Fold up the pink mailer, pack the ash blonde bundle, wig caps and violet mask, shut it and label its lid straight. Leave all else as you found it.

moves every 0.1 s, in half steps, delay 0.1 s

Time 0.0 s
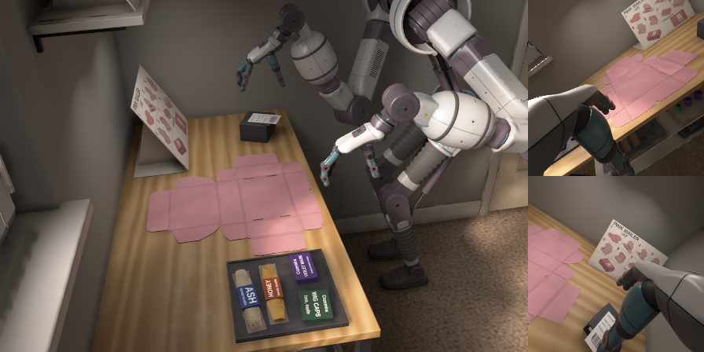C533 R489666661500600500400500491119t521486652i530630654m506630655e575705680 L553690541500600500600500509119t521513652i530370654m506370654e685672550

hold
R500492500e502492496 L500494500
R500476500e503478493 L497480499e501482497
R499458498499500503500e504460495 L497460499499500503500e499466496
R498444501e501450497 L498446501e498458494
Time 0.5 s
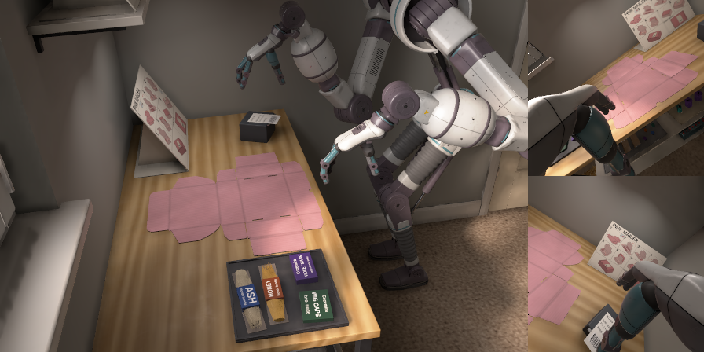C533 R489661661499600500400499491119t521486652i530630654m506630655e575700679 L552686541499600500600501509119t521513652i530370654m506370654e685668549

R500440500e498444497 L500440500e496456493
R500444500e503444498 L500446500e497458495
R500454500e511448502 L499456498500500500500e499460498
R500458500e517450503 L500458500e499460498
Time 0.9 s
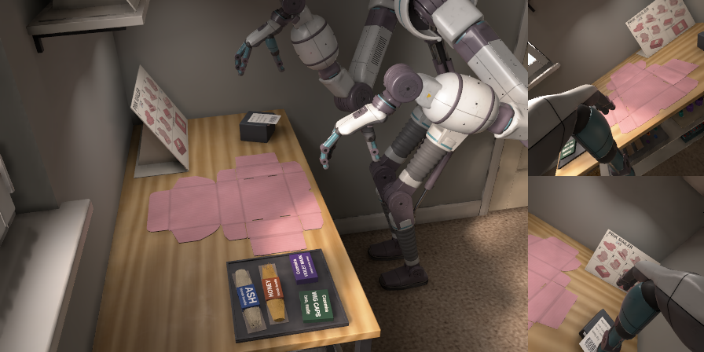C533 R489649661499600500400499491119t521486652i530630654m506630655e575688679 L552674541499600500600501509119t521513652i530370654m506370654e685659548

R500460500e519450504 L501458502e501460497
R502472499e526454507 L503468501e502462499
R503492501501500497500e530468509 L504486499501500497500e503472501
R501510502 L504504499
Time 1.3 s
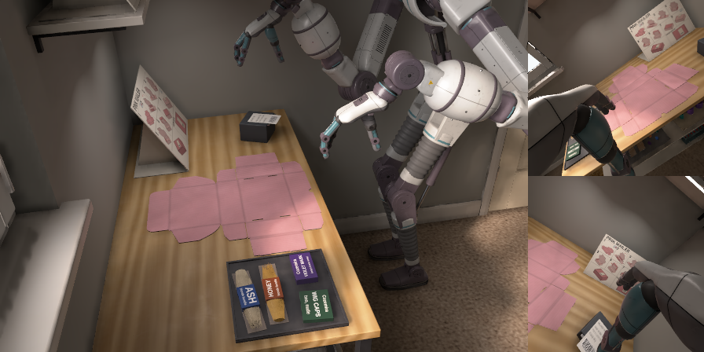C533 R489643661499600500400499491119t521486652i530630654m506630655e580679680 L553668541499600500600501509119t521513652i530370654m506370654e685652548

hold
hold
hold
hold
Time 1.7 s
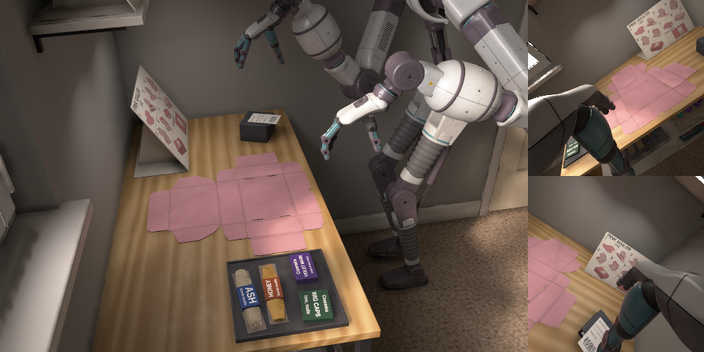C533 R489645661500600501400500491119t521486652i530630654m506630655e581679680 L553669541500600501600500509119t521513652i530370654m506370654e685652548

hold
B499502500
B499505500
B498509499
B497511499
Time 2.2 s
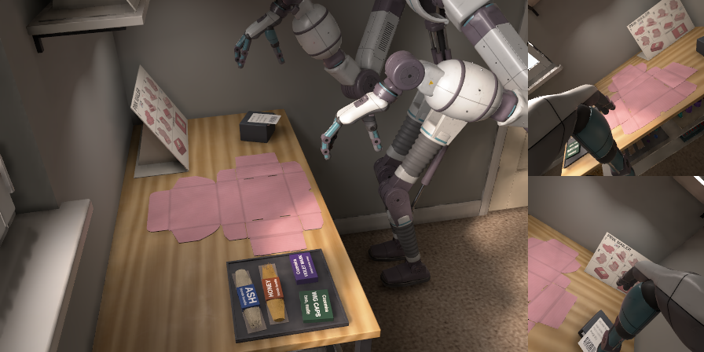C533 R490645660500600500400500491119t521486652i530630654m506630655e582679678 L553668540500600500600500509119t521513652i530370654m506370654e686652546

B496514499
B496517499
B495519499
B494522499
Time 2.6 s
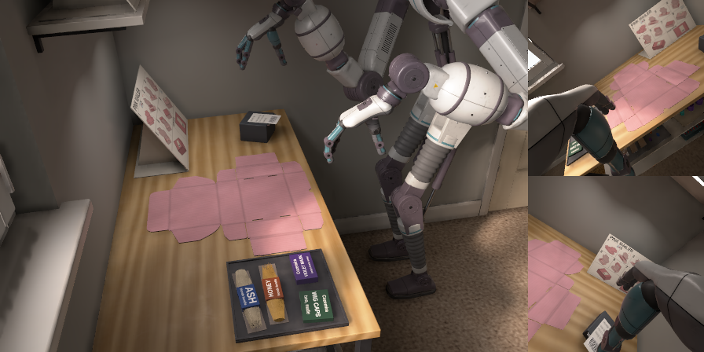C533 R492644655500600500400500492119t521486652i530630654m506630655e584679672 L555668534500600500600500508119t521513652i530370654m506370654e688652540

B494524499
B493527498
B492529498
L500500500 B492531498
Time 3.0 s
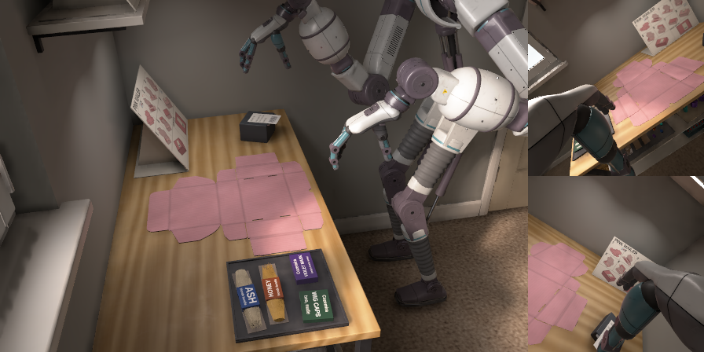C533 R495645645500600500400500492119t521486652i530630654m506630655e588679662 L558668524500600500600500508119t521513652i530370654m506370654e691652529

B492532498
B491534498
B490536498
B490538498
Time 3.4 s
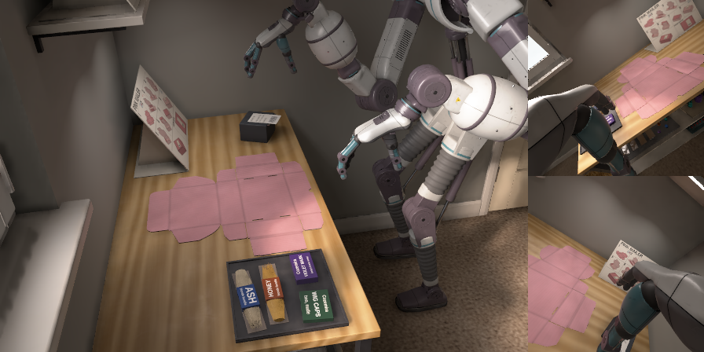C533 R500645632500600500400500493119t521486652i530630654m506630655e593679648 L562668511500600500600500507119t521513652i530370654m506370654e695652515

B490539497
B490540497
B490540497
R500500500 B489541498
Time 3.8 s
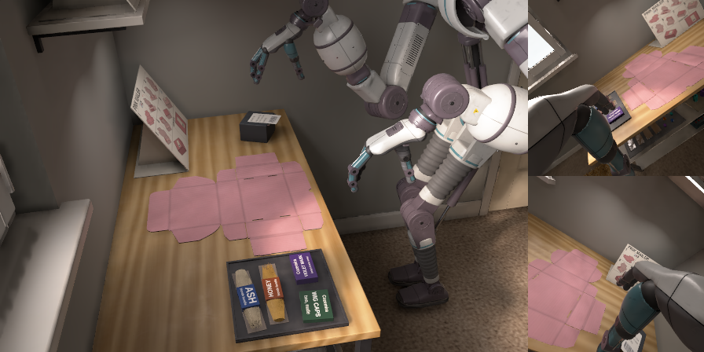C533 R505644617500600500400500493119t521486652i530630654m506630655e598679632 L566668496500600501600500507119t521513652i530370654m506370654e699652498

B489541498
B489541498
B489541497
B489541497
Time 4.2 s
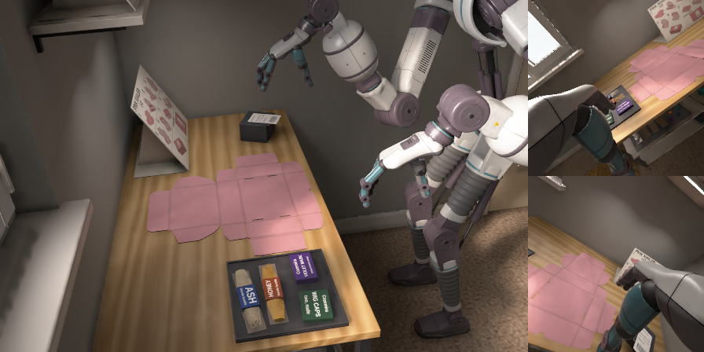C533 R511644601500600500400500494119t521486652i530630654m506630655e604679616 L571668479500600501600500506119t521513652i530370654m506370654e704652481

B490541497
B490540498
B490539498
B490538498
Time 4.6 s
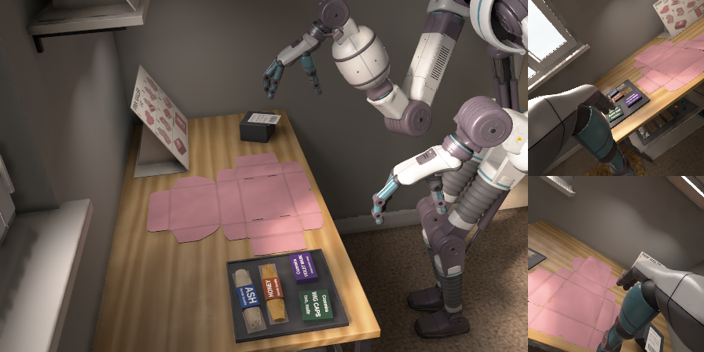C533 R516644586500600500400500495119t521486652i530630654m506630655e609679600 L575668463500600501600500505119t521513652i530370654m506370654e708652464

B491536497
B491535498
B491533498
B491532498
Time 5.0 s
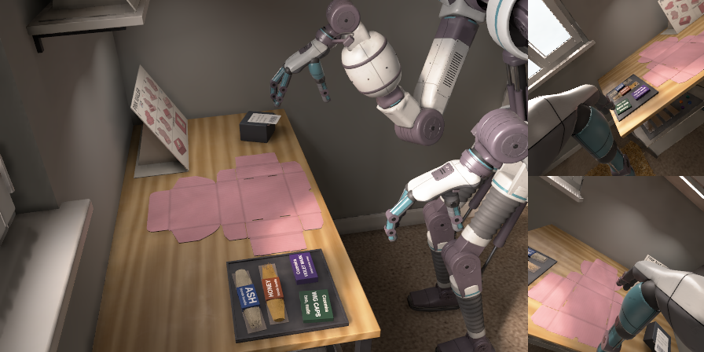C533 R521644572500600500400500496119t521486652i530630654m506630655e614679585 L579668449500600501600500505119t521513652i530370654m506370654e712652449

B492530498
B493528498
B494525499
B494522499
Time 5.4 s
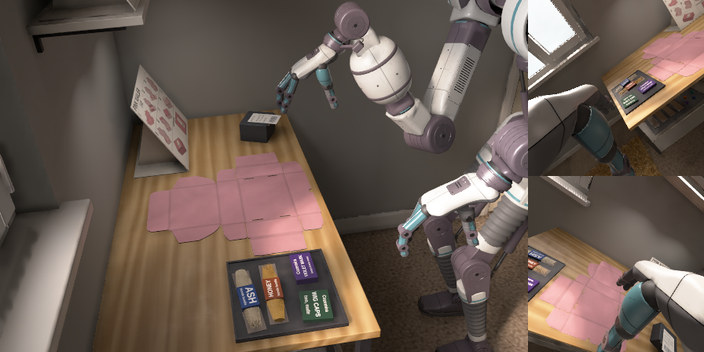C533 R525644560500600501400500496119t521486652i530630654m506630655e618679574 L582668437500600501600500504119t521513652i530370654m506370654e715652437

B495520499
B495518498
B496515499
B497512499
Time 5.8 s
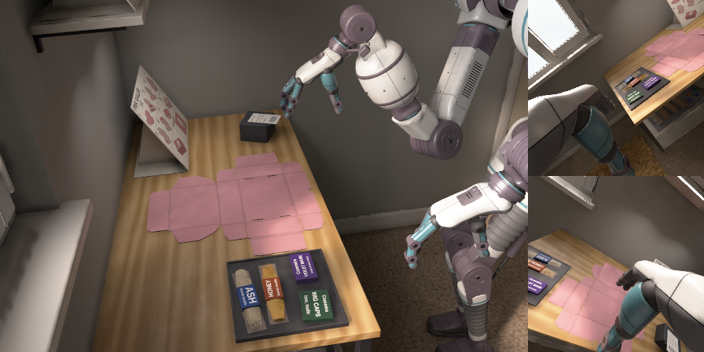C533 R527644553500600501400500497119t521486652i530630654m506630655e620679567 L584668430500600501600500504119t521513652i530370654m506370654e717652429

B498509500
B498506500
B499503500
hold
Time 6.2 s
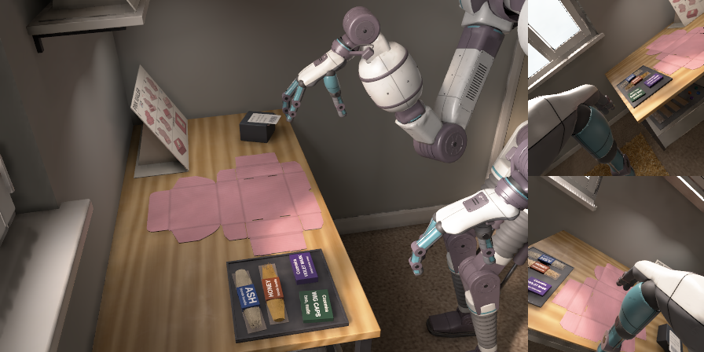C533 R528644549500600501400500497119t521486652i530630654m506630655e621679564 L585669426500600501600500504119t521513652i530370654m506370654e718652426

hold
hold
hold
hold
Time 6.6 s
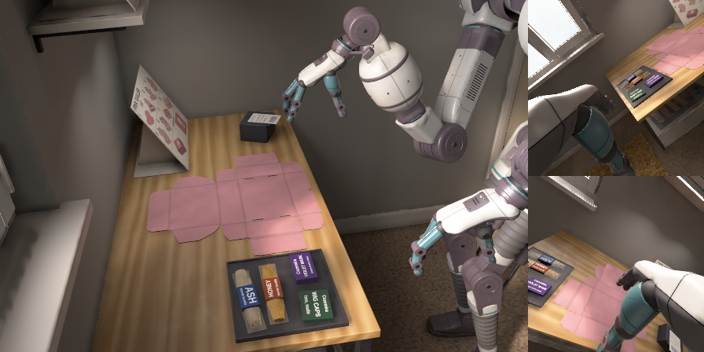C533 R528644550500600500400500497119t521486652i530630654m506630655e621679564 L585668427500600501600500504119t521513652i530370654m506370654e718652426

hold
Lt522489503i501491497m500496500
Lt559453496i503475488m500480496
Lt573416475i505466479m500462488
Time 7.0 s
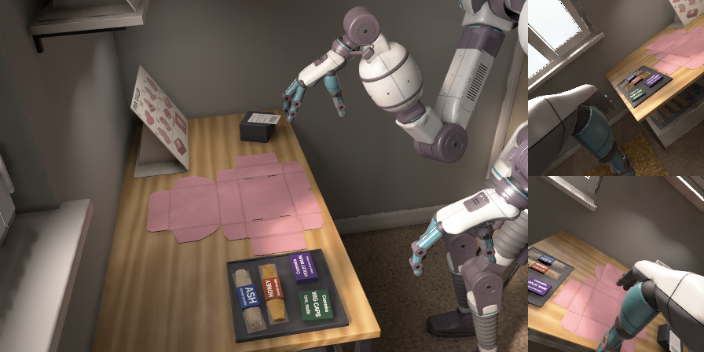C533 R528644550500600500400500497119t521486652i530630654m506630655e621679564 L585668426500600501600500504119t534508654i530366652m506367655e718652426

Lt547393450i507461469m501452477
Lt497401443i505476478m501467481
Lt474437461
Lt482475485m500491491
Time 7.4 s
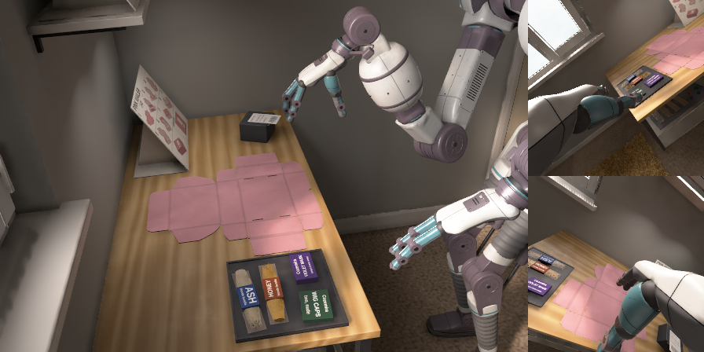C533 R528644550500600500400500497119t521486652i530630654m506630655e621679564 L585668426500600501600500504047t592389602i537325622m506318633e718652426

Lt492494497i499510508m500498498
Lt501501501i497536518m500521512
Lt503504503i496559513m500556519
Lt504505504i497558501m500567507
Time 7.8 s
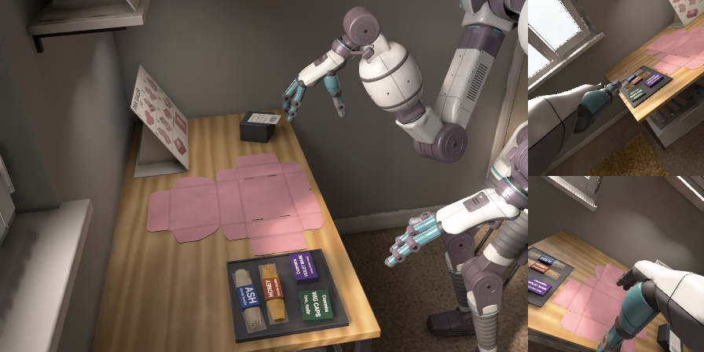C533 R528644550500600500400500497119t521486652i530630654m506630655e621679564 L585668426500600501600500504018t578376594i535349636m506327639e718652426

Lt505505502i499539491m500553494
Lt503503502m500528492
Lt502502501m500512496
hold
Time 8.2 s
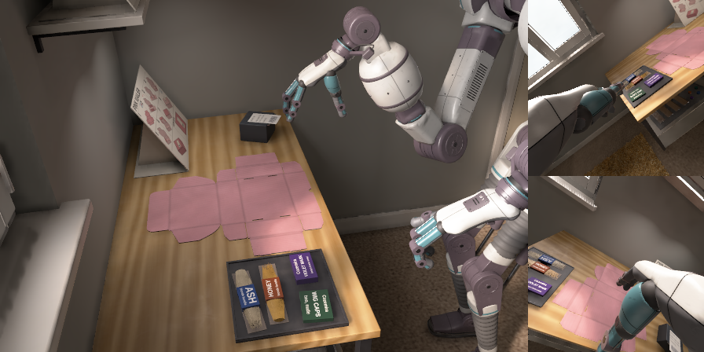C533 R528644550500600500400500497119t521486652i530630654m506630655e621679564 L585668426500600501600500504000t583382598i533399630m507392639e718652426

R495504503t500501501i500499501m500498500e497502509 L493502504
R471526521501498497500t500505501i500495501m500495500e473516558 L468514528501500502500
R445550543t500508501i500492501m500492500e451526611 L437526553501498504500
R427566560499498496500t500511501i500491500m500490500e442528641 L419534570
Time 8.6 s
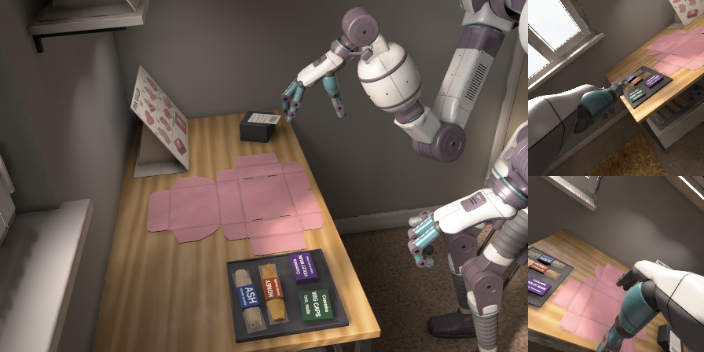C533 R525647552501600501400501496116t521489652i530624655m506627654e616682575 L581670430499600501600501504000t583382598i533400630m507395638e713653425

R424566562498496494500t500512501i500495499m500489500e445518646 L416532572501498504500
R426564558498496494500i500497498m500489500e449506645 L418534568501498504500
R429562556498498497500i500496499m500489500e455498647 L421534566502498506500
R429562556498498497500t500501498i500493499m500489500e458490644 L421534566502498506500e419540512
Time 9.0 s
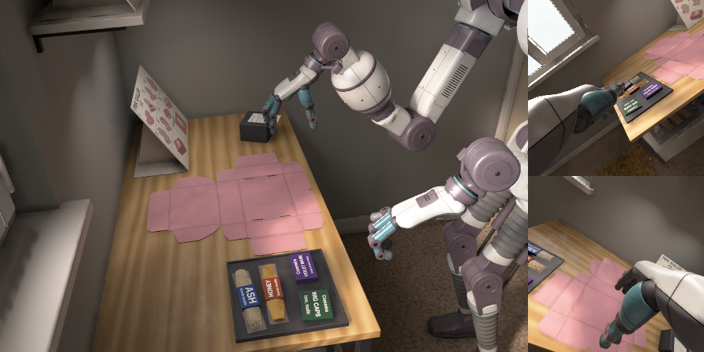C533 R509661564505600502400505494091t522503655i530616655m506613654e604683605 L563677445497600501600503505000t583382598i533400630m507395638e696657422

R429564559497496495500t500504499i500491500m500489500e461478641 L421534569502498506500e420548524
R427564560497496495500t500508500i500490500m500495500e461468638 L417534571502498506500
R427566560498498497500t500510500i500489500m500495500e467462625 L419536570502498506500
R427566557498498497500t500511500i500496500m500496500e477470585 L421536569502498506500
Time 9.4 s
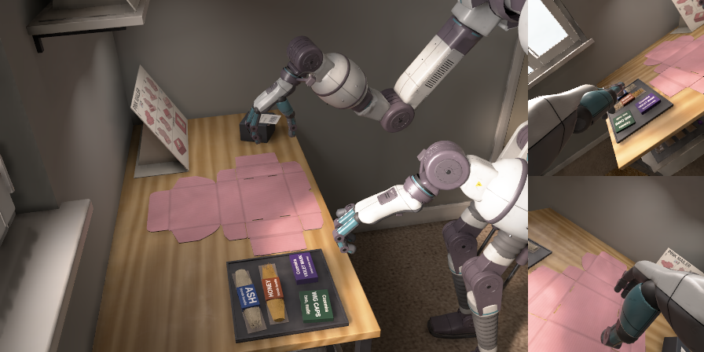C533 R495674576509600502401509491075t522508653i530605655m506602654e595677632 L547685459494600502600506507000t583382598i533400630m507395638e679667427

R427562557498498497500i500496500e485478546 L420534567502498506500
R428564554498496497500t500501500i500497500 L420536567502498506500
R426562555498496497500t500509499i500489499m500495499 L420534567502498506500
R427564557t500501500i500499500m500499500 L421534569501498504500
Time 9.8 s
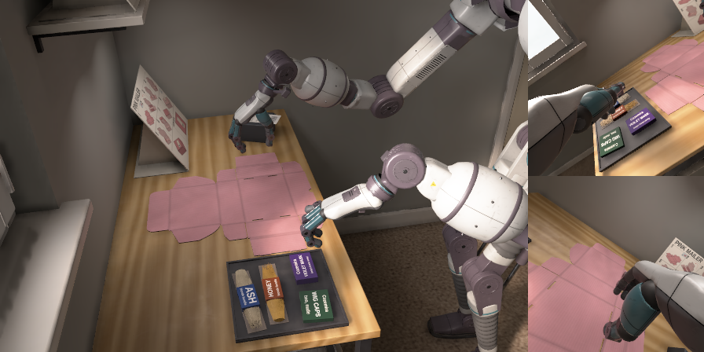C533 R480687587512599502401512489062t522516653i530598655m506599655e591672639 L530692473490599503599510509000t583382598i533400630m507395638e662676438

R427566557499498498500t500506500i500497500m500498500 L421536569501498504500
R429564556501496497500t500497500i500505500m500502500 L419536570502496506500
R429564556501496497500t500498500 L421536569502496506500
R428564554499498498500i500503500 L421534569502498506500
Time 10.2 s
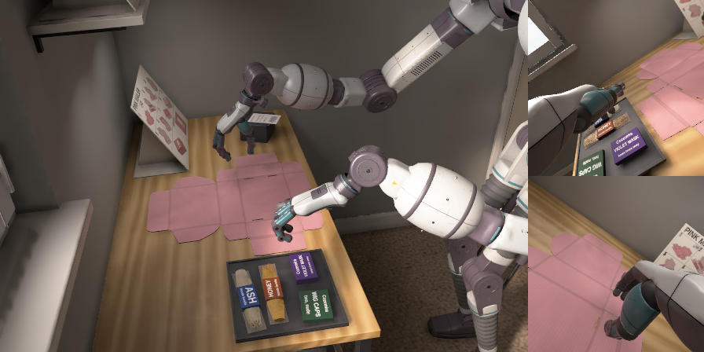C533 R465700599516599503402516487057t522520653i530596654m506597654e585667640 L513699487488599503599512511000t583382598i533400630m507395638e646683452

R433560551499498498500 L420534567500498507500
R457538533 L420536567
R484514513 L421536569502498506500
R498502501 L421534569502498506500
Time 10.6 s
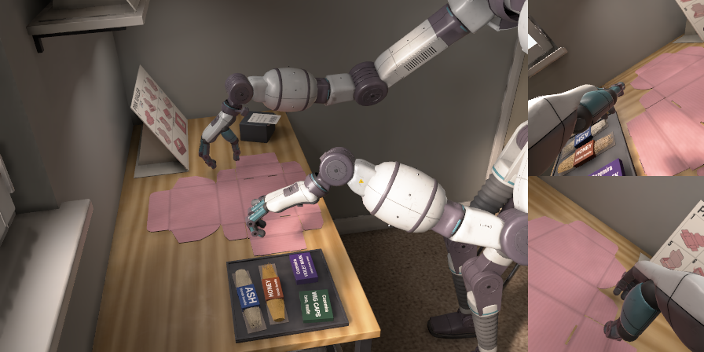C533 R454710607518598502403518486060t521518653i530598654m506598654e579661638 L495706502485599503598515512000t583382598i533400630m507395638e632686467

L422536568502498506500
L421536569502498506500
L420538567502498506500
L419536570502498506500e437488565
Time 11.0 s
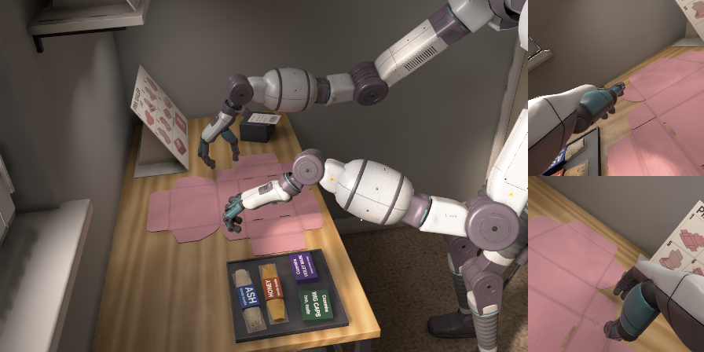C533 R454710608517599502403517486060t521518653i530598654m506598654e580662638 L478713516481598504597518514000t583382598i533400630m507395638e619686482

R500504500 L425536564502496506500e436476537
R497522499 L454544540e459482515
R492542498 L484552513
R493544497 L502550499
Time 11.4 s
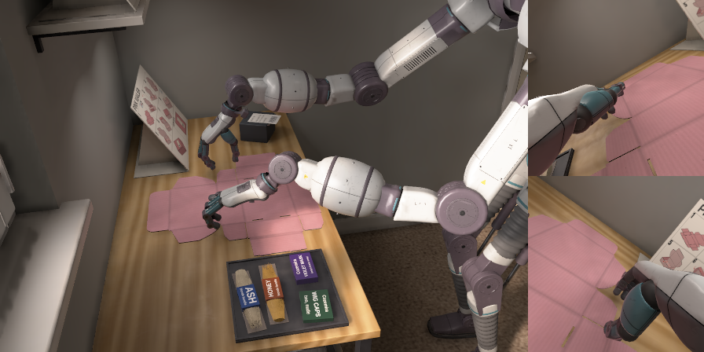C533 R453713608517599502403517486060t521518653i530598654m506598654e579662637 L466721527479598504597520516000t583382598i533400630m507395638e610682487

R496532498 L501536497
R500526500 L499526498
R503530501 L502528499
R504530499 L502526499
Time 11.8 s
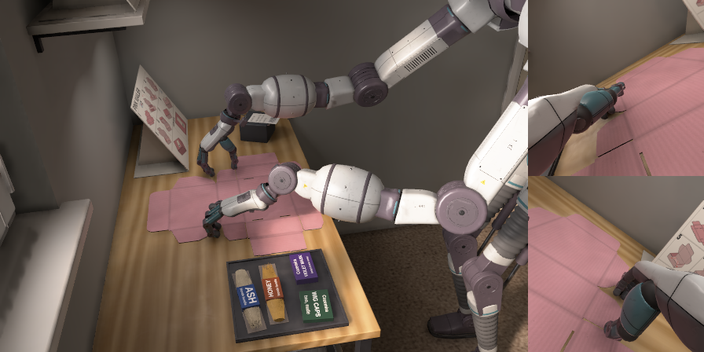C533 R452718607516599502402516486059t521518653i530596654m506598654e579661636 L465727526478597504596522516000t583382598i533400630m507395637e611683488

R504530499i500503501
Rm500500501
Ri501504501
R504528499m500501501 L499518503501500494500m500503503
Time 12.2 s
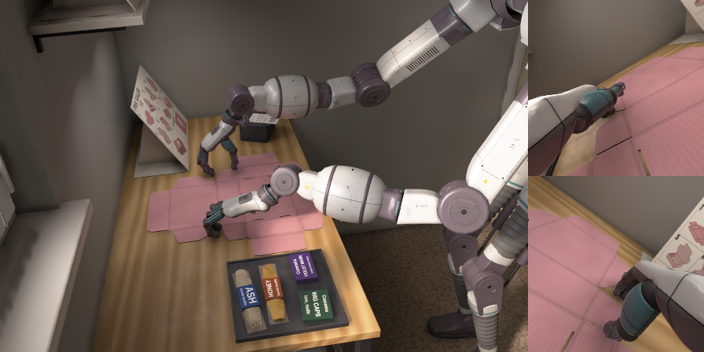C533 R452718607513599501402513486058t521518653i529596654m506597654e580662636 L466727527476597503596523515000t583382598i533400630m507393635e612683489

R508522490i501505501 L500512514m500503504e491494489
R513514480i501506502 L500506526m501504504e485488484
R516506470m500501501 L501502535e487490494
R519502471i502504501 L507498536m501504503e494498506
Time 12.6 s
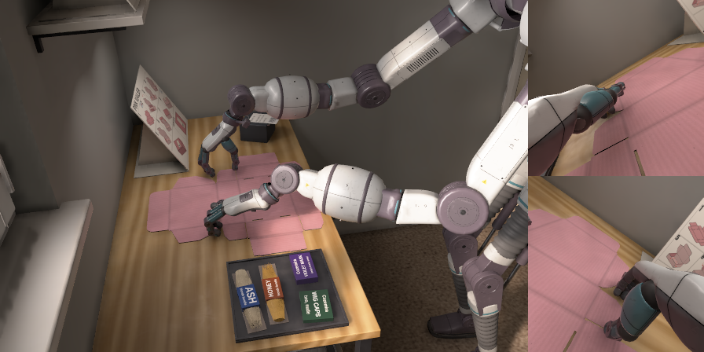C533 R454718605514599502402514486060t521518653i529598655m506599655e581664636 L466727530476597503596523516000t583382598i533400630m506394637e610682487

R537502483 L529500529
R557504499m500499499 L553502518
R570504509i501499500 L568504513
R571504511i500497500 L573506512e561528498
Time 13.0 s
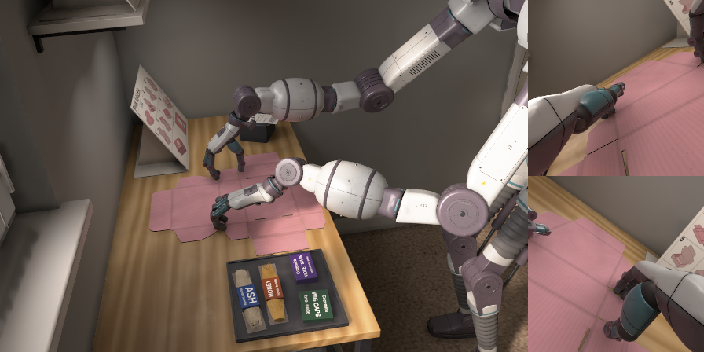C533 R462717603515599502402515486063t521518653i531603655m506599655e589671639 L473726535477597503596522515000t583382598i533400630m507395639e617686486

R570504512i500496500 L571506511m500501500e562528503
R569504510i500496499 L570506512m500501499e559524499
R569504510i499498499 L570508512m500500499e558520493
R570504509i499498499 L571506511m500500499e557518492
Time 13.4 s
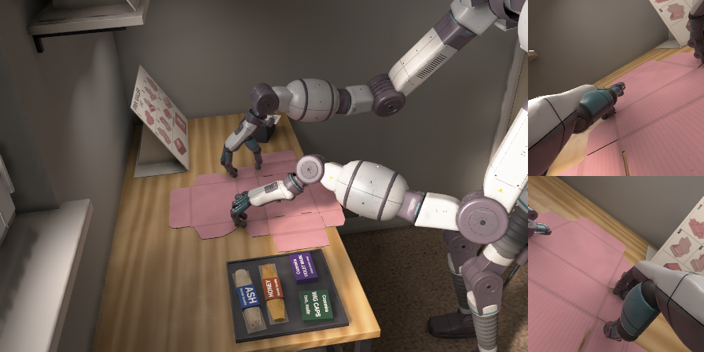C533 R476718605516599503402516486060t521518653i531599655m506598654e600678646 L488726537477597504596522515000t583382598i533400630m507396639e629691486

R569504510 L570506509m500500499e556516490
R566504509 L568506508499498498500m500500499e552514492
R550502508 L552504507
R532504505 L533504507
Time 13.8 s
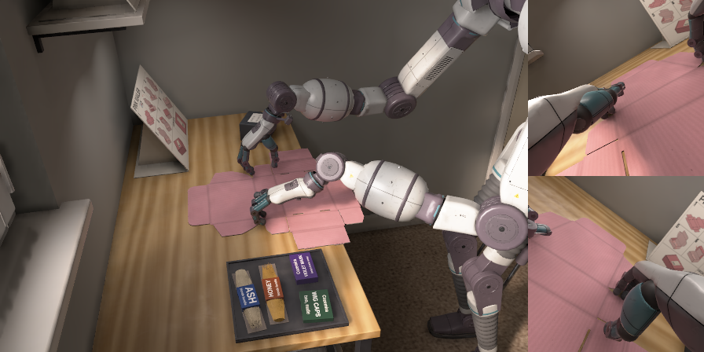C533 R490718607516599503402516486060t521518653i530598654m506598654e611682652 L502726539477597504596522516000t583382598i533400630m507395637e640694484

R514504503 L514504503
R504506499
Lm500499500
Ri500501501
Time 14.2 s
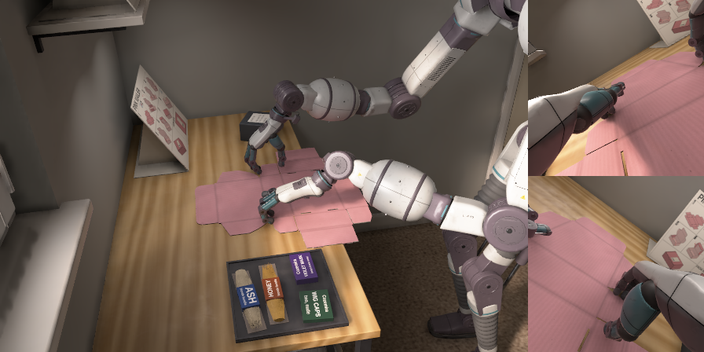C533 R493718607517599503402517486060t521518653i530598654m506598654e612683652 L504726540478597503596521516000t583382598i533400630m507396637e641695484

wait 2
L500504500
R500506500 L500506500
hold
Lm499500501
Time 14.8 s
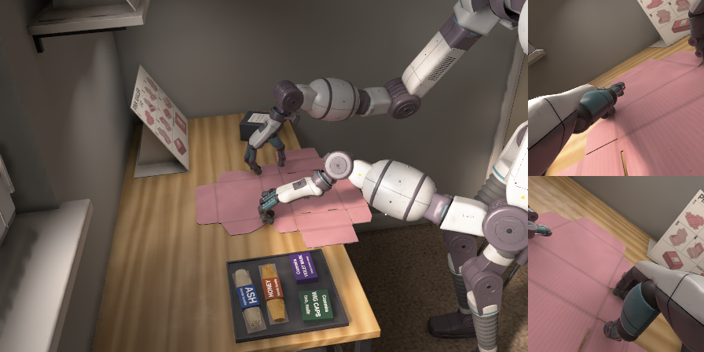C533 R493718607516599503402517486060t521518653i530598655m506598654e612683652 L504727540478597503596521516000t583382598i533400630m507394637e641695484

hold
Ri500502500
R509492496500498500500 L492496488
R526466488499500503500 L481482467501496497500
R547458477497500507500 L475476459501486494500
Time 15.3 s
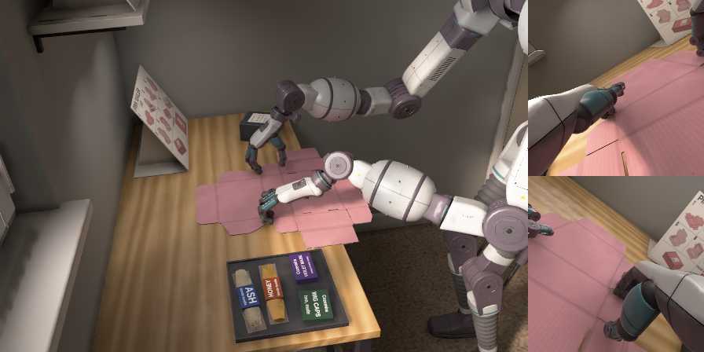C533 R495715606515599502402516485061t521518653i530599655m506598654e614683653 L503725537478598503596521517000t583382598i533400630m506395638e640694483

R572476467495500510500i500499500 L484482472500476493500m501500500
R593504463493502512500 L494496487499470491500e476502537
R597508463493502514500 L497498492496468491500e468494524
R594508460493500514500 L496498491496466491500e457488511
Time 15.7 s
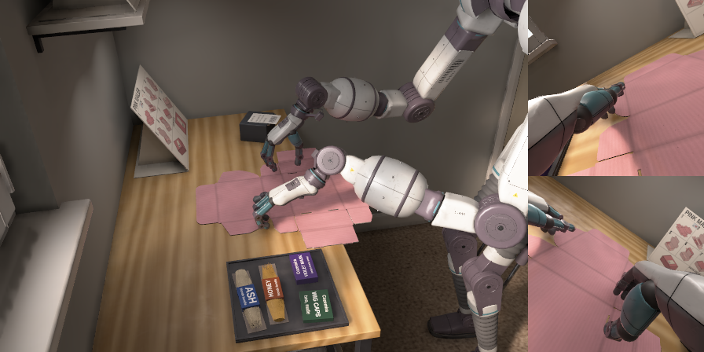C533 R512712599506600498401506486060t521518653i530598655m506598654e631690655 L501723532484599499592515536000t583382598i533400630m507395638e635694488

R592512459493500514500 L493502490496466491500e452484507
R576522467495502510500 L496510491496472491500e458486501
R546524482 L496512491497482495500e470488494
R517528493 L499516491498490497500e485492491
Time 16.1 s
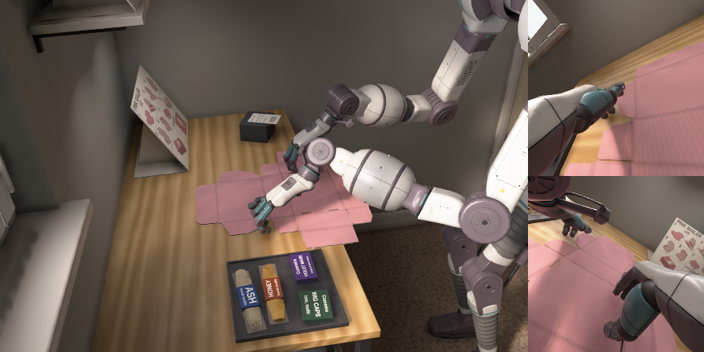C533 R527715592498600494401497486060t521518653i530598655m506598654e648694655 L500724530490599495584511553000t583382598i533400630m507395638e627691488

R504530499
R504526499499500506500
R508514502496500519500
R513514501495502529500m500501501
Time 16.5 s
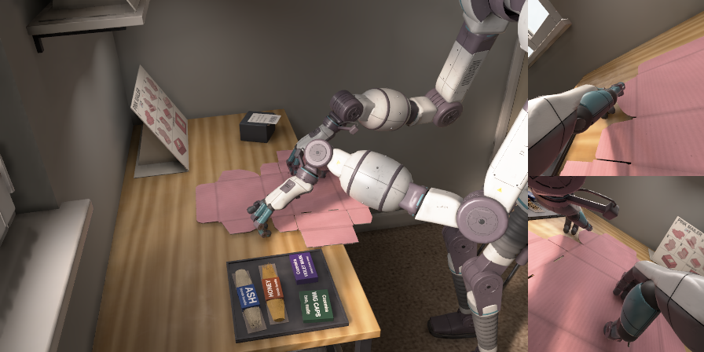C533 R527718592492599493401491486061t521517653i530598655m506598654e654694655 L500726529491599494583511554000t583382598i533400630m507395638e626690488

R513516501496502534500t500501500
R508518502496502527500e564502503 L505500504
R503518501498500516500 L518502510
L529502515
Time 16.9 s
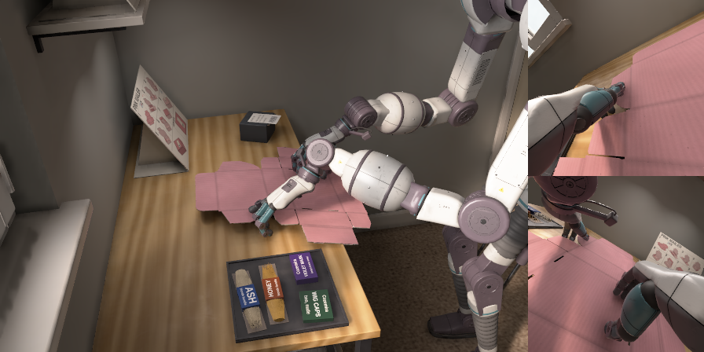C533 R529718592475596491404474487060t521518653i530598655m506599654e665694656 L502725530491599495583511554000t583382598i533400630m507395638e628691488

L534504516
Rt501499501 L533502517
Rm500499501 L534502516
R493520500501500494500 L527494511500508500500
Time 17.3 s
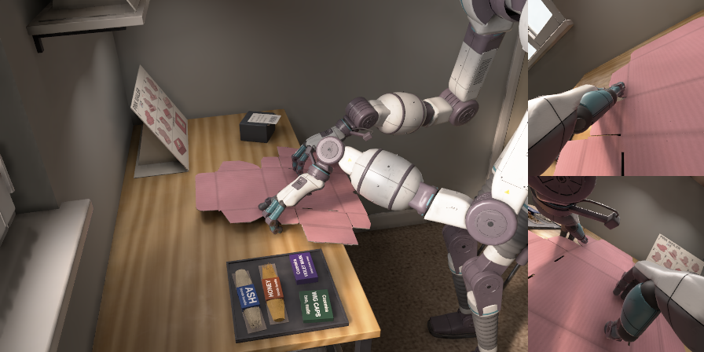C533 R529718592475596491404474487060t521518653i530598655m506599654e665694656 L510725533490599495583511554000t583382598i534400630m507395638e633693488

R490524499502500482500 L516484502500520500500
R487526499505500471500m500499500 L504476499502530499500e505488446
R487528499504498466500 L501470504503534501500i499501500e499484441
R490528499503498472500t502500500 L498468511503536501500
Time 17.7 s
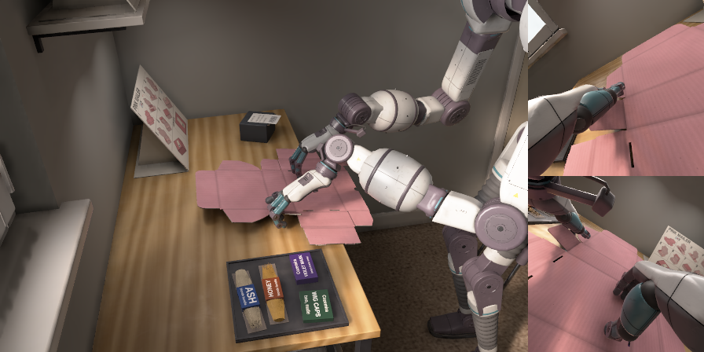C533 R527718592491599494401491486061t521517654i530598655m506597653e653694656 L512721534489599497592511538000t583382598i533399630m507395638e635691479

L499472517503538501500i499501500
Rm500501502 L497474521504538502500
Rt502502500 L496482524504536502500
Rm500501502 L491490527504536502500i501501500
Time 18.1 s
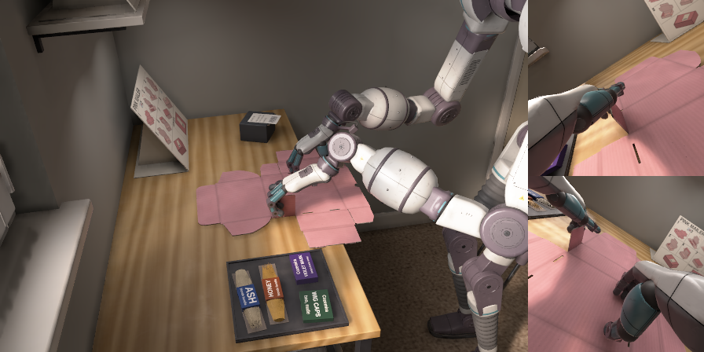C533 R527719592498600495401497485060t521517653i530598655m506598654e649693656 L512716538488599501599512513000t583382598i532399630m507395638e634688470

L490500528504536502500
L490510528506536501500
Rt502502501 L490518525504538499500
Rm499502501 L489522524503534501500e478476467
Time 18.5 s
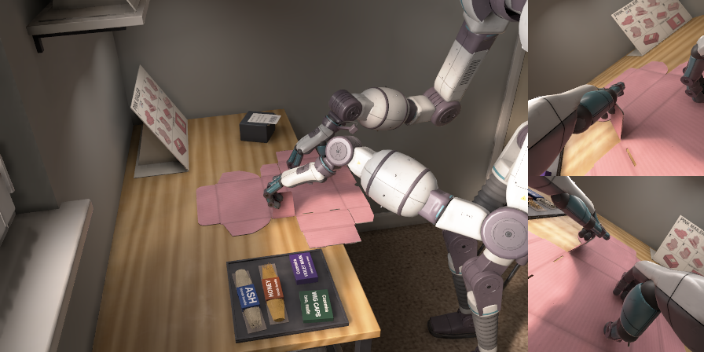C533 R527719592498600495401497485060t521517653i530598655m506598655e649693656 L511717545488599507598513486000t583382598i533400630m507395638e631684464

L488528522503528501500
L491534523504520499500
L493538522
L495532518
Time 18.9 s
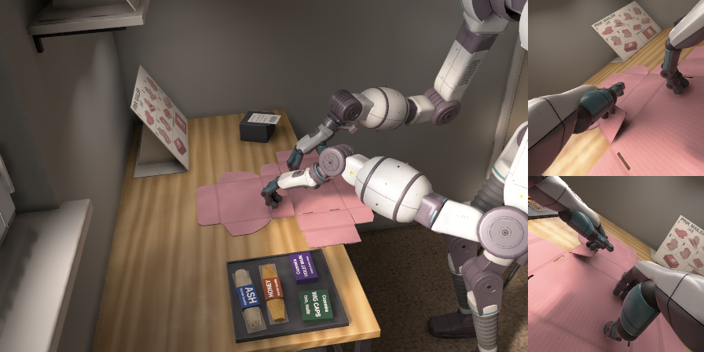C533 R527719592498600495401498485060t521517654i530598655m506598655e649693656 L510723549489599510595513472000t583382598i533400630m507395638e628682461

L497518509500500500500i500499500
Rm500502501 Lm500499501
hold
Rt503501500 Lm500498502
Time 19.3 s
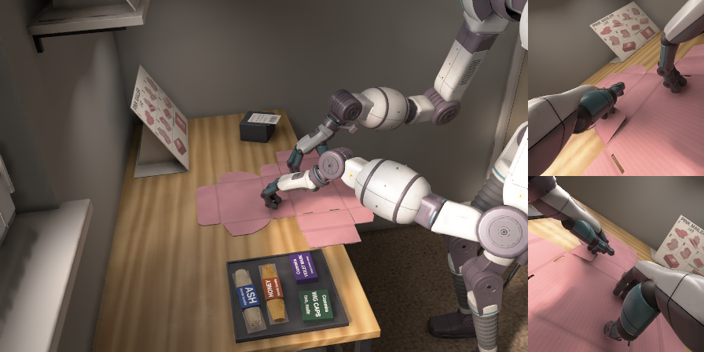C533 R527719592499600495401498485060t521518654i530598655m506598655e649693656 L509724550488599510595515472000t583382598i533400630m506396636e628682463

L503496491
L510470472m501498503
L512452449
L507450433
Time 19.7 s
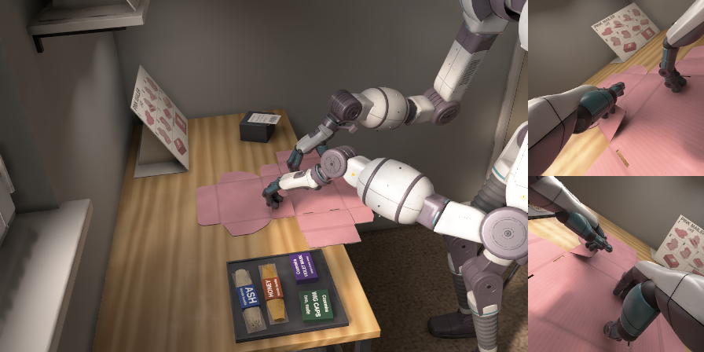C533 R527719592498600495401498485060t521517653i530598655m506598655e649693656 L511719545488599510595514472000t583382598i533399630m507394638e629680457

L477464436m500501499
L435476452
L401488476502494499500e434478517
Rm500502501 L387502500500484500500
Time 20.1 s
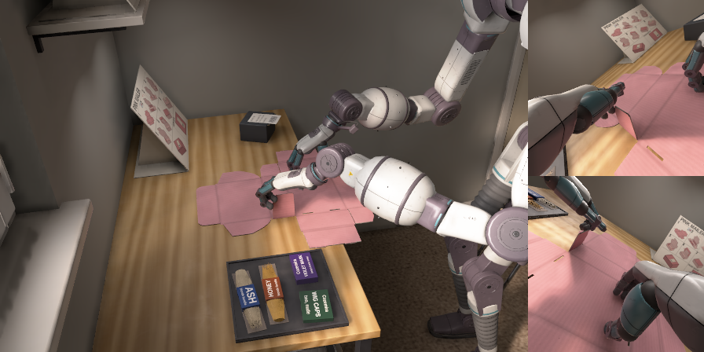C533 R527719592498600495401497485060t521518653i530598655m506598655e649693656 L501713534489599510595514473000t583382598i533399630m507395637e623675453

L387510517501478502500
L388514526499474503500
L387512524499474506500
Rt502502500m499503501 L386512527499474506500
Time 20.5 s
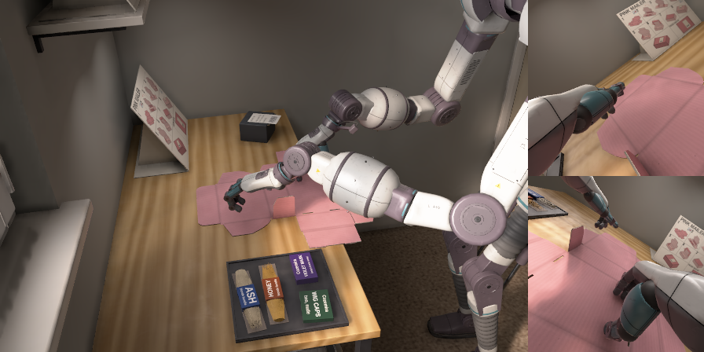C533 R527719592498600495401497485060t521517653i530598655m506598654e649693656 L477714538486599508598514490000t583382598i533399630m507395637e608675470

L386514527501474504500e427484596
L384514528501472504500e423474598
Rt503502500 L389520525498474504500e428466598
L399526525498476504500e432462597
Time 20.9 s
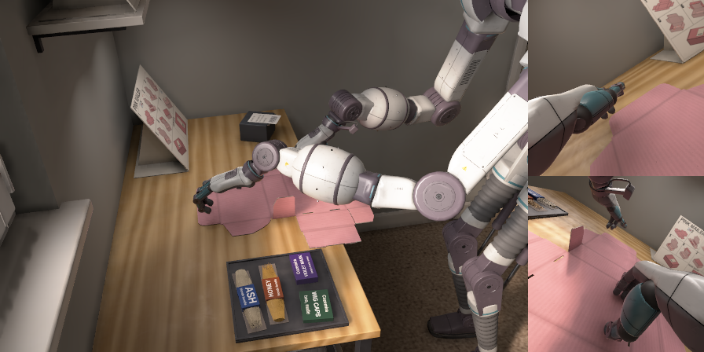C533 R527719592498600495401497485060t521517653i530598655m506598654e649693656 L454717543484599506598515508000t583382598i533399630m507395637e592670490

R506522501498502508500m500503501 L426536518498482504500e452468577
R514518500495502522500 L463550510e480486546
R519516500496500527500t503503501 L491546504e499502520
R513516498497500517500 L501526502e506506506
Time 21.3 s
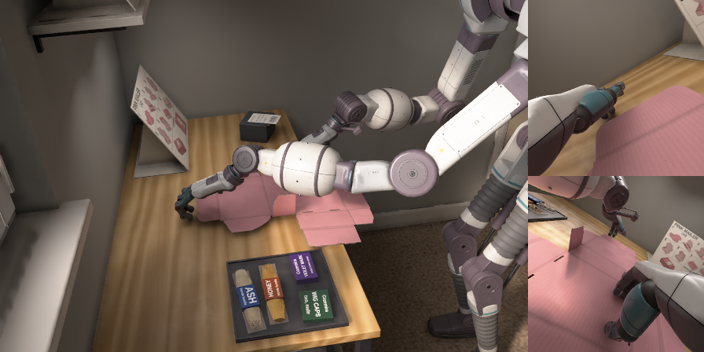C533 R529718592487599493402486485059t521520653i530598655m506601655e657694657 L444725545483598504597516516000t583382598i533399630m507395637e585665501

L508506504e511508498
Rt503497501m500498500 L519504504e521516489
Rt503497501m500498500 L532508505e531524485
Rt503497500m500498500 L537506505e532528484
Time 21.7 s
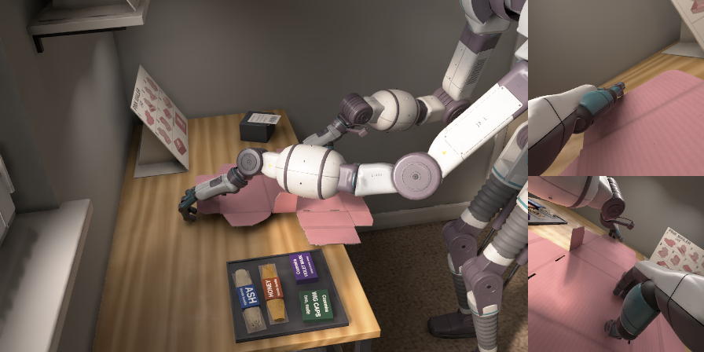C533 R529718592485599493402484485058t521521653i530598655m506601655e659694658 L448726546482598504597517516000t583382598i533399630m507395637e589669500

R498506497499502496500t503496500m500497500 L527500504e523520487
R495486496501500487500t503495500 L514506500e513508494
R471462495500500486500m500497500 L503504501500500500500e504500499
R437448496496500486500t499499500m500499500 Le500496500
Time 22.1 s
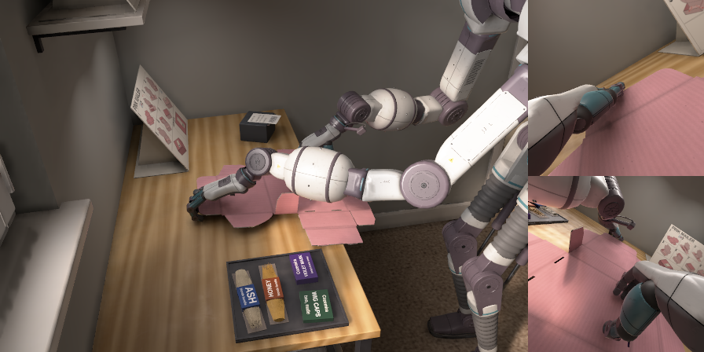C533 R527715591491599493402490485061t524517653i530598655m506598655e652693657 L452725546481598504597518516000t583382598i533399630m507395637e592671498

R415462494492500488500t498501500 L501506502
R400480496493500493500
R396496499493500497500
R396504499492500498500
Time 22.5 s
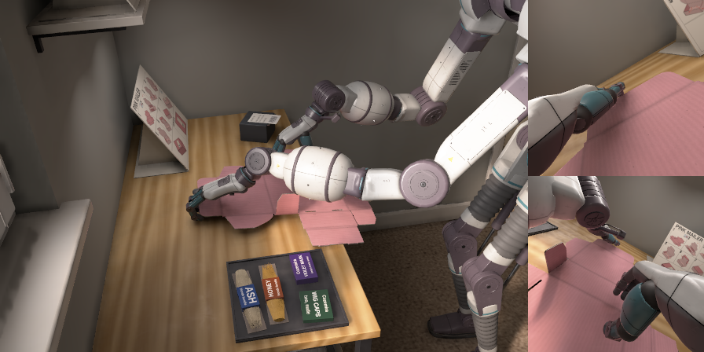C533 R508709590497599488401496485060t522517653i530598655m506598655e631691652 L452726546482598504597518516000t583382598i533399630m507395637e592671498

R396506499492500498500t499500500m500501500
R394504498493500500500
R418520499494500502500
R460544500
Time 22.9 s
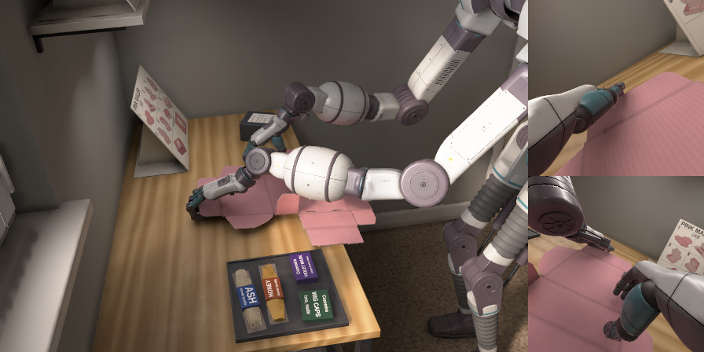C533 R487711589499599483401496485060t521518653i530598655m506599655e615686646 L451726546482598504597518516000t583382598i533399630m507395637e592671498

R493556500498500501500
R504544499 L503500501
R504532499m500499500 L507490500
R504534499 L516476502
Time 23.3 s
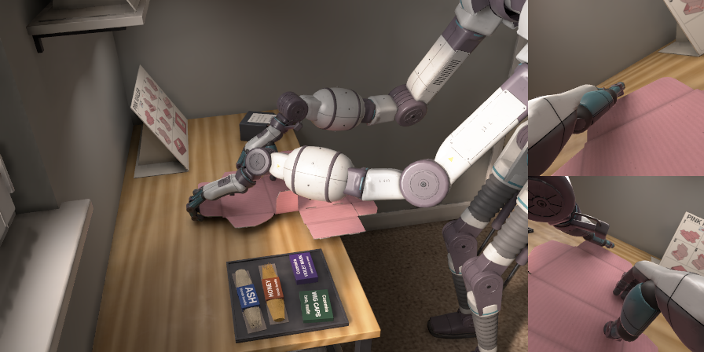C533 R485718589498598482401495485061t521517653i530598655m506598654e617687645 L452725546482598504597517516000t583382598i533399630m507395637e592671498

R504538499 L527464504
L537458509i500502499
Rt501503500 L548466511
Rm500502503 L555478514
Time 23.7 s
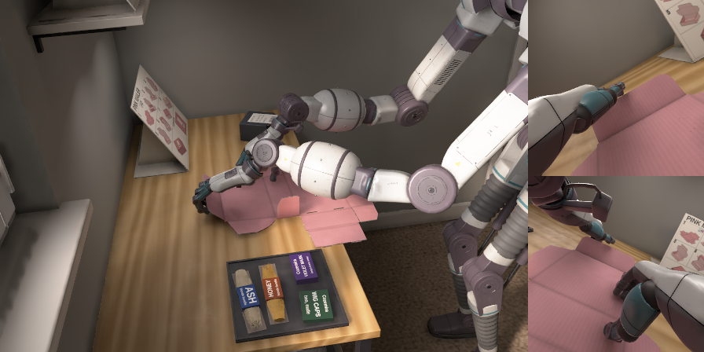C533 R485718589497598483401494485061t521516653i530598655m506597653e617687645 L460718547482598504597517516000t583382598i533397630m507395637e597674494

Rt501503500 L559494514i500504499
R504534502t501503500m499501503 L558510512i500505499
Rm499501502 L553524511i500505498e541526483
L542530509i500506498e533520485
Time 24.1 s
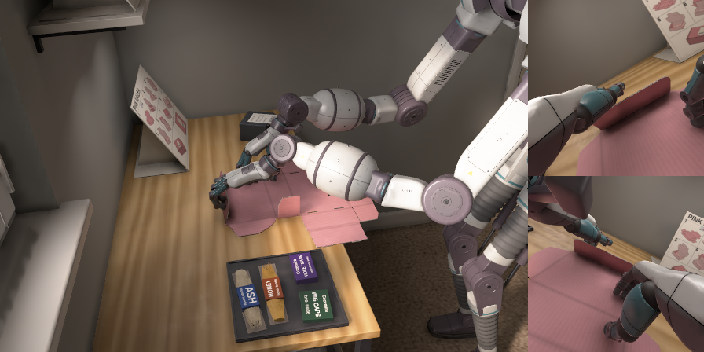C533 R486718589498598483401496485061t521517653i530598655m507598655e616686645 L472719549481598504597518516000t583382598i533397630m507394637e606680491

L530536506e528516491
Rt501503501 L523542506
Rm498501501 L515538505i500501500m499504500
Li500498501m499506500
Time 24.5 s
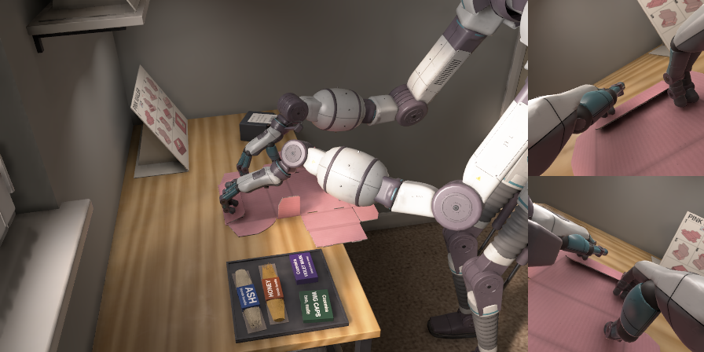C533 R486718589499598483401496485060t521518653i530598655m506599655e616686645 L477725550481598504597518516000t583382598i533403629m507391637e611683490

Li500497501
Lm500507500
Lm500507500
L493496497m500508501
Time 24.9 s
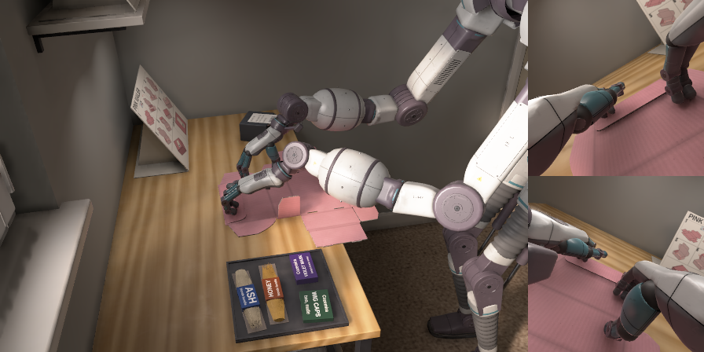C533 R486718589499598483401496485060t521518653i530598655m506599655e616686645 L477725550480598504597519516000t583382598i533400629m507393637e611683490

Rm499500501 L483468489
Rt502502500 L464444485
L447436485
R512514497 L451440494499504498500
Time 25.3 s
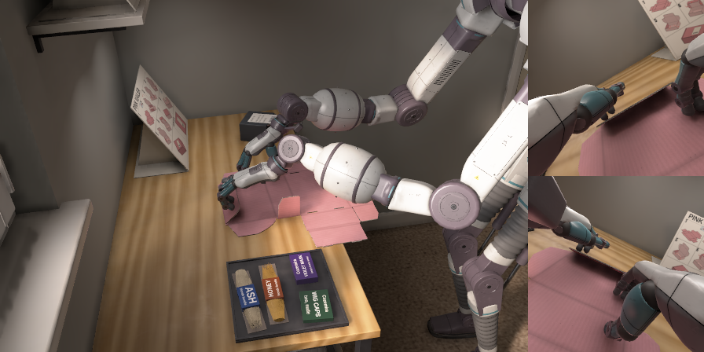C533 R486718589499598483401496485060t521518653i530598655m506599655e616686645 L472715548481598504597518516000t583382598i533400629m506399638e605680489

R529478493 L474444505498514497500m500497500e465472483
R555458485500500500500m499498500 L502450513496524498500m500496500e480476465
R582456482504500502500t499499500m500498499 L520452516494532499500
R602482481507498500500t499498500m501499499 L531466518493536497500
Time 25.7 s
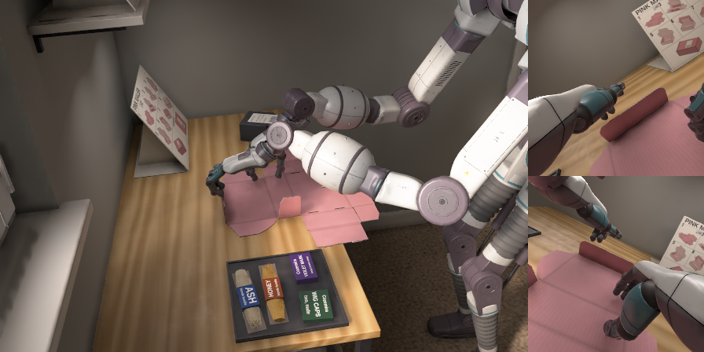C533 R495712587498599484401495485058t523520653i530598655m505598655e623689647 L470704550483598504599517500000t583382598i533400629m506396638e600675484

R608502482509498499500 L530476521495538496500
R603506483509498499500 L526482526497538495500
R603508483508498497500 L525492534498538497500
R599512483508496497500 L526500540499538498500
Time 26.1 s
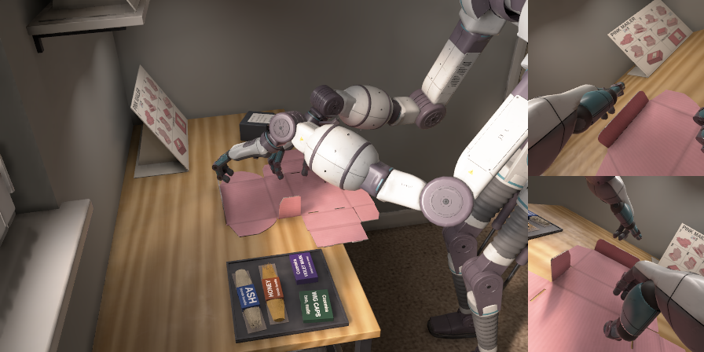C533 R517711583497599490401496483060t522518653i530598655m506598655e638693650 L476699555486599504595515473000t583382598i533400629m506396638e598671477

R593516485509498499500 L527506545501538497500
R569520488506498498500 L527510549501538497500
R539526494503498498500 L526514550502538499500
R516530499 L521514551502538499500
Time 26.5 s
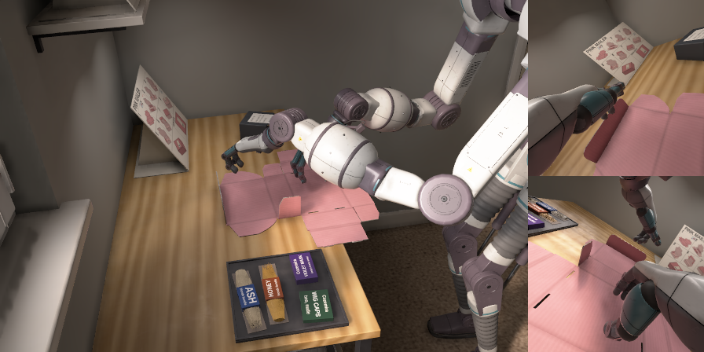C533 R531715581497600494402496482060t522518653i530598655m506598655e649695651 L482699565487599507584514448000t583382598i533400629m506396638e596668475

R506534501 L520516552502538499500
R503528501 L522514552502538499500
L521514553501538497500
R503510501 L521520561501538494500
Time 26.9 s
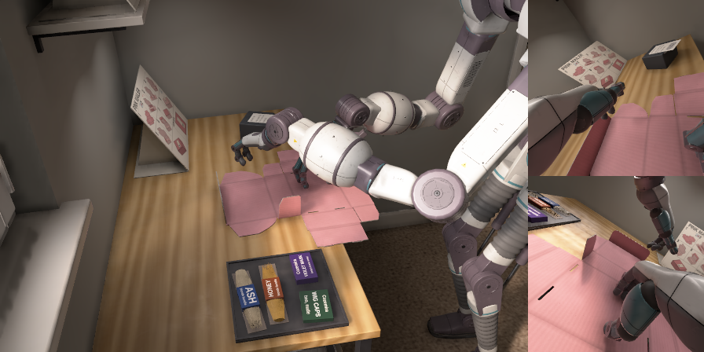C533 R532719581498600494402497481060t522518653i530598655m506598654e651695651 L486701576490599510567514427000t583382598i533400629m506396638e592665476

L520534575499538491500
Rt499499500 L521540587498538489500
L521540591498538489500
L520538589498536489500
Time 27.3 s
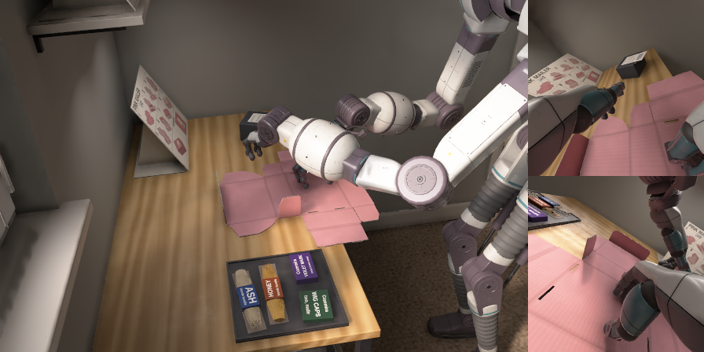C533 R532719581498600494402497481060t522518653i530598655m506598654e650695651 L491708593499600510544509411000t583382598i533400629m506396638e584662488

L520540589498536489500
Rt499499500 L518542582498532489500
L516546568499528491500
R503512501499500506500 L510548544498520494500
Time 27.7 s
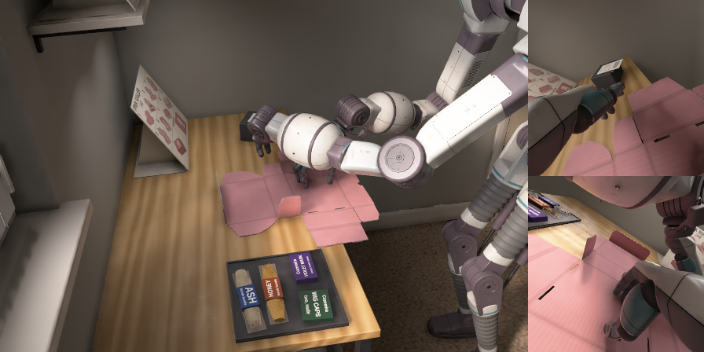C533 R532719581498600494402497481060t522518653i530598655m506598654e650695651 L495717610508599507522506403000t583382598i533400629m506396638e578658507

R508514502496502519500t499498500 L505552518e497498535
R511516502495502529500t499499500 L501542502e503504512
R511518502493502533500 L502522499e503506501
R508520502495502525500 L499504491m500499500e503504491
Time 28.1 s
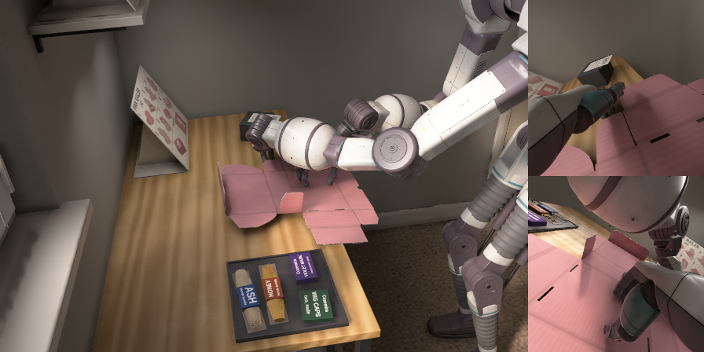C533 R533719581480598491404479483060t521517653i530598655m506598654e662696653 L496725612509599507519505402000t583382598i533400629m506396637e578658512

R504520502496500512500 L502504477e506506477
Rm500500501 L502504463m501499500
L505504461
R497520499502500492500 L505492463
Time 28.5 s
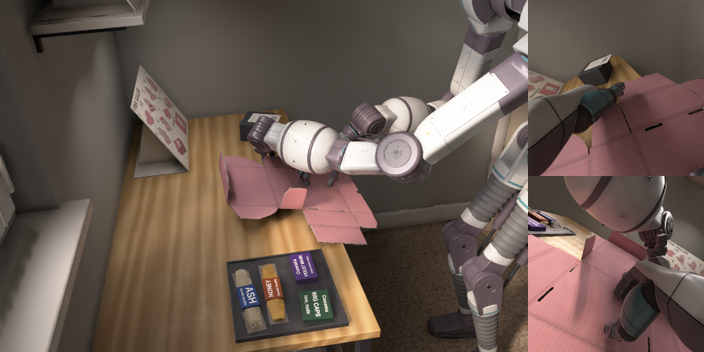C533 R533719581475596490405473483060t521518653i530598655m506598654e666696653 L497725606509599507519505402000t583382598i533400630m507394637e580660506

R493520500503500479500m500500502e459498503 L505470471
R488520500505500471500e435498502 L501454466
R486522500506498465500t501499501e427496495 L504454455
R490524499505498471500e444498491 L506466443i500502500
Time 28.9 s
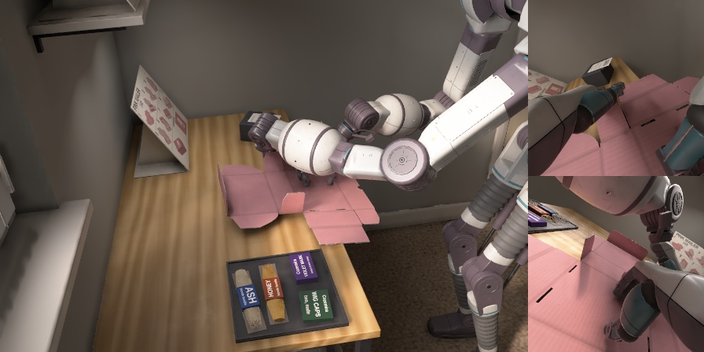C533 R532719581491599493402490482061t521517653i530598655m506597654e654695653 L499717599509599506519505402000t583382598i533399630m507394637e581660497

L506474436502500499500i500502500m499501500
Rt500502500m500503502 L509496434
L510510436
Rt500502500m499504502 L509522444
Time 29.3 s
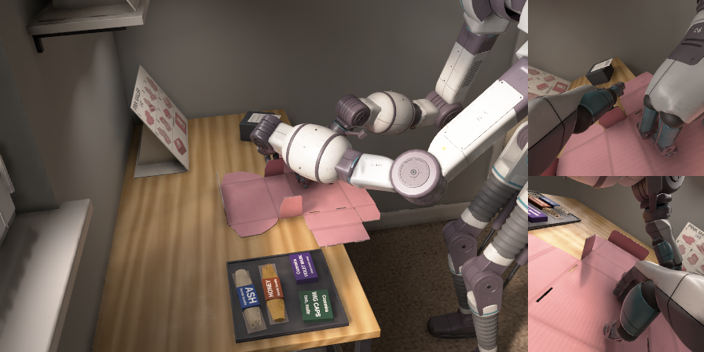C533 R532719581497600494402496481060t521517653i530598655m506597654e650695652 L501715586508599507519505402000t583382598i533400630m506395637e584661485

L505532453i501501500
L503536465
R501524502 L501540473i500499500
Rt501502500 L501532483m501501500
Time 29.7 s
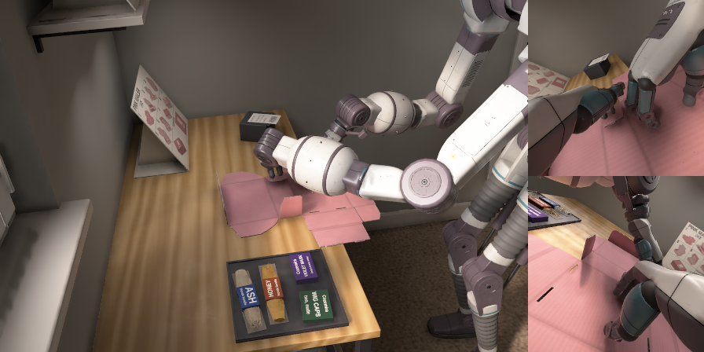C533 R532719581498600494402497481060t521517653i530598655m506597654e650695652 L503722577509599507519505402000t583382598i534400630m506395637e588664481

Rm500504502 L497516492
Rm500504501
hold
hold
R493524500500502500500 L488488510
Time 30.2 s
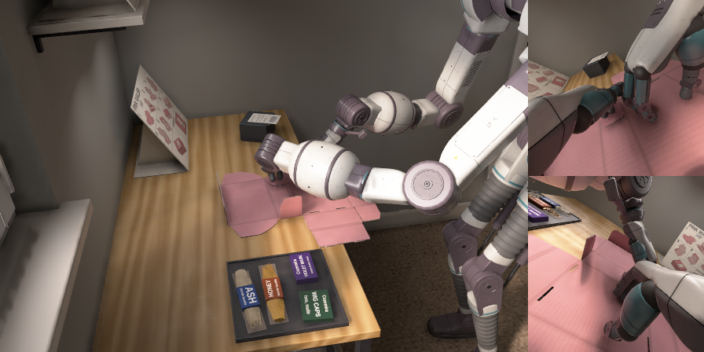C533 R532719581498600494402497481060t521518653i530598655m506598654e650695652 L502723577508599508519506402000t583382598i533400630m507393637e589664480

R490524499 L476466525m499503502
R486522500500504500500 L471452543
R486522500t501504500m499506502 L478454550e466472529
R484522498t502507500m499508503 L487448549m500499499
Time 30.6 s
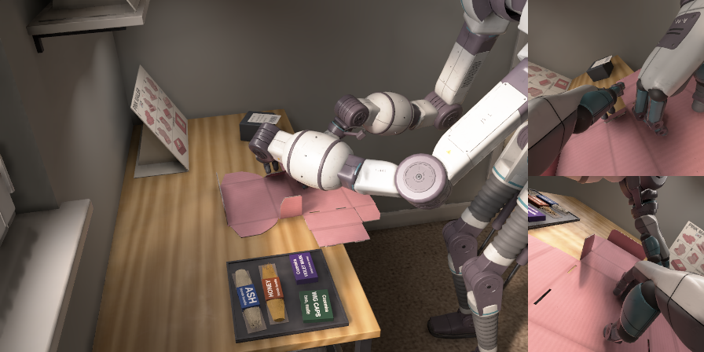C533 R531719581498600495402498483063t521512653i530598655m506594653e648695651 L499714584509599507519505402000t583382598i533400630m507396638e583660485

R483522499498502501500t502509500m499510503 L489434541
R482522498498504501500t502510500m500511503 L494426516
R484522498t501511500 L500426493
R489522498t501512500m500512503 L500450486
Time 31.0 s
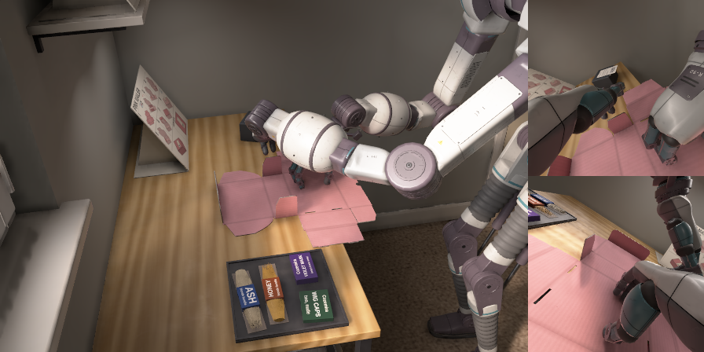C533 R528719581499600495401498485064t521513653i530598655m506596654e646695649 L498699588509599507519505402000t583382598i533399630m507395637e579655485

Rt501513499m500511502
Rt501507500i500498500m500502501
Rt501508500i500496500m500498500
Rt501508499i500496499m500497499
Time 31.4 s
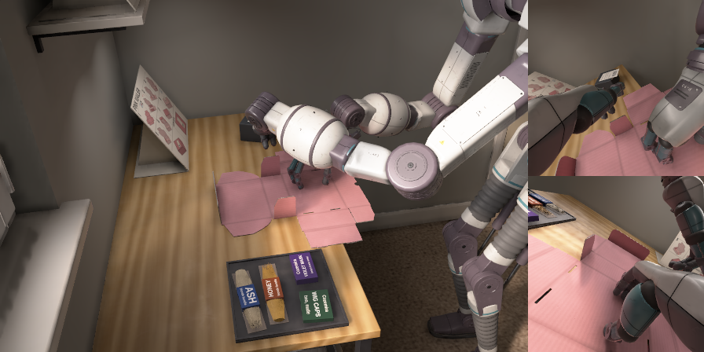C533 R527719580499600495401498485063t521514653i530596655m506598655e646695649 L498696587509599507519505402000t583382598i533399630m507395637e579654484

hold
Rt500508500 L496504501
R498522501i500501500 L493504500
hold
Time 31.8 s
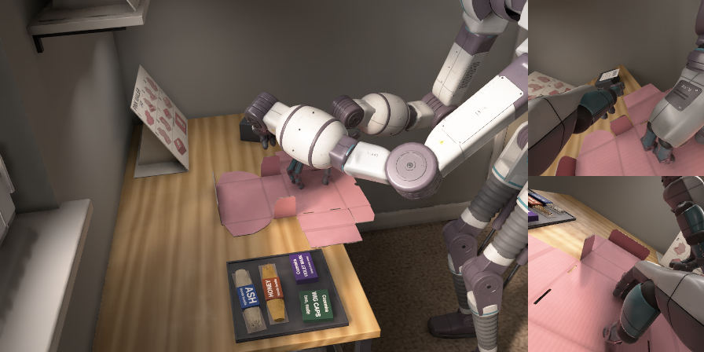C533 R527719580499600495401498485062t521513653i530594654m505597653e646695649 L498696587509599507519505402000t583382598i533399630m507395637e579654485

hold
Rt501510500i500499501
Rt501511499i500499500
L498502501t503503502i500499503
Rm500498501 Lt514526517i499493514m500497504
Lt508563540i498481522m500489511
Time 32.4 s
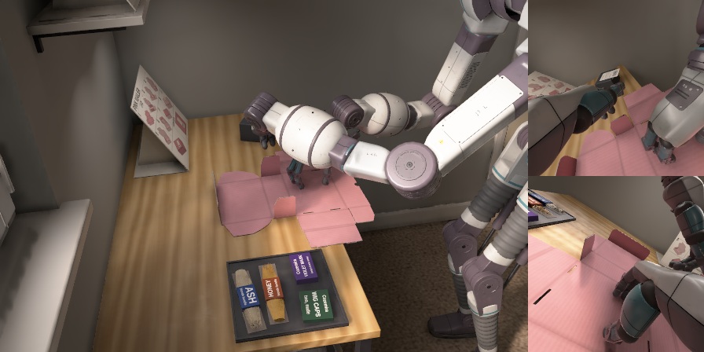C533 R527719580499600495401498485062t521513653i530593654m506598653e646695649 L498696587509599507519505402000t585384600i533398632m507395637e579654485

Lt474596552i498470517m499481515
Lt429604538i498478508m499481512
Lt437572517i498497503m499490505
Lt460543499i499502501m500494502
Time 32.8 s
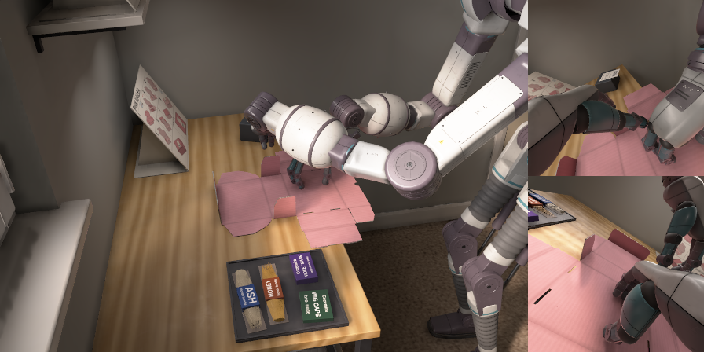C533 R527719580499600495401498484061t521513653i530593654m506597654e646695649 L498696587509599507519505402096t550487656i531367652m506374654e578654485

Lt485517496
Lt491507497
Lt494503499
R508504504499502503500t501515500i500494500m500494500 L502504489500488500500t497494501i500504501m500504500
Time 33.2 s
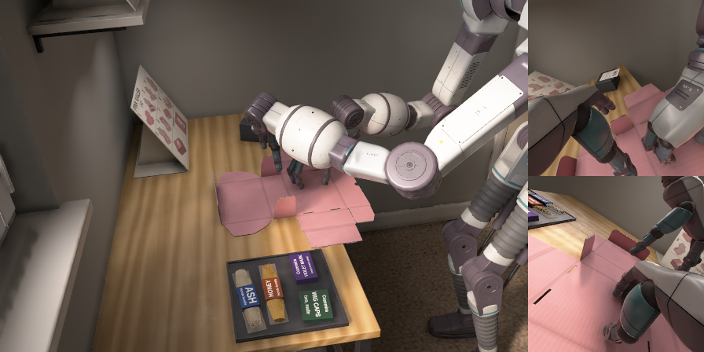C533 R527719580499600495401498484059t521515653i530593654m506596654e646695649 L498696587509599507519505402119t523513652i530370654m506370655e579654485

R523474509497502507500t502525497i500488498m500491499 L512504468499464503500t499489502i500508501m500508500
R542456513497502517500t502529495i500483497m500488498 L521504452498446504500t500487501i500510501m500510500
R561458520494502528500t499495501i500505501m500502501 L528498448497440507500t500488500i500510500m500511500
R577478526493502533500i500511502 L530502451497440507500t500497500i500509500m500511500
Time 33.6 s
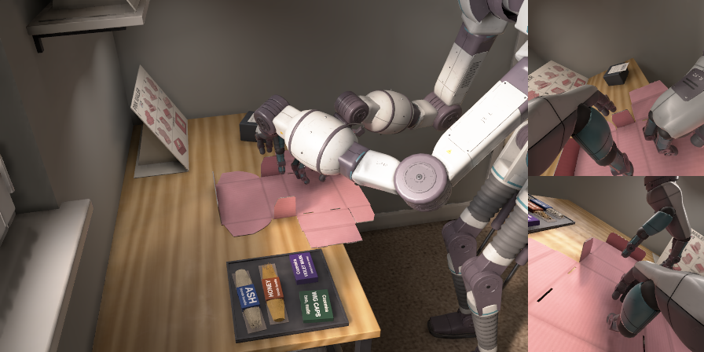C533 R532713582491599493402490485021t523541650i530580652m506586653e657695653 L500697580505600508545505411102t521502654i530380655m506379654e588660472

R574490528493502533500 L528508458499444506500t500497500i500504500m500505500
R543498518497502521500 L515508476499466503500t500498500i500499500m500499500
R513504506 Lt500492500i500501500m500499500
Rt500499500 Lt500499500i500500499m500501500
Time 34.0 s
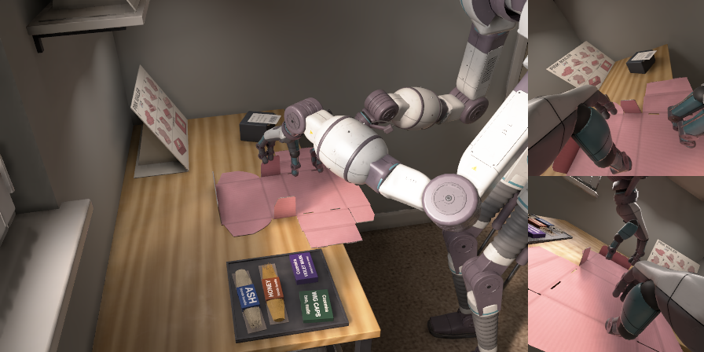C533 R544710587473596490405471487049t521524653i530593654m506593655e675694658 L505697573499600508571506429092t521497653i530385655m506385655e597665466

Lt500499500i500501500m500501500
Lt500502500i500501500m500503500
hold
R507498503499500503500 L505500497500496500500
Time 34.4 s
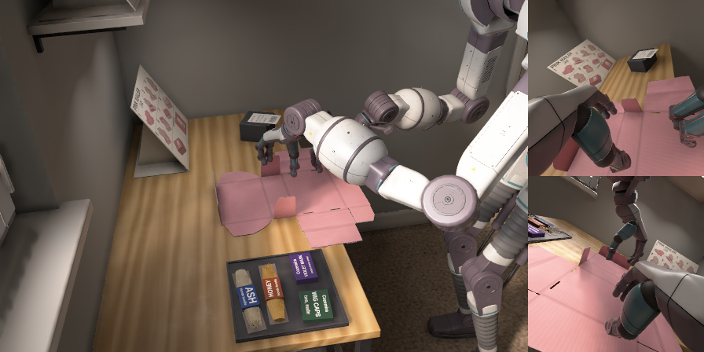C533 R543711586473596490405472487049t521523653i530593654m506593655e675694658 L504698573500600508570506429088t521495653i530387655m506387654e597665466

R515498505499500506500 L509502492498490501500t500501500
R532496512497500514500 L513504484500476500500
R556494520495502525500 L519510474502458499500
R572498527493502533500 L523516466503446498500
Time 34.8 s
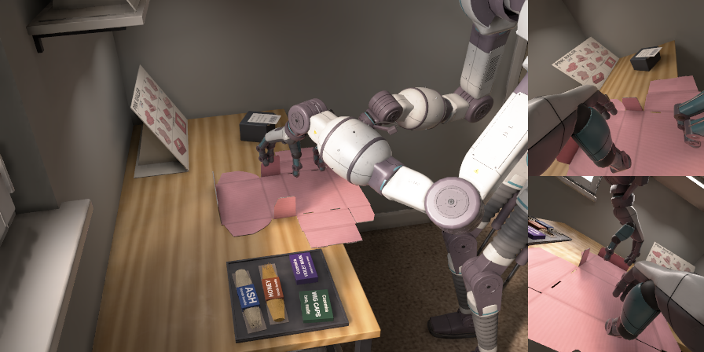C533 R547709588466593488407465488049t521523653i530593654m506593655e688691660 L506698571499600508579505438088t521496653i530387655m506388655e602669465

R577510526495502537500 L524520463504440499500
R566526524496502534500 L522522464504438499500
R550546518496502527500 L520526465503438498500
R531554511496502519500 L519526466502440496500
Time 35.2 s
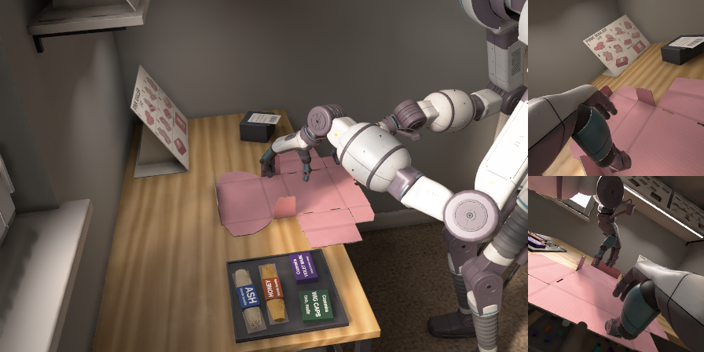C533 R560712593445582485418444490049t521523653i530593654m506593655e717684652 L510702563497599511597506477088t521496653i530387655m506388655e614679469

R515558505499502510500 L521528467502440496500
R504546499 L519538474502450499500e541532533
R500524500 L510560489500472500500e532522520
R493508500 L501570502e522514512
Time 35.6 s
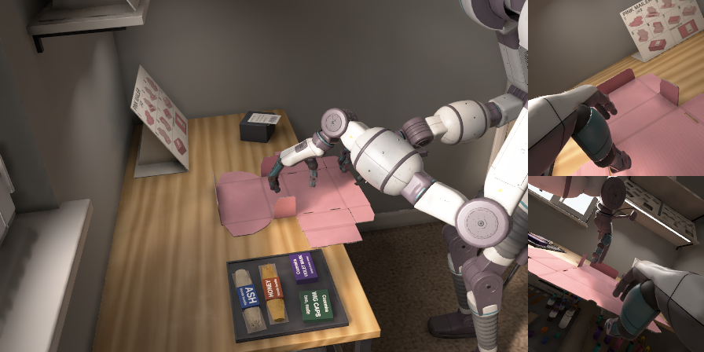C533 R563721594440578485422438492049t521523653i530593654m506593655e723684643 L514708557494599512599504515088t521496653i530387655m506388655e623685475

R479500497 L501566504e517510508
R468498495 L499548503
R465498494 L500538500
R471490495499500498500 L502530499
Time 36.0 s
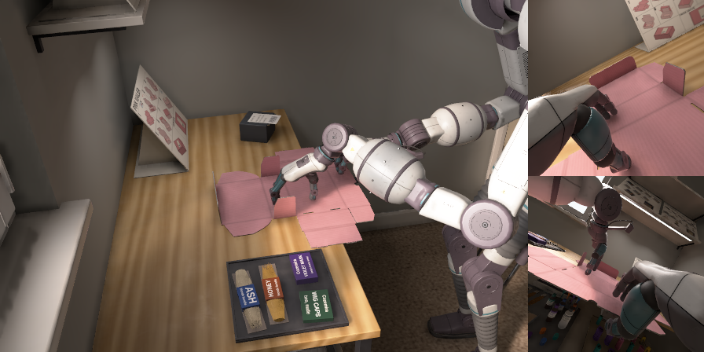C533 R558721593440579485422438492049t521523653i530593654m506593655e717686644 L513719558494599512599504516089t521497653i530387655m506388655e625687476

R479470497501500494500 L503530498
R480452499502498489500e448504567
R470438498502498482500e418506590 Lt501499500
R457438497502498475500t501504500 Lt501499500
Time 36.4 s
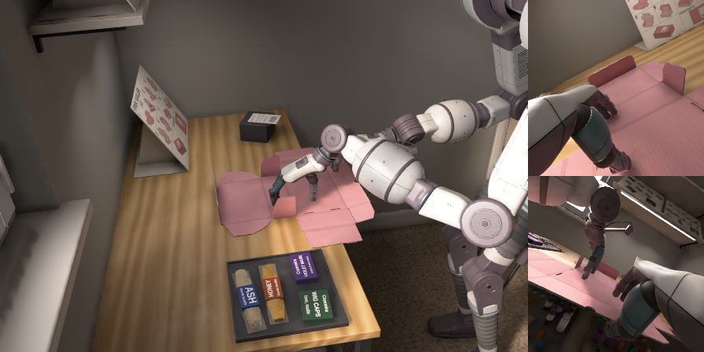C533 R555715593444582485418443491054t521518653i530593654m506593655e706688655 L514719558496599512599502516089t521497653i530387655m506387654e624687477

R445442493501498473500t500507500 L502530499
R435454488504496473500
R425470487504496473500t500509499
R417488487503496472500t500510499 Lm499502501
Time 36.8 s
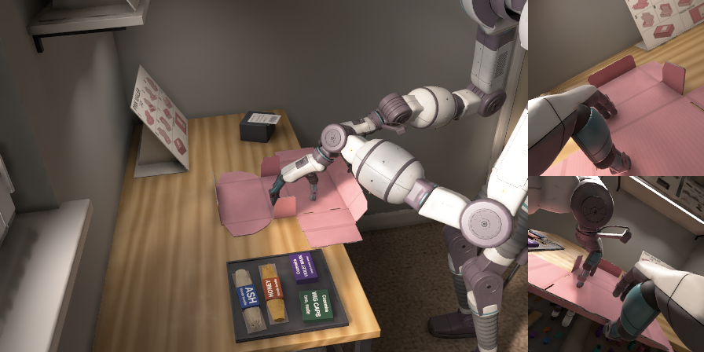C533 R545705591461591487409459489055t521517654i530593654m506593655e679691664 L514719558496599512599502516089t521497653i530387655m506387654e624687477

R417510487503498472500t501511499 Lt501498501
R423526488502498475500t501510499
R436536490502498477500 Lm499502502
R454532492502498484500
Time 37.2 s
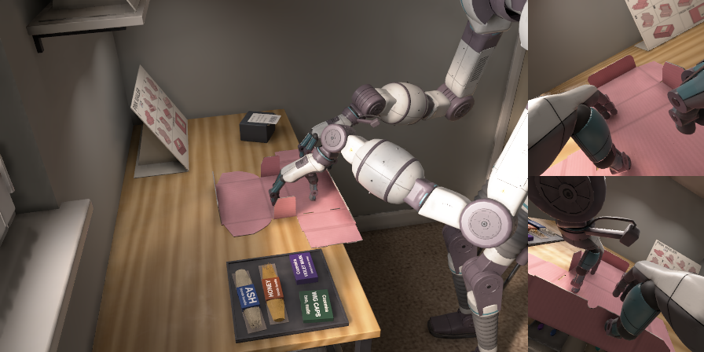C533 R531709589479597488403478487050t521523653i530593654m506593655e656692662 L514719558496599512599502516089t521497653i530387655m506387654e624687477

R473516496t500507499
Lm499502501
Rt501511499
Rt501512499
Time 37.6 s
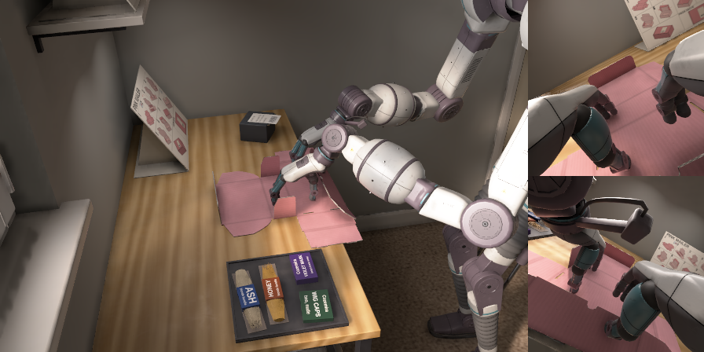C533 R528710588485598489402484486053t521520653i530593654m506593655e652692661 L514719558495599511599503516089t521496653i530387655m506387655e624687477

R498504504 Lm500503500
R515486509499500503500t501513499e518494520 Lt502499500
R533472514t501512499 Lm500503500
R549468516 Lm499503501
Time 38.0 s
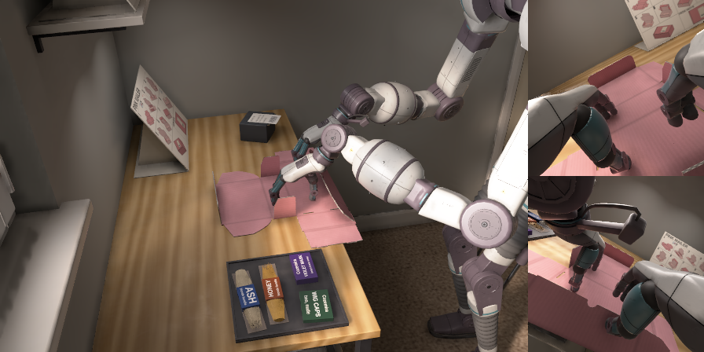C533 R531707589485598489402483486044t522529653i530593654m506593655e655691664 L513719558495599512599503516090t521498653i530387655m506388654e624687477

R559478514t500504500 Lt502497501
R565492512t499501500
R563498516499500506500t499498500 Lt502496501
R547488524496498519500t499495500
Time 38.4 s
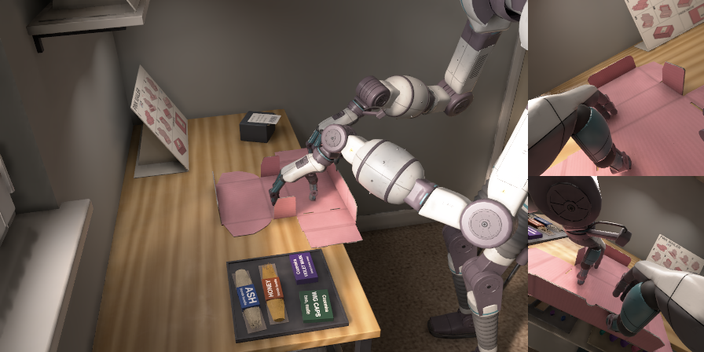C533 R545704592482598489403481486042t522531653i530593654m506593655e668689669 L513719558495599512599503516089t521497653i530387655m506388655e624687477

R534476530495498532500t499493500
R528472532494498535500t500494500
R529476536494498535500
R531484547495498532500
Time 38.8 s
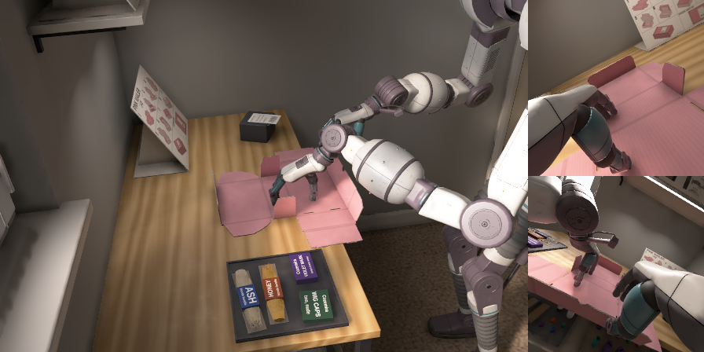C533 R551698599460590484410458485049t521524653i530593654m506593655e688684676 L513719558495599512599503516089t521497653i530387655m506388655e624687476

R536500562494500528500 Lt502496500
R540516579493502522500 Lt502495500m500502500
R542530590495502518500
R543536594494502516500 Lt502495501
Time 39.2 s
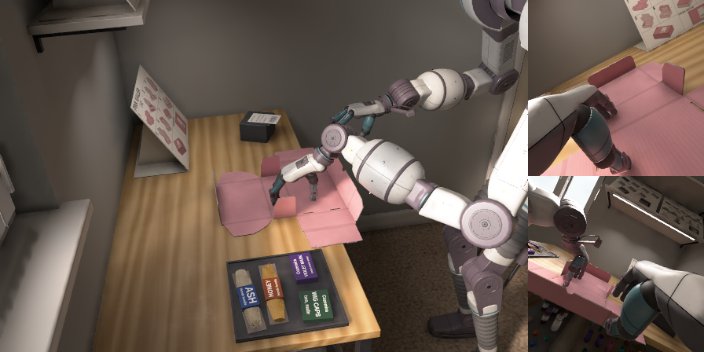C533 R559699613446582480419443488049t522523653i530593654m506593655e711673680 L514719558495599512599503516089t521497653i530387655m506387654e625687476

R534530578494502513500
R516518542
Lt502495501m499503501
R494504502
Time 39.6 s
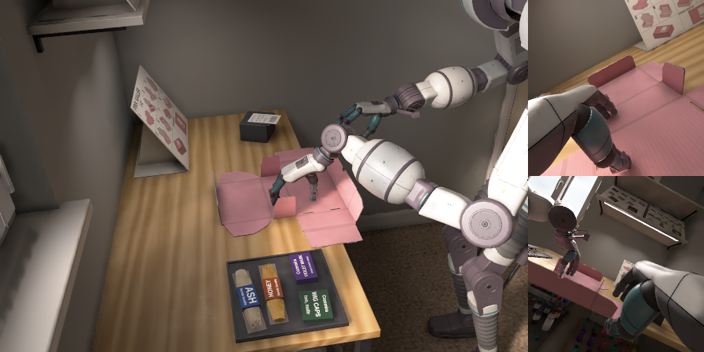C533 R564703623441578478422438490049t522523653i530593654m506593655e721667680 L514719558496599512599503516089t521497653i530387655m506387654e624687477

hold
hold
Lt502494501
R493502500
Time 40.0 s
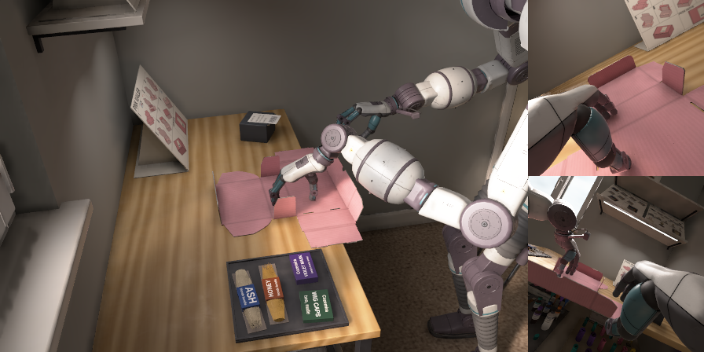C533 R563703624441578478422438490049t522523653i530593654m506593655e721667680 L514719558495599512599503516089t521497653i530387655m506387654e624687477

hold
Lm500504501
hold
hold
R494536509 Lt501496500i500501500m500502500
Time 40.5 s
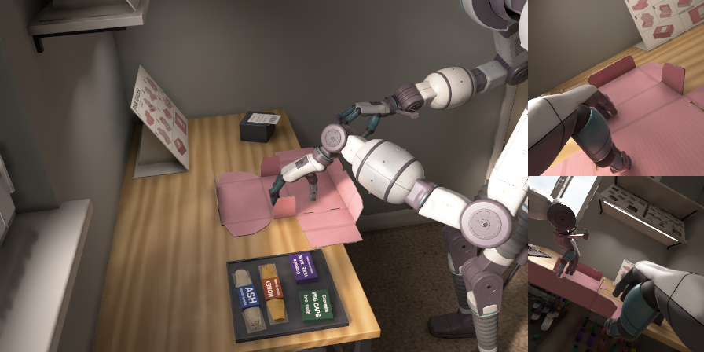C533 R563703624441578478422438490049t522523653i530593654m506593655e721667680 L514719558495599511599503516089t521497653i530387655m506388655e624687477

R489570517501500497500 Lt500494500i500504500
R479586511 Lt500492500i500505500m500503499
R467580500 Lt500493500m500503500
R455558494 Lt500495500i500501500m500503500
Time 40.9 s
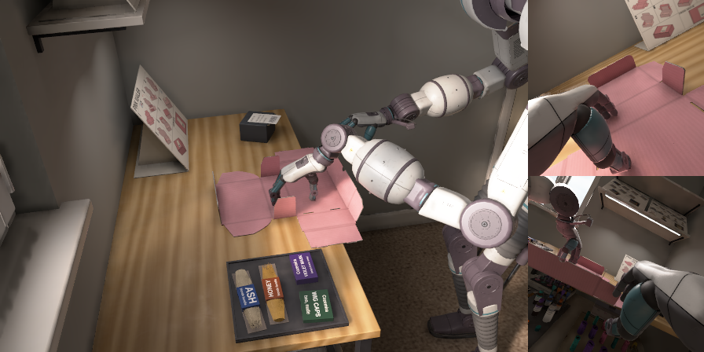C533 R559718626442578479422439490049t522523653i530593654m506593655e717672676 L514719558496599512599502516087t521496653i530392655m506387654e624687477

R445532493 Lt500496501i500498500m500502501
R439506490 Lt500497501
R439488487 Li500498500
R446476476501500494500e439512521 Lt500498500
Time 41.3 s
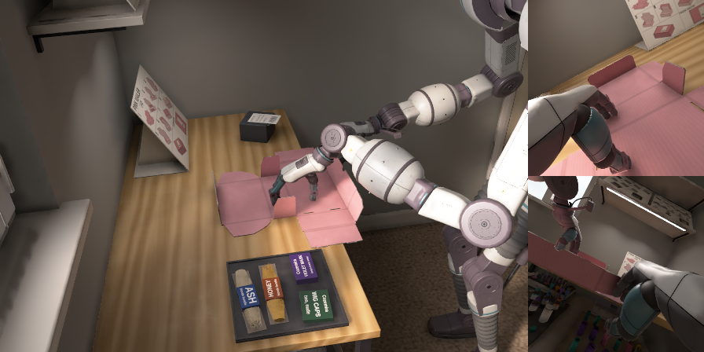C533 R548721624442578479422439490049t522523653i530592654m506593655e706678676 L513719558496599512599502516088t521497653i530390655m506387654e624687477

R455470467501498490500t500498501i500503501m500502500 Li500499500
R470464465504496481500t500495501i500506501m500504500 Li500499500
R483462466505496471500i500507500
R492458462505494463500i500506500 Li500499500m500501501
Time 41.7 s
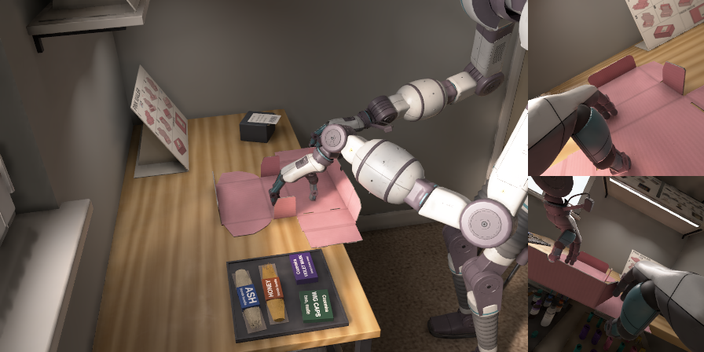C533 R542713617452586480415450487056t521520654i529596655m506596655e690676686 L513719558495599511599503516088t521497653i530389655m506388654e624687477

R498462456505494463500t500503500i500499500m500498500 Lt500498501
R502472448506494472500t500505500i500497500m500499500
R504484445504496481500t500511498i500492499m500497499
R498494456502498484500t501519497i500487498m500494499
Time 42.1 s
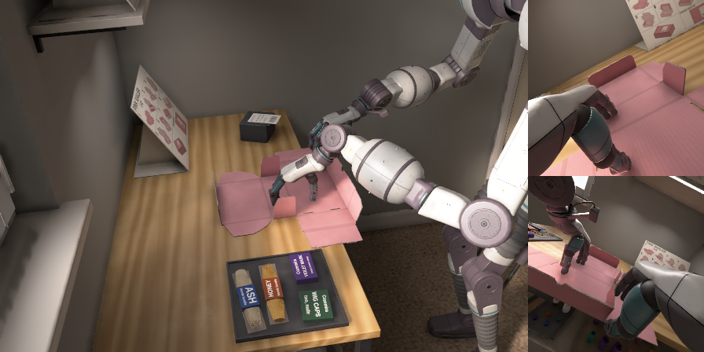C533 R543708607471594482407468483050t522524653i529594655m506595654e674674692 L513719558496599511599503517089t521497653i530389655m506388654e624687477

R491500475502498484500t502527494i500482497m500490498
R487502484502496482500t502524494i500484497m500491498
R484502487502496482500t502521494i500485496m500490498
R483500485502496482500t501510497i500491498e440496503
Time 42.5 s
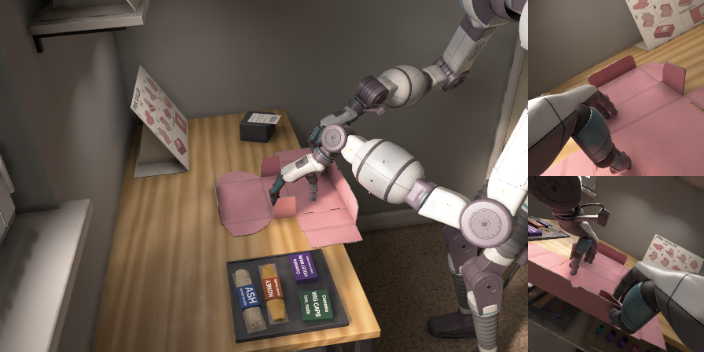C533 R542708603483597483404480481012t522548648i529576652m506584652e663675691 L513719558496599511599503517088t521497653i530389655m506388654e624687477

R486500485502498482500t501506499i500493499m500494500e445496500
R491500487501498487500t502507498i500494499m500496500 Lt501497500
R497502488t503511497i500491498m500494500
R501502487501498497500t503512497
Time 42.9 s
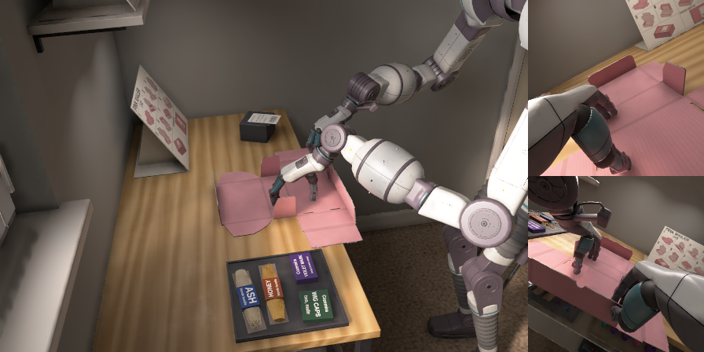C533 R541708601492599485403489480006t521549649i529573652m506577652e656675691 L513719558495599511599503517089t521498653i530389655m506388654e624687477

R503502486t503510498m500496500
R502504484t503506499i501493498 Lt501498501
R502504484t503502500i501495499m500500501
R501506487t503499501i501498500m500502501
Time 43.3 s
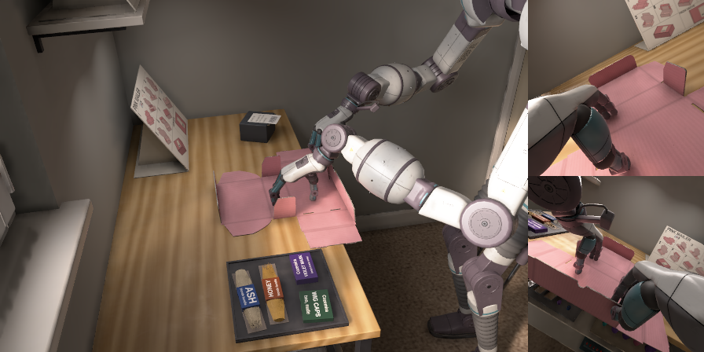C533 R542708599493599485403490479005t520548650i530574653m506574652e655676690 L514719558495599511599503516089t520498653i530389655m506388654e624687477

Rt502497502i500500501m500503502
Rt501496501m500503501
Rt500498501m500501501 Lt502496500i500501500
R497502499
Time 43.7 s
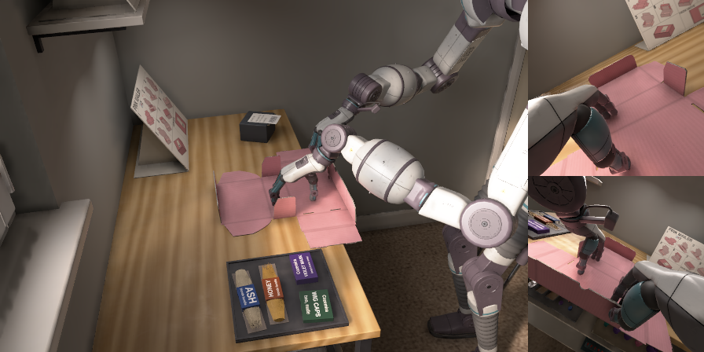C533 R543708598493599485403490479012t522543652i530574654m506577654e655676689 L514719558496599511599503516089t520497653i530389655m506388654e624687477

Rt500499501i500501501
hold
Ri500501500 Lt501497501
Li500499500
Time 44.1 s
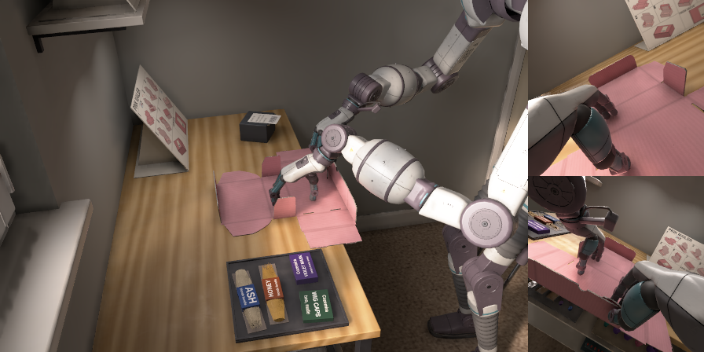C533 R543708598493599485403490479015t522541653i530576655m506576654e655676689 L514719558495599511599503516088t520498653i530389655m506388654e625687477

Rm500501501
Rt500500499
Rt500501500 Lt502498500
R497498499t500501500m500499499
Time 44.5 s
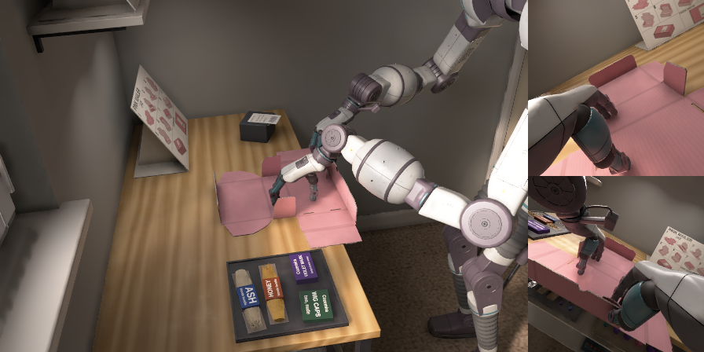C533 R543708598493599485403490479016t522540653i530576654m506577655e655676689 L514719558495599511599503516089t520497653i530389655m506388654e624687477

R500492500t500500501i500501500m500499499
R500490500m500500499
R500486500t500500499i500501500m500502500
R498476501t500500499i500501500
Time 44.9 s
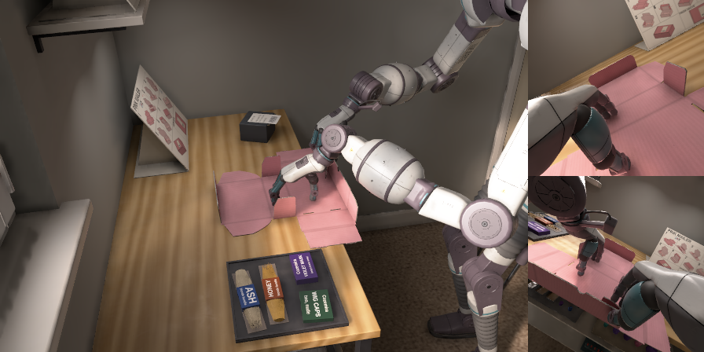C533 R543705598493599485403489479018t521539654i530578654m506577654e655676690 L513719558495599511599503516089t520498652i530389655m506388654e625687477

R498464504t500497499i500504500m500504500 L503522501
R496456505t500492499i500508500m500507500 L503498501
R493458500502498499500t500489499i500510500m500510500 L509468499499500503500t501493501i500504500m499504500
R483470478506484498500t500488500i500511500m500512500 L530438487499502510500t501485501i500510500m499508500e515496471
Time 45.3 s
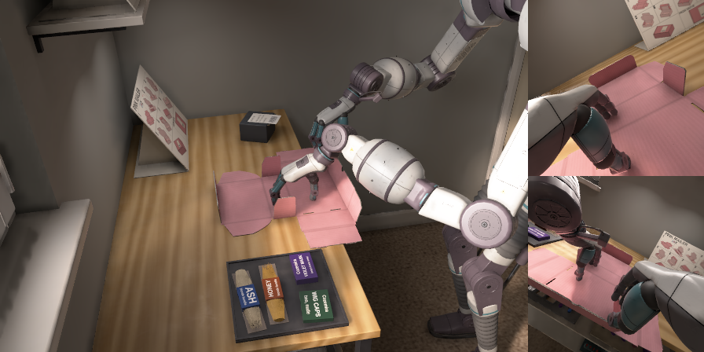C533 R543697599493599485403490479032t521532653i530585654m506584654e652674691 L514717558495599511599503516086t521495653i530389655m506389655e625687476

R479486457509470496500t500489500i500511500m500512500 L555424478497502514500t501475499i500516500m500510499e531494453
R474496445513464494500t500489500i500511500m500512500 L570432471495502515500t500501500i500499500m500501500e543496448
R472498447513462494500t500489500i500511500m500511500 L572436475495502518500t500505500i500498500m500501500e548498452
R470504450510462493500t500491500i500508500m500508500 L582454480494502520500t499506500i500499500m500503500e563502454
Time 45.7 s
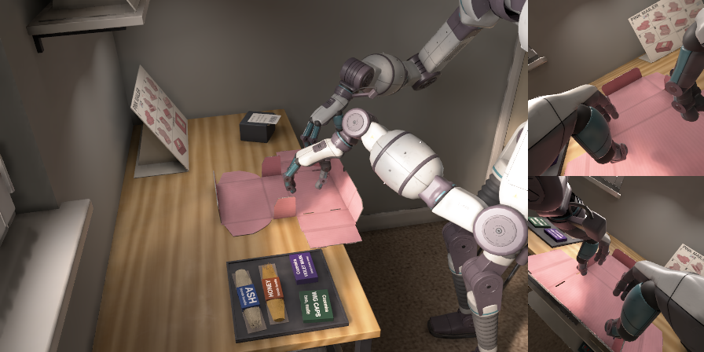C533 R538694589498600493411495456060t521518653i530599654m506599654e634672689 L526701553483598508598516515070t522486654i530396655m506395654e632686466

R470512458510462493500 L595472488494500523500t500496500i500507500m500508500e580506457
R468524466509462496500 L605488493494498528500t500496500i500510500m500510500e597508463
R465540473507462500500 L609498495494498530500t500495500i500505500m500505500e607508466
R462554482504462499500 L609504495494498530500t500496500i500505500m500505500e611504468
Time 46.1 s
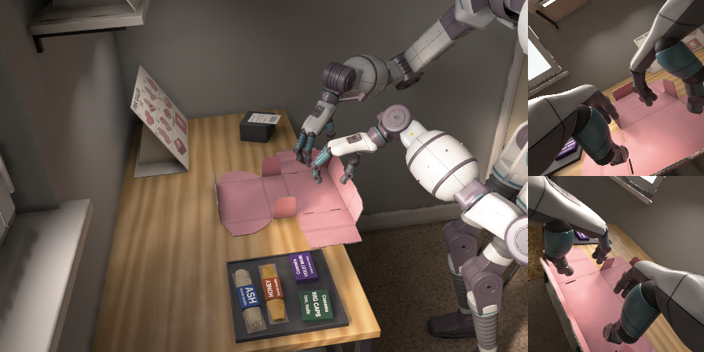C533 R531699582502600500426502433070t521513653i530603654m506604654e620669684 L546696550464593504592535515057t522482653i530405655m506404654e652688458

R463562488504466499500 L607506492494496530500e612494467
R478570495503480501500 L602518481497496528500t500496500e614482459
R496574501 L598532471498498525500t500490499i500507499m500503500e612470448
R507564503 L596542461499498524500t500499500i500500499m500500501e605460441
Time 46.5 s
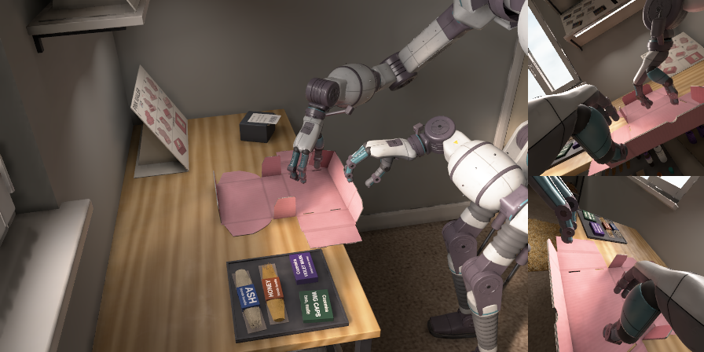C533 R526713581502600503438504421070t521513653i530603654m506604654e617669682 L566699547445584501583554516048t522476653i530408655m506407654e675684450

R501542502 L584540460502498521500t500501500i500499500m500499500
R501534502500500500500 L550530474500500512500
R501532502
R501520502 L500504500
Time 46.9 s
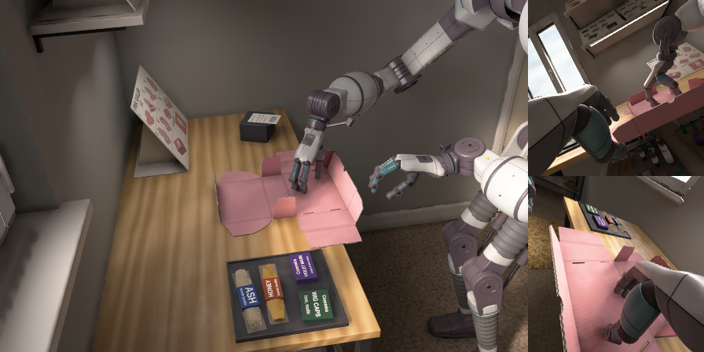C533 R526719581501600502438502421069t521513653i530602654m506603654e619671681 L577703541437578501577562516050t521477653i530407655m506407654e686678442

Rm500500501
hold
R501518502
Ri500502501
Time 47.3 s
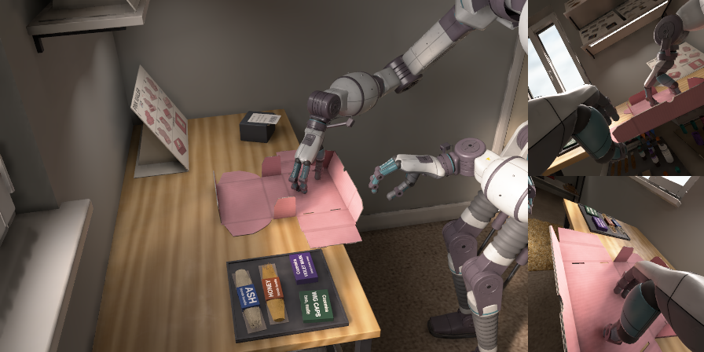C533 R526719581500600501438501421069t521513653i530602654m506603654e619671681 L577704541437578501577562516050t521477653i530407655m506406654e687678442

hold
L496500498
hold
Ri500503500
Ri500504500 L497500499
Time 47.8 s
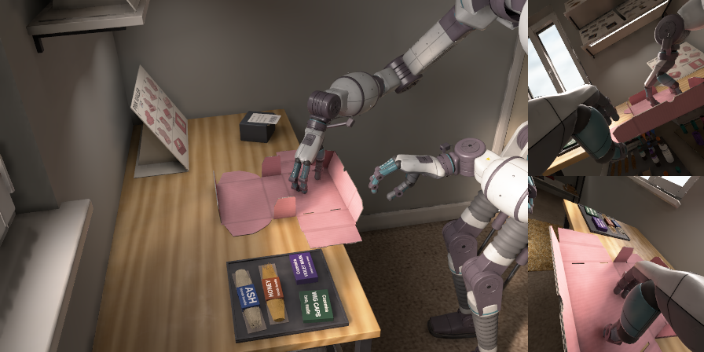C533 R526719581500600500438500421069t521513653i530602654m506603654e620671681 L577704541437578500577562516050t521477653i530407655m506406654e686678442

Rm501501501
hold
Ri500505501 L496516486502500496500
Ri499505501 L490542466502502489500
Rm500501502 L485564462501504487500e487474466
Rm500501501 L476576475e485490484
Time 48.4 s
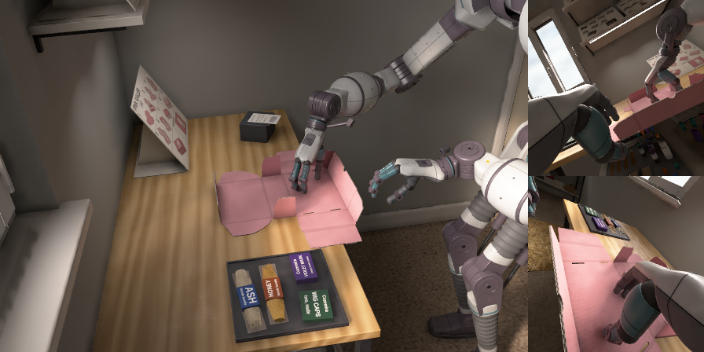C533 R526719581500600500438500421070t521513653i530602655m506603655e620671681 L576709537441581502580558516050t521477653i530407655m506406654e685675437

Ri499505500 L465566487
L454548492
Ri500506500 L443520494
L437500496e460508505
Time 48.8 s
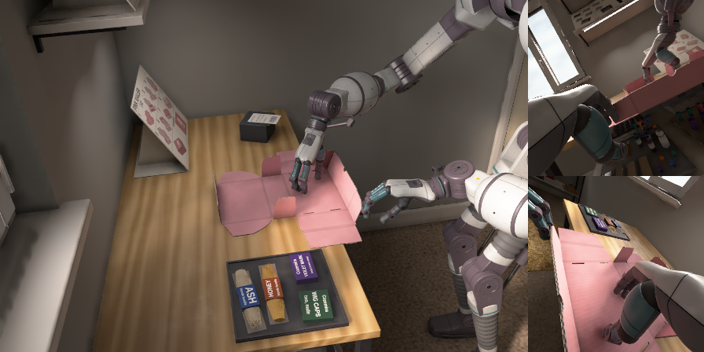C533 R526719581500600500438500421070t521513653i530603655m506603655e620671681 L569721534442582502581557516050t521477653i530407655m506407654e681677439

L439484502502500496500e453508505
L443474511502502492500i500499500
L455468522502502482500t500504500i500494500m500497500
Ri500506499 L467462526503504472500i500493500m500496500
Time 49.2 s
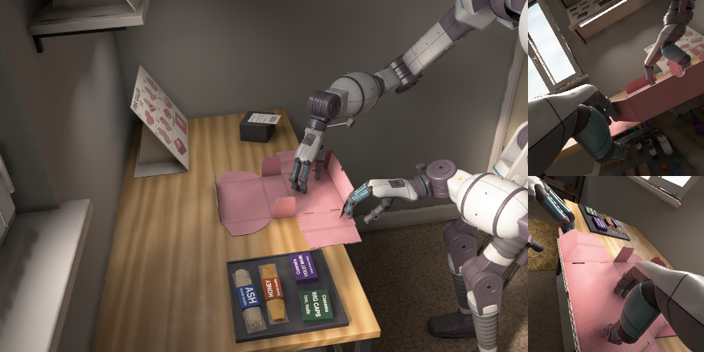C533 R526719581500600500438500421070t521513653i530603655m506603655e620671681 L557718535446584503583553515049t521477653i530408655m506406654e671679441

L476460533506504465500i500493500
L481462536505504463500t500499500i500497500m500500501e427506519
Ri500502500m500502501 L485468546505504471500i501500500m500500501e430512532
Ri500501500 L487478556503504479500t500492500i500505500m500502500e442520543
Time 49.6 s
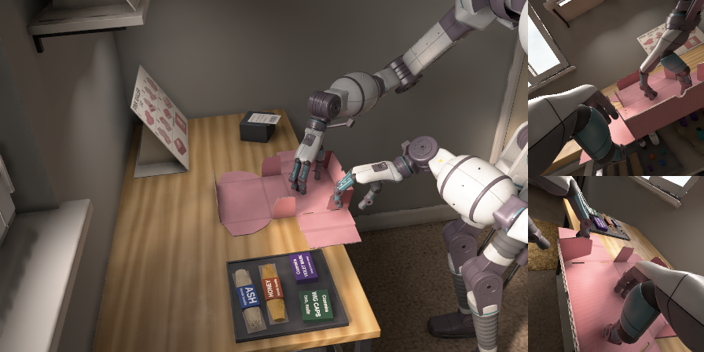C533 R526719580500600501438501421072t521513653i530607654m506603654e619671681 L554710542467594508594532515057t521480653i529402655m506403655e657680445

Ri500499500 L489492548502504484500t501485498i500510499m500504498e458522542
L485496529502502489500t502476495i500516497m500508497e468512528
Rt500500501i500498501m500502502 L487502513502502489500t502473493i500519496m500511497
Ri500497501 L487500509503502486500
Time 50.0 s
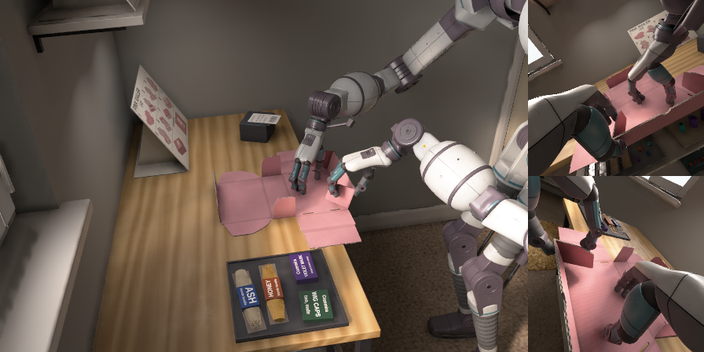C533 R526719581500600501438501421072t521513653i530608654m506603654e619671681 L552709551477597510597522513032t522464651i530414653m506409653e650683452

Ri500496501 L488500510503502486500t502484496i500512498m500508500
Rt501500500i500496500 L487500513501502487500t501492498m500506500
Rt501503500i500498500m500500501 L489500512502500492500t503490497m500505500
Rt501507500i500495500m500498500 L492502513501500494500t504485495i500506499m500506499
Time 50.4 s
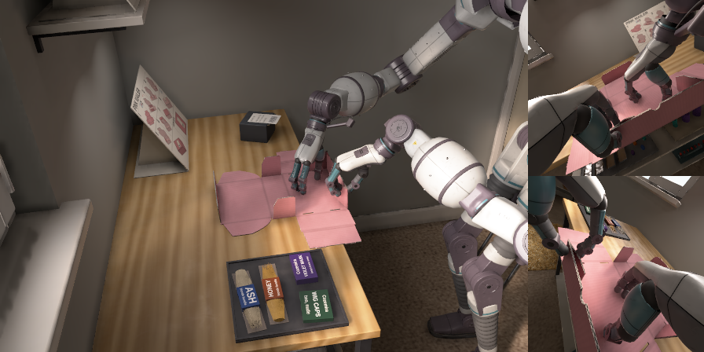C533 R526719580500600501438501422071t521513654i530607655m506603654e619671681 L551708553486598512599512512011t520454649i530427651m506419652e645684454

Rt501511499i500493500m500497500 L495502510t504483495i500506499m500506499
Rt501509499i500494500 L495502510i500506499m500505500
Rt500504500m500499500 L496502512t504486496m500503500
Rt500498500i501495500 L497502514t504489497i500505499m500502501
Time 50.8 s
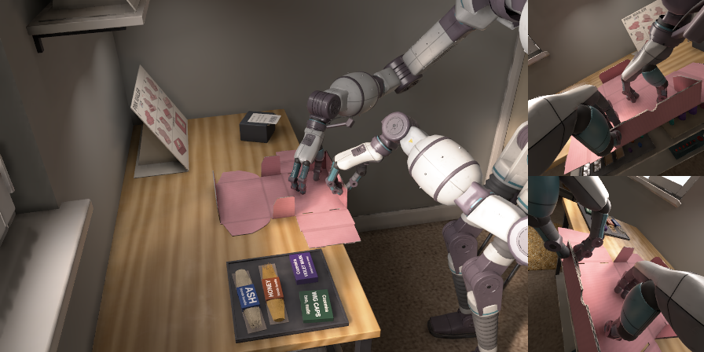C533 R525719580500600501438501422060t522522653i529605654m506601654e619671681 L551708555488599512599510512004t520451649i530428652m506426651e645685456

Rt500495500i501496500m500501500 Lt504495499i500503500m500499501
Rt500495500i501497500m500502500 L496504508t503499501i500500501m500497502
Rt500495500i501498500 L496504505t503502502i500498501
Ri501499501 Lt502503501i500497500m500497501
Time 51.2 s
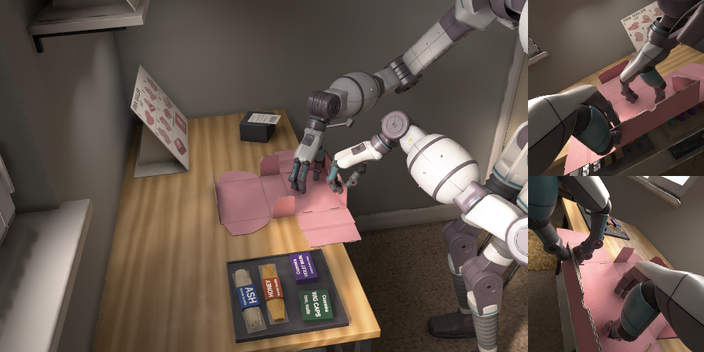C533 R525719581500600501438501422063t521519653i528603654m506601654e619671681 L551708556488599512599511512007t521453651i529427653m506425653e644685457

Rt500496501 Lt501502501i500499501m500500501
Lt500502501i500500501m500500501
Rt500498500 Li500500501
Lt500501500
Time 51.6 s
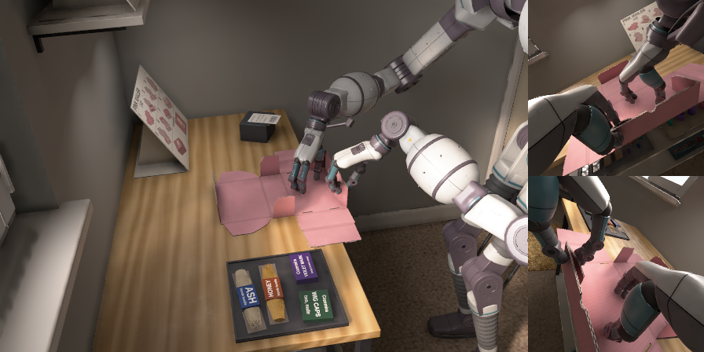C533 R525719581500600501438501422066t521516653i528603655m506602654e619671681 L551708556488599512599511512013t522457653i529424654m506423654e644685457

Rm500501500
L500504500
Lt499500500i500499500
hold
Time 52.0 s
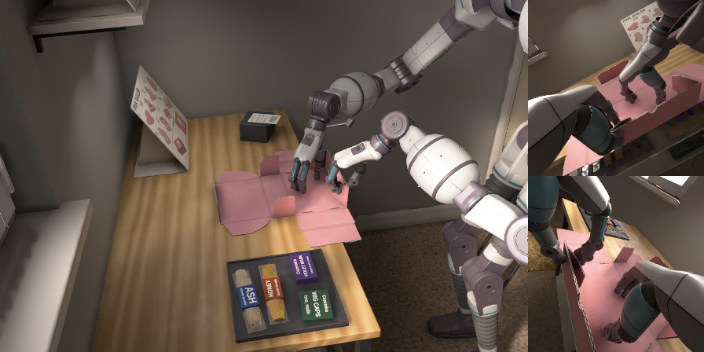C533 R525719581500600500438500422068t521514653i528603655m506603654e620671681 L551709556488599512599511512014t522459653i529424654m506423654e645685457

Ri502500500
Rt500499500
Lm500499500
L497500499
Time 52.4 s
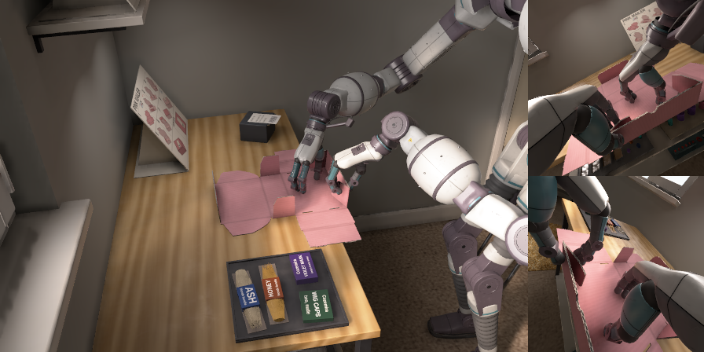C533 R525719581500600501438501422068t521514653i528603654m506603654e619671681 L551709556488599512599511512016t522459653i529423654m506423654e645685457

L498494501t500499500m500500501
L498490501t500501500m500501500
L501488502i500499500m500499500
L504484502t500501500i500498500
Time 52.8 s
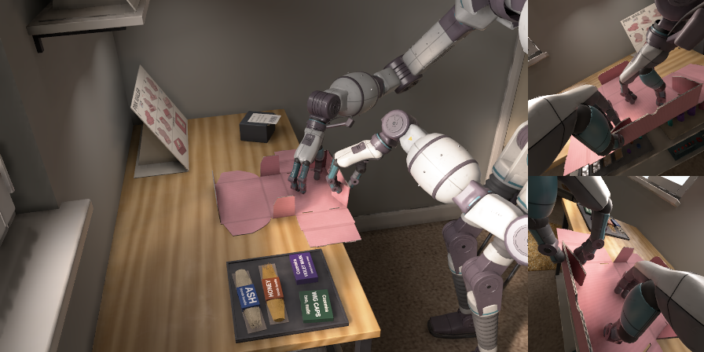C533 R525719581500600501438501422069t521514653i529603654m506603654e619671681 L551707557488599512599511512018t521461653i529422655m506423655e644685458

L504474499i500498500m500498500e488496496
L505462497t500503500i500496500m500496500
L505456497t500503500i500496500
L497460495499506498500t500504500i500498500
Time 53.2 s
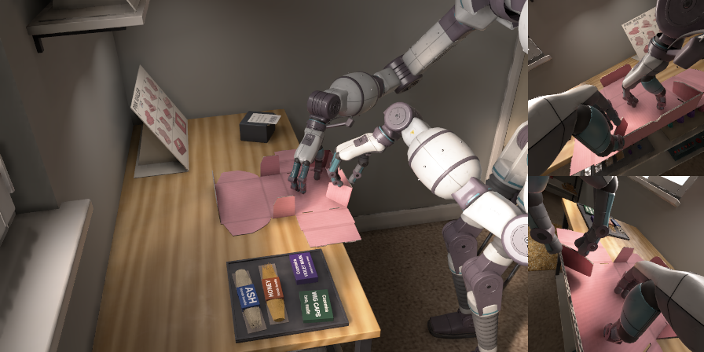C533 R525719581500600501438501422069t521514653i529603654m506603654e619671681 L553700556488598512599511512025t521464653i530418655m506419654e642685457

L467470486495528492500
L436480475490552485500m500499500
L420482466491562482500e405416428
L419484467492564481500e408412436
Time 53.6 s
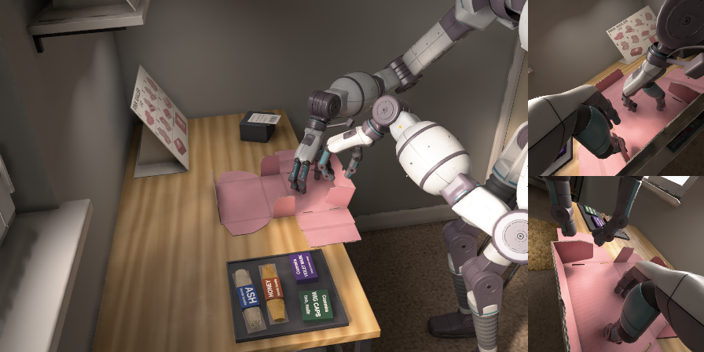C533 R525719581500600501438501422069t521513653i529603654m506603654e619671681 L543695552499600508598503481028t521466653i530418655m506418655e628674448

L420486469494564480500e414418456
L419490472500562478500
L419500474512558475500
L416508474524554470500
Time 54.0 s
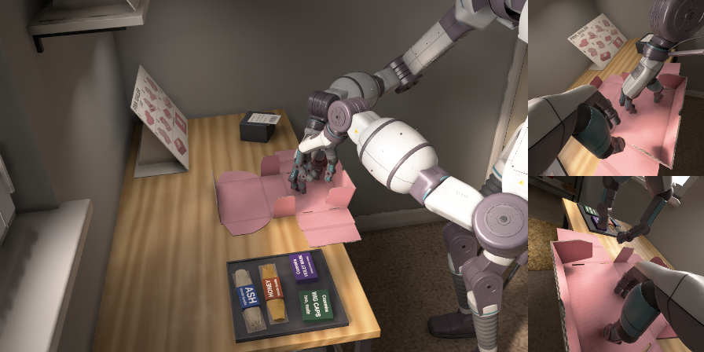C533 R526719581500600501438501422069t521513653i529604654m506603654e619671681 L528693546516599504580489440028t521466653i530418655m506418655e611659442

L413514476530552466500
L414514478530550466500
L421516485527546468500
L429514487525542472500
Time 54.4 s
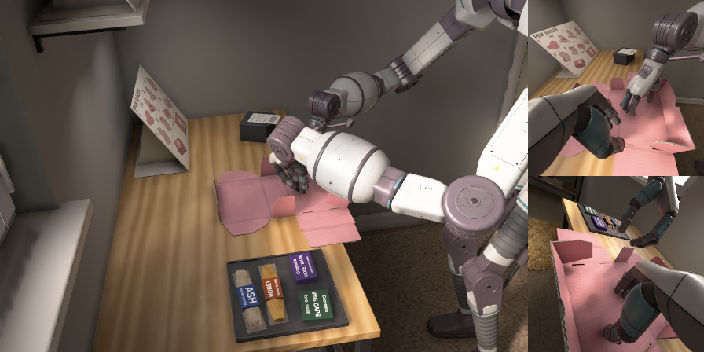C533 R525719581500600501438501422069t521513653i529603654m506603654e619671681 L512695542542590512550488414028t521466653i530418655m506418655e595654452

L440514489521536477500
L448512491516530480500
L456512491512528482500
L457512492511526483500
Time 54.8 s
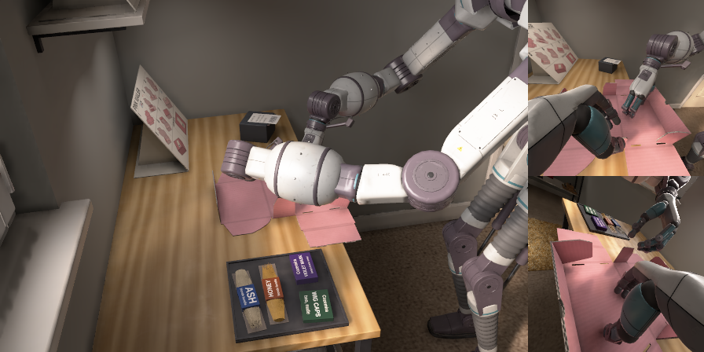C533 R525719581500600501438501422069t521513653i529603654m506603654e619671681 L502697540559580512526496404028t521466653i530418655m506418655e578647471

L471510495507518488500
L487506499502508496500
hold
hold
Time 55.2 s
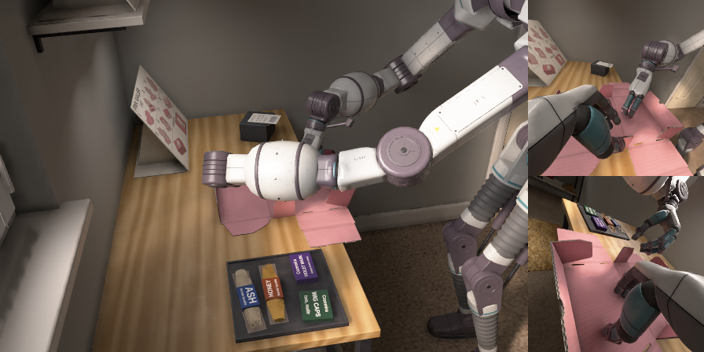C533 R525719581500600501438501422069t521513653i529603654m506603654e619671681 L499698539563577511518499402028t521466653i530418655m506418655e572642481

L504526499
L510550501
L516564502
L512556500500498500500
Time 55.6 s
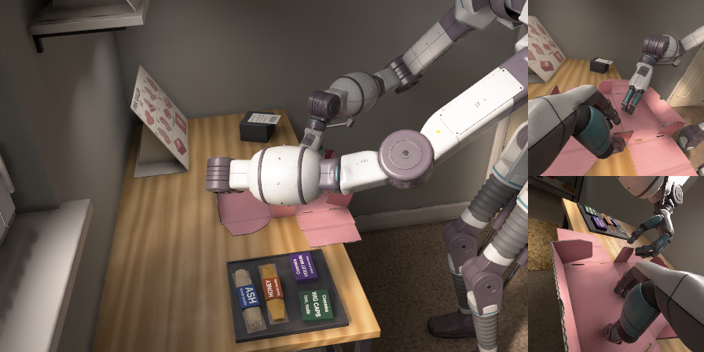C533 R526719581500600501438501422069t521513653i529604654m506603654e619671681 L501705540563577510518498402028t521466653i530418655m506418655e573645482

L507538500
L502516499
L498502501
Lt500498500i500502500m500502500
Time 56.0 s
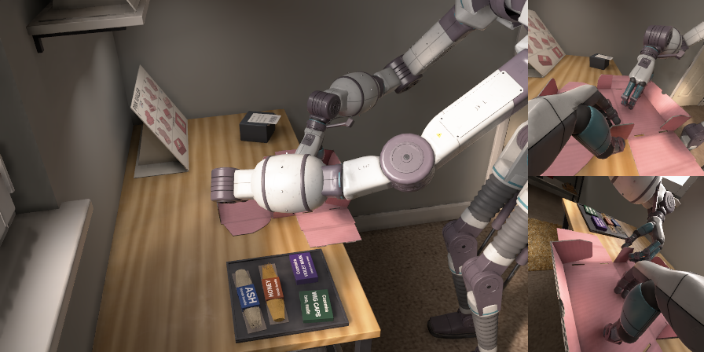C533 R526719581500600501438501422069t521513653i529604654m506603654e619671681 L502710540563577511519498402028t521466653i530418655m506418655e574647482

Lt500495500i500505500m500505500
Lt500495500m500505500
Lt500495500i500505500m500505500
Lt500496500i500505500m500505500
Lt500496500i500505500m500505500
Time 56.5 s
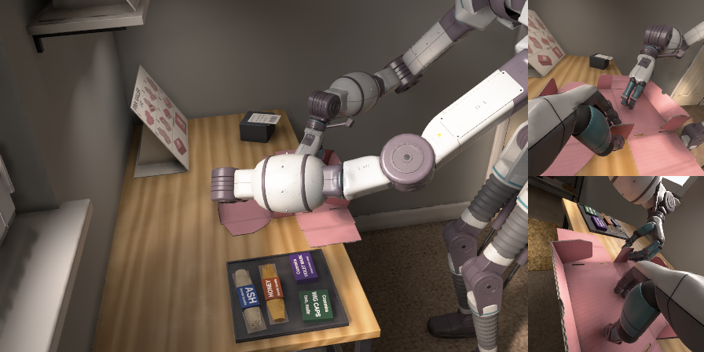C533 R526719581500600501438501422069t521513653i529604654m506603654e619671681 L502710540563577511519498402016t522460653i529423655m506423655e574647482

Lt500495500i500505500m500505500
Lt500495500i500505500m500505500
Lt500495500i500506500m500505500
Lt500495500i500506500m500506500
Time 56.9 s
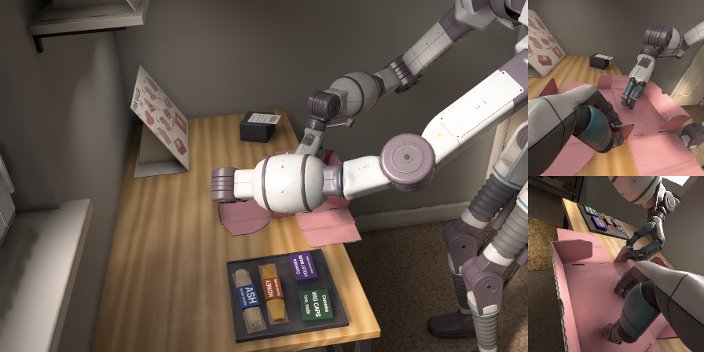C533 R526719581500600501438501422069t521513653i529604654m506603654e619671681 L502710540563577511519498402005t522455653i529429655m506430655e574647482

Lt500499500m500501500
L498502501t501492497i500505498m500503498
Lt502483493i500509495m501506496
L498502501t502477491i500512494m501508496
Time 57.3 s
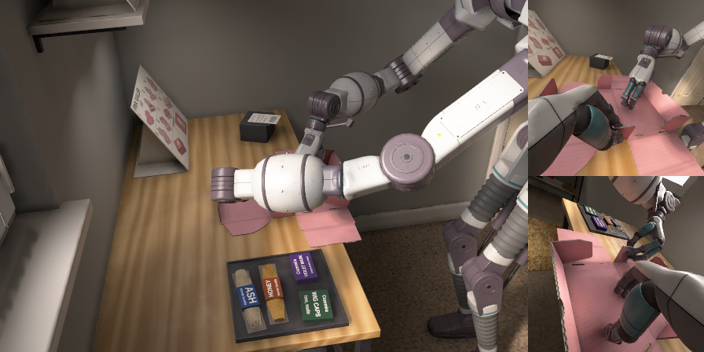C533 R526719581500600501438501422069t521513653i529604654m506603654e619671681 L502710540563577511519498402000t522453653i530434655m506431655e574647482

hold
Li499513495m500509496
L498500501
L497500502
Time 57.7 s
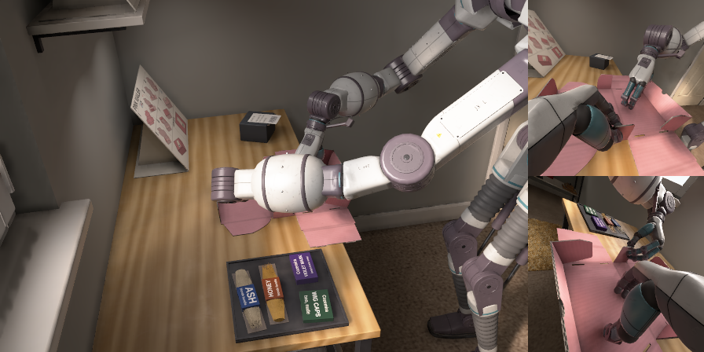C533 R526719581500600501438501422069t521513653i529604654m506603654e619671681 L502710540563577511519498402000t522451653i530434654m506432654e574647482

hold
hold
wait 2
L498500501498500501500
L506496501495500515500
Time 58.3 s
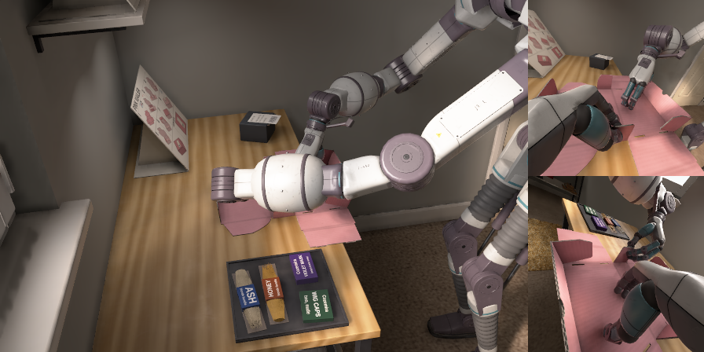C533 R526719581500600501438501422069t521513653i529604654m506603654e619671681 L502710540563577511519498402000t522451653i529434654m505432654e574647482

L516488502494500528500
L522484500494500535500
L525484502495500537500e556524418
L524486504495500537500
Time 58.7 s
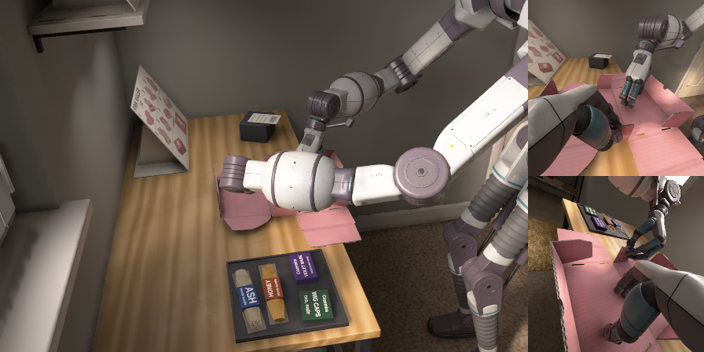C533 R526719581500600501438501422069t521513653i529603654m506603654e619671681 L505708541547588507519498402000t521451653i529434654m505432655e585653467

L527488504495500537500
L527488504495500537500
L528490506494500538500
L528492506494500538500
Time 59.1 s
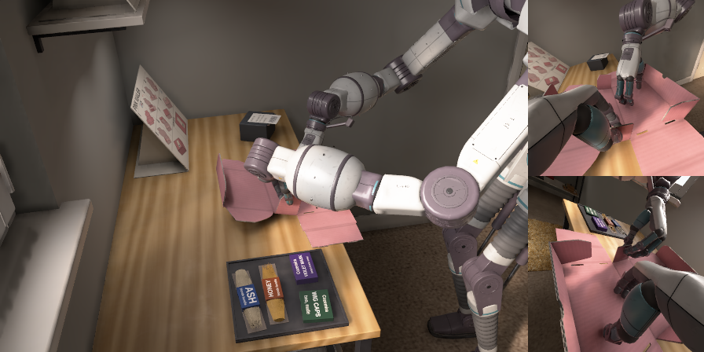C533 R526719580500600500438501421069t521513653i530603654m506602654e619671681 L509707541522598503520499402000t521451653i529434654m505432655e595656455

L529494505495500537500
L529496505495500537500
L530498506495500537500
L529502507494498538500
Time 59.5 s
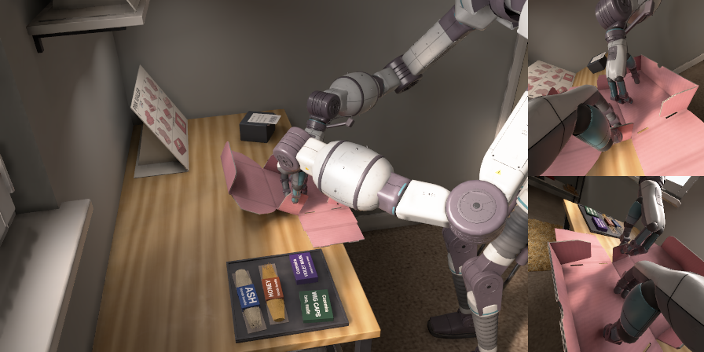C533 R526719580501600500438501421069t521513653i530603654m506602654e619671681 L514706542495600499520500402000t521451653i529434654m506433654e606659446

L529504507495498539500
L529508507496496538500
L530510509495496537500
L531514511497494535500
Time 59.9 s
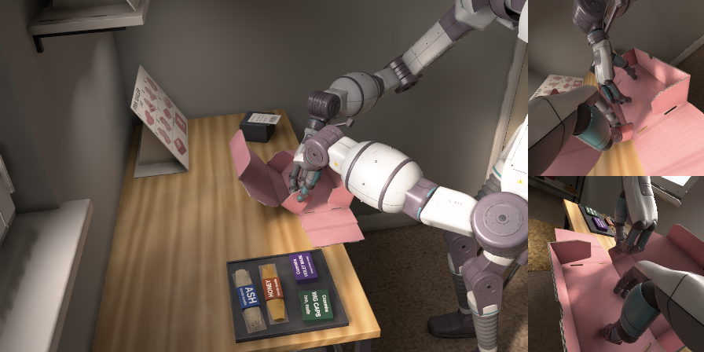C533 R526719580501600500438501421069t521513653i530603654m506602654e619671681 L518706543469595495523502403000t521451653i529434654m505433654e618663440

L533520514499490534500
L534526516505484526500
L531532518508478512500
L516532513503478493500
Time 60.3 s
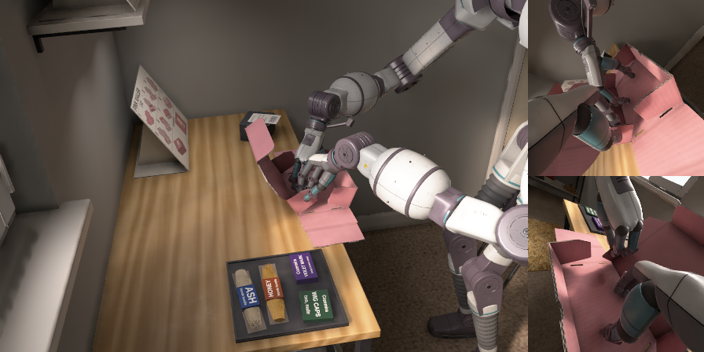C533 R526719580501600500438501421069t521513653i530603654m506603654e619671681 L524708546451587492531509405000t520451652i529434654m505432654e632671442

L499532510497480481500t506480492
L486532504494482473500
L485540503493482471500
L484542498494486476500t504480492i500514494m501507497
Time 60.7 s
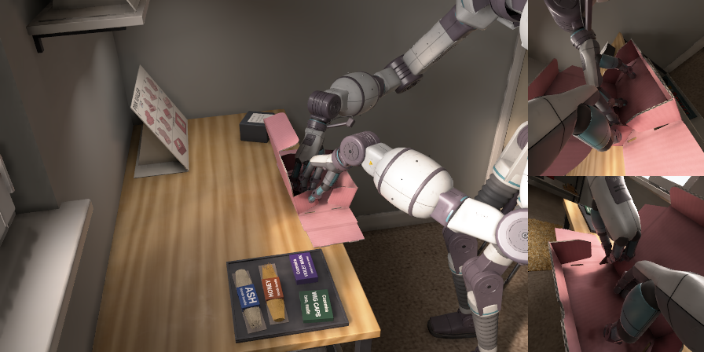C533 R526719581500600501438501421069t521514653i530604654m506603654e619671681 L526712549464592485544503410000t521450652i529433654m506433654e628675450

L485544495495490484500
L487546492
L490548492497498495500
L493540493
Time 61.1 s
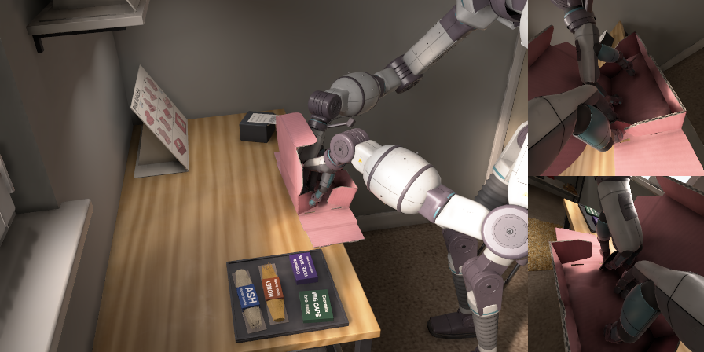C533 R526719581500600501438500421068t521514653i530605654m506602654e620671681 L525717549472594481549497413000t523451652i530433654m506434653e626677453

hold
hold
R499484503t501509500i500493500m499494500
R502452506t502520498i500487499m500491499
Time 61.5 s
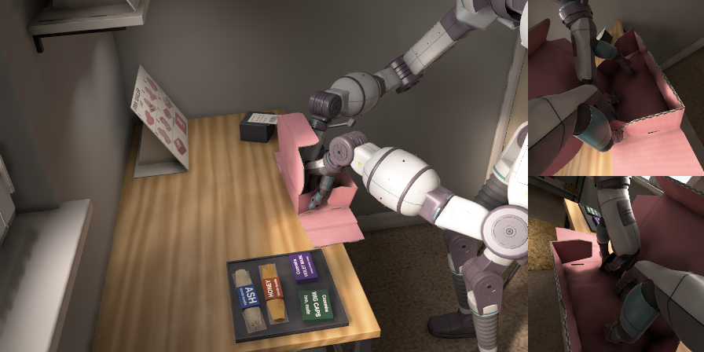C533 R527719581500600501438501421068t521514653i530605654m506602654e620671682 L525718549473594481549497413000t523451652i530433654m506434653e626677453

R499422506t502529495i500481498m500488498
R502418511502502499500t502528494i500482497m500488498
R509426528497508507500t499491502i500503501m500501501
R512434552492516517500t499485504i500506502m500501502
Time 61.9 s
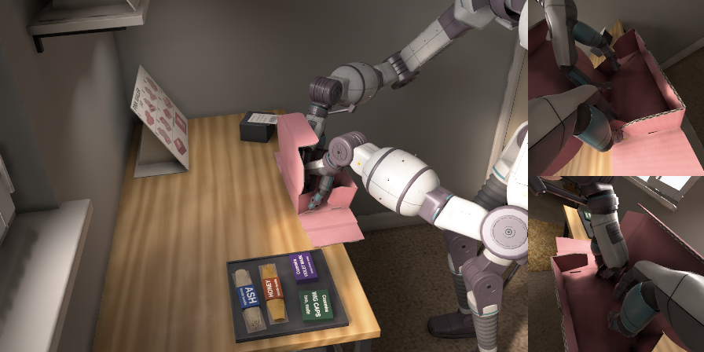C533 R528704583500600502437502422021t523544648i530583652m506588652e618666686 L525718549473594481549497413000t523451652i530433654m506435653e626677453

R515452574486524526500t499486504i500505502m500503502
R518468586485528531500t500507499i500492499m500497500e613474581
R521478587485530531500t500499500i500498500m500498500e620470574
R520482578486526530500i500499500m500498500
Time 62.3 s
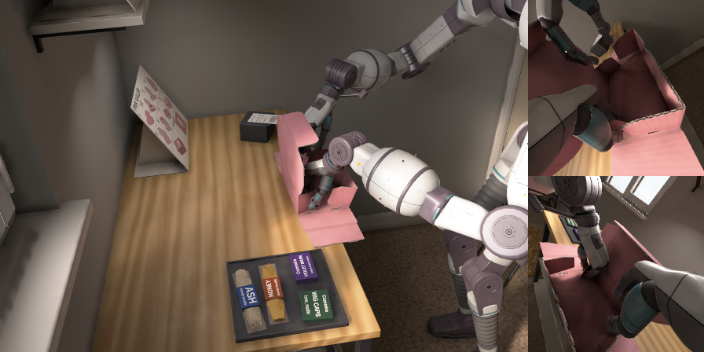C533 R531693598481598495426482435035t522533652i530587654m506590654e639661702 L525718549473594481549497413000t523451652i530433654m506435653e626677453

R518486572488524529500i500502501
R513494549492518520500
R504500521
hold
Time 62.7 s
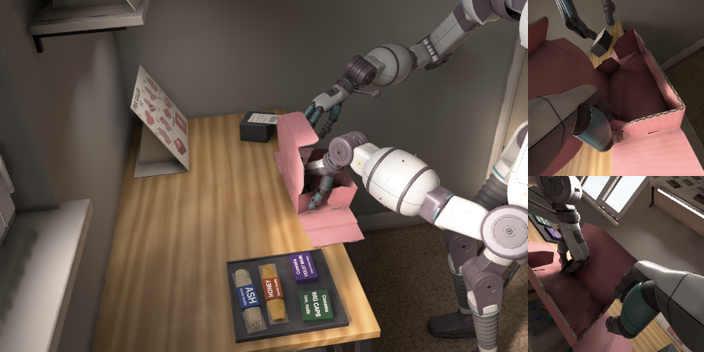C533 R534689610463593491422464448040t521527653i530588655m506589654e656660707 L525718549473594481549497413000t523451652i530433654m506435653e626677453

hold
hold
hold
R497502499 L497502499500500500500
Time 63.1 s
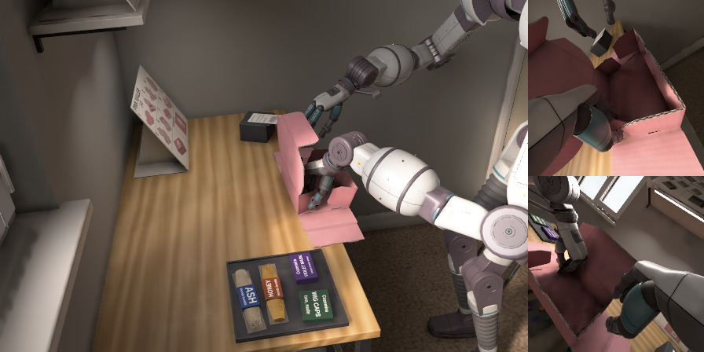C533 R534690610463593491422464448041t521527653i530588655m506589654e656660706 L525718549473594481549497413000t523451652i530433654m506435653e626677453

hold
hold
hold
hold
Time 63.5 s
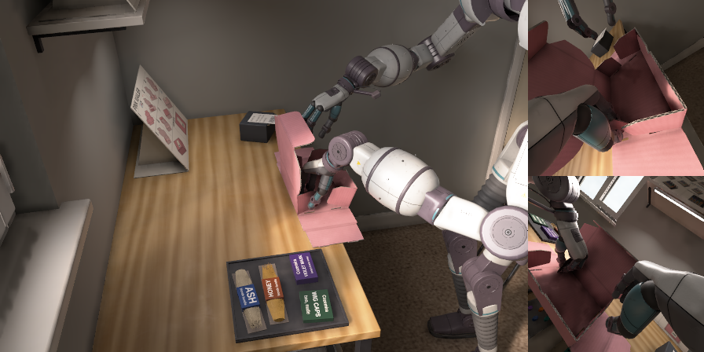C533 R533690610463593491422464448041t521527653i530588655m506589654e656660706 L524717549473594482549497413000t523451652i530433654m506434654e626677453

R504502509498502504500 L498524497499500498500
R509504521496508508500 L497536495498500497500
R518508538490516514500e574506499 L498534494
R521510553486522519500e606518483
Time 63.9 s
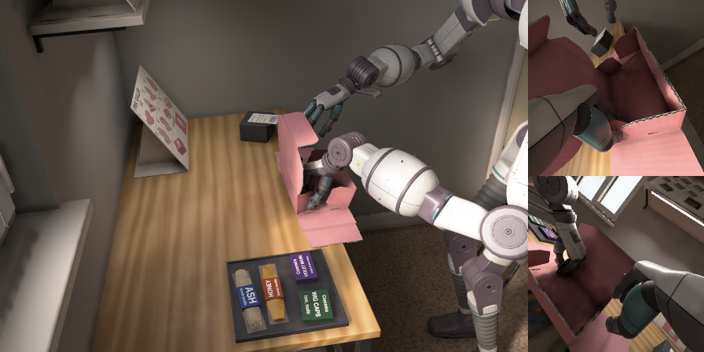C533 R534689613459591490422460452041t521527653i530588655m506589654e664661707 L524718549473594481549497413000t522451652i530434654m506435653e626677454

R522510562484526520500 L498532494
R526520569477532520500e649554424
R535536575472538519500e657556400
R540546579469542518500e652554381
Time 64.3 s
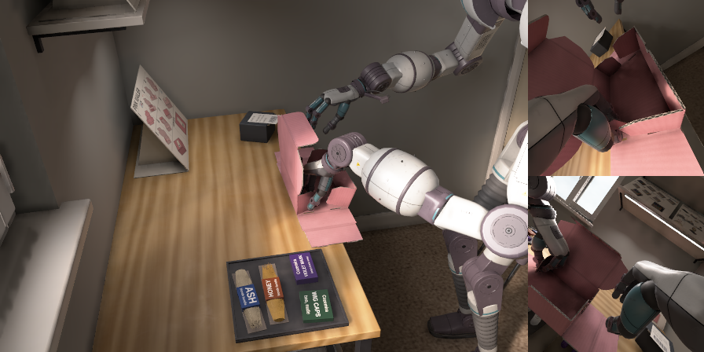C533 R540692626445583486421444475041t522527653i530588655m506589654e693669694 L524718549473594482549497413000t522452652i530434654m506435653e626677454

R539546577469542518500e636552361
R535546568472538516500e611548356
R519528540485524510500e565532398
hold
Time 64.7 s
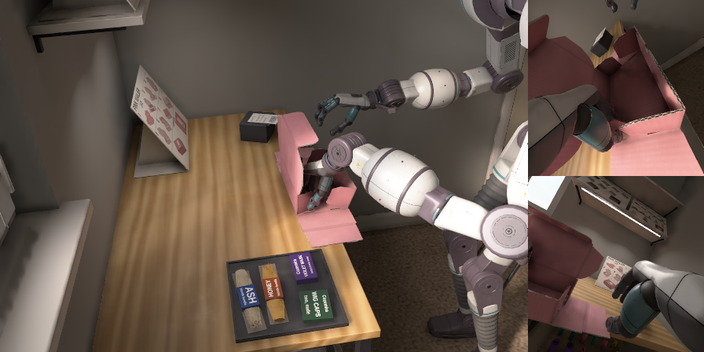C533 R547700641433572486426433509041t521527653i530588655m506589654e715677671 L524718549473594482549497413000t522452652i530434654m506435653e626677454

R494504502
hold
hold
R496500498500500500500
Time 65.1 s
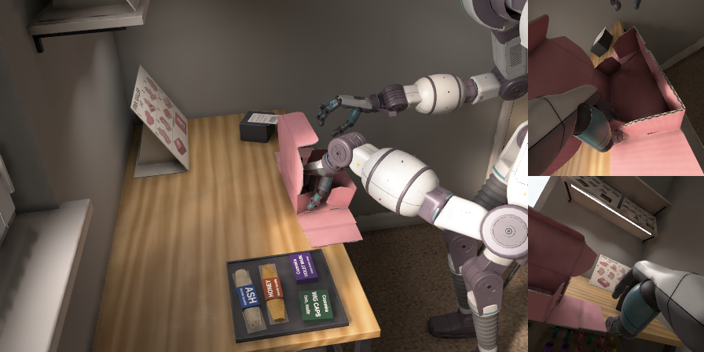C533 R547701641432572487427433511041t522527653i530588655m506589654e715677669 L524719549473594482549497413000t522452652i530434654m506435653e626677454

R496500498
hold
hold
R495530503495502510500
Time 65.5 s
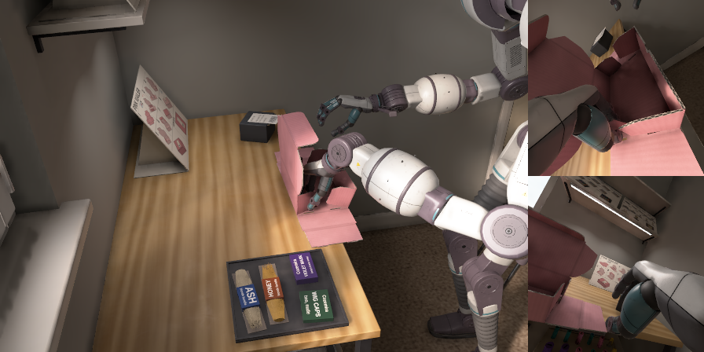C533 R547700641432572487427432511041t522527653i530588655m506589654e715677669 L524718549473594482549497413000t522452652i530434654m506435653e626677454

R493560507490506521500
R493578507486508526500
R492576505487508528500
R493578507489508527500
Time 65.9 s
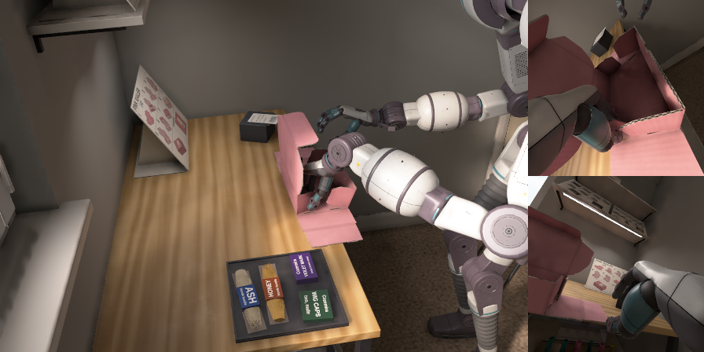C533 R546713643420558485440422520041t522527653i530588655m506589654e716687641 L524719549473594482549497413000t522452652i530434654m506435653e626677454

R490576507489508524500
R468548499491504515500
R444518491
R434500491
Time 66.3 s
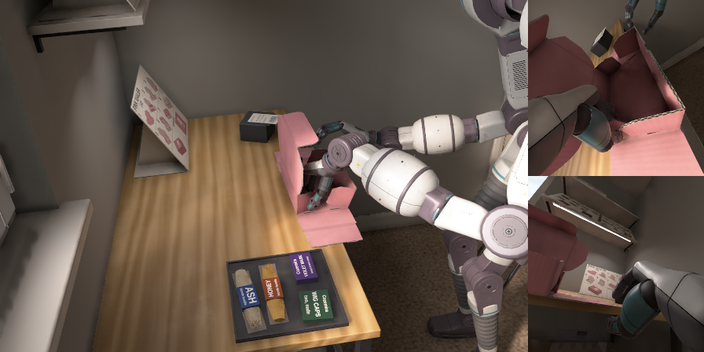C533 R540722643413546484451417527041t522527653i530588655m506589654e707694626 L524719549473594482549497413000t522452652i530434654m506435653e626677454

R440496492
R451486494
R465476497
R481468500
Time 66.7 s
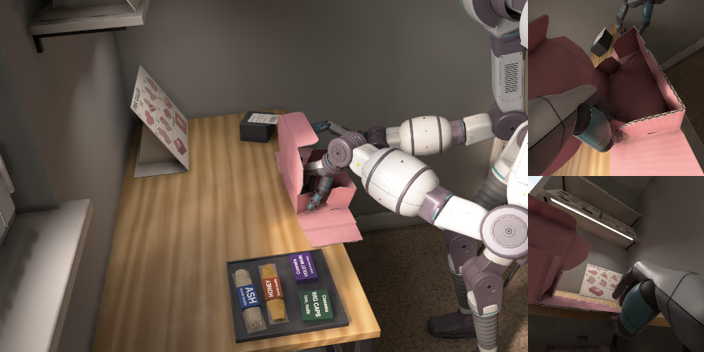C533 R530719642413547484451417526041t521527653i530588655m506589654e699696628 L524719549473594482549497413000t522452652i530434654m506435653e626677454

R491462501t500498500i500502500m500502500 L498530494
R494452499493500493500t500494500i500506500m500505500 L498524494
R494442494483500485500t500490500i500509500m500508500 L498516494
R493436493478498481500t500487500i500511500m500510500 L498508494
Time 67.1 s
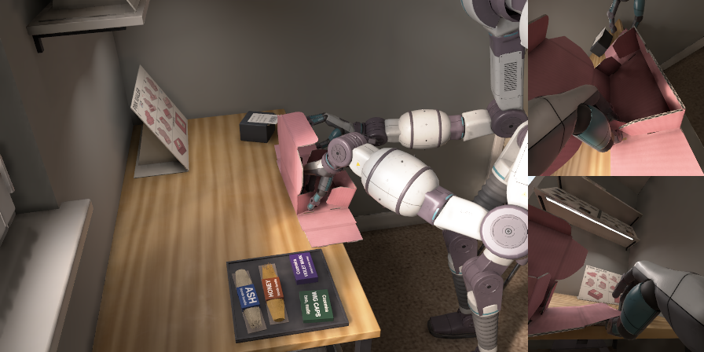C533 R529709641416550482446421531052t521521653i530593655m506593654e701695635 L524718549473594481549497413000t522452652i530434654m506434653e626677453

R494438487477498479500t501485500i500511500m500511500 L497504495
R496442479479496475500t502483500i500511500m500511500 L498504497
R496448469481494474500t502484499i500510500m500510500
R496452464482494476500t503489499e474478589
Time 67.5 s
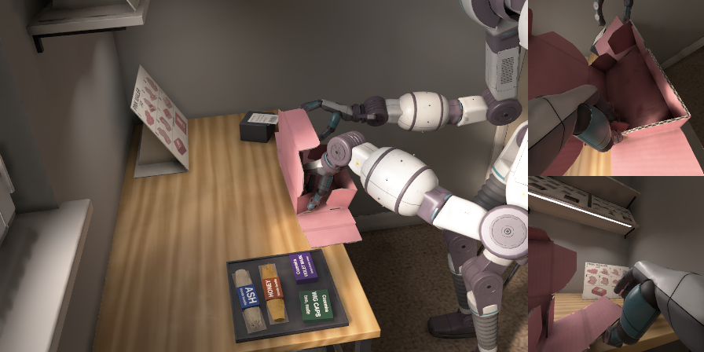C533 R528697637426560471433437540085t520502653i530607655m506607654e699690653 L524718548474595481549496413000t523452652i530434654m506435653e626676453

R494456461484496475500
R493464452496498472500t503499500
R492470441510498467500t503502501
R491474434517498467500t503505501
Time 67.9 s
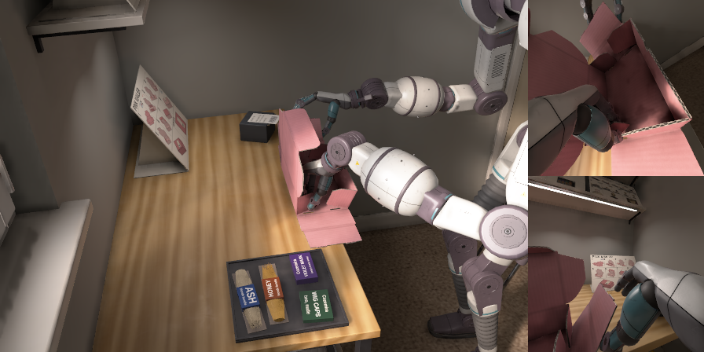C533 R528690627439573467422453541093t521497652i530610655m506610654e689689665 L524718548474595481549496413000t523452652i530434654m506435653e626676453

R490476437516498470500t503506501
R495486460510500479500t502506501
R499496484t503505501
Rt504504501
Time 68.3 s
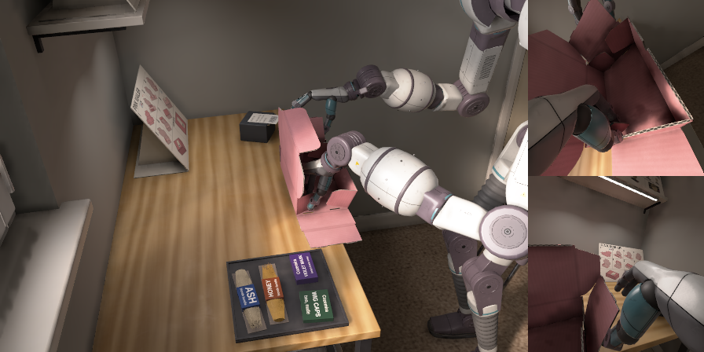C533 R527687618451583473415462537086t519504653i530610655m506610654e677690665 L524717548474595481549496413000t522453653i530434654m506435653e626676453

Rt505503500
R495502496500502500500t506503500
R487500473509506496500
R480496448521510491500e445530434
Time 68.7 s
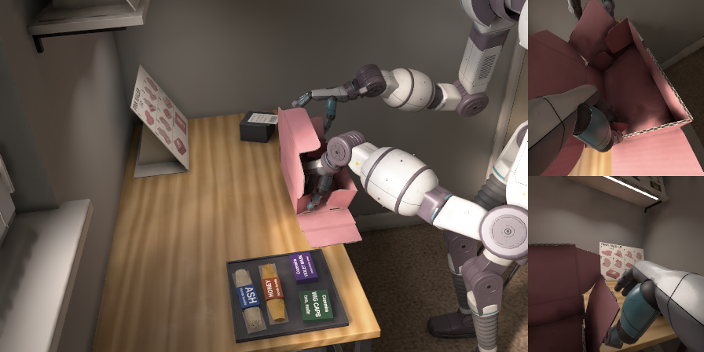C533 R527687617452584476415462537083t519507653i530610655m506610654e675691663 L523717548473594481549496413000t522453653i530434654m506436653e626676453

R479500435521516489500t507500500e435534411 L501510502
R480508437516520487500 Lt501476491i499512495m500502499
R484524443505526485500t511498501
R484536453493534486500t515497502e460526399
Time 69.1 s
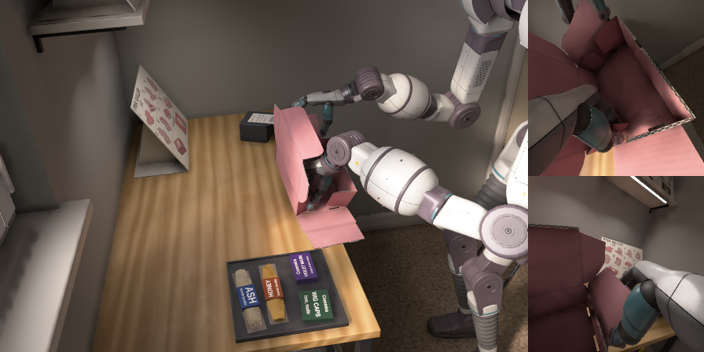C533 R524687608459591490416466542079t510511652i530610655m506610654e663697647 L523717547473594481550496413000t522456654i529436653m506439652e626676453

R479546461487538487500t519495502e460516424
R475546469487538492500t522492502e458510439
R478536474492530496500t527489503e472508449
Rt531486503 L509512518501502497500
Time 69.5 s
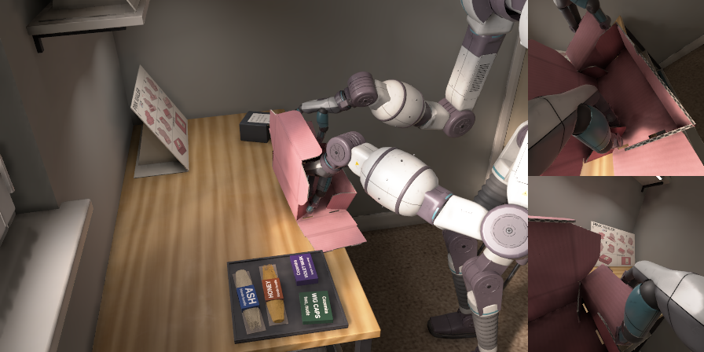C533 R522693606465593491423476559072t501517650i530610655m506610654e656698641 L522717546473594480550495413002t518461655i529439652m506439652e625676452

Rt536483503
Rt536481502
Rt537480501
Rt537479501
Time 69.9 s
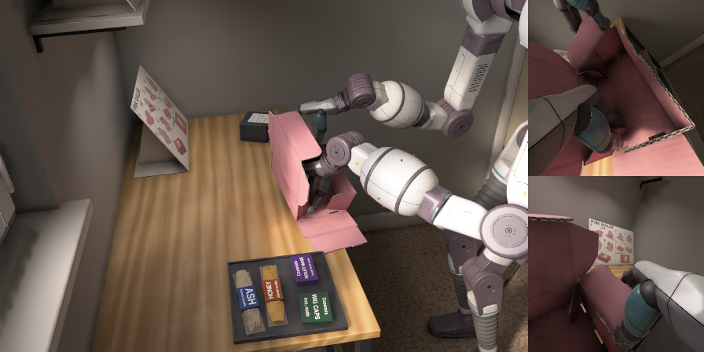C533 R522693606465593491423477559073t503516651i530610655m506610654e655698641 L522717546473594479550495414002t518462655i529440652m506439652e625676452

Rt536478501
Rt537479500
hold
Rt538480499
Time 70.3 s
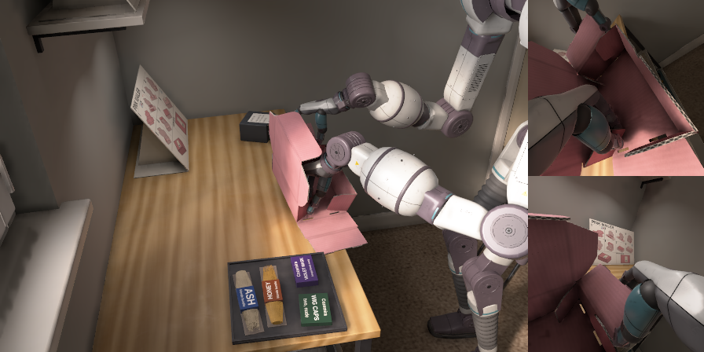C533 R522693606465593491422477558079t505510652i530610655m506610654e655698641 L523717546473594479550495414003t518463655i529441651m506439652e625676452

Rt538481499
Rt539481498
hold
R493514483498512504500
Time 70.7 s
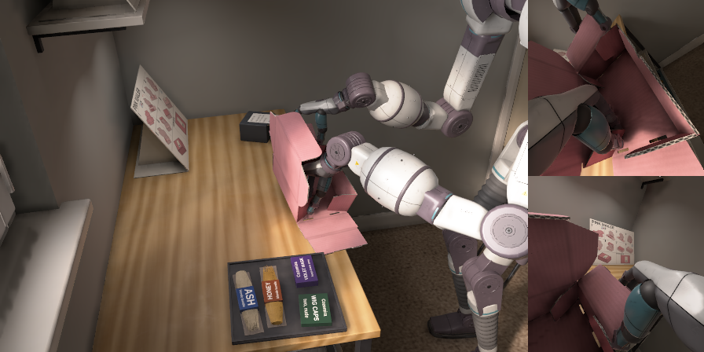C533 R522693606465593492422476558082t506508651i530610655m506610654e655698641 L523717546473594479550495414003t518463655i529441651m506439652e625676452

R501514502497506507500
R507512522497500509500
R514514532498498511500t532485498
R516516532499496513500t524490497
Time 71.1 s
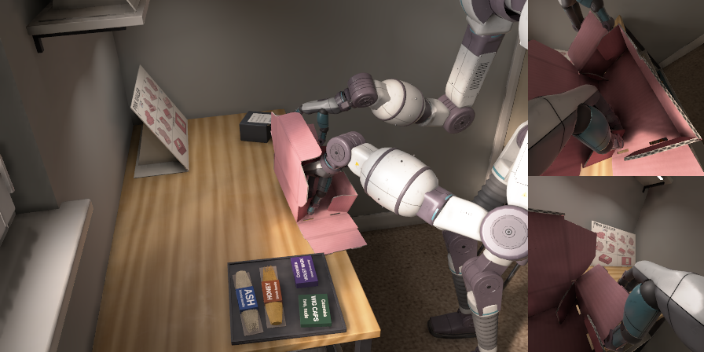C533 R524694610462592490420472553092t525498652i530610655m506610654e661696650 L523717546474594480550495413002t519463655i529441651m506439652e625676452

R517524530498494516500t519495498
R518526527498494516500t515498498e565482544
R520528527501492516500t510501499e565480544
R525522534502488518500t505504500 Lt505472490
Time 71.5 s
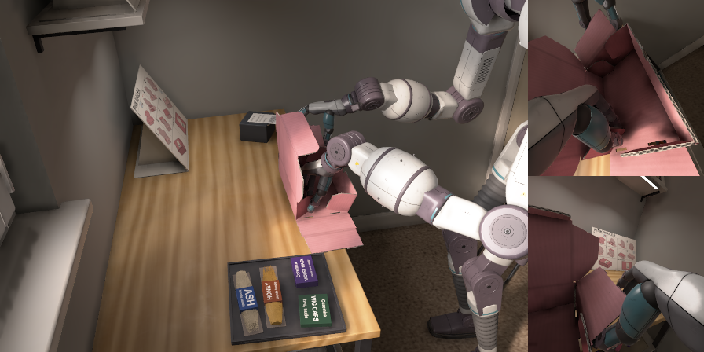C533 R527697616454588488419463546094t540495651i530610655m506610654e673692661 L523718548474594480549496413000t519456654i529437653m506438652e625676453

R533514543504484521500t500506500 Lt505476491i500513494m500502499
R539500549508482526500t496506501 Lt505478492m500505497
R543500548509480528500t495505501
R537502538507482522500t488504502
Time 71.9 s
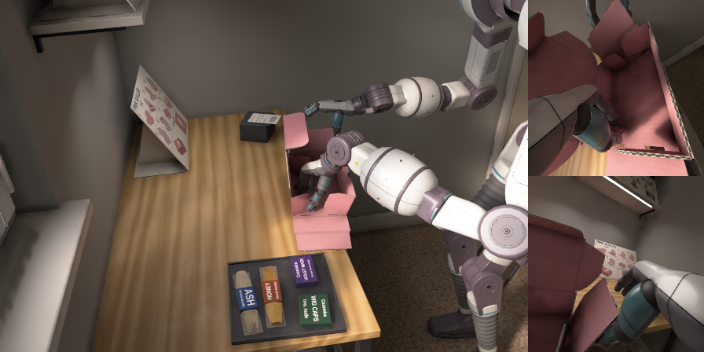C533 R534698625441579485421448533087t538502652i530610655m506610654e691684674 L524718548474594480549496413000t518455653i530438652m506436652e625676453

R519502521503490512500t485503501
Rt487503501
R497504499500500500500t492502500
hold
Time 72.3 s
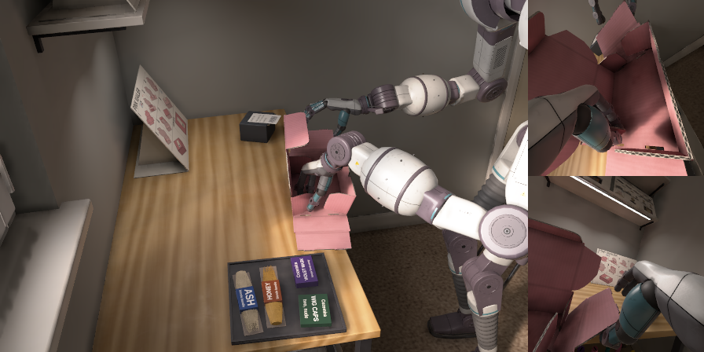C533 R536698628438576484423443528084t522505653i530610655m506610654e696681676 L524718548474594480549496413000t518455653i530438652m506436652e625676453

hold
R501502502
R503502505495502503500 L500504500
R506500513486508512500
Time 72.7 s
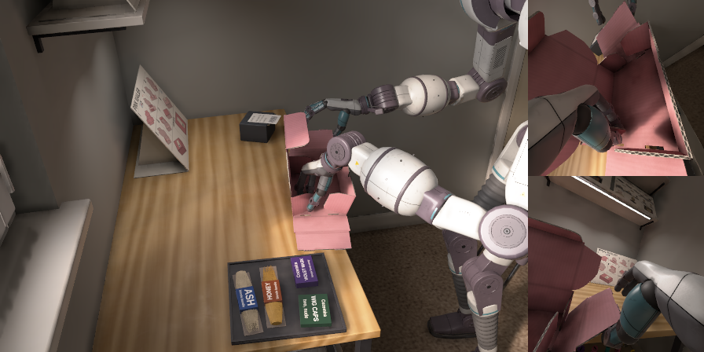C533 R536698628437576483423443529084t521506653i530610655m506610654e697681675 L524718548474594480549495413000t518455653i530438652m506436652e625676453

R511502521477512520500
R515502523474514522500 Lt506478492m501506497
R514504522474514522500
R513506523477514523500 L500502500
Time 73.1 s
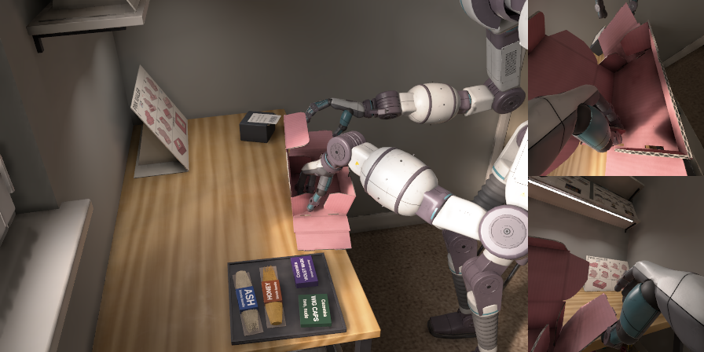C533 R538697632425562477435439546084t521506653i530610655m506610654e709687653 L524718548474594480549495413000t519455653i530439652m506436652e625676453

R511506521475514521500 L498500501
R508504519473512518500
R494498513473506513500 L500498500
R477490508472496504500
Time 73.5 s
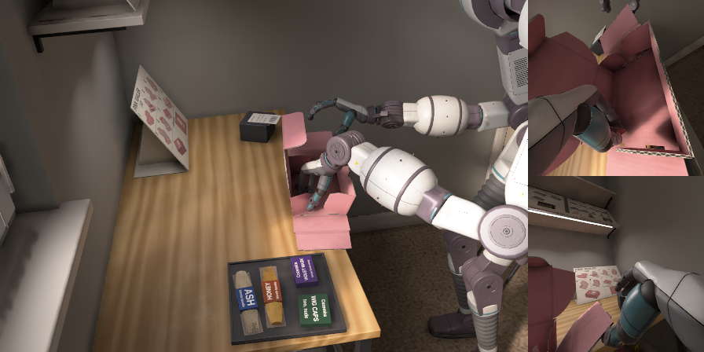C533 R539697636417548472446442562084t521506653i530610655m506610654e712691630 L524717548474595480549495413000t519455653i530439652m507436652e625676453

R461482502473488496500e462494613 L501498502
R456480495483484489500e450480657 L499500503
R456478484493480486500e437470666
R456474474502476482500e423462660
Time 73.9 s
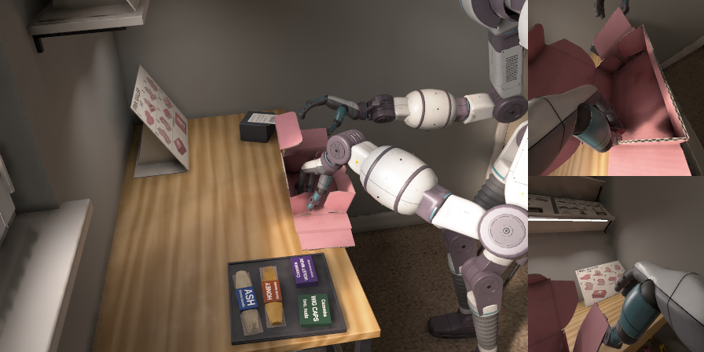C533 R531693634423547457437454562084t521506653i530610655m506610654e702688657 L524717548474595480549495413000t519455653i530439652m507436652e625676453

R465480475506480484500t501500501
R481488486504488492500 Lt506478493i499512495
hold
hold
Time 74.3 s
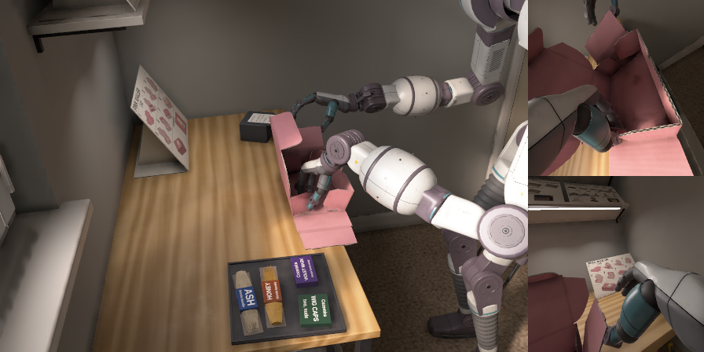C533 R526690630431554451428457555084t521506654i530610655m506610654e693683674 L524717548474595480549495413000t519456654i531440652m507436652e625676453

Rt501500500
hold
hold
R501502502
Rt501500499 L501500502t507478492i498511494m500507496
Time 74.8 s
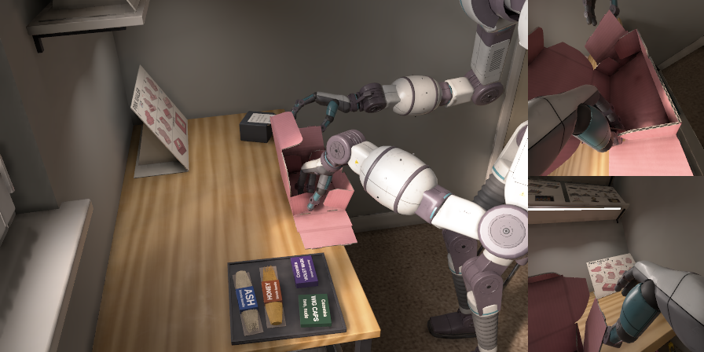C533 R527690630431554452428457554084t522506654i530610655m506610654e693683674 L524717548474595480549495413000t519456654i531440652m507436652e625676453

R503500501
hold
L500502500
R499500498501500497500
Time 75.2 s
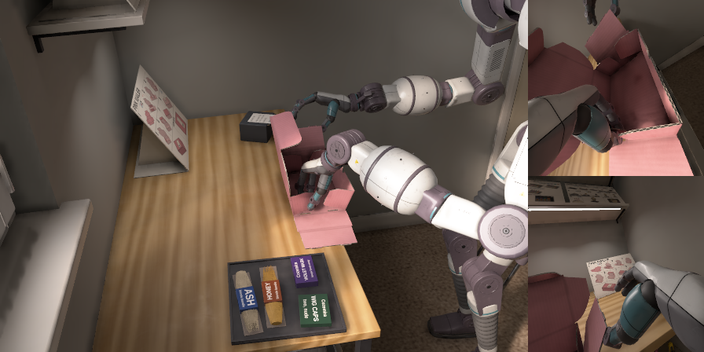C533 R527690631431554452428457554084t522506653i530610655m506610654e693683674 L524717548474595480549495413000t519456653i531440651m506436652e625676453

R501494483507498493500
R501486466517498486500
R500482457521498481500t500500501
R499484458523498480500
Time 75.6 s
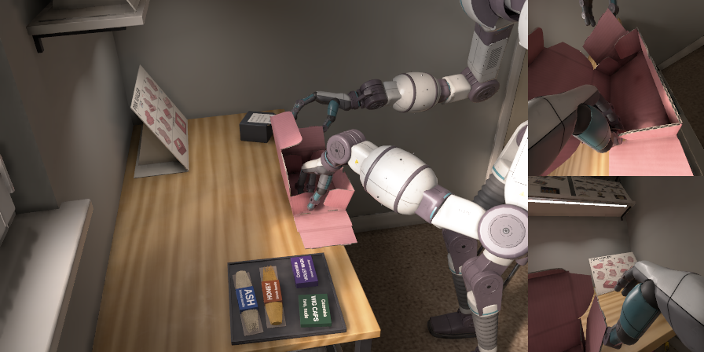C533 R527688625436564457424458550084t522506653i530610655m506610654e687681679 L524717548474595480549495413000t519456653i531440651m506436652e625676453

R498490461525498479500
R498492463525498479500e432490531
R497494478517498486500e451492520 L502510499
R499498491e478496510 L502518499
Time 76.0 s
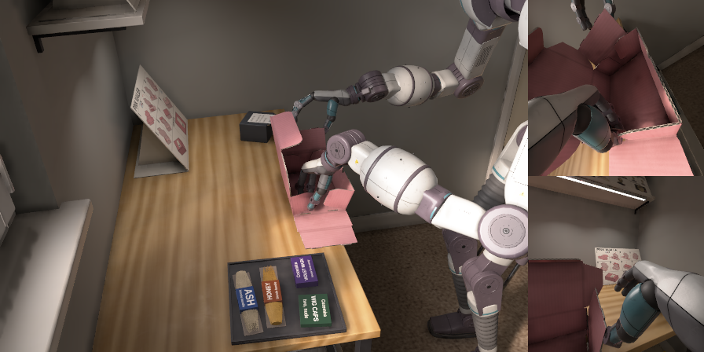C533 R527687619446577467418461542084t521506654i530610655m506610654e675679685 L524717548474595480549495413000t519456653i531440651m506436652e625676453

Re495498503 L502524499
L500524500t507478493i498512494m500507497
Rt500500499 L500522500
Lt505473491i498506498m500502500
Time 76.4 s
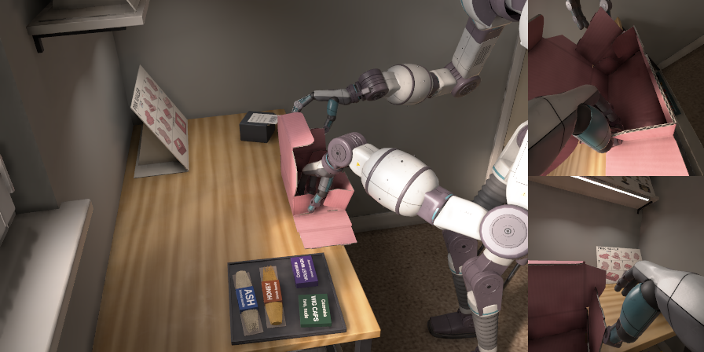C533 R528687619446578468418461542083t521506654i530610655m506610654e675679685 L524719549473594480549496413000t519457654i531441651m506438651e626677454

hold
Rt500499500
hold
hold
Rt500499500
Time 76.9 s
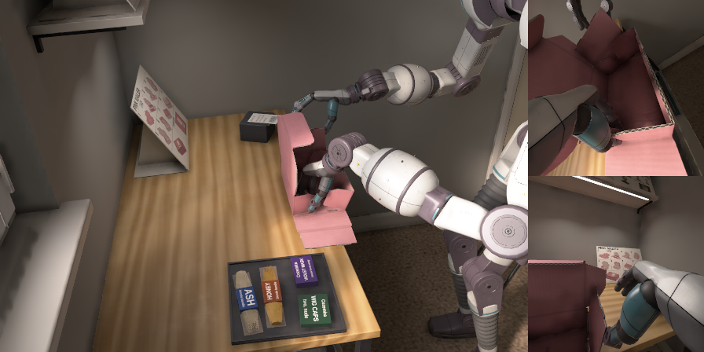C533 R528687619446578468418461542084t521506653i530610655m506610654e675679685 L524719549474594480549496413000t518456654i530441651m506437652e626677454

R493498500
hold
R494500499t501499500
hold
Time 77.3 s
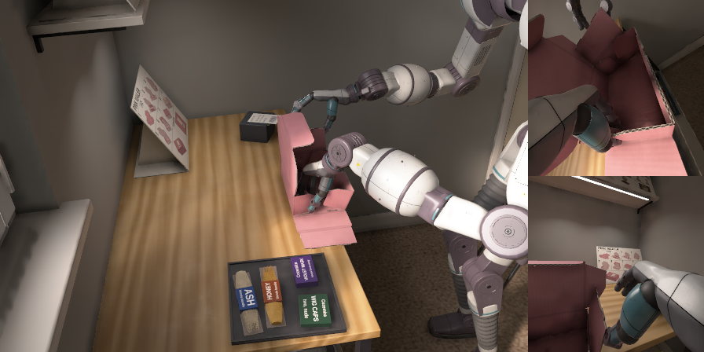C533 R528687619446578468418461542084t521506653i530610655m506610654e675679685 L524719549474594480549496413000t518456654i530441651m506437652e626677454

hold
hold
R492500484502506492500
R485500467506512484500
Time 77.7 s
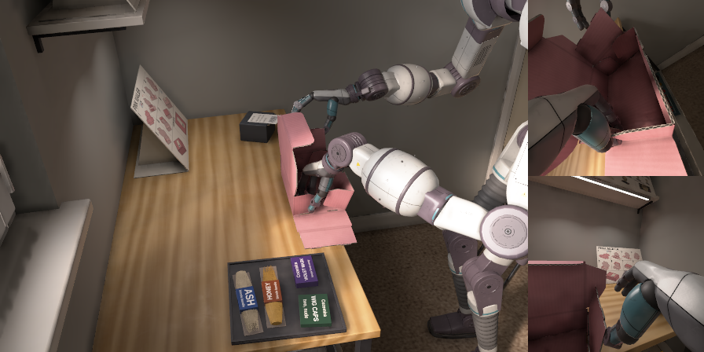C533 R527687618447579469418462543084t521505653i530610655m506610654e673680684 L525719549474594480549496413000t518456654i530441651m506437652e626677454

R485500455510514482500t501500501
R489502454511516481500e438536438
R493508457512518482500
R493512459513520484500t503499500
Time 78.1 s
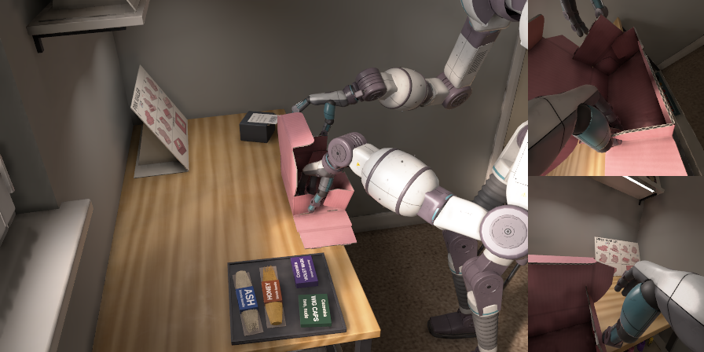C533 R526688610454587480419469550083t520506654i530610655m506610654e661688671 L524719549474594480549496413000t518456654i530441651m506437652e626677454

R494520461512522485500
R491522465507526486500t504498500
R491530472503530486500e466530412
R491532479500532488500t504497500e475524421
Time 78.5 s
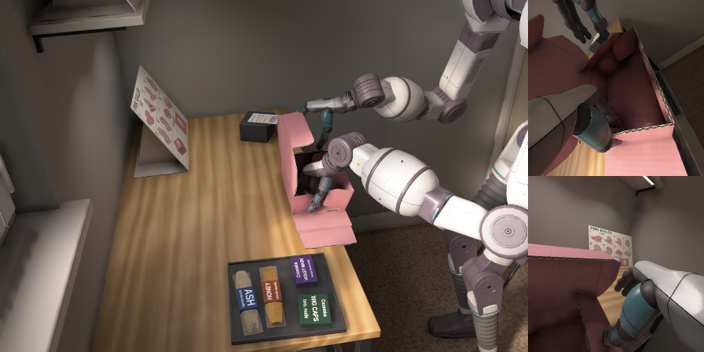C533 R526692604461592492426474562083t521507654i530610655m506610654e653694654 L524719549474594480549496413000t518456654i530441651m506436652e626677454

R493524490498522494500e488514448
hold
Rt503496499
hold
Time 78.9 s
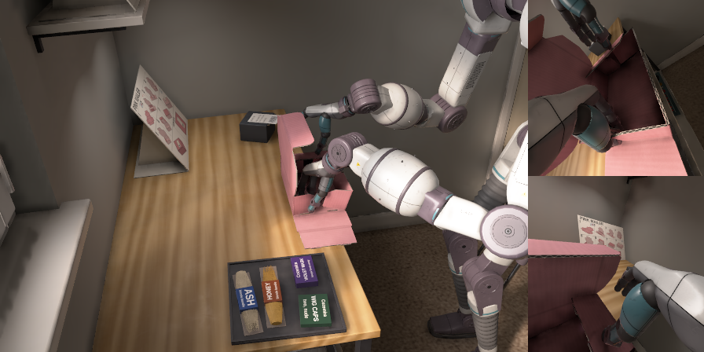C533 R526694603463593495432477569082t521508653i530610655m506610654e652696647 L524719549474594480549496413000t518456654i530441651m506436652e626677454

L498520497t505480493i500504498m500502499
Rt503495500 L496518493t502493498i500501499m500501499
L495514492t500501500i500499500m500499500
L494510487
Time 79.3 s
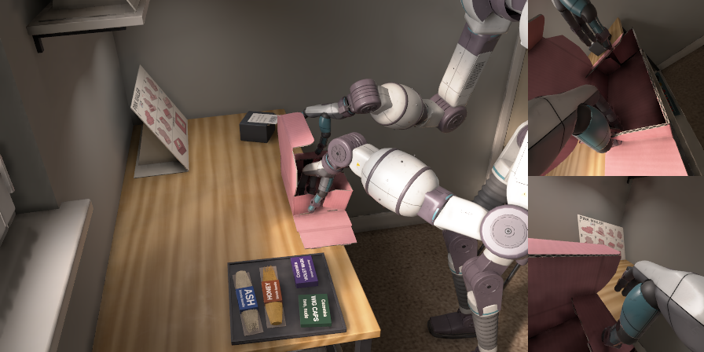C533 R525694603463593495432477569083t522507653i530610655m506610654e652696647 L524719549474595481549496413000t517458654i530440651m506436652e626677454

L492506484m500499500
Rt501496500 L492504484t500500499i500498500m500499500
L491494487500502500500t500502499i500496500m500497500
Rt499497500 L491458489503506501500t501505500i500488502m500491501
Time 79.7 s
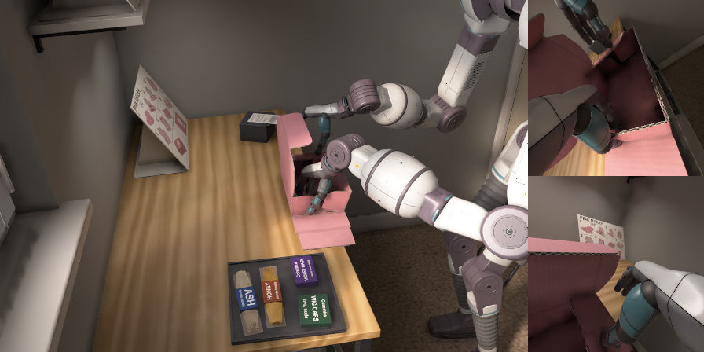C533 R525694603463593495432477569085t524505653i530610655m506610654e651696647 L523719546474595481549495413003t517460653i530438651m506434652e626676452

L490418492506508501500t503508500i500484503m500487502
Rt498499500 L499398496505500511500t503508500i500483503m500485502
L513406501506488520500t503508500i500485502m500487502
Rt498500500 L517444501520482508500t501509500i500487501m500488501
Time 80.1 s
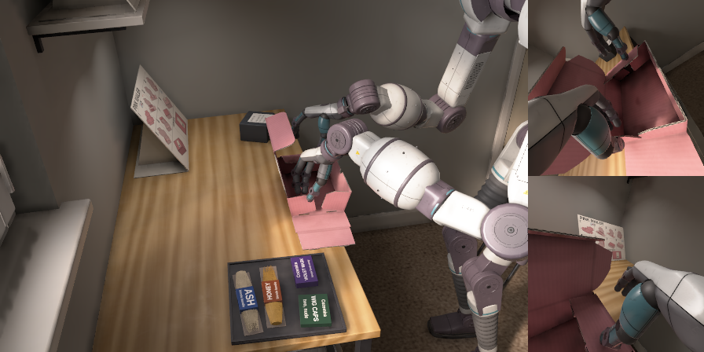C533 R525695603463593495432477569086t523503653i530610655m506610654e651696647 L523700545467593484549502413030t520468653i530419654m506417654e625672447

R500506500t498501500 L513482501538480489500t501510500i500488500m500489500
L509504499549478480500t500511500i500488500m500489500
Rt497502500 L509508499552478478500t500509500i500490500m500490500
L509508499552480478500t500506500
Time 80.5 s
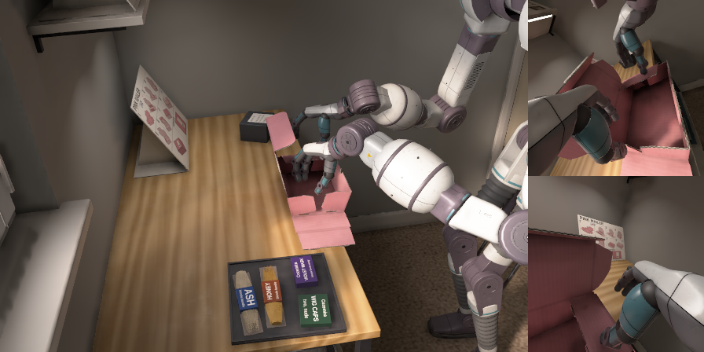C533 R525695603463593495432477569086t522504653i530610655m506610654e651696647 L526698546478597510563522426056t521480653i530404655m506404655e635676446

L510506501552480478500
Rt497502501 L512506500552480478500
L511508498551480476500
Rt498502500 L511508498551480476500
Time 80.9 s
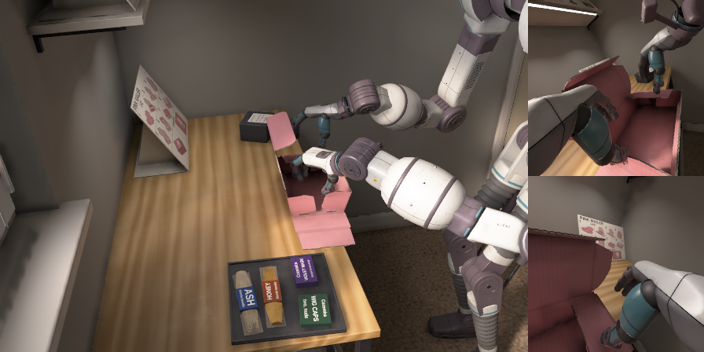C533 R525694603463593495432477569085t520505654i530610655m506610654e651696647 L528698547490590543577534447060t521482653i530401655m506401655e645679447

L509510499552480478500
Rt500502500 L511510498552480478500t501502500e561528527
L511508498552480478500t501503500
L510508501552478478500
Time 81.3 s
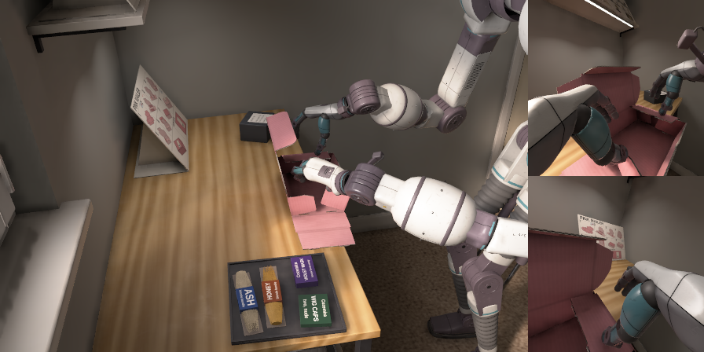C533 R525695603463593495432477569083t521506654i530610655m506610654e651696647 L530698548495568573589536472061t521483653i530401655m506401655e657684451

L510508501551478479500
L510508501550480477500
Rt500500499 L511506498551480476500
L509508496552480478500t500499500
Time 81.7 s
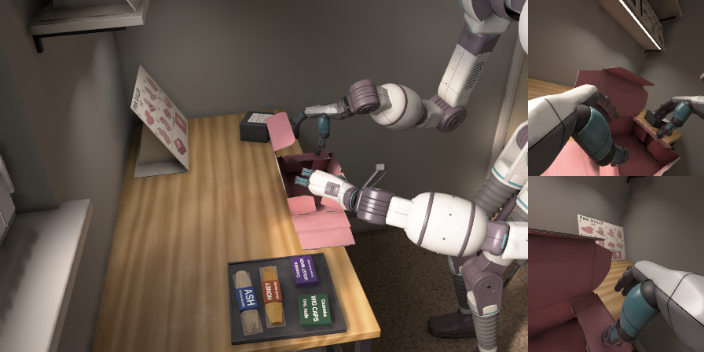C533 R525695603463593495432477569083t521507654i530610655m506610654e651696647 L532697548492539592597525498063t522484653i530401655m506401655e669690461

L509508499549480480500
L506506501530488487500
L503502501511496495500
Rt499499500
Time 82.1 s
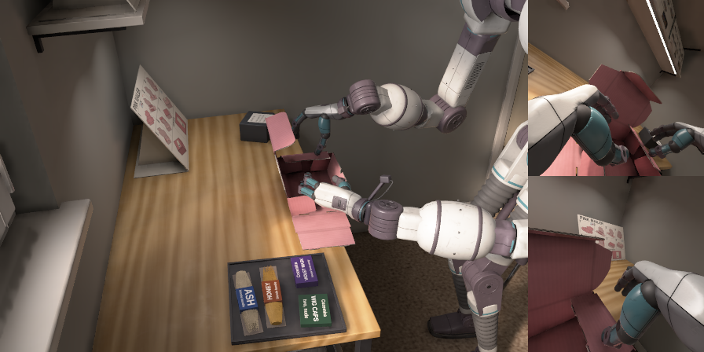C533 R525695603463593495432477569083t522507653i530610655m506610654e651696647 L533697548486518597598515512062t522484653i530401655m506401655e676694470

hold
hold
Rt499499501
L498504501t499498500i500502500m500502500
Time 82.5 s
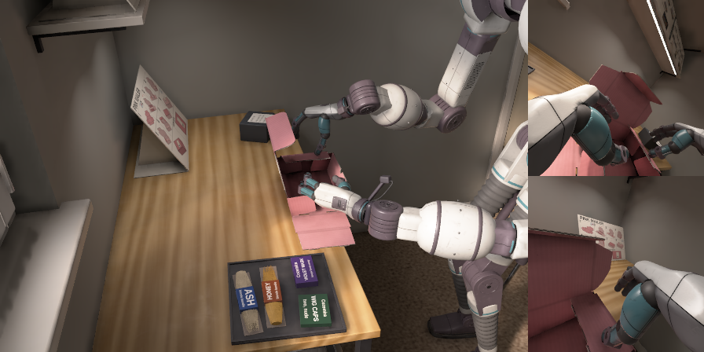C533 R525695603463593495432477569083t521506653i530610655m506610654e651696647 L533697548486518597598515512062t522484653i530401655m506401655e676694470

L497518499t500497500m500501500
R500504500 L495530496t500492499i500505499m500503499
R500502500 L496530498t500498500i500503500m500503500
L498518501t500496500i500505500m500506500
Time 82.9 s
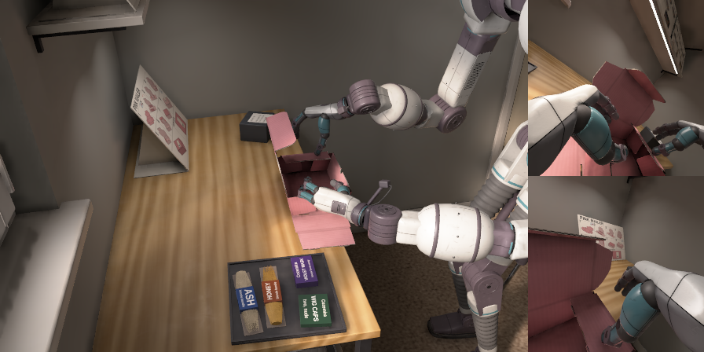C533 R525695603463593495432477569084t521506654i530610655m506610654e651696647 L533702548486517597598515512053t522478653i530405654m506403654e676695473

L500512500t499495500i500507500m500508500
Rt500499499 L500514500t498491500i500510500m500510500
L501516502t498490500i500505500m500511500
L501516502t497498500i500504500m499505500
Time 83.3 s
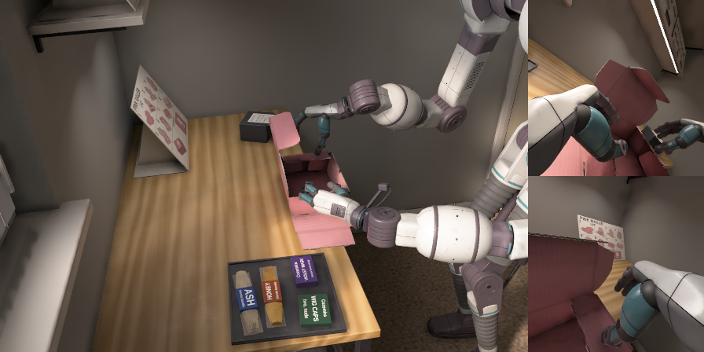C533 R525694603463593495432477569083t522506653i530610655m506610654e651696647 L532703548486518597598515512035t525469653i530414655m507413655e676695474

R499502503 L501518502t497498500i500504500m499505500
L501520502t497498499i500504499m499502499
Rt499498500 L501522502t497489497i500509498m499505498
L500524500t497483495i500513497m499506498
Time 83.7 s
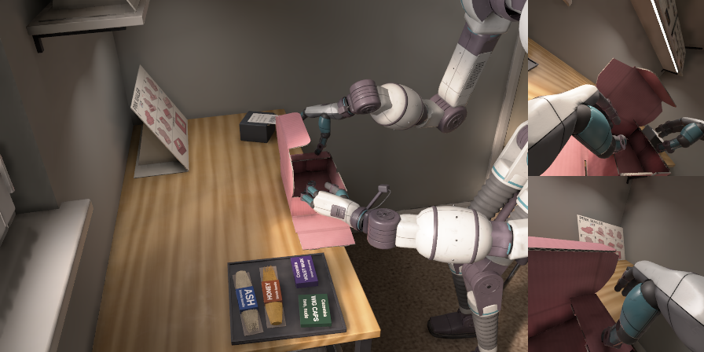C533 R525694603463593495432476569083t522506653i530610655m506610654e652696647 L533704548486518597598516512020t527460652i530419654m507419653e676695475

L498524501t496490497i500509498m499504499
L498524501t498493498i500506498m499504499
Rt498498500 Lt499493498i500506498m498506499
L500522500503500493500m498507499
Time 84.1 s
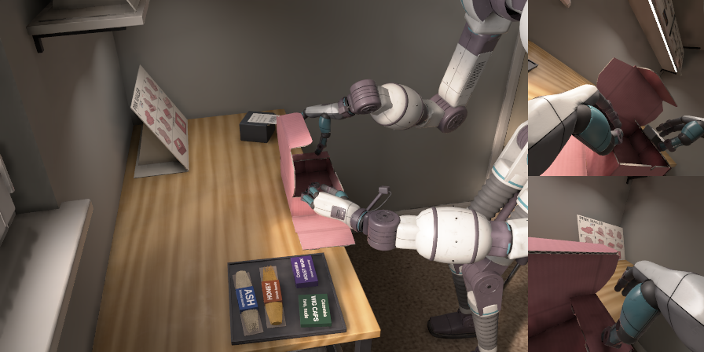C533 R525694603463593495432476569083t522506653i530610655m506610654e652696647 L532705548485519597598518512002t525448648i530430651m508421653e676696477

Lt498494498i500505499
Rt498497500 Lt498494498i500505499m498507498
Li500506499m498508498
Lt499493498
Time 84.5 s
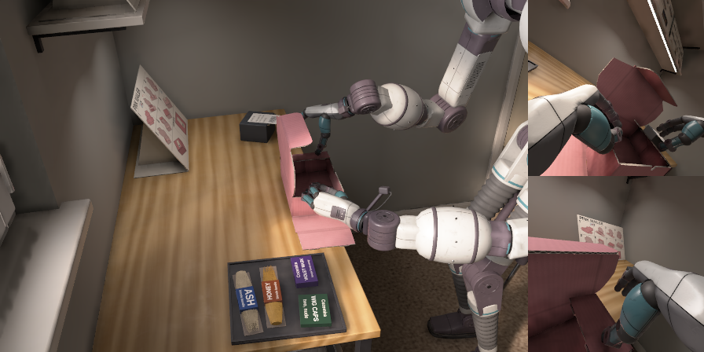C533 R525694603463593495432476569084t522506653i530610655m506610654e652696647 L532705548485519597598518512000t525447648i530431652m508423653e676696477

R496502498 Li499506498m498508499
Li499507498
Lt498494498i499506498
Lt498496499i500505499
R497504499t499500500i500499500m500498500 Lt498499500i500503499m498504499
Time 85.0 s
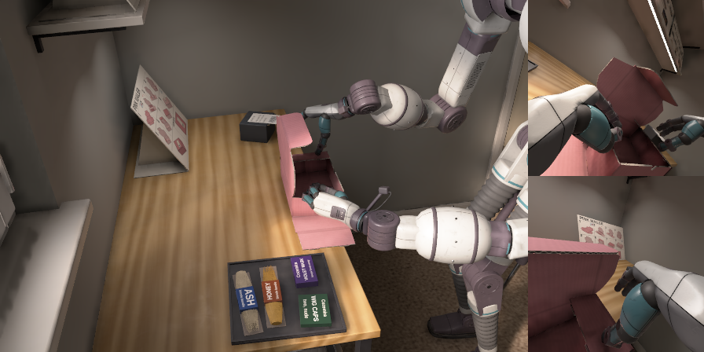C533 R525694603463593495432476569084t521506653i530610655m506610654e652696647 L532705548485519597598518512000t525447649i529431652m508426653e676696477

R496514498499504503500t500504500i500496500m500495500 Lt498500501i500502500
R497524495498508504500 Lt497502501i500501500m498503500
R496532493496510505500t501504500i500496500m500495500 Lt497503501
R496534493496510505500t501504500i500496500 Lt497504501i500499500m498502500
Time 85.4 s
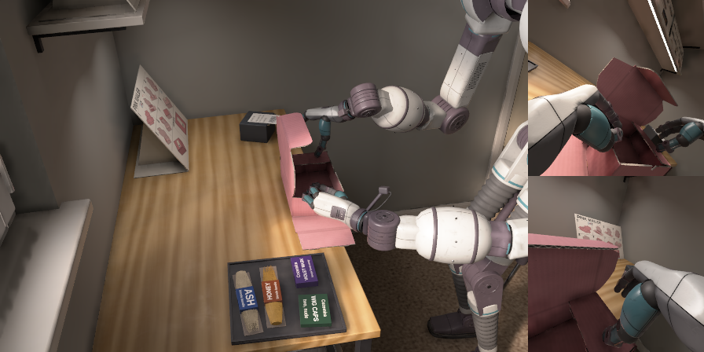C533 R525698602461592495435477573076t520509653i530606655m506605654e654697644 L532705548485519597598518512000t525448650i529431653m508425654e676696477

R494532494496510505500i500498500m500499500 Lt497506502
R494528494496508505500t501510500i500494500m500497500 L501522502t497506502i500498501m498502500
R494520494t501519499i500488499m500493499 Lt497507502i500498501
R497514495501502502500t502529496i500481498m500489498 Lm498501500
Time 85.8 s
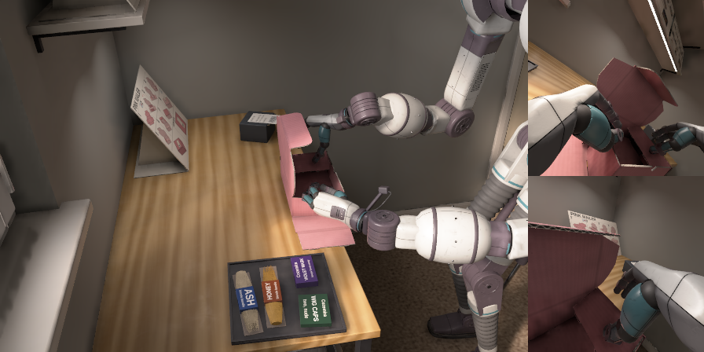C533 R525703601458591494440477576062t522517653i530599655m506601654e657698641 L532705548485519597598518512003t525450651i529428654m507425655e676696477

R495510496t501529495i500481497m500487498 Lt496507501i500499500
R496512498t500522495i500485498m500489499 Li500499500
R497512499499504503500t497484503i500509502m500502502e503500501
R500516500498508504500t495479504i500511503m500503502 Lt496506502
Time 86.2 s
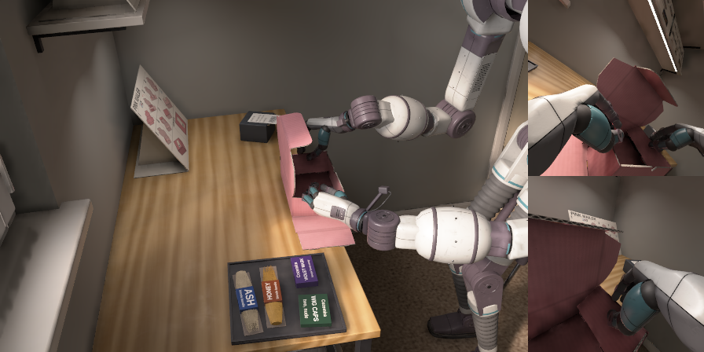C533 R525703600457590495441477577025t525540650i530583653m506589653e657698640 L532705548485519597598518512004t525451651i529427654m507425655e676696477

R502524499496518508500t495476504i500510502e510504486 Lt496506502
R504526499494528513500t495487501i501500500m500498500e504502492
R506526498492532517500t496495500i500498500e501502497
R507526500490532518500t497500500e497500502 Li500499500
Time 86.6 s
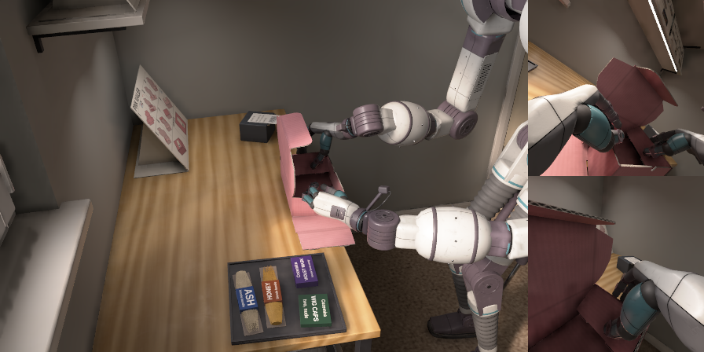C533 R526708600449586498457476587055t521516654i530591655m506591654e658699639 L532705548485519597598518512005t525452652i529427654m507425655e676696476

R507528500489532519500t499504499e502502489
R506526501490532521500t501514499i500495499m500498500e498502487
R504528499489532519500t502512499i500496499m500499500e492502488
R503524501490530518500e496504479 Lt496506501
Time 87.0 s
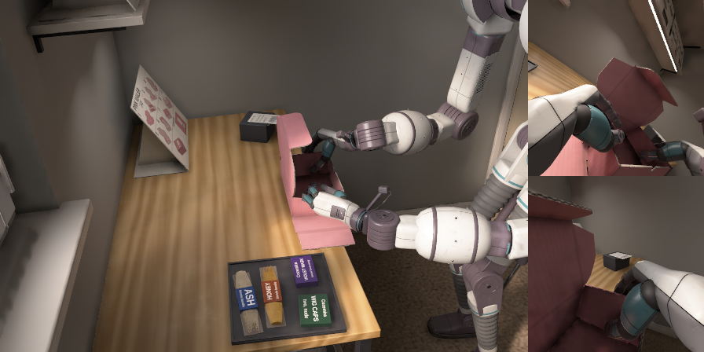C533 R528712601437578504481480596043t521524653i530587654m506589654e658699637 L532705548485519597598518512006t525452652i529426654m507425655e676696476

R498516501493520512500t501507499i500498500m500498500e500502478
R497510502495508503500i500498500
R493504504494502499500i500498500m500498500
R494504506t500504500i500498500m500498500
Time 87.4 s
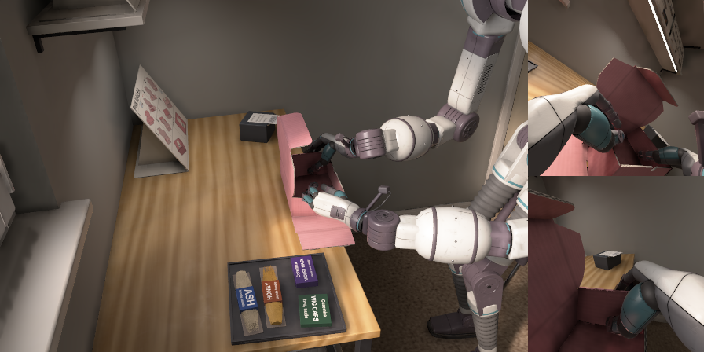C533 R528714601434575506491484598037t522528653i530585654m506587654e658699634 L532705548485519597598518512007t525453652i529426654m507425655e676696477

R494502506497500499500t500505500i500498500
R494502506497500499500i500498500m500498500
R493502504494500499500t500506499i500498500m500498500e493498512
R495502503i500498500m500497500e489496519
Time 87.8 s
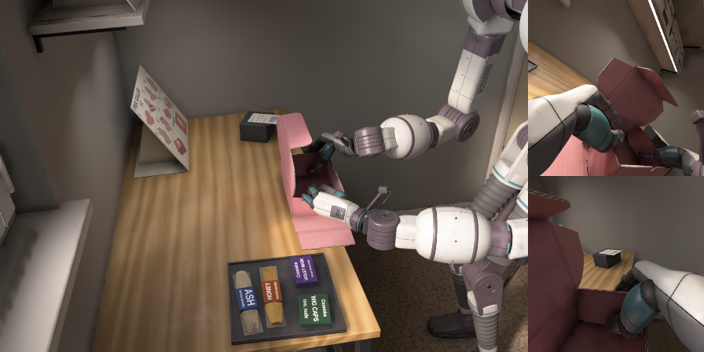C533 R527714602434575504491487599033t521530653i530582654m506585654e658699635 L532705548485519597598518512006t525453652i529426654m507425655e676696477

R494504506497500499500t501506499i500498500e492498517
R496504508496500498500i500498500e497500509
R494504506494500499500m500499500
R494502506t501506499i500498499m500498499
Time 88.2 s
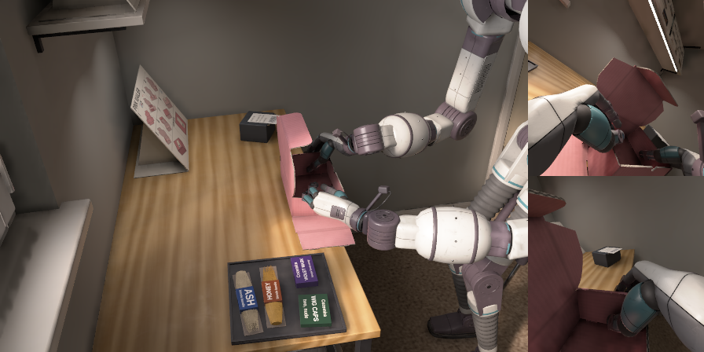C533 R527714603434576501491490599029t521532653i530580654m506583654e657699637 L532705548485519597598518512007t525453652i529426654m507425655e676696476

R496504505497500499500t501507499i500497500
R496504505496500498500t501508499i500497500m500498500
R494504506494500499500t501508499i500497500m500498500
R493502504494500499500t501509498i500496499m500497500
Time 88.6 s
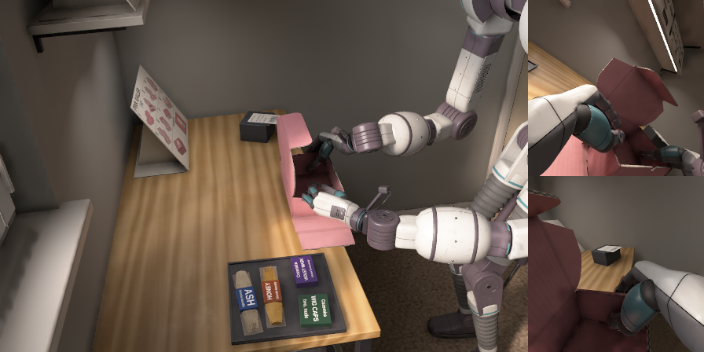C533 R526715603435576499491493599022t521536653i530577654m506581654e658699638 L532705548485519597598518512007t525453652i529426654m507425655e676696476

Rt501510498i500496499m500496500
R496502501497500499500t501510498i500496499m500497500
R496504501497500499500t501509498i500496499m500497499
Rt501510498i500496499m500497499
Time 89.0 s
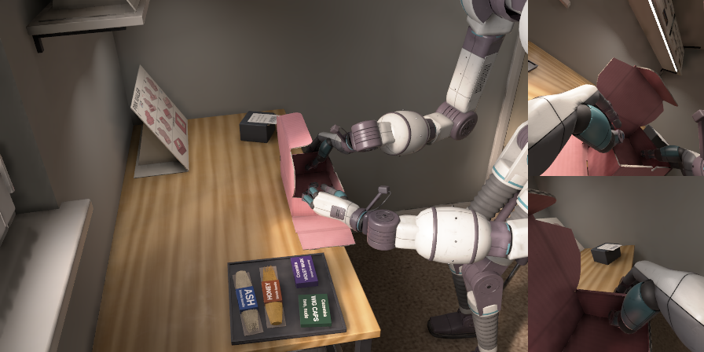C533 R526715603435576497491495599013t521541652i530573653m506577653e658699637 L532705548485519597598518512007t525453652i529426654m507425655e676696476

Rt501510497i500495499m500497499
Rt501511497i500495499m500497500
Rt502512497i500493499m500497500
Rt502513497i500493498m500497500
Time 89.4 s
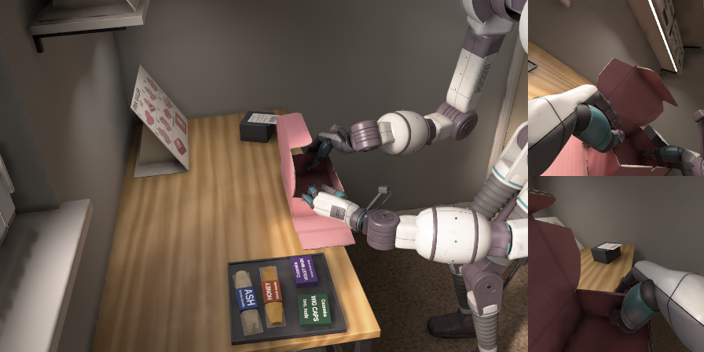C533 R526715603435576497491496599009t521543652i530571653m506573653e658699637 L532705548485519597598518512007t525453652i529426654m507425655e676696476

Rt502514496i500491497m500497499
Rt502514496i500490497m500496499
Rt502515495i499490496m500496499 L502522503
Rt502516495i499489496 L500520514
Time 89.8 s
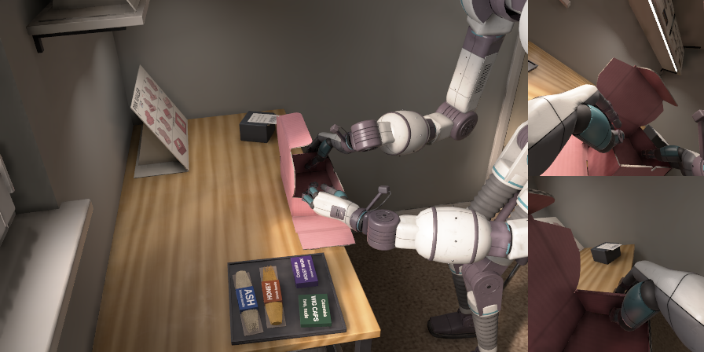C533 R526715603435576497491496599004t522545652i530570653m506571653e658699637 L532705548485519597598518512007t525453652i529426654m507425655e676696476

Rt502518494i499488496m500496499 L499516524m499501500
Ri500487496 L499506520t496506501i500499501m499500500
Rt503520493i500486495m500495498 L498492508t496506501i500497501m499498500
L498478501t497506500i500496500m499498499
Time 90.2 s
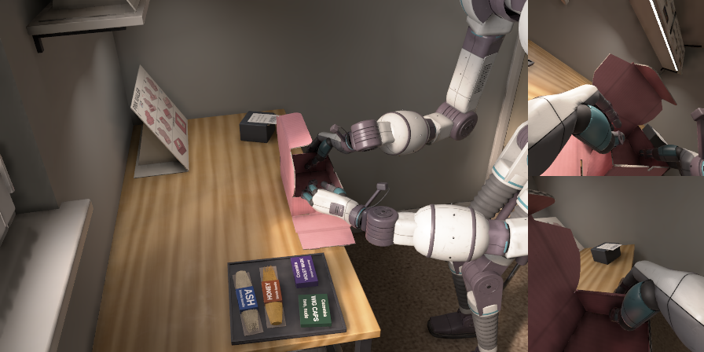C533 R526715604435576497491496599004t521546652i530569654m506570653e658699637 L532704552485519597598516512013t523458653i529425655m507424655e675696476

Rt503522492i499485494m500494498 L499470498499502498500t499505500m499497500
Rt503523491i499484493m501493497 L497476495481508508500
L493490493462516518500t500501500m500499500
Rt503525490i500482493m501492497 L490496492452520522500
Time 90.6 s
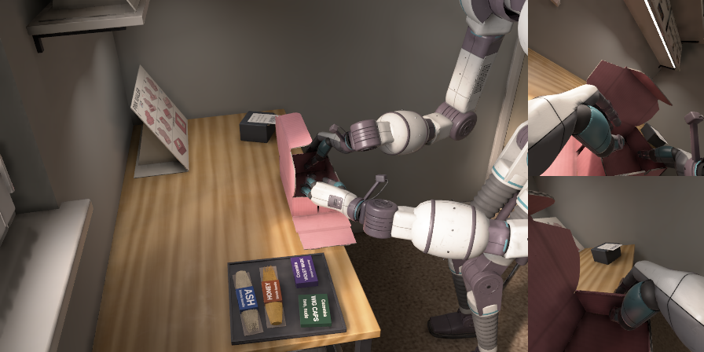C533 R526715604435576497491496599003t521546652i529569654m506570653e658699637 L531700551489531595597523504020t522462653i529422654m506421655e670693467

L490498492449520521500
L492496496448520522500
L495496496448522522500
L493496497448520522500
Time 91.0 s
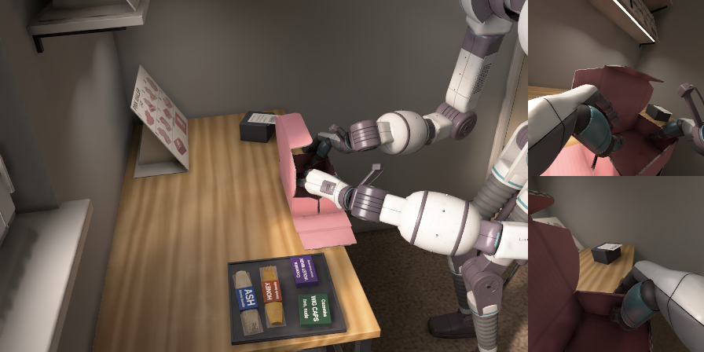C533 R526715603435576497491495599003t521545652i530569654m506570654e658699637 L530700549495562578591535479020t522462653i529422654m506421654e659686454

L493494497448520522500
L493494500448520522500
L493494500449522521500
L495494503449522521500
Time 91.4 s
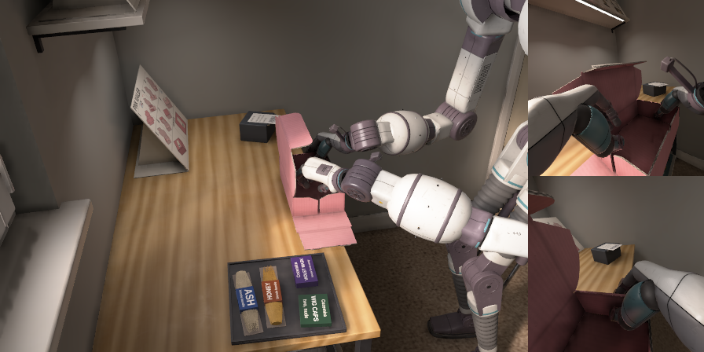C533 R526715603435576497491495599003t521545652i530569654m506570654e658699637 L528700548492586551580536452020t522462653i529422654m506421654e648680447

L495492503448520522500
L496492505449520524500e454484499
L496494505450520523500
L497496507449522521500
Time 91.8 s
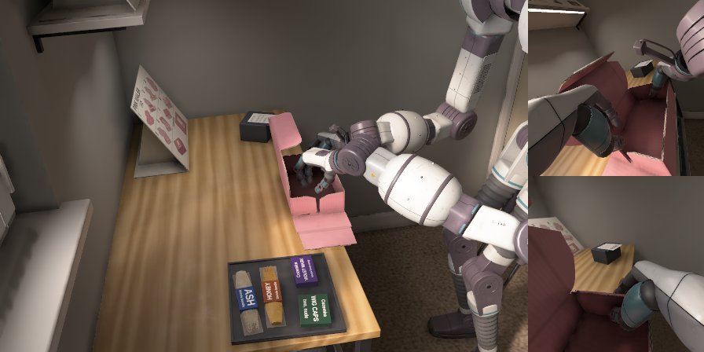C533 R526715603435576497491495599003t521545652i530569654m506570654e658699637 L527699547481596518566526429020t522462653i529422654m506421654e638677446

L498498508448520522500
L498496508448520522500
L500498507451520520500
L499496506470512513500e458476491
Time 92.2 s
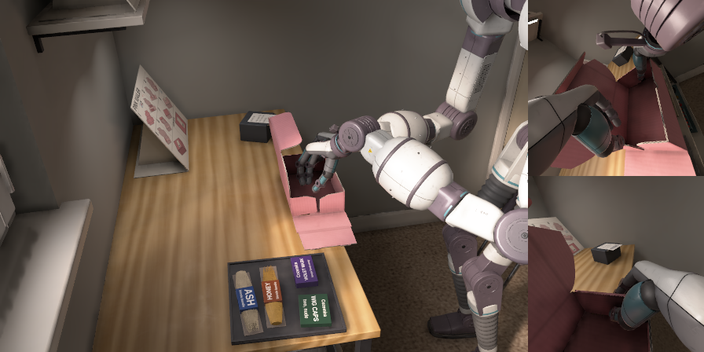C533 R526715603435576497491495599003t522546652i530569654m506570654e658699637 L525698547465593486551506414020t522462653i529422654m506421654e628673448

Le464464474
Le466454463
Le469452463
Le469452468
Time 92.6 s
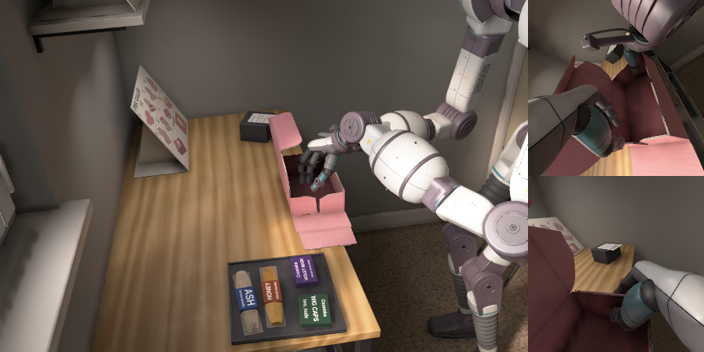C533 R526715603435576497491495599003t522546652i530569654m506570654e658699637 L525698547463591482550503413020t522462653i529422654m506421654e621665441

Le469454470
Le470454472
Le469454475
L490506514502504496500t500497500i500502500m500503500e463462491
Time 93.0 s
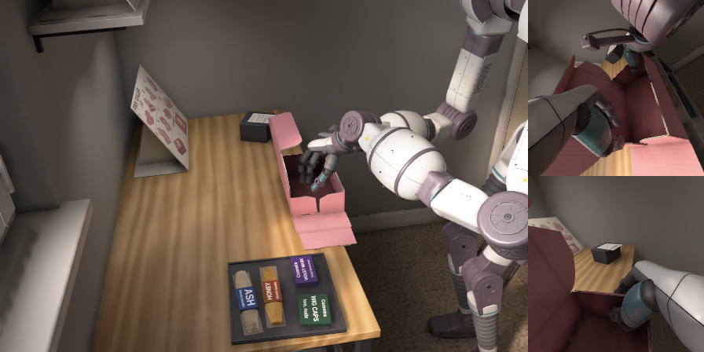C533 R526715603435576497491495599003t522546652i530569654m506570654e658699637 L525698547463591482550503414020t522462653i529422654m506421654e614655435

L473522546508510490500t500495500i500504500m500505500e453486523
L463526572500510481500
L471518579476508475500t500496500i500504500m500505500
L482500581453506476500t500496500i500504500m500505500
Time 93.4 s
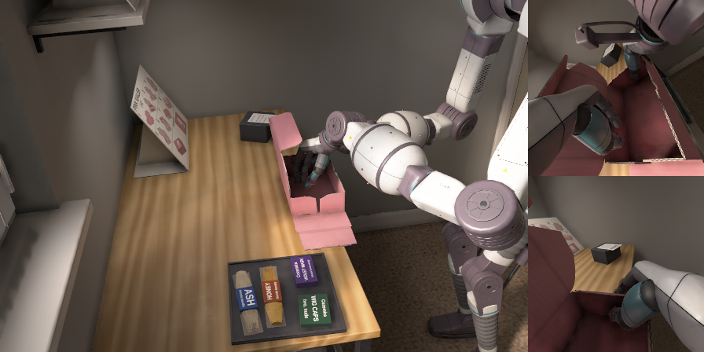C533 R526715603435576498491495599003t522546652i530569654m506570654e658699637 L520703559473594480545494411011t522457653i529426654m506427654e599654447

L491494585442502481500i500504500m500505500
L494488593443498490500t500496500i500505500m500505500
L492484601448492501500t500496500i500505500m500505500e407472668
L491478604459490507500t500496500i500505500m500504500e430474656
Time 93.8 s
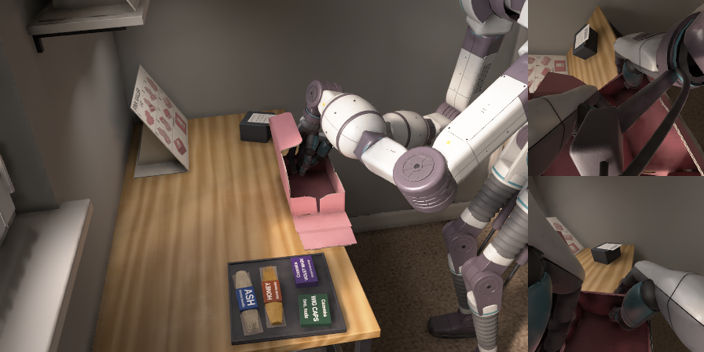C533 R526715603435576498491495599003t522545652i530569654m506570654e658699637 L518700576481581445544457421000t522453653i529432655m506433655e577649479

L492474601480488506500t500496500i500504500e456482629
L490482595496490501500t500499499i500502499
L488496591502492499500t500492497i500506497m500504498
L490514576t501483494i500511495m500506497
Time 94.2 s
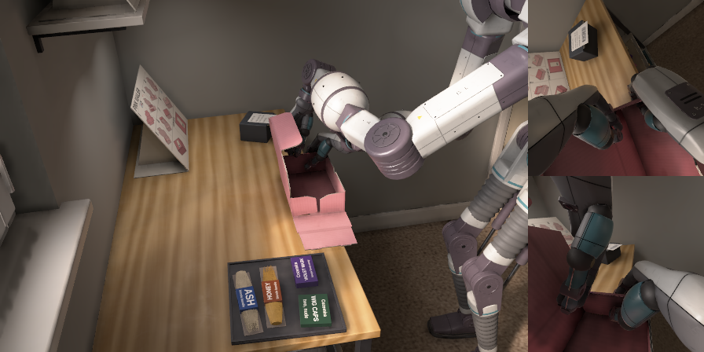C533 R526715603435576498491495599003t522546652i530569654m506570654e658699637 L516696596484576437550451429000t522450653i530435654m506436654e570646504

L495528544t502480493i500513495m500506497
L497532514t501489496i500508497m500502499e504506509
L500528500t500498499i500503499m500499500e498498494
R500504500 L501526497t501500500i500498501m500498501e495492489
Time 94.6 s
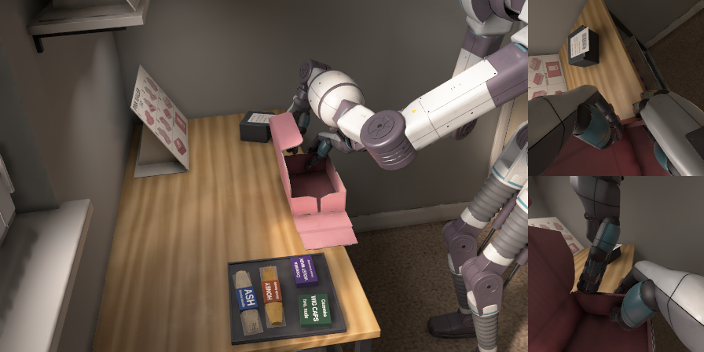C533 R526715603435576497491495599003t522545652i530569654m506570654e658699638 L515700602484576437550451429000t520450653i530438653m506439653e569646510

R500508500 L501532494t501499499e495494489
R500510500 L501536494t501497499e500500488
R500514500 L504540492t501496498i501492503e503508491
L506540491
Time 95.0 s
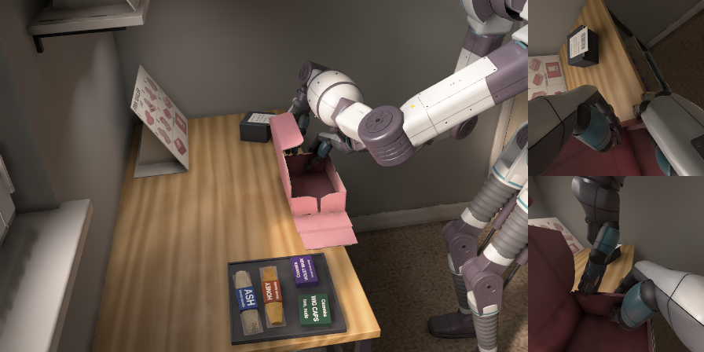C533 R526715604435576497491495599003t522545652i530569654m507569653e658699638 L514702603484576437550451429000t518456653i529446650m506437654e568643510

R498514501
Li502486506
L507530488t503493498
R497510499 Lt502494498i502485506
Rt501521493i499487495m500495498
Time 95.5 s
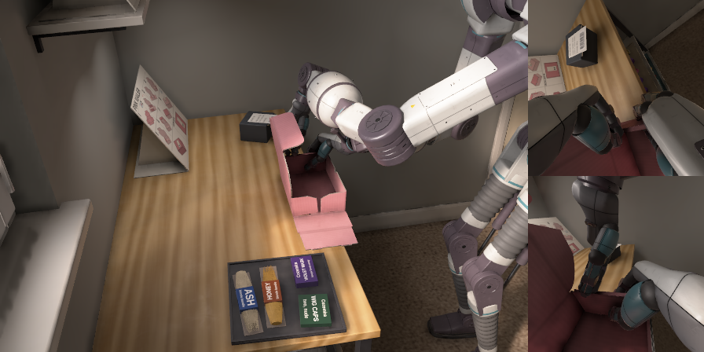C533 R526716603435576497491495599004t523545652i530569654m507570654e658699638 L514703603484576437550451428000t517458653i529448647m506438653e568644510

Rt501517494i499490496m500496498 Lt502494499i502484507
Rt500514496i500492497m500497499
Rt500512496i500492497 Lt502495499i503484507
Rt499510497i500493498m500497499
Rt498509498
Rt498508498i499494498 Li503483507
Rt498508498 Lt502496499
Rm499498499
Rt498507498 Li503483507
Ri500495498m500498499
R496504501t499513495i500491496m500496498 L507518486t501496499
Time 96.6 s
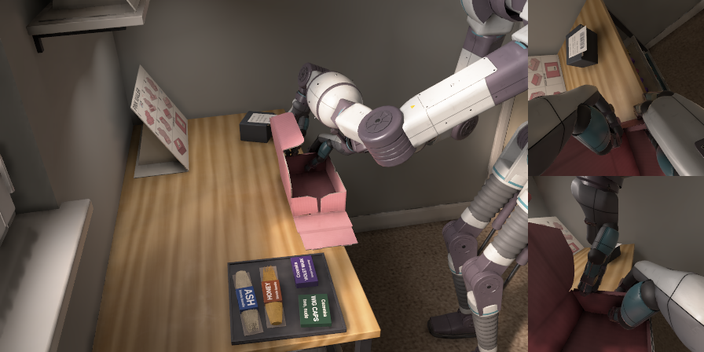C533 R526716603435576497491495599005t523545653i530570654m506571654e659699638 L514703603484576437550452428000t517457653i530448647m506438653e568644510

R496498501t500523491i500485494m501492497 L508492480t501497499i503483507
R496496501t501526489i499483493m501492496 L510472465
Ri499483493m501492496 L510462446500498500500t501495499i502491504m500501500
R500496500t501514495i500490496m500495498 L509470427t503484495i500506498m500504498
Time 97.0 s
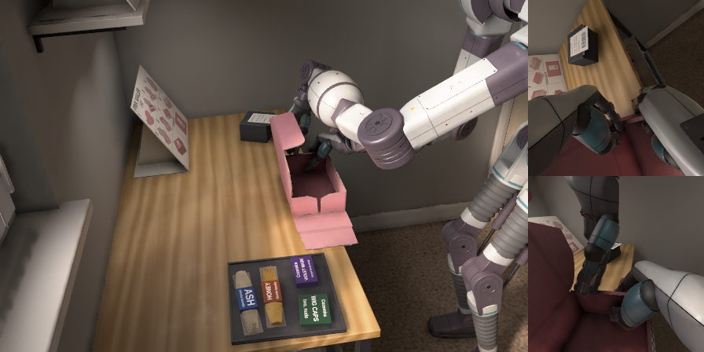C533 R525716604435576497491496599003t522546652i529569654m506570654e658699637 L516698597485576437550451429000t518454652i533432654m506437654e568643503

R503500498t500501500i501499500m499499500 L513498410498504501500t504474490i498516494m501508496
Rt500499500i501500500m499500500 L514522405501510502500t500509502i499494502m500498501e521502398
R501504497t500499500i500501500m500501500 L511528411511510498500t500510503i499494503
R499504496i500501500 L509520422522508493500t500508503i499496502
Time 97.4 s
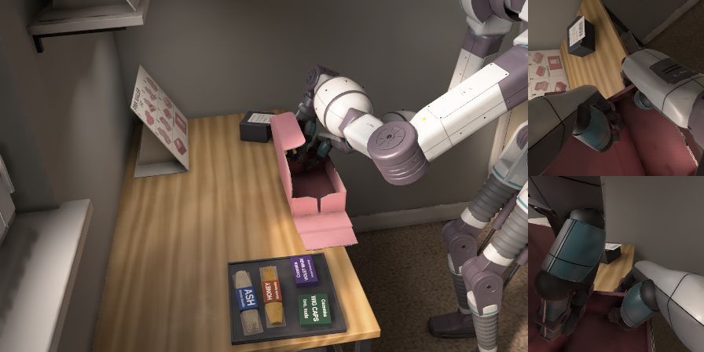C533 R526715603435576497490496599007t522543653i530571654m505571654e658699637 L518699578480578440547454425000t519453652i532432654m506437654e572643482

Rt500499500i500501500m500502500 L509520430530506487500
R501504497t500496500i500505500m500505500 L505514439533504493500t501499501i499502500
Rt500491500i500511500m500510500 L505510449534502501500t501497500i499502500
R501504497t499488500i500513500m500512500 L506508458535500510500t501497500i499502500
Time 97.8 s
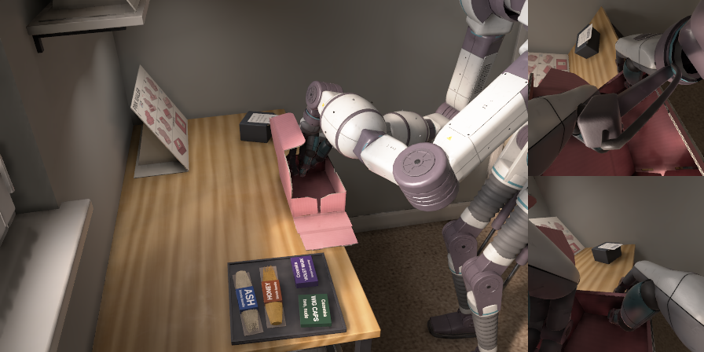C533 R525715602435576497490496599017t522539653i530576654m506577654e658699637 L520701567482590460543471414000t520454653i531433655m506436655e583646461

Rt499487500i500513500m500512500 L505508461533498514500t501496500
Ri500509500m500509500 L505508461534496516500t501497500
R501502497 L505506461534496516500t501496499i499503499m500502499
L515498450524496515500t502486495i499511496m500505498
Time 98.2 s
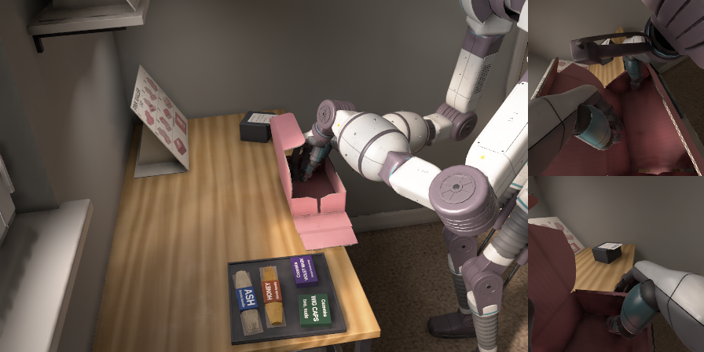C533 R525715602435576497490496599042t521527653i530590654m506590654e658699636 L520702559472595483547498412000t521450653i531434655m506436654e599650444

R501504497 L530484433505492518500t503476490i499518493m501508496e567494430
R502504499 L545476430499480520500t503480491i499514494m501505497e572498438
R501502497 L554478448512466518500t502497497i499498499m500492501e587524455
R501502497 L560482463525458517500t500519501i500481501m500481501
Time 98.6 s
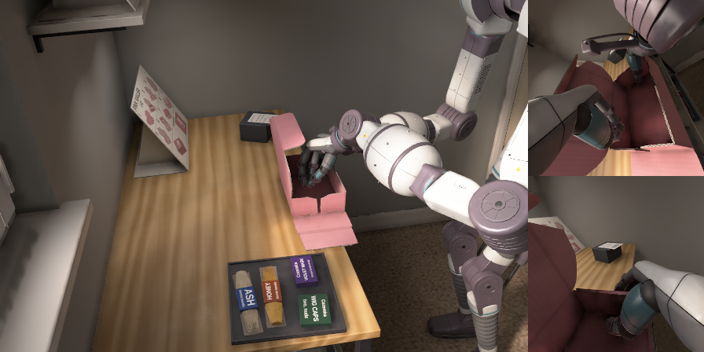C533 R525715602435576497490496599043t521526653i530590654m506590654e657699636 L528697547462591484558510419000t521447651i531436654m506437653e615651431

L560486471530454516500t499528502i500476501m500477501
R503492498504496499500 L557482470531452518500t500524502i499478501
R510474501513486498500e496492534 L558486469531452518500m500489501
R517460503521478496500e496488553 L558490464529452519500i499496500
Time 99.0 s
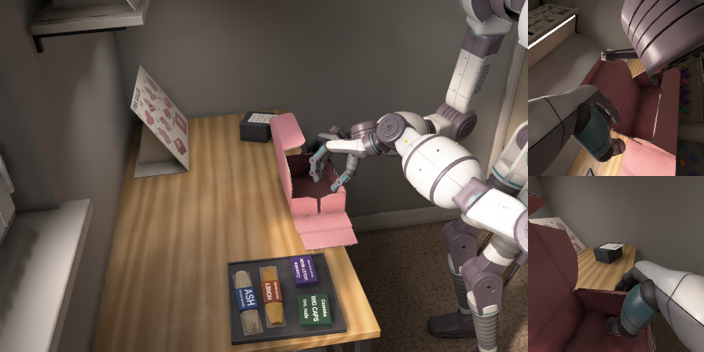C533 R526713601436577498486492599043t521526653i530590654m506590654e657699638 L540693540456589492578534447039t521473653i531412655m506414654e638662429

R518454502524476496500e497486557 L557498463529452519500
R520456501524476496500e497488554 L555510459530454521500t500500501m500499500
R518454502522474497500e496486555 L556522454530454524500t500499501i499501500
R517454501521474496500e496484555 L555530449528454525500
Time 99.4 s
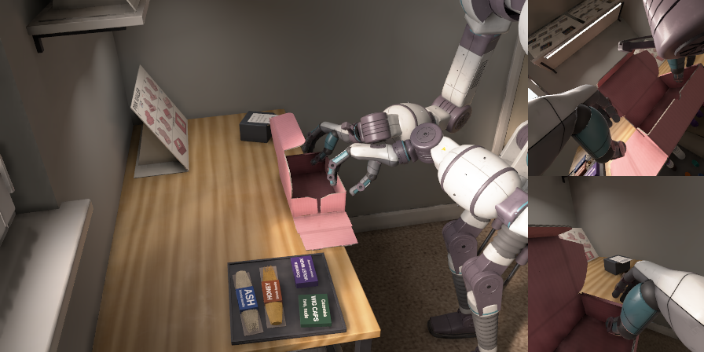C533 R530703602438579499468476592043t521526653i530590654m506590654e656696650 L551693532446584495583553484042t521473653i530411655m506412655e664671432

R517452501522474497500e493480555 L554536448528454525500
R513462498523468495500t500503500i500498500m500497500e488476563 L556540447528454525500e622524544
R502480492524456489500t500504500i500496500m500496500e480466582 L558542446528452525500e614522550
R490492485523444485500t500504500m500496500e470454594 L548532457523460521500
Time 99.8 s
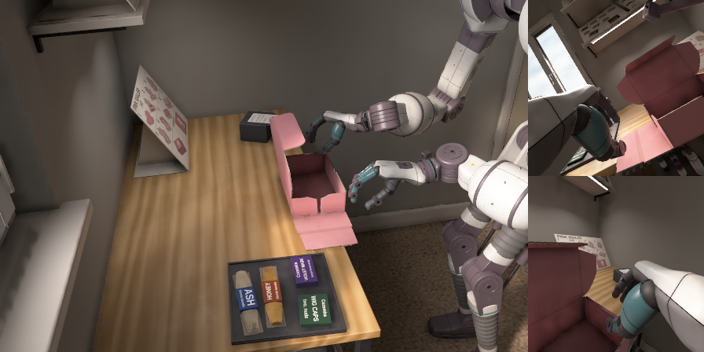C533 R533695601442582498446463576039t521528653i530588654m506588654e653691664 L562700520434575493572566523040t521473654i529412655m506412655e690675439

R485496481522440483500t500503500i500496500m500496500e464446598 L525520476512478511500
R487498480520438482500t500504500m500499500e457438595
R486498478520438482500t500499500i499500500e450432592
R487498480520438482500t500499500e444428587
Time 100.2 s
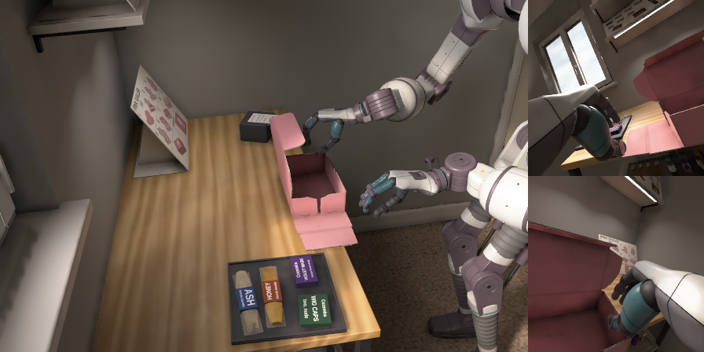C533 R531695596455589491416462539033t521532653i530585654m506585654e644679683 L565702517431572491566568533040t521473654i529412655m506412655e695676442

R487496480520438482500t501507498i500495499m500497499e438424577
R485498481520438482500t500500501i500500501m500499500e435420569
R484498482519438485500t500501500i500499500e435418562
R484502482516436487500t500506499i500496499m500498500
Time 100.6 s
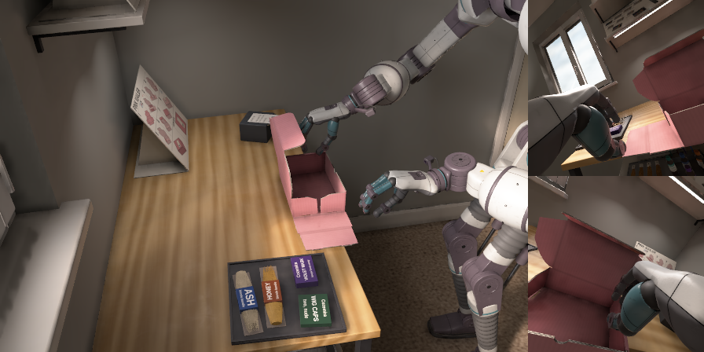C533 R528695592471595490405470493031t522533653i530584655m506584654e631663697 L565702517431572490566568533040t521473654i529412655m506412655e695676443

R484502482511434491500t500499500i501500500m500500501
R484502482507432493500i500501501
R483504485506432491500i500503501
R481504486506434491500
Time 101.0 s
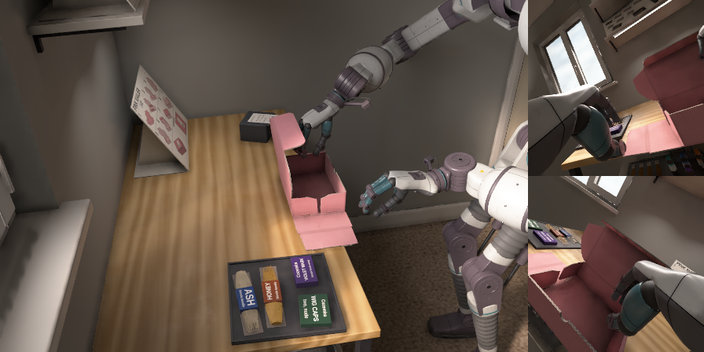C533 R526696588482598488418478447031t522533653i530584655m506584655e619647705 L565702517431572490566568533040t521473654i529412655m506412655e695677443

R481504486506436494500
R482508488506438494500
R483510489507438493500
R482520488509440492500
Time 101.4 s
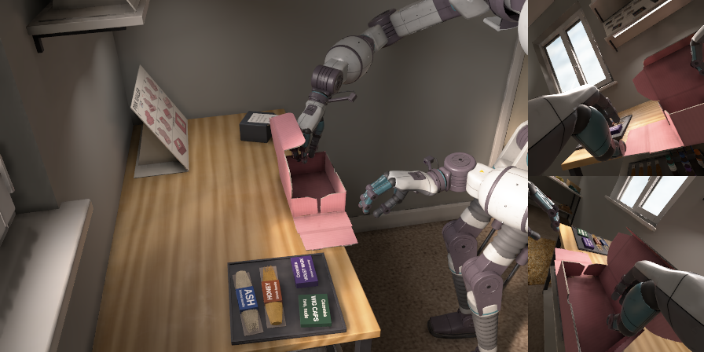C533 R524698586492599488449486415032t521532653i530584655m506584655e605633706 L565702517431572490566568533040t521473654i529412655m506412655e695677443

R480554484514442488500
R480586484518448488500
R487590487513466491500
R496576493
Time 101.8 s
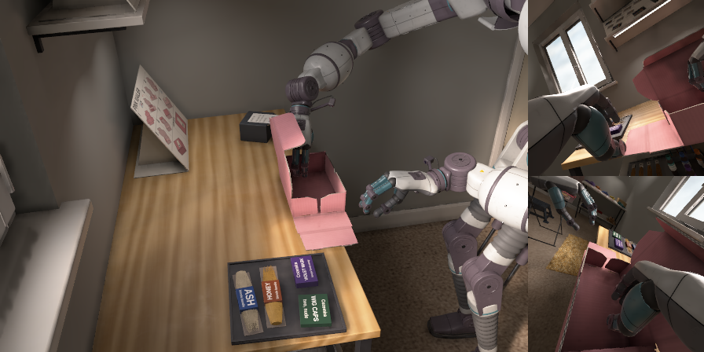C533 R520712583502600497481497402032t521532653i530584655m506584655e592635694 L565702517431572490566567533040t521473654i529412655m506412655e695677443

R502554499
R503536501
R500518500
hold
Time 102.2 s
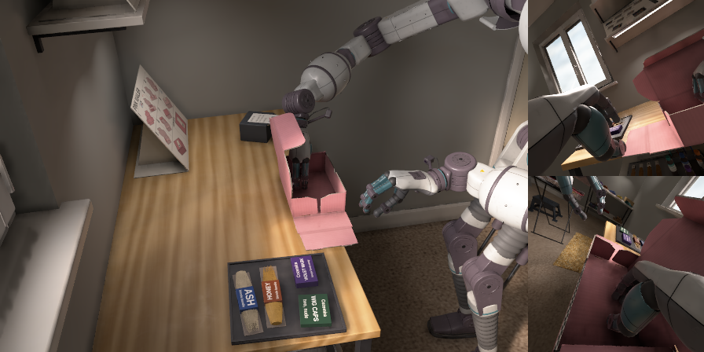C533 R521719583502600498482498402031t521532653i530584655m506584655e592638692 L565702517431572490566568533040t521473654i529412655m506412655e695676443

hold
Rt500500501m500501500
hold
hold
R500518500 L496498501
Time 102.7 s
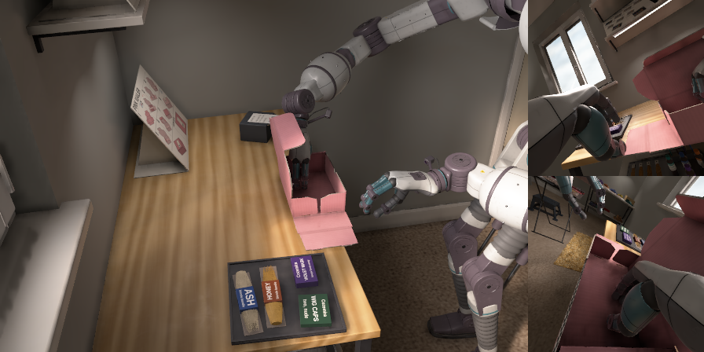C533 R521719583502600499482499402032t522532653i530584655m506584655e592638691 L565702517431572490566567533040t521473654i529412655m506412655e695676443

L493498500
hold
Rt499500501
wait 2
L497518495502498506500
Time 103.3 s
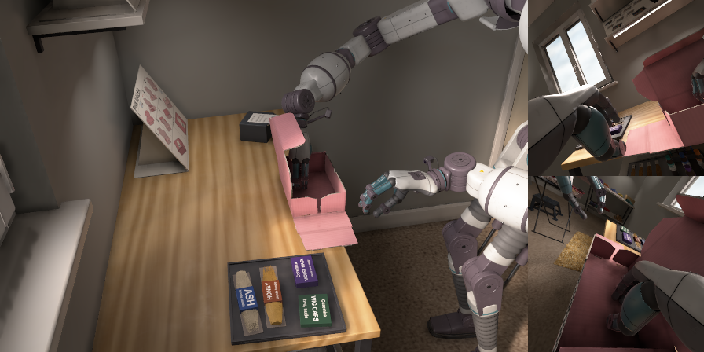C533 R520719583502600499482500402032t522532654i530584655m506585655e591638691 L565702517431572490566568533040t521473654i529412655m506412655e695677443

L495546489503496519500
Rt499500500 L495568484503494527500
L496576483503494529500e506514524
L495576482503494529500e495518525
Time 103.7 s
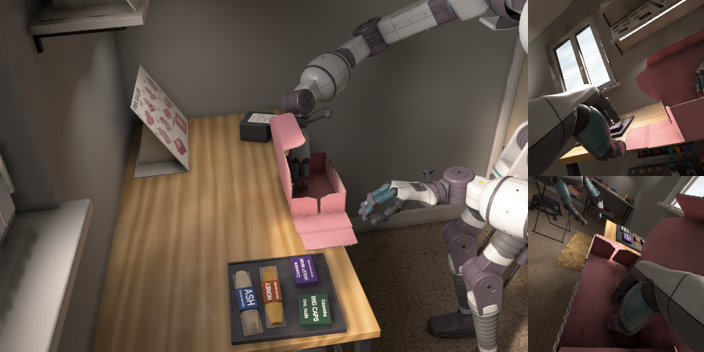C533 R520719583502600499482500402032t522532654i530584655m506585655e591638691 L564711515422562489555575536040t521472654i529412655m506412655e698679447

L493576483504494528500e486522530
Rt498500500 L478558485504496521500
L453526490502498511500
L437504491
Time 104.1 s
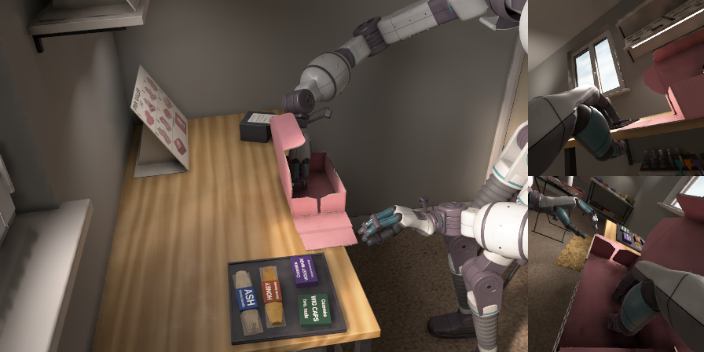C533 R521719583502600499482500402032t522532654i530584655m506585655e591638691 L561724511412547488539583540040t521472654i529412655m506412655e693683452

L437496491
Rt498500500 L448488491
Rt498500499 L461478492
L477470494
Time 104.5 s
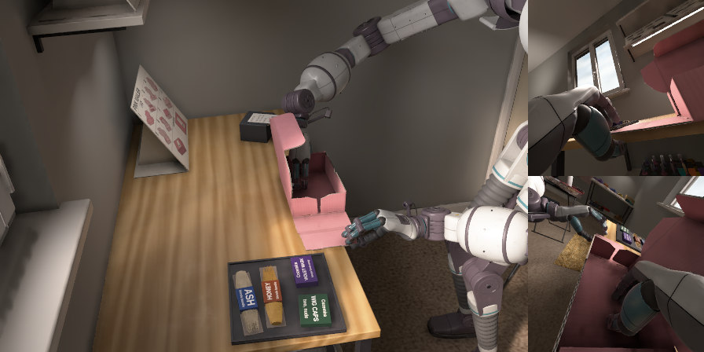C533 R520719583502600499482500402032t522532653i530584655m506585655e591638691 L549722509413547487539583540040t521472654i529412655m506412655e687685453

L491464497t500499500i500501500m500501500
Rt498500500 L496454501505500497500t500503500i500497500m500497500
L493446504516500492500t500507500i500493500m500494500e505492485
Rt500501500i500498499m500499499 L491438508525502491500t501512499i500490499m500490499e503492486
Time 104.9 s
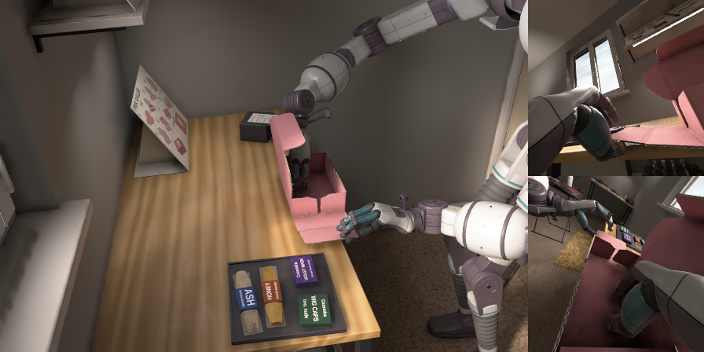C533 R521719583502600499482499402033t521531653i530584655m506584654e592638691 L547713509414549489540581542043t521474654i529411655m506410655e688683451

Rt500505499i500496499m500498499 L490438511528502489500t501514499i500489500m500489500e502494489
Rt500507499i500495499m500497499 L488440518528502484500t502516499i500489500m500489500e498498497
Rt500509499i500495499 L486446526527504482500t502516499i500489500m500489500e489502502
Rm500498500 L483450533526506481500t502515499i500491500m500491500e482506505
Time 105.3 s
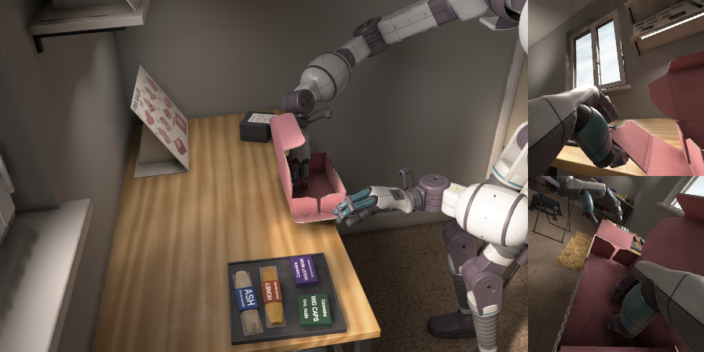C533 R520719583502600499482499402028t522532652i530580654m506582654e592638692 L545701513419558501549567556074t521492653i529397655m506397655e687683449

Rt499499501i500505501m500503501 L484456534524506482500e474508508
Rt499498501m500503501 L479460540516502477500e455516520
L474466548505500471500t502501500e433528539
Rt499499501 L468470557497500466500t502497501e415536556
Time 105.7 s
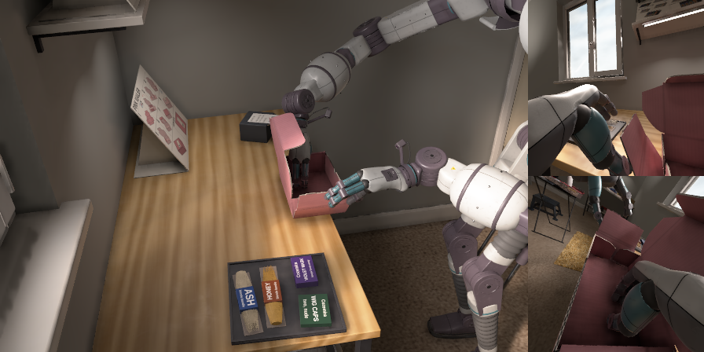C533 R521719583502600499482499402031t522532653i530583654m506584654e592638691 L542692521429569512559550563093t521504652i529390655m506390655e678686454

L468476561495500463500t502495501e406536569
L476480547496500472500t502495501e425524557
L488492522t502495501
L498502504t502496501
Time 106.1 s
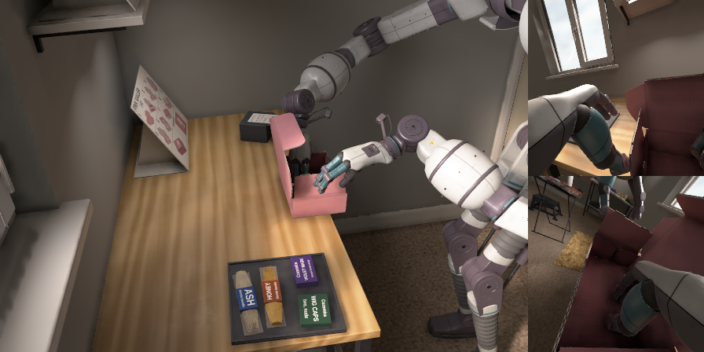C533 R520719583502600499482499402032t522532653i530584654m506584654e591638691 L538688531445583510569538561088t522498653i529390655m506390655e663691464

L499502498500500500500t501496500
Lt501497500
hold
hold
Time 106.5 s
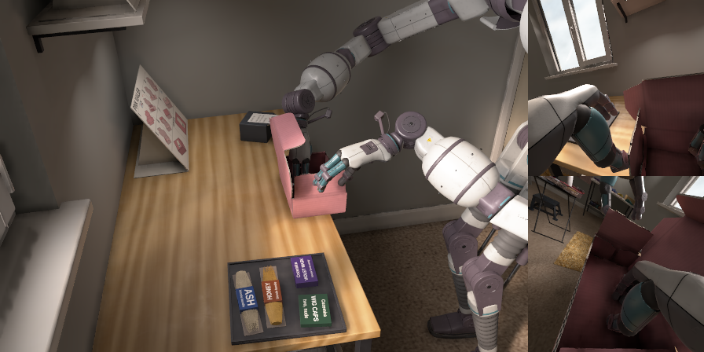C533 R520719583502600499482500402032t522531653i530584654m506584654e591638691 L538688531445583510569538561083t522494653i529390655m506390655e663691464

L487500502502498499500t500499500
L467500505505496497500
L462500518502494492500
Rt499500500 L471502536496490486500t501500500e443518566
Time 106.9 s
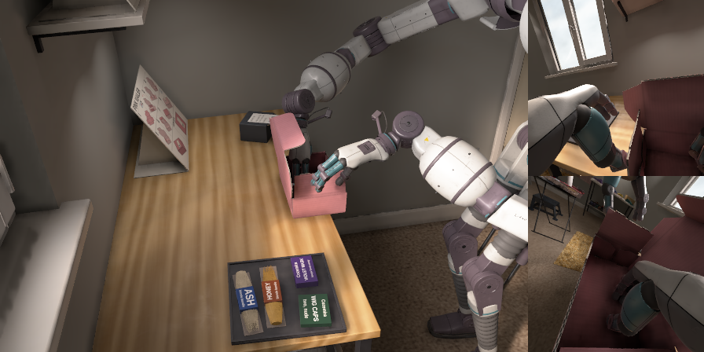C533 R521719583502600499482500402032t521531653i530584654m506584654e592638691 L534688532446584511569536563083t522493653i529390655m506390655e659693468

L482506545491484482500t501501500e441520584
L487512546489478483500e444518594
L487520542493474486500t503502500
L487530535498472487500t504503500
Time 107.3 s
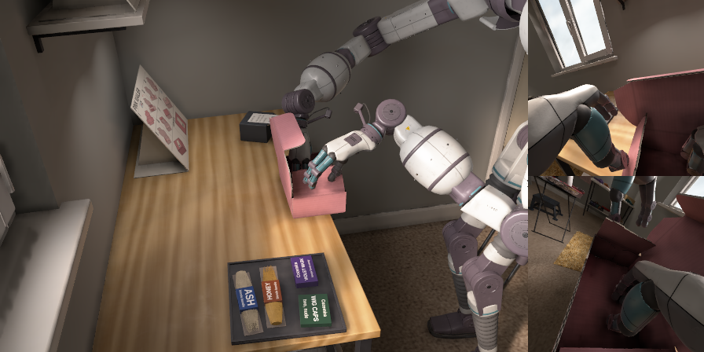C533 R520719583502600499482500402032t522531653i530584654m506584654e591638691 L531689540455589500565533569081t519492653i529390655m506390655e648696486

L487538523502470489500t504504500
L486544512509468492500
Rt498500501 L489536505508476495500
L494520502503488498500t502503501
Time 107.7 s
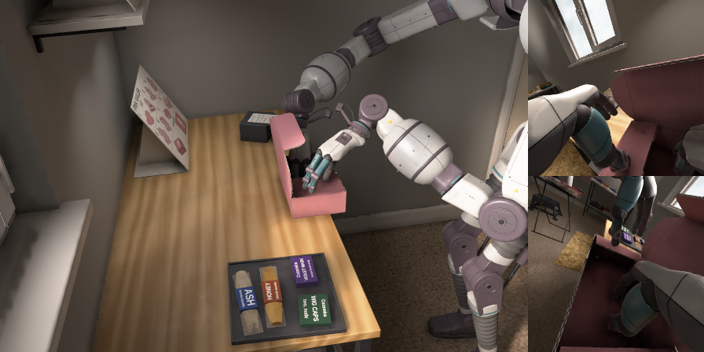C533 R520719583502600499482499402032t522532653i530584654m506584654e592638691 L529697544463593495551525582083t522494653i529390655m506390655e645698501

hold
Lt501502500
Rt498500500
Lt499504500i500499500
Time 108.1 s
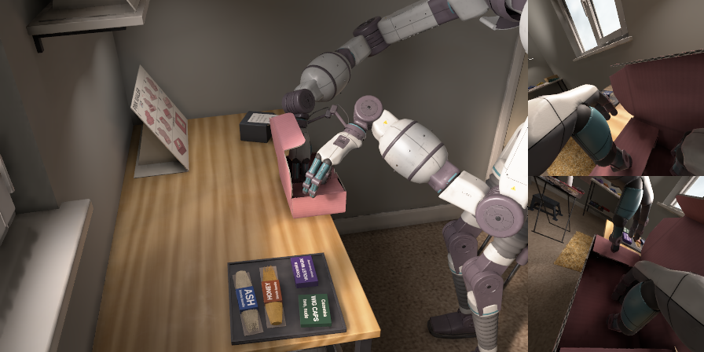C533 R521719583502600499482500402032t521532654i530584654m506584654e591638691 L529698543463593494549524584085t523495653i529390655m506390655e645698502

L500510500501496502500t498499500i500503500m500504500
L503518501502492503500t498496500m500505500e510504501
L506524501503490505500t498494500i500504500m500505500
L506524501502490506500t499497500i500504500m500504500
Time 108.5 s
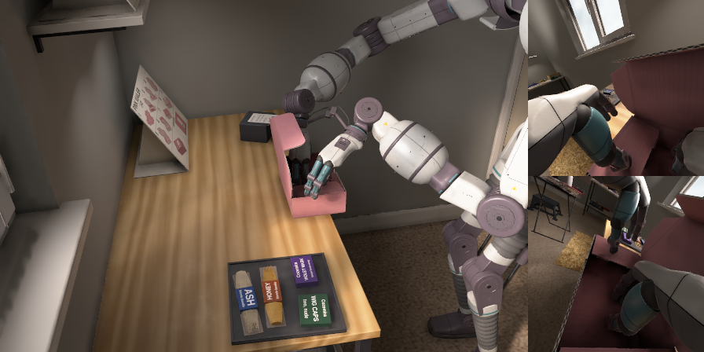C533 R521719583502600499482500402031t521532654i530584654m506584654e591638691 L530700544462592494544524586079t522493654i529393655m506394655e647698503

Rt498500499 L504522499502490506500t499497500i500504500
L503522501502492506500t500497500
L501520502t500494500i500505500m500504500
L498514504501498502500t500491500m500505500
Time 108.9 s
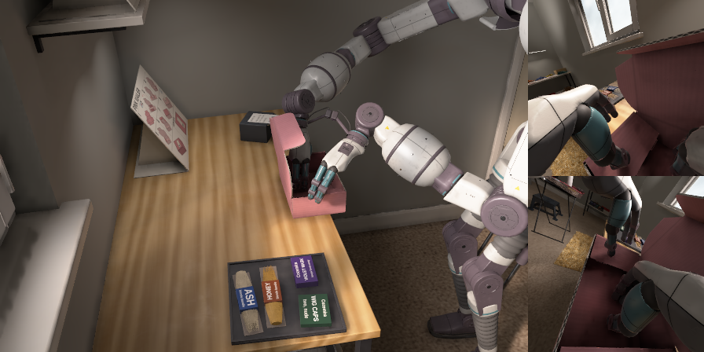C533 R521719583502600499482499402032t521532653i530584654m506584654e592638691 L531704544459591494539524589071t522489654i529397655m506397655e650699504

L496510505t499491500i500504500m500505500
Rt498500501 L494510506t499497500i500505500m500505500
L496512505498498501500t499497500i501505500
L498512504499494503500t499497500m500503500
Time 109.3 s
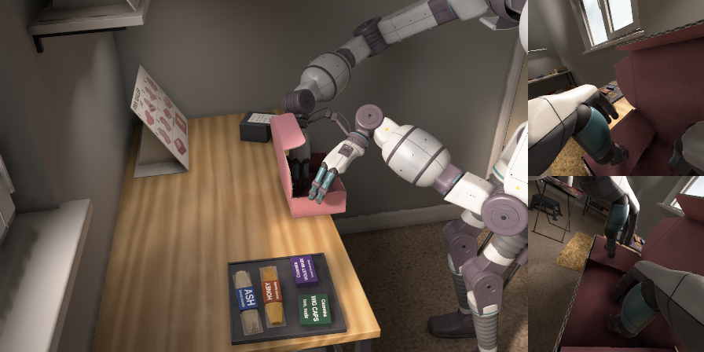C533 R521719583502600499482499402032t521532653i530584654m506584654e592638691 L531705545458591494538523590059t522483654i530403655m506404655e650699505

L501518502500486507500t499496500i500505500m500505500
L504524499502476513500t499496500
L506528501503470519500t500495500i500504500m500504500e514502532
L508528504504468521500t500495500e513502534
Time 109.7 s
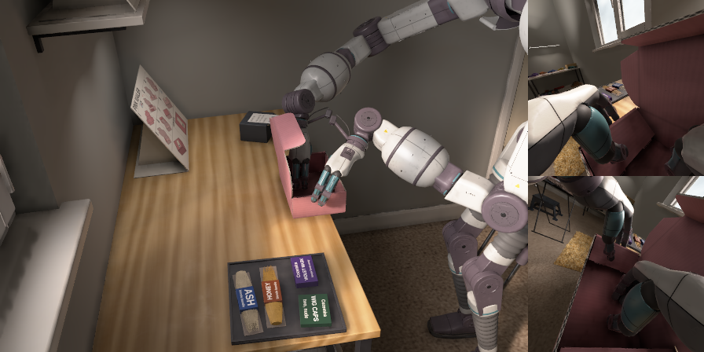C533 R521719583502600499482499402032t521532653i530584654m506584654e592638691 L532709545452587489522524595051t522480654i530408655m506409655e653700511

L507526503504468521500t499495500
L507526500504468521500t499495499i500504499m500502499
Rt499500500 L506526501505468523500t499495499i500504499e500498526
L506528501505468523500t499499500i500501500m499500500e487498513
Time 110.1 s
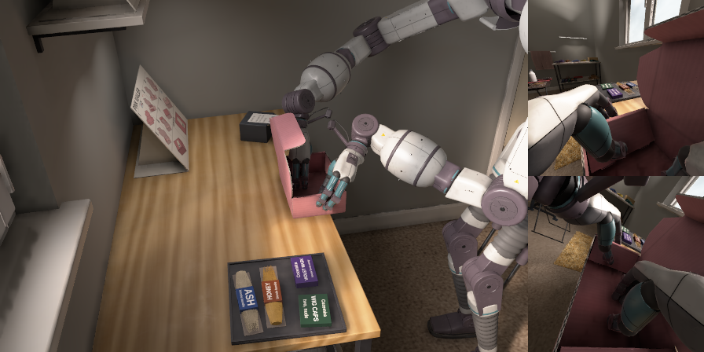C533 R521719583502600499482499402031t521532653i530584654m506584654e592638691 L534713545442579480496521598042t522474653i530412654m506411654e655700518

L502522499504476517500t499501500i500502500m500503500e483498504
L499514496503488508500i500503500m500504500e493500500
L497504495504498502500i500504500e498500497
Rt498500501 L497504495504500499500i500504500m500504500
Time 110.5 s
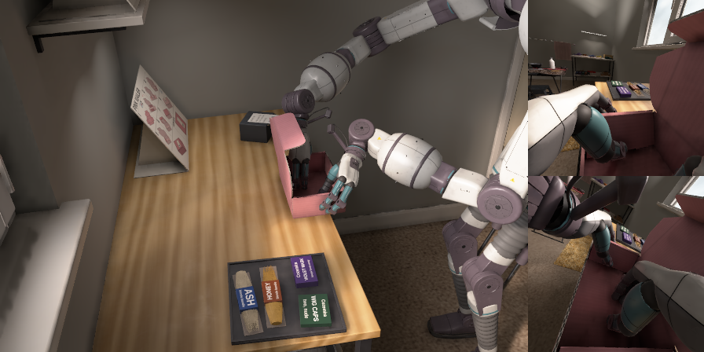C533 R520719583502600499482499402032t522532653i530584654m506584654e591638691 L534715545438575476483517597041t522476653i530415654m506414654e653700518

L497502495504500499500i500504501m500504501
L495502496504500499500i500504500
L495504496i500505500m500505500
L496504493504500499500i500506500m500506500
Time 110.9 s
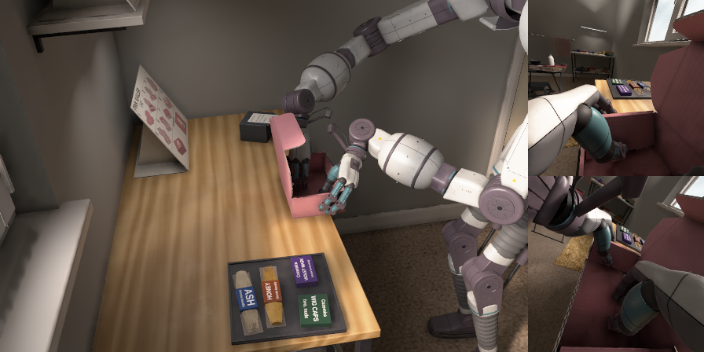C533 R521719583502600499482499402031t521532654i530584654m506584654e591638691 L534716544438575478484514598037t521477653i530420655m506419655e654700518

Rt498499500 Li500505500m500506500
L496504493504500499500i500505500m500505500
L497504495i500506500m500506500
L497504495503500501500i500501500m500506500
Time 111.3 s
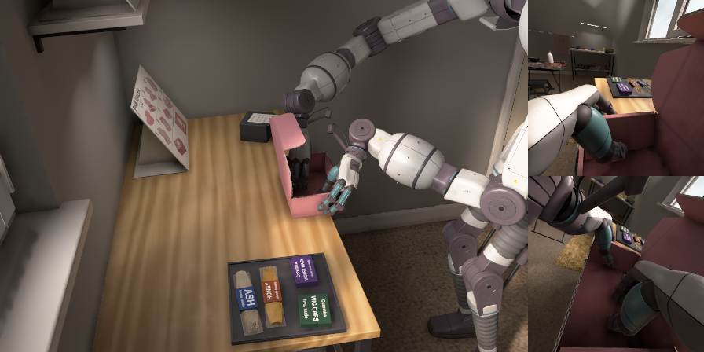C533 R521719583502600499482499402032t521532653i530584654m506584654e591638691 L533716543438576481484511598031t521478653i530426655m506426655e654700517

L497504495504500502500m500505500
L497504495506500501500t501495500i500502500m500501500
L497504495504500499500t501483498i500510497m500503498
L497504495504500499500t502472494i499517494m500506496
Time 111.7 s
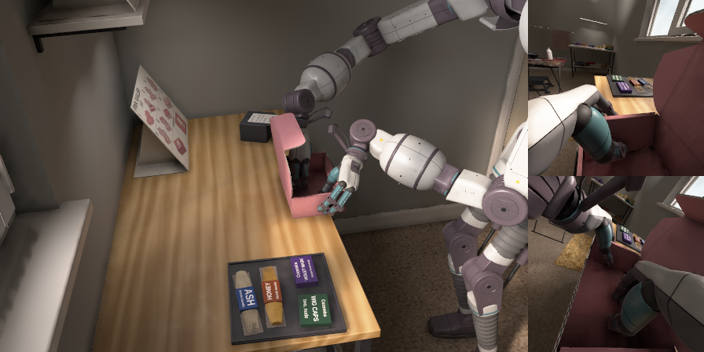C533 R521719583502600499482499402032t521532653i530584654m506584654e591638691 L533716543437576484484508598025t521475653i530429655m506429655e656700517

L495504496t503468491i499519492m500509495
L496504498503498501500t503472492
Rt498499500 L496504498503498501500t503471492i500519493m501510497
Lt502478494i500516494m501508497
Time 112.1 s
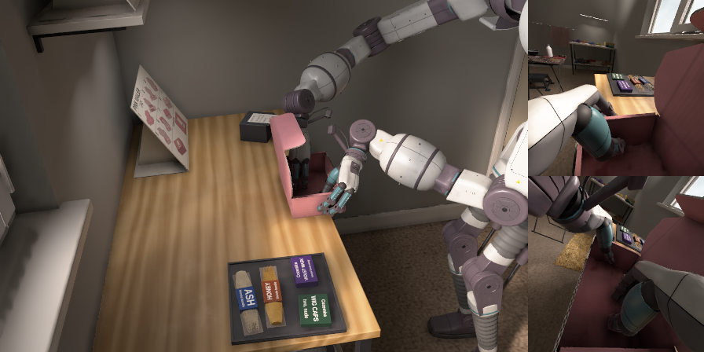C533 R521719583502600499482499402032t521531653i530584654m506584654e591638691 L533717542437576485483506598009t521464652i530434653m506434652e656700517

L498502504t502486497i499512496m500506499
Lt502488497i498512495m500505498
Rt499501500 Lt502485495i499514494m500506497
Lt502484495i500516493m501507496
Lt503479494i500520493m501511496
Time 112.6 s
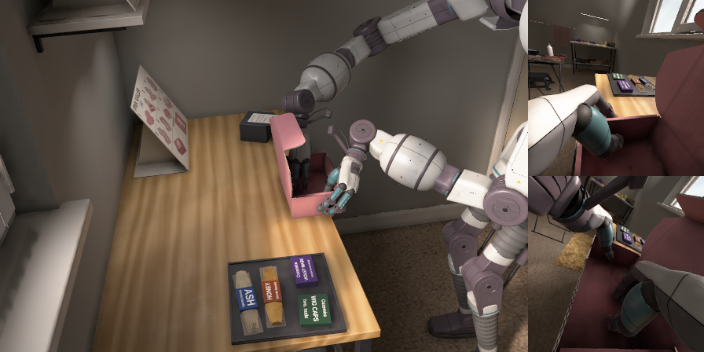C533 R520719583502600499482500402032t521531653i530584654m506584654e591638691 L533716541437576485483505598004t521460651i530436653m506435653e656700517

R498500501498496508500 Li499520492
R498472501501492523500e510480522
R489446490514490532500t500504500i500497500m500496500 Lt503478493
R480430480531494532500t501505500i500496500m500495500
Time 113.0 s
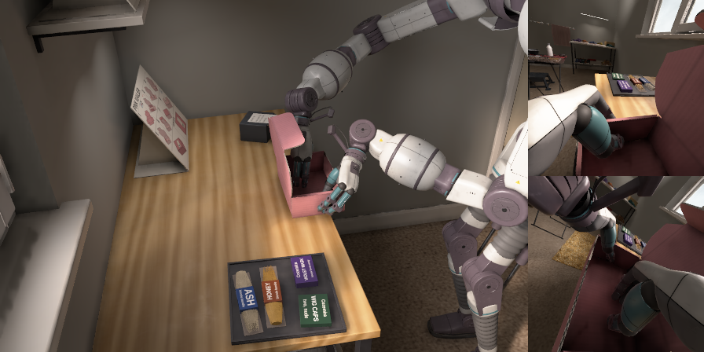C533 R519713583489599503486502401031t521532653i530583654m506583654e591634694 L533716542437576485483505598003t521461652i525438653m507438653e656700517

R483436466544498526500t501505500i500496500m500495500 Lt502480494i503516493m500507497
R494440461550502522500t500505500i500496500m500495500 Lt501484495i503514494m500505497
R507452448552506521500t500504500i500496500m500495500 Lt501481494i503516493m500506497
R513464429551508524500t500504500i500495500m500495500 Lt502478492i503517492m500507496
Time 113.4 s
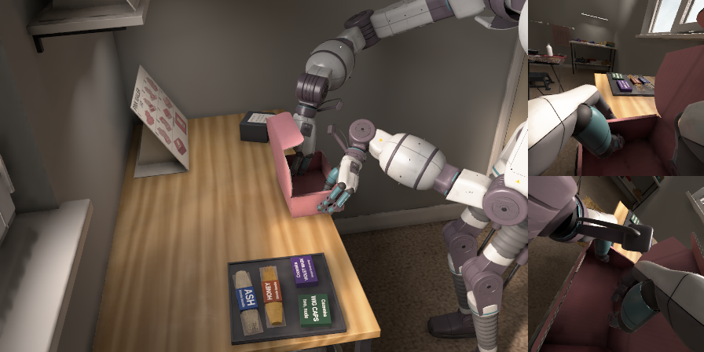C533 R517701577472589535483532407018t521538653i530578654m506577654e579630683 L533716542437576485483505598004t521462652i527438654m506438653e656700517

R515474414541508523500t500504500i500495500m500495500 Lt501476492i502518492
R515478406527510516500t500504500i500495500m500495500e438506387
R513480410514512507500t500505500i500495500m500495500e451504400 Li503518492m501507497
R512482416506512501500t500505500i500495500m500495500e464506412
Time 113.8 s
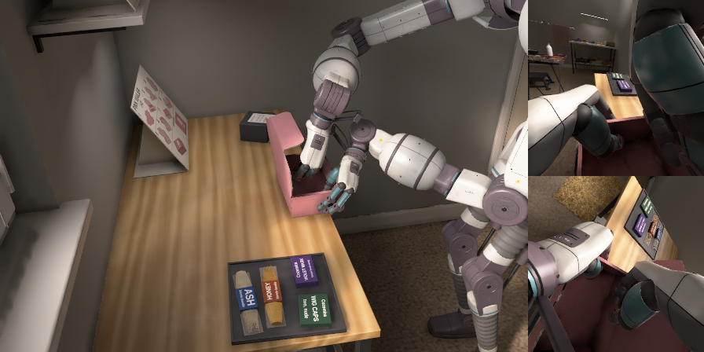C533 R519695560466576555472548417007t521543653i530572655m506570655e566631660 L533716542437576485483505598003t521462652i527438654m505438653e656700517

R510492417499508498500t500505500i500495500m500495500e473512419
R507506416t500505500i500495500m500495500 Lt500476492i499517492
R506522436t500505500i500495500m500497500
R502530467t500503499i500497499m500499499 Li497516493
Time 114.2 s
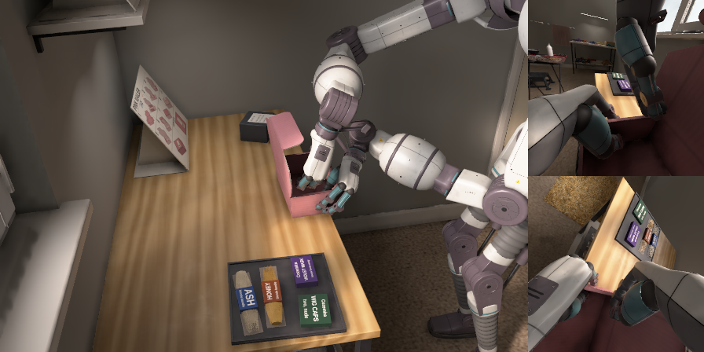C533 R521696543469577556470548418000t522549653i530566655m506565655e562634645 L533717542437576485483505598003t523462652i533439654m506438653e656700517

R502532492500500500500t501512496i500491497m500496498 Li495514493
R501526502t502521492i499485494m501493497
R501522502t501515495i499490496m500496498 L501506502t500476492i502518491
R501524502t501506498i500497499m500500501 L502510499
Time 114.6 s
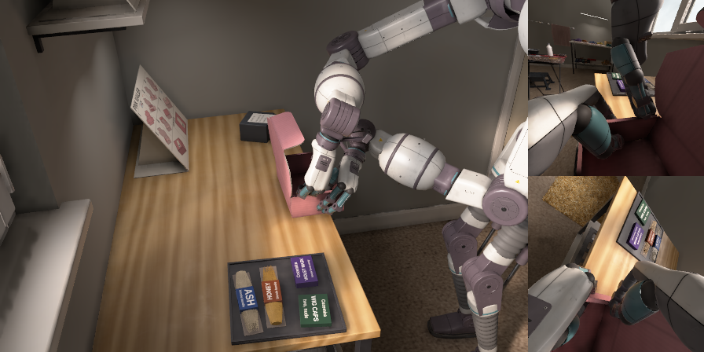C533 R521700542469577556469548418000t520551653i530562654m506561653e563636643 L533716542437576485483505598003t521462652i526438653m506438653e656700517

R501530504t501502499i501501500m500502501 L502512499
R502534506t501502499i501503501m500502501 L500516500
R503534508 L500516500
R505530508
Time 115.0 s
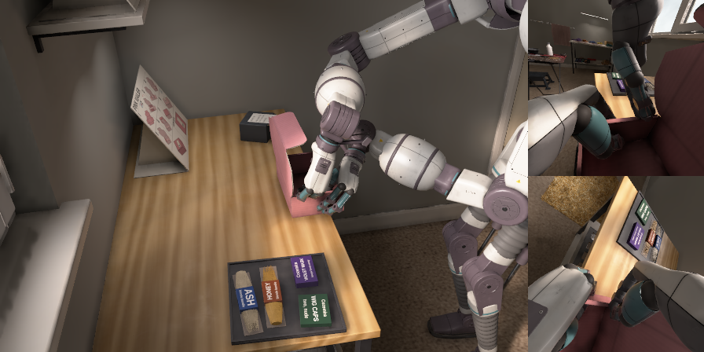C533 R521702541468577556469548418000t518545654i529555650m506563654e563637642 L533717542436576485483505598003t521463652i526439653m506439653e656700517

Rt502506498i501509504 Lt503474491i503515493
hold
Ri502511505 L497512499
Rt503506498i502512504 Lt498480493i494513494m501505497
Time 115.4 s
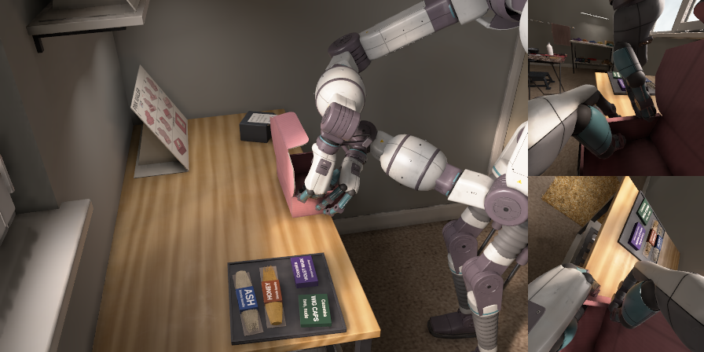C533 R521702541469577556470548418000t517544653i529554650m506563654e563637642 L534718542437576485483505598003t526463652i537439653m506439653e657700517

Rt502506498 Lt497483495i492511495m501503498
R503522508 Lt496486497i493509496m500502499
Ri502512505 Lt498489498i497508497
Rt502505499 Lt498491498i499507497
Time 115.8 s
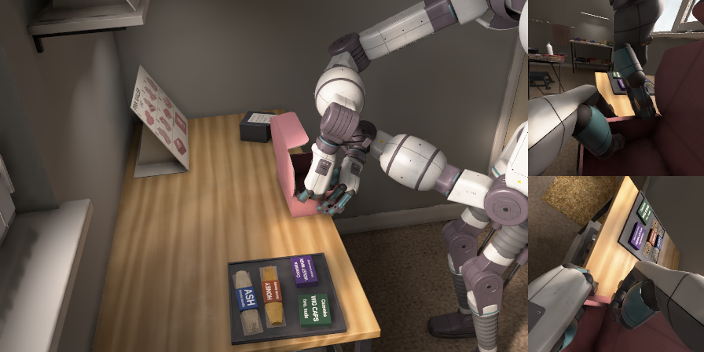C533 R521702541469577556470548418000t517544653i530554649m506563654e563637642 L533718542436576485483505598004t523463653i529438654m506438653e657700517

Lt498492498m501502499
Ri502513506 Li500506498
Rt502504499 Lt498492498
Lt498493498i500505498
Ri503513505 Lm500501499
hold
R503506512i503514505 L494502499t499485496i500510496m500503499
R506480520t501504499 L496496501t500475492i499516493m500507497
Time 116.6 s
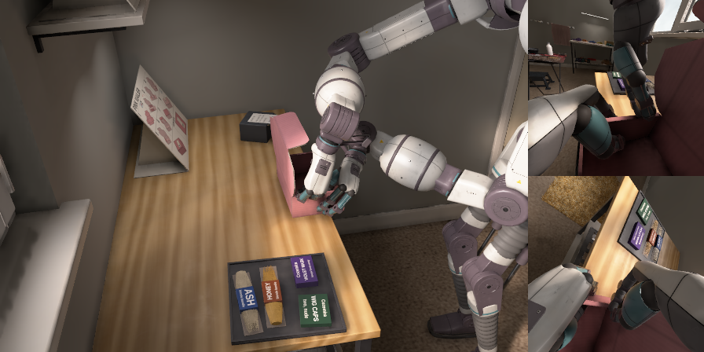C533 R521702542469577556470548418000t517545653i531556650m506563654e563637643 L533718542437576485483505598005t523463652i530438654m506438653e657700517

R505462537t501503499e499474539 L497494499t501474491i499517492
R498454556500498500500t502508498i500501501m500498499 L497496499t501472491i500519492m500509496
R492472575501494502500t503518494i498489496m500495497 Lt501480494i502514494m500507497
R490508590502490503500t504527489i498482493m501492496 Lt501481495i501513495
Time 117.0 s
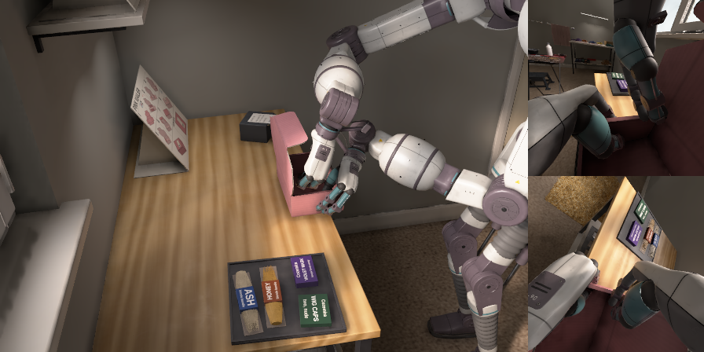C533 R520694552467576555471548417000t519552651i532564653m506563654e564632654 L532717542437576485483505598003t522463653i528439654m505439653e656700517

R488526594497490499500t503520492i498487495m501493497
R487524585487490492500t502511496i498494498m500496498e541488595 Li499514494
R486518574478492485500t501503499i497501500m500498499
R489516567472494480500t500496501i499504501m499500500
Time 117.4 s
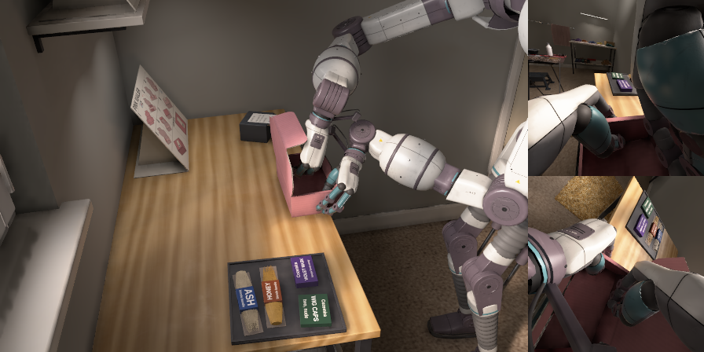C533 R518698570466582547479542412000t519554650i532562653m506563654e572630673 L532717542437576485483505598004t522463653i528439654m505439653e656700517

R491514559469496485500t500495501i500504501m500501500
R491508549465500494500i500503501
R493508540462502501500
R494506538462504504500t501505499i499496499m500498499
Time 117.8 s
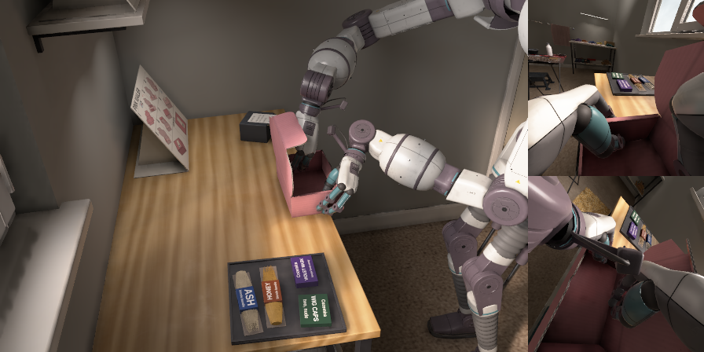C533 R516700579471592525482521404000t519550651i532566654m505564654e584630690 L533717542437576485483505598004t522463653i528439654m505439653e656700517

R495506539463504505500t503517494i498489495m501494497
R495504539464502507500t504526489i498482492m501491495
R503496555474506512500t503520492i498487495m501493497
R513482578492510517500t502512495i498492497m500495498e571476568
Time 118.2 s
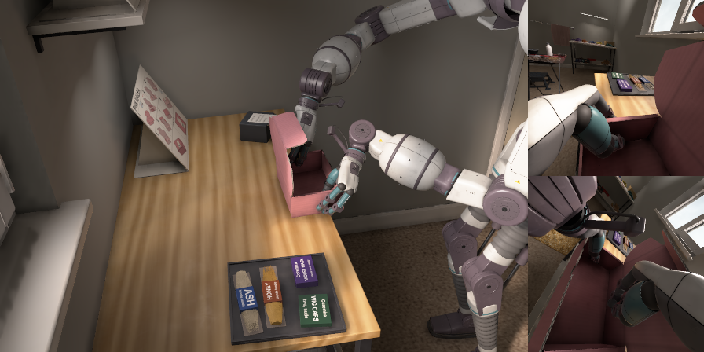C533 R515700588466594504479497402000t519556650i535559652m506563653e598629703 L533717542437576485483505598004t522463653i528439654m505439653e656700517

R523476597494522513500t502506497i496498499m500498499e583470572
R527476607484536505500t501493500i499507501m500507500e598472572
R530484612476546496500t500480502i499520503m499518503e605472570 L483502497
R529484610472548494500t500476503i500522503m499514502 L453502495e460494500
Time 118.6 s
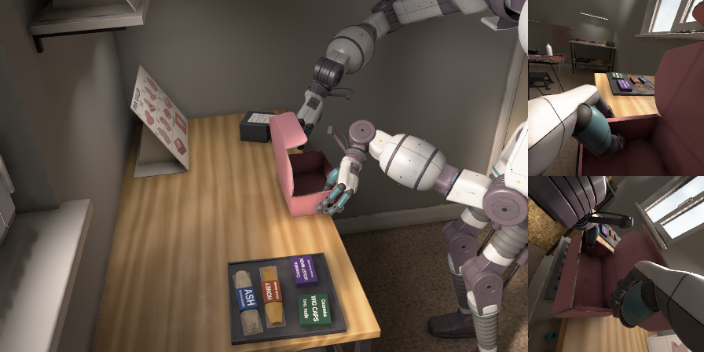C533 R520694609463593504457486411000t519549650i532568654m505571654e617623718 L532717542437576485483505598004t522463653i528439654m505439654e655700517

R504490593473548491500t500482502i500516501m500512500 L431500490e443490504
R465498566473548489500t501493501i499506500 L427500488t501479493e442488507
R438506543476550485500m501503499 L429504489e441488505
R430504536476552485500i499500500 L427502491t501480494i501513495e428484485
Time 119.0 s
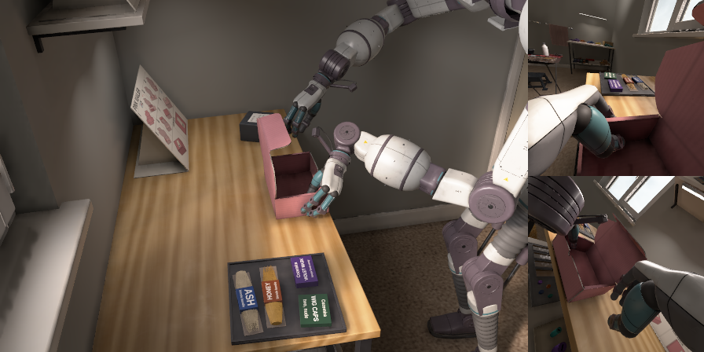C533 R516693624470595497428476435030t519532652i531583655m505582654e627622722 L517717540437576485483506598004t521463653i528439654m505439654e643698518

R432502535476552485500t501501500 L429500489e424480476
R434500534476550485500i499499499 L429498487t500482496e434480486
R431498533476550485500 L448500491t500491498i500506498m501503499
R429502530476552485500t501501501m500499500 L476502499t500499500i499500500m500501500
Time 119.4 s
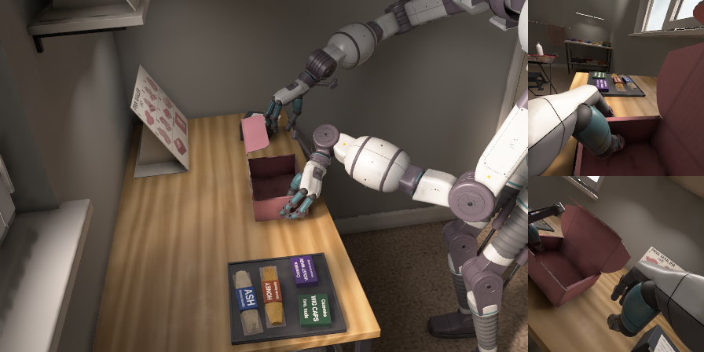C533 R502692631479597489408476469029t520533652i530582655m506582654e624630718 L503717538437576485483506598004t521463653i528439654m505438654e629694516

R447502521483540489500 Lt500500499i499499500m500500499
R476500506t501502501i500499500 L502500503t500500499i499496501m500500499
R496500501500504500500 L502500503t500500499i500498499m500499499
R501500497 L503500505t501500500i500495501m500498500
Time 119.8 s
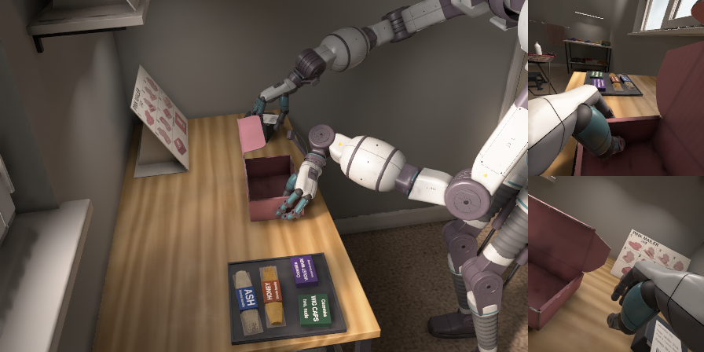C533 R495692634482597485403480488026t521535653i530581654m506581654e622635715 L502717538437576485483505598008t521466653i527438654m505437654e629694516

L501500504t501504500i500491500m500494500
L501500504t501506500i501484498m500487500
Lt500509500i502477498m500483501
L501502502t500509500i502483500m500482501
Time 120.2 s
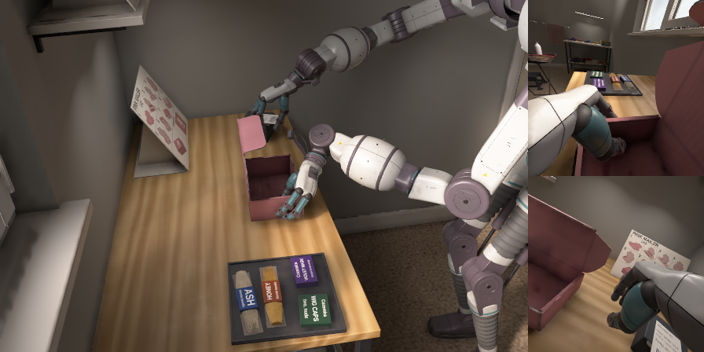C533 R495692634481597485403479488026t521535654i530581654m506581654e622635714 L502717539437576485483505598026t522472653i528424653m505425654e629694517

Lt500509500i501485502m501485501
Lt500506500
L500500500t500502500
Lt500499500
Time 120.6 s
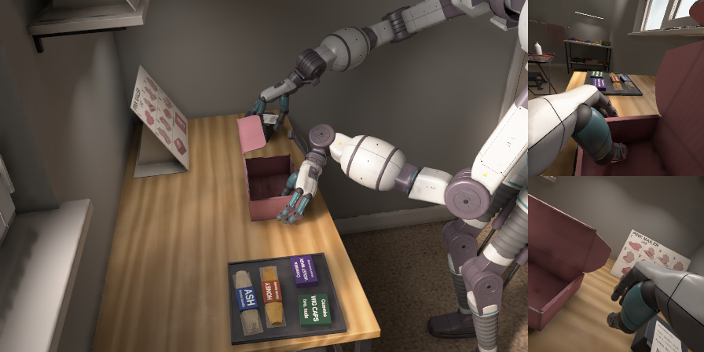C533 R495692633481597485403479488026t521535654i530581654m506581654e622635714 L502717539437576485483505598049t522479653i529410655m506410655e629694517

Lt500498500m500499500
R503502501 L502502499t500497500
Lt500497500
L503500501t500497500
Lt500497500
hold
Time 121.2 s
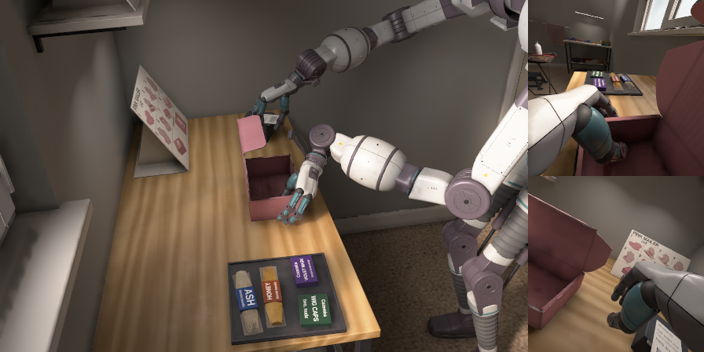C533 R495693634481597485403479488026t521535654i530581654m506581654e622635715 L503717539437576485483505598046t522476653i529410655m506410655e629694517

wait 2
L499500503
hold
L501500504
L501500504
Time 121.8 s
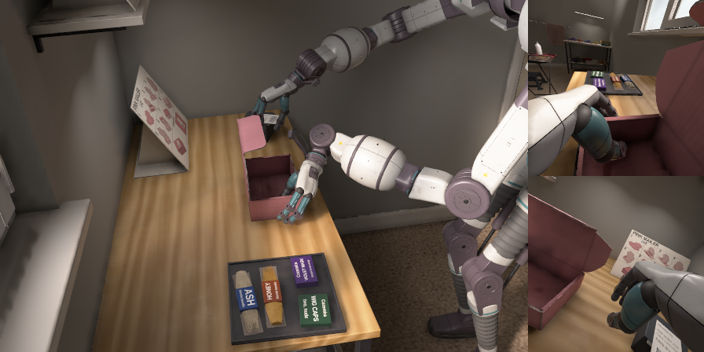C533 R495693634481597485403479488026t521535654i530581654m506581654e622635715 L503717539437576485483505598044t522474653i529410655m506410655e629694517

L501500504
L499500503
L499502503
L501500504
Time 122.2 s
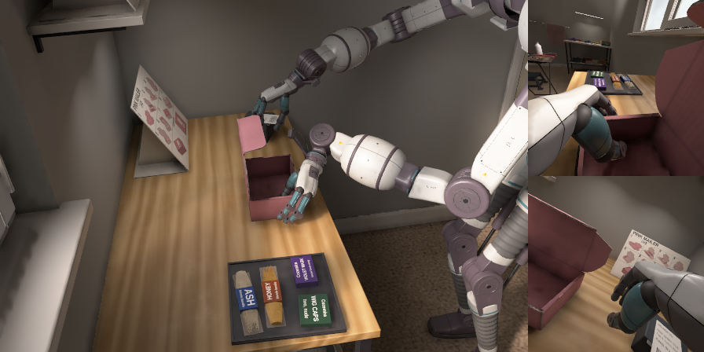C533 R495693634481597485403479488026t521535654i530581654m506581654e622635715 L503717540437576485483505598044t522474653i529410655m506410655e629694518

L502496506499502498500
L508478504491510494500
L514462503483518492500
L518452502480524492500e499500455
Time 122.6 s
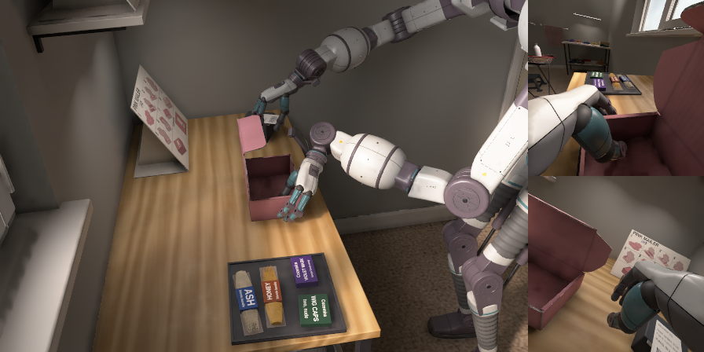C533 R495693634481597485403479488026t521535654i530581654m506581654e622635715 L504714541438577485488510599044t522474653i529410655m506410655e629694515

L518452502479524490500
L517452503479524490500
L516454506479524490500
R500500500 L517454503479524490500
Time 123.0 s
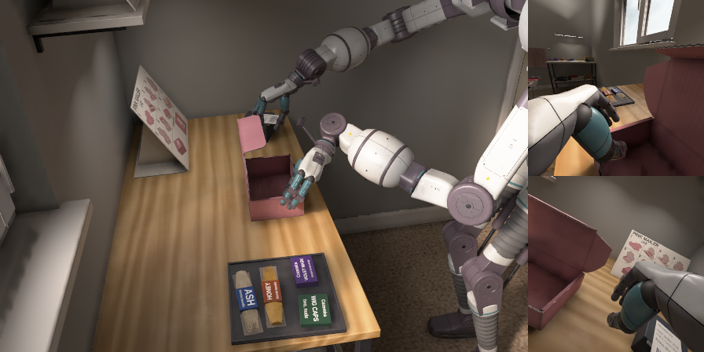C533 R495693633481597485403479488026t521535654i530581654m506581654e622635714 L508704542441579483507525597044t522474653i529410655m506410655e629693506

L516454495480520492500t499502500i501498500m500498500e493496452
L516460456488512496500t499503500i501497500m500497500e503496438
L514464419e517498427
L511468400t500502500i500498500e528500429
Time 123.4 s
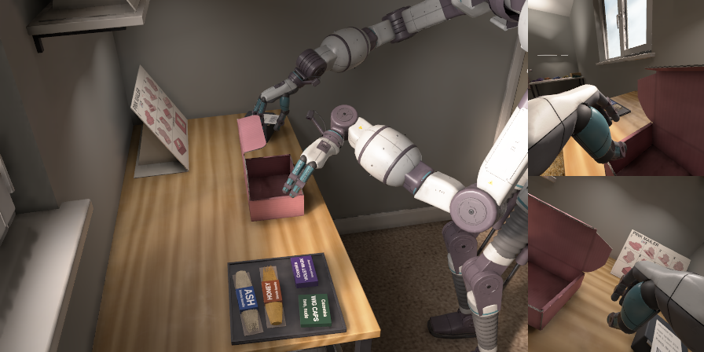C533 R495693634481597485403479488026t521535654i530581654m506581654e622635715 L512695537443580481519536591048t521476653i530408655m506407655e630693494

L504476397501504497500e543504448
L487486396497520488500e537496428
L469494398491534479500e517476395
L456502397489542476500e500462376
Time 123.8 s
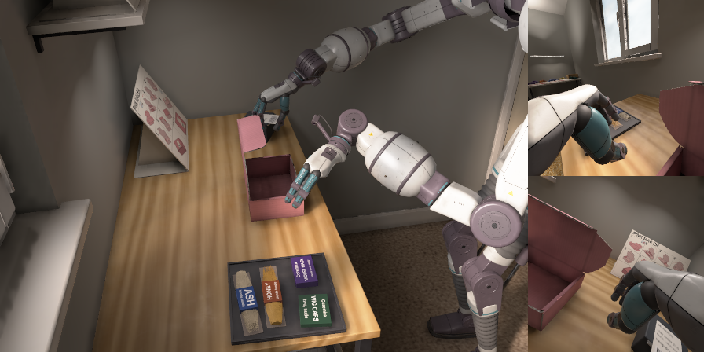C533 R495692634481597485403479488026t521535654i530581654m506581654e622635715 L511691515446583486530535589050t521477653i530406655m506407655e636691478

R499500498 L450504399491542475500e494450375
L450508401491544475500e492444378
L448504403492544477500e488434383
L448508403492544474500e485430390
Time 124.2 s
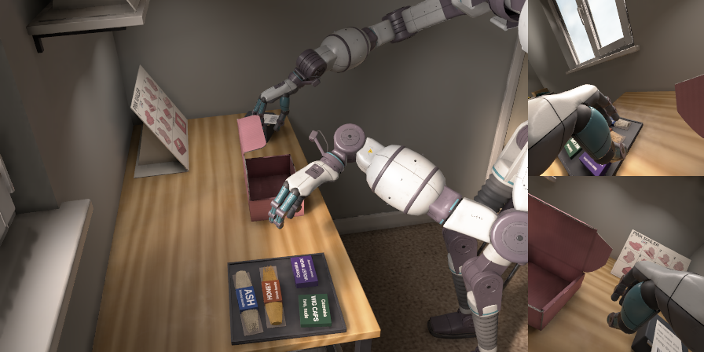C533 R495692633481597485403479488026t521535654i530581654m506581654e622635715 L501693495459591494562533571051t521478653i530406655m506407655e634680453

L448506403492542474500e482424399
L448508403492542474500e477420407
L448508403494544476500e474416417
L448510403492546474500
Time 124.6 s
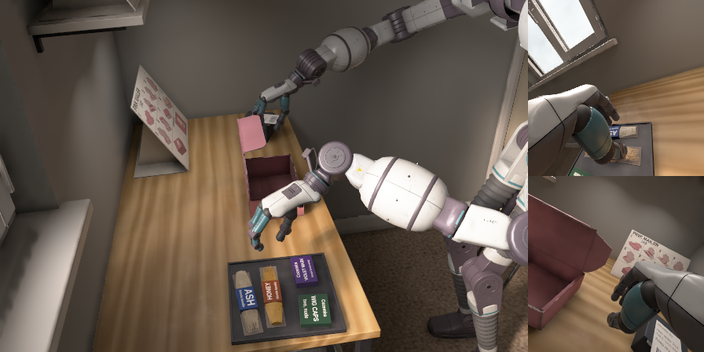C533 R495693634481597485403479488026t521535654i530581654m506581654e622635715 L492695476475597498585523547051t521478653i530406655m506407655e629664434

L448512405492542474500
L446532418499530469500
L451548436505518471500
L468534466505508482500
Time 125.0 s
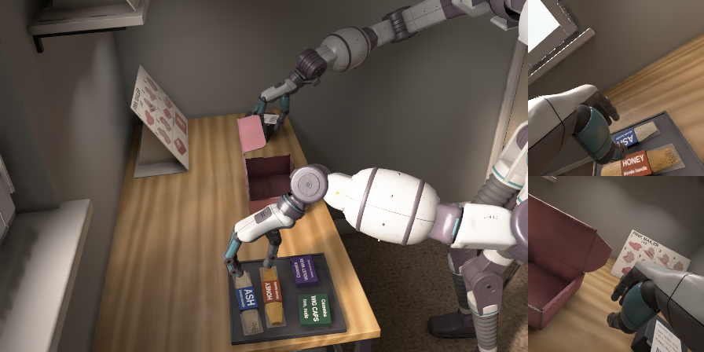C533 R496693633481597485403479488026t521535654i530581654m506581654e622635715 L482700458496600499597505522051t521478653i530406655m506407655e618652429

L490512488501502494500
hold
hold
hold
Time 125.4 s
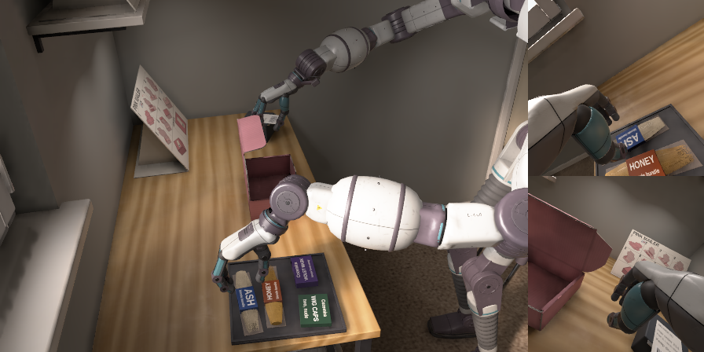C533 R495693634481597485403479488026t521535654i530581654m506581654e622635715 L479703455501600500598499520051t521478653i530406655m506407655e616651430

hold
L497504499
hold
hold
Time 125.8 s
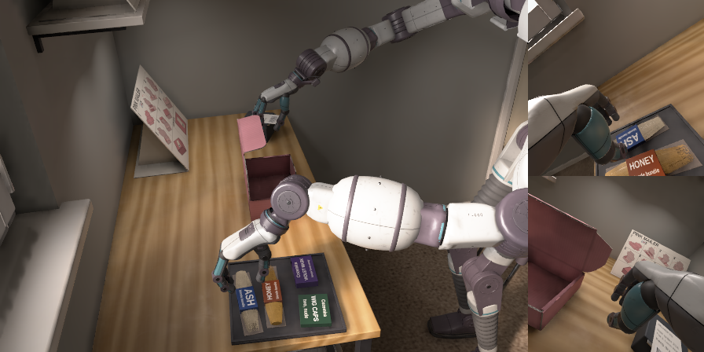C533 R495693634481597485403479488026t521535654i530581654m506581654e622635715 L479703455500600500598500520051t521478653i530406655m506407655e616651430

L498502501
L498520504
L496540508500498500500
L494550509
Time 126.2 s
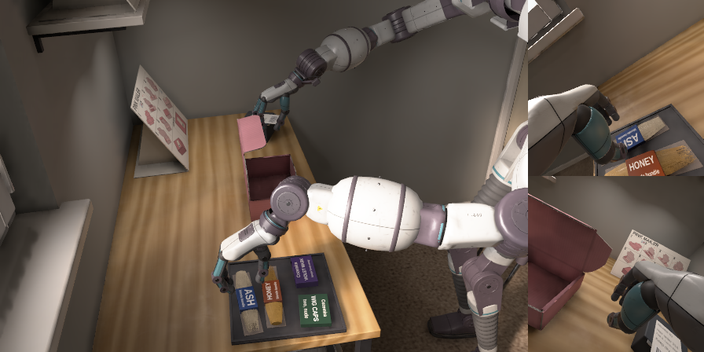C533 R496693634481597485403479488026t521535654i530581654m506581654e622635715 L479706455500600500598500520051t521478653i530406655m506407655e616653432

L493546507
L497538502
L501532502t500498500i500502500m500502500
L503522501m500501500
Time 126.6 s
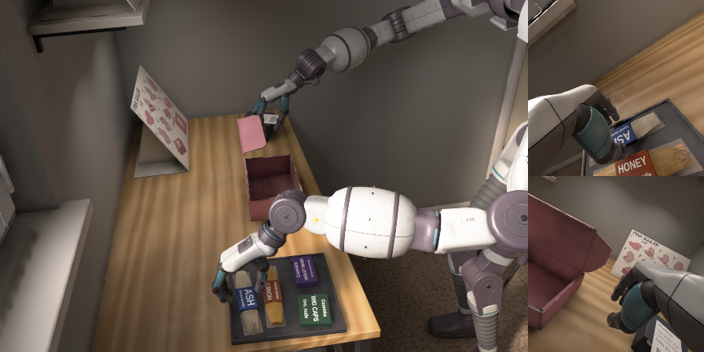C533 R495693634481597485403479488026t521535654i530581654m506581654e622635715 L478715456501600500598499521051t521478653i530406655m506407655e615656435

L504516499t500492499i500506499m500503499
L504516499t500500501i500501500m500501500
L502518499t500496500i500504500m500502500
Lt500502500i500499500m500501500
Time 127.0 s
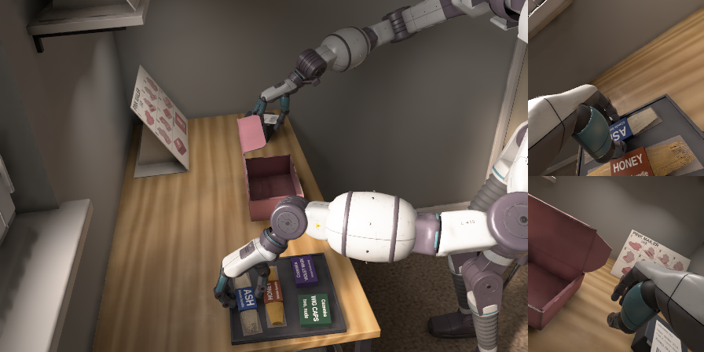C533 R496693634481597485403479488026t521535654i530581654m506581654e622635715 L479718456500600500598500521043t521474653i530411654m506409654e616657435

L500510500t500501500
Li500496500m500499500
Li500496501
Li500497501m500501501
Li500498501m500504501
hold
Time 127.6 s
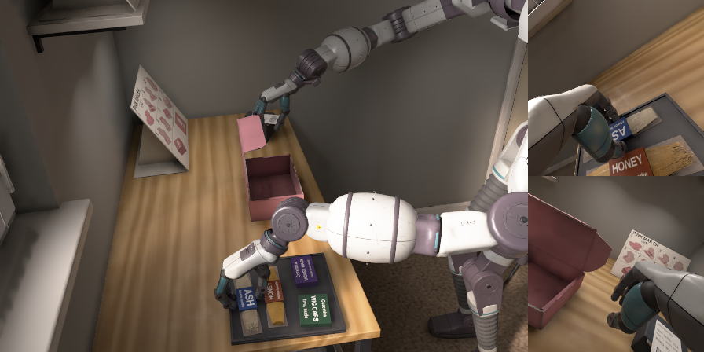C533 R496693634481597485403479488026t521535654i530581654m506581654e622635714 L479718456500600500598500521042t521474653i530412654m506410655e616657435

L503508501t500499500i500499500m500501499
Lt500496500i500501500m500501499
L506508501t501492499i500504500m500502499
L503506501t501491499i500506499m500504499
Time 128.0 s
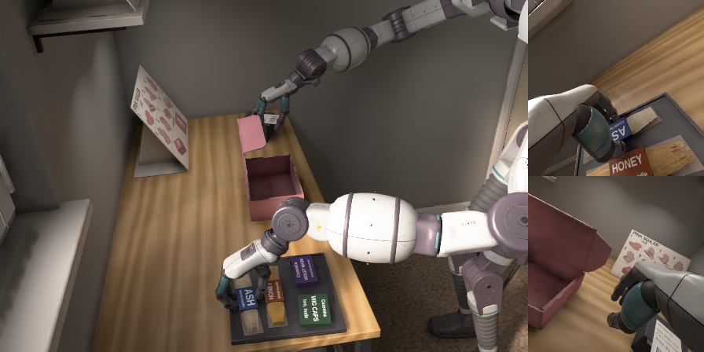C533 R496693634481597485403479488026t521535654i530581654m506581654e622635715 L479719457500600500598500521041t521473653i530411654m506411655e617657435

L503492501t501492499e500492493
L503476501t501492499i500508499m500505499e500486488
L500462500e497484488
L501454502i500506499
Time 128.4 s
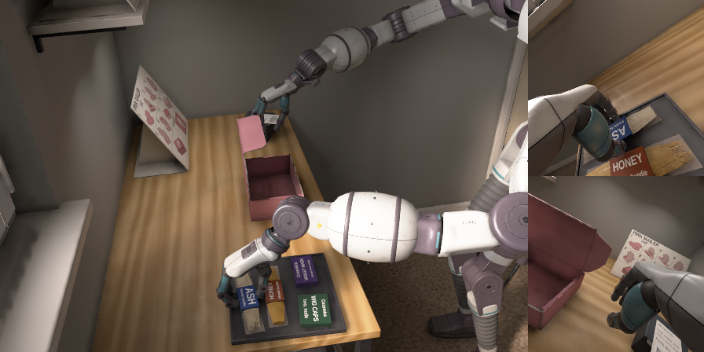C533 R495693633481597485403479488026t521535654i530581654m506581654e622635715 L479716456500600500598500521040t522472653i530413655m506412655e617655433

L510434505
L520412508
L530412528498500501500
L537430552499502503500
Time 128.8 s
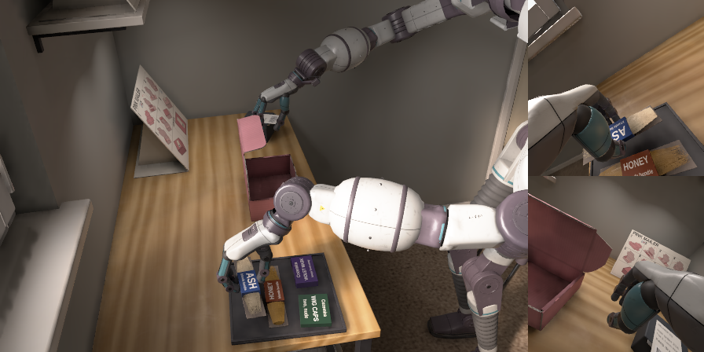C533 R495692634481597485403479488026t521535654i530581654m506581654e622635715 L482701458500600499598500521040t522473653i530413655m506412655e619651428

L539458577499504506500
L537482593498504508500
L536500603499504510500t500490498m500503499e514528515
L534504602499504510500e510528519
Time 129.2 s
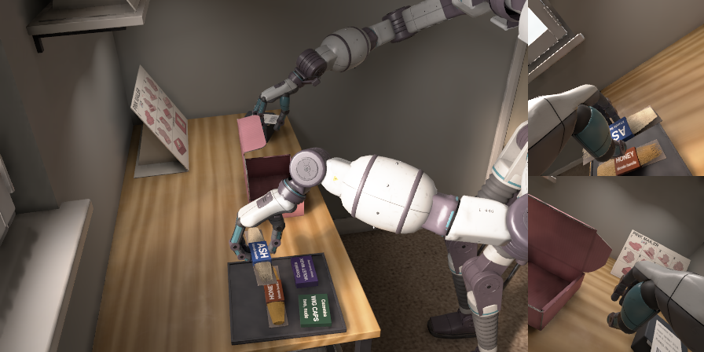C533 R496693634481597485403479488026t521535654i530581654m506581654e622635715 L490693475494600498598506519040t522473653i530413655m506412655e622655429

L535504601499504510500e508532523
L536504603499506510500e505536530
L535508601498506508500e506536534
L532504601498504508500e502536539
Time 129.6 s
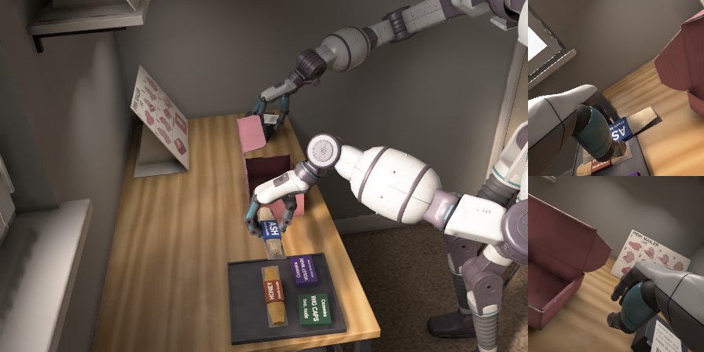C533 R496693633482597485403480488026t521535654i530581654m506581654e622635715 L497694496486599498598514515040t521472653i530413655m506412655e624662435

L534504602499504510500e501536542
L536508603499504510500e501540545
L526504602497504509500e493538552
L517506603497504507500e485536560
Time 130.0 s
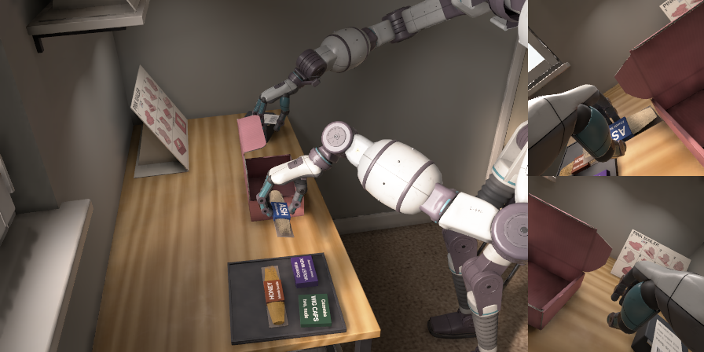C533 R495693633481597485403479488026t521535654i530581654m506581654e622635715 L503694517479598497597521513040t521472653i530413655m506412655e623670445

L506506604e474532570
L497506605e467530577
L491506606e461524583
L488506606e459520584
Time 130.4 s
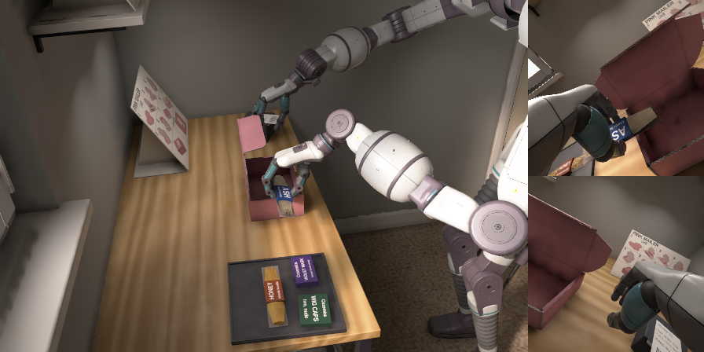C533 R495693634481597485403479488026t521535654i530581654m506581654e622635714 L504695539477597497597523511040t521472653i530413655m506412655e617676461

L485504605501500502500e459516584
L485506605
L484504604
L487504597
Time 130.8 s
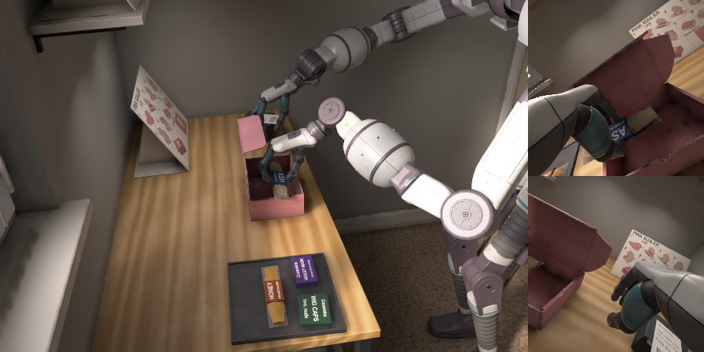C533 R495693633481597485403479488026t521535654i530581654m506581654e622635715 L501696561476597497596524511040t521472653i530413655m506412655e608679480

L493502562e480500549
L498500523
hold
hold
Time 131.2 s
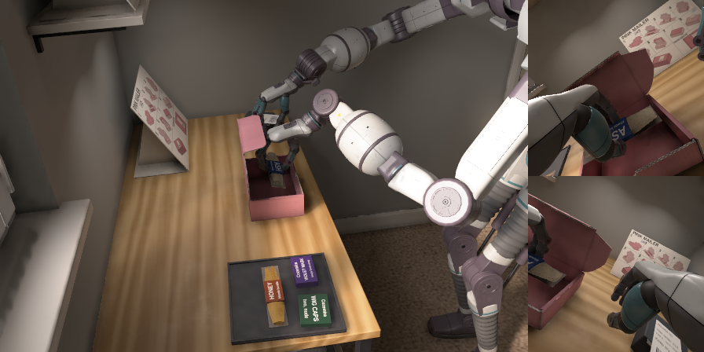C533 R495693634481597485403479488026t521535654i530581654m506581654e622635715 L499697572476597497596524511040t521472653i530413655m506412655e606679486

hold
hold
L501500502
hold
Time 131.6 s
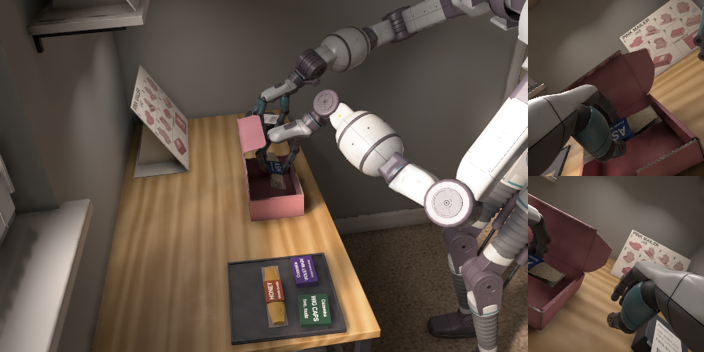C533 R495693634481597485403479488026t521535654i530581654m506581654e622635715 L500697572476597497596524511040t521472653i530413655m506412655e606679486

L502498499
hold
hold
hold
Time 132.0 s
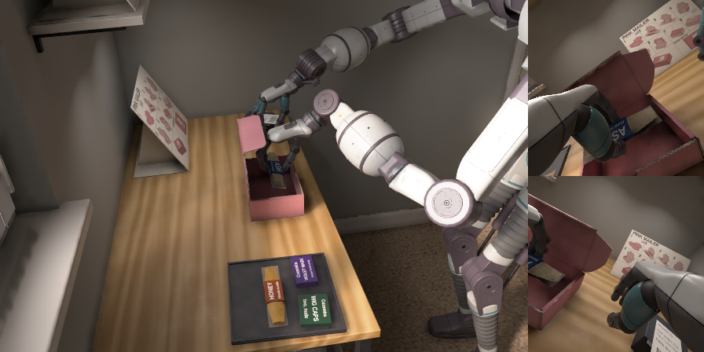C533 R495693633481597485403479488026t521535654i530581654m506581654e622635715 L500697571476597497596524511040t521472653i530413655m506412655e606679486

L488522500501500490500
L477544498502500477500
L476562496504498473500
L482566498504498476500
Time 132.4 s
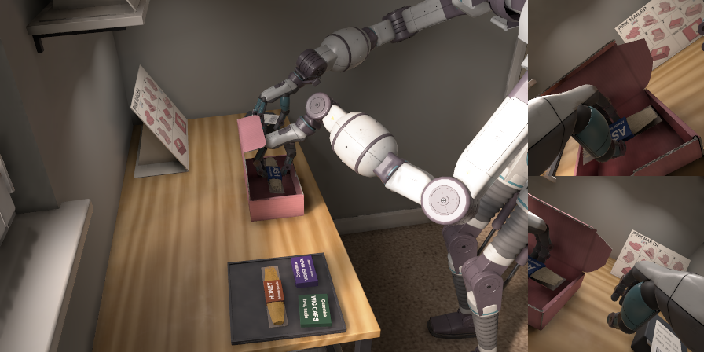C533 R495693634481597485403479488026t521535654i530581654m506581654e622635715 L497705571489599498599512512040t521472653i530413655m506412655e604678489

L489568498501500480500e491498515
L492562498502500484500e492498510
L496550498502500492500
L500536500
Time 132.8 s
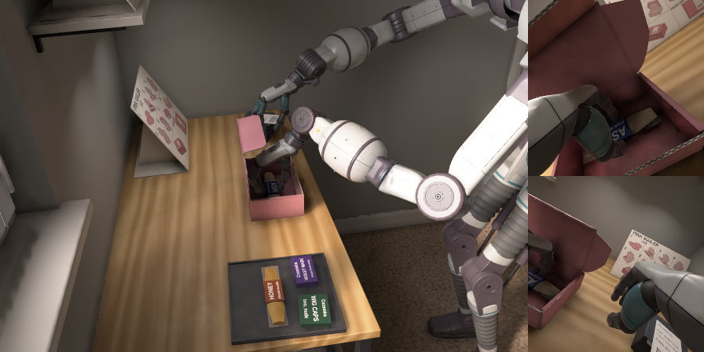C533 R495693634481597485403479488026t521535654i530581654m506581654e622635715 L496718571501600499599500512040t521472653i530413655m506412655e602678492

L500518500
hold
hold
hold
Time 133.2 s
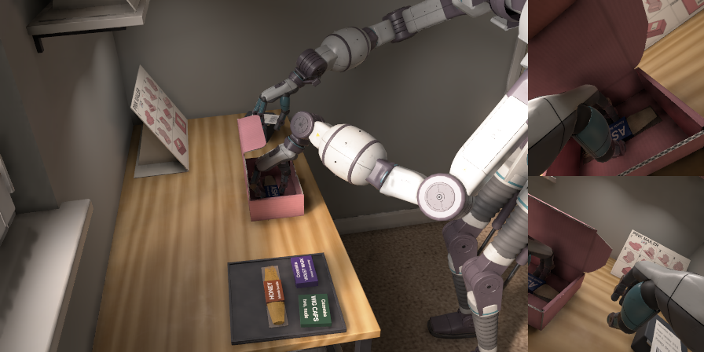C533 R496693634481597485403479488026t521535654i530581654m506581654e622635715 L496719571500600500599500512040t521472653i530413654m506412655e603679492

Lt500493499i500504499m500503499
Lt500498500i500501500m500501500
Lt500501500i500499500m500499500
hold
Lt500501500i500499500m500499500
Lt500502500i500498500m500499500
Lt500504500i500496500m500496500
Lt500508500i500491500m500492500
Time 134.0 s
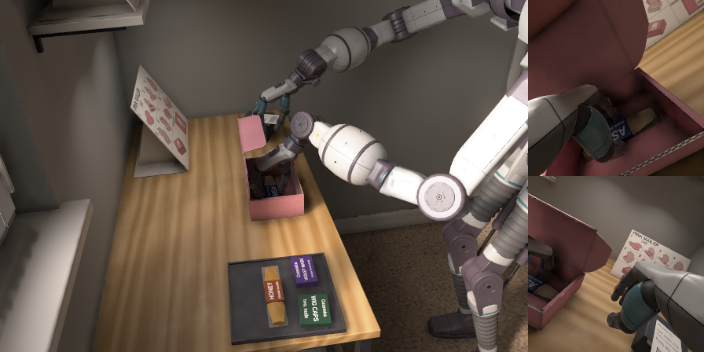C533 R496693634481597485403479488026t521535654i530581654m506581654e622635715 L495719571500600500599500512042t521473653i530411654m506410655e603679492

Lt500511501i500489501m500490500
Lt500511501i500489501m500491500
Lt500510501i500491501m500493500
Lt500507500
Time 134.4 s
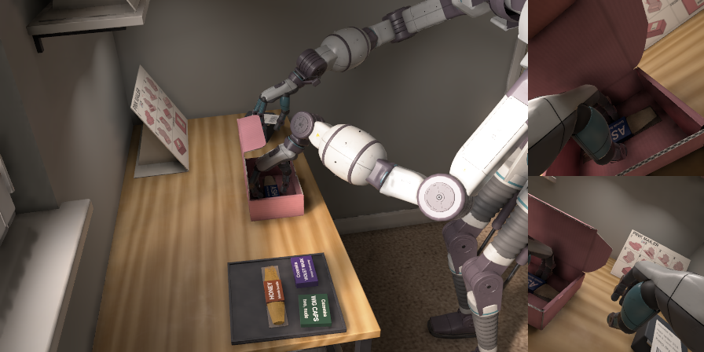C533 R496693634481597485403479488026t521535654i530581654m506581654e622635715 L496719571500600500599500512059t521481653i530403655m506400654e603679492

Lm500501500
Lt501500500i500497500m501500500
L502506499t501492500i500502500m500501500
L500496500t501488499i500506499m500502499
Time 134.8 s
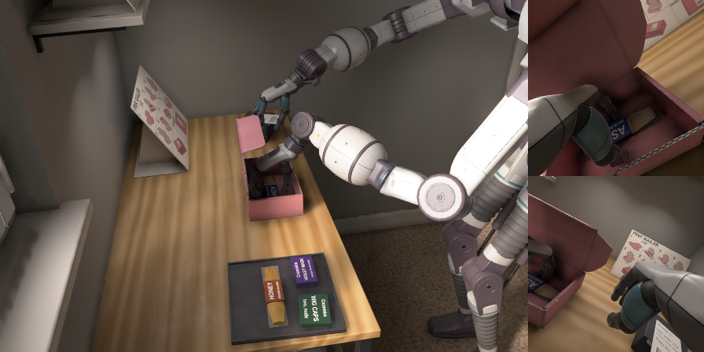C533 R496693634481597485403479488026t521535654i530581654m506581654e622635715 L496719571500600500599500512064t521484653i530400655m506399654e603679492

L499482498t501487499i500508499m500503500
L498468501m500503500
L503458501499500503500t499508501i500496501m500501501
L514438503498500516500t499514501i500491501m500496501
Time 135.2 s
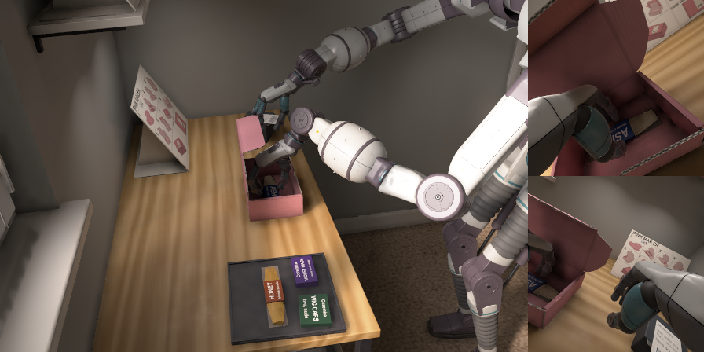C533 R495692634481597485403479488026t521535654i530581654m506581654e622635715 L496714571499600500599501512049t522474653i530407654m506402654e602678492

L524414496495500529500t499516500i500488500m500492500e516502466
L530414473495500532500t500513500i500488500m500490500e523502444
L528428444497500528500t500509500m500492500e531500427
L523462415498500516500m500496500e538498415
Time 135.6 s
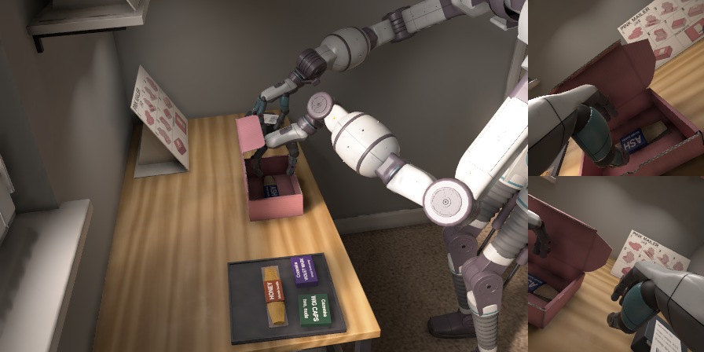C533 R496693634481597485403479488026t521535654i530581654m506581654e622635715 L500697566479598497597522512079t521492653i530392655m506392655e607679482

L520484399e539492410
L517498391e541488409
L517500391e543486409
L515498392e545480411
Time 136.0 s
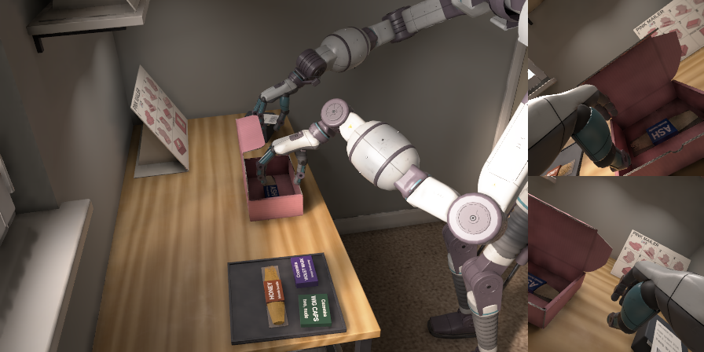C533 R495693633481597485403479487026t521535654i530581654m506581654e622635715 L504695544476597497596524512082t521494653i530391655m506391655e616676463

L518498393e546476413
L518500393501502497500e548470413
L521504393499504496500e548466413
L519502394499504496500e548458413
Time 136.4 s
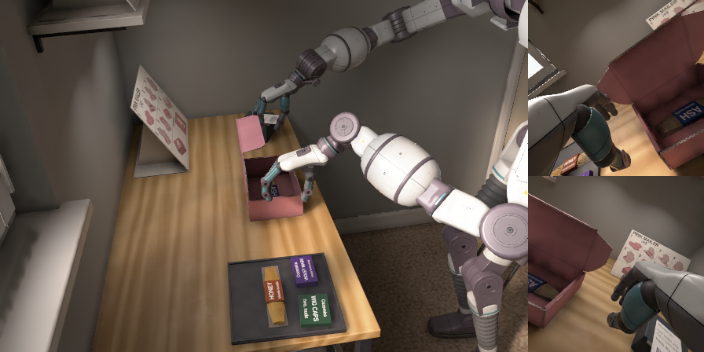C533 R495692634481597485403479488026t521535654i530581654m506581654e622635715 L508694522477597497597523510083t521494653i530391655m506391655e626670444

L521504393501504494500e548454416
L521500393501504494500e549448418
L522502395500504493500e548444421
L521502393e549438425
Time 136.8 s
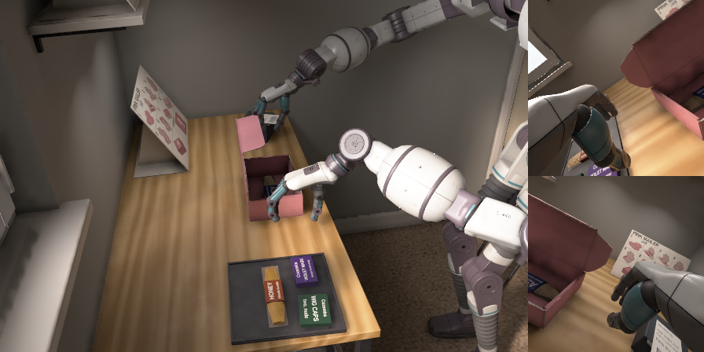C533 R495693633481597485403479488026t521535654i530581654m506581654e622635715 L513695500481598498598519507083t521494653i530391655m506391655e636660427

L521502393501504494500
L522504395501504494500
L521502393501504494500
L522504395500504493500
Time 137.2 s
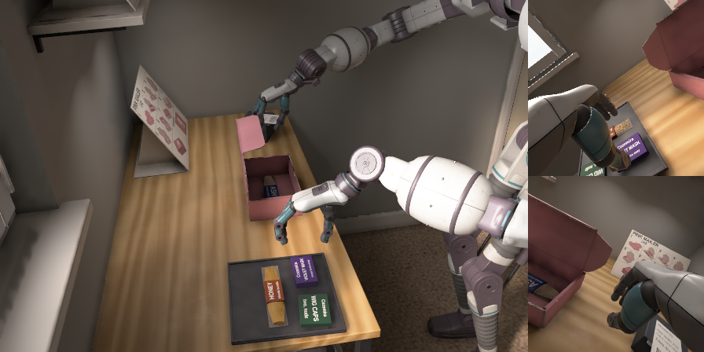C533 R495693634481597485403479488026t521535654i530581654m506581654e622635715 L517696477485599499599515505083t521494653i530391655m506391655e647646413

L521500393499504496500
L522502395499504496500
L517508395500504493500
L500526409501504483500
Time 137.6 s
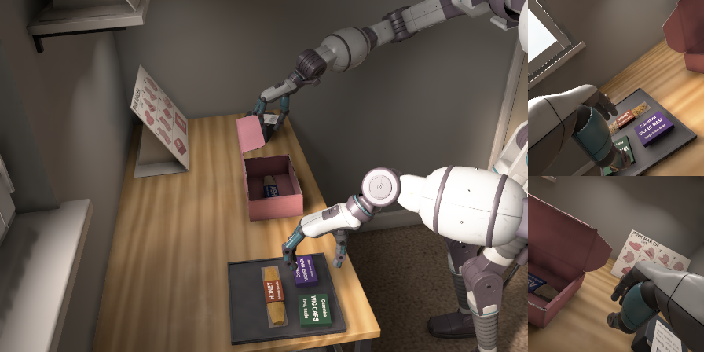C533 R496692634481597485403479488026t521535654i530581654m506581654e622635715 L522696455489599499599511501083t521494653i530391655m506391655e655630402

L485544426501502476500
L483536459501500483500
L491514487500500493500
hold
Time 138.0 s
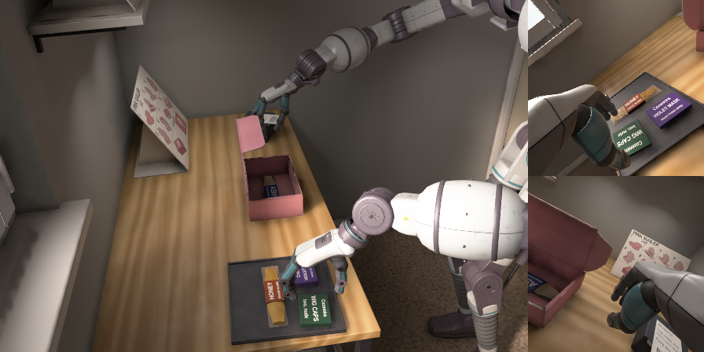C533 R495693633482597485403480488026t521535654i530581654m506581654e622635715 L520703445501600500600499500083t521494653i530391655m506391655e652629403

hold
hold
hold
L497502499
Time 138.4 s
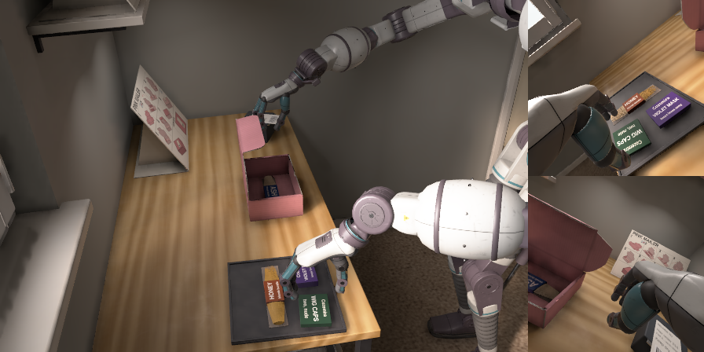C533 R496693634481597485403479488026t521535654i530581654m506581654e622635715 L520703445500600500600500500083t521494653i530391655m506391655e652629403

L497502499
hold
hold
L502520503t500498500i500501500m500501500e498504501
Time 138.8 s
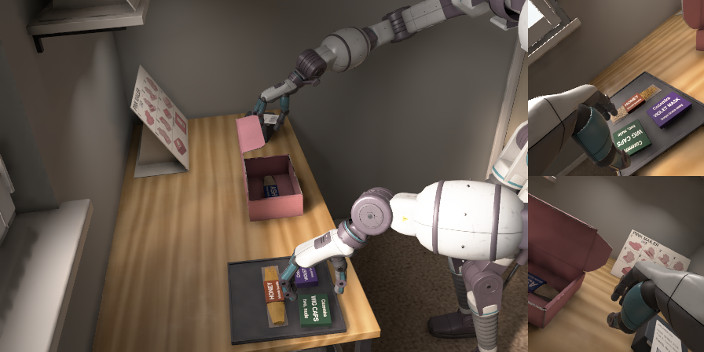C533 R495693634481597485403479488026t521535654i530581654m506581654e622635715 L520703445500600500600500500083t521494653i530391655m506391655e651629403

L504540509t500497500
L505550511t500494500i500503500m500502500
L505544511t500500499i500499500m500501500
L503538508t500501500i500500499
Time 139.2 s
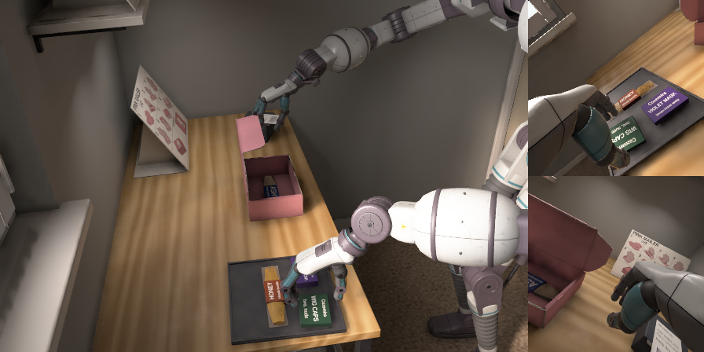C533 R495693633481597485403479488026t521535654i530581654m506581654e622635715 L521712447500600500600500500077t521490653i530392655m506392655e651633405

L502532503t500499500i500501500m500502500
L499520498t500497500i500505500m500504500
L499512498t500495500i500502500m500501499
L498506501t500499500i500501500m500501500
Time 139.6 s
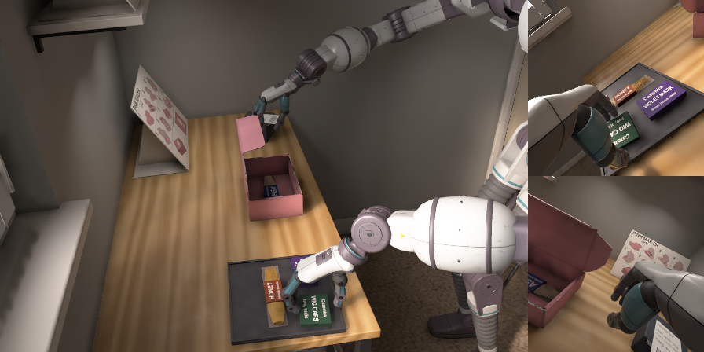C533 R495693634481597485403479488026t521535654i530581654m506581654e622635715 L521717447500600500600500500073t521488653i530395655m506395654e651636406

L498506501t500499500i500501500m500501500
L500512500i500502500m500502500
L502516499
L503514501i500502500m500502500
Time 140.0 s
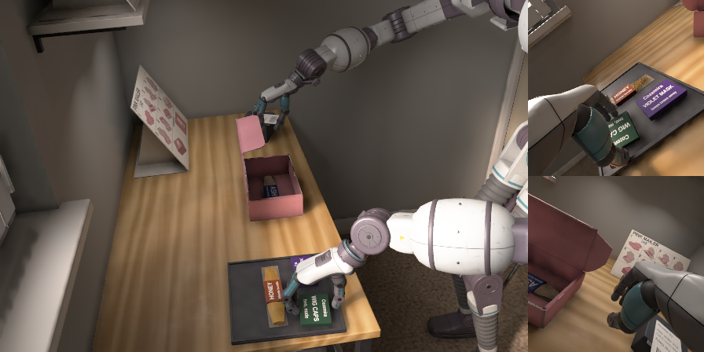C533 R496693634481597485403479488026t521535654i530581654m506581654e622635715 L520718448500600500600500500071t521487653i530396654m506396654e651637406

L502514499m500501500
Lt500501500
hold
Lt500498500i500502500m500502500
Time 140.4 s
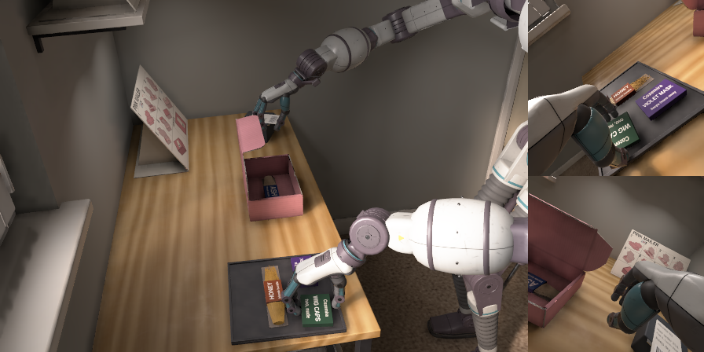C533 R496693634481597485403479488026t521535654i530581654m506581654e622635715 L520718448501600500600499500070t521487653i530397655m506396654e650637407

Lt500494500i500505500m500505500
L502510499i500505500
Li500505500m500505500
Lt501498501i500501500m499500500
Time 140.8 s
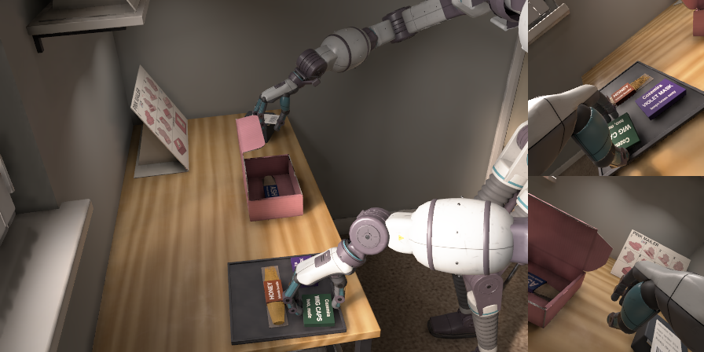C533 R496693634481597485403479488026t521535654i530581654m506581654e622635715 L521718448502600500600498500066t521487653i530401655m506400654e650637407

Lt501494500i500502500m500501500
Lt501493500i500502500
Lt501492500i500503500
Lm500502500
L499508498
Li500503500
L499506498
L500504500
L500492500
L500476500
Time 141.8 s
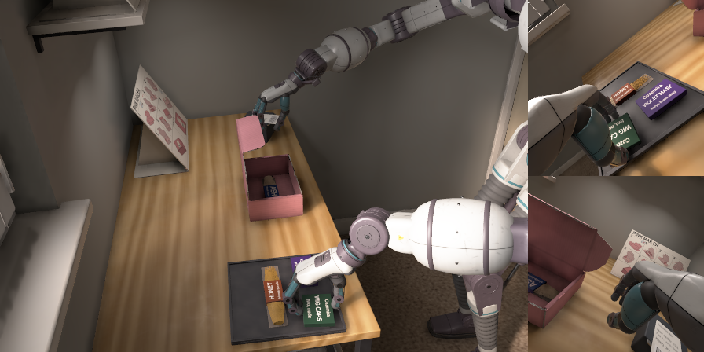C533 R496693634481597485403479488026t521535654i530581654m506581654e622635715 L521718448501600500600499500064t521486653i530401655m506400655e651636406

L499466498
L503460501t500494499i500505499m500503499
L513436501t500494499i500505499m500504499
L520418501t499499500i500502500m500503500
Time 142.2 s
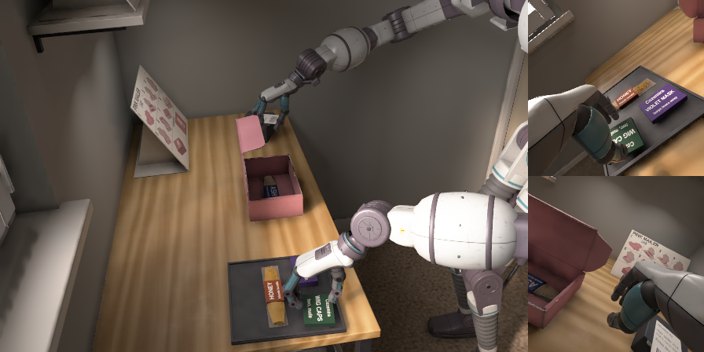C533 R495693634481597485403479488026t521535654i530581654m506581654e622635715 L521710448500600499600500500052t522477653i530406654m506403654e652631404

L514442503m500500501
Lt500497500i500502500m500501500
L500504500t500501500i500499500m500501500
Li500499500
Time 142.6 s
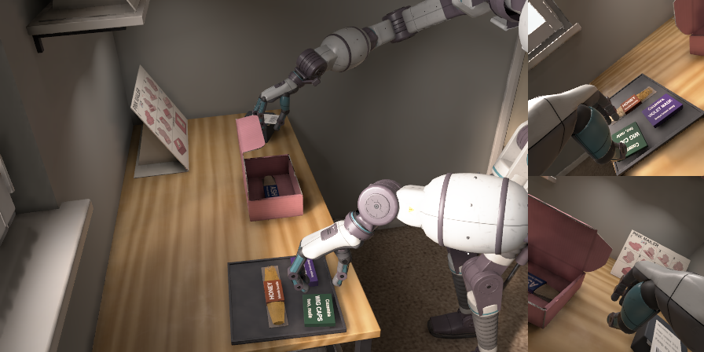C533 R496693634481597485403479488026t521535654i530581654m506581654e622635715 L523700448500600499600500500048t522475653i530408654m506405654e653627401

hold
hold
L499522498t500503500i500498500m500499500
R500500500 L495544496500502500500t500506500i500495500m500495500
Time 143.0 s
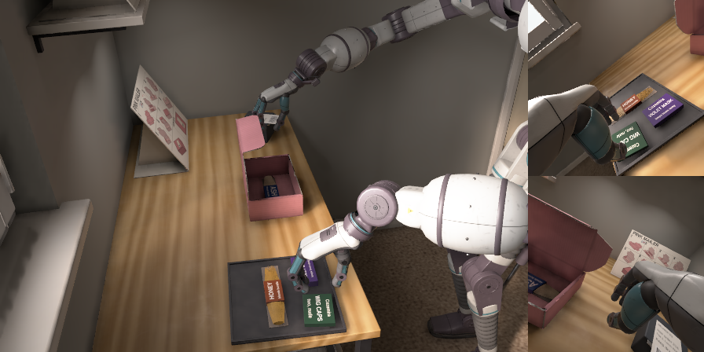C533 R495692634481597485403479488026t521535654i530581654m506581654e622635715 L523700448500600499600500500051t521477653i530406654m506406654e653628402

L495560496500504500500t500509500i500491500m500492500
L492552496t500510500i500490500m500490500
L496534498501502502500
hold
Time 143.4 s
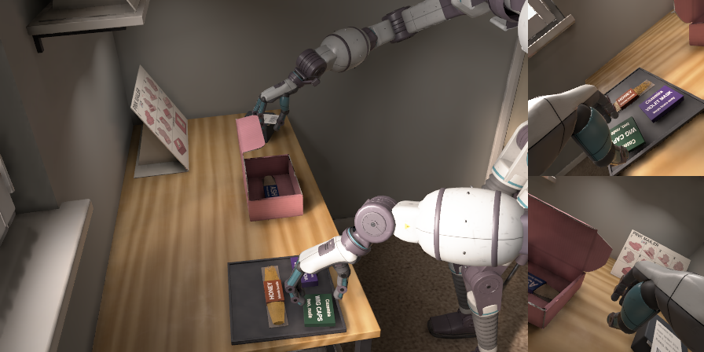C533 R495693633481597485403479488026t521535654i530581654m506581654e622635715 L522712447500600500600500499070t521487653i530396654m506397654e652633404

hold
hold
hold
L500502500
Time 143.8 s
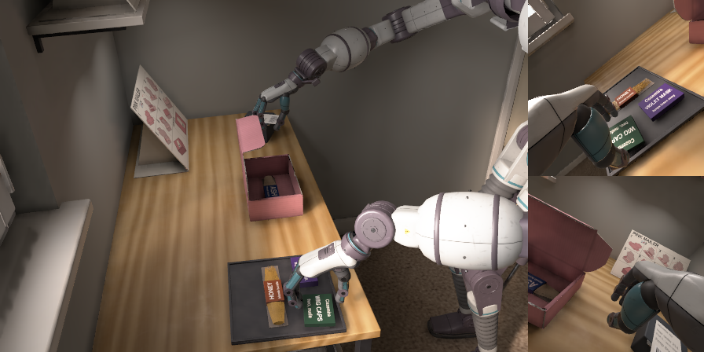C533 R495692634481597485403479488026t521535654i530581654m506581654e622635715 L522712447500600500600500498074t521489653i530395654m506395654e653633404

L500512500
L500522500
L498526501
L497522499
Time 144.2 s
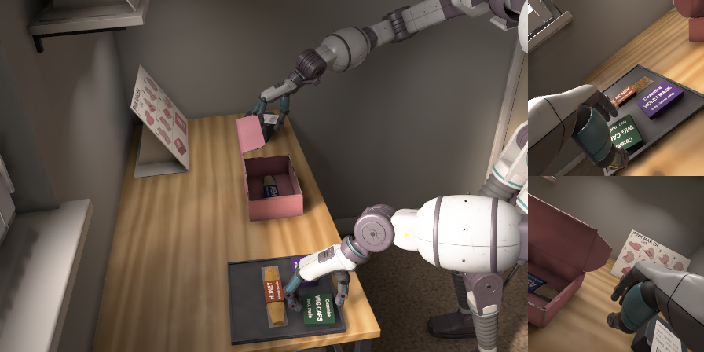C533 R495693634481597485403479488026t521535654i530581654m506581654e622635715 L522715447500600500600500498074t521489653i530395654m506394654e652635405

L493516500
L488512500
L486508500
L488510500
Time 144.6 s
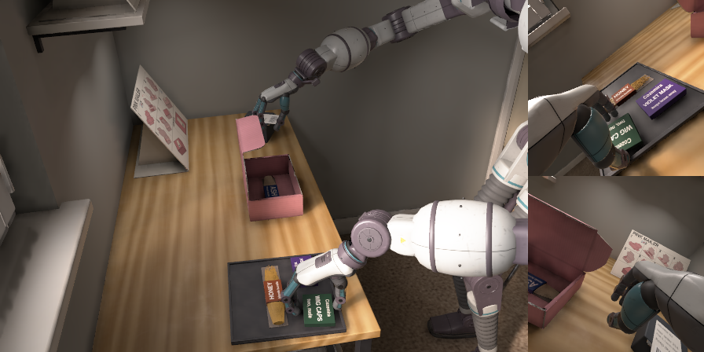C533 R496692634481597485403479488026t521535654i530581654m506581654e622635715 L520718447500600500600500498077t521492653i530395654m506394654e651637407

Lt501498501
L496508498t501496501
Lt502495501
Lt501493501
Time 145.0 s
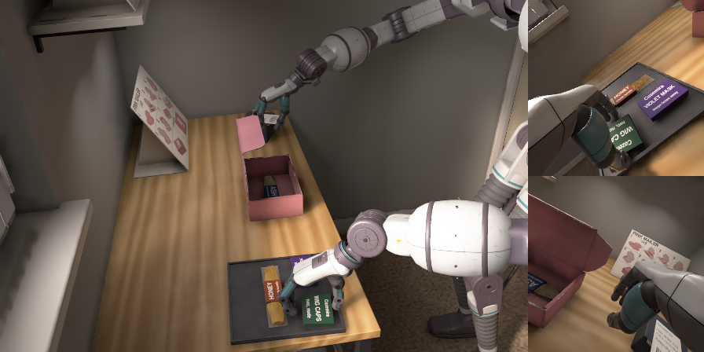C533 R496693634481597485403479488026t521535654i530581654m506581654e622635715 L519718447501600500600499498079t521494653i530395654m506394654e650638407

Lt501492501
L497502499t501492501
L494498499t501491500
L493504500
L496510501t500499499
Lt499503500
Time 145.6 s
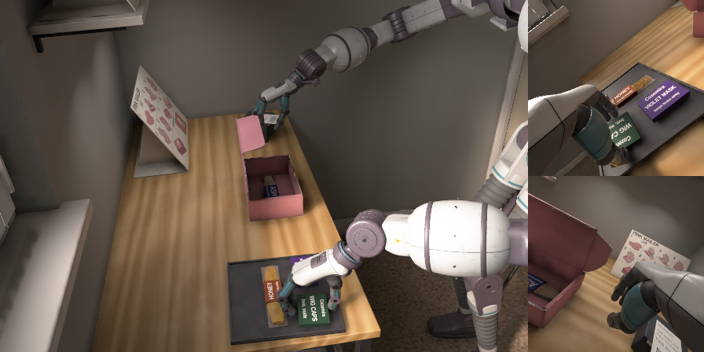C533 R495693633481597485403479488026t521535654i530581654m506581654e622635715 L518718447500600500600500498070t522485653i530395654m506394654e649638408

Lt499504500
Lt499504500
Lt500504500
Lt500499500i500503500m500502500
Lt500495500i500506500m500505500
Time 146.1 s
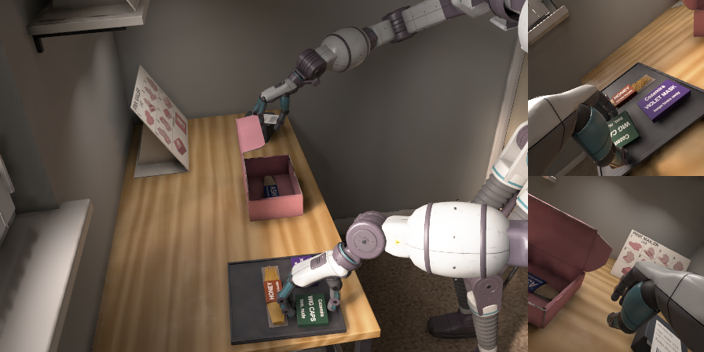C533 R495693634481597485403479488026t521535654i530581654m506581654e622635715 L518719447500600500600500498073t522488653i530395654m506395654e649638408

Lt500491500i500509500m500508500
Lt500490500i500505500m500510500
Lt500501500i500499500m500501500
Lt500497500i500502500
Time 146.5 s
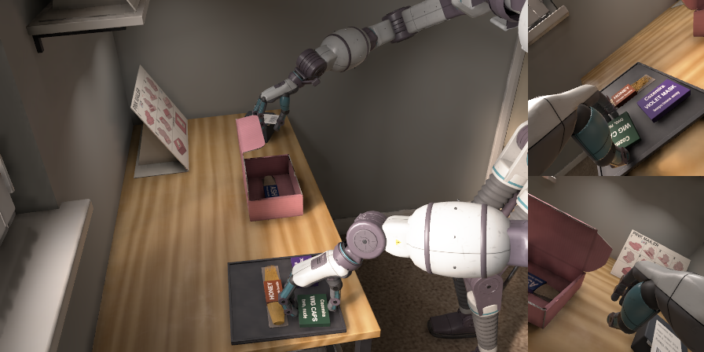C533 R496692634481597485403479488026t521535654i530581654m506581654e622635715 L518719447500600500600500498066t522487653i530400654m506401655e649638408

Lt500493500i500504500
Lt500489500i500507500m500502500
Li500506500
Lt500489499m500503499
Li500507499m500504499
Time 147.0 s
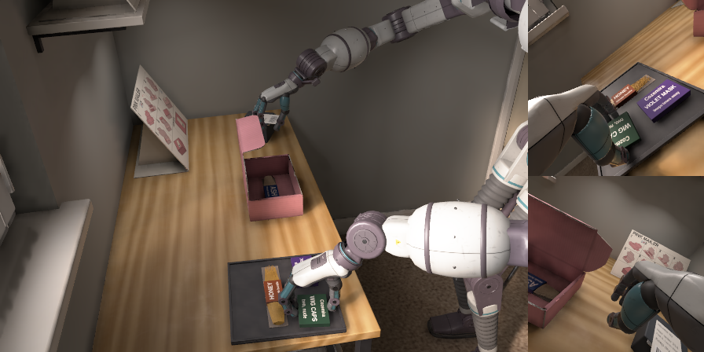C533 R495693634481597485403479488026t521535654i530581654m506581654e622635715 L518719447500600500600500498065t521486653i530401655m506400654e649638408

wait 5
L499500498
L499490498
L500476500
L500460500
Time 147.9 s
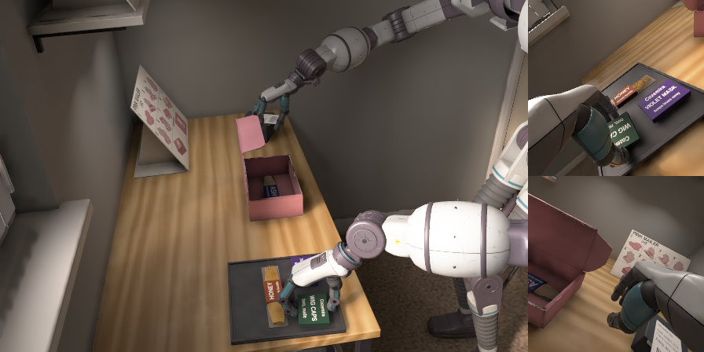C533 R495693633481597485403479488026t521535654i530581654m506581654e622635715 L518717447500600500600500498065t521486653i530401654m506400654e650637407

L503446501
L511422502
L520404508
L517410534501498502500
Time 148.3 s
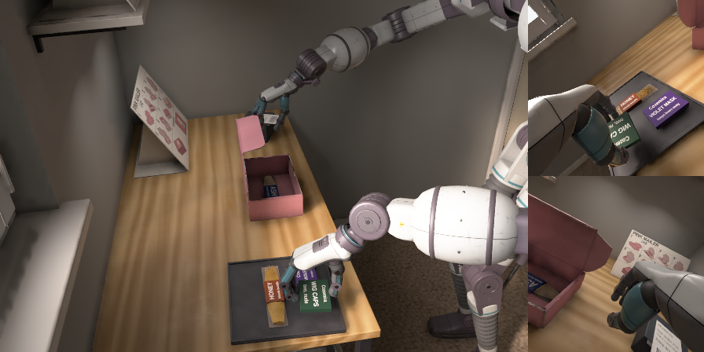C533 R495692633481597485403479488026t521535654i530581654m506581654e622635715 L520701448499600500600501498065t521486653i530401654m506400654e652629403

L508434567501496504500e492494498
L495466594500496507500
L482488607500496507500t502490500
L481502613500496507500
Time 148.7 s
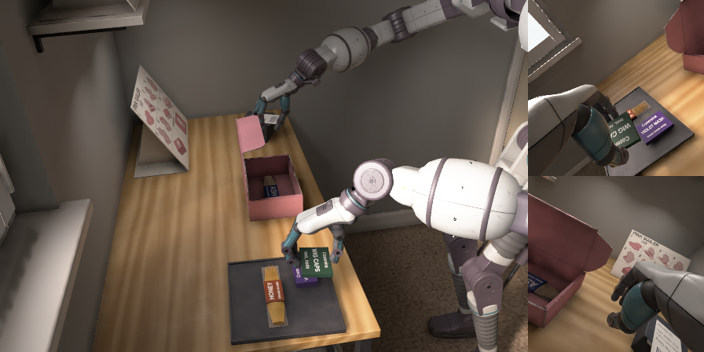C533 R496693634481597485403479488026t521535654i530581654m506581654e622635715 L519692465495600500600505501065t521486653i530401654m506400654e648634406

L481504613498494508500
L481502613498494508500
L481504613501496509500e452570565
L481502613501496509500e451564568
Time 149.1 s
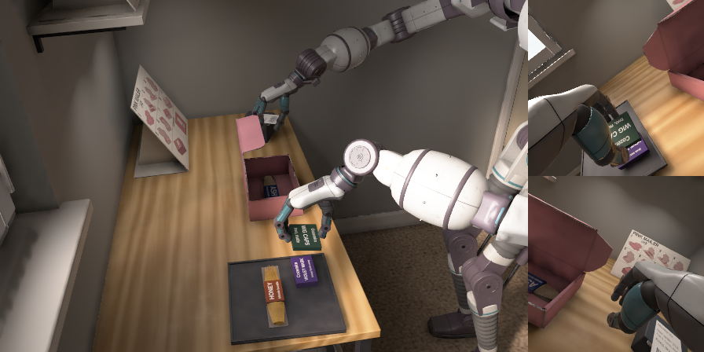C533 R495692633481597485403479488026t521535654i530581654m506581654e622635715 L515692489489599499599511505065t522486654i530401654m506401654e638651418

L481504610498494508500e453564574
L480504611498494508500e452564579
L480504611499496510500e454558583
L482504612499496510500e455554585
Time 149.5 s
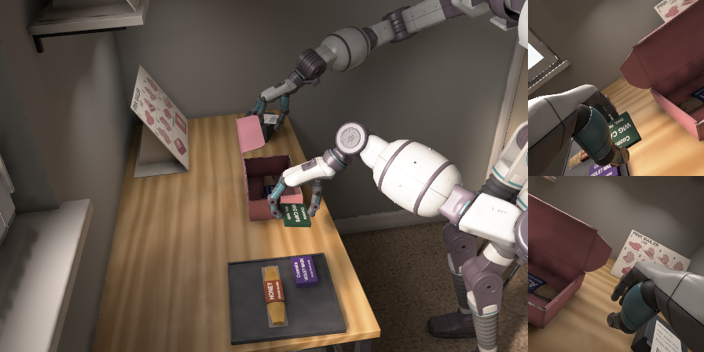C533 R495693634481597485403480488026t521535654i530581654m506581654e622635715 L510693512483599498598517509065t522486654i530401654m506401654e628664435

L481502610499496510500e455550589
L482504612498496508500e455546592
L482506612500496507500e457540595
L481504613t500489499e456530593
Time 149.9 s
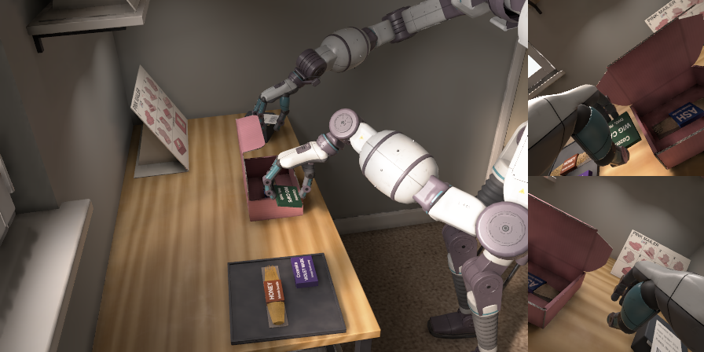C533 R495693633481597485403479488026t521535654i530581654m506581654e622635715 L506694535477597497597523512065t522486654i530401654m506401654e618673454

L482504612499498503500e456524593
L484506611e456518593
L482506612e458514592
L482504612e460510593
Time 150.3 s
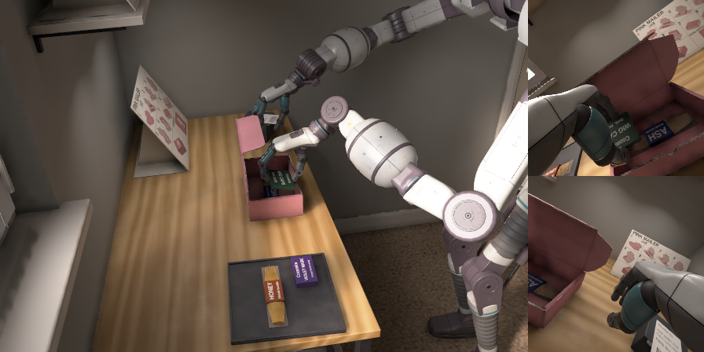C533 R495693633481597485403479488026t521535654i530581654m506581654e622635715 L502695558476597497596524513065t522486653i530401654m506401654e609677474

L482504612e463506593
L484506611e466502594
L484504604e469498587
L491502566
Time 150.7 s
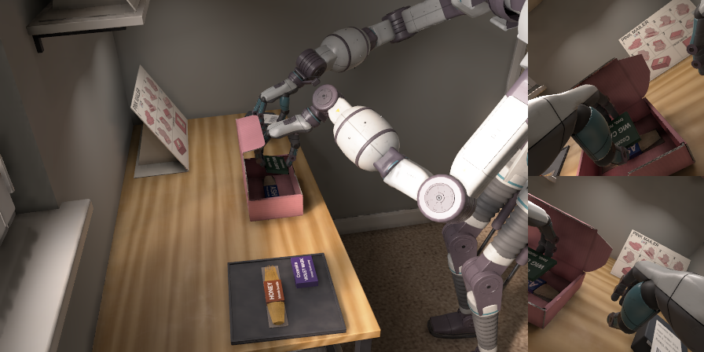C533 R495693634481597485403479488026t521535654i530581654m506581654e622635715 L499695581476597496596524513065t522486653i530401654m506401654e601678494

hold
L499498498
hold
hold
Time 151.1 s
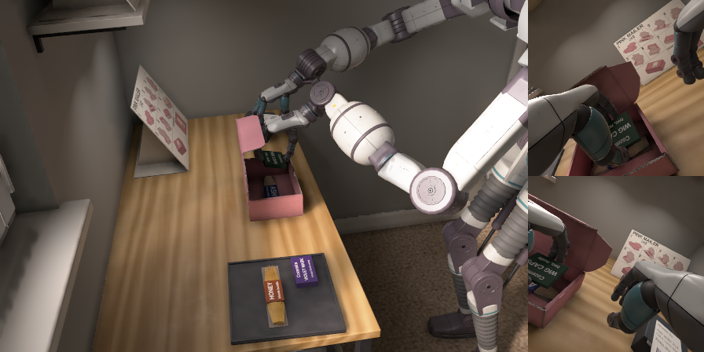C533 R495692633481597485403479487026t521535654i530581654m506581654e622635715 L498695584476597497596524513065t522486653i530401654m506401654e600678496

hold
L501500502
hold
hold
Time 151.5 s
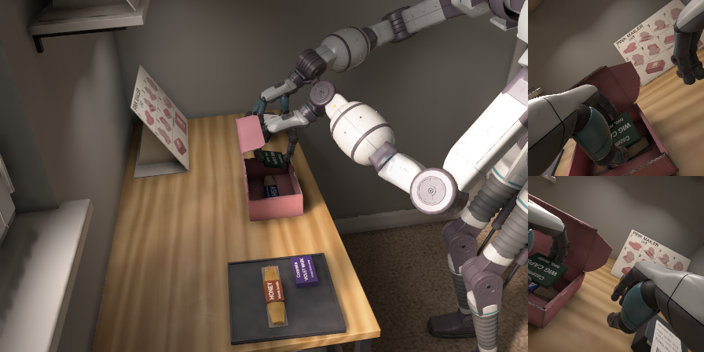C533 R495693634481597485403479488026t521535654i530581654m506581654e622635715 L498696585476597497596524513065t522486653i530401654m506401654e600678496

hold
L486524500501500487500
L473552499504500473500
L470572498505500468500
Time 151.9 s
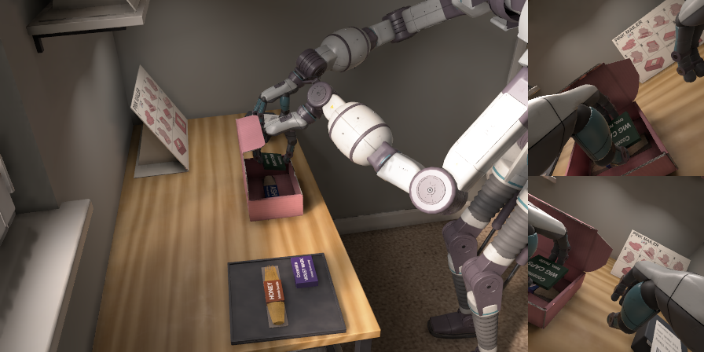C533 R496692633481597485403479488026t521535654i530581654m506581654e622635715 L496701585485599498598515513065t522486653i530401654m506401654e599677499

L479580497505500468500e485492522
L490566499503500479500
L496542498
L502520499
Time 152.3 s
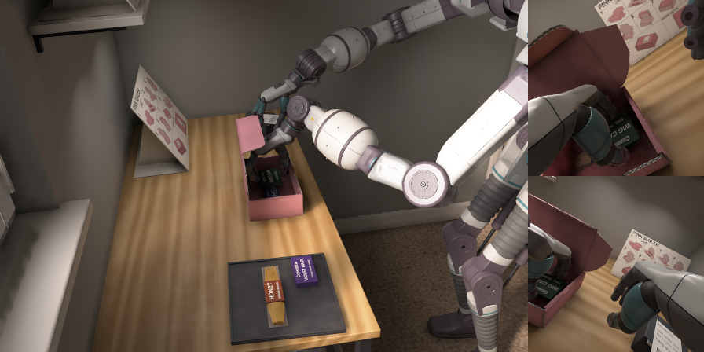C533 R495693634481597485403479488026t521535654i530581654m506581654e622635715 L494714584501600500599499513065t522486653i530401654m506401654e597676502

hold
hold
hold
Lt500492500i499505500m500502500
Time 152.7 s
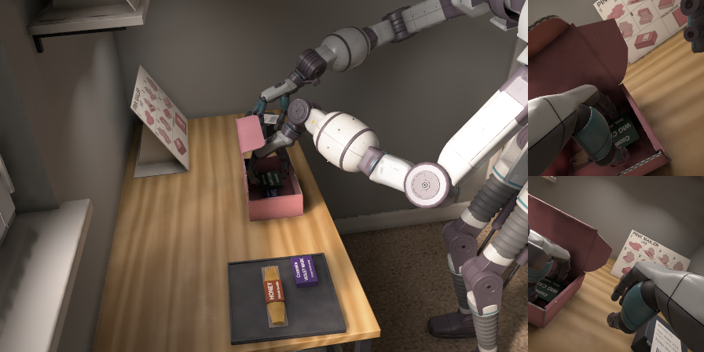C533 R495693634481597485403479488026t521535654i530581654m506581654e622635715 L494715584500600500599500513065t522486653i530401654m506401654e598676502

Lt500497500i500502500m500501500
Lt500501500i500499500m500499500
hold
Lt500501500i500499500m500499500
Li500499500m500499500
Lt500503500i500497500m500497500
Lt500506500i500493500m500494500
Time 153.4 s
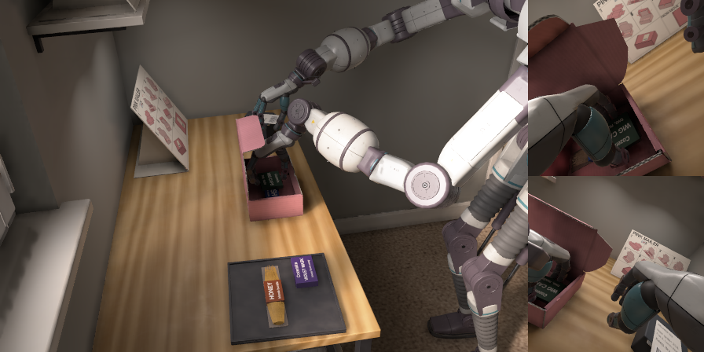C533 R495693634481597485403479488026t521535654i530581654m506581654e622635715 L494715584500600500599500513070t522489654i530398654m506398654e598677502

Lt500504500i500494500m500494500
Lt500502500
hold
hold
L500498500m500499500
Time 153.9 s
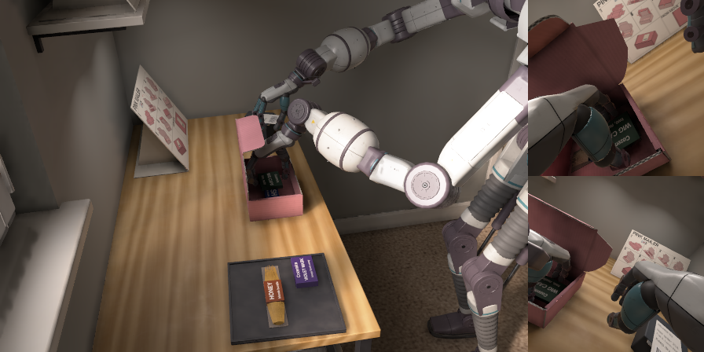C533 R495693634481597485403479488026t521535654i530581654m506581654e622635715 L494715584500600500599500513079t522492654i530392654m506393654e598677502

L500486500
L498474501t500499500
L498466501
L502462499499500503500i500502500m500502500
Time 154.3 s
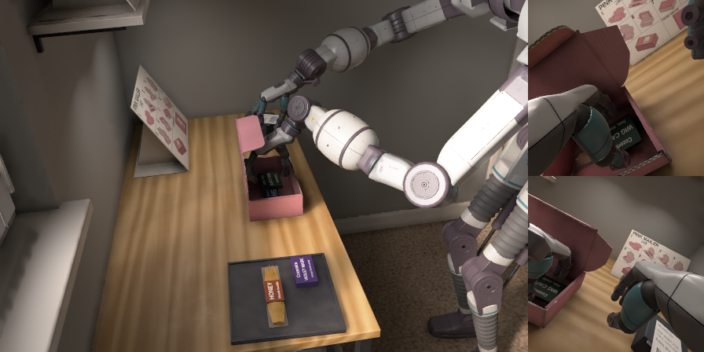C533 R495692633481597485403479488026t521535654i530581654m506581654e622635715 L494711584500600500599500513079t522492653i530392654m506392654e597676502

L515438497497500521500t500496500i500505500m500505500
L529418490495500539500e521510452
L536428460495502537500t500496500
L531454423497502521500t500499500i500502500
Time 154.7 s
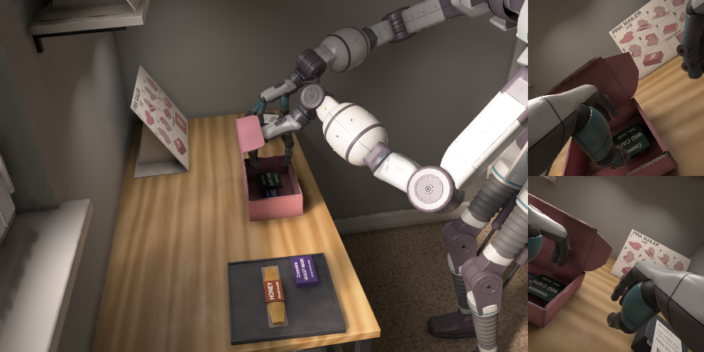C533 R495692634481597485403479488026t521535654i530581654m506581654e622635715 L498696581479598497597521513071t522489654i530397654m506397654e600677494

L522482399498500508500t500495500i500504500m500502500e537504407
L517494391t500499500i499500500m500501500e536498405
L517500391t500497500i500501500m500501500e538494405
L518500393t500501500i500498500m500499500e541490409
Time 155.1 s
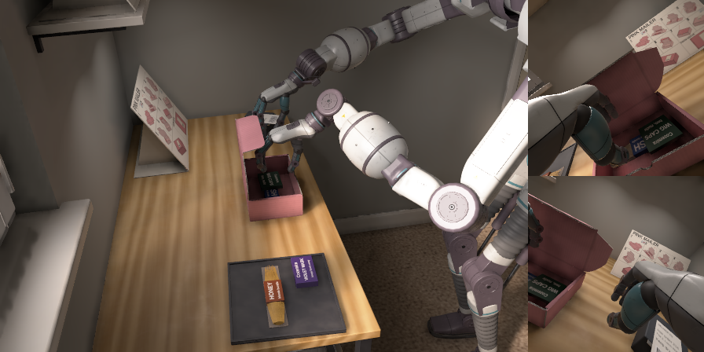C533 R495693633481597485403479487026t521535654i530581654m506581654e622635715 L502694559475597497596525512067t522486654i530398654m506398654e608677474

L520500391e543486409
L520500391501500497500e545482411
L521502393501500494500e545476411
L521500393500500493500e544470414
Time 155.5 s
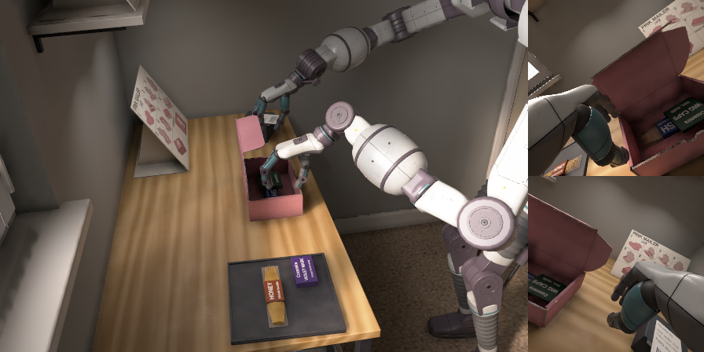C533 R496693633481597485403479488026t521535654i530581654m506581654e622635715 L506694537477597497596523512069t522486654i530397654m506397654e618674455

L522504392500500493500e547468414
L524504394500502493500e548464416
L524504394500502493500e549460418
L521500393501502494500e548454421
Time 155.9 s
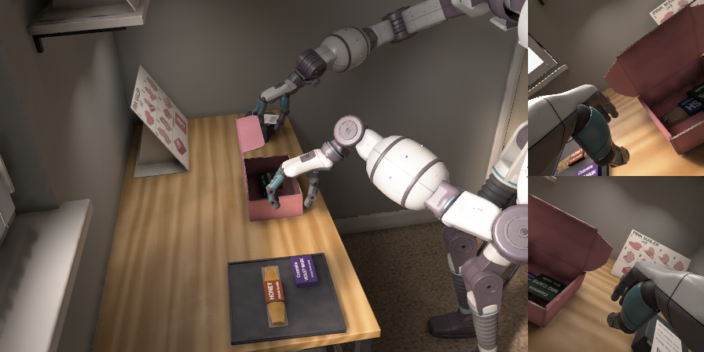C533 R495692634481597485403479488026t521535654i530581654m506581654e622635715 L511694514482598498598519511069t522486654i530397654m506397654e628666437

L522506392502500492500e549450422
L524504394502500492500e550444427
L522502395500500493500e549440429
L519508397500502493500
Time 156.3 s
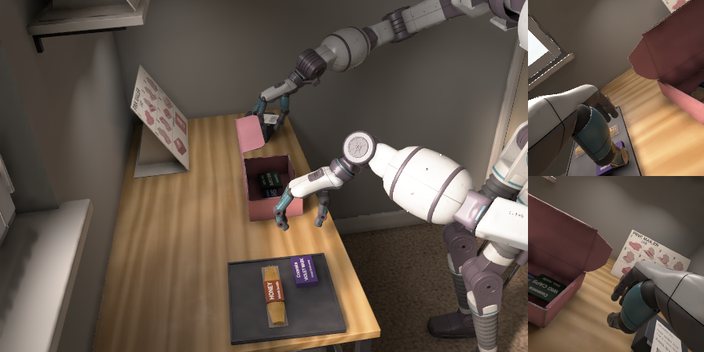C533 R495692634481597485403479488026t521535654i530581654m506581654e622635715 L516695492486599499598514511069t522486654i530397654m506397654e639655421

L504530407501502483500
L486544423504500476500
L482534454502498482500
hold
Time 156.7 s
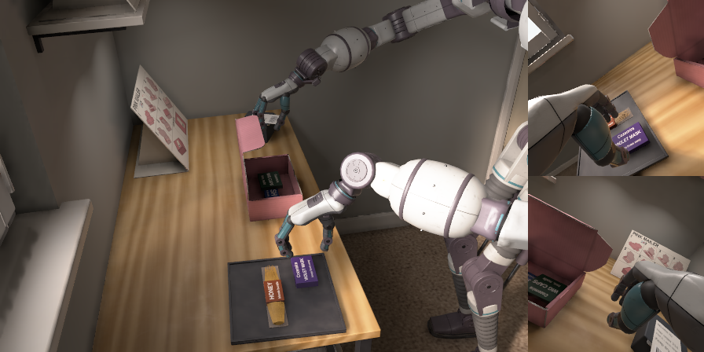C533 R495693633481597485403479488026t521535654i530581654m506581654e622635715 L516702476499600500599501510069t522486654i530397654m506397654e640648416

hold
L502498503500500500500
hold
L500500500
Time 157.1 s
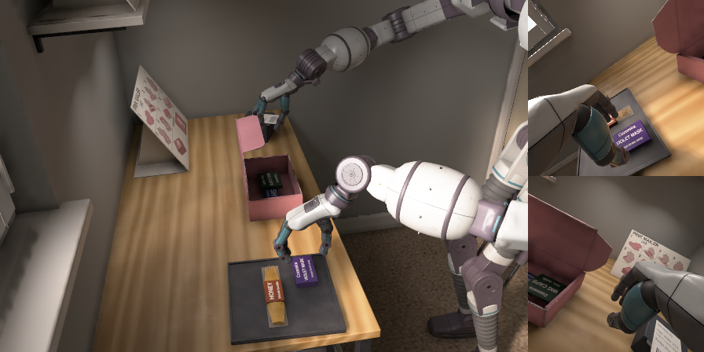C533 R496692634481597485403479488026t521535654i530581654m506581654e622635715 L516702476500600500599500511069t522487654i530397654m506397654e640648416

hold
hold
L501520504
L499540510
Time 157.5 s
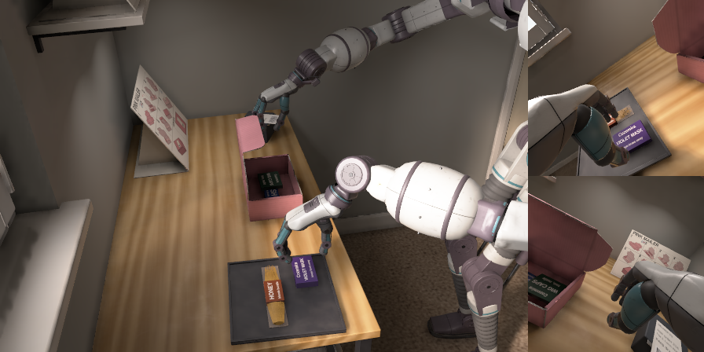C533 R495692634481597485403479488026t521535654i530581654m506581654e622635715 L516703476500600500599500511069t522486654i530397654m506397654e640649416

L502550513
L500546512
L501540509
L501530502t500499500i500502500m500502500
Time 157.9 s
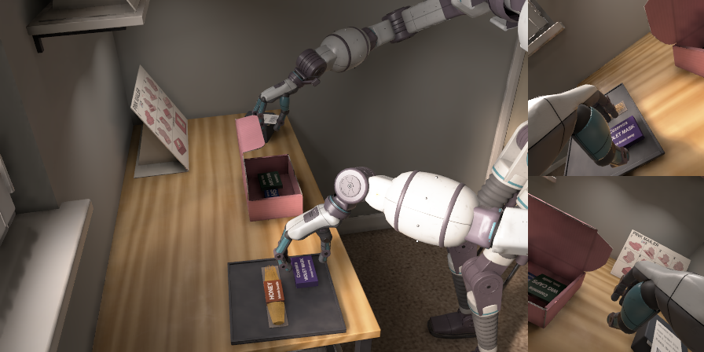C533 R495693634481597485403479488026t521535654i530581654m506581654e622635715 L516713479500600500599500511069t522486654i530397654m506397654e641653420

L499518498i500501500m500501500
L497512499t500496500i500503500m500501500
L497508499t500499500i500501500m500501500
L497508499
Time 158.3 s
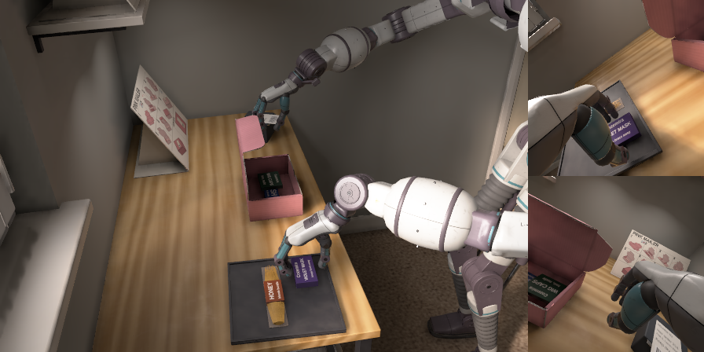C533 R495693634481597485403479488026t521535654i530581654m506581654e622635715 L516716479500600500599500511065t522484654i530400654m506398654e641655421

L500512500t500497500i500503500m500502500
L501514502t499499500i500501500e500500500
L502510499t500499500i500501500m500501500
L500504500t500495500i500504500m500502500
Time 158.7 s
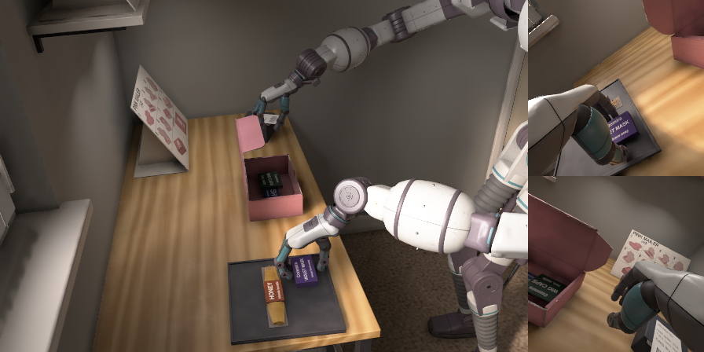C533 R495692634481597485403479488026t521535654i530581654m506581654e622635715 L516718479500600500599500511062t522483654i530401654m506400654e641655421

L500502500t500499500i500501500m500501500
Li500499500
Li500498500
Lt500501499i500499500
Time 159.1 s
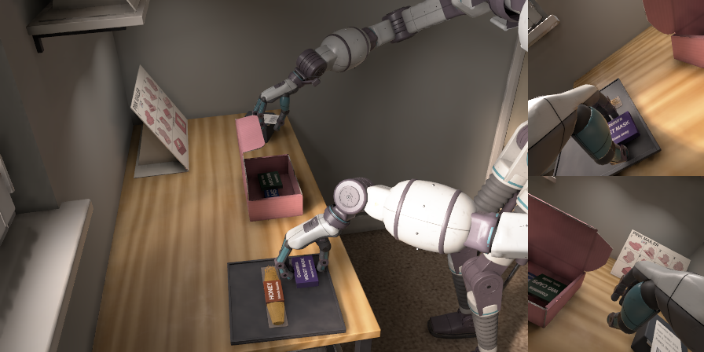C533 R495693634481597485403479488026t521535654i530581654m506581654e622635715 L516718479500600500599500511061t522482653i530401655m506401655e641655421

Lt500499500i500502500m500502500
Lt500495500i500506500m500505500
Li500505500
Li500505500m500505500
Lt500495500i500505500m500505500
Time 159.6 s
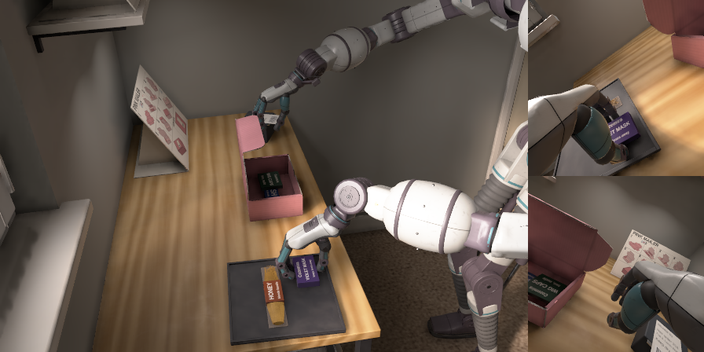C533 R496693634481597485403479488026t521535654i530581654m506581654e622635715 L516718479500600500599500511054t522480653i530406655m506406655e641655421

Lt499500500i500505500m500501500
Lt500498500i500501500
Lt500493499i500502499m500501499
Lt501489498i500504499m500503499
hold
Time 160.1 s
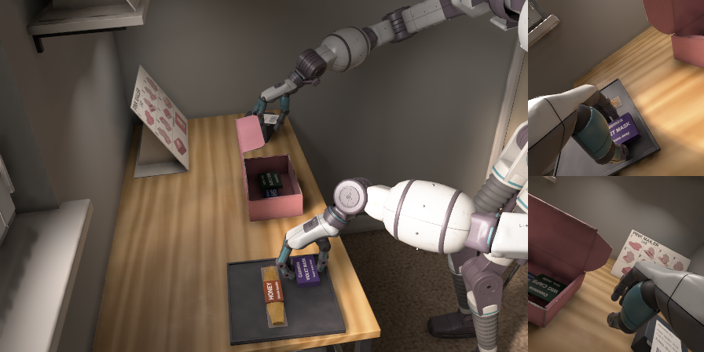C533 R496693634481597485403479488026t521535654i530581654m506581654e622635715 L516718479500600500599500511051t522479653i530408654m506407654e641655421

Lt501490499i500506500m500504500
Lt500491499i500506499m500504499
L500500500
hold
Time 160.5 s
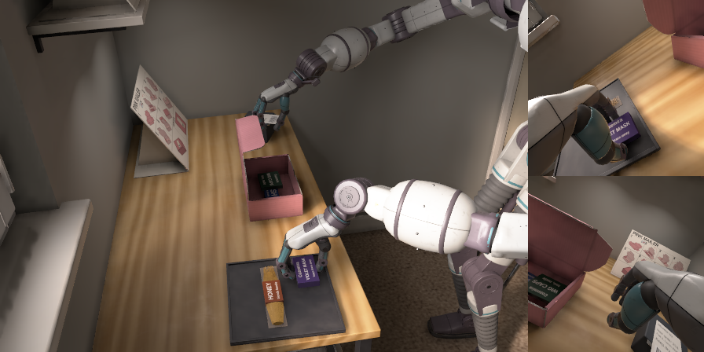C533 R495693634481597485403479488026t521535654i530581654m506581654e622635715 L516718479500600500599500511050t522479653i530408654m506408654e641655421

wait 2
L498496501
L498484501
L500470500
L499462498
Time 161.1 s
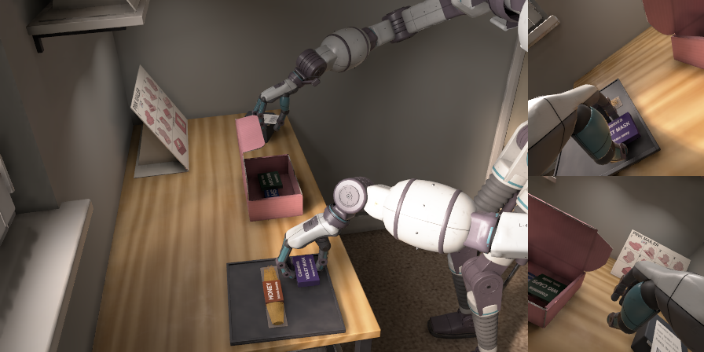C533 R495693633481597485403479488026t521535654i530581654m506581654e622635715 L516716479500600500599500511050t522479653i530408654m506408654e641654420

L502456499
L510434501
L519416507
L515414531501500504500
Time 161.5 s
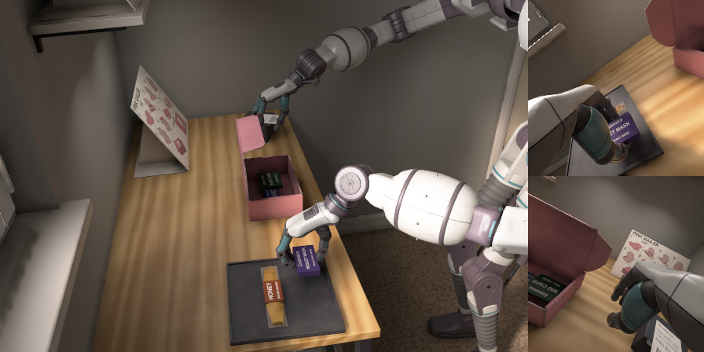C533 R495693633481597485403479488026t521535654i530581654m506581654e622635715 L517705479500600500599500511050t522479653i530408654m506408654e640649417

L506428553498500508500e482500505
L488458577497498514500e469528530
L477486592496498519500e467550552
L472504600497498521500e467564567
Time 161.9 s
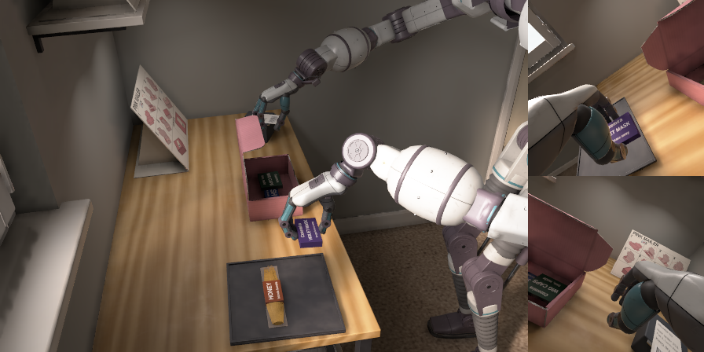C533 R496692633481597485403479488026t521535654i530581654m506581654e622635715 L517692491492600499599508512050t522479653i530408654m506408654e635654422

L470504601497498521500e468562571
L473508601499498517500e466558575
L475506600500498514500e462552577
L479508600498498508500e459546580
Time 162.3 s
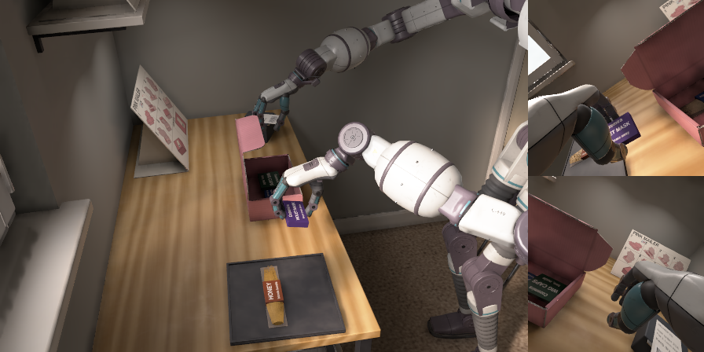C533 R495692633481597485403479488026t521535654i530581654m506581654e622635715 L510693512478598497597522513050t522479653i530408654m506408654e628666438

L480508601e454540580
L481502603e453532581
L484506604e456528582
L486504603e457524581
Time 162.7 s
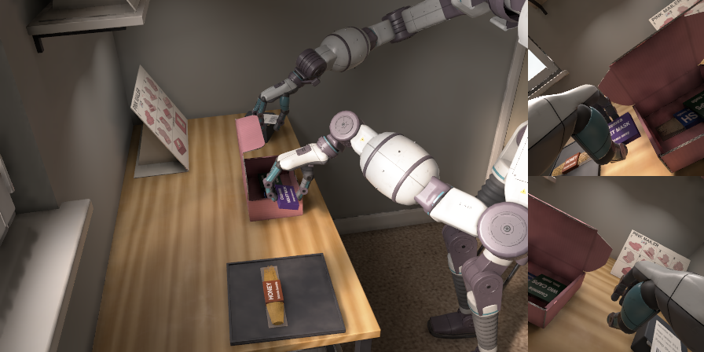C533 R495693634481597485403479488026t521535654i530581654m506581654e622635715 L506694533476597496596524514050t522479653i530408654m506408654e618674455

L485502601e458520582
L485506601e461518583
L483504595e463512579
L490504561
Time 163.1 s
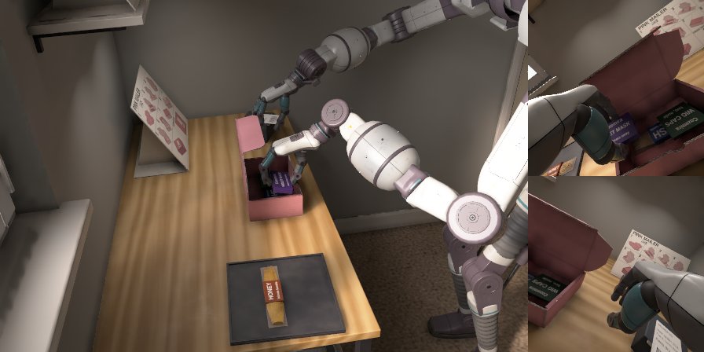C533 R495692633481597485403479488026t521535654i530581654m506581654e622635715 L502695554476597496596524514050t522479653i530408654m506408654e609677472

hold
hold
hold
hold
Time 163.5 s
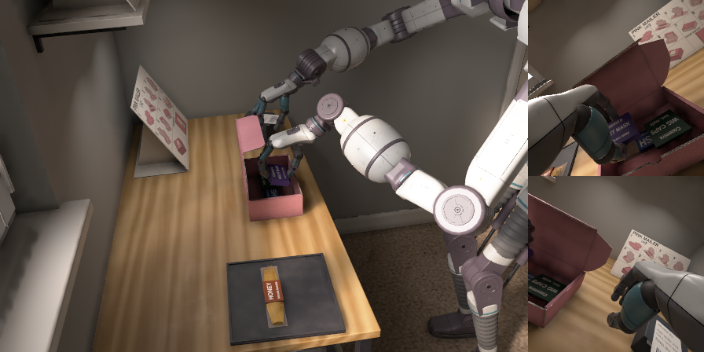C533 R495693633481597485403479488026t521535654i530581654m506581654e622635715 L501695559476597496596524514050t522479653i530408654m506408654e608677475

L486524500503502486500
L473552499504502473500
L471572495505500468500
L478578495504500469500
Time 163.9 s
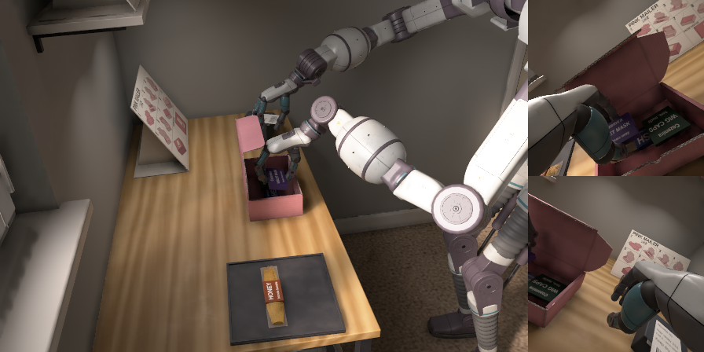C533 R496692634481597485403479488026t521535654i530581654m506581654e622635715 L499703559488599498598512513050t522479653i530408654m506408654e605677478

L489564498504500481500e488498515
L497542499
L502522499500500500500
hold
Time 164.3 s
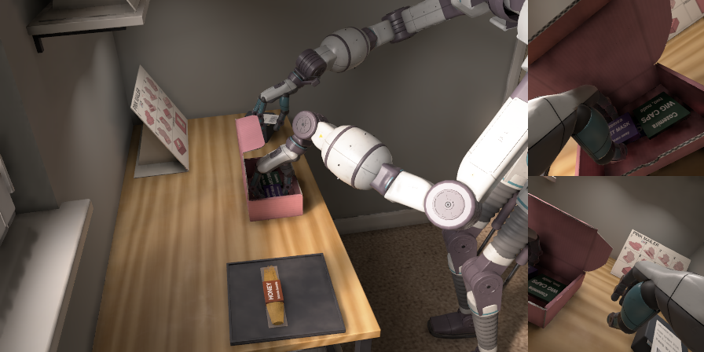C533 R495693633481597485403479488026t521535654i530581654m506581654e622635715 L497715559500600500599500513050t522479653i530408654m506408654e604677480

hold
hold
R472480490482504495500t500498500i500501500m500501500 Lt500493500i500504500m500503500
R444458480463510488500i500502500m500502500 Lt500498500i500501500m500501500
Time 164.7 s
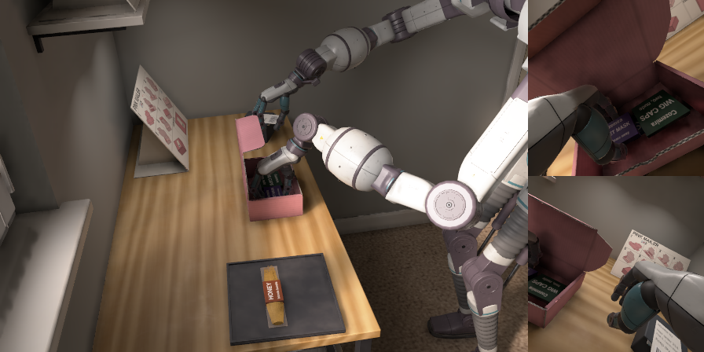C533 R495692633482597484403480488026t521535654i530581654m506581654e621635714 L497715559500600500599500513050t522479653i530408654m506408654e604677480

R430446477455512486500 Lt500501500i500499500m500499500
R431450476455512486500 L499500498
R433452475455514486500 L500488500i500499500m500499500
R434450476455514486500 L500472500t500501500i500499500m500499500
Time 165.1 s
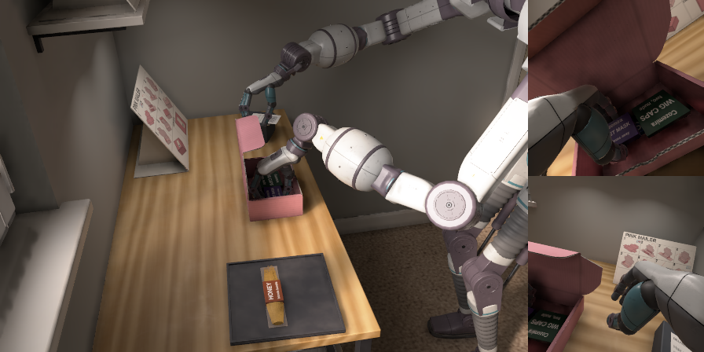C533 R481682627489589455401488501029t521533654i530583654m506583654e611637708 L497715559500600500599500513054t521481653i530407654m506406654e604677480

R434452476455512489500 L500464500t500503500i500497500m500497500
R437456477457512490500 L503462501499500503500t500497500i500501500m500502500
R460474483474508493500 L516444499497500521500t500493500i500505500m500506500
R487490494491504497500 L528422491498498537500t500489500i500510500m500510500e530506459
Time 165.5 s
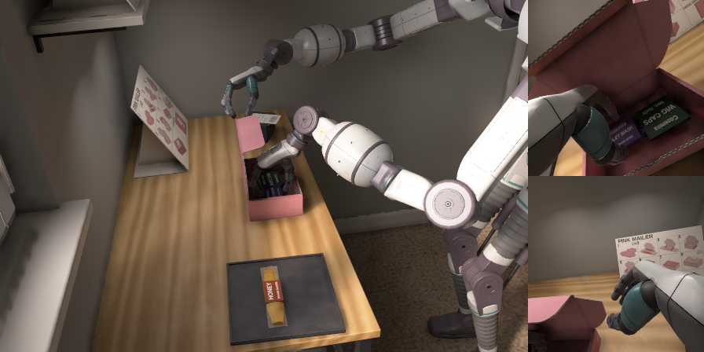C533 R468671621491572431401500512029t521533654i530583654m506583654e604640701 L497707559497600500599503513054t521480653i530406654m506406655e604676479

L534426461506494534500t500489500i500510500m500505500
R503496501 L528442429517490522500t500496500i500505500m500505500
L519470404524486508500t500497500i500503500m500504500
L512484394530486502500t500500499m500501500e564496420
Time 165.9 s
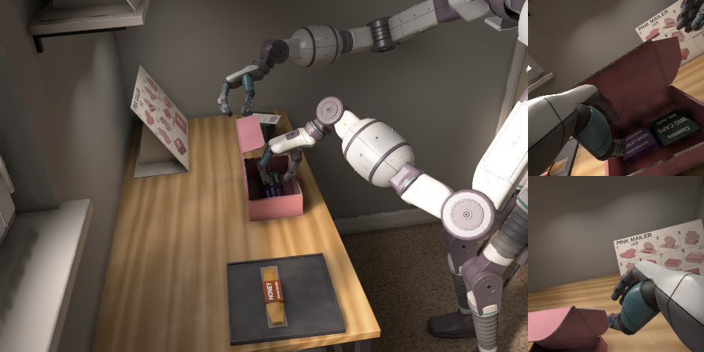C533 R468670621491571430401500513029t521533654i530583654m506583654e604640701 L502693549476597506596522520035t522470653i530416654m506414655e616678465

L507488390532486498500t500496499i500503499m500501499e562490419
L502482394532486498500t500498500i500501500m500501500e557486427
L481470409538490499500i500501500e543484441
L458454425544494502500t500496500i500502500m500502500e523480454
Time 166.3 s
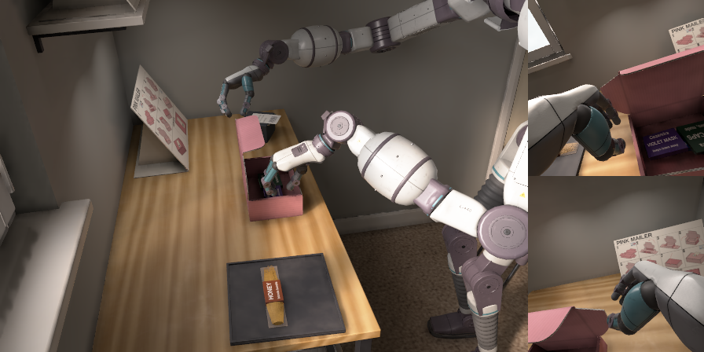C533 R468671620491571430401500513029t521533654i530583654m506583654e604640701 L503690528476594525593515533030t522468653i530418654m506416654e627675450

L438446442544498502500t500501500i500499500m500499500e499480469
L428444456544500502500t499500500m500499500e483482485
L424442464544500505500t500501500e475484495
L429446468541498504500e474486500
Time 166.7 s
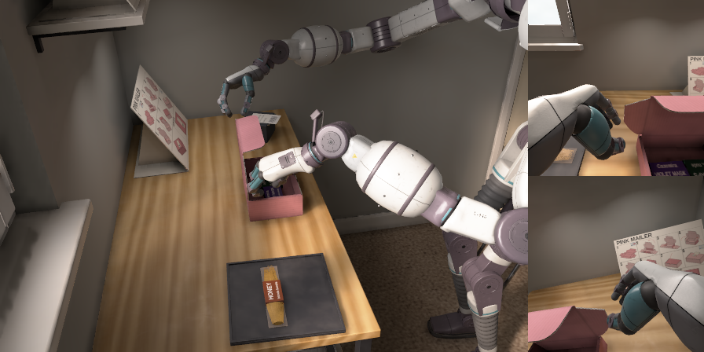C533 R468671620491571430401500513029t521533654i530583654m506583654e604640701 L490678518474580554593504538030t521467653i530417654m506416654e625671445

L456466481525498502500m500501500
L484486494
L498500501501500502500
hold
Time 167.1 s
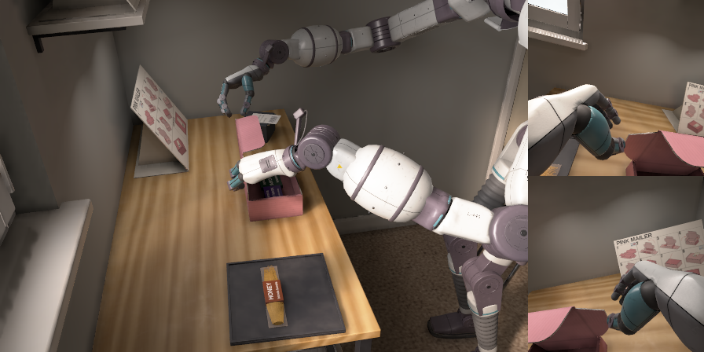C533 R468671620491571430401500513029t521533654i530583654m506583654e604640701 L482671515473571565592500538030t522467653i530417654m506417654e622670446

hold
R501514483500498500500 L498514518
R500528467500496500500 L494528535
R503536457e491516482 L494536545499500498500
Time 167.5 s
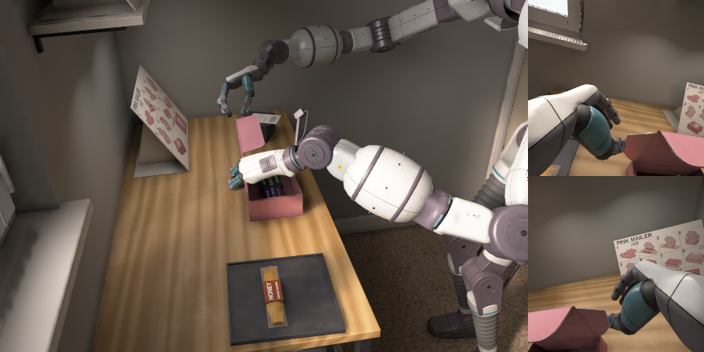C533 R468672618492571430401500512029t521533654i530583654m506583654e603641699 L482673518473571565592500538029t522467653i530417654m506417654e622671448

R504530459e493512486 L494532545
R508528457 L494530545
R509528458t501503500i500499500m500498500 L497530543500498500500t500499500i500501500m500501500
R509520473500506500500t501506500i500496500m500495500 L500518526500492500500t500496500i500504500m500505500
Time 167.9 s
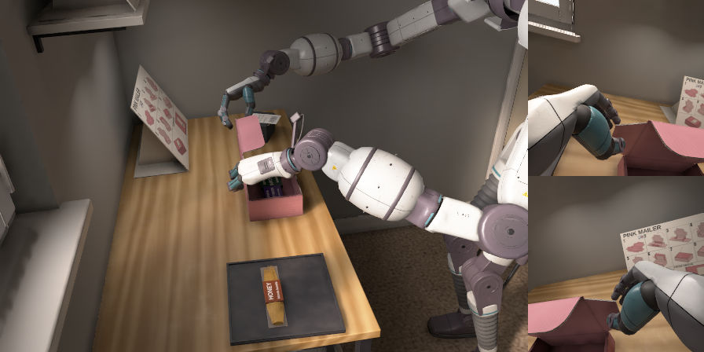C533 R469679609492571430401500511029t521533654i530583654m506583654e602645695 L480680527473571565592500538029t522467653i530417654m506417654e620675456

R506508491500514500500t500506500 L503508512500486500500
R507500500500518500500t500506500i500496500m500495500 L505500504500484500500i500504500m500505500
R507498500500518500500t500505500i500496500m500495500 L507500503500484500500t500497500i500504500m500505500
R506500498500518500500t500505500i500496500m500495500 L506500501500484500500t500497500i500504500m500505500
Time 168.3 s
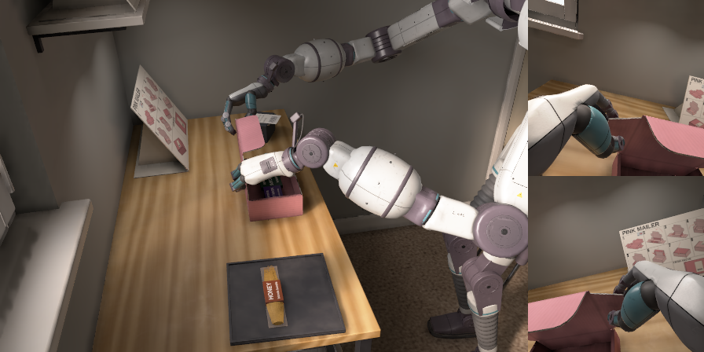C533 R470681607486571431402500521017t521540654i530579654m506577655e605648695 L481681529467571563588499547021t522463653i530421654m506422654e622679461

R505502497500518500500t500505500i500496500m500495500e511516495 L504502502500482500500t500497500i500504500m500505500
R505502497500518500500t500505500i500495500m500495500 L504502502500482500500t500497500i500504500m500502500
R506500498500516500500t500505500i500495500m500498500 L505502504500484500500t499497500i500504500m500499500
R506500498500516500500t500500499i500495500m500500499 L507500503498484501500t499497500i500504500
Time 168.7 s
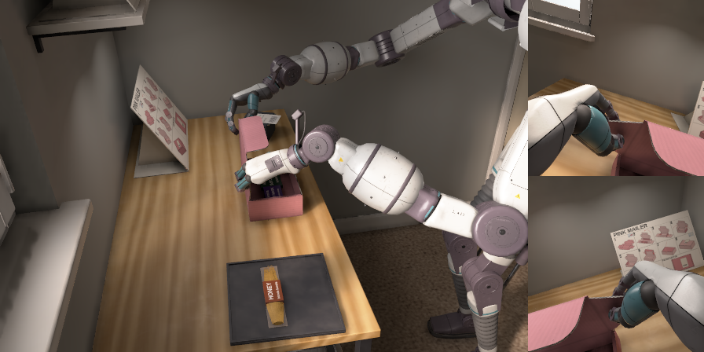C533 R471681607477571433406500533008t521545654i530573655m505573655e607652693 L481681529460571558582499557013t522460653i530426654m506427655e625683468

R506500498502518499500i500495500 L505498504498484501500t500497500i500505500e505514526
R506502498502518499500i500495500 L504500502499482498500t500496500i500505500
R506500498500520500500i500495500 L504500502500482500500t500496500i500505500
R512500497500526500500t501510497i499495497m501496498 L512500507500474500500t500501500i500502500m500501499
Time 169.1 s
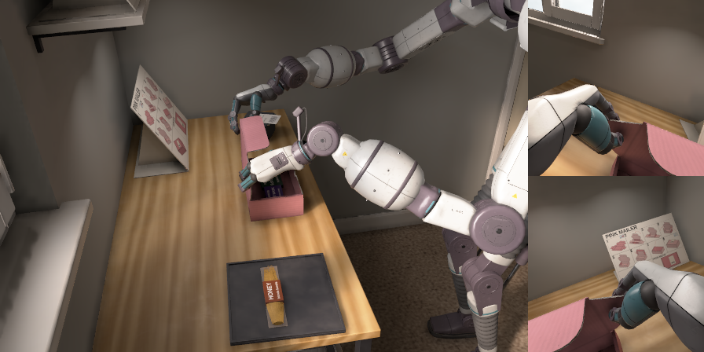C533 R472681607469571437411501545006t521544653i530567655m505574655e610658690 L482681530453571553574499567008t521456653i530432655m506424655e626686474

R519500492500534500500t503521493i499490495m501492497 L518502512498466501500t501491497i500505498m500506498
R522500490500540500500t504529488i499486492m501489495e518552450 L520500516498460501500t502481493i500511495m500509497e507520569
R523498487501542502500t504526489e512550445 L521500517500458500500t504473489i499515492m501512495e492506539
R524498482501540502500t505524490m500488495 L520498523500458500500i499514493e476494518
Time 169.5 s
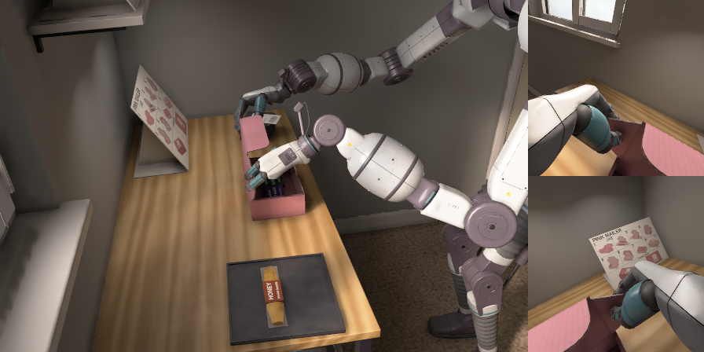C533 R475681607454570446424501565000t520549652i529564653m506574654e613668681 L485681531441570540556500583002t521453652i530436653m505425655e627690486

R528502474502538499500i500485494 L521502529500462500500m501512495e468490516
R529500464502532499500t505523491i500485493 L519500540500470500500t505478491i500515493e473494532
R528498455500520500500i499484493m501491496 L517500551499480498500i500516493m500509496e481500548
R520500446500506500500m501494498 L507502558499494498500i500518492m500506497e485502546
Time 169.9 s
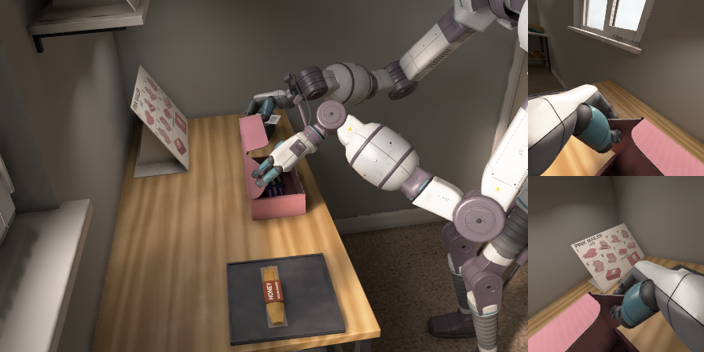C533 R480680602442570460443500582000t522550651i530567654m506569653e614676669 L489681536433570524534500594000t522451651i530434653m506431653e622689491

R514506445499494503500i499480491m500497499 L500504558498506501500m500502499e491502527
R524516453498490516500i502481492m500501500 L512514547498512516500t500478491i498519492m500499501e523510499
R542532465496488527500t501523490m500497499 L532526541495514529500t498476490m500501500e558520476
R553546472493488533500 L546540537495512537500e578526466
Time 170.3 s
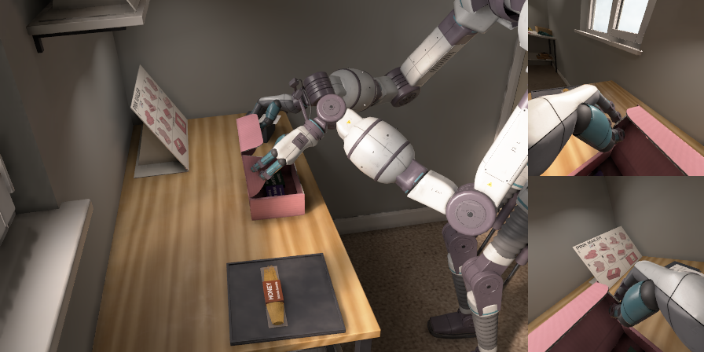C533 R484681597436566460444495583000t526553651i528577656m506569653e621680668 L491682543428566523533504594000t528449651i534424656m506434651e627691492

R550552477493488536500 L545550533495510537500e577522468
R541558478494488538500 L537558528495510537500e570516471
R533564478494490535500 L531564525494512535500
R528572477494490535500 L526572526493512533500
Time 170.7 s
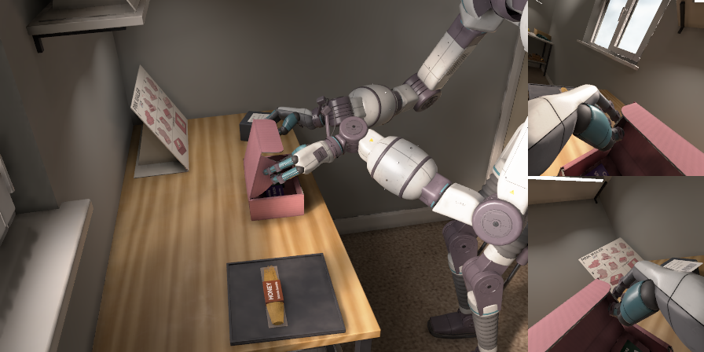C533 R493688597421544458446482582000t528554651i532580657m506569653e641687666 L500688545412544520530517594001t528448651i533421657m506433652e642695487

R523570477495488532500 L518568524494510530500
R513550477498488518500 L507548522498510518500
R502526477
hold
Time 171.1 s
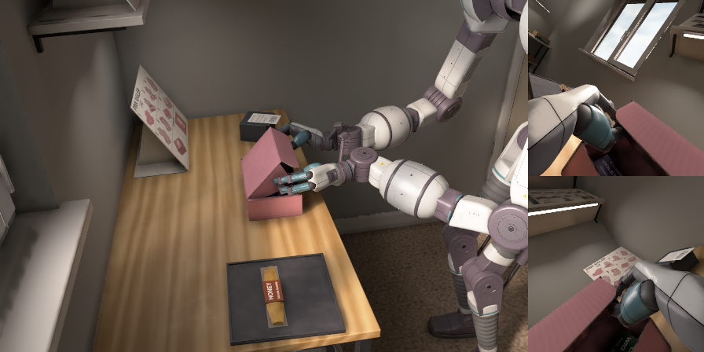C533 R497696597414526457450474583001t527554651i533582657m506569653e652693659 L504697546405526520526526593001t527448651i534420657m506433652e648697487

R497512478 L493512519497510495500
hold
hold
R496510483t498515494i497477494m500496498 L493510514t497483493i495530490m500502499
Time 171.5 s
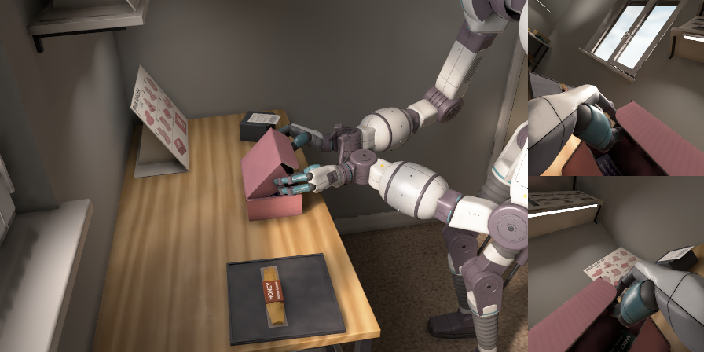C533 R497696597414526457451474583001t527554651i533582657m506569653e652693659 L504697546405525520526526593001t527448651i534420657m506433652e648697487

R493510490t499505498i499492498m500499499 L490510511t496489496i496525492m500499500
R492508496t500499500i501500500m500501500 L491510508t496493497i497522493
R493504500i501500500e487488528 L491508504t497496498i500519494m500498501
R493502504t500499500i501499500m500501500 L493508500t497498499i499517495m500498501
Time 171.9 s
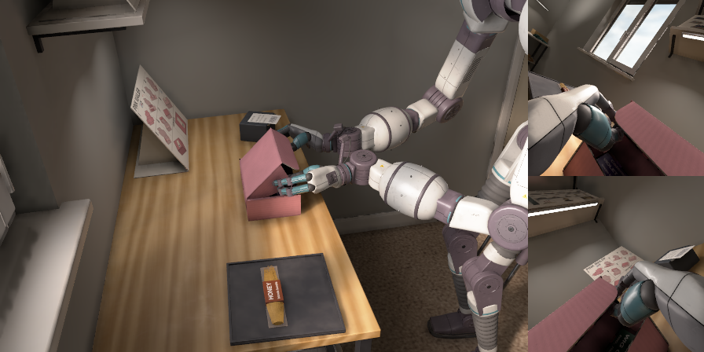C533 R497697597415527455449475582005t527552651i533586658m506570653e651692661 L504698546406526521528526592001t526449651i530422657m506432652e647696486

R494500509t500499500i500498499 L496508498t498499499i499515496m500497501
R495498510t500498500i500499499m500503500 L498506497t498499500i499512497
R500498512t498491501i499500498m500507501 L497508495t498499500i500510497m500498501
R521500510t496486501i498500497m500510500
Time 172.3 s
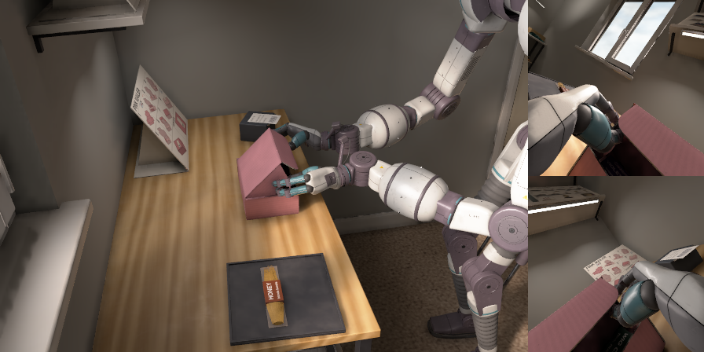C533 R496697600416528453447475581009t527550651i533586657m506572654e651690664 L503698545406527523530526592004t524452652i530426656m506429653e648696484

R543504508t496487502i498498497m500510501e536494522
R558504508t497491501i498496497e547494524 Lt499498499i499507498
R557502510t498495501i498494498m500502501e549492523 Lt499497499
R546498527e544486531 Li499505499
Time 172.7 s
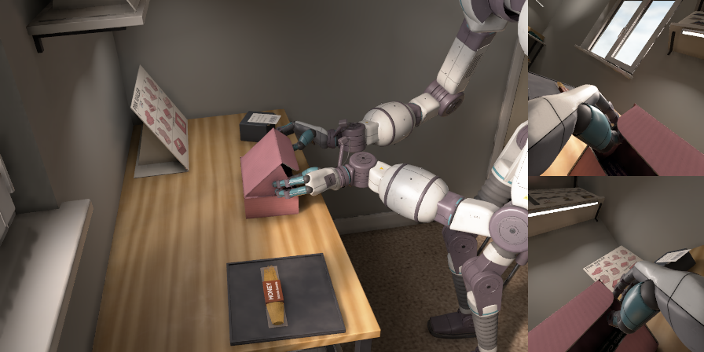C533 R505697602416528453446475580028t523536653i530585654m506583655e660689669 L503699545407527523530526592004t524453652i530428655m506429654e647696484

R533494547i499496500m500499500e536478544
R519492566i500499501e528472553
R512486569503498498500t499497500i501503502m500502500e516466561
R500466540515494486500t499494500i501507501m500505500e479448581
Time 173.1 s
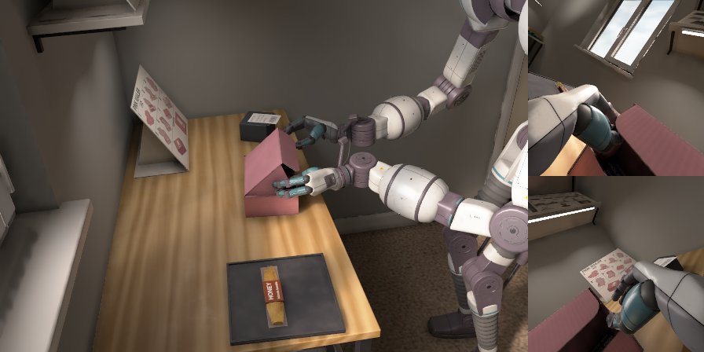C533 R511695612416528453446474580027t522534653i529581654m506583655e666683680 L503699545407528523531526592004t524453652i530429656m506429654e647696484

R496450505529488471500t500491500i501509501m500509500e435430595
R490436485540484462500t500491500i500509500m500509500e400412599
R491438479543482455500e383406588
R491432482544482454500e382416561
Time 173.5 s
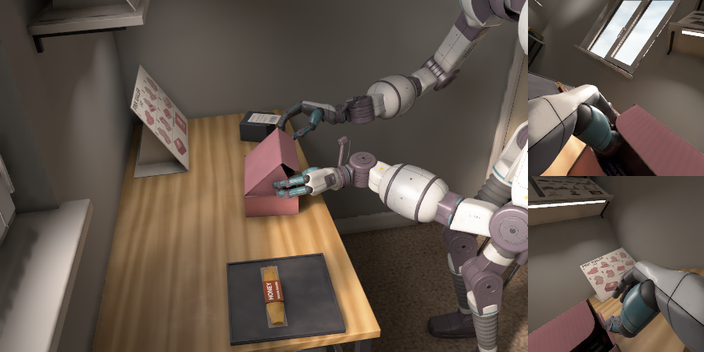C533 R511686613429554455434470569047t521525654i530592655m506592655e648667698 L503699545407528523531526592004t524453652i529429656m506429654e647696484

R492432481546482453500e396452516
R491436475546480453500e403492473
R490444463544476457500e403520439
R484456443538466463500e404524427
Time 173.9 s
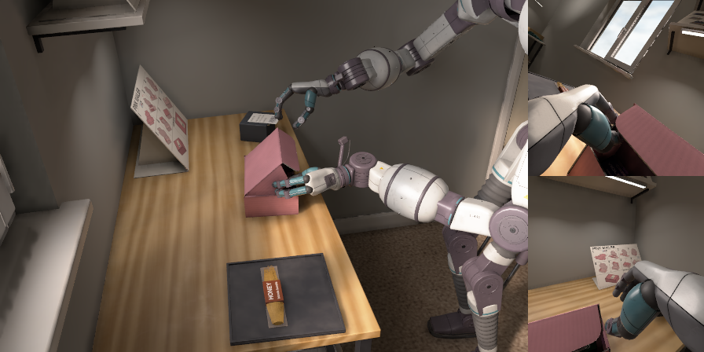C533 R511674610456585471418475551050t521523653i530593655m506594655e628664695 L503699545407528523531526592004t524453652i529429656m506429654e647696484

R477470424534454471500e397500438
R469478413530448476500
R469488408528446477500 L500502500
R469494408525450479500
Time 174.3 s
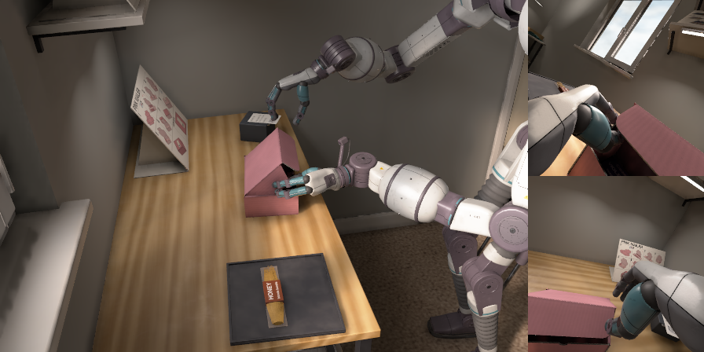C533 R507669594483597484402486516050t521523653i530593655m506594655e605661683 L503699545407528523531526592004t524453652i529429656m506429654e647696484

R472506413524458482500
R479524428518472488500
R488540441512488497500
R498546461507498500500
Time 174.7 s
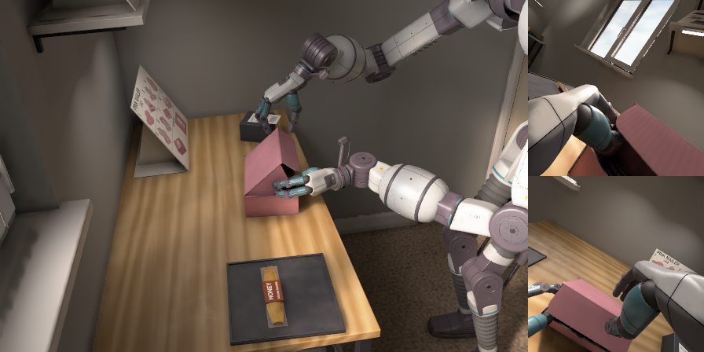C533 R503671578497600497401497489050t521523653i530593655m506594655e591658671 L503699545407528523531526592004t524453652i529429656m506429654e647696484

R508540476e502512484
R512528490501500502500
R517522496
R513514501
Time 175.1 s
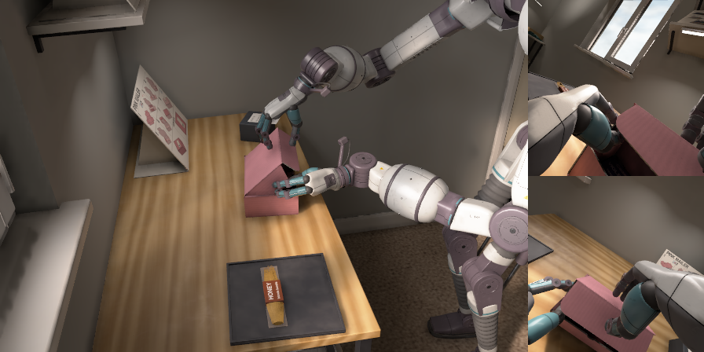C533 R504678574497600500401497489050t521523653i530593655m506594655e593660669 L503699545407528523531526592004t524453652i529429656m506429654e647696484

R506508501
hold
hold
L498500501
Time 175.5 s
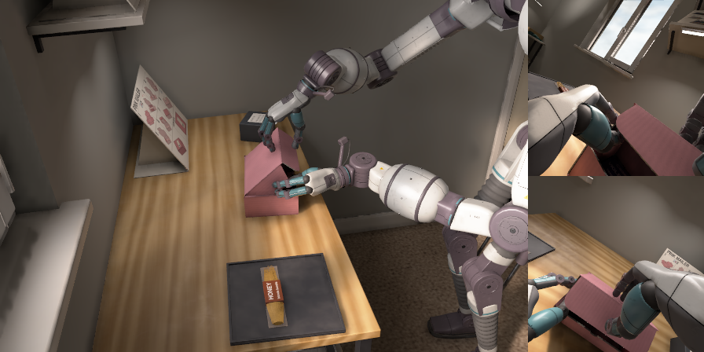C533 R506680574496600500401496489050t521523653i530593655m506594655e593661670 L503699545407528523531526592004t524453652i529429656m506429654e647696484

L496498501t499499499i500502499
Lt500501500i500499500
R500500500 L496496501m500499500
Ri500499500 L496496501i500499500
L496496501t500501500i500499500m500498500
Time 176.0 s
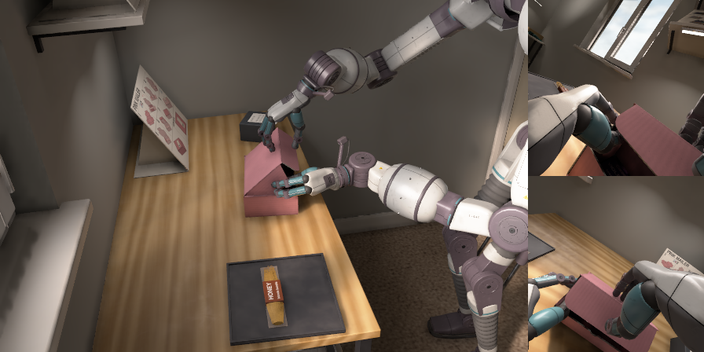C533 R506680574496600500401496489050t521523653i530594655m506594655e593661670 L502698545407528523531526591006t524455652i529428656m506428654e647696484

L497498502t500502500i500498500m500497500
L501498502t500506500i500493499m500494500
L522498500t499510501i500487499m500491501e511500488
Ri501498500 L545500499t498509501i500490499e528502481
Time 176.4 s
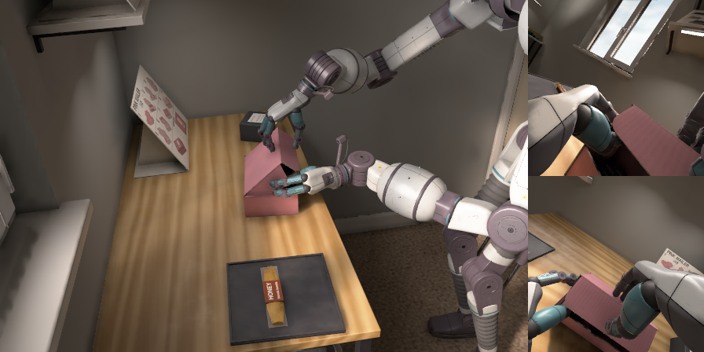C533 R505680574496600500401496489051t521523653i530594655m506594655e593661670 L502698546407528523531526591014t524458652i529424655m506424654e647696484

L558502500i500496500e541504483
L558500498e544502483
L549496480
L539492458
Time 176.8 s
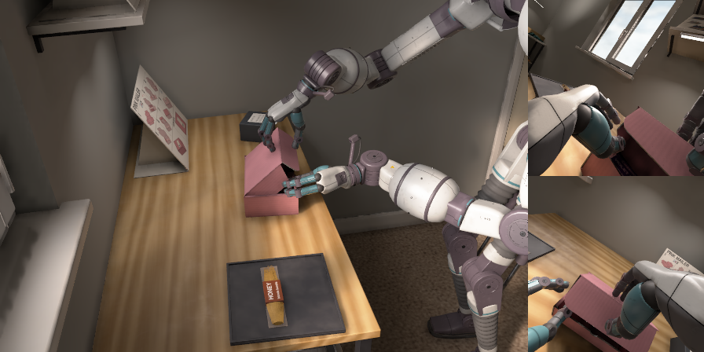C533 R506680574496600500401496489050t521523653i531593655m506594655e593661670 L514698545407528523531526591027t522465653i529417655m506418655e656696479

L530490440
Ri499499500 L518486433498502497500t499501500m500499500e524480434
L496486450484512482500t499505500i500496500m500496500e496472424
L476488470471522466500t500508500i500493500m500492500e463464419
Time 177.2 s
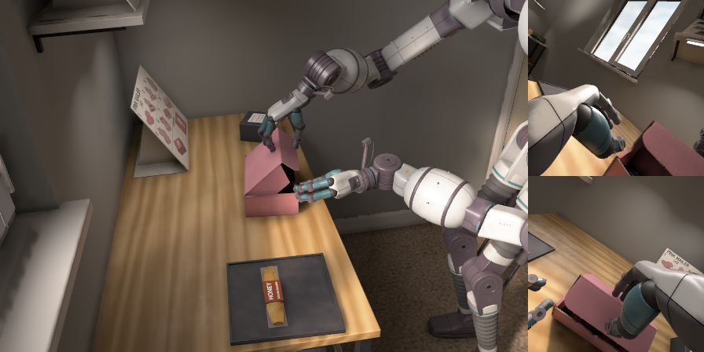C533 R506680574496600500401496489050t521523653i530593655m506594655e593661670 L519695533408531524533527591028t522466653i529417655m506417655e660692466

Ri500499499 L466488484463528458500t500511500i500490500m500490500e439456418
L462486486460530454500t500511500i500490500m500490500e424446421
L464486485460530454500e413438426
L465484487460530454500e404434434
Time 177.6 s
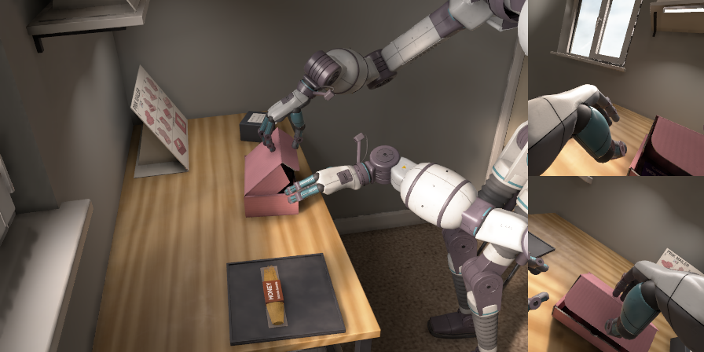C533 R505680574496600500401496489050t521523653i530593654m506594655e593661670 L513694530427563528559535573052t521478653i529406655m506406655e646682450

L465484487460530454500e398432447
L461484487462532456500e396430458
L455486489466538463500e406426459
Ri500499501 L450492490473546470500e422422458
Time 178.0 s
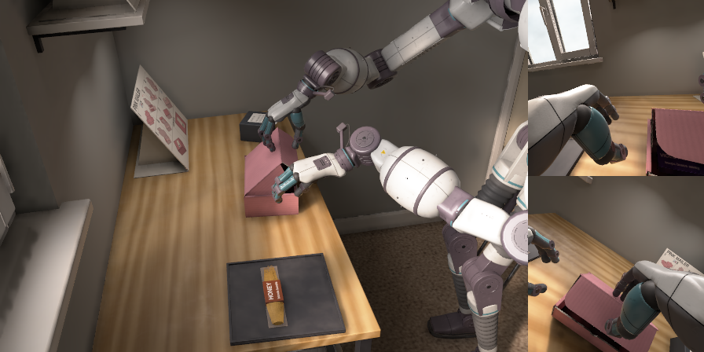C533 R506680574496600500401496489050t521523653i530593654m506594655e593661670 L506693527457588520583530547056t521480653i530404655m506404655e626667440

Rm500499500 L441494491480556480500e436418453
L432496492487562487500e442416455
L426500493491564489500
L423496496492564491500
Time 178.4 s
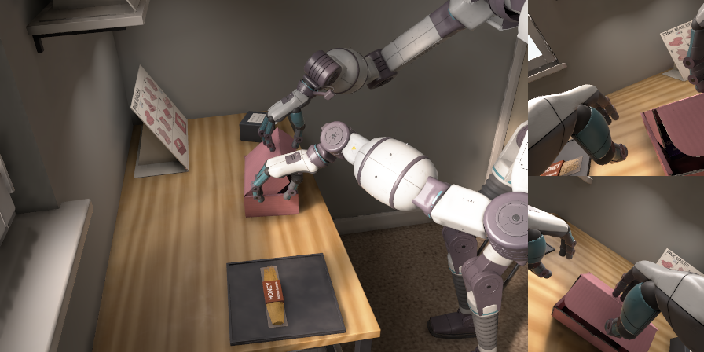C533 R506680574496600500401496489050t521523653i530593655m506593655e593661670 L495693525477595519597522506056t521480653i529404655m506404655e612651432

L425498506492564491500
L430500522492562491500
L443504552490560495500
L454512580488558496500
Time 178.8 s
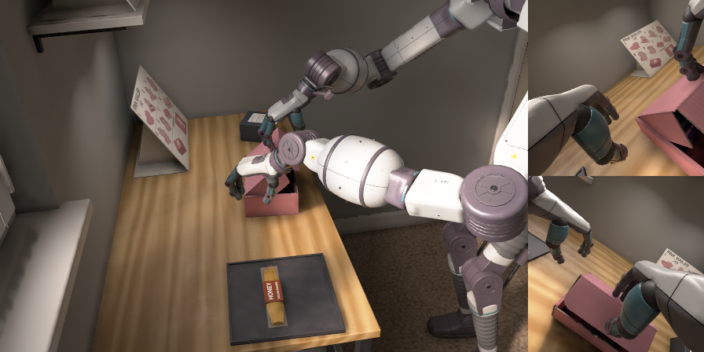C533 R506680574496600500401496489050t521523653i530593655m506593655e593661670 L481693528492598518591515460056t521480653i529404655m506404655e595636435

L467528591486552497500
L472542585489546498500
Ri500500499 L486572555492530498500e461516568
L495590522e491530544
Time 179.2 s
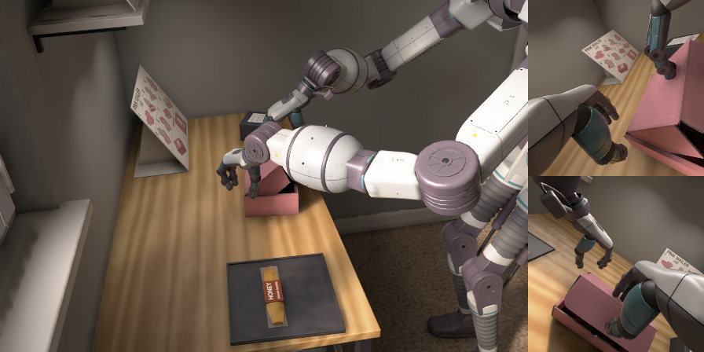C533 R506680574496600500401496489050t521523653i530593655m506593655e593661670 L474700545500599511571508430056t521480653i529404655m506404655e581636452

L503570501e505526518
L503530498
hold
hold
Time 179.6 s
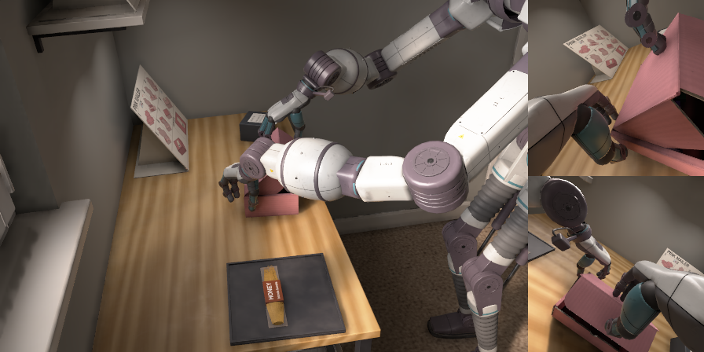C533 R505680574496600500401496489050t521523653i530593654m506593655e593661670 L474711546500599510569508428056t521480653i529404655m506404655e581639455

hold
L500500500
R503504501499502506500t500501500i500501501 L503502501
R508512504499506520500t500505499i500499500m500498499 L507504503
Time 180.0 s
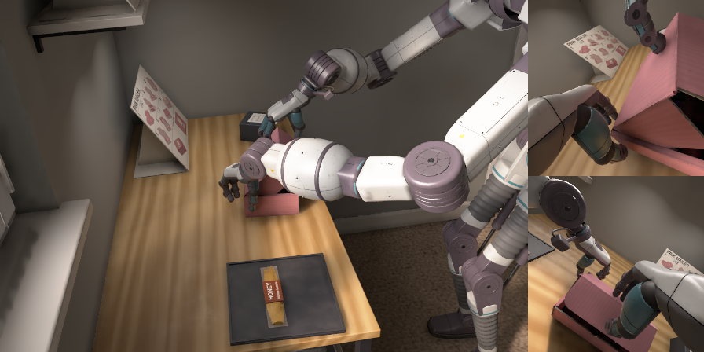C533 R505680574496600500401496489050t521523653i530593654m506593655e594661670 L474711546500599510569508428056t521480653i529404655m506404655e581639455

R514516507498508533500t500506499i500498500 L512506504
R518518510498510537500 L515506505
R517518508498510537500i500498500m500498500 L511504502
R515520505498508537500i500498500m500498500e560528518
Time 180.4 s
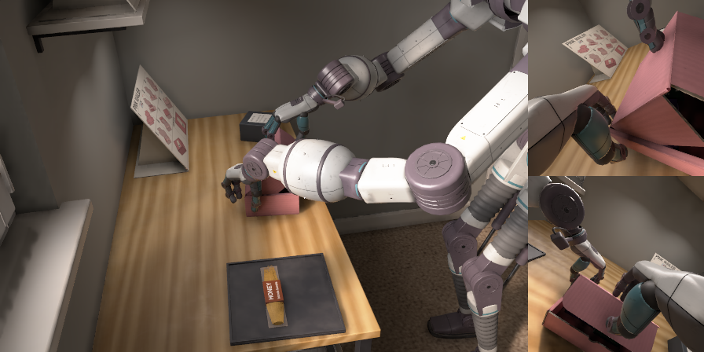C533 R507682575474597499404474495044t521528653i530593654m506592654e605668674 L477712547500599510569507428056t521480653i529404655m506404655e583640454

R512522504499504539500t500501500i500497500e559526517 L500500500
R507520503499502539500t500501500m500498500e556526513
R506522501499502539500t500502500m500498500e556528509 L501502502
R504520499497500540500i500498500m500498500
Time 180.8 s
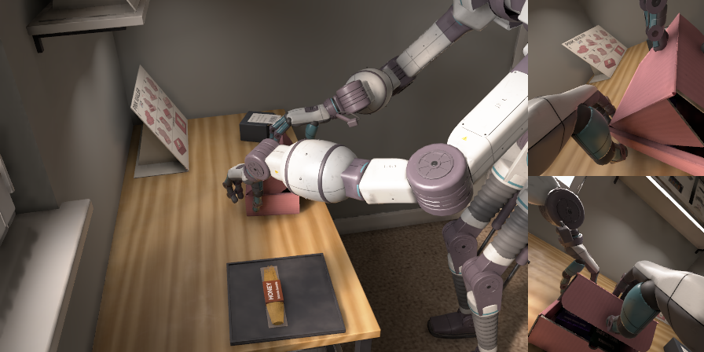C533 R508685576449586499414449498041t522529652i530591654m506591654e616673676 L477713547500599510569507428056t521480653i529404655m506404655e583640454

R507524500499500539500m500498500
R510528501499500539500t500501500i500498500m500498500
R510532501500500536500i500498500m500498500
R512534500500500529500t500501500i500498500m500498500e541520493
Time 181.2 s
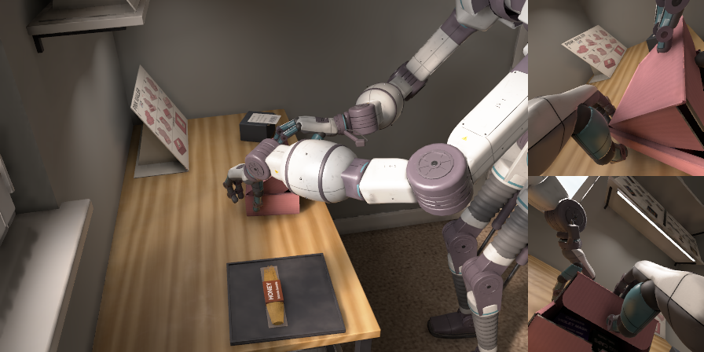C533 R509689576428569498431428499038t522531652i530590654m506589654e628679676 L477713547500599510569508428056t521480653i529404655m506404655e583640454

R512534500499500524500t500501500e529516493
R510534501500500522500i500498499m500498499
R509530499500500514500
R504516499500500507500i500498500m500498500
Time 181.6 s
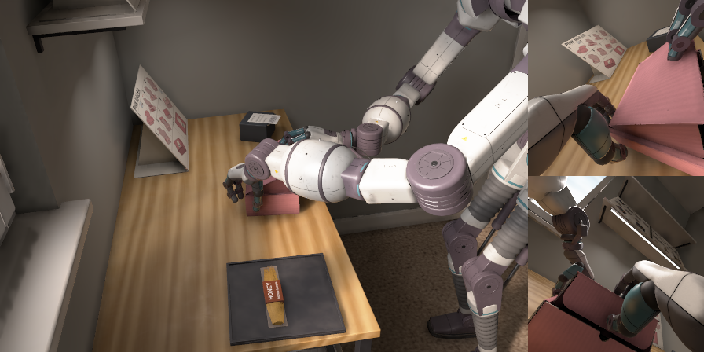C533 R511695576417556498444417499037t522531652i530589654m506589654e633681674 L477713547500599510569507428056t521480653i529404655m506404655e583640453

R502506499t500502500
hold
hold
R500504500499500496500t500501500
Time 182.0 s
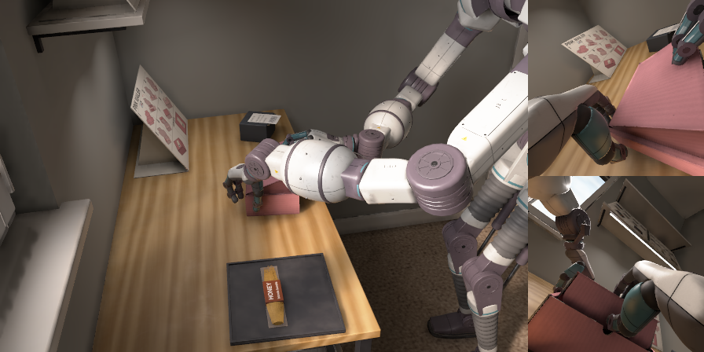C533 R511696576416555498445416499036t522532653i530588655m506588655e634682674 L477712547500599510569508428056t521480653i529404655m506404655e583640454

R502506499500500488500
R506504501499500477500i500499500m500499500
R508502502501500468500t500499500i500501500m500501500
R511500502501502466500
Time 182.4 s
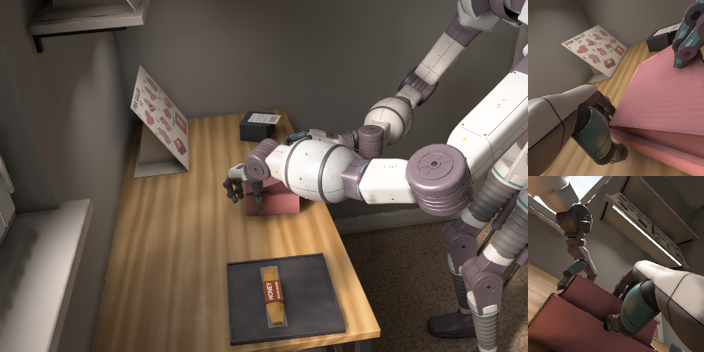C533 R513697576425566498434425499037t522532653i530589655m506589655e633681675 L477712547500599510569508428056t521480653i529404655m506404655e583640453

R513502501500502464500t500498500i500501500m500501500e474486508
R514506500500500464500t500498500i500501500m500501500
R512510500500500464500t500497500i500503500m500503500
R509518499501500466500t500496500i500504499m500503499
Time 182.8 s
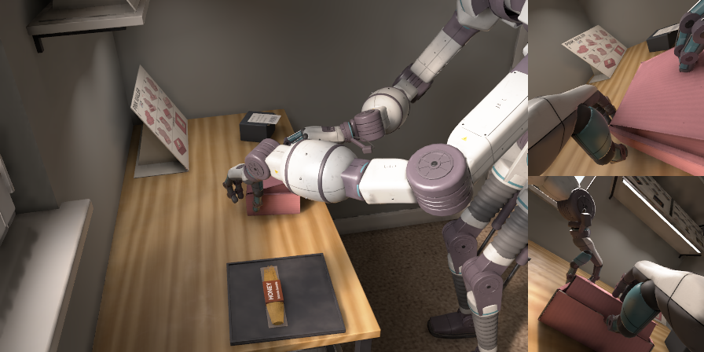C533 R516699576444583499417444499043t521529653i530592655m506593655e628678676 L477712547500599510569507428056t521480653i529404655m506404655e583640454

R506518498501500468500m500502499
R504522499500500474500i500501500
R503524501498500479500i500499500
R501522502500500488500m500497500e490494499
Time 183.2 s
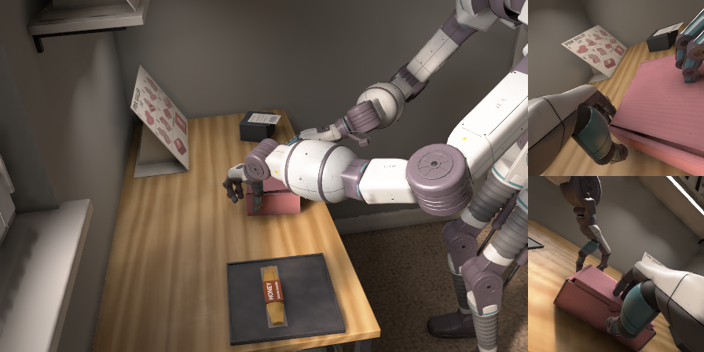C533 R518704576461592499408461499049t521526653i530595654m506597654e624677675 L477713547500599510569507428056t521480653i529404655m506404655e583640454

R500518500
R500512500m500496499
Rm500496499
Rm500495500
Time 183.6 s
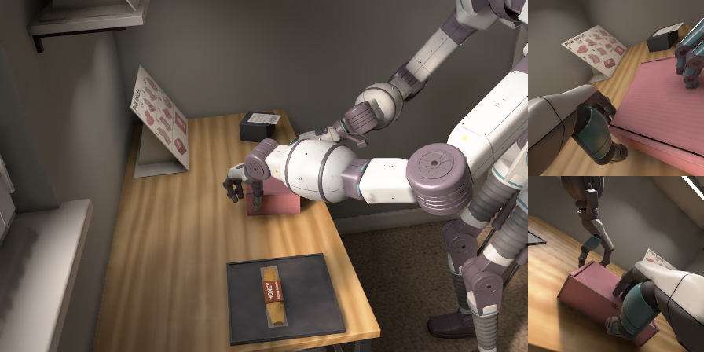C533 R518705576462592499408462499049t521526653i530594654m505597654e623677675 L477713547500599510569507428056t521480653i529404655m506404655e583640454

Rm501494500
R500502500i500499501m501493500 L498498501
R503484501 L496492508
R504464499m500493499 L492478513
R506446501t500499500m500498500 L492452510
R505448508i500497499m500498500e483486511 L496430501
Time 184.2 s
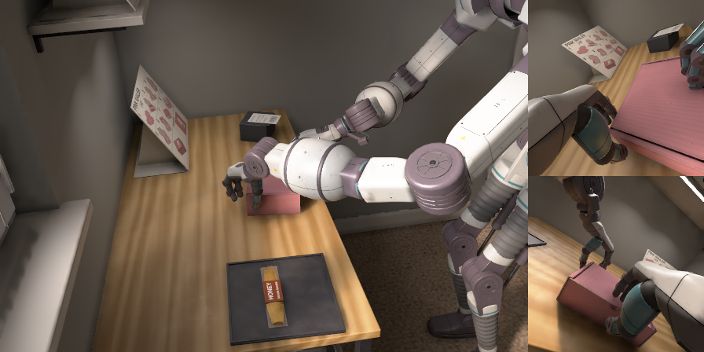C533 R519701576462593499407462499045t521526653i530593655m506590654e622676676 L476709549500599510569508428056t521480653i529404655m506404655e581638454

R500464540500504500500t500503501i500493500m500496501e496476534 L499420496
R494482578500508500500t500507501i500491500m500493500e515468555 L502422499500504500500t500495500i500502500m500502500
R490492602500510500500t500510500m500495500e528462568 L507442529498520497500t500492500i500505500m500505500
R491494606500508500500t500505500i500495500m500495500 L514468562493536493500m500505500
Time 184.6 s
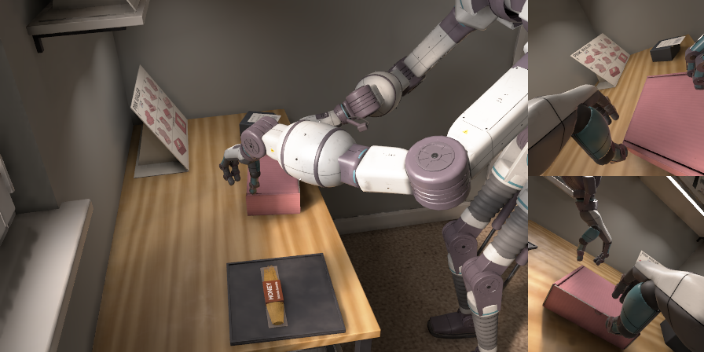C533 R519694587462593501407462502035t521530654i530585655m506585655e624670686 L476693548499600510568508427053t521478653i529405655m506405655e579632452

R490492605500508500500t500501500i500499500m500499500 L519480583489546490500t500495500i500505500m500505500
R490492605499510498500t500502499i500496499m500499499e530454564 L517480577489544490500t500496500i500505500m500505500
R490492602501510497500t500501500i500498500m500498500e527450563 L512488547494528494500t500496500i500505500m500505500
R492492601502510499500m499500500e529448560 Lt500496500i500505500m500505500
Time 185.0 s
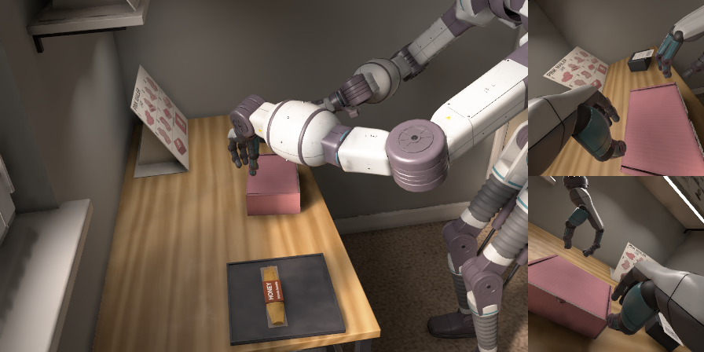C533 R516692609463593503408463508027t521534653i530581654m506583654e631660700 L480689563507600502543499410039t521471653i529411655m506412655e570628465

R493492598500510500500t500503499i500498499m500499500e531448558 L501502497499502498500t500496500i500505500m500505500
R492490601501510502500t500501500i500499500m500499500e532446556 Lt500495500i500505500m500505500
R491494604500508500500t500502500i500498500m500499500e532446553 L501502502500500500500t500495500i500505500m500505500
R491494604500508500500t500503500i500498500m500499500e530444550 Lt500495500i500505500m500505500
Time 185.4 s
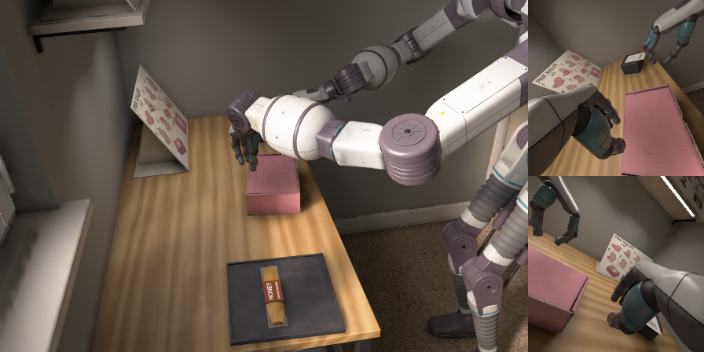C533 R515690630463593506408462514024t521536653i530579654m506581654e637649711 L480689563508600501541498409028t521466654i529418655m506418655e570628465

R491494604500510500500e528440546 Lt500495500i500505500m500505500
R492492601502510499500t500499500i500502500m500499500e526440543 L499498498t500495500i500506500m500505500
R490490602500510500500e525440538 Lt500495500i500506500m500505500
R492494601500510500500e524440537 Lt500495500i500506500m500505500
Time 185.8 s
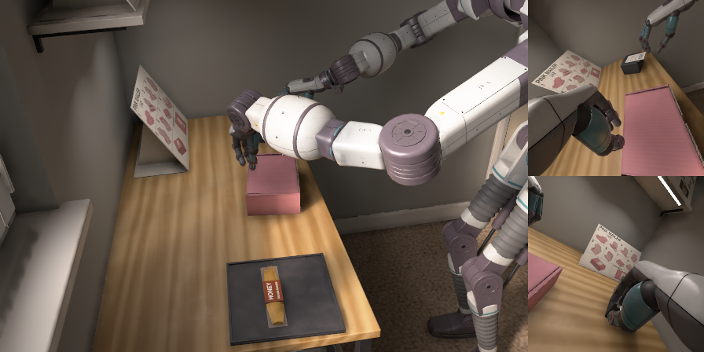C533 R513688652463593508409463520021t522538653i530579654m506581654e643636721 L480688564507600502541499409016t522460654i529424655m506424655e570628465

R490490602500510500500 Lt500495500i500506500m500505500
R493494595502508499500 Lt500495500i500506500m500506500
R496496560 Lt500495500i500506500m500506500
R498498523 Lt500495500i500505500m500506500
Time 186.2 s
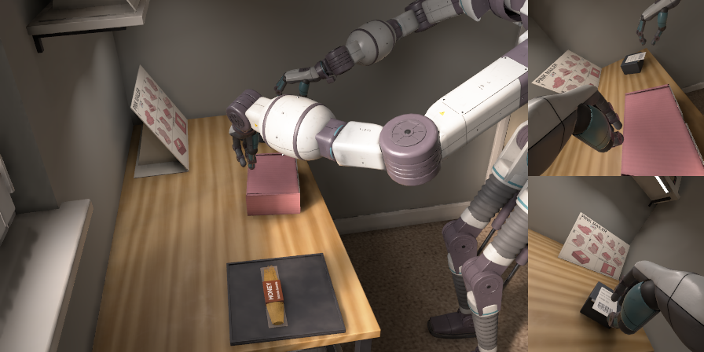C533 R511687672464593510411463526024t521536653i530580654m506580654e647626727 L480688564507600502541499409003t522454654i529431655m506431655e570628465

R500500500500502500500 Li500502500m500501500
Lt500492498i500506498m500503499
Lt501484494i500511495m500506497
Lt502476490i500517493m500509496
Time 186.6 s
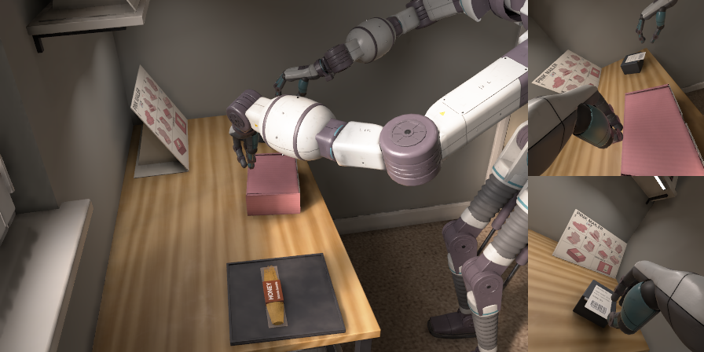C533 R511687673464593511411463526024t521536653i530580654m506580654e647626726 L480688564507600502541499409000t522450653i529435655m506435654e570628465

Lt502482493i499513495m500505498
R500502500501500502500t500501500i500499500m500499500 Lt501490497i499509497m500501500
R503512493504500514500t500502500i500498500 Lt500499499i499503499m500498501
R508524487509500528500t500500501i500499500 Lt500501500i500501500m500498501
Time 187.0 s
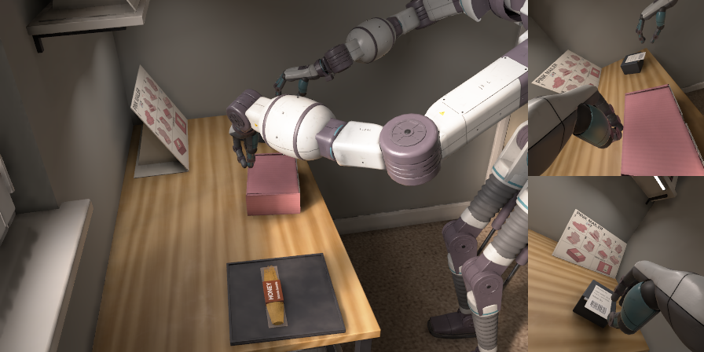C533 R511687673463592511412461526023t521537653i530580654m506580654e648627726 L480688564507600502541499409000t521448653i530435655m506438653e570628465

R514532481510500534500t500502500i500498500 Lt500500499i500501499
R514532481511500536500t500499500i500500501e537564473 Lt500498499i500502499
R511532481510500537500i500501500
R510532482510498537500t500499500i500501500
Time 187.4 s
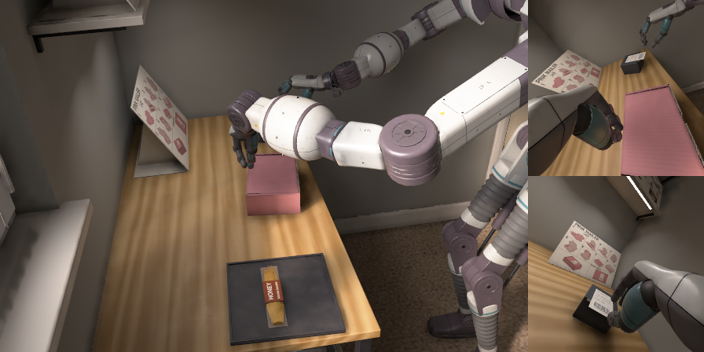C533 R512692670442580517423440522021t521537653i530579655m506579654e655640721 L480688564507600502541499409000t521450652i530435655m506437654e570628465

R506536484511500536500
R501538487511500536500
R492542496511500536500e517576446
R482542502510500534500e504566447
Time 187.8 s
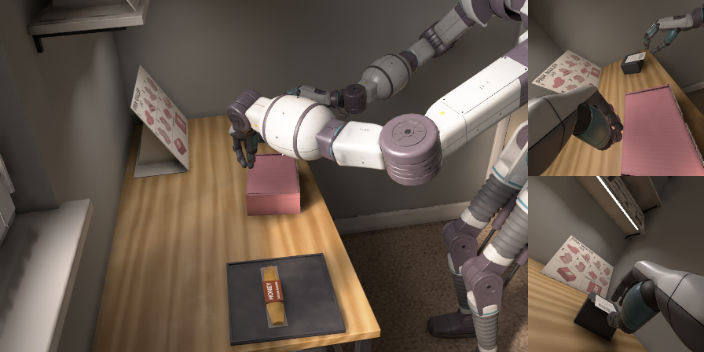C533 R512698667424562522441421517022t521537653i530580655m506579654e662656711 L480688564507600502541499409000t521450652i530435655m506437654e570628465

R474532505505500523500
R470516505502500511500
R468506509
R469506508
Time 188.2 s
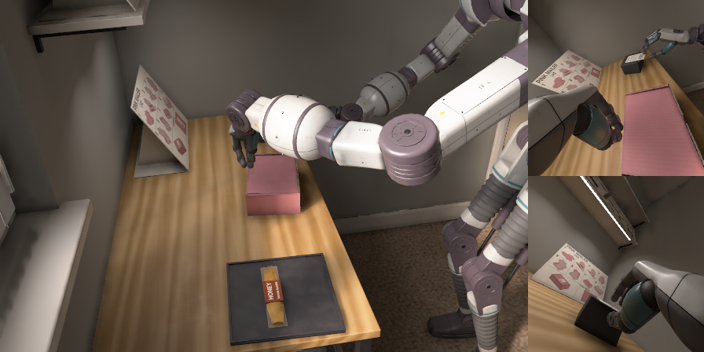C533 R506703668417550524452413514022t521537653i530580655m506579654e659663704 L480688564507600502541499409000t521450652i530435655m506437654e570628465

R480502506
hold
Li500503499
Rt500502500i500498500m500499500 Lt501497500
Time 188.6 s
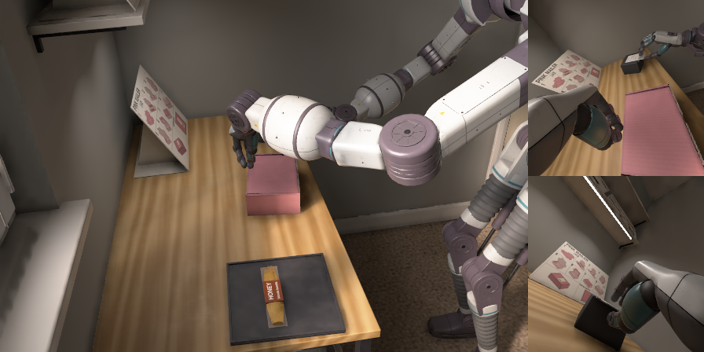C533 R503704669417550524452413514022t521537653i530580655m506579654e657664703 L480688564507600502541498409000t521450652i530435655m506437654e570628465

Rt500505500i500494500m500496500 Lt501496500i499503499
hold
Rt500504500i500494500m500496500
Rt500504500i500494500m500495500 Lt501498499i500502499
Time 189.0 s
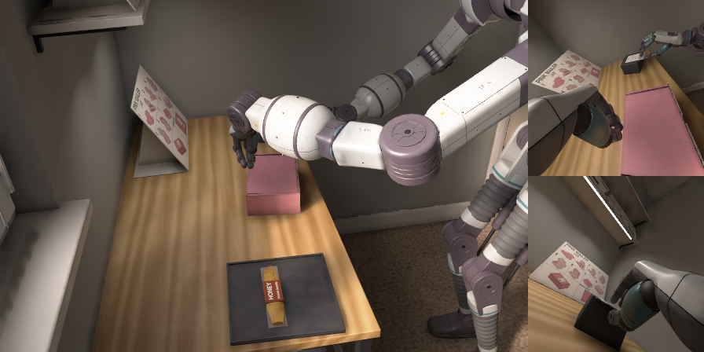C533 R503704669417550524452413514013t522541653i530574655m506575654e657664704 L480688564507600502541499409000t521449653i530435655m506437654e570628465

Rt500504500i500494500 Lt501499499
Rt500504500i500494500m500495500
Rt500504500i500494499m500495500 Lt501497499i500503499
Rt500504500i500499499m500495500
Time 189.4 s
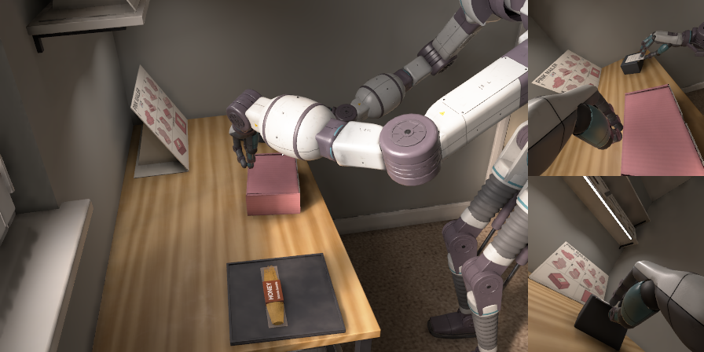C533 R503704669417550524452413514003t522545653i530568655m506569654e657664704 L480688564507600502541499409000t521450653i530435655m506437654e570628465

R500500500t500505500m500495500
Rt500505498i500495498m500499499
Rt501516494i499488496m500495497
Rt503526489i499482493m501492495
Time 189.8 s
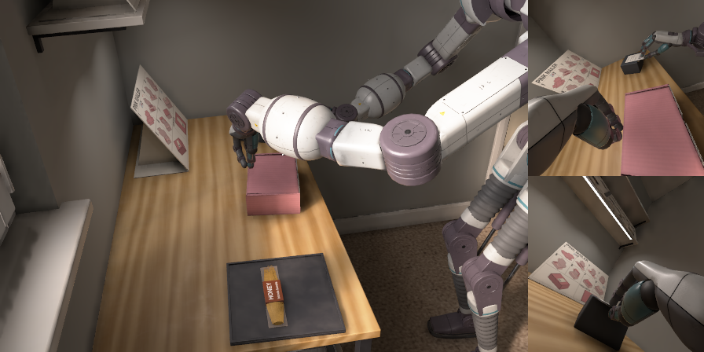C533 R503703669417550524452413514001t522546653i530566654m506568655e657664704 L480688564507600502541499409000t521449653i530435655m506437654e570628465

Rt503529488i499480492m501490495
hold
hold
hold
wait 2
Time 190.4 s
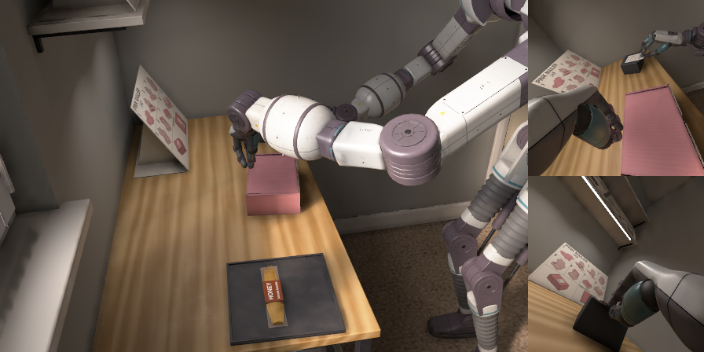C533 R503703670416549524453413514000t522548653i531565655m507567654e657664704 L480688564507600502541499409000t520450652i530435655m506437654e570628465

Lt500498499
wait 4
R499504498
R499494498
R500480500
R500472500
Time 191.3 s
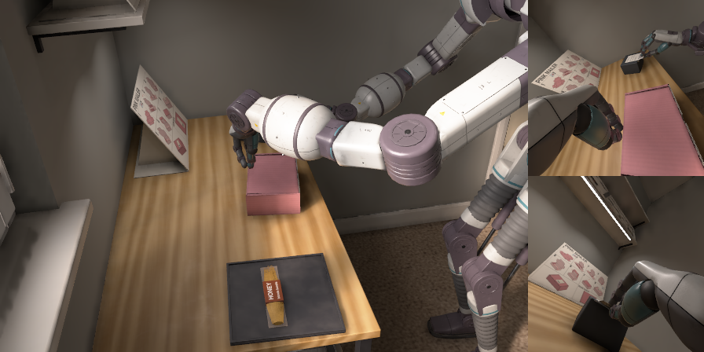C533 R503701670417549524453413514000t522550652i531565655m507566654e657663704 L480688564507600502541498409000t520450652i530435655m506437654e570628465

R502470499
R503468498e499480517
R502464499
R500456500501500504500
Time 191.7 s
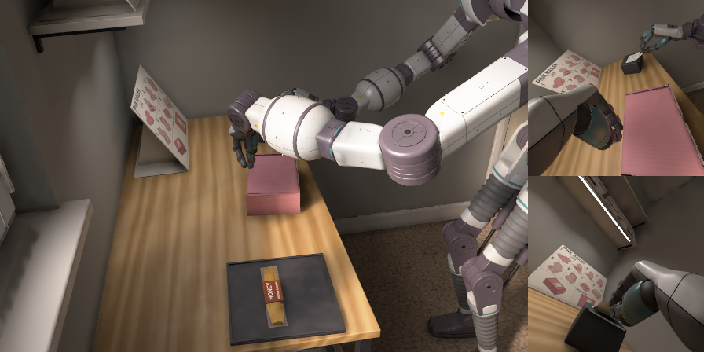C533 R503694669417550524452413514000t522550652i531565654m507566654e657659707 L480688564507600502541499409000t520450652i530435655m506437654e570628465

R501452502503500508500t503524490
R500446500505500511500
R499444496503500512500
R500454471502496511500e494500502
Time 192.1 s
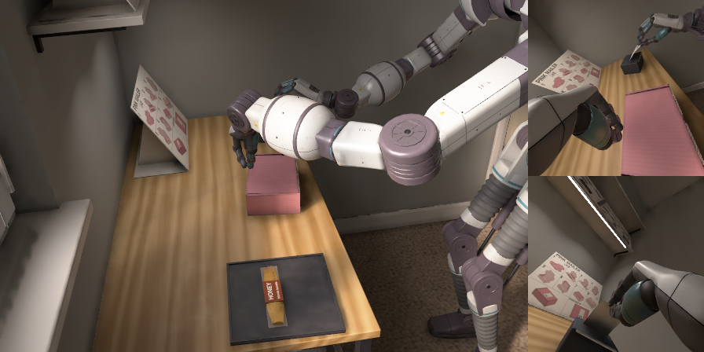C533 R503683669414544525458410512000t522550652i531565654m507566654e658658709 L480688564507600502541499409000t520450652i530435655m506437654e570628465

R500466442503494508500e489512490
R502484415502492506500e485528474
R501494399501492504500e484540460
R502502394499490503500e483544456
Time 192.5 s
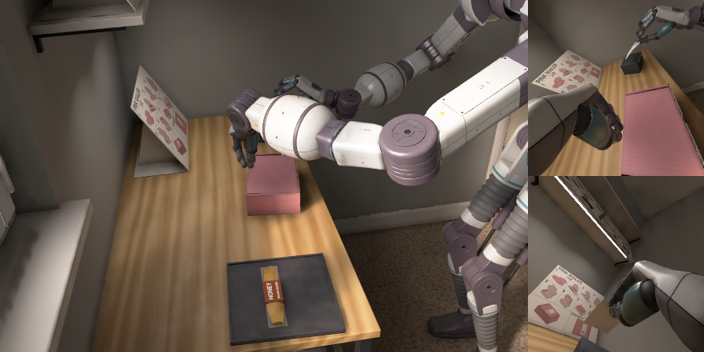C533 R504678653411540521462408509000t522550652i531565654m507566654e655662704 L480688564507600502541499409000t520450652i530435655m506437654e570628465

R501502392501490502500e482544454
R502504394501490502500e479542454
R502500394499490503500e478540452
R504502392499490503500e480538451
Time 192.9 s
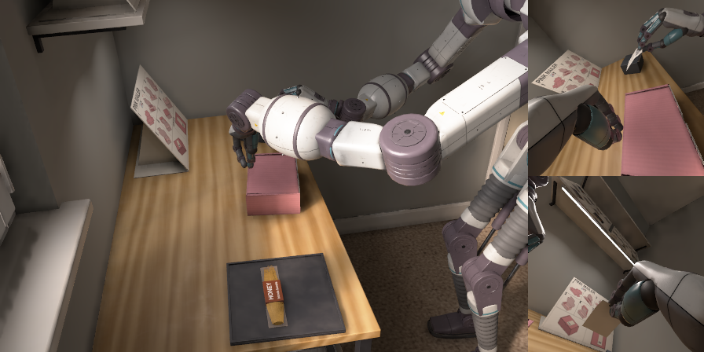C533 R504679631409538516462408506000t522550652i531565654m507566654e651672694 L480688564507600502541498409000t520450652i530435655m506437654e570628465

R502500394499488503500e478536448
R502502394499488503500e478536448
R502504394499490503500e477534446
R502502394501490502500e475532444
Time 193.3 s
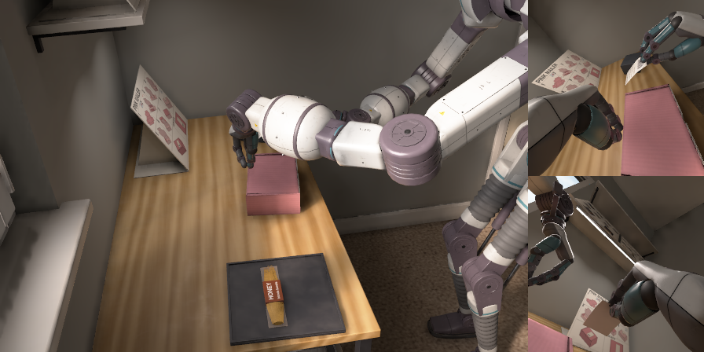C533 R504679608407536509464407504000t522550652i531565654m507566654e647680683 L480689564507600501541498409000t520450652i530435655m506437654e570629465

R502500394501490502500e475530444
R503504395501490502500e476530442
R502506398499490503500e477526443
R501518418499490503500
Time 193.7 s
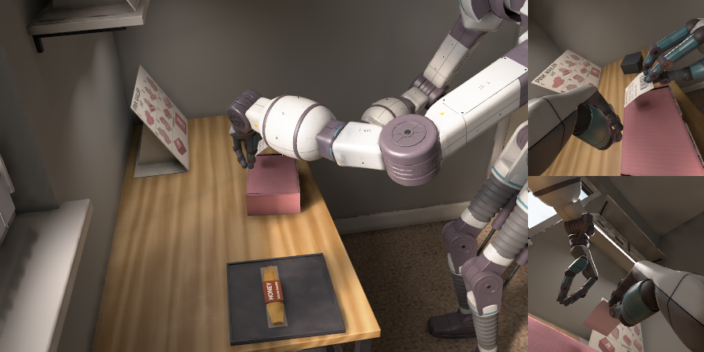C533 R505680586406535503465406501000t522550652i531565654m507566654e641686670 L480688564507600502541498409000t520450652i530435655m506437654e570628465

R502536444
R503548472500496500500t504524490i497481491 Lt501497500
R504548492
R507542500
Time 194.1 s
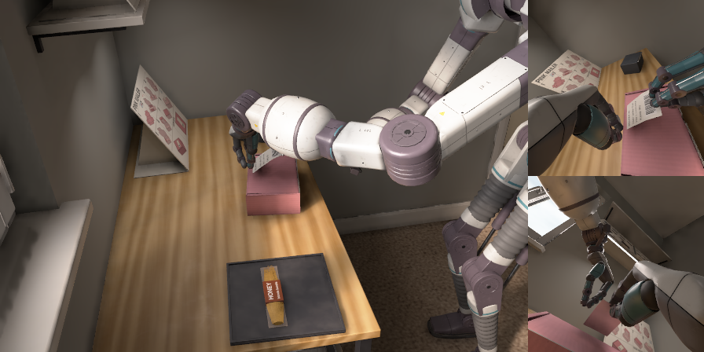C533 R505688578406534501466406500000t521550652i526565654m507566653e641688664 L480688564507600502541499409000t521449653i530435655m506437654e570628465

R510534501 Lt501497499
R507518500
hold
hold
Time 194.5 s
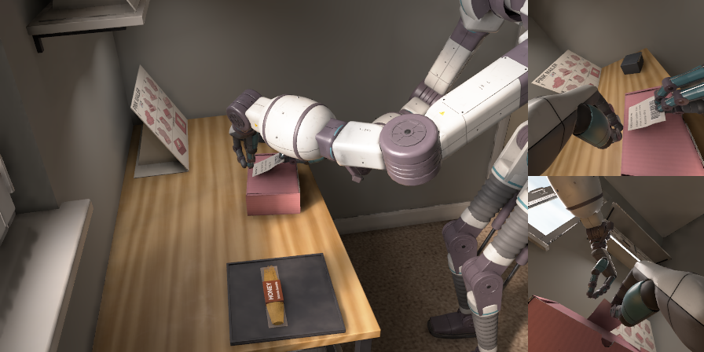C533 R507693578406534500466406500000t521550652i525565654m506566653e642689664 L480688564507600502541499409000t521449653i530435655m506437654e570628465

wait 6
Lt501498499
hold
hold
R503510498500498500500 L513508523
R508522497500494500500 L525516546e497506514
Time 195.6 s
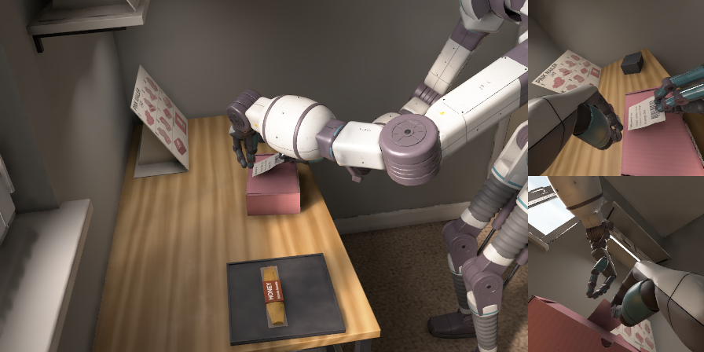C533 R507693578406534500466406500000t521550652i525565654m506566653e642689664 L481689565507600502541499409000t521450653i530435655m506437654e570629466

R512528500 L532522560e496510519
R510524501 L531520558e496510519
R506516498 L529530548
L520538530
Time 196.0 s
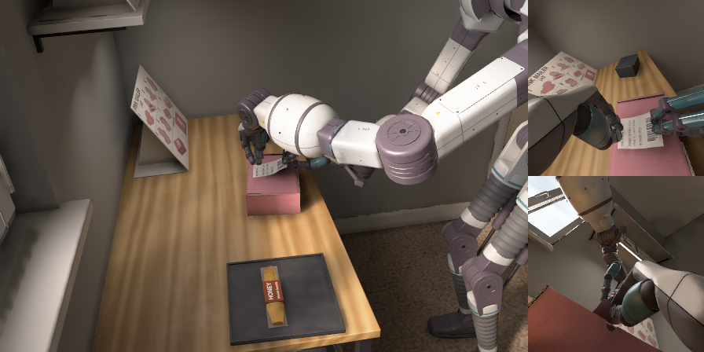C533 R509698578406534498466406499000t521550652i525565654m506566653e643688665 L487694577507600501541498409000t521450652i530435655m506437654e569631470

L510542515
R500500500t503518493i503483493m500494497 L503540505
Rt501506498i501495498m500498499 L501534502
Rt500499500i500501500m500501500 L500528500
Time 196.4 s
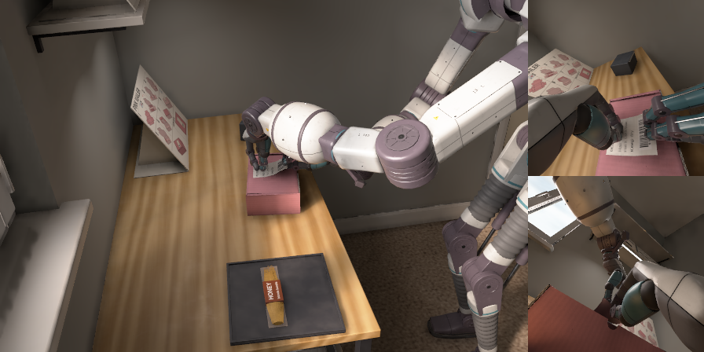C533 R509698577406534498466406499000t520550652i526565654m506566653e643688665 L489702579507600502541499409000t521450653i530436654m506438653e570635472

Ri499501500 L502520499i500501500
Ri499501500m500501500 Lt501494499i500504500m500499501
Rt500500499m500501500 Li500504499
Rt500498500i499503500m500503500 Li500504499
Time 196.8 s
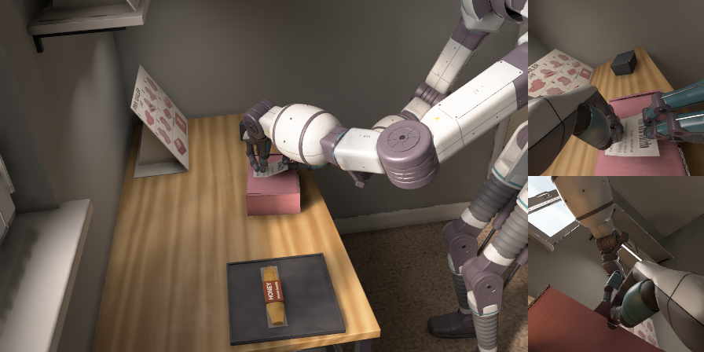C533 R509698577406534498466406499000t520548652i525567654m506567654e643688665 L489702579507600502541499409000t521450653i530437655m506439653e571635472

Rt501493500i500512500m500507500 Li499502499
Rt501490501i502509500m500508501
Rt501490500i503506500
Rt501492500i503501500 Lt502493498i500504498
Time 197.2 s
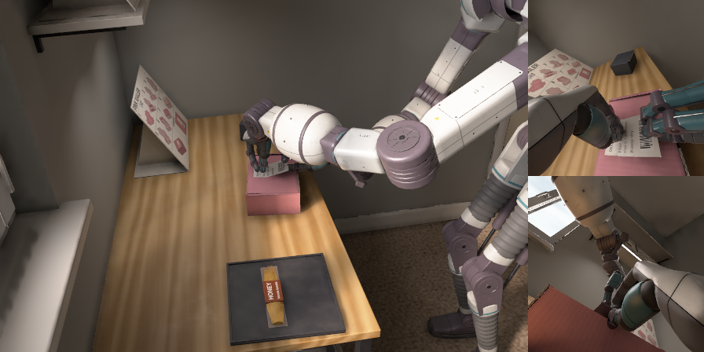C533 R509698577406534498466406499014t521541652i526576654m506575654e643688665 L489702579507600502541499409000t520450653i530437655m506438653e571635472

Ri503500500
Rt501493501 Lt502491497i500505497m501500500
Lt502489496i499507497
Rt501492502 Li499509497m500501499
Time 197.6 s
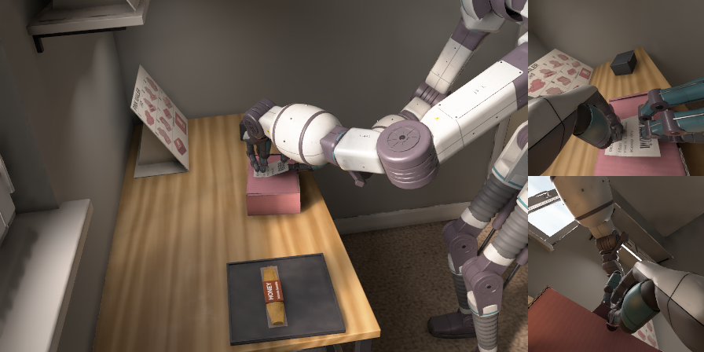C533 R509697577406534498466406499015t521540652i529576654m506576654e643688665 L489702579507600502541499409000t521449653i530436654m507438653e571635472

Lt502489497i499508498m500501500
Rt501492502 Lt502488496i500508497
Lt503486496m500502500
Rt500492502 Lt502487496
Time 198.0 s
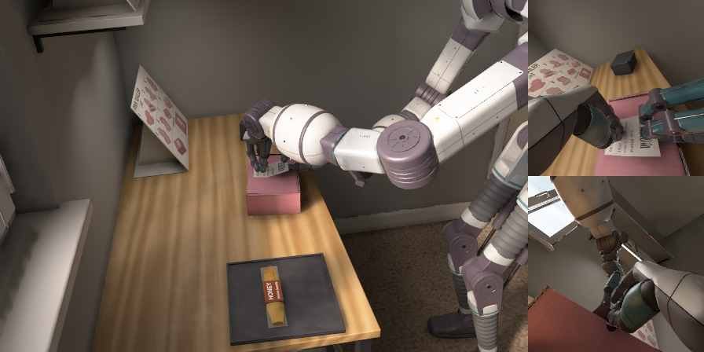C533 R509697577406534498466406499016t522539653i529576654m506576654e643688665 L489702579507600502541499409000t520449653i530437654m506438653e571636472

Lt503485495i499509496m500502499
Lt502487496i499508497
Lt503486495
Lt503485495i499510496
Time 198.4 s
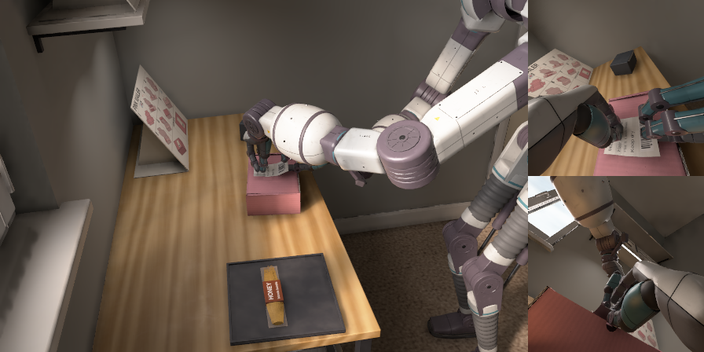C533 R509697577406534498466406499017t522538653i529576654m506576654e643688665 L489702579507600502541499409000t520448653i530437654m506438653e571635472

Rt500494501
Lt503484494m500503499
hold
Lt503483494i499511496
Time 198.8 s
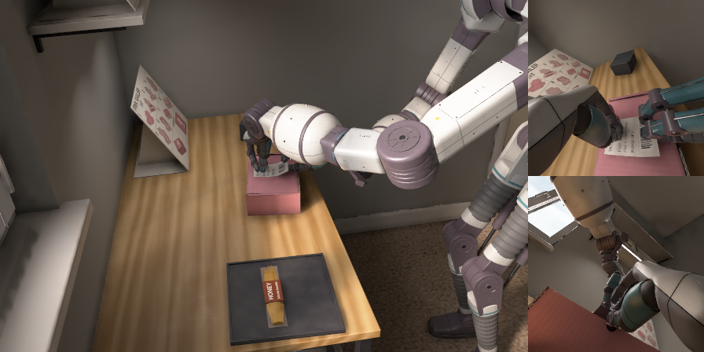C533 R509697577406534498466406499017t522538654i529576654m506576654e643688665 L489702579507600502541499409000t520448653i530437654m506438653e571636472

Li499511495
Rt500495501
hold
Lt504481493i500513495m500504499
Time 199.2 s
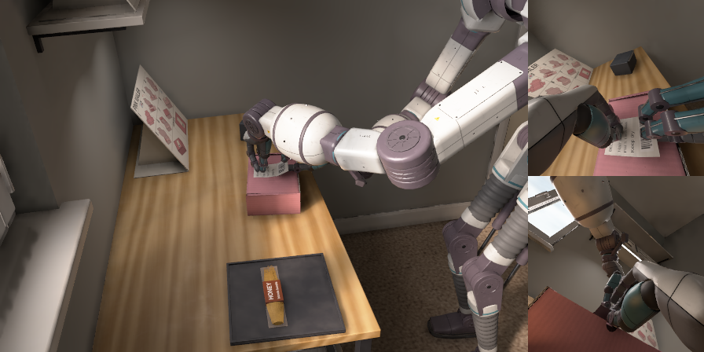C533 R509697577406534498466406499017t522538654i529576654m506576654e643688665 L489702579507600502541499409000t520448653i529436654m506439653e571636472

Lt504479492i500514494m500504498
Lt504480492
Rt500496500 Lt503483494i499511496m501503499
Lt503482493i498512495
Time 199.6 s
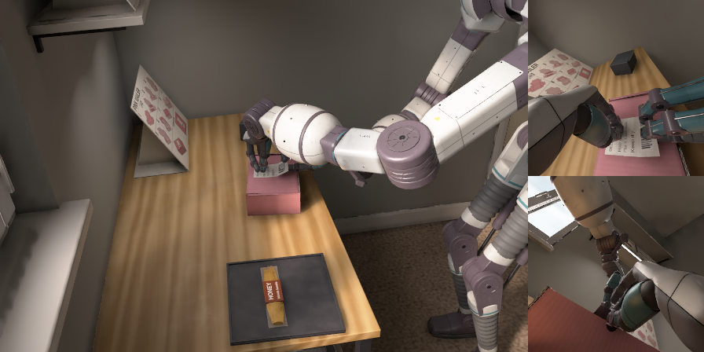C533 R509697577406534498466406499017t522538654i529576654m506576654e643688665 L489702579507600502541499409000t520448653i531437654m506439653e571635472

Lt503481493
Lt503483494i498510496m500502499
Rt499495501 Li499511495
Lt503484494
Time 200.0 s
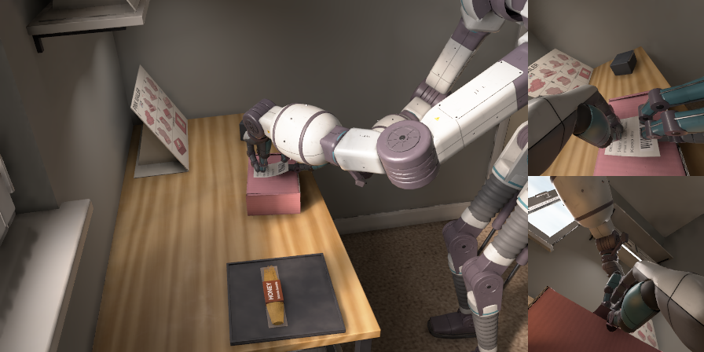C533 R509697577406534498466406499016t522539653i529576654m506576654e643688665 L489702579507600502541499409000t520448653i530437654m506439653e571636472

Li500510496
Lt503482493i499512495m500503499
Lt503481493
Lt503482493
Lt503483494
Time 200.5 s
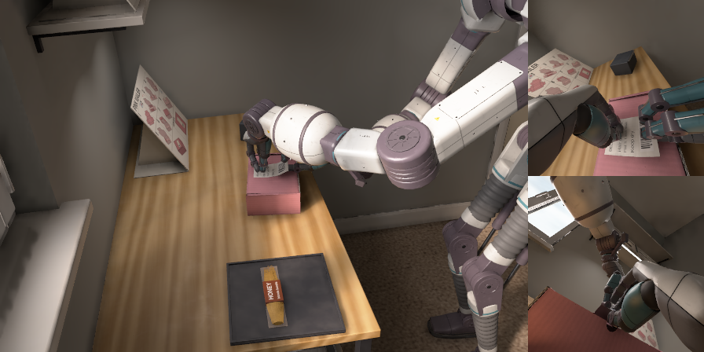C533 R509697577406534498466406499017t521538653i529576654m506576654e643688665 L489702579507600502541499409000t520448653i530437655m506439653e571636472

Li500511496m501502499
Lt503484494
Rt499496500 Li499510496
Lt503485494
Lt503484494
Rt499496501 Lt504481493i499512495m500503499
Lt504478491i500514493m500504498
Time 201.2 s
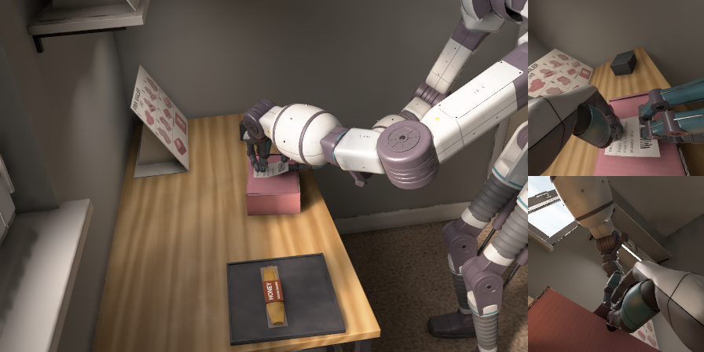C533 R509697577406534498466406499016t521539653i529576654m506576654e643688665 L489702579507600502541499409000t520448653i529437654m506439653e571636472

Lt504479492i500514494
hold
Lt504477491i498515494
Lt504479491i498513494
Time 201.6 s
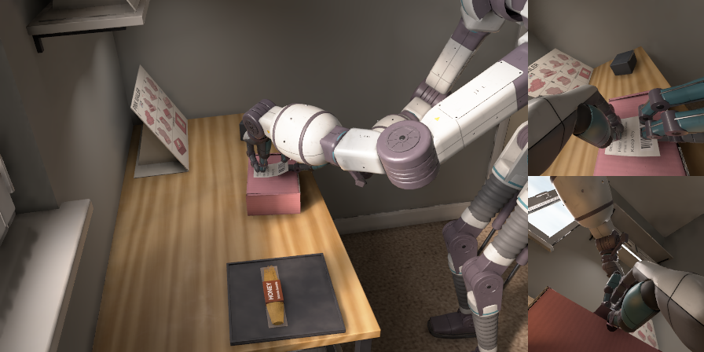C533 R509697577406534498466406499016t521539653i529576654m506576654e643688665 L489702579507600502541499409000t520447653i531438654m506439653e571636472

Lt503481493i498512495
Li498511495m500503499
Lt503480492i498512494m500503498
Rt500496501 Lt503482493i498511495m500503499
hold
Lt504479491i499514494m501504498
Lt504480492i499513494
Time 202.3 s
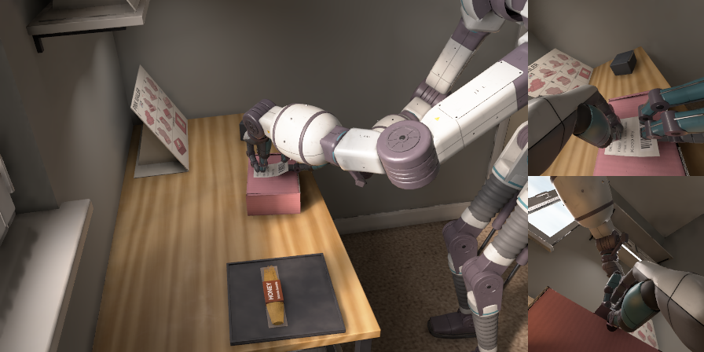C533 R509697577406534498466406499017t521538654i529576654m506576654e643688665 L489702579507600502541499409000t520447653i530437654m506439653e571636472

Li499514494
Lt504477490i498515493m500504498
Lt504476490i498516493m500505498
hold
Rt499496500 Lt504478491i499515494m501504498
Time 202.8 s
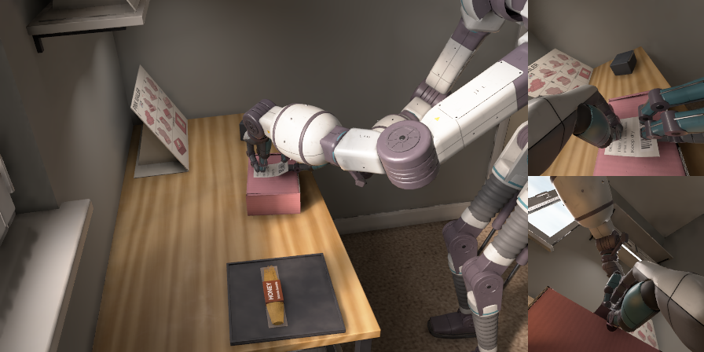C533 R509697577406534498466406499017t522539654i529576654m506576654e643688665 L489702579507600502541499409000t519447652i528436654m506439653e571636472

Lt505480492i501514494
Lt505481492m501503498
Rt499495501 Lt504480492
Lt504477491i499515494m500504498
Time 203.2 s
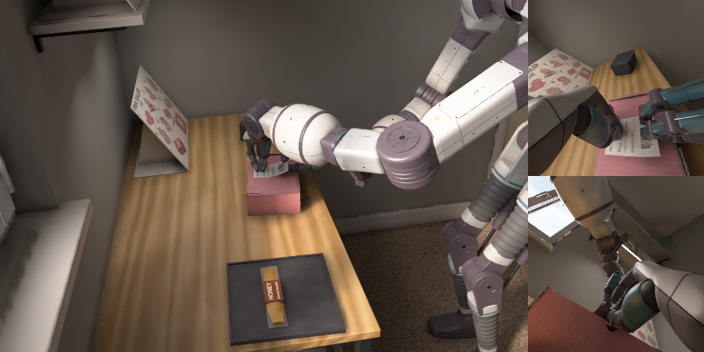C533 R509697577406534498466406499016t521539653i529576654m506576654e643688665 L489702579507600502541499409000t520447652i530437654m506439652e571636472

R501506502 Lt505474488i499517492m500506497
R508506502 Lt504475490m500505498
R516506502 Lt504479491i498514493m500504498
R522506500 Lt504478491m500504498
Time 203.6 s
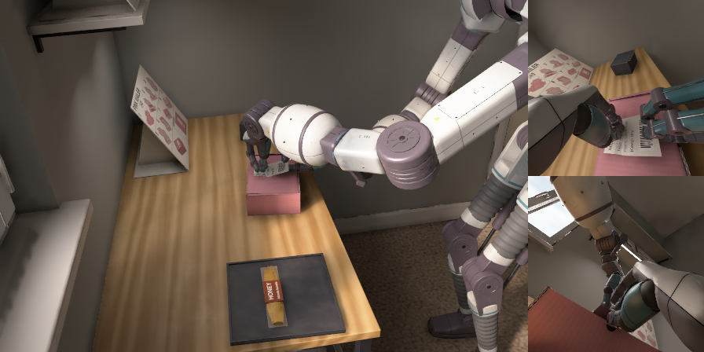C533 R510697577406534498466406499018t522537654i529576654m506576654e644688665 L489702579507600502541499409000t521446652i533438654m506439652e571635472

R527506501 Li496513494
R528506503 Lt505476490i499517493m501505498
R524504501501500497500t499499500 Lt505477490i500517493
R534508497500502488500e527500509 Lt505479491i498515494m501504498
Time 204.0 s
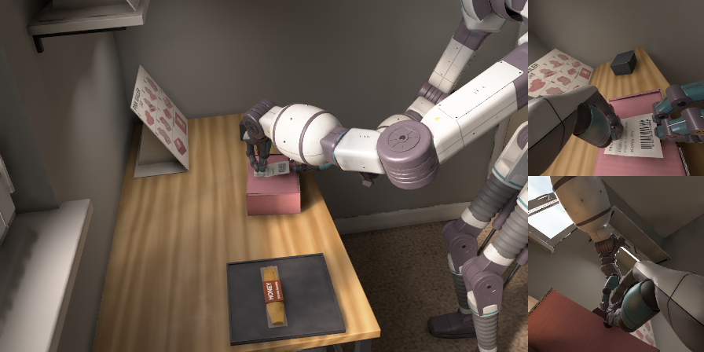C533 R516698577406535498465406499018t522537654i529576654m506576654e648689667 L489702579507600502541499409000t520446652i533439654m506439652e571636472

R547512495500504481500 Lt503481493i496511495
R556518494500504478500t498498500 Lt503481492
R553526497501502476500 Lt504481493
R534542501499500477500t498491501 Lt504482493
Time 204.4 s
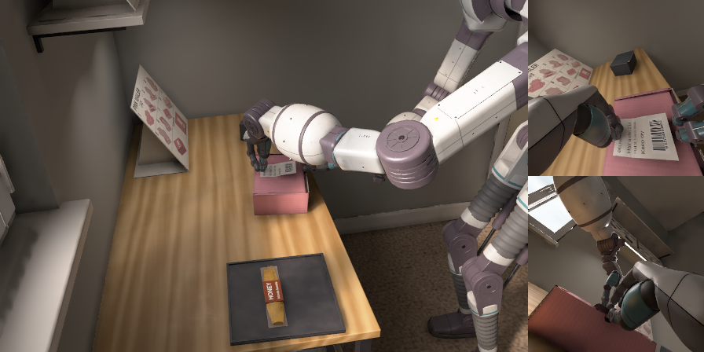C533 R524701577411546500454411500007t522548651i529576654m506576654e655689668 L489702579507600502541499409000t520446652i530437654m506439653e571636472

R516554506500500478500t498485503
R504558509500500481500t497477506 Lm500504498
R496554508500500486500t496466509 L501520494
R484550508t495457512 L514520496
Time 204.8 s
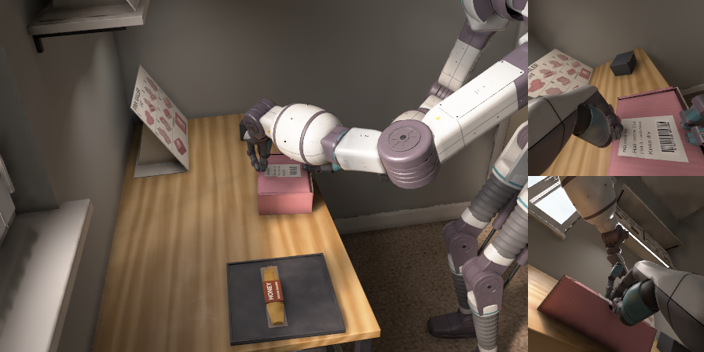C533 R526706578417555500445417500000t525568642i530579655m506576654e657689668 L490702579507600502541499409000t519446652i530437654m506439653e571636472

R478544507t494451513 L528518496
R479540509t493448513m499499500e487502499 L537518498
Rt492444512e487502499 L536518500
Rt492440512 L533518500
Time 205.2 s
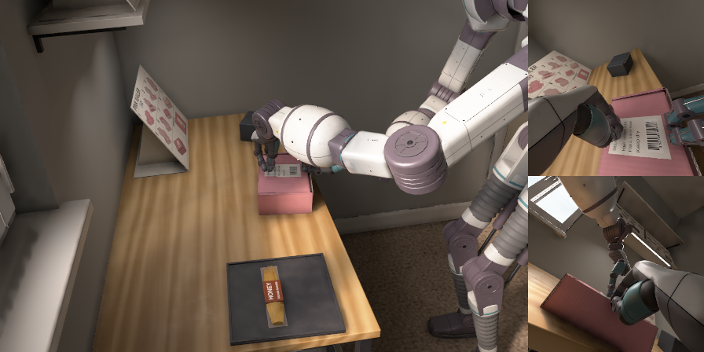C533 R526707578416555499445416500000t526567643i530579655m506577655e656689668 L497702579506600502541500409000t519446652i530437654m505439653e574637467

Rt492439512 L533516500e512500478
R479542509t492437512m500499500 L533516500e512500478
Rt492439512 L533514500
Rt492439511i500498500 L533514500
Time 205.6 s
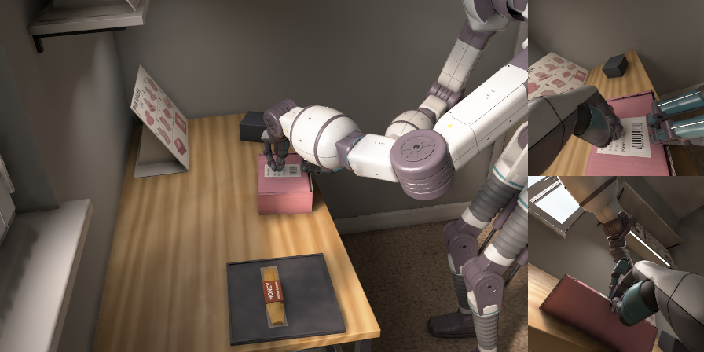C533 R526706578416555499445416501000t526565643i530578655m505576655e656689668 L505702579506600502541499409000t519446652i530437654m505439653e576637463

Rt492438511 L526506500
R479544509503502493500 L510490501
Rt492438511 L491478501499502498500t504485494i499511495m501502499
Rt492436511 L472482501500506500500t503498498i500500499m500493501
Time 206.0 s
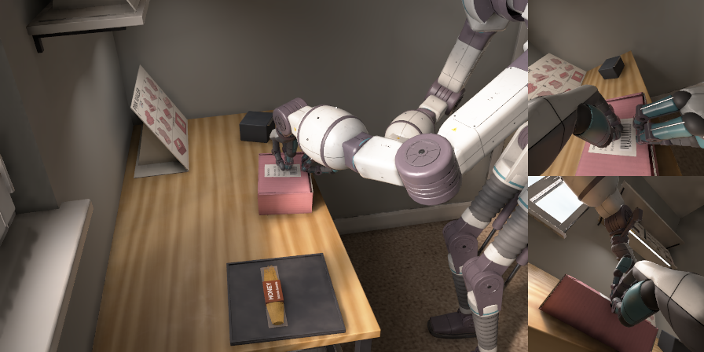C533 R526706578417555500445417501000t526564643i530577655m505576655e656689668 L509699579506600502541499409000t519446652i530437654m506438653e577637460

Rt492438511 L465498501500510500500t503515501i500486501m499481502
Rt492437511 L463506502500512500500t503517501i500481501m500477502
L462504501499512503500t502520502
Rt492436511 L464506500499510503500t500514501i500488500
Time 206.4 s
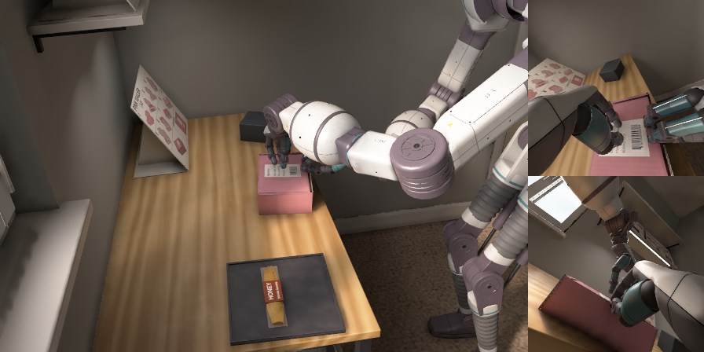C533 R526706578417555500445417501000t526563644i530577655m505576655e656689668 L503698579505600501533500406023t522461653i530419655m506416655e574636464

L465506501501510502500
Rt492436510 L463506502501510502500e486490519
Rt491435510 L462504501499512503500t500502500
L462504501499512503500
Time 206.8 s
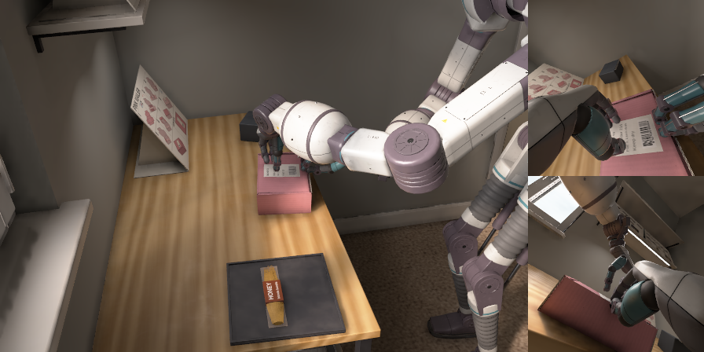C533 R525706578416555499445416501000t527563644i530577655m505576655e656689668 L497698579503600501526501403035t521470653i530414655m506414655e572634468

L465506501501512502500
L464506500499510503500
L464504500499510503500
L465504501499512503500
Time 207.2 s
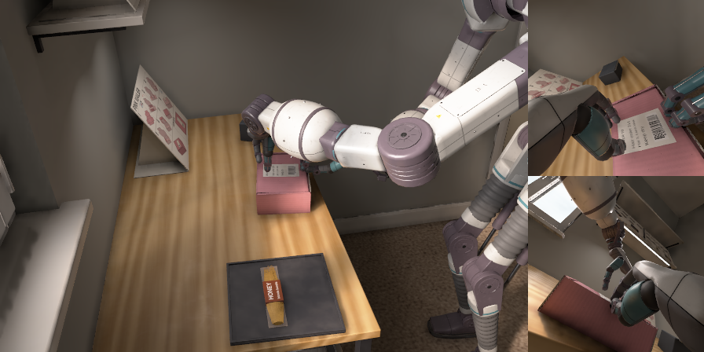C533 R525706578416555499445416502000t526563644i530577655m505576655e656689668 L490697579501600501518501402036t521470653i530414655m506414655e569633473

L469510501501510502500
L479520502
L491530501
L500532500
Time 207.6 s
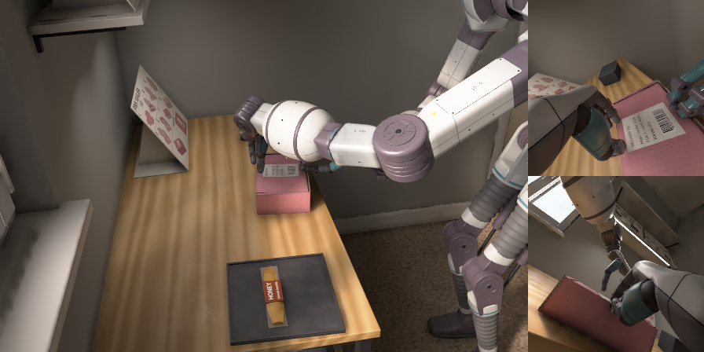C533 R524706578416555499445416502000t526564644i530577655m505576655e656689668 L487700579500600502513502401036t521470653i530414655m506414655e569635476

L507524500
L519518500
L532518501
L538516499e512506468
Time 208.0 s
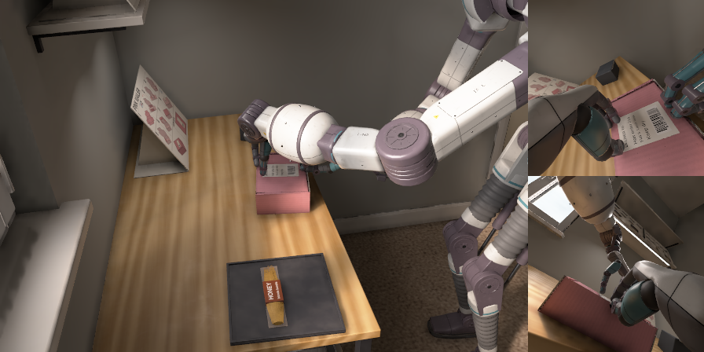C533 R524706578416555499445416502000t526563644i530577655m505576655e656689668 L491701579499600502513502401035t518469653i530414655m506414655e570636474

L538516499t504502501
L535516499t505502501
L536516500
L538514499t505502501
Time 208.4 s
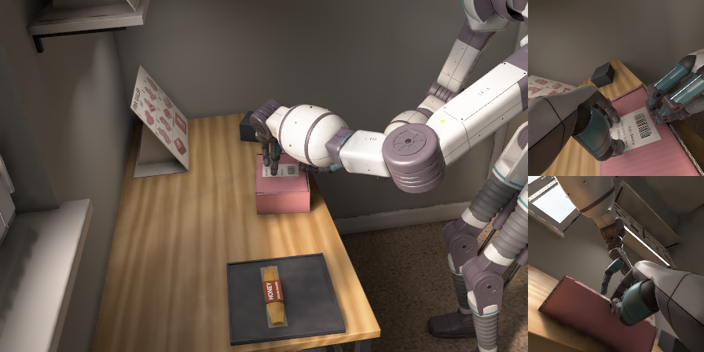C533 R524706578416555499445416502000t526564644i530577655m505576655e656689668 L500702579499600501513502401035t520470653i530414655m506414655e573636468

L538514499
L536514500t505502501
L531514499t504502500
L516514499
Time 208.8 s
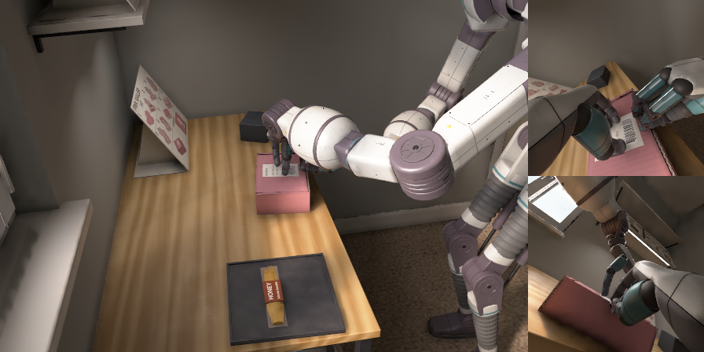C533 R524706578416555499445416502000t526564644i530577655m505576655e656689668 L508702579499600501513502401036t522470654i530414655m506414655e576638463

hold
Lt502501500
hold
R493540504t493435510
R499516503
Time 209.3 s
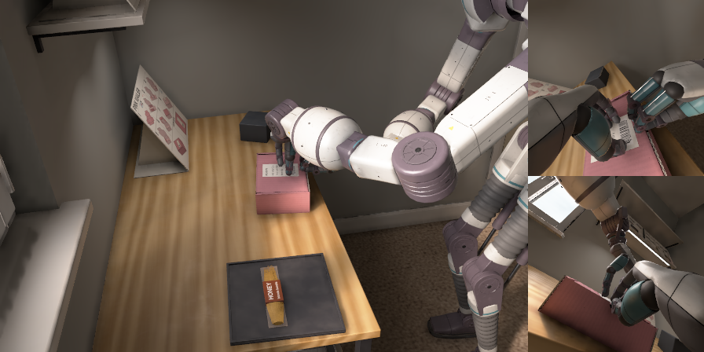C533 R525706579416555499445416502000t526562645i530577655m505576655e656689668 L509702579499600502513502401036t523471653i530414655m506414655e576638463

R507498503t493436509 Lt501501501
R524492501 Lt500500501m500499500
R541502504t492450502e525492517 Lm500499499
R545510506t497496500e528492517 L500514500500500500500t497500500
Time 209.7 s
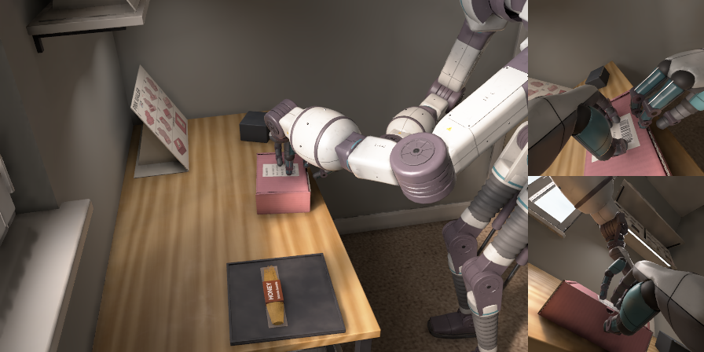C533 R530703579418557500443418500051t520504655i530576655m505576655e659688671 L508702579500600501513501401037t525471654i530414655m506414654e576638462

R534524509t501530500e523492513 Lt496500500
R514548507t502535499 Lt495500500m500500501
R493550507t502524498 Lt495499500
R479536504t501511498 Lt495499499
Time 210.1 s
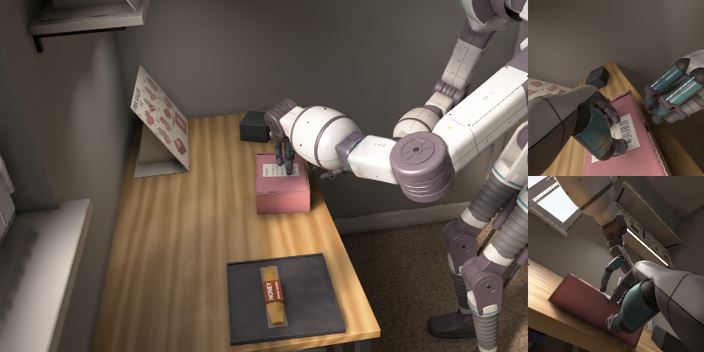C533 R533709581418557501443418500020t521535654i530576655m505576655e662688672 L508702579500600501514501401037t524471654i530414655m506413655e576638463

R479520502 Lt494499499
R488510500
R498508501
Lt497499500
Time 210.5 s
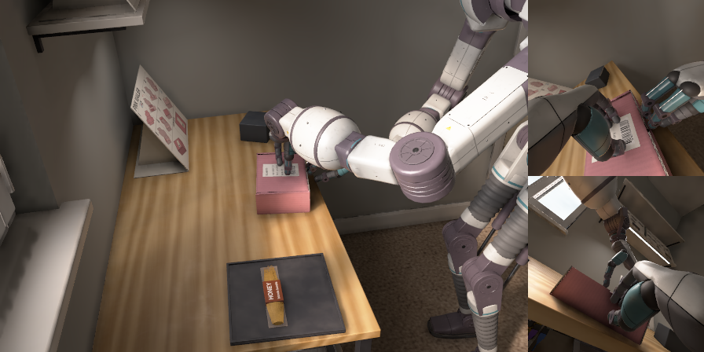C533 R530711581418557501443418500016t522539653i530576655m505576655e661688671 L508702579500600502513502401036t521470653i530414655m506414655e576638463

hold
Li500500499m500500499
hold
R500508500
Lt498500500
R500508500 Li500500501m500500501
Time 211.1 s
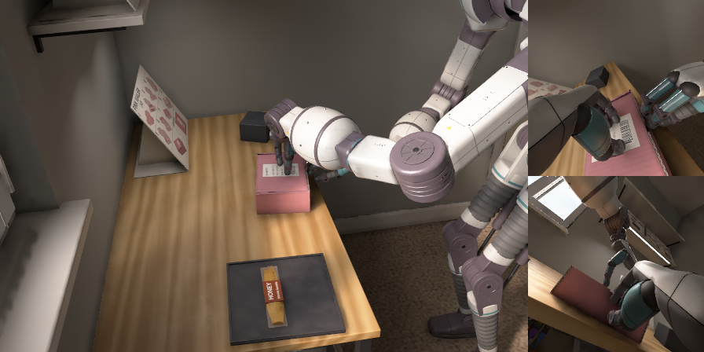C533 R531712581418557501443418500016t522540653i530576655m505576655e661688671 L508702579500600501514501401035t520470653i530414654m506414654e576638463

Lt499500500
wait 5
R500502500 Lt500500501m500499500
hold
Li500500499
Lt500501500
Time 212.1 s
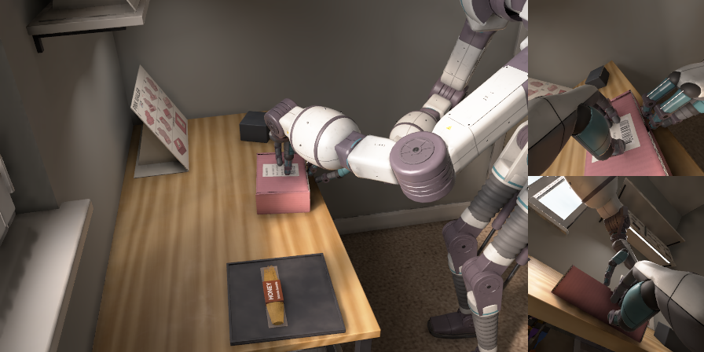C533 R531712581418557501443418500016t521540653i530576655m505576655e661688671 L508702579500600501513501401036t521470653i530414654m506413655e576638463

hold
hold
Li500500501m500501500
Lt501501500
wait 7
Li499500500m500499500
Li499500499
Lt502501501
hold
hold
Li501500501
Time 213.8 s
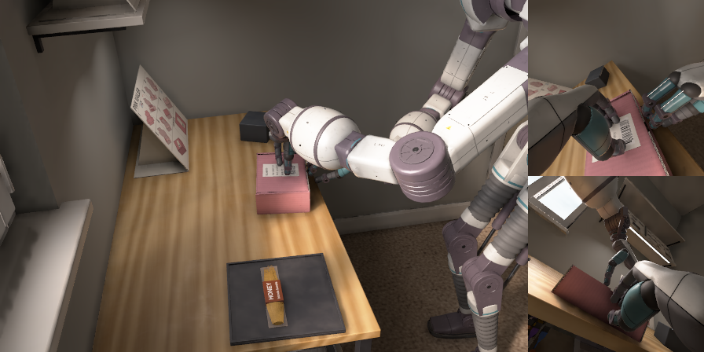C533 R531713581418557501443418500016t521540653i530576655m505576655e661688671 L508702579500600501513501401036t521470653i530414655m506413655e576638463

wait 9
Lt501502500
hold
hold
hold
Lm500501500
hold
Li500499499
hold
hold
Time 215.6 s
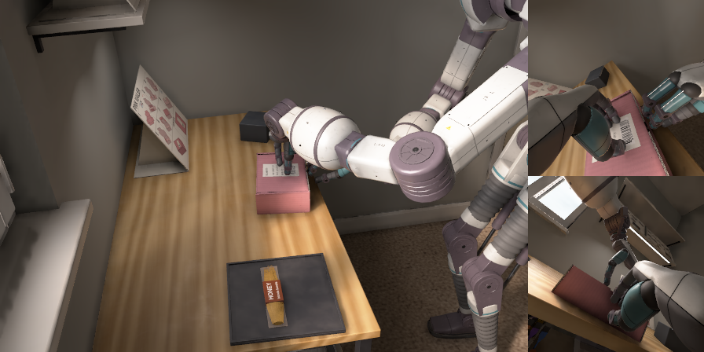C533 R531713581418557501443418500016t521540653i530576655m505576655e661688671 L508702579500600501513501401036t521470653i530414654m506414654e576638463

hold
Li500498501m500499500
Lt501498500i499500500m500501500
Lt501494499i500503499m500502499
Lt501493499i500504499
L502512499
Lt500502501i500499501m500498501
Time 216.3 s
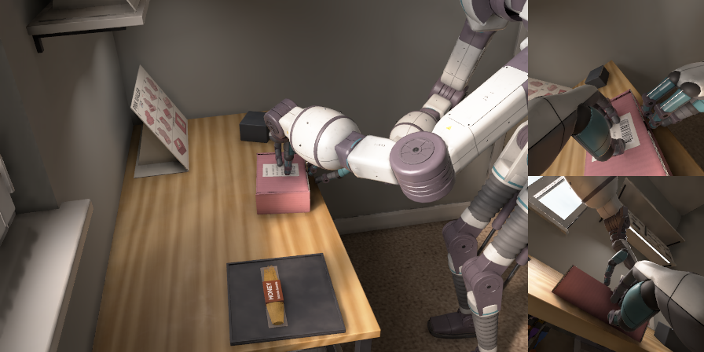C533 R531713581418557501443418500016t521540653i530576655m505576655e661688671 L508702579500600501513501401032t521468653i530416653m506416654e576638463

hold
hold
hold
Lt501502500
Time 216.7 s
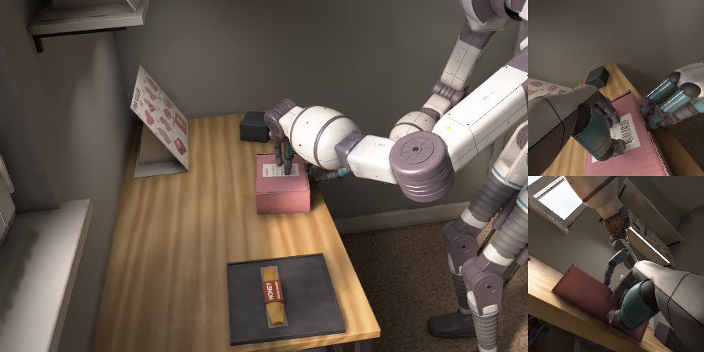C533 R531713581418557501443418500016t522540653i530576655m505576655e661688671 L508702579500600501513501401036t521470653i530414654m506414654e576638463

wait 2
L513512498
L525512498t501501501
L532512498e511504481
L531510496
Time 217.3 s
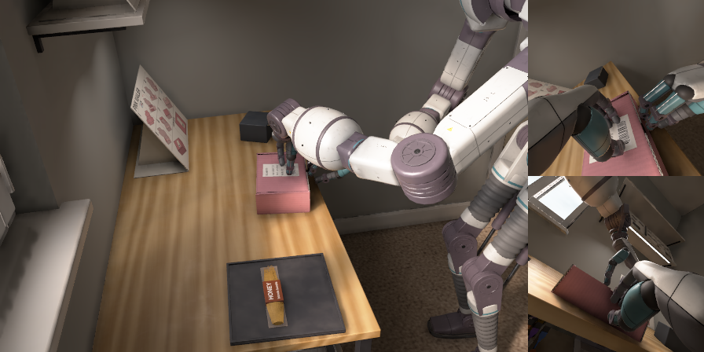C533 R531713581418557501443418500016t521540653i530576655m505576655e661688671 L511702579499600501513501401035t519470653i530414654m506414655e577638461

L520498494t504502501
L503484491t505502501
L483478485
L470484479t500499500
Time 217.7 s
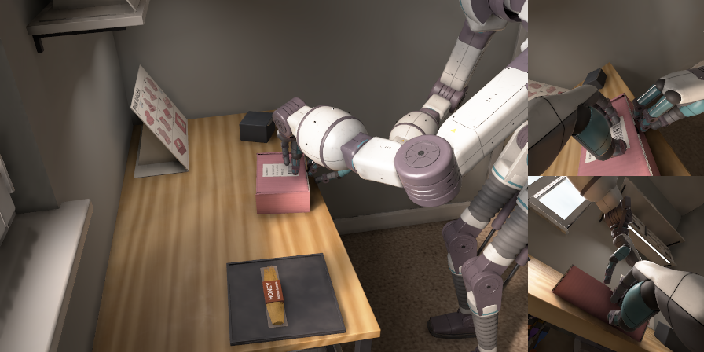C533 R531712581418557501443418500016t521540653i530576655m505576655e661688671 L512699577499600502513502401037t523472654i530414654m506414655e578636458

L463496476t498499499
L463502476
L472510483
L483518489
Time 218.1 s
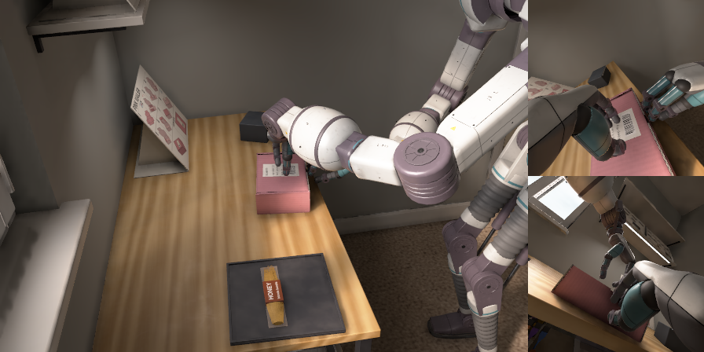C533 R531712581418557501443418500016t521540653i530576655m505576655e661688671 L505699572500600502513502401036t521470653i530414654m506414655e577636459

L493524497
L500522500
L513516501
L526514500e508500487
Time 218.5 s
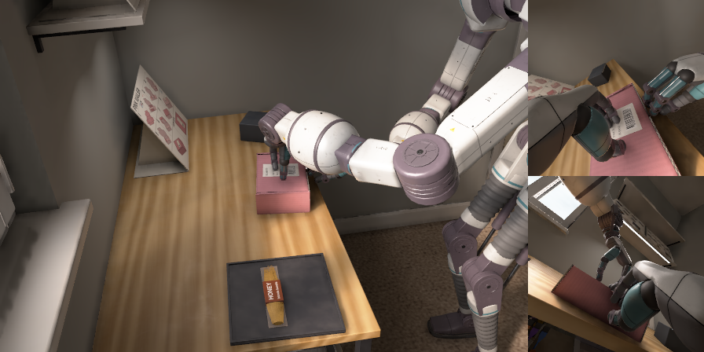C533 R531712581418557501443418500016t521540653i530576655m505576655e661688671 L505702572499600502513502401036t520471653i530414654m506414654e577637459

L533514500
L535512499t504500501
L535512499
L532512498t504501501
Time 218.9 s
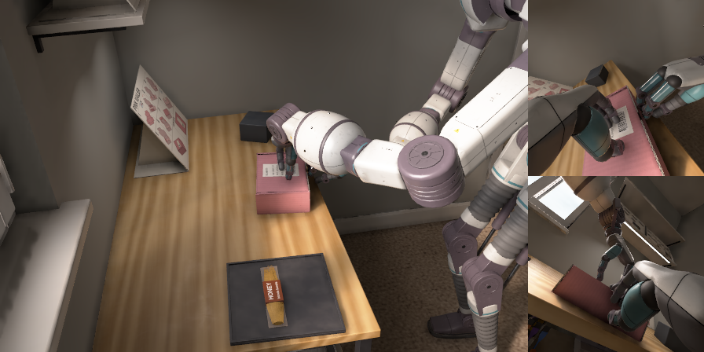C533 R531713581418557501443418500016t522540653i530576655m505576655e661688671 L511702572499600502513502401034t519469653i530414654m506414654e579637456

L523512499t505501501m500499500
Lt505502501
Lt506502501
hold
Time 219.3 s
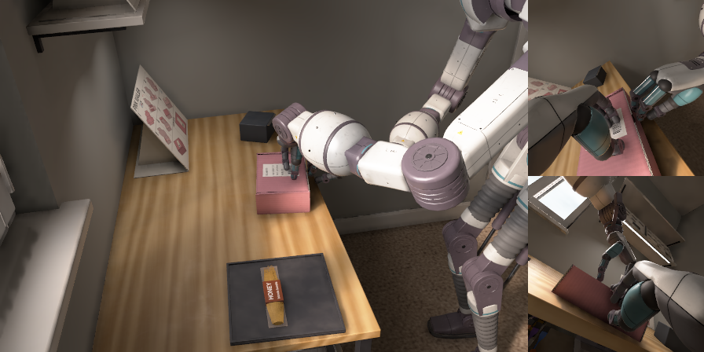C533 R531713581418557501443418500016t522540653i530576655m505576655e661688671 L513702572499600501513501401035t520469653i530414654m506413654e580637455

R503500501t500499500i500502500m500502500 L504508499t506504501i500498500m500499500
R518494505t500495500i500505500m500506500 L503490498t505505501m500498500
R534482509t500492500i500508500m500509500 L504468495t505506501m500498500
R538456518499500496500t500489500i500510500m500510500e522482533 L501452490501498502500t499502500
R533434524499500491500e517476544 L500452481501494502500t497499499
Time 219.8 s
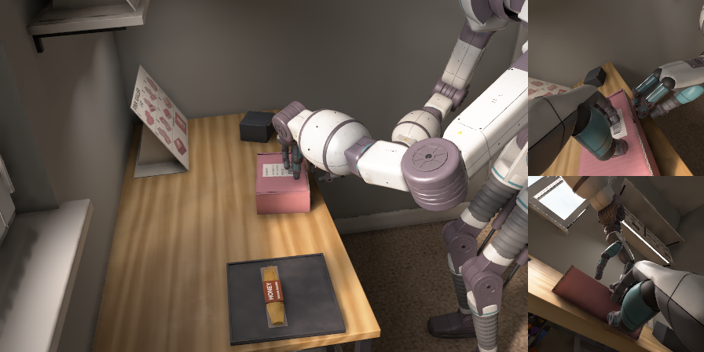C533 R535710582418558501442418500028t521534653i530582655m505583655e665686675 L514698571500600502513502401041t526474654i530412654m506412654e580635453

R527420530500500488500e510472548 L499462469502482503500t496498499
R521420529500500488500e504472546 L496470462503470505500
R512446518 L496476454503464508500
R506480506 L499478451504464509500
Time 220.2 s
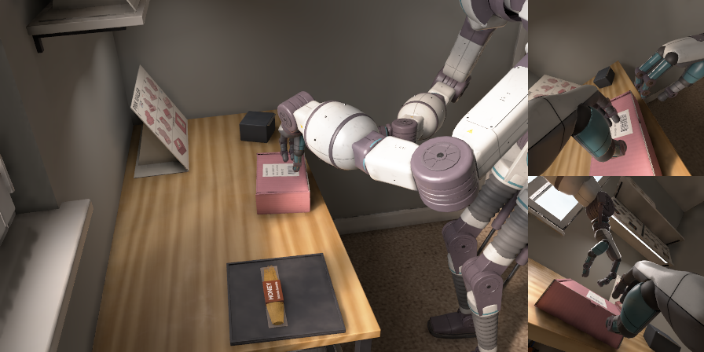C533 R541694588423564500436423500040t521528653i530588655m505588655e666681683 L513690565496600503528504404040t522472653i530412654m506411654e585632443

L498478449504464509500e540492448
L497478447503464508500
L495476448503464508500
L498480449504464509500
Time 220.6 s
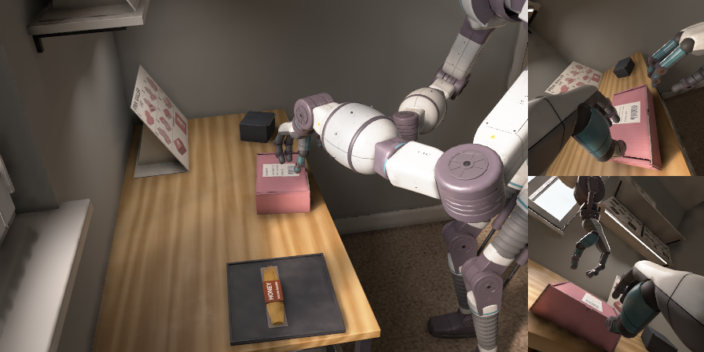C533 R541693588423564500436423500040t521528653i530588655m505588655e666681683 L512685554489599503552508415040t522472653i530412654m506411654e594631433

L498480449504464509500
L496478450504464509500
L495478448503464508500
L495480453501466509500
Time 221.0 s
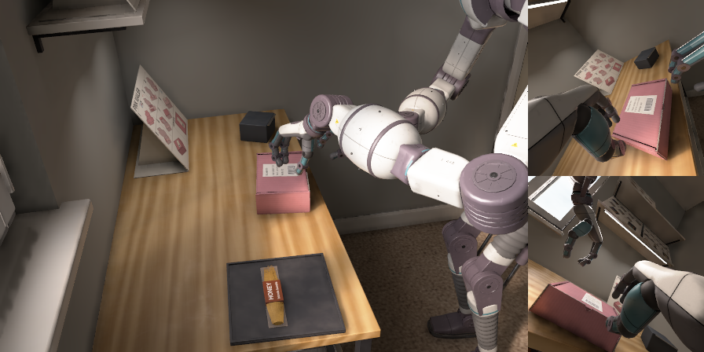C533 R541693588423564500436423500040t521528653i530588655m505588655e666681683 L511680543482598502572514432040t522472653i530412654m506411654e602633427

L497488471500478507500
L501496490499492503500
hold
hold
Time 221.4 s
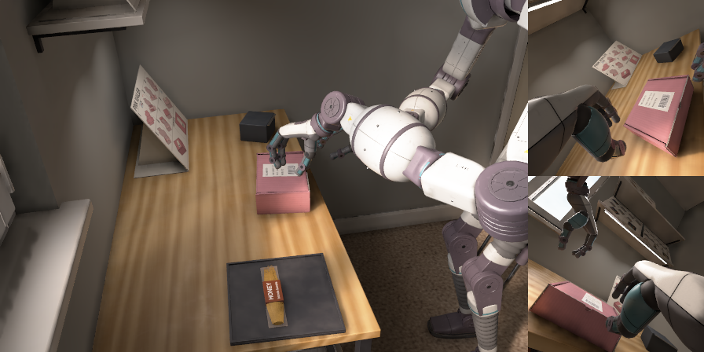C533 R541693588423564500436423500040t521528653i530588655m505588655e666681683 L511678538479598500580517442040t522472653i530412654m506411654e605634425

hold
hold
R500498500
R498496501
hold
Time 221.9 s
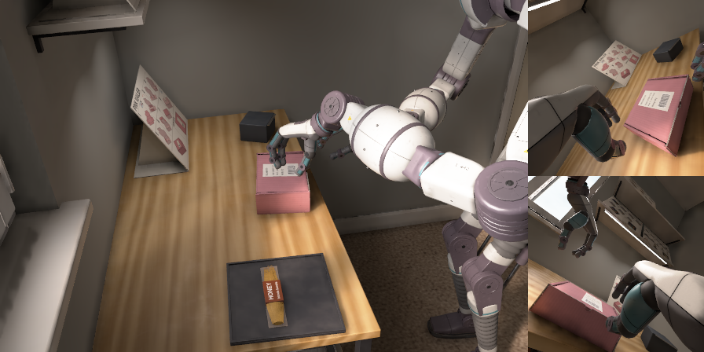C533 R541693588423564500436423500040t521528653i530588655m505588655e666681683 L511678538479598500580517442040t522472653i530412654m506411654e605634425

hold
hold
hold
hold
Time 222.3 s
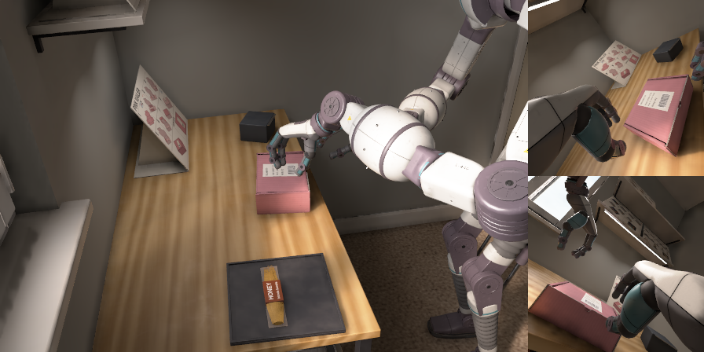C533 R541693588423564500436423500040t521528653i530588655m505588655e666681683 L510678538479598500580517442040t522472653i530412654m506411654e605634425

hold
hold
hold
hold
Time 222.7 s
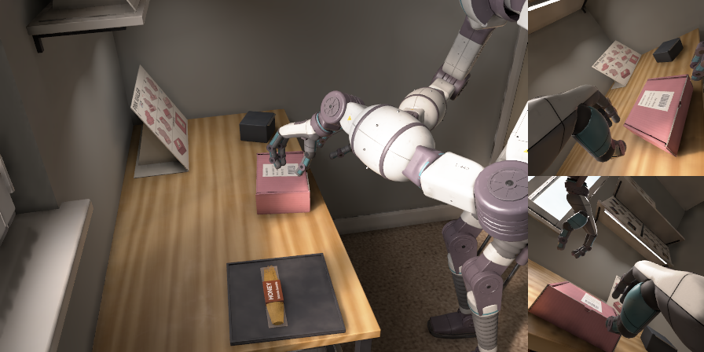C533 R541693588423564500436423500040t521528653i530588655m505588655e666681683 L510678538479598500580517442040t522472653i530412654m506411654e605634425

done
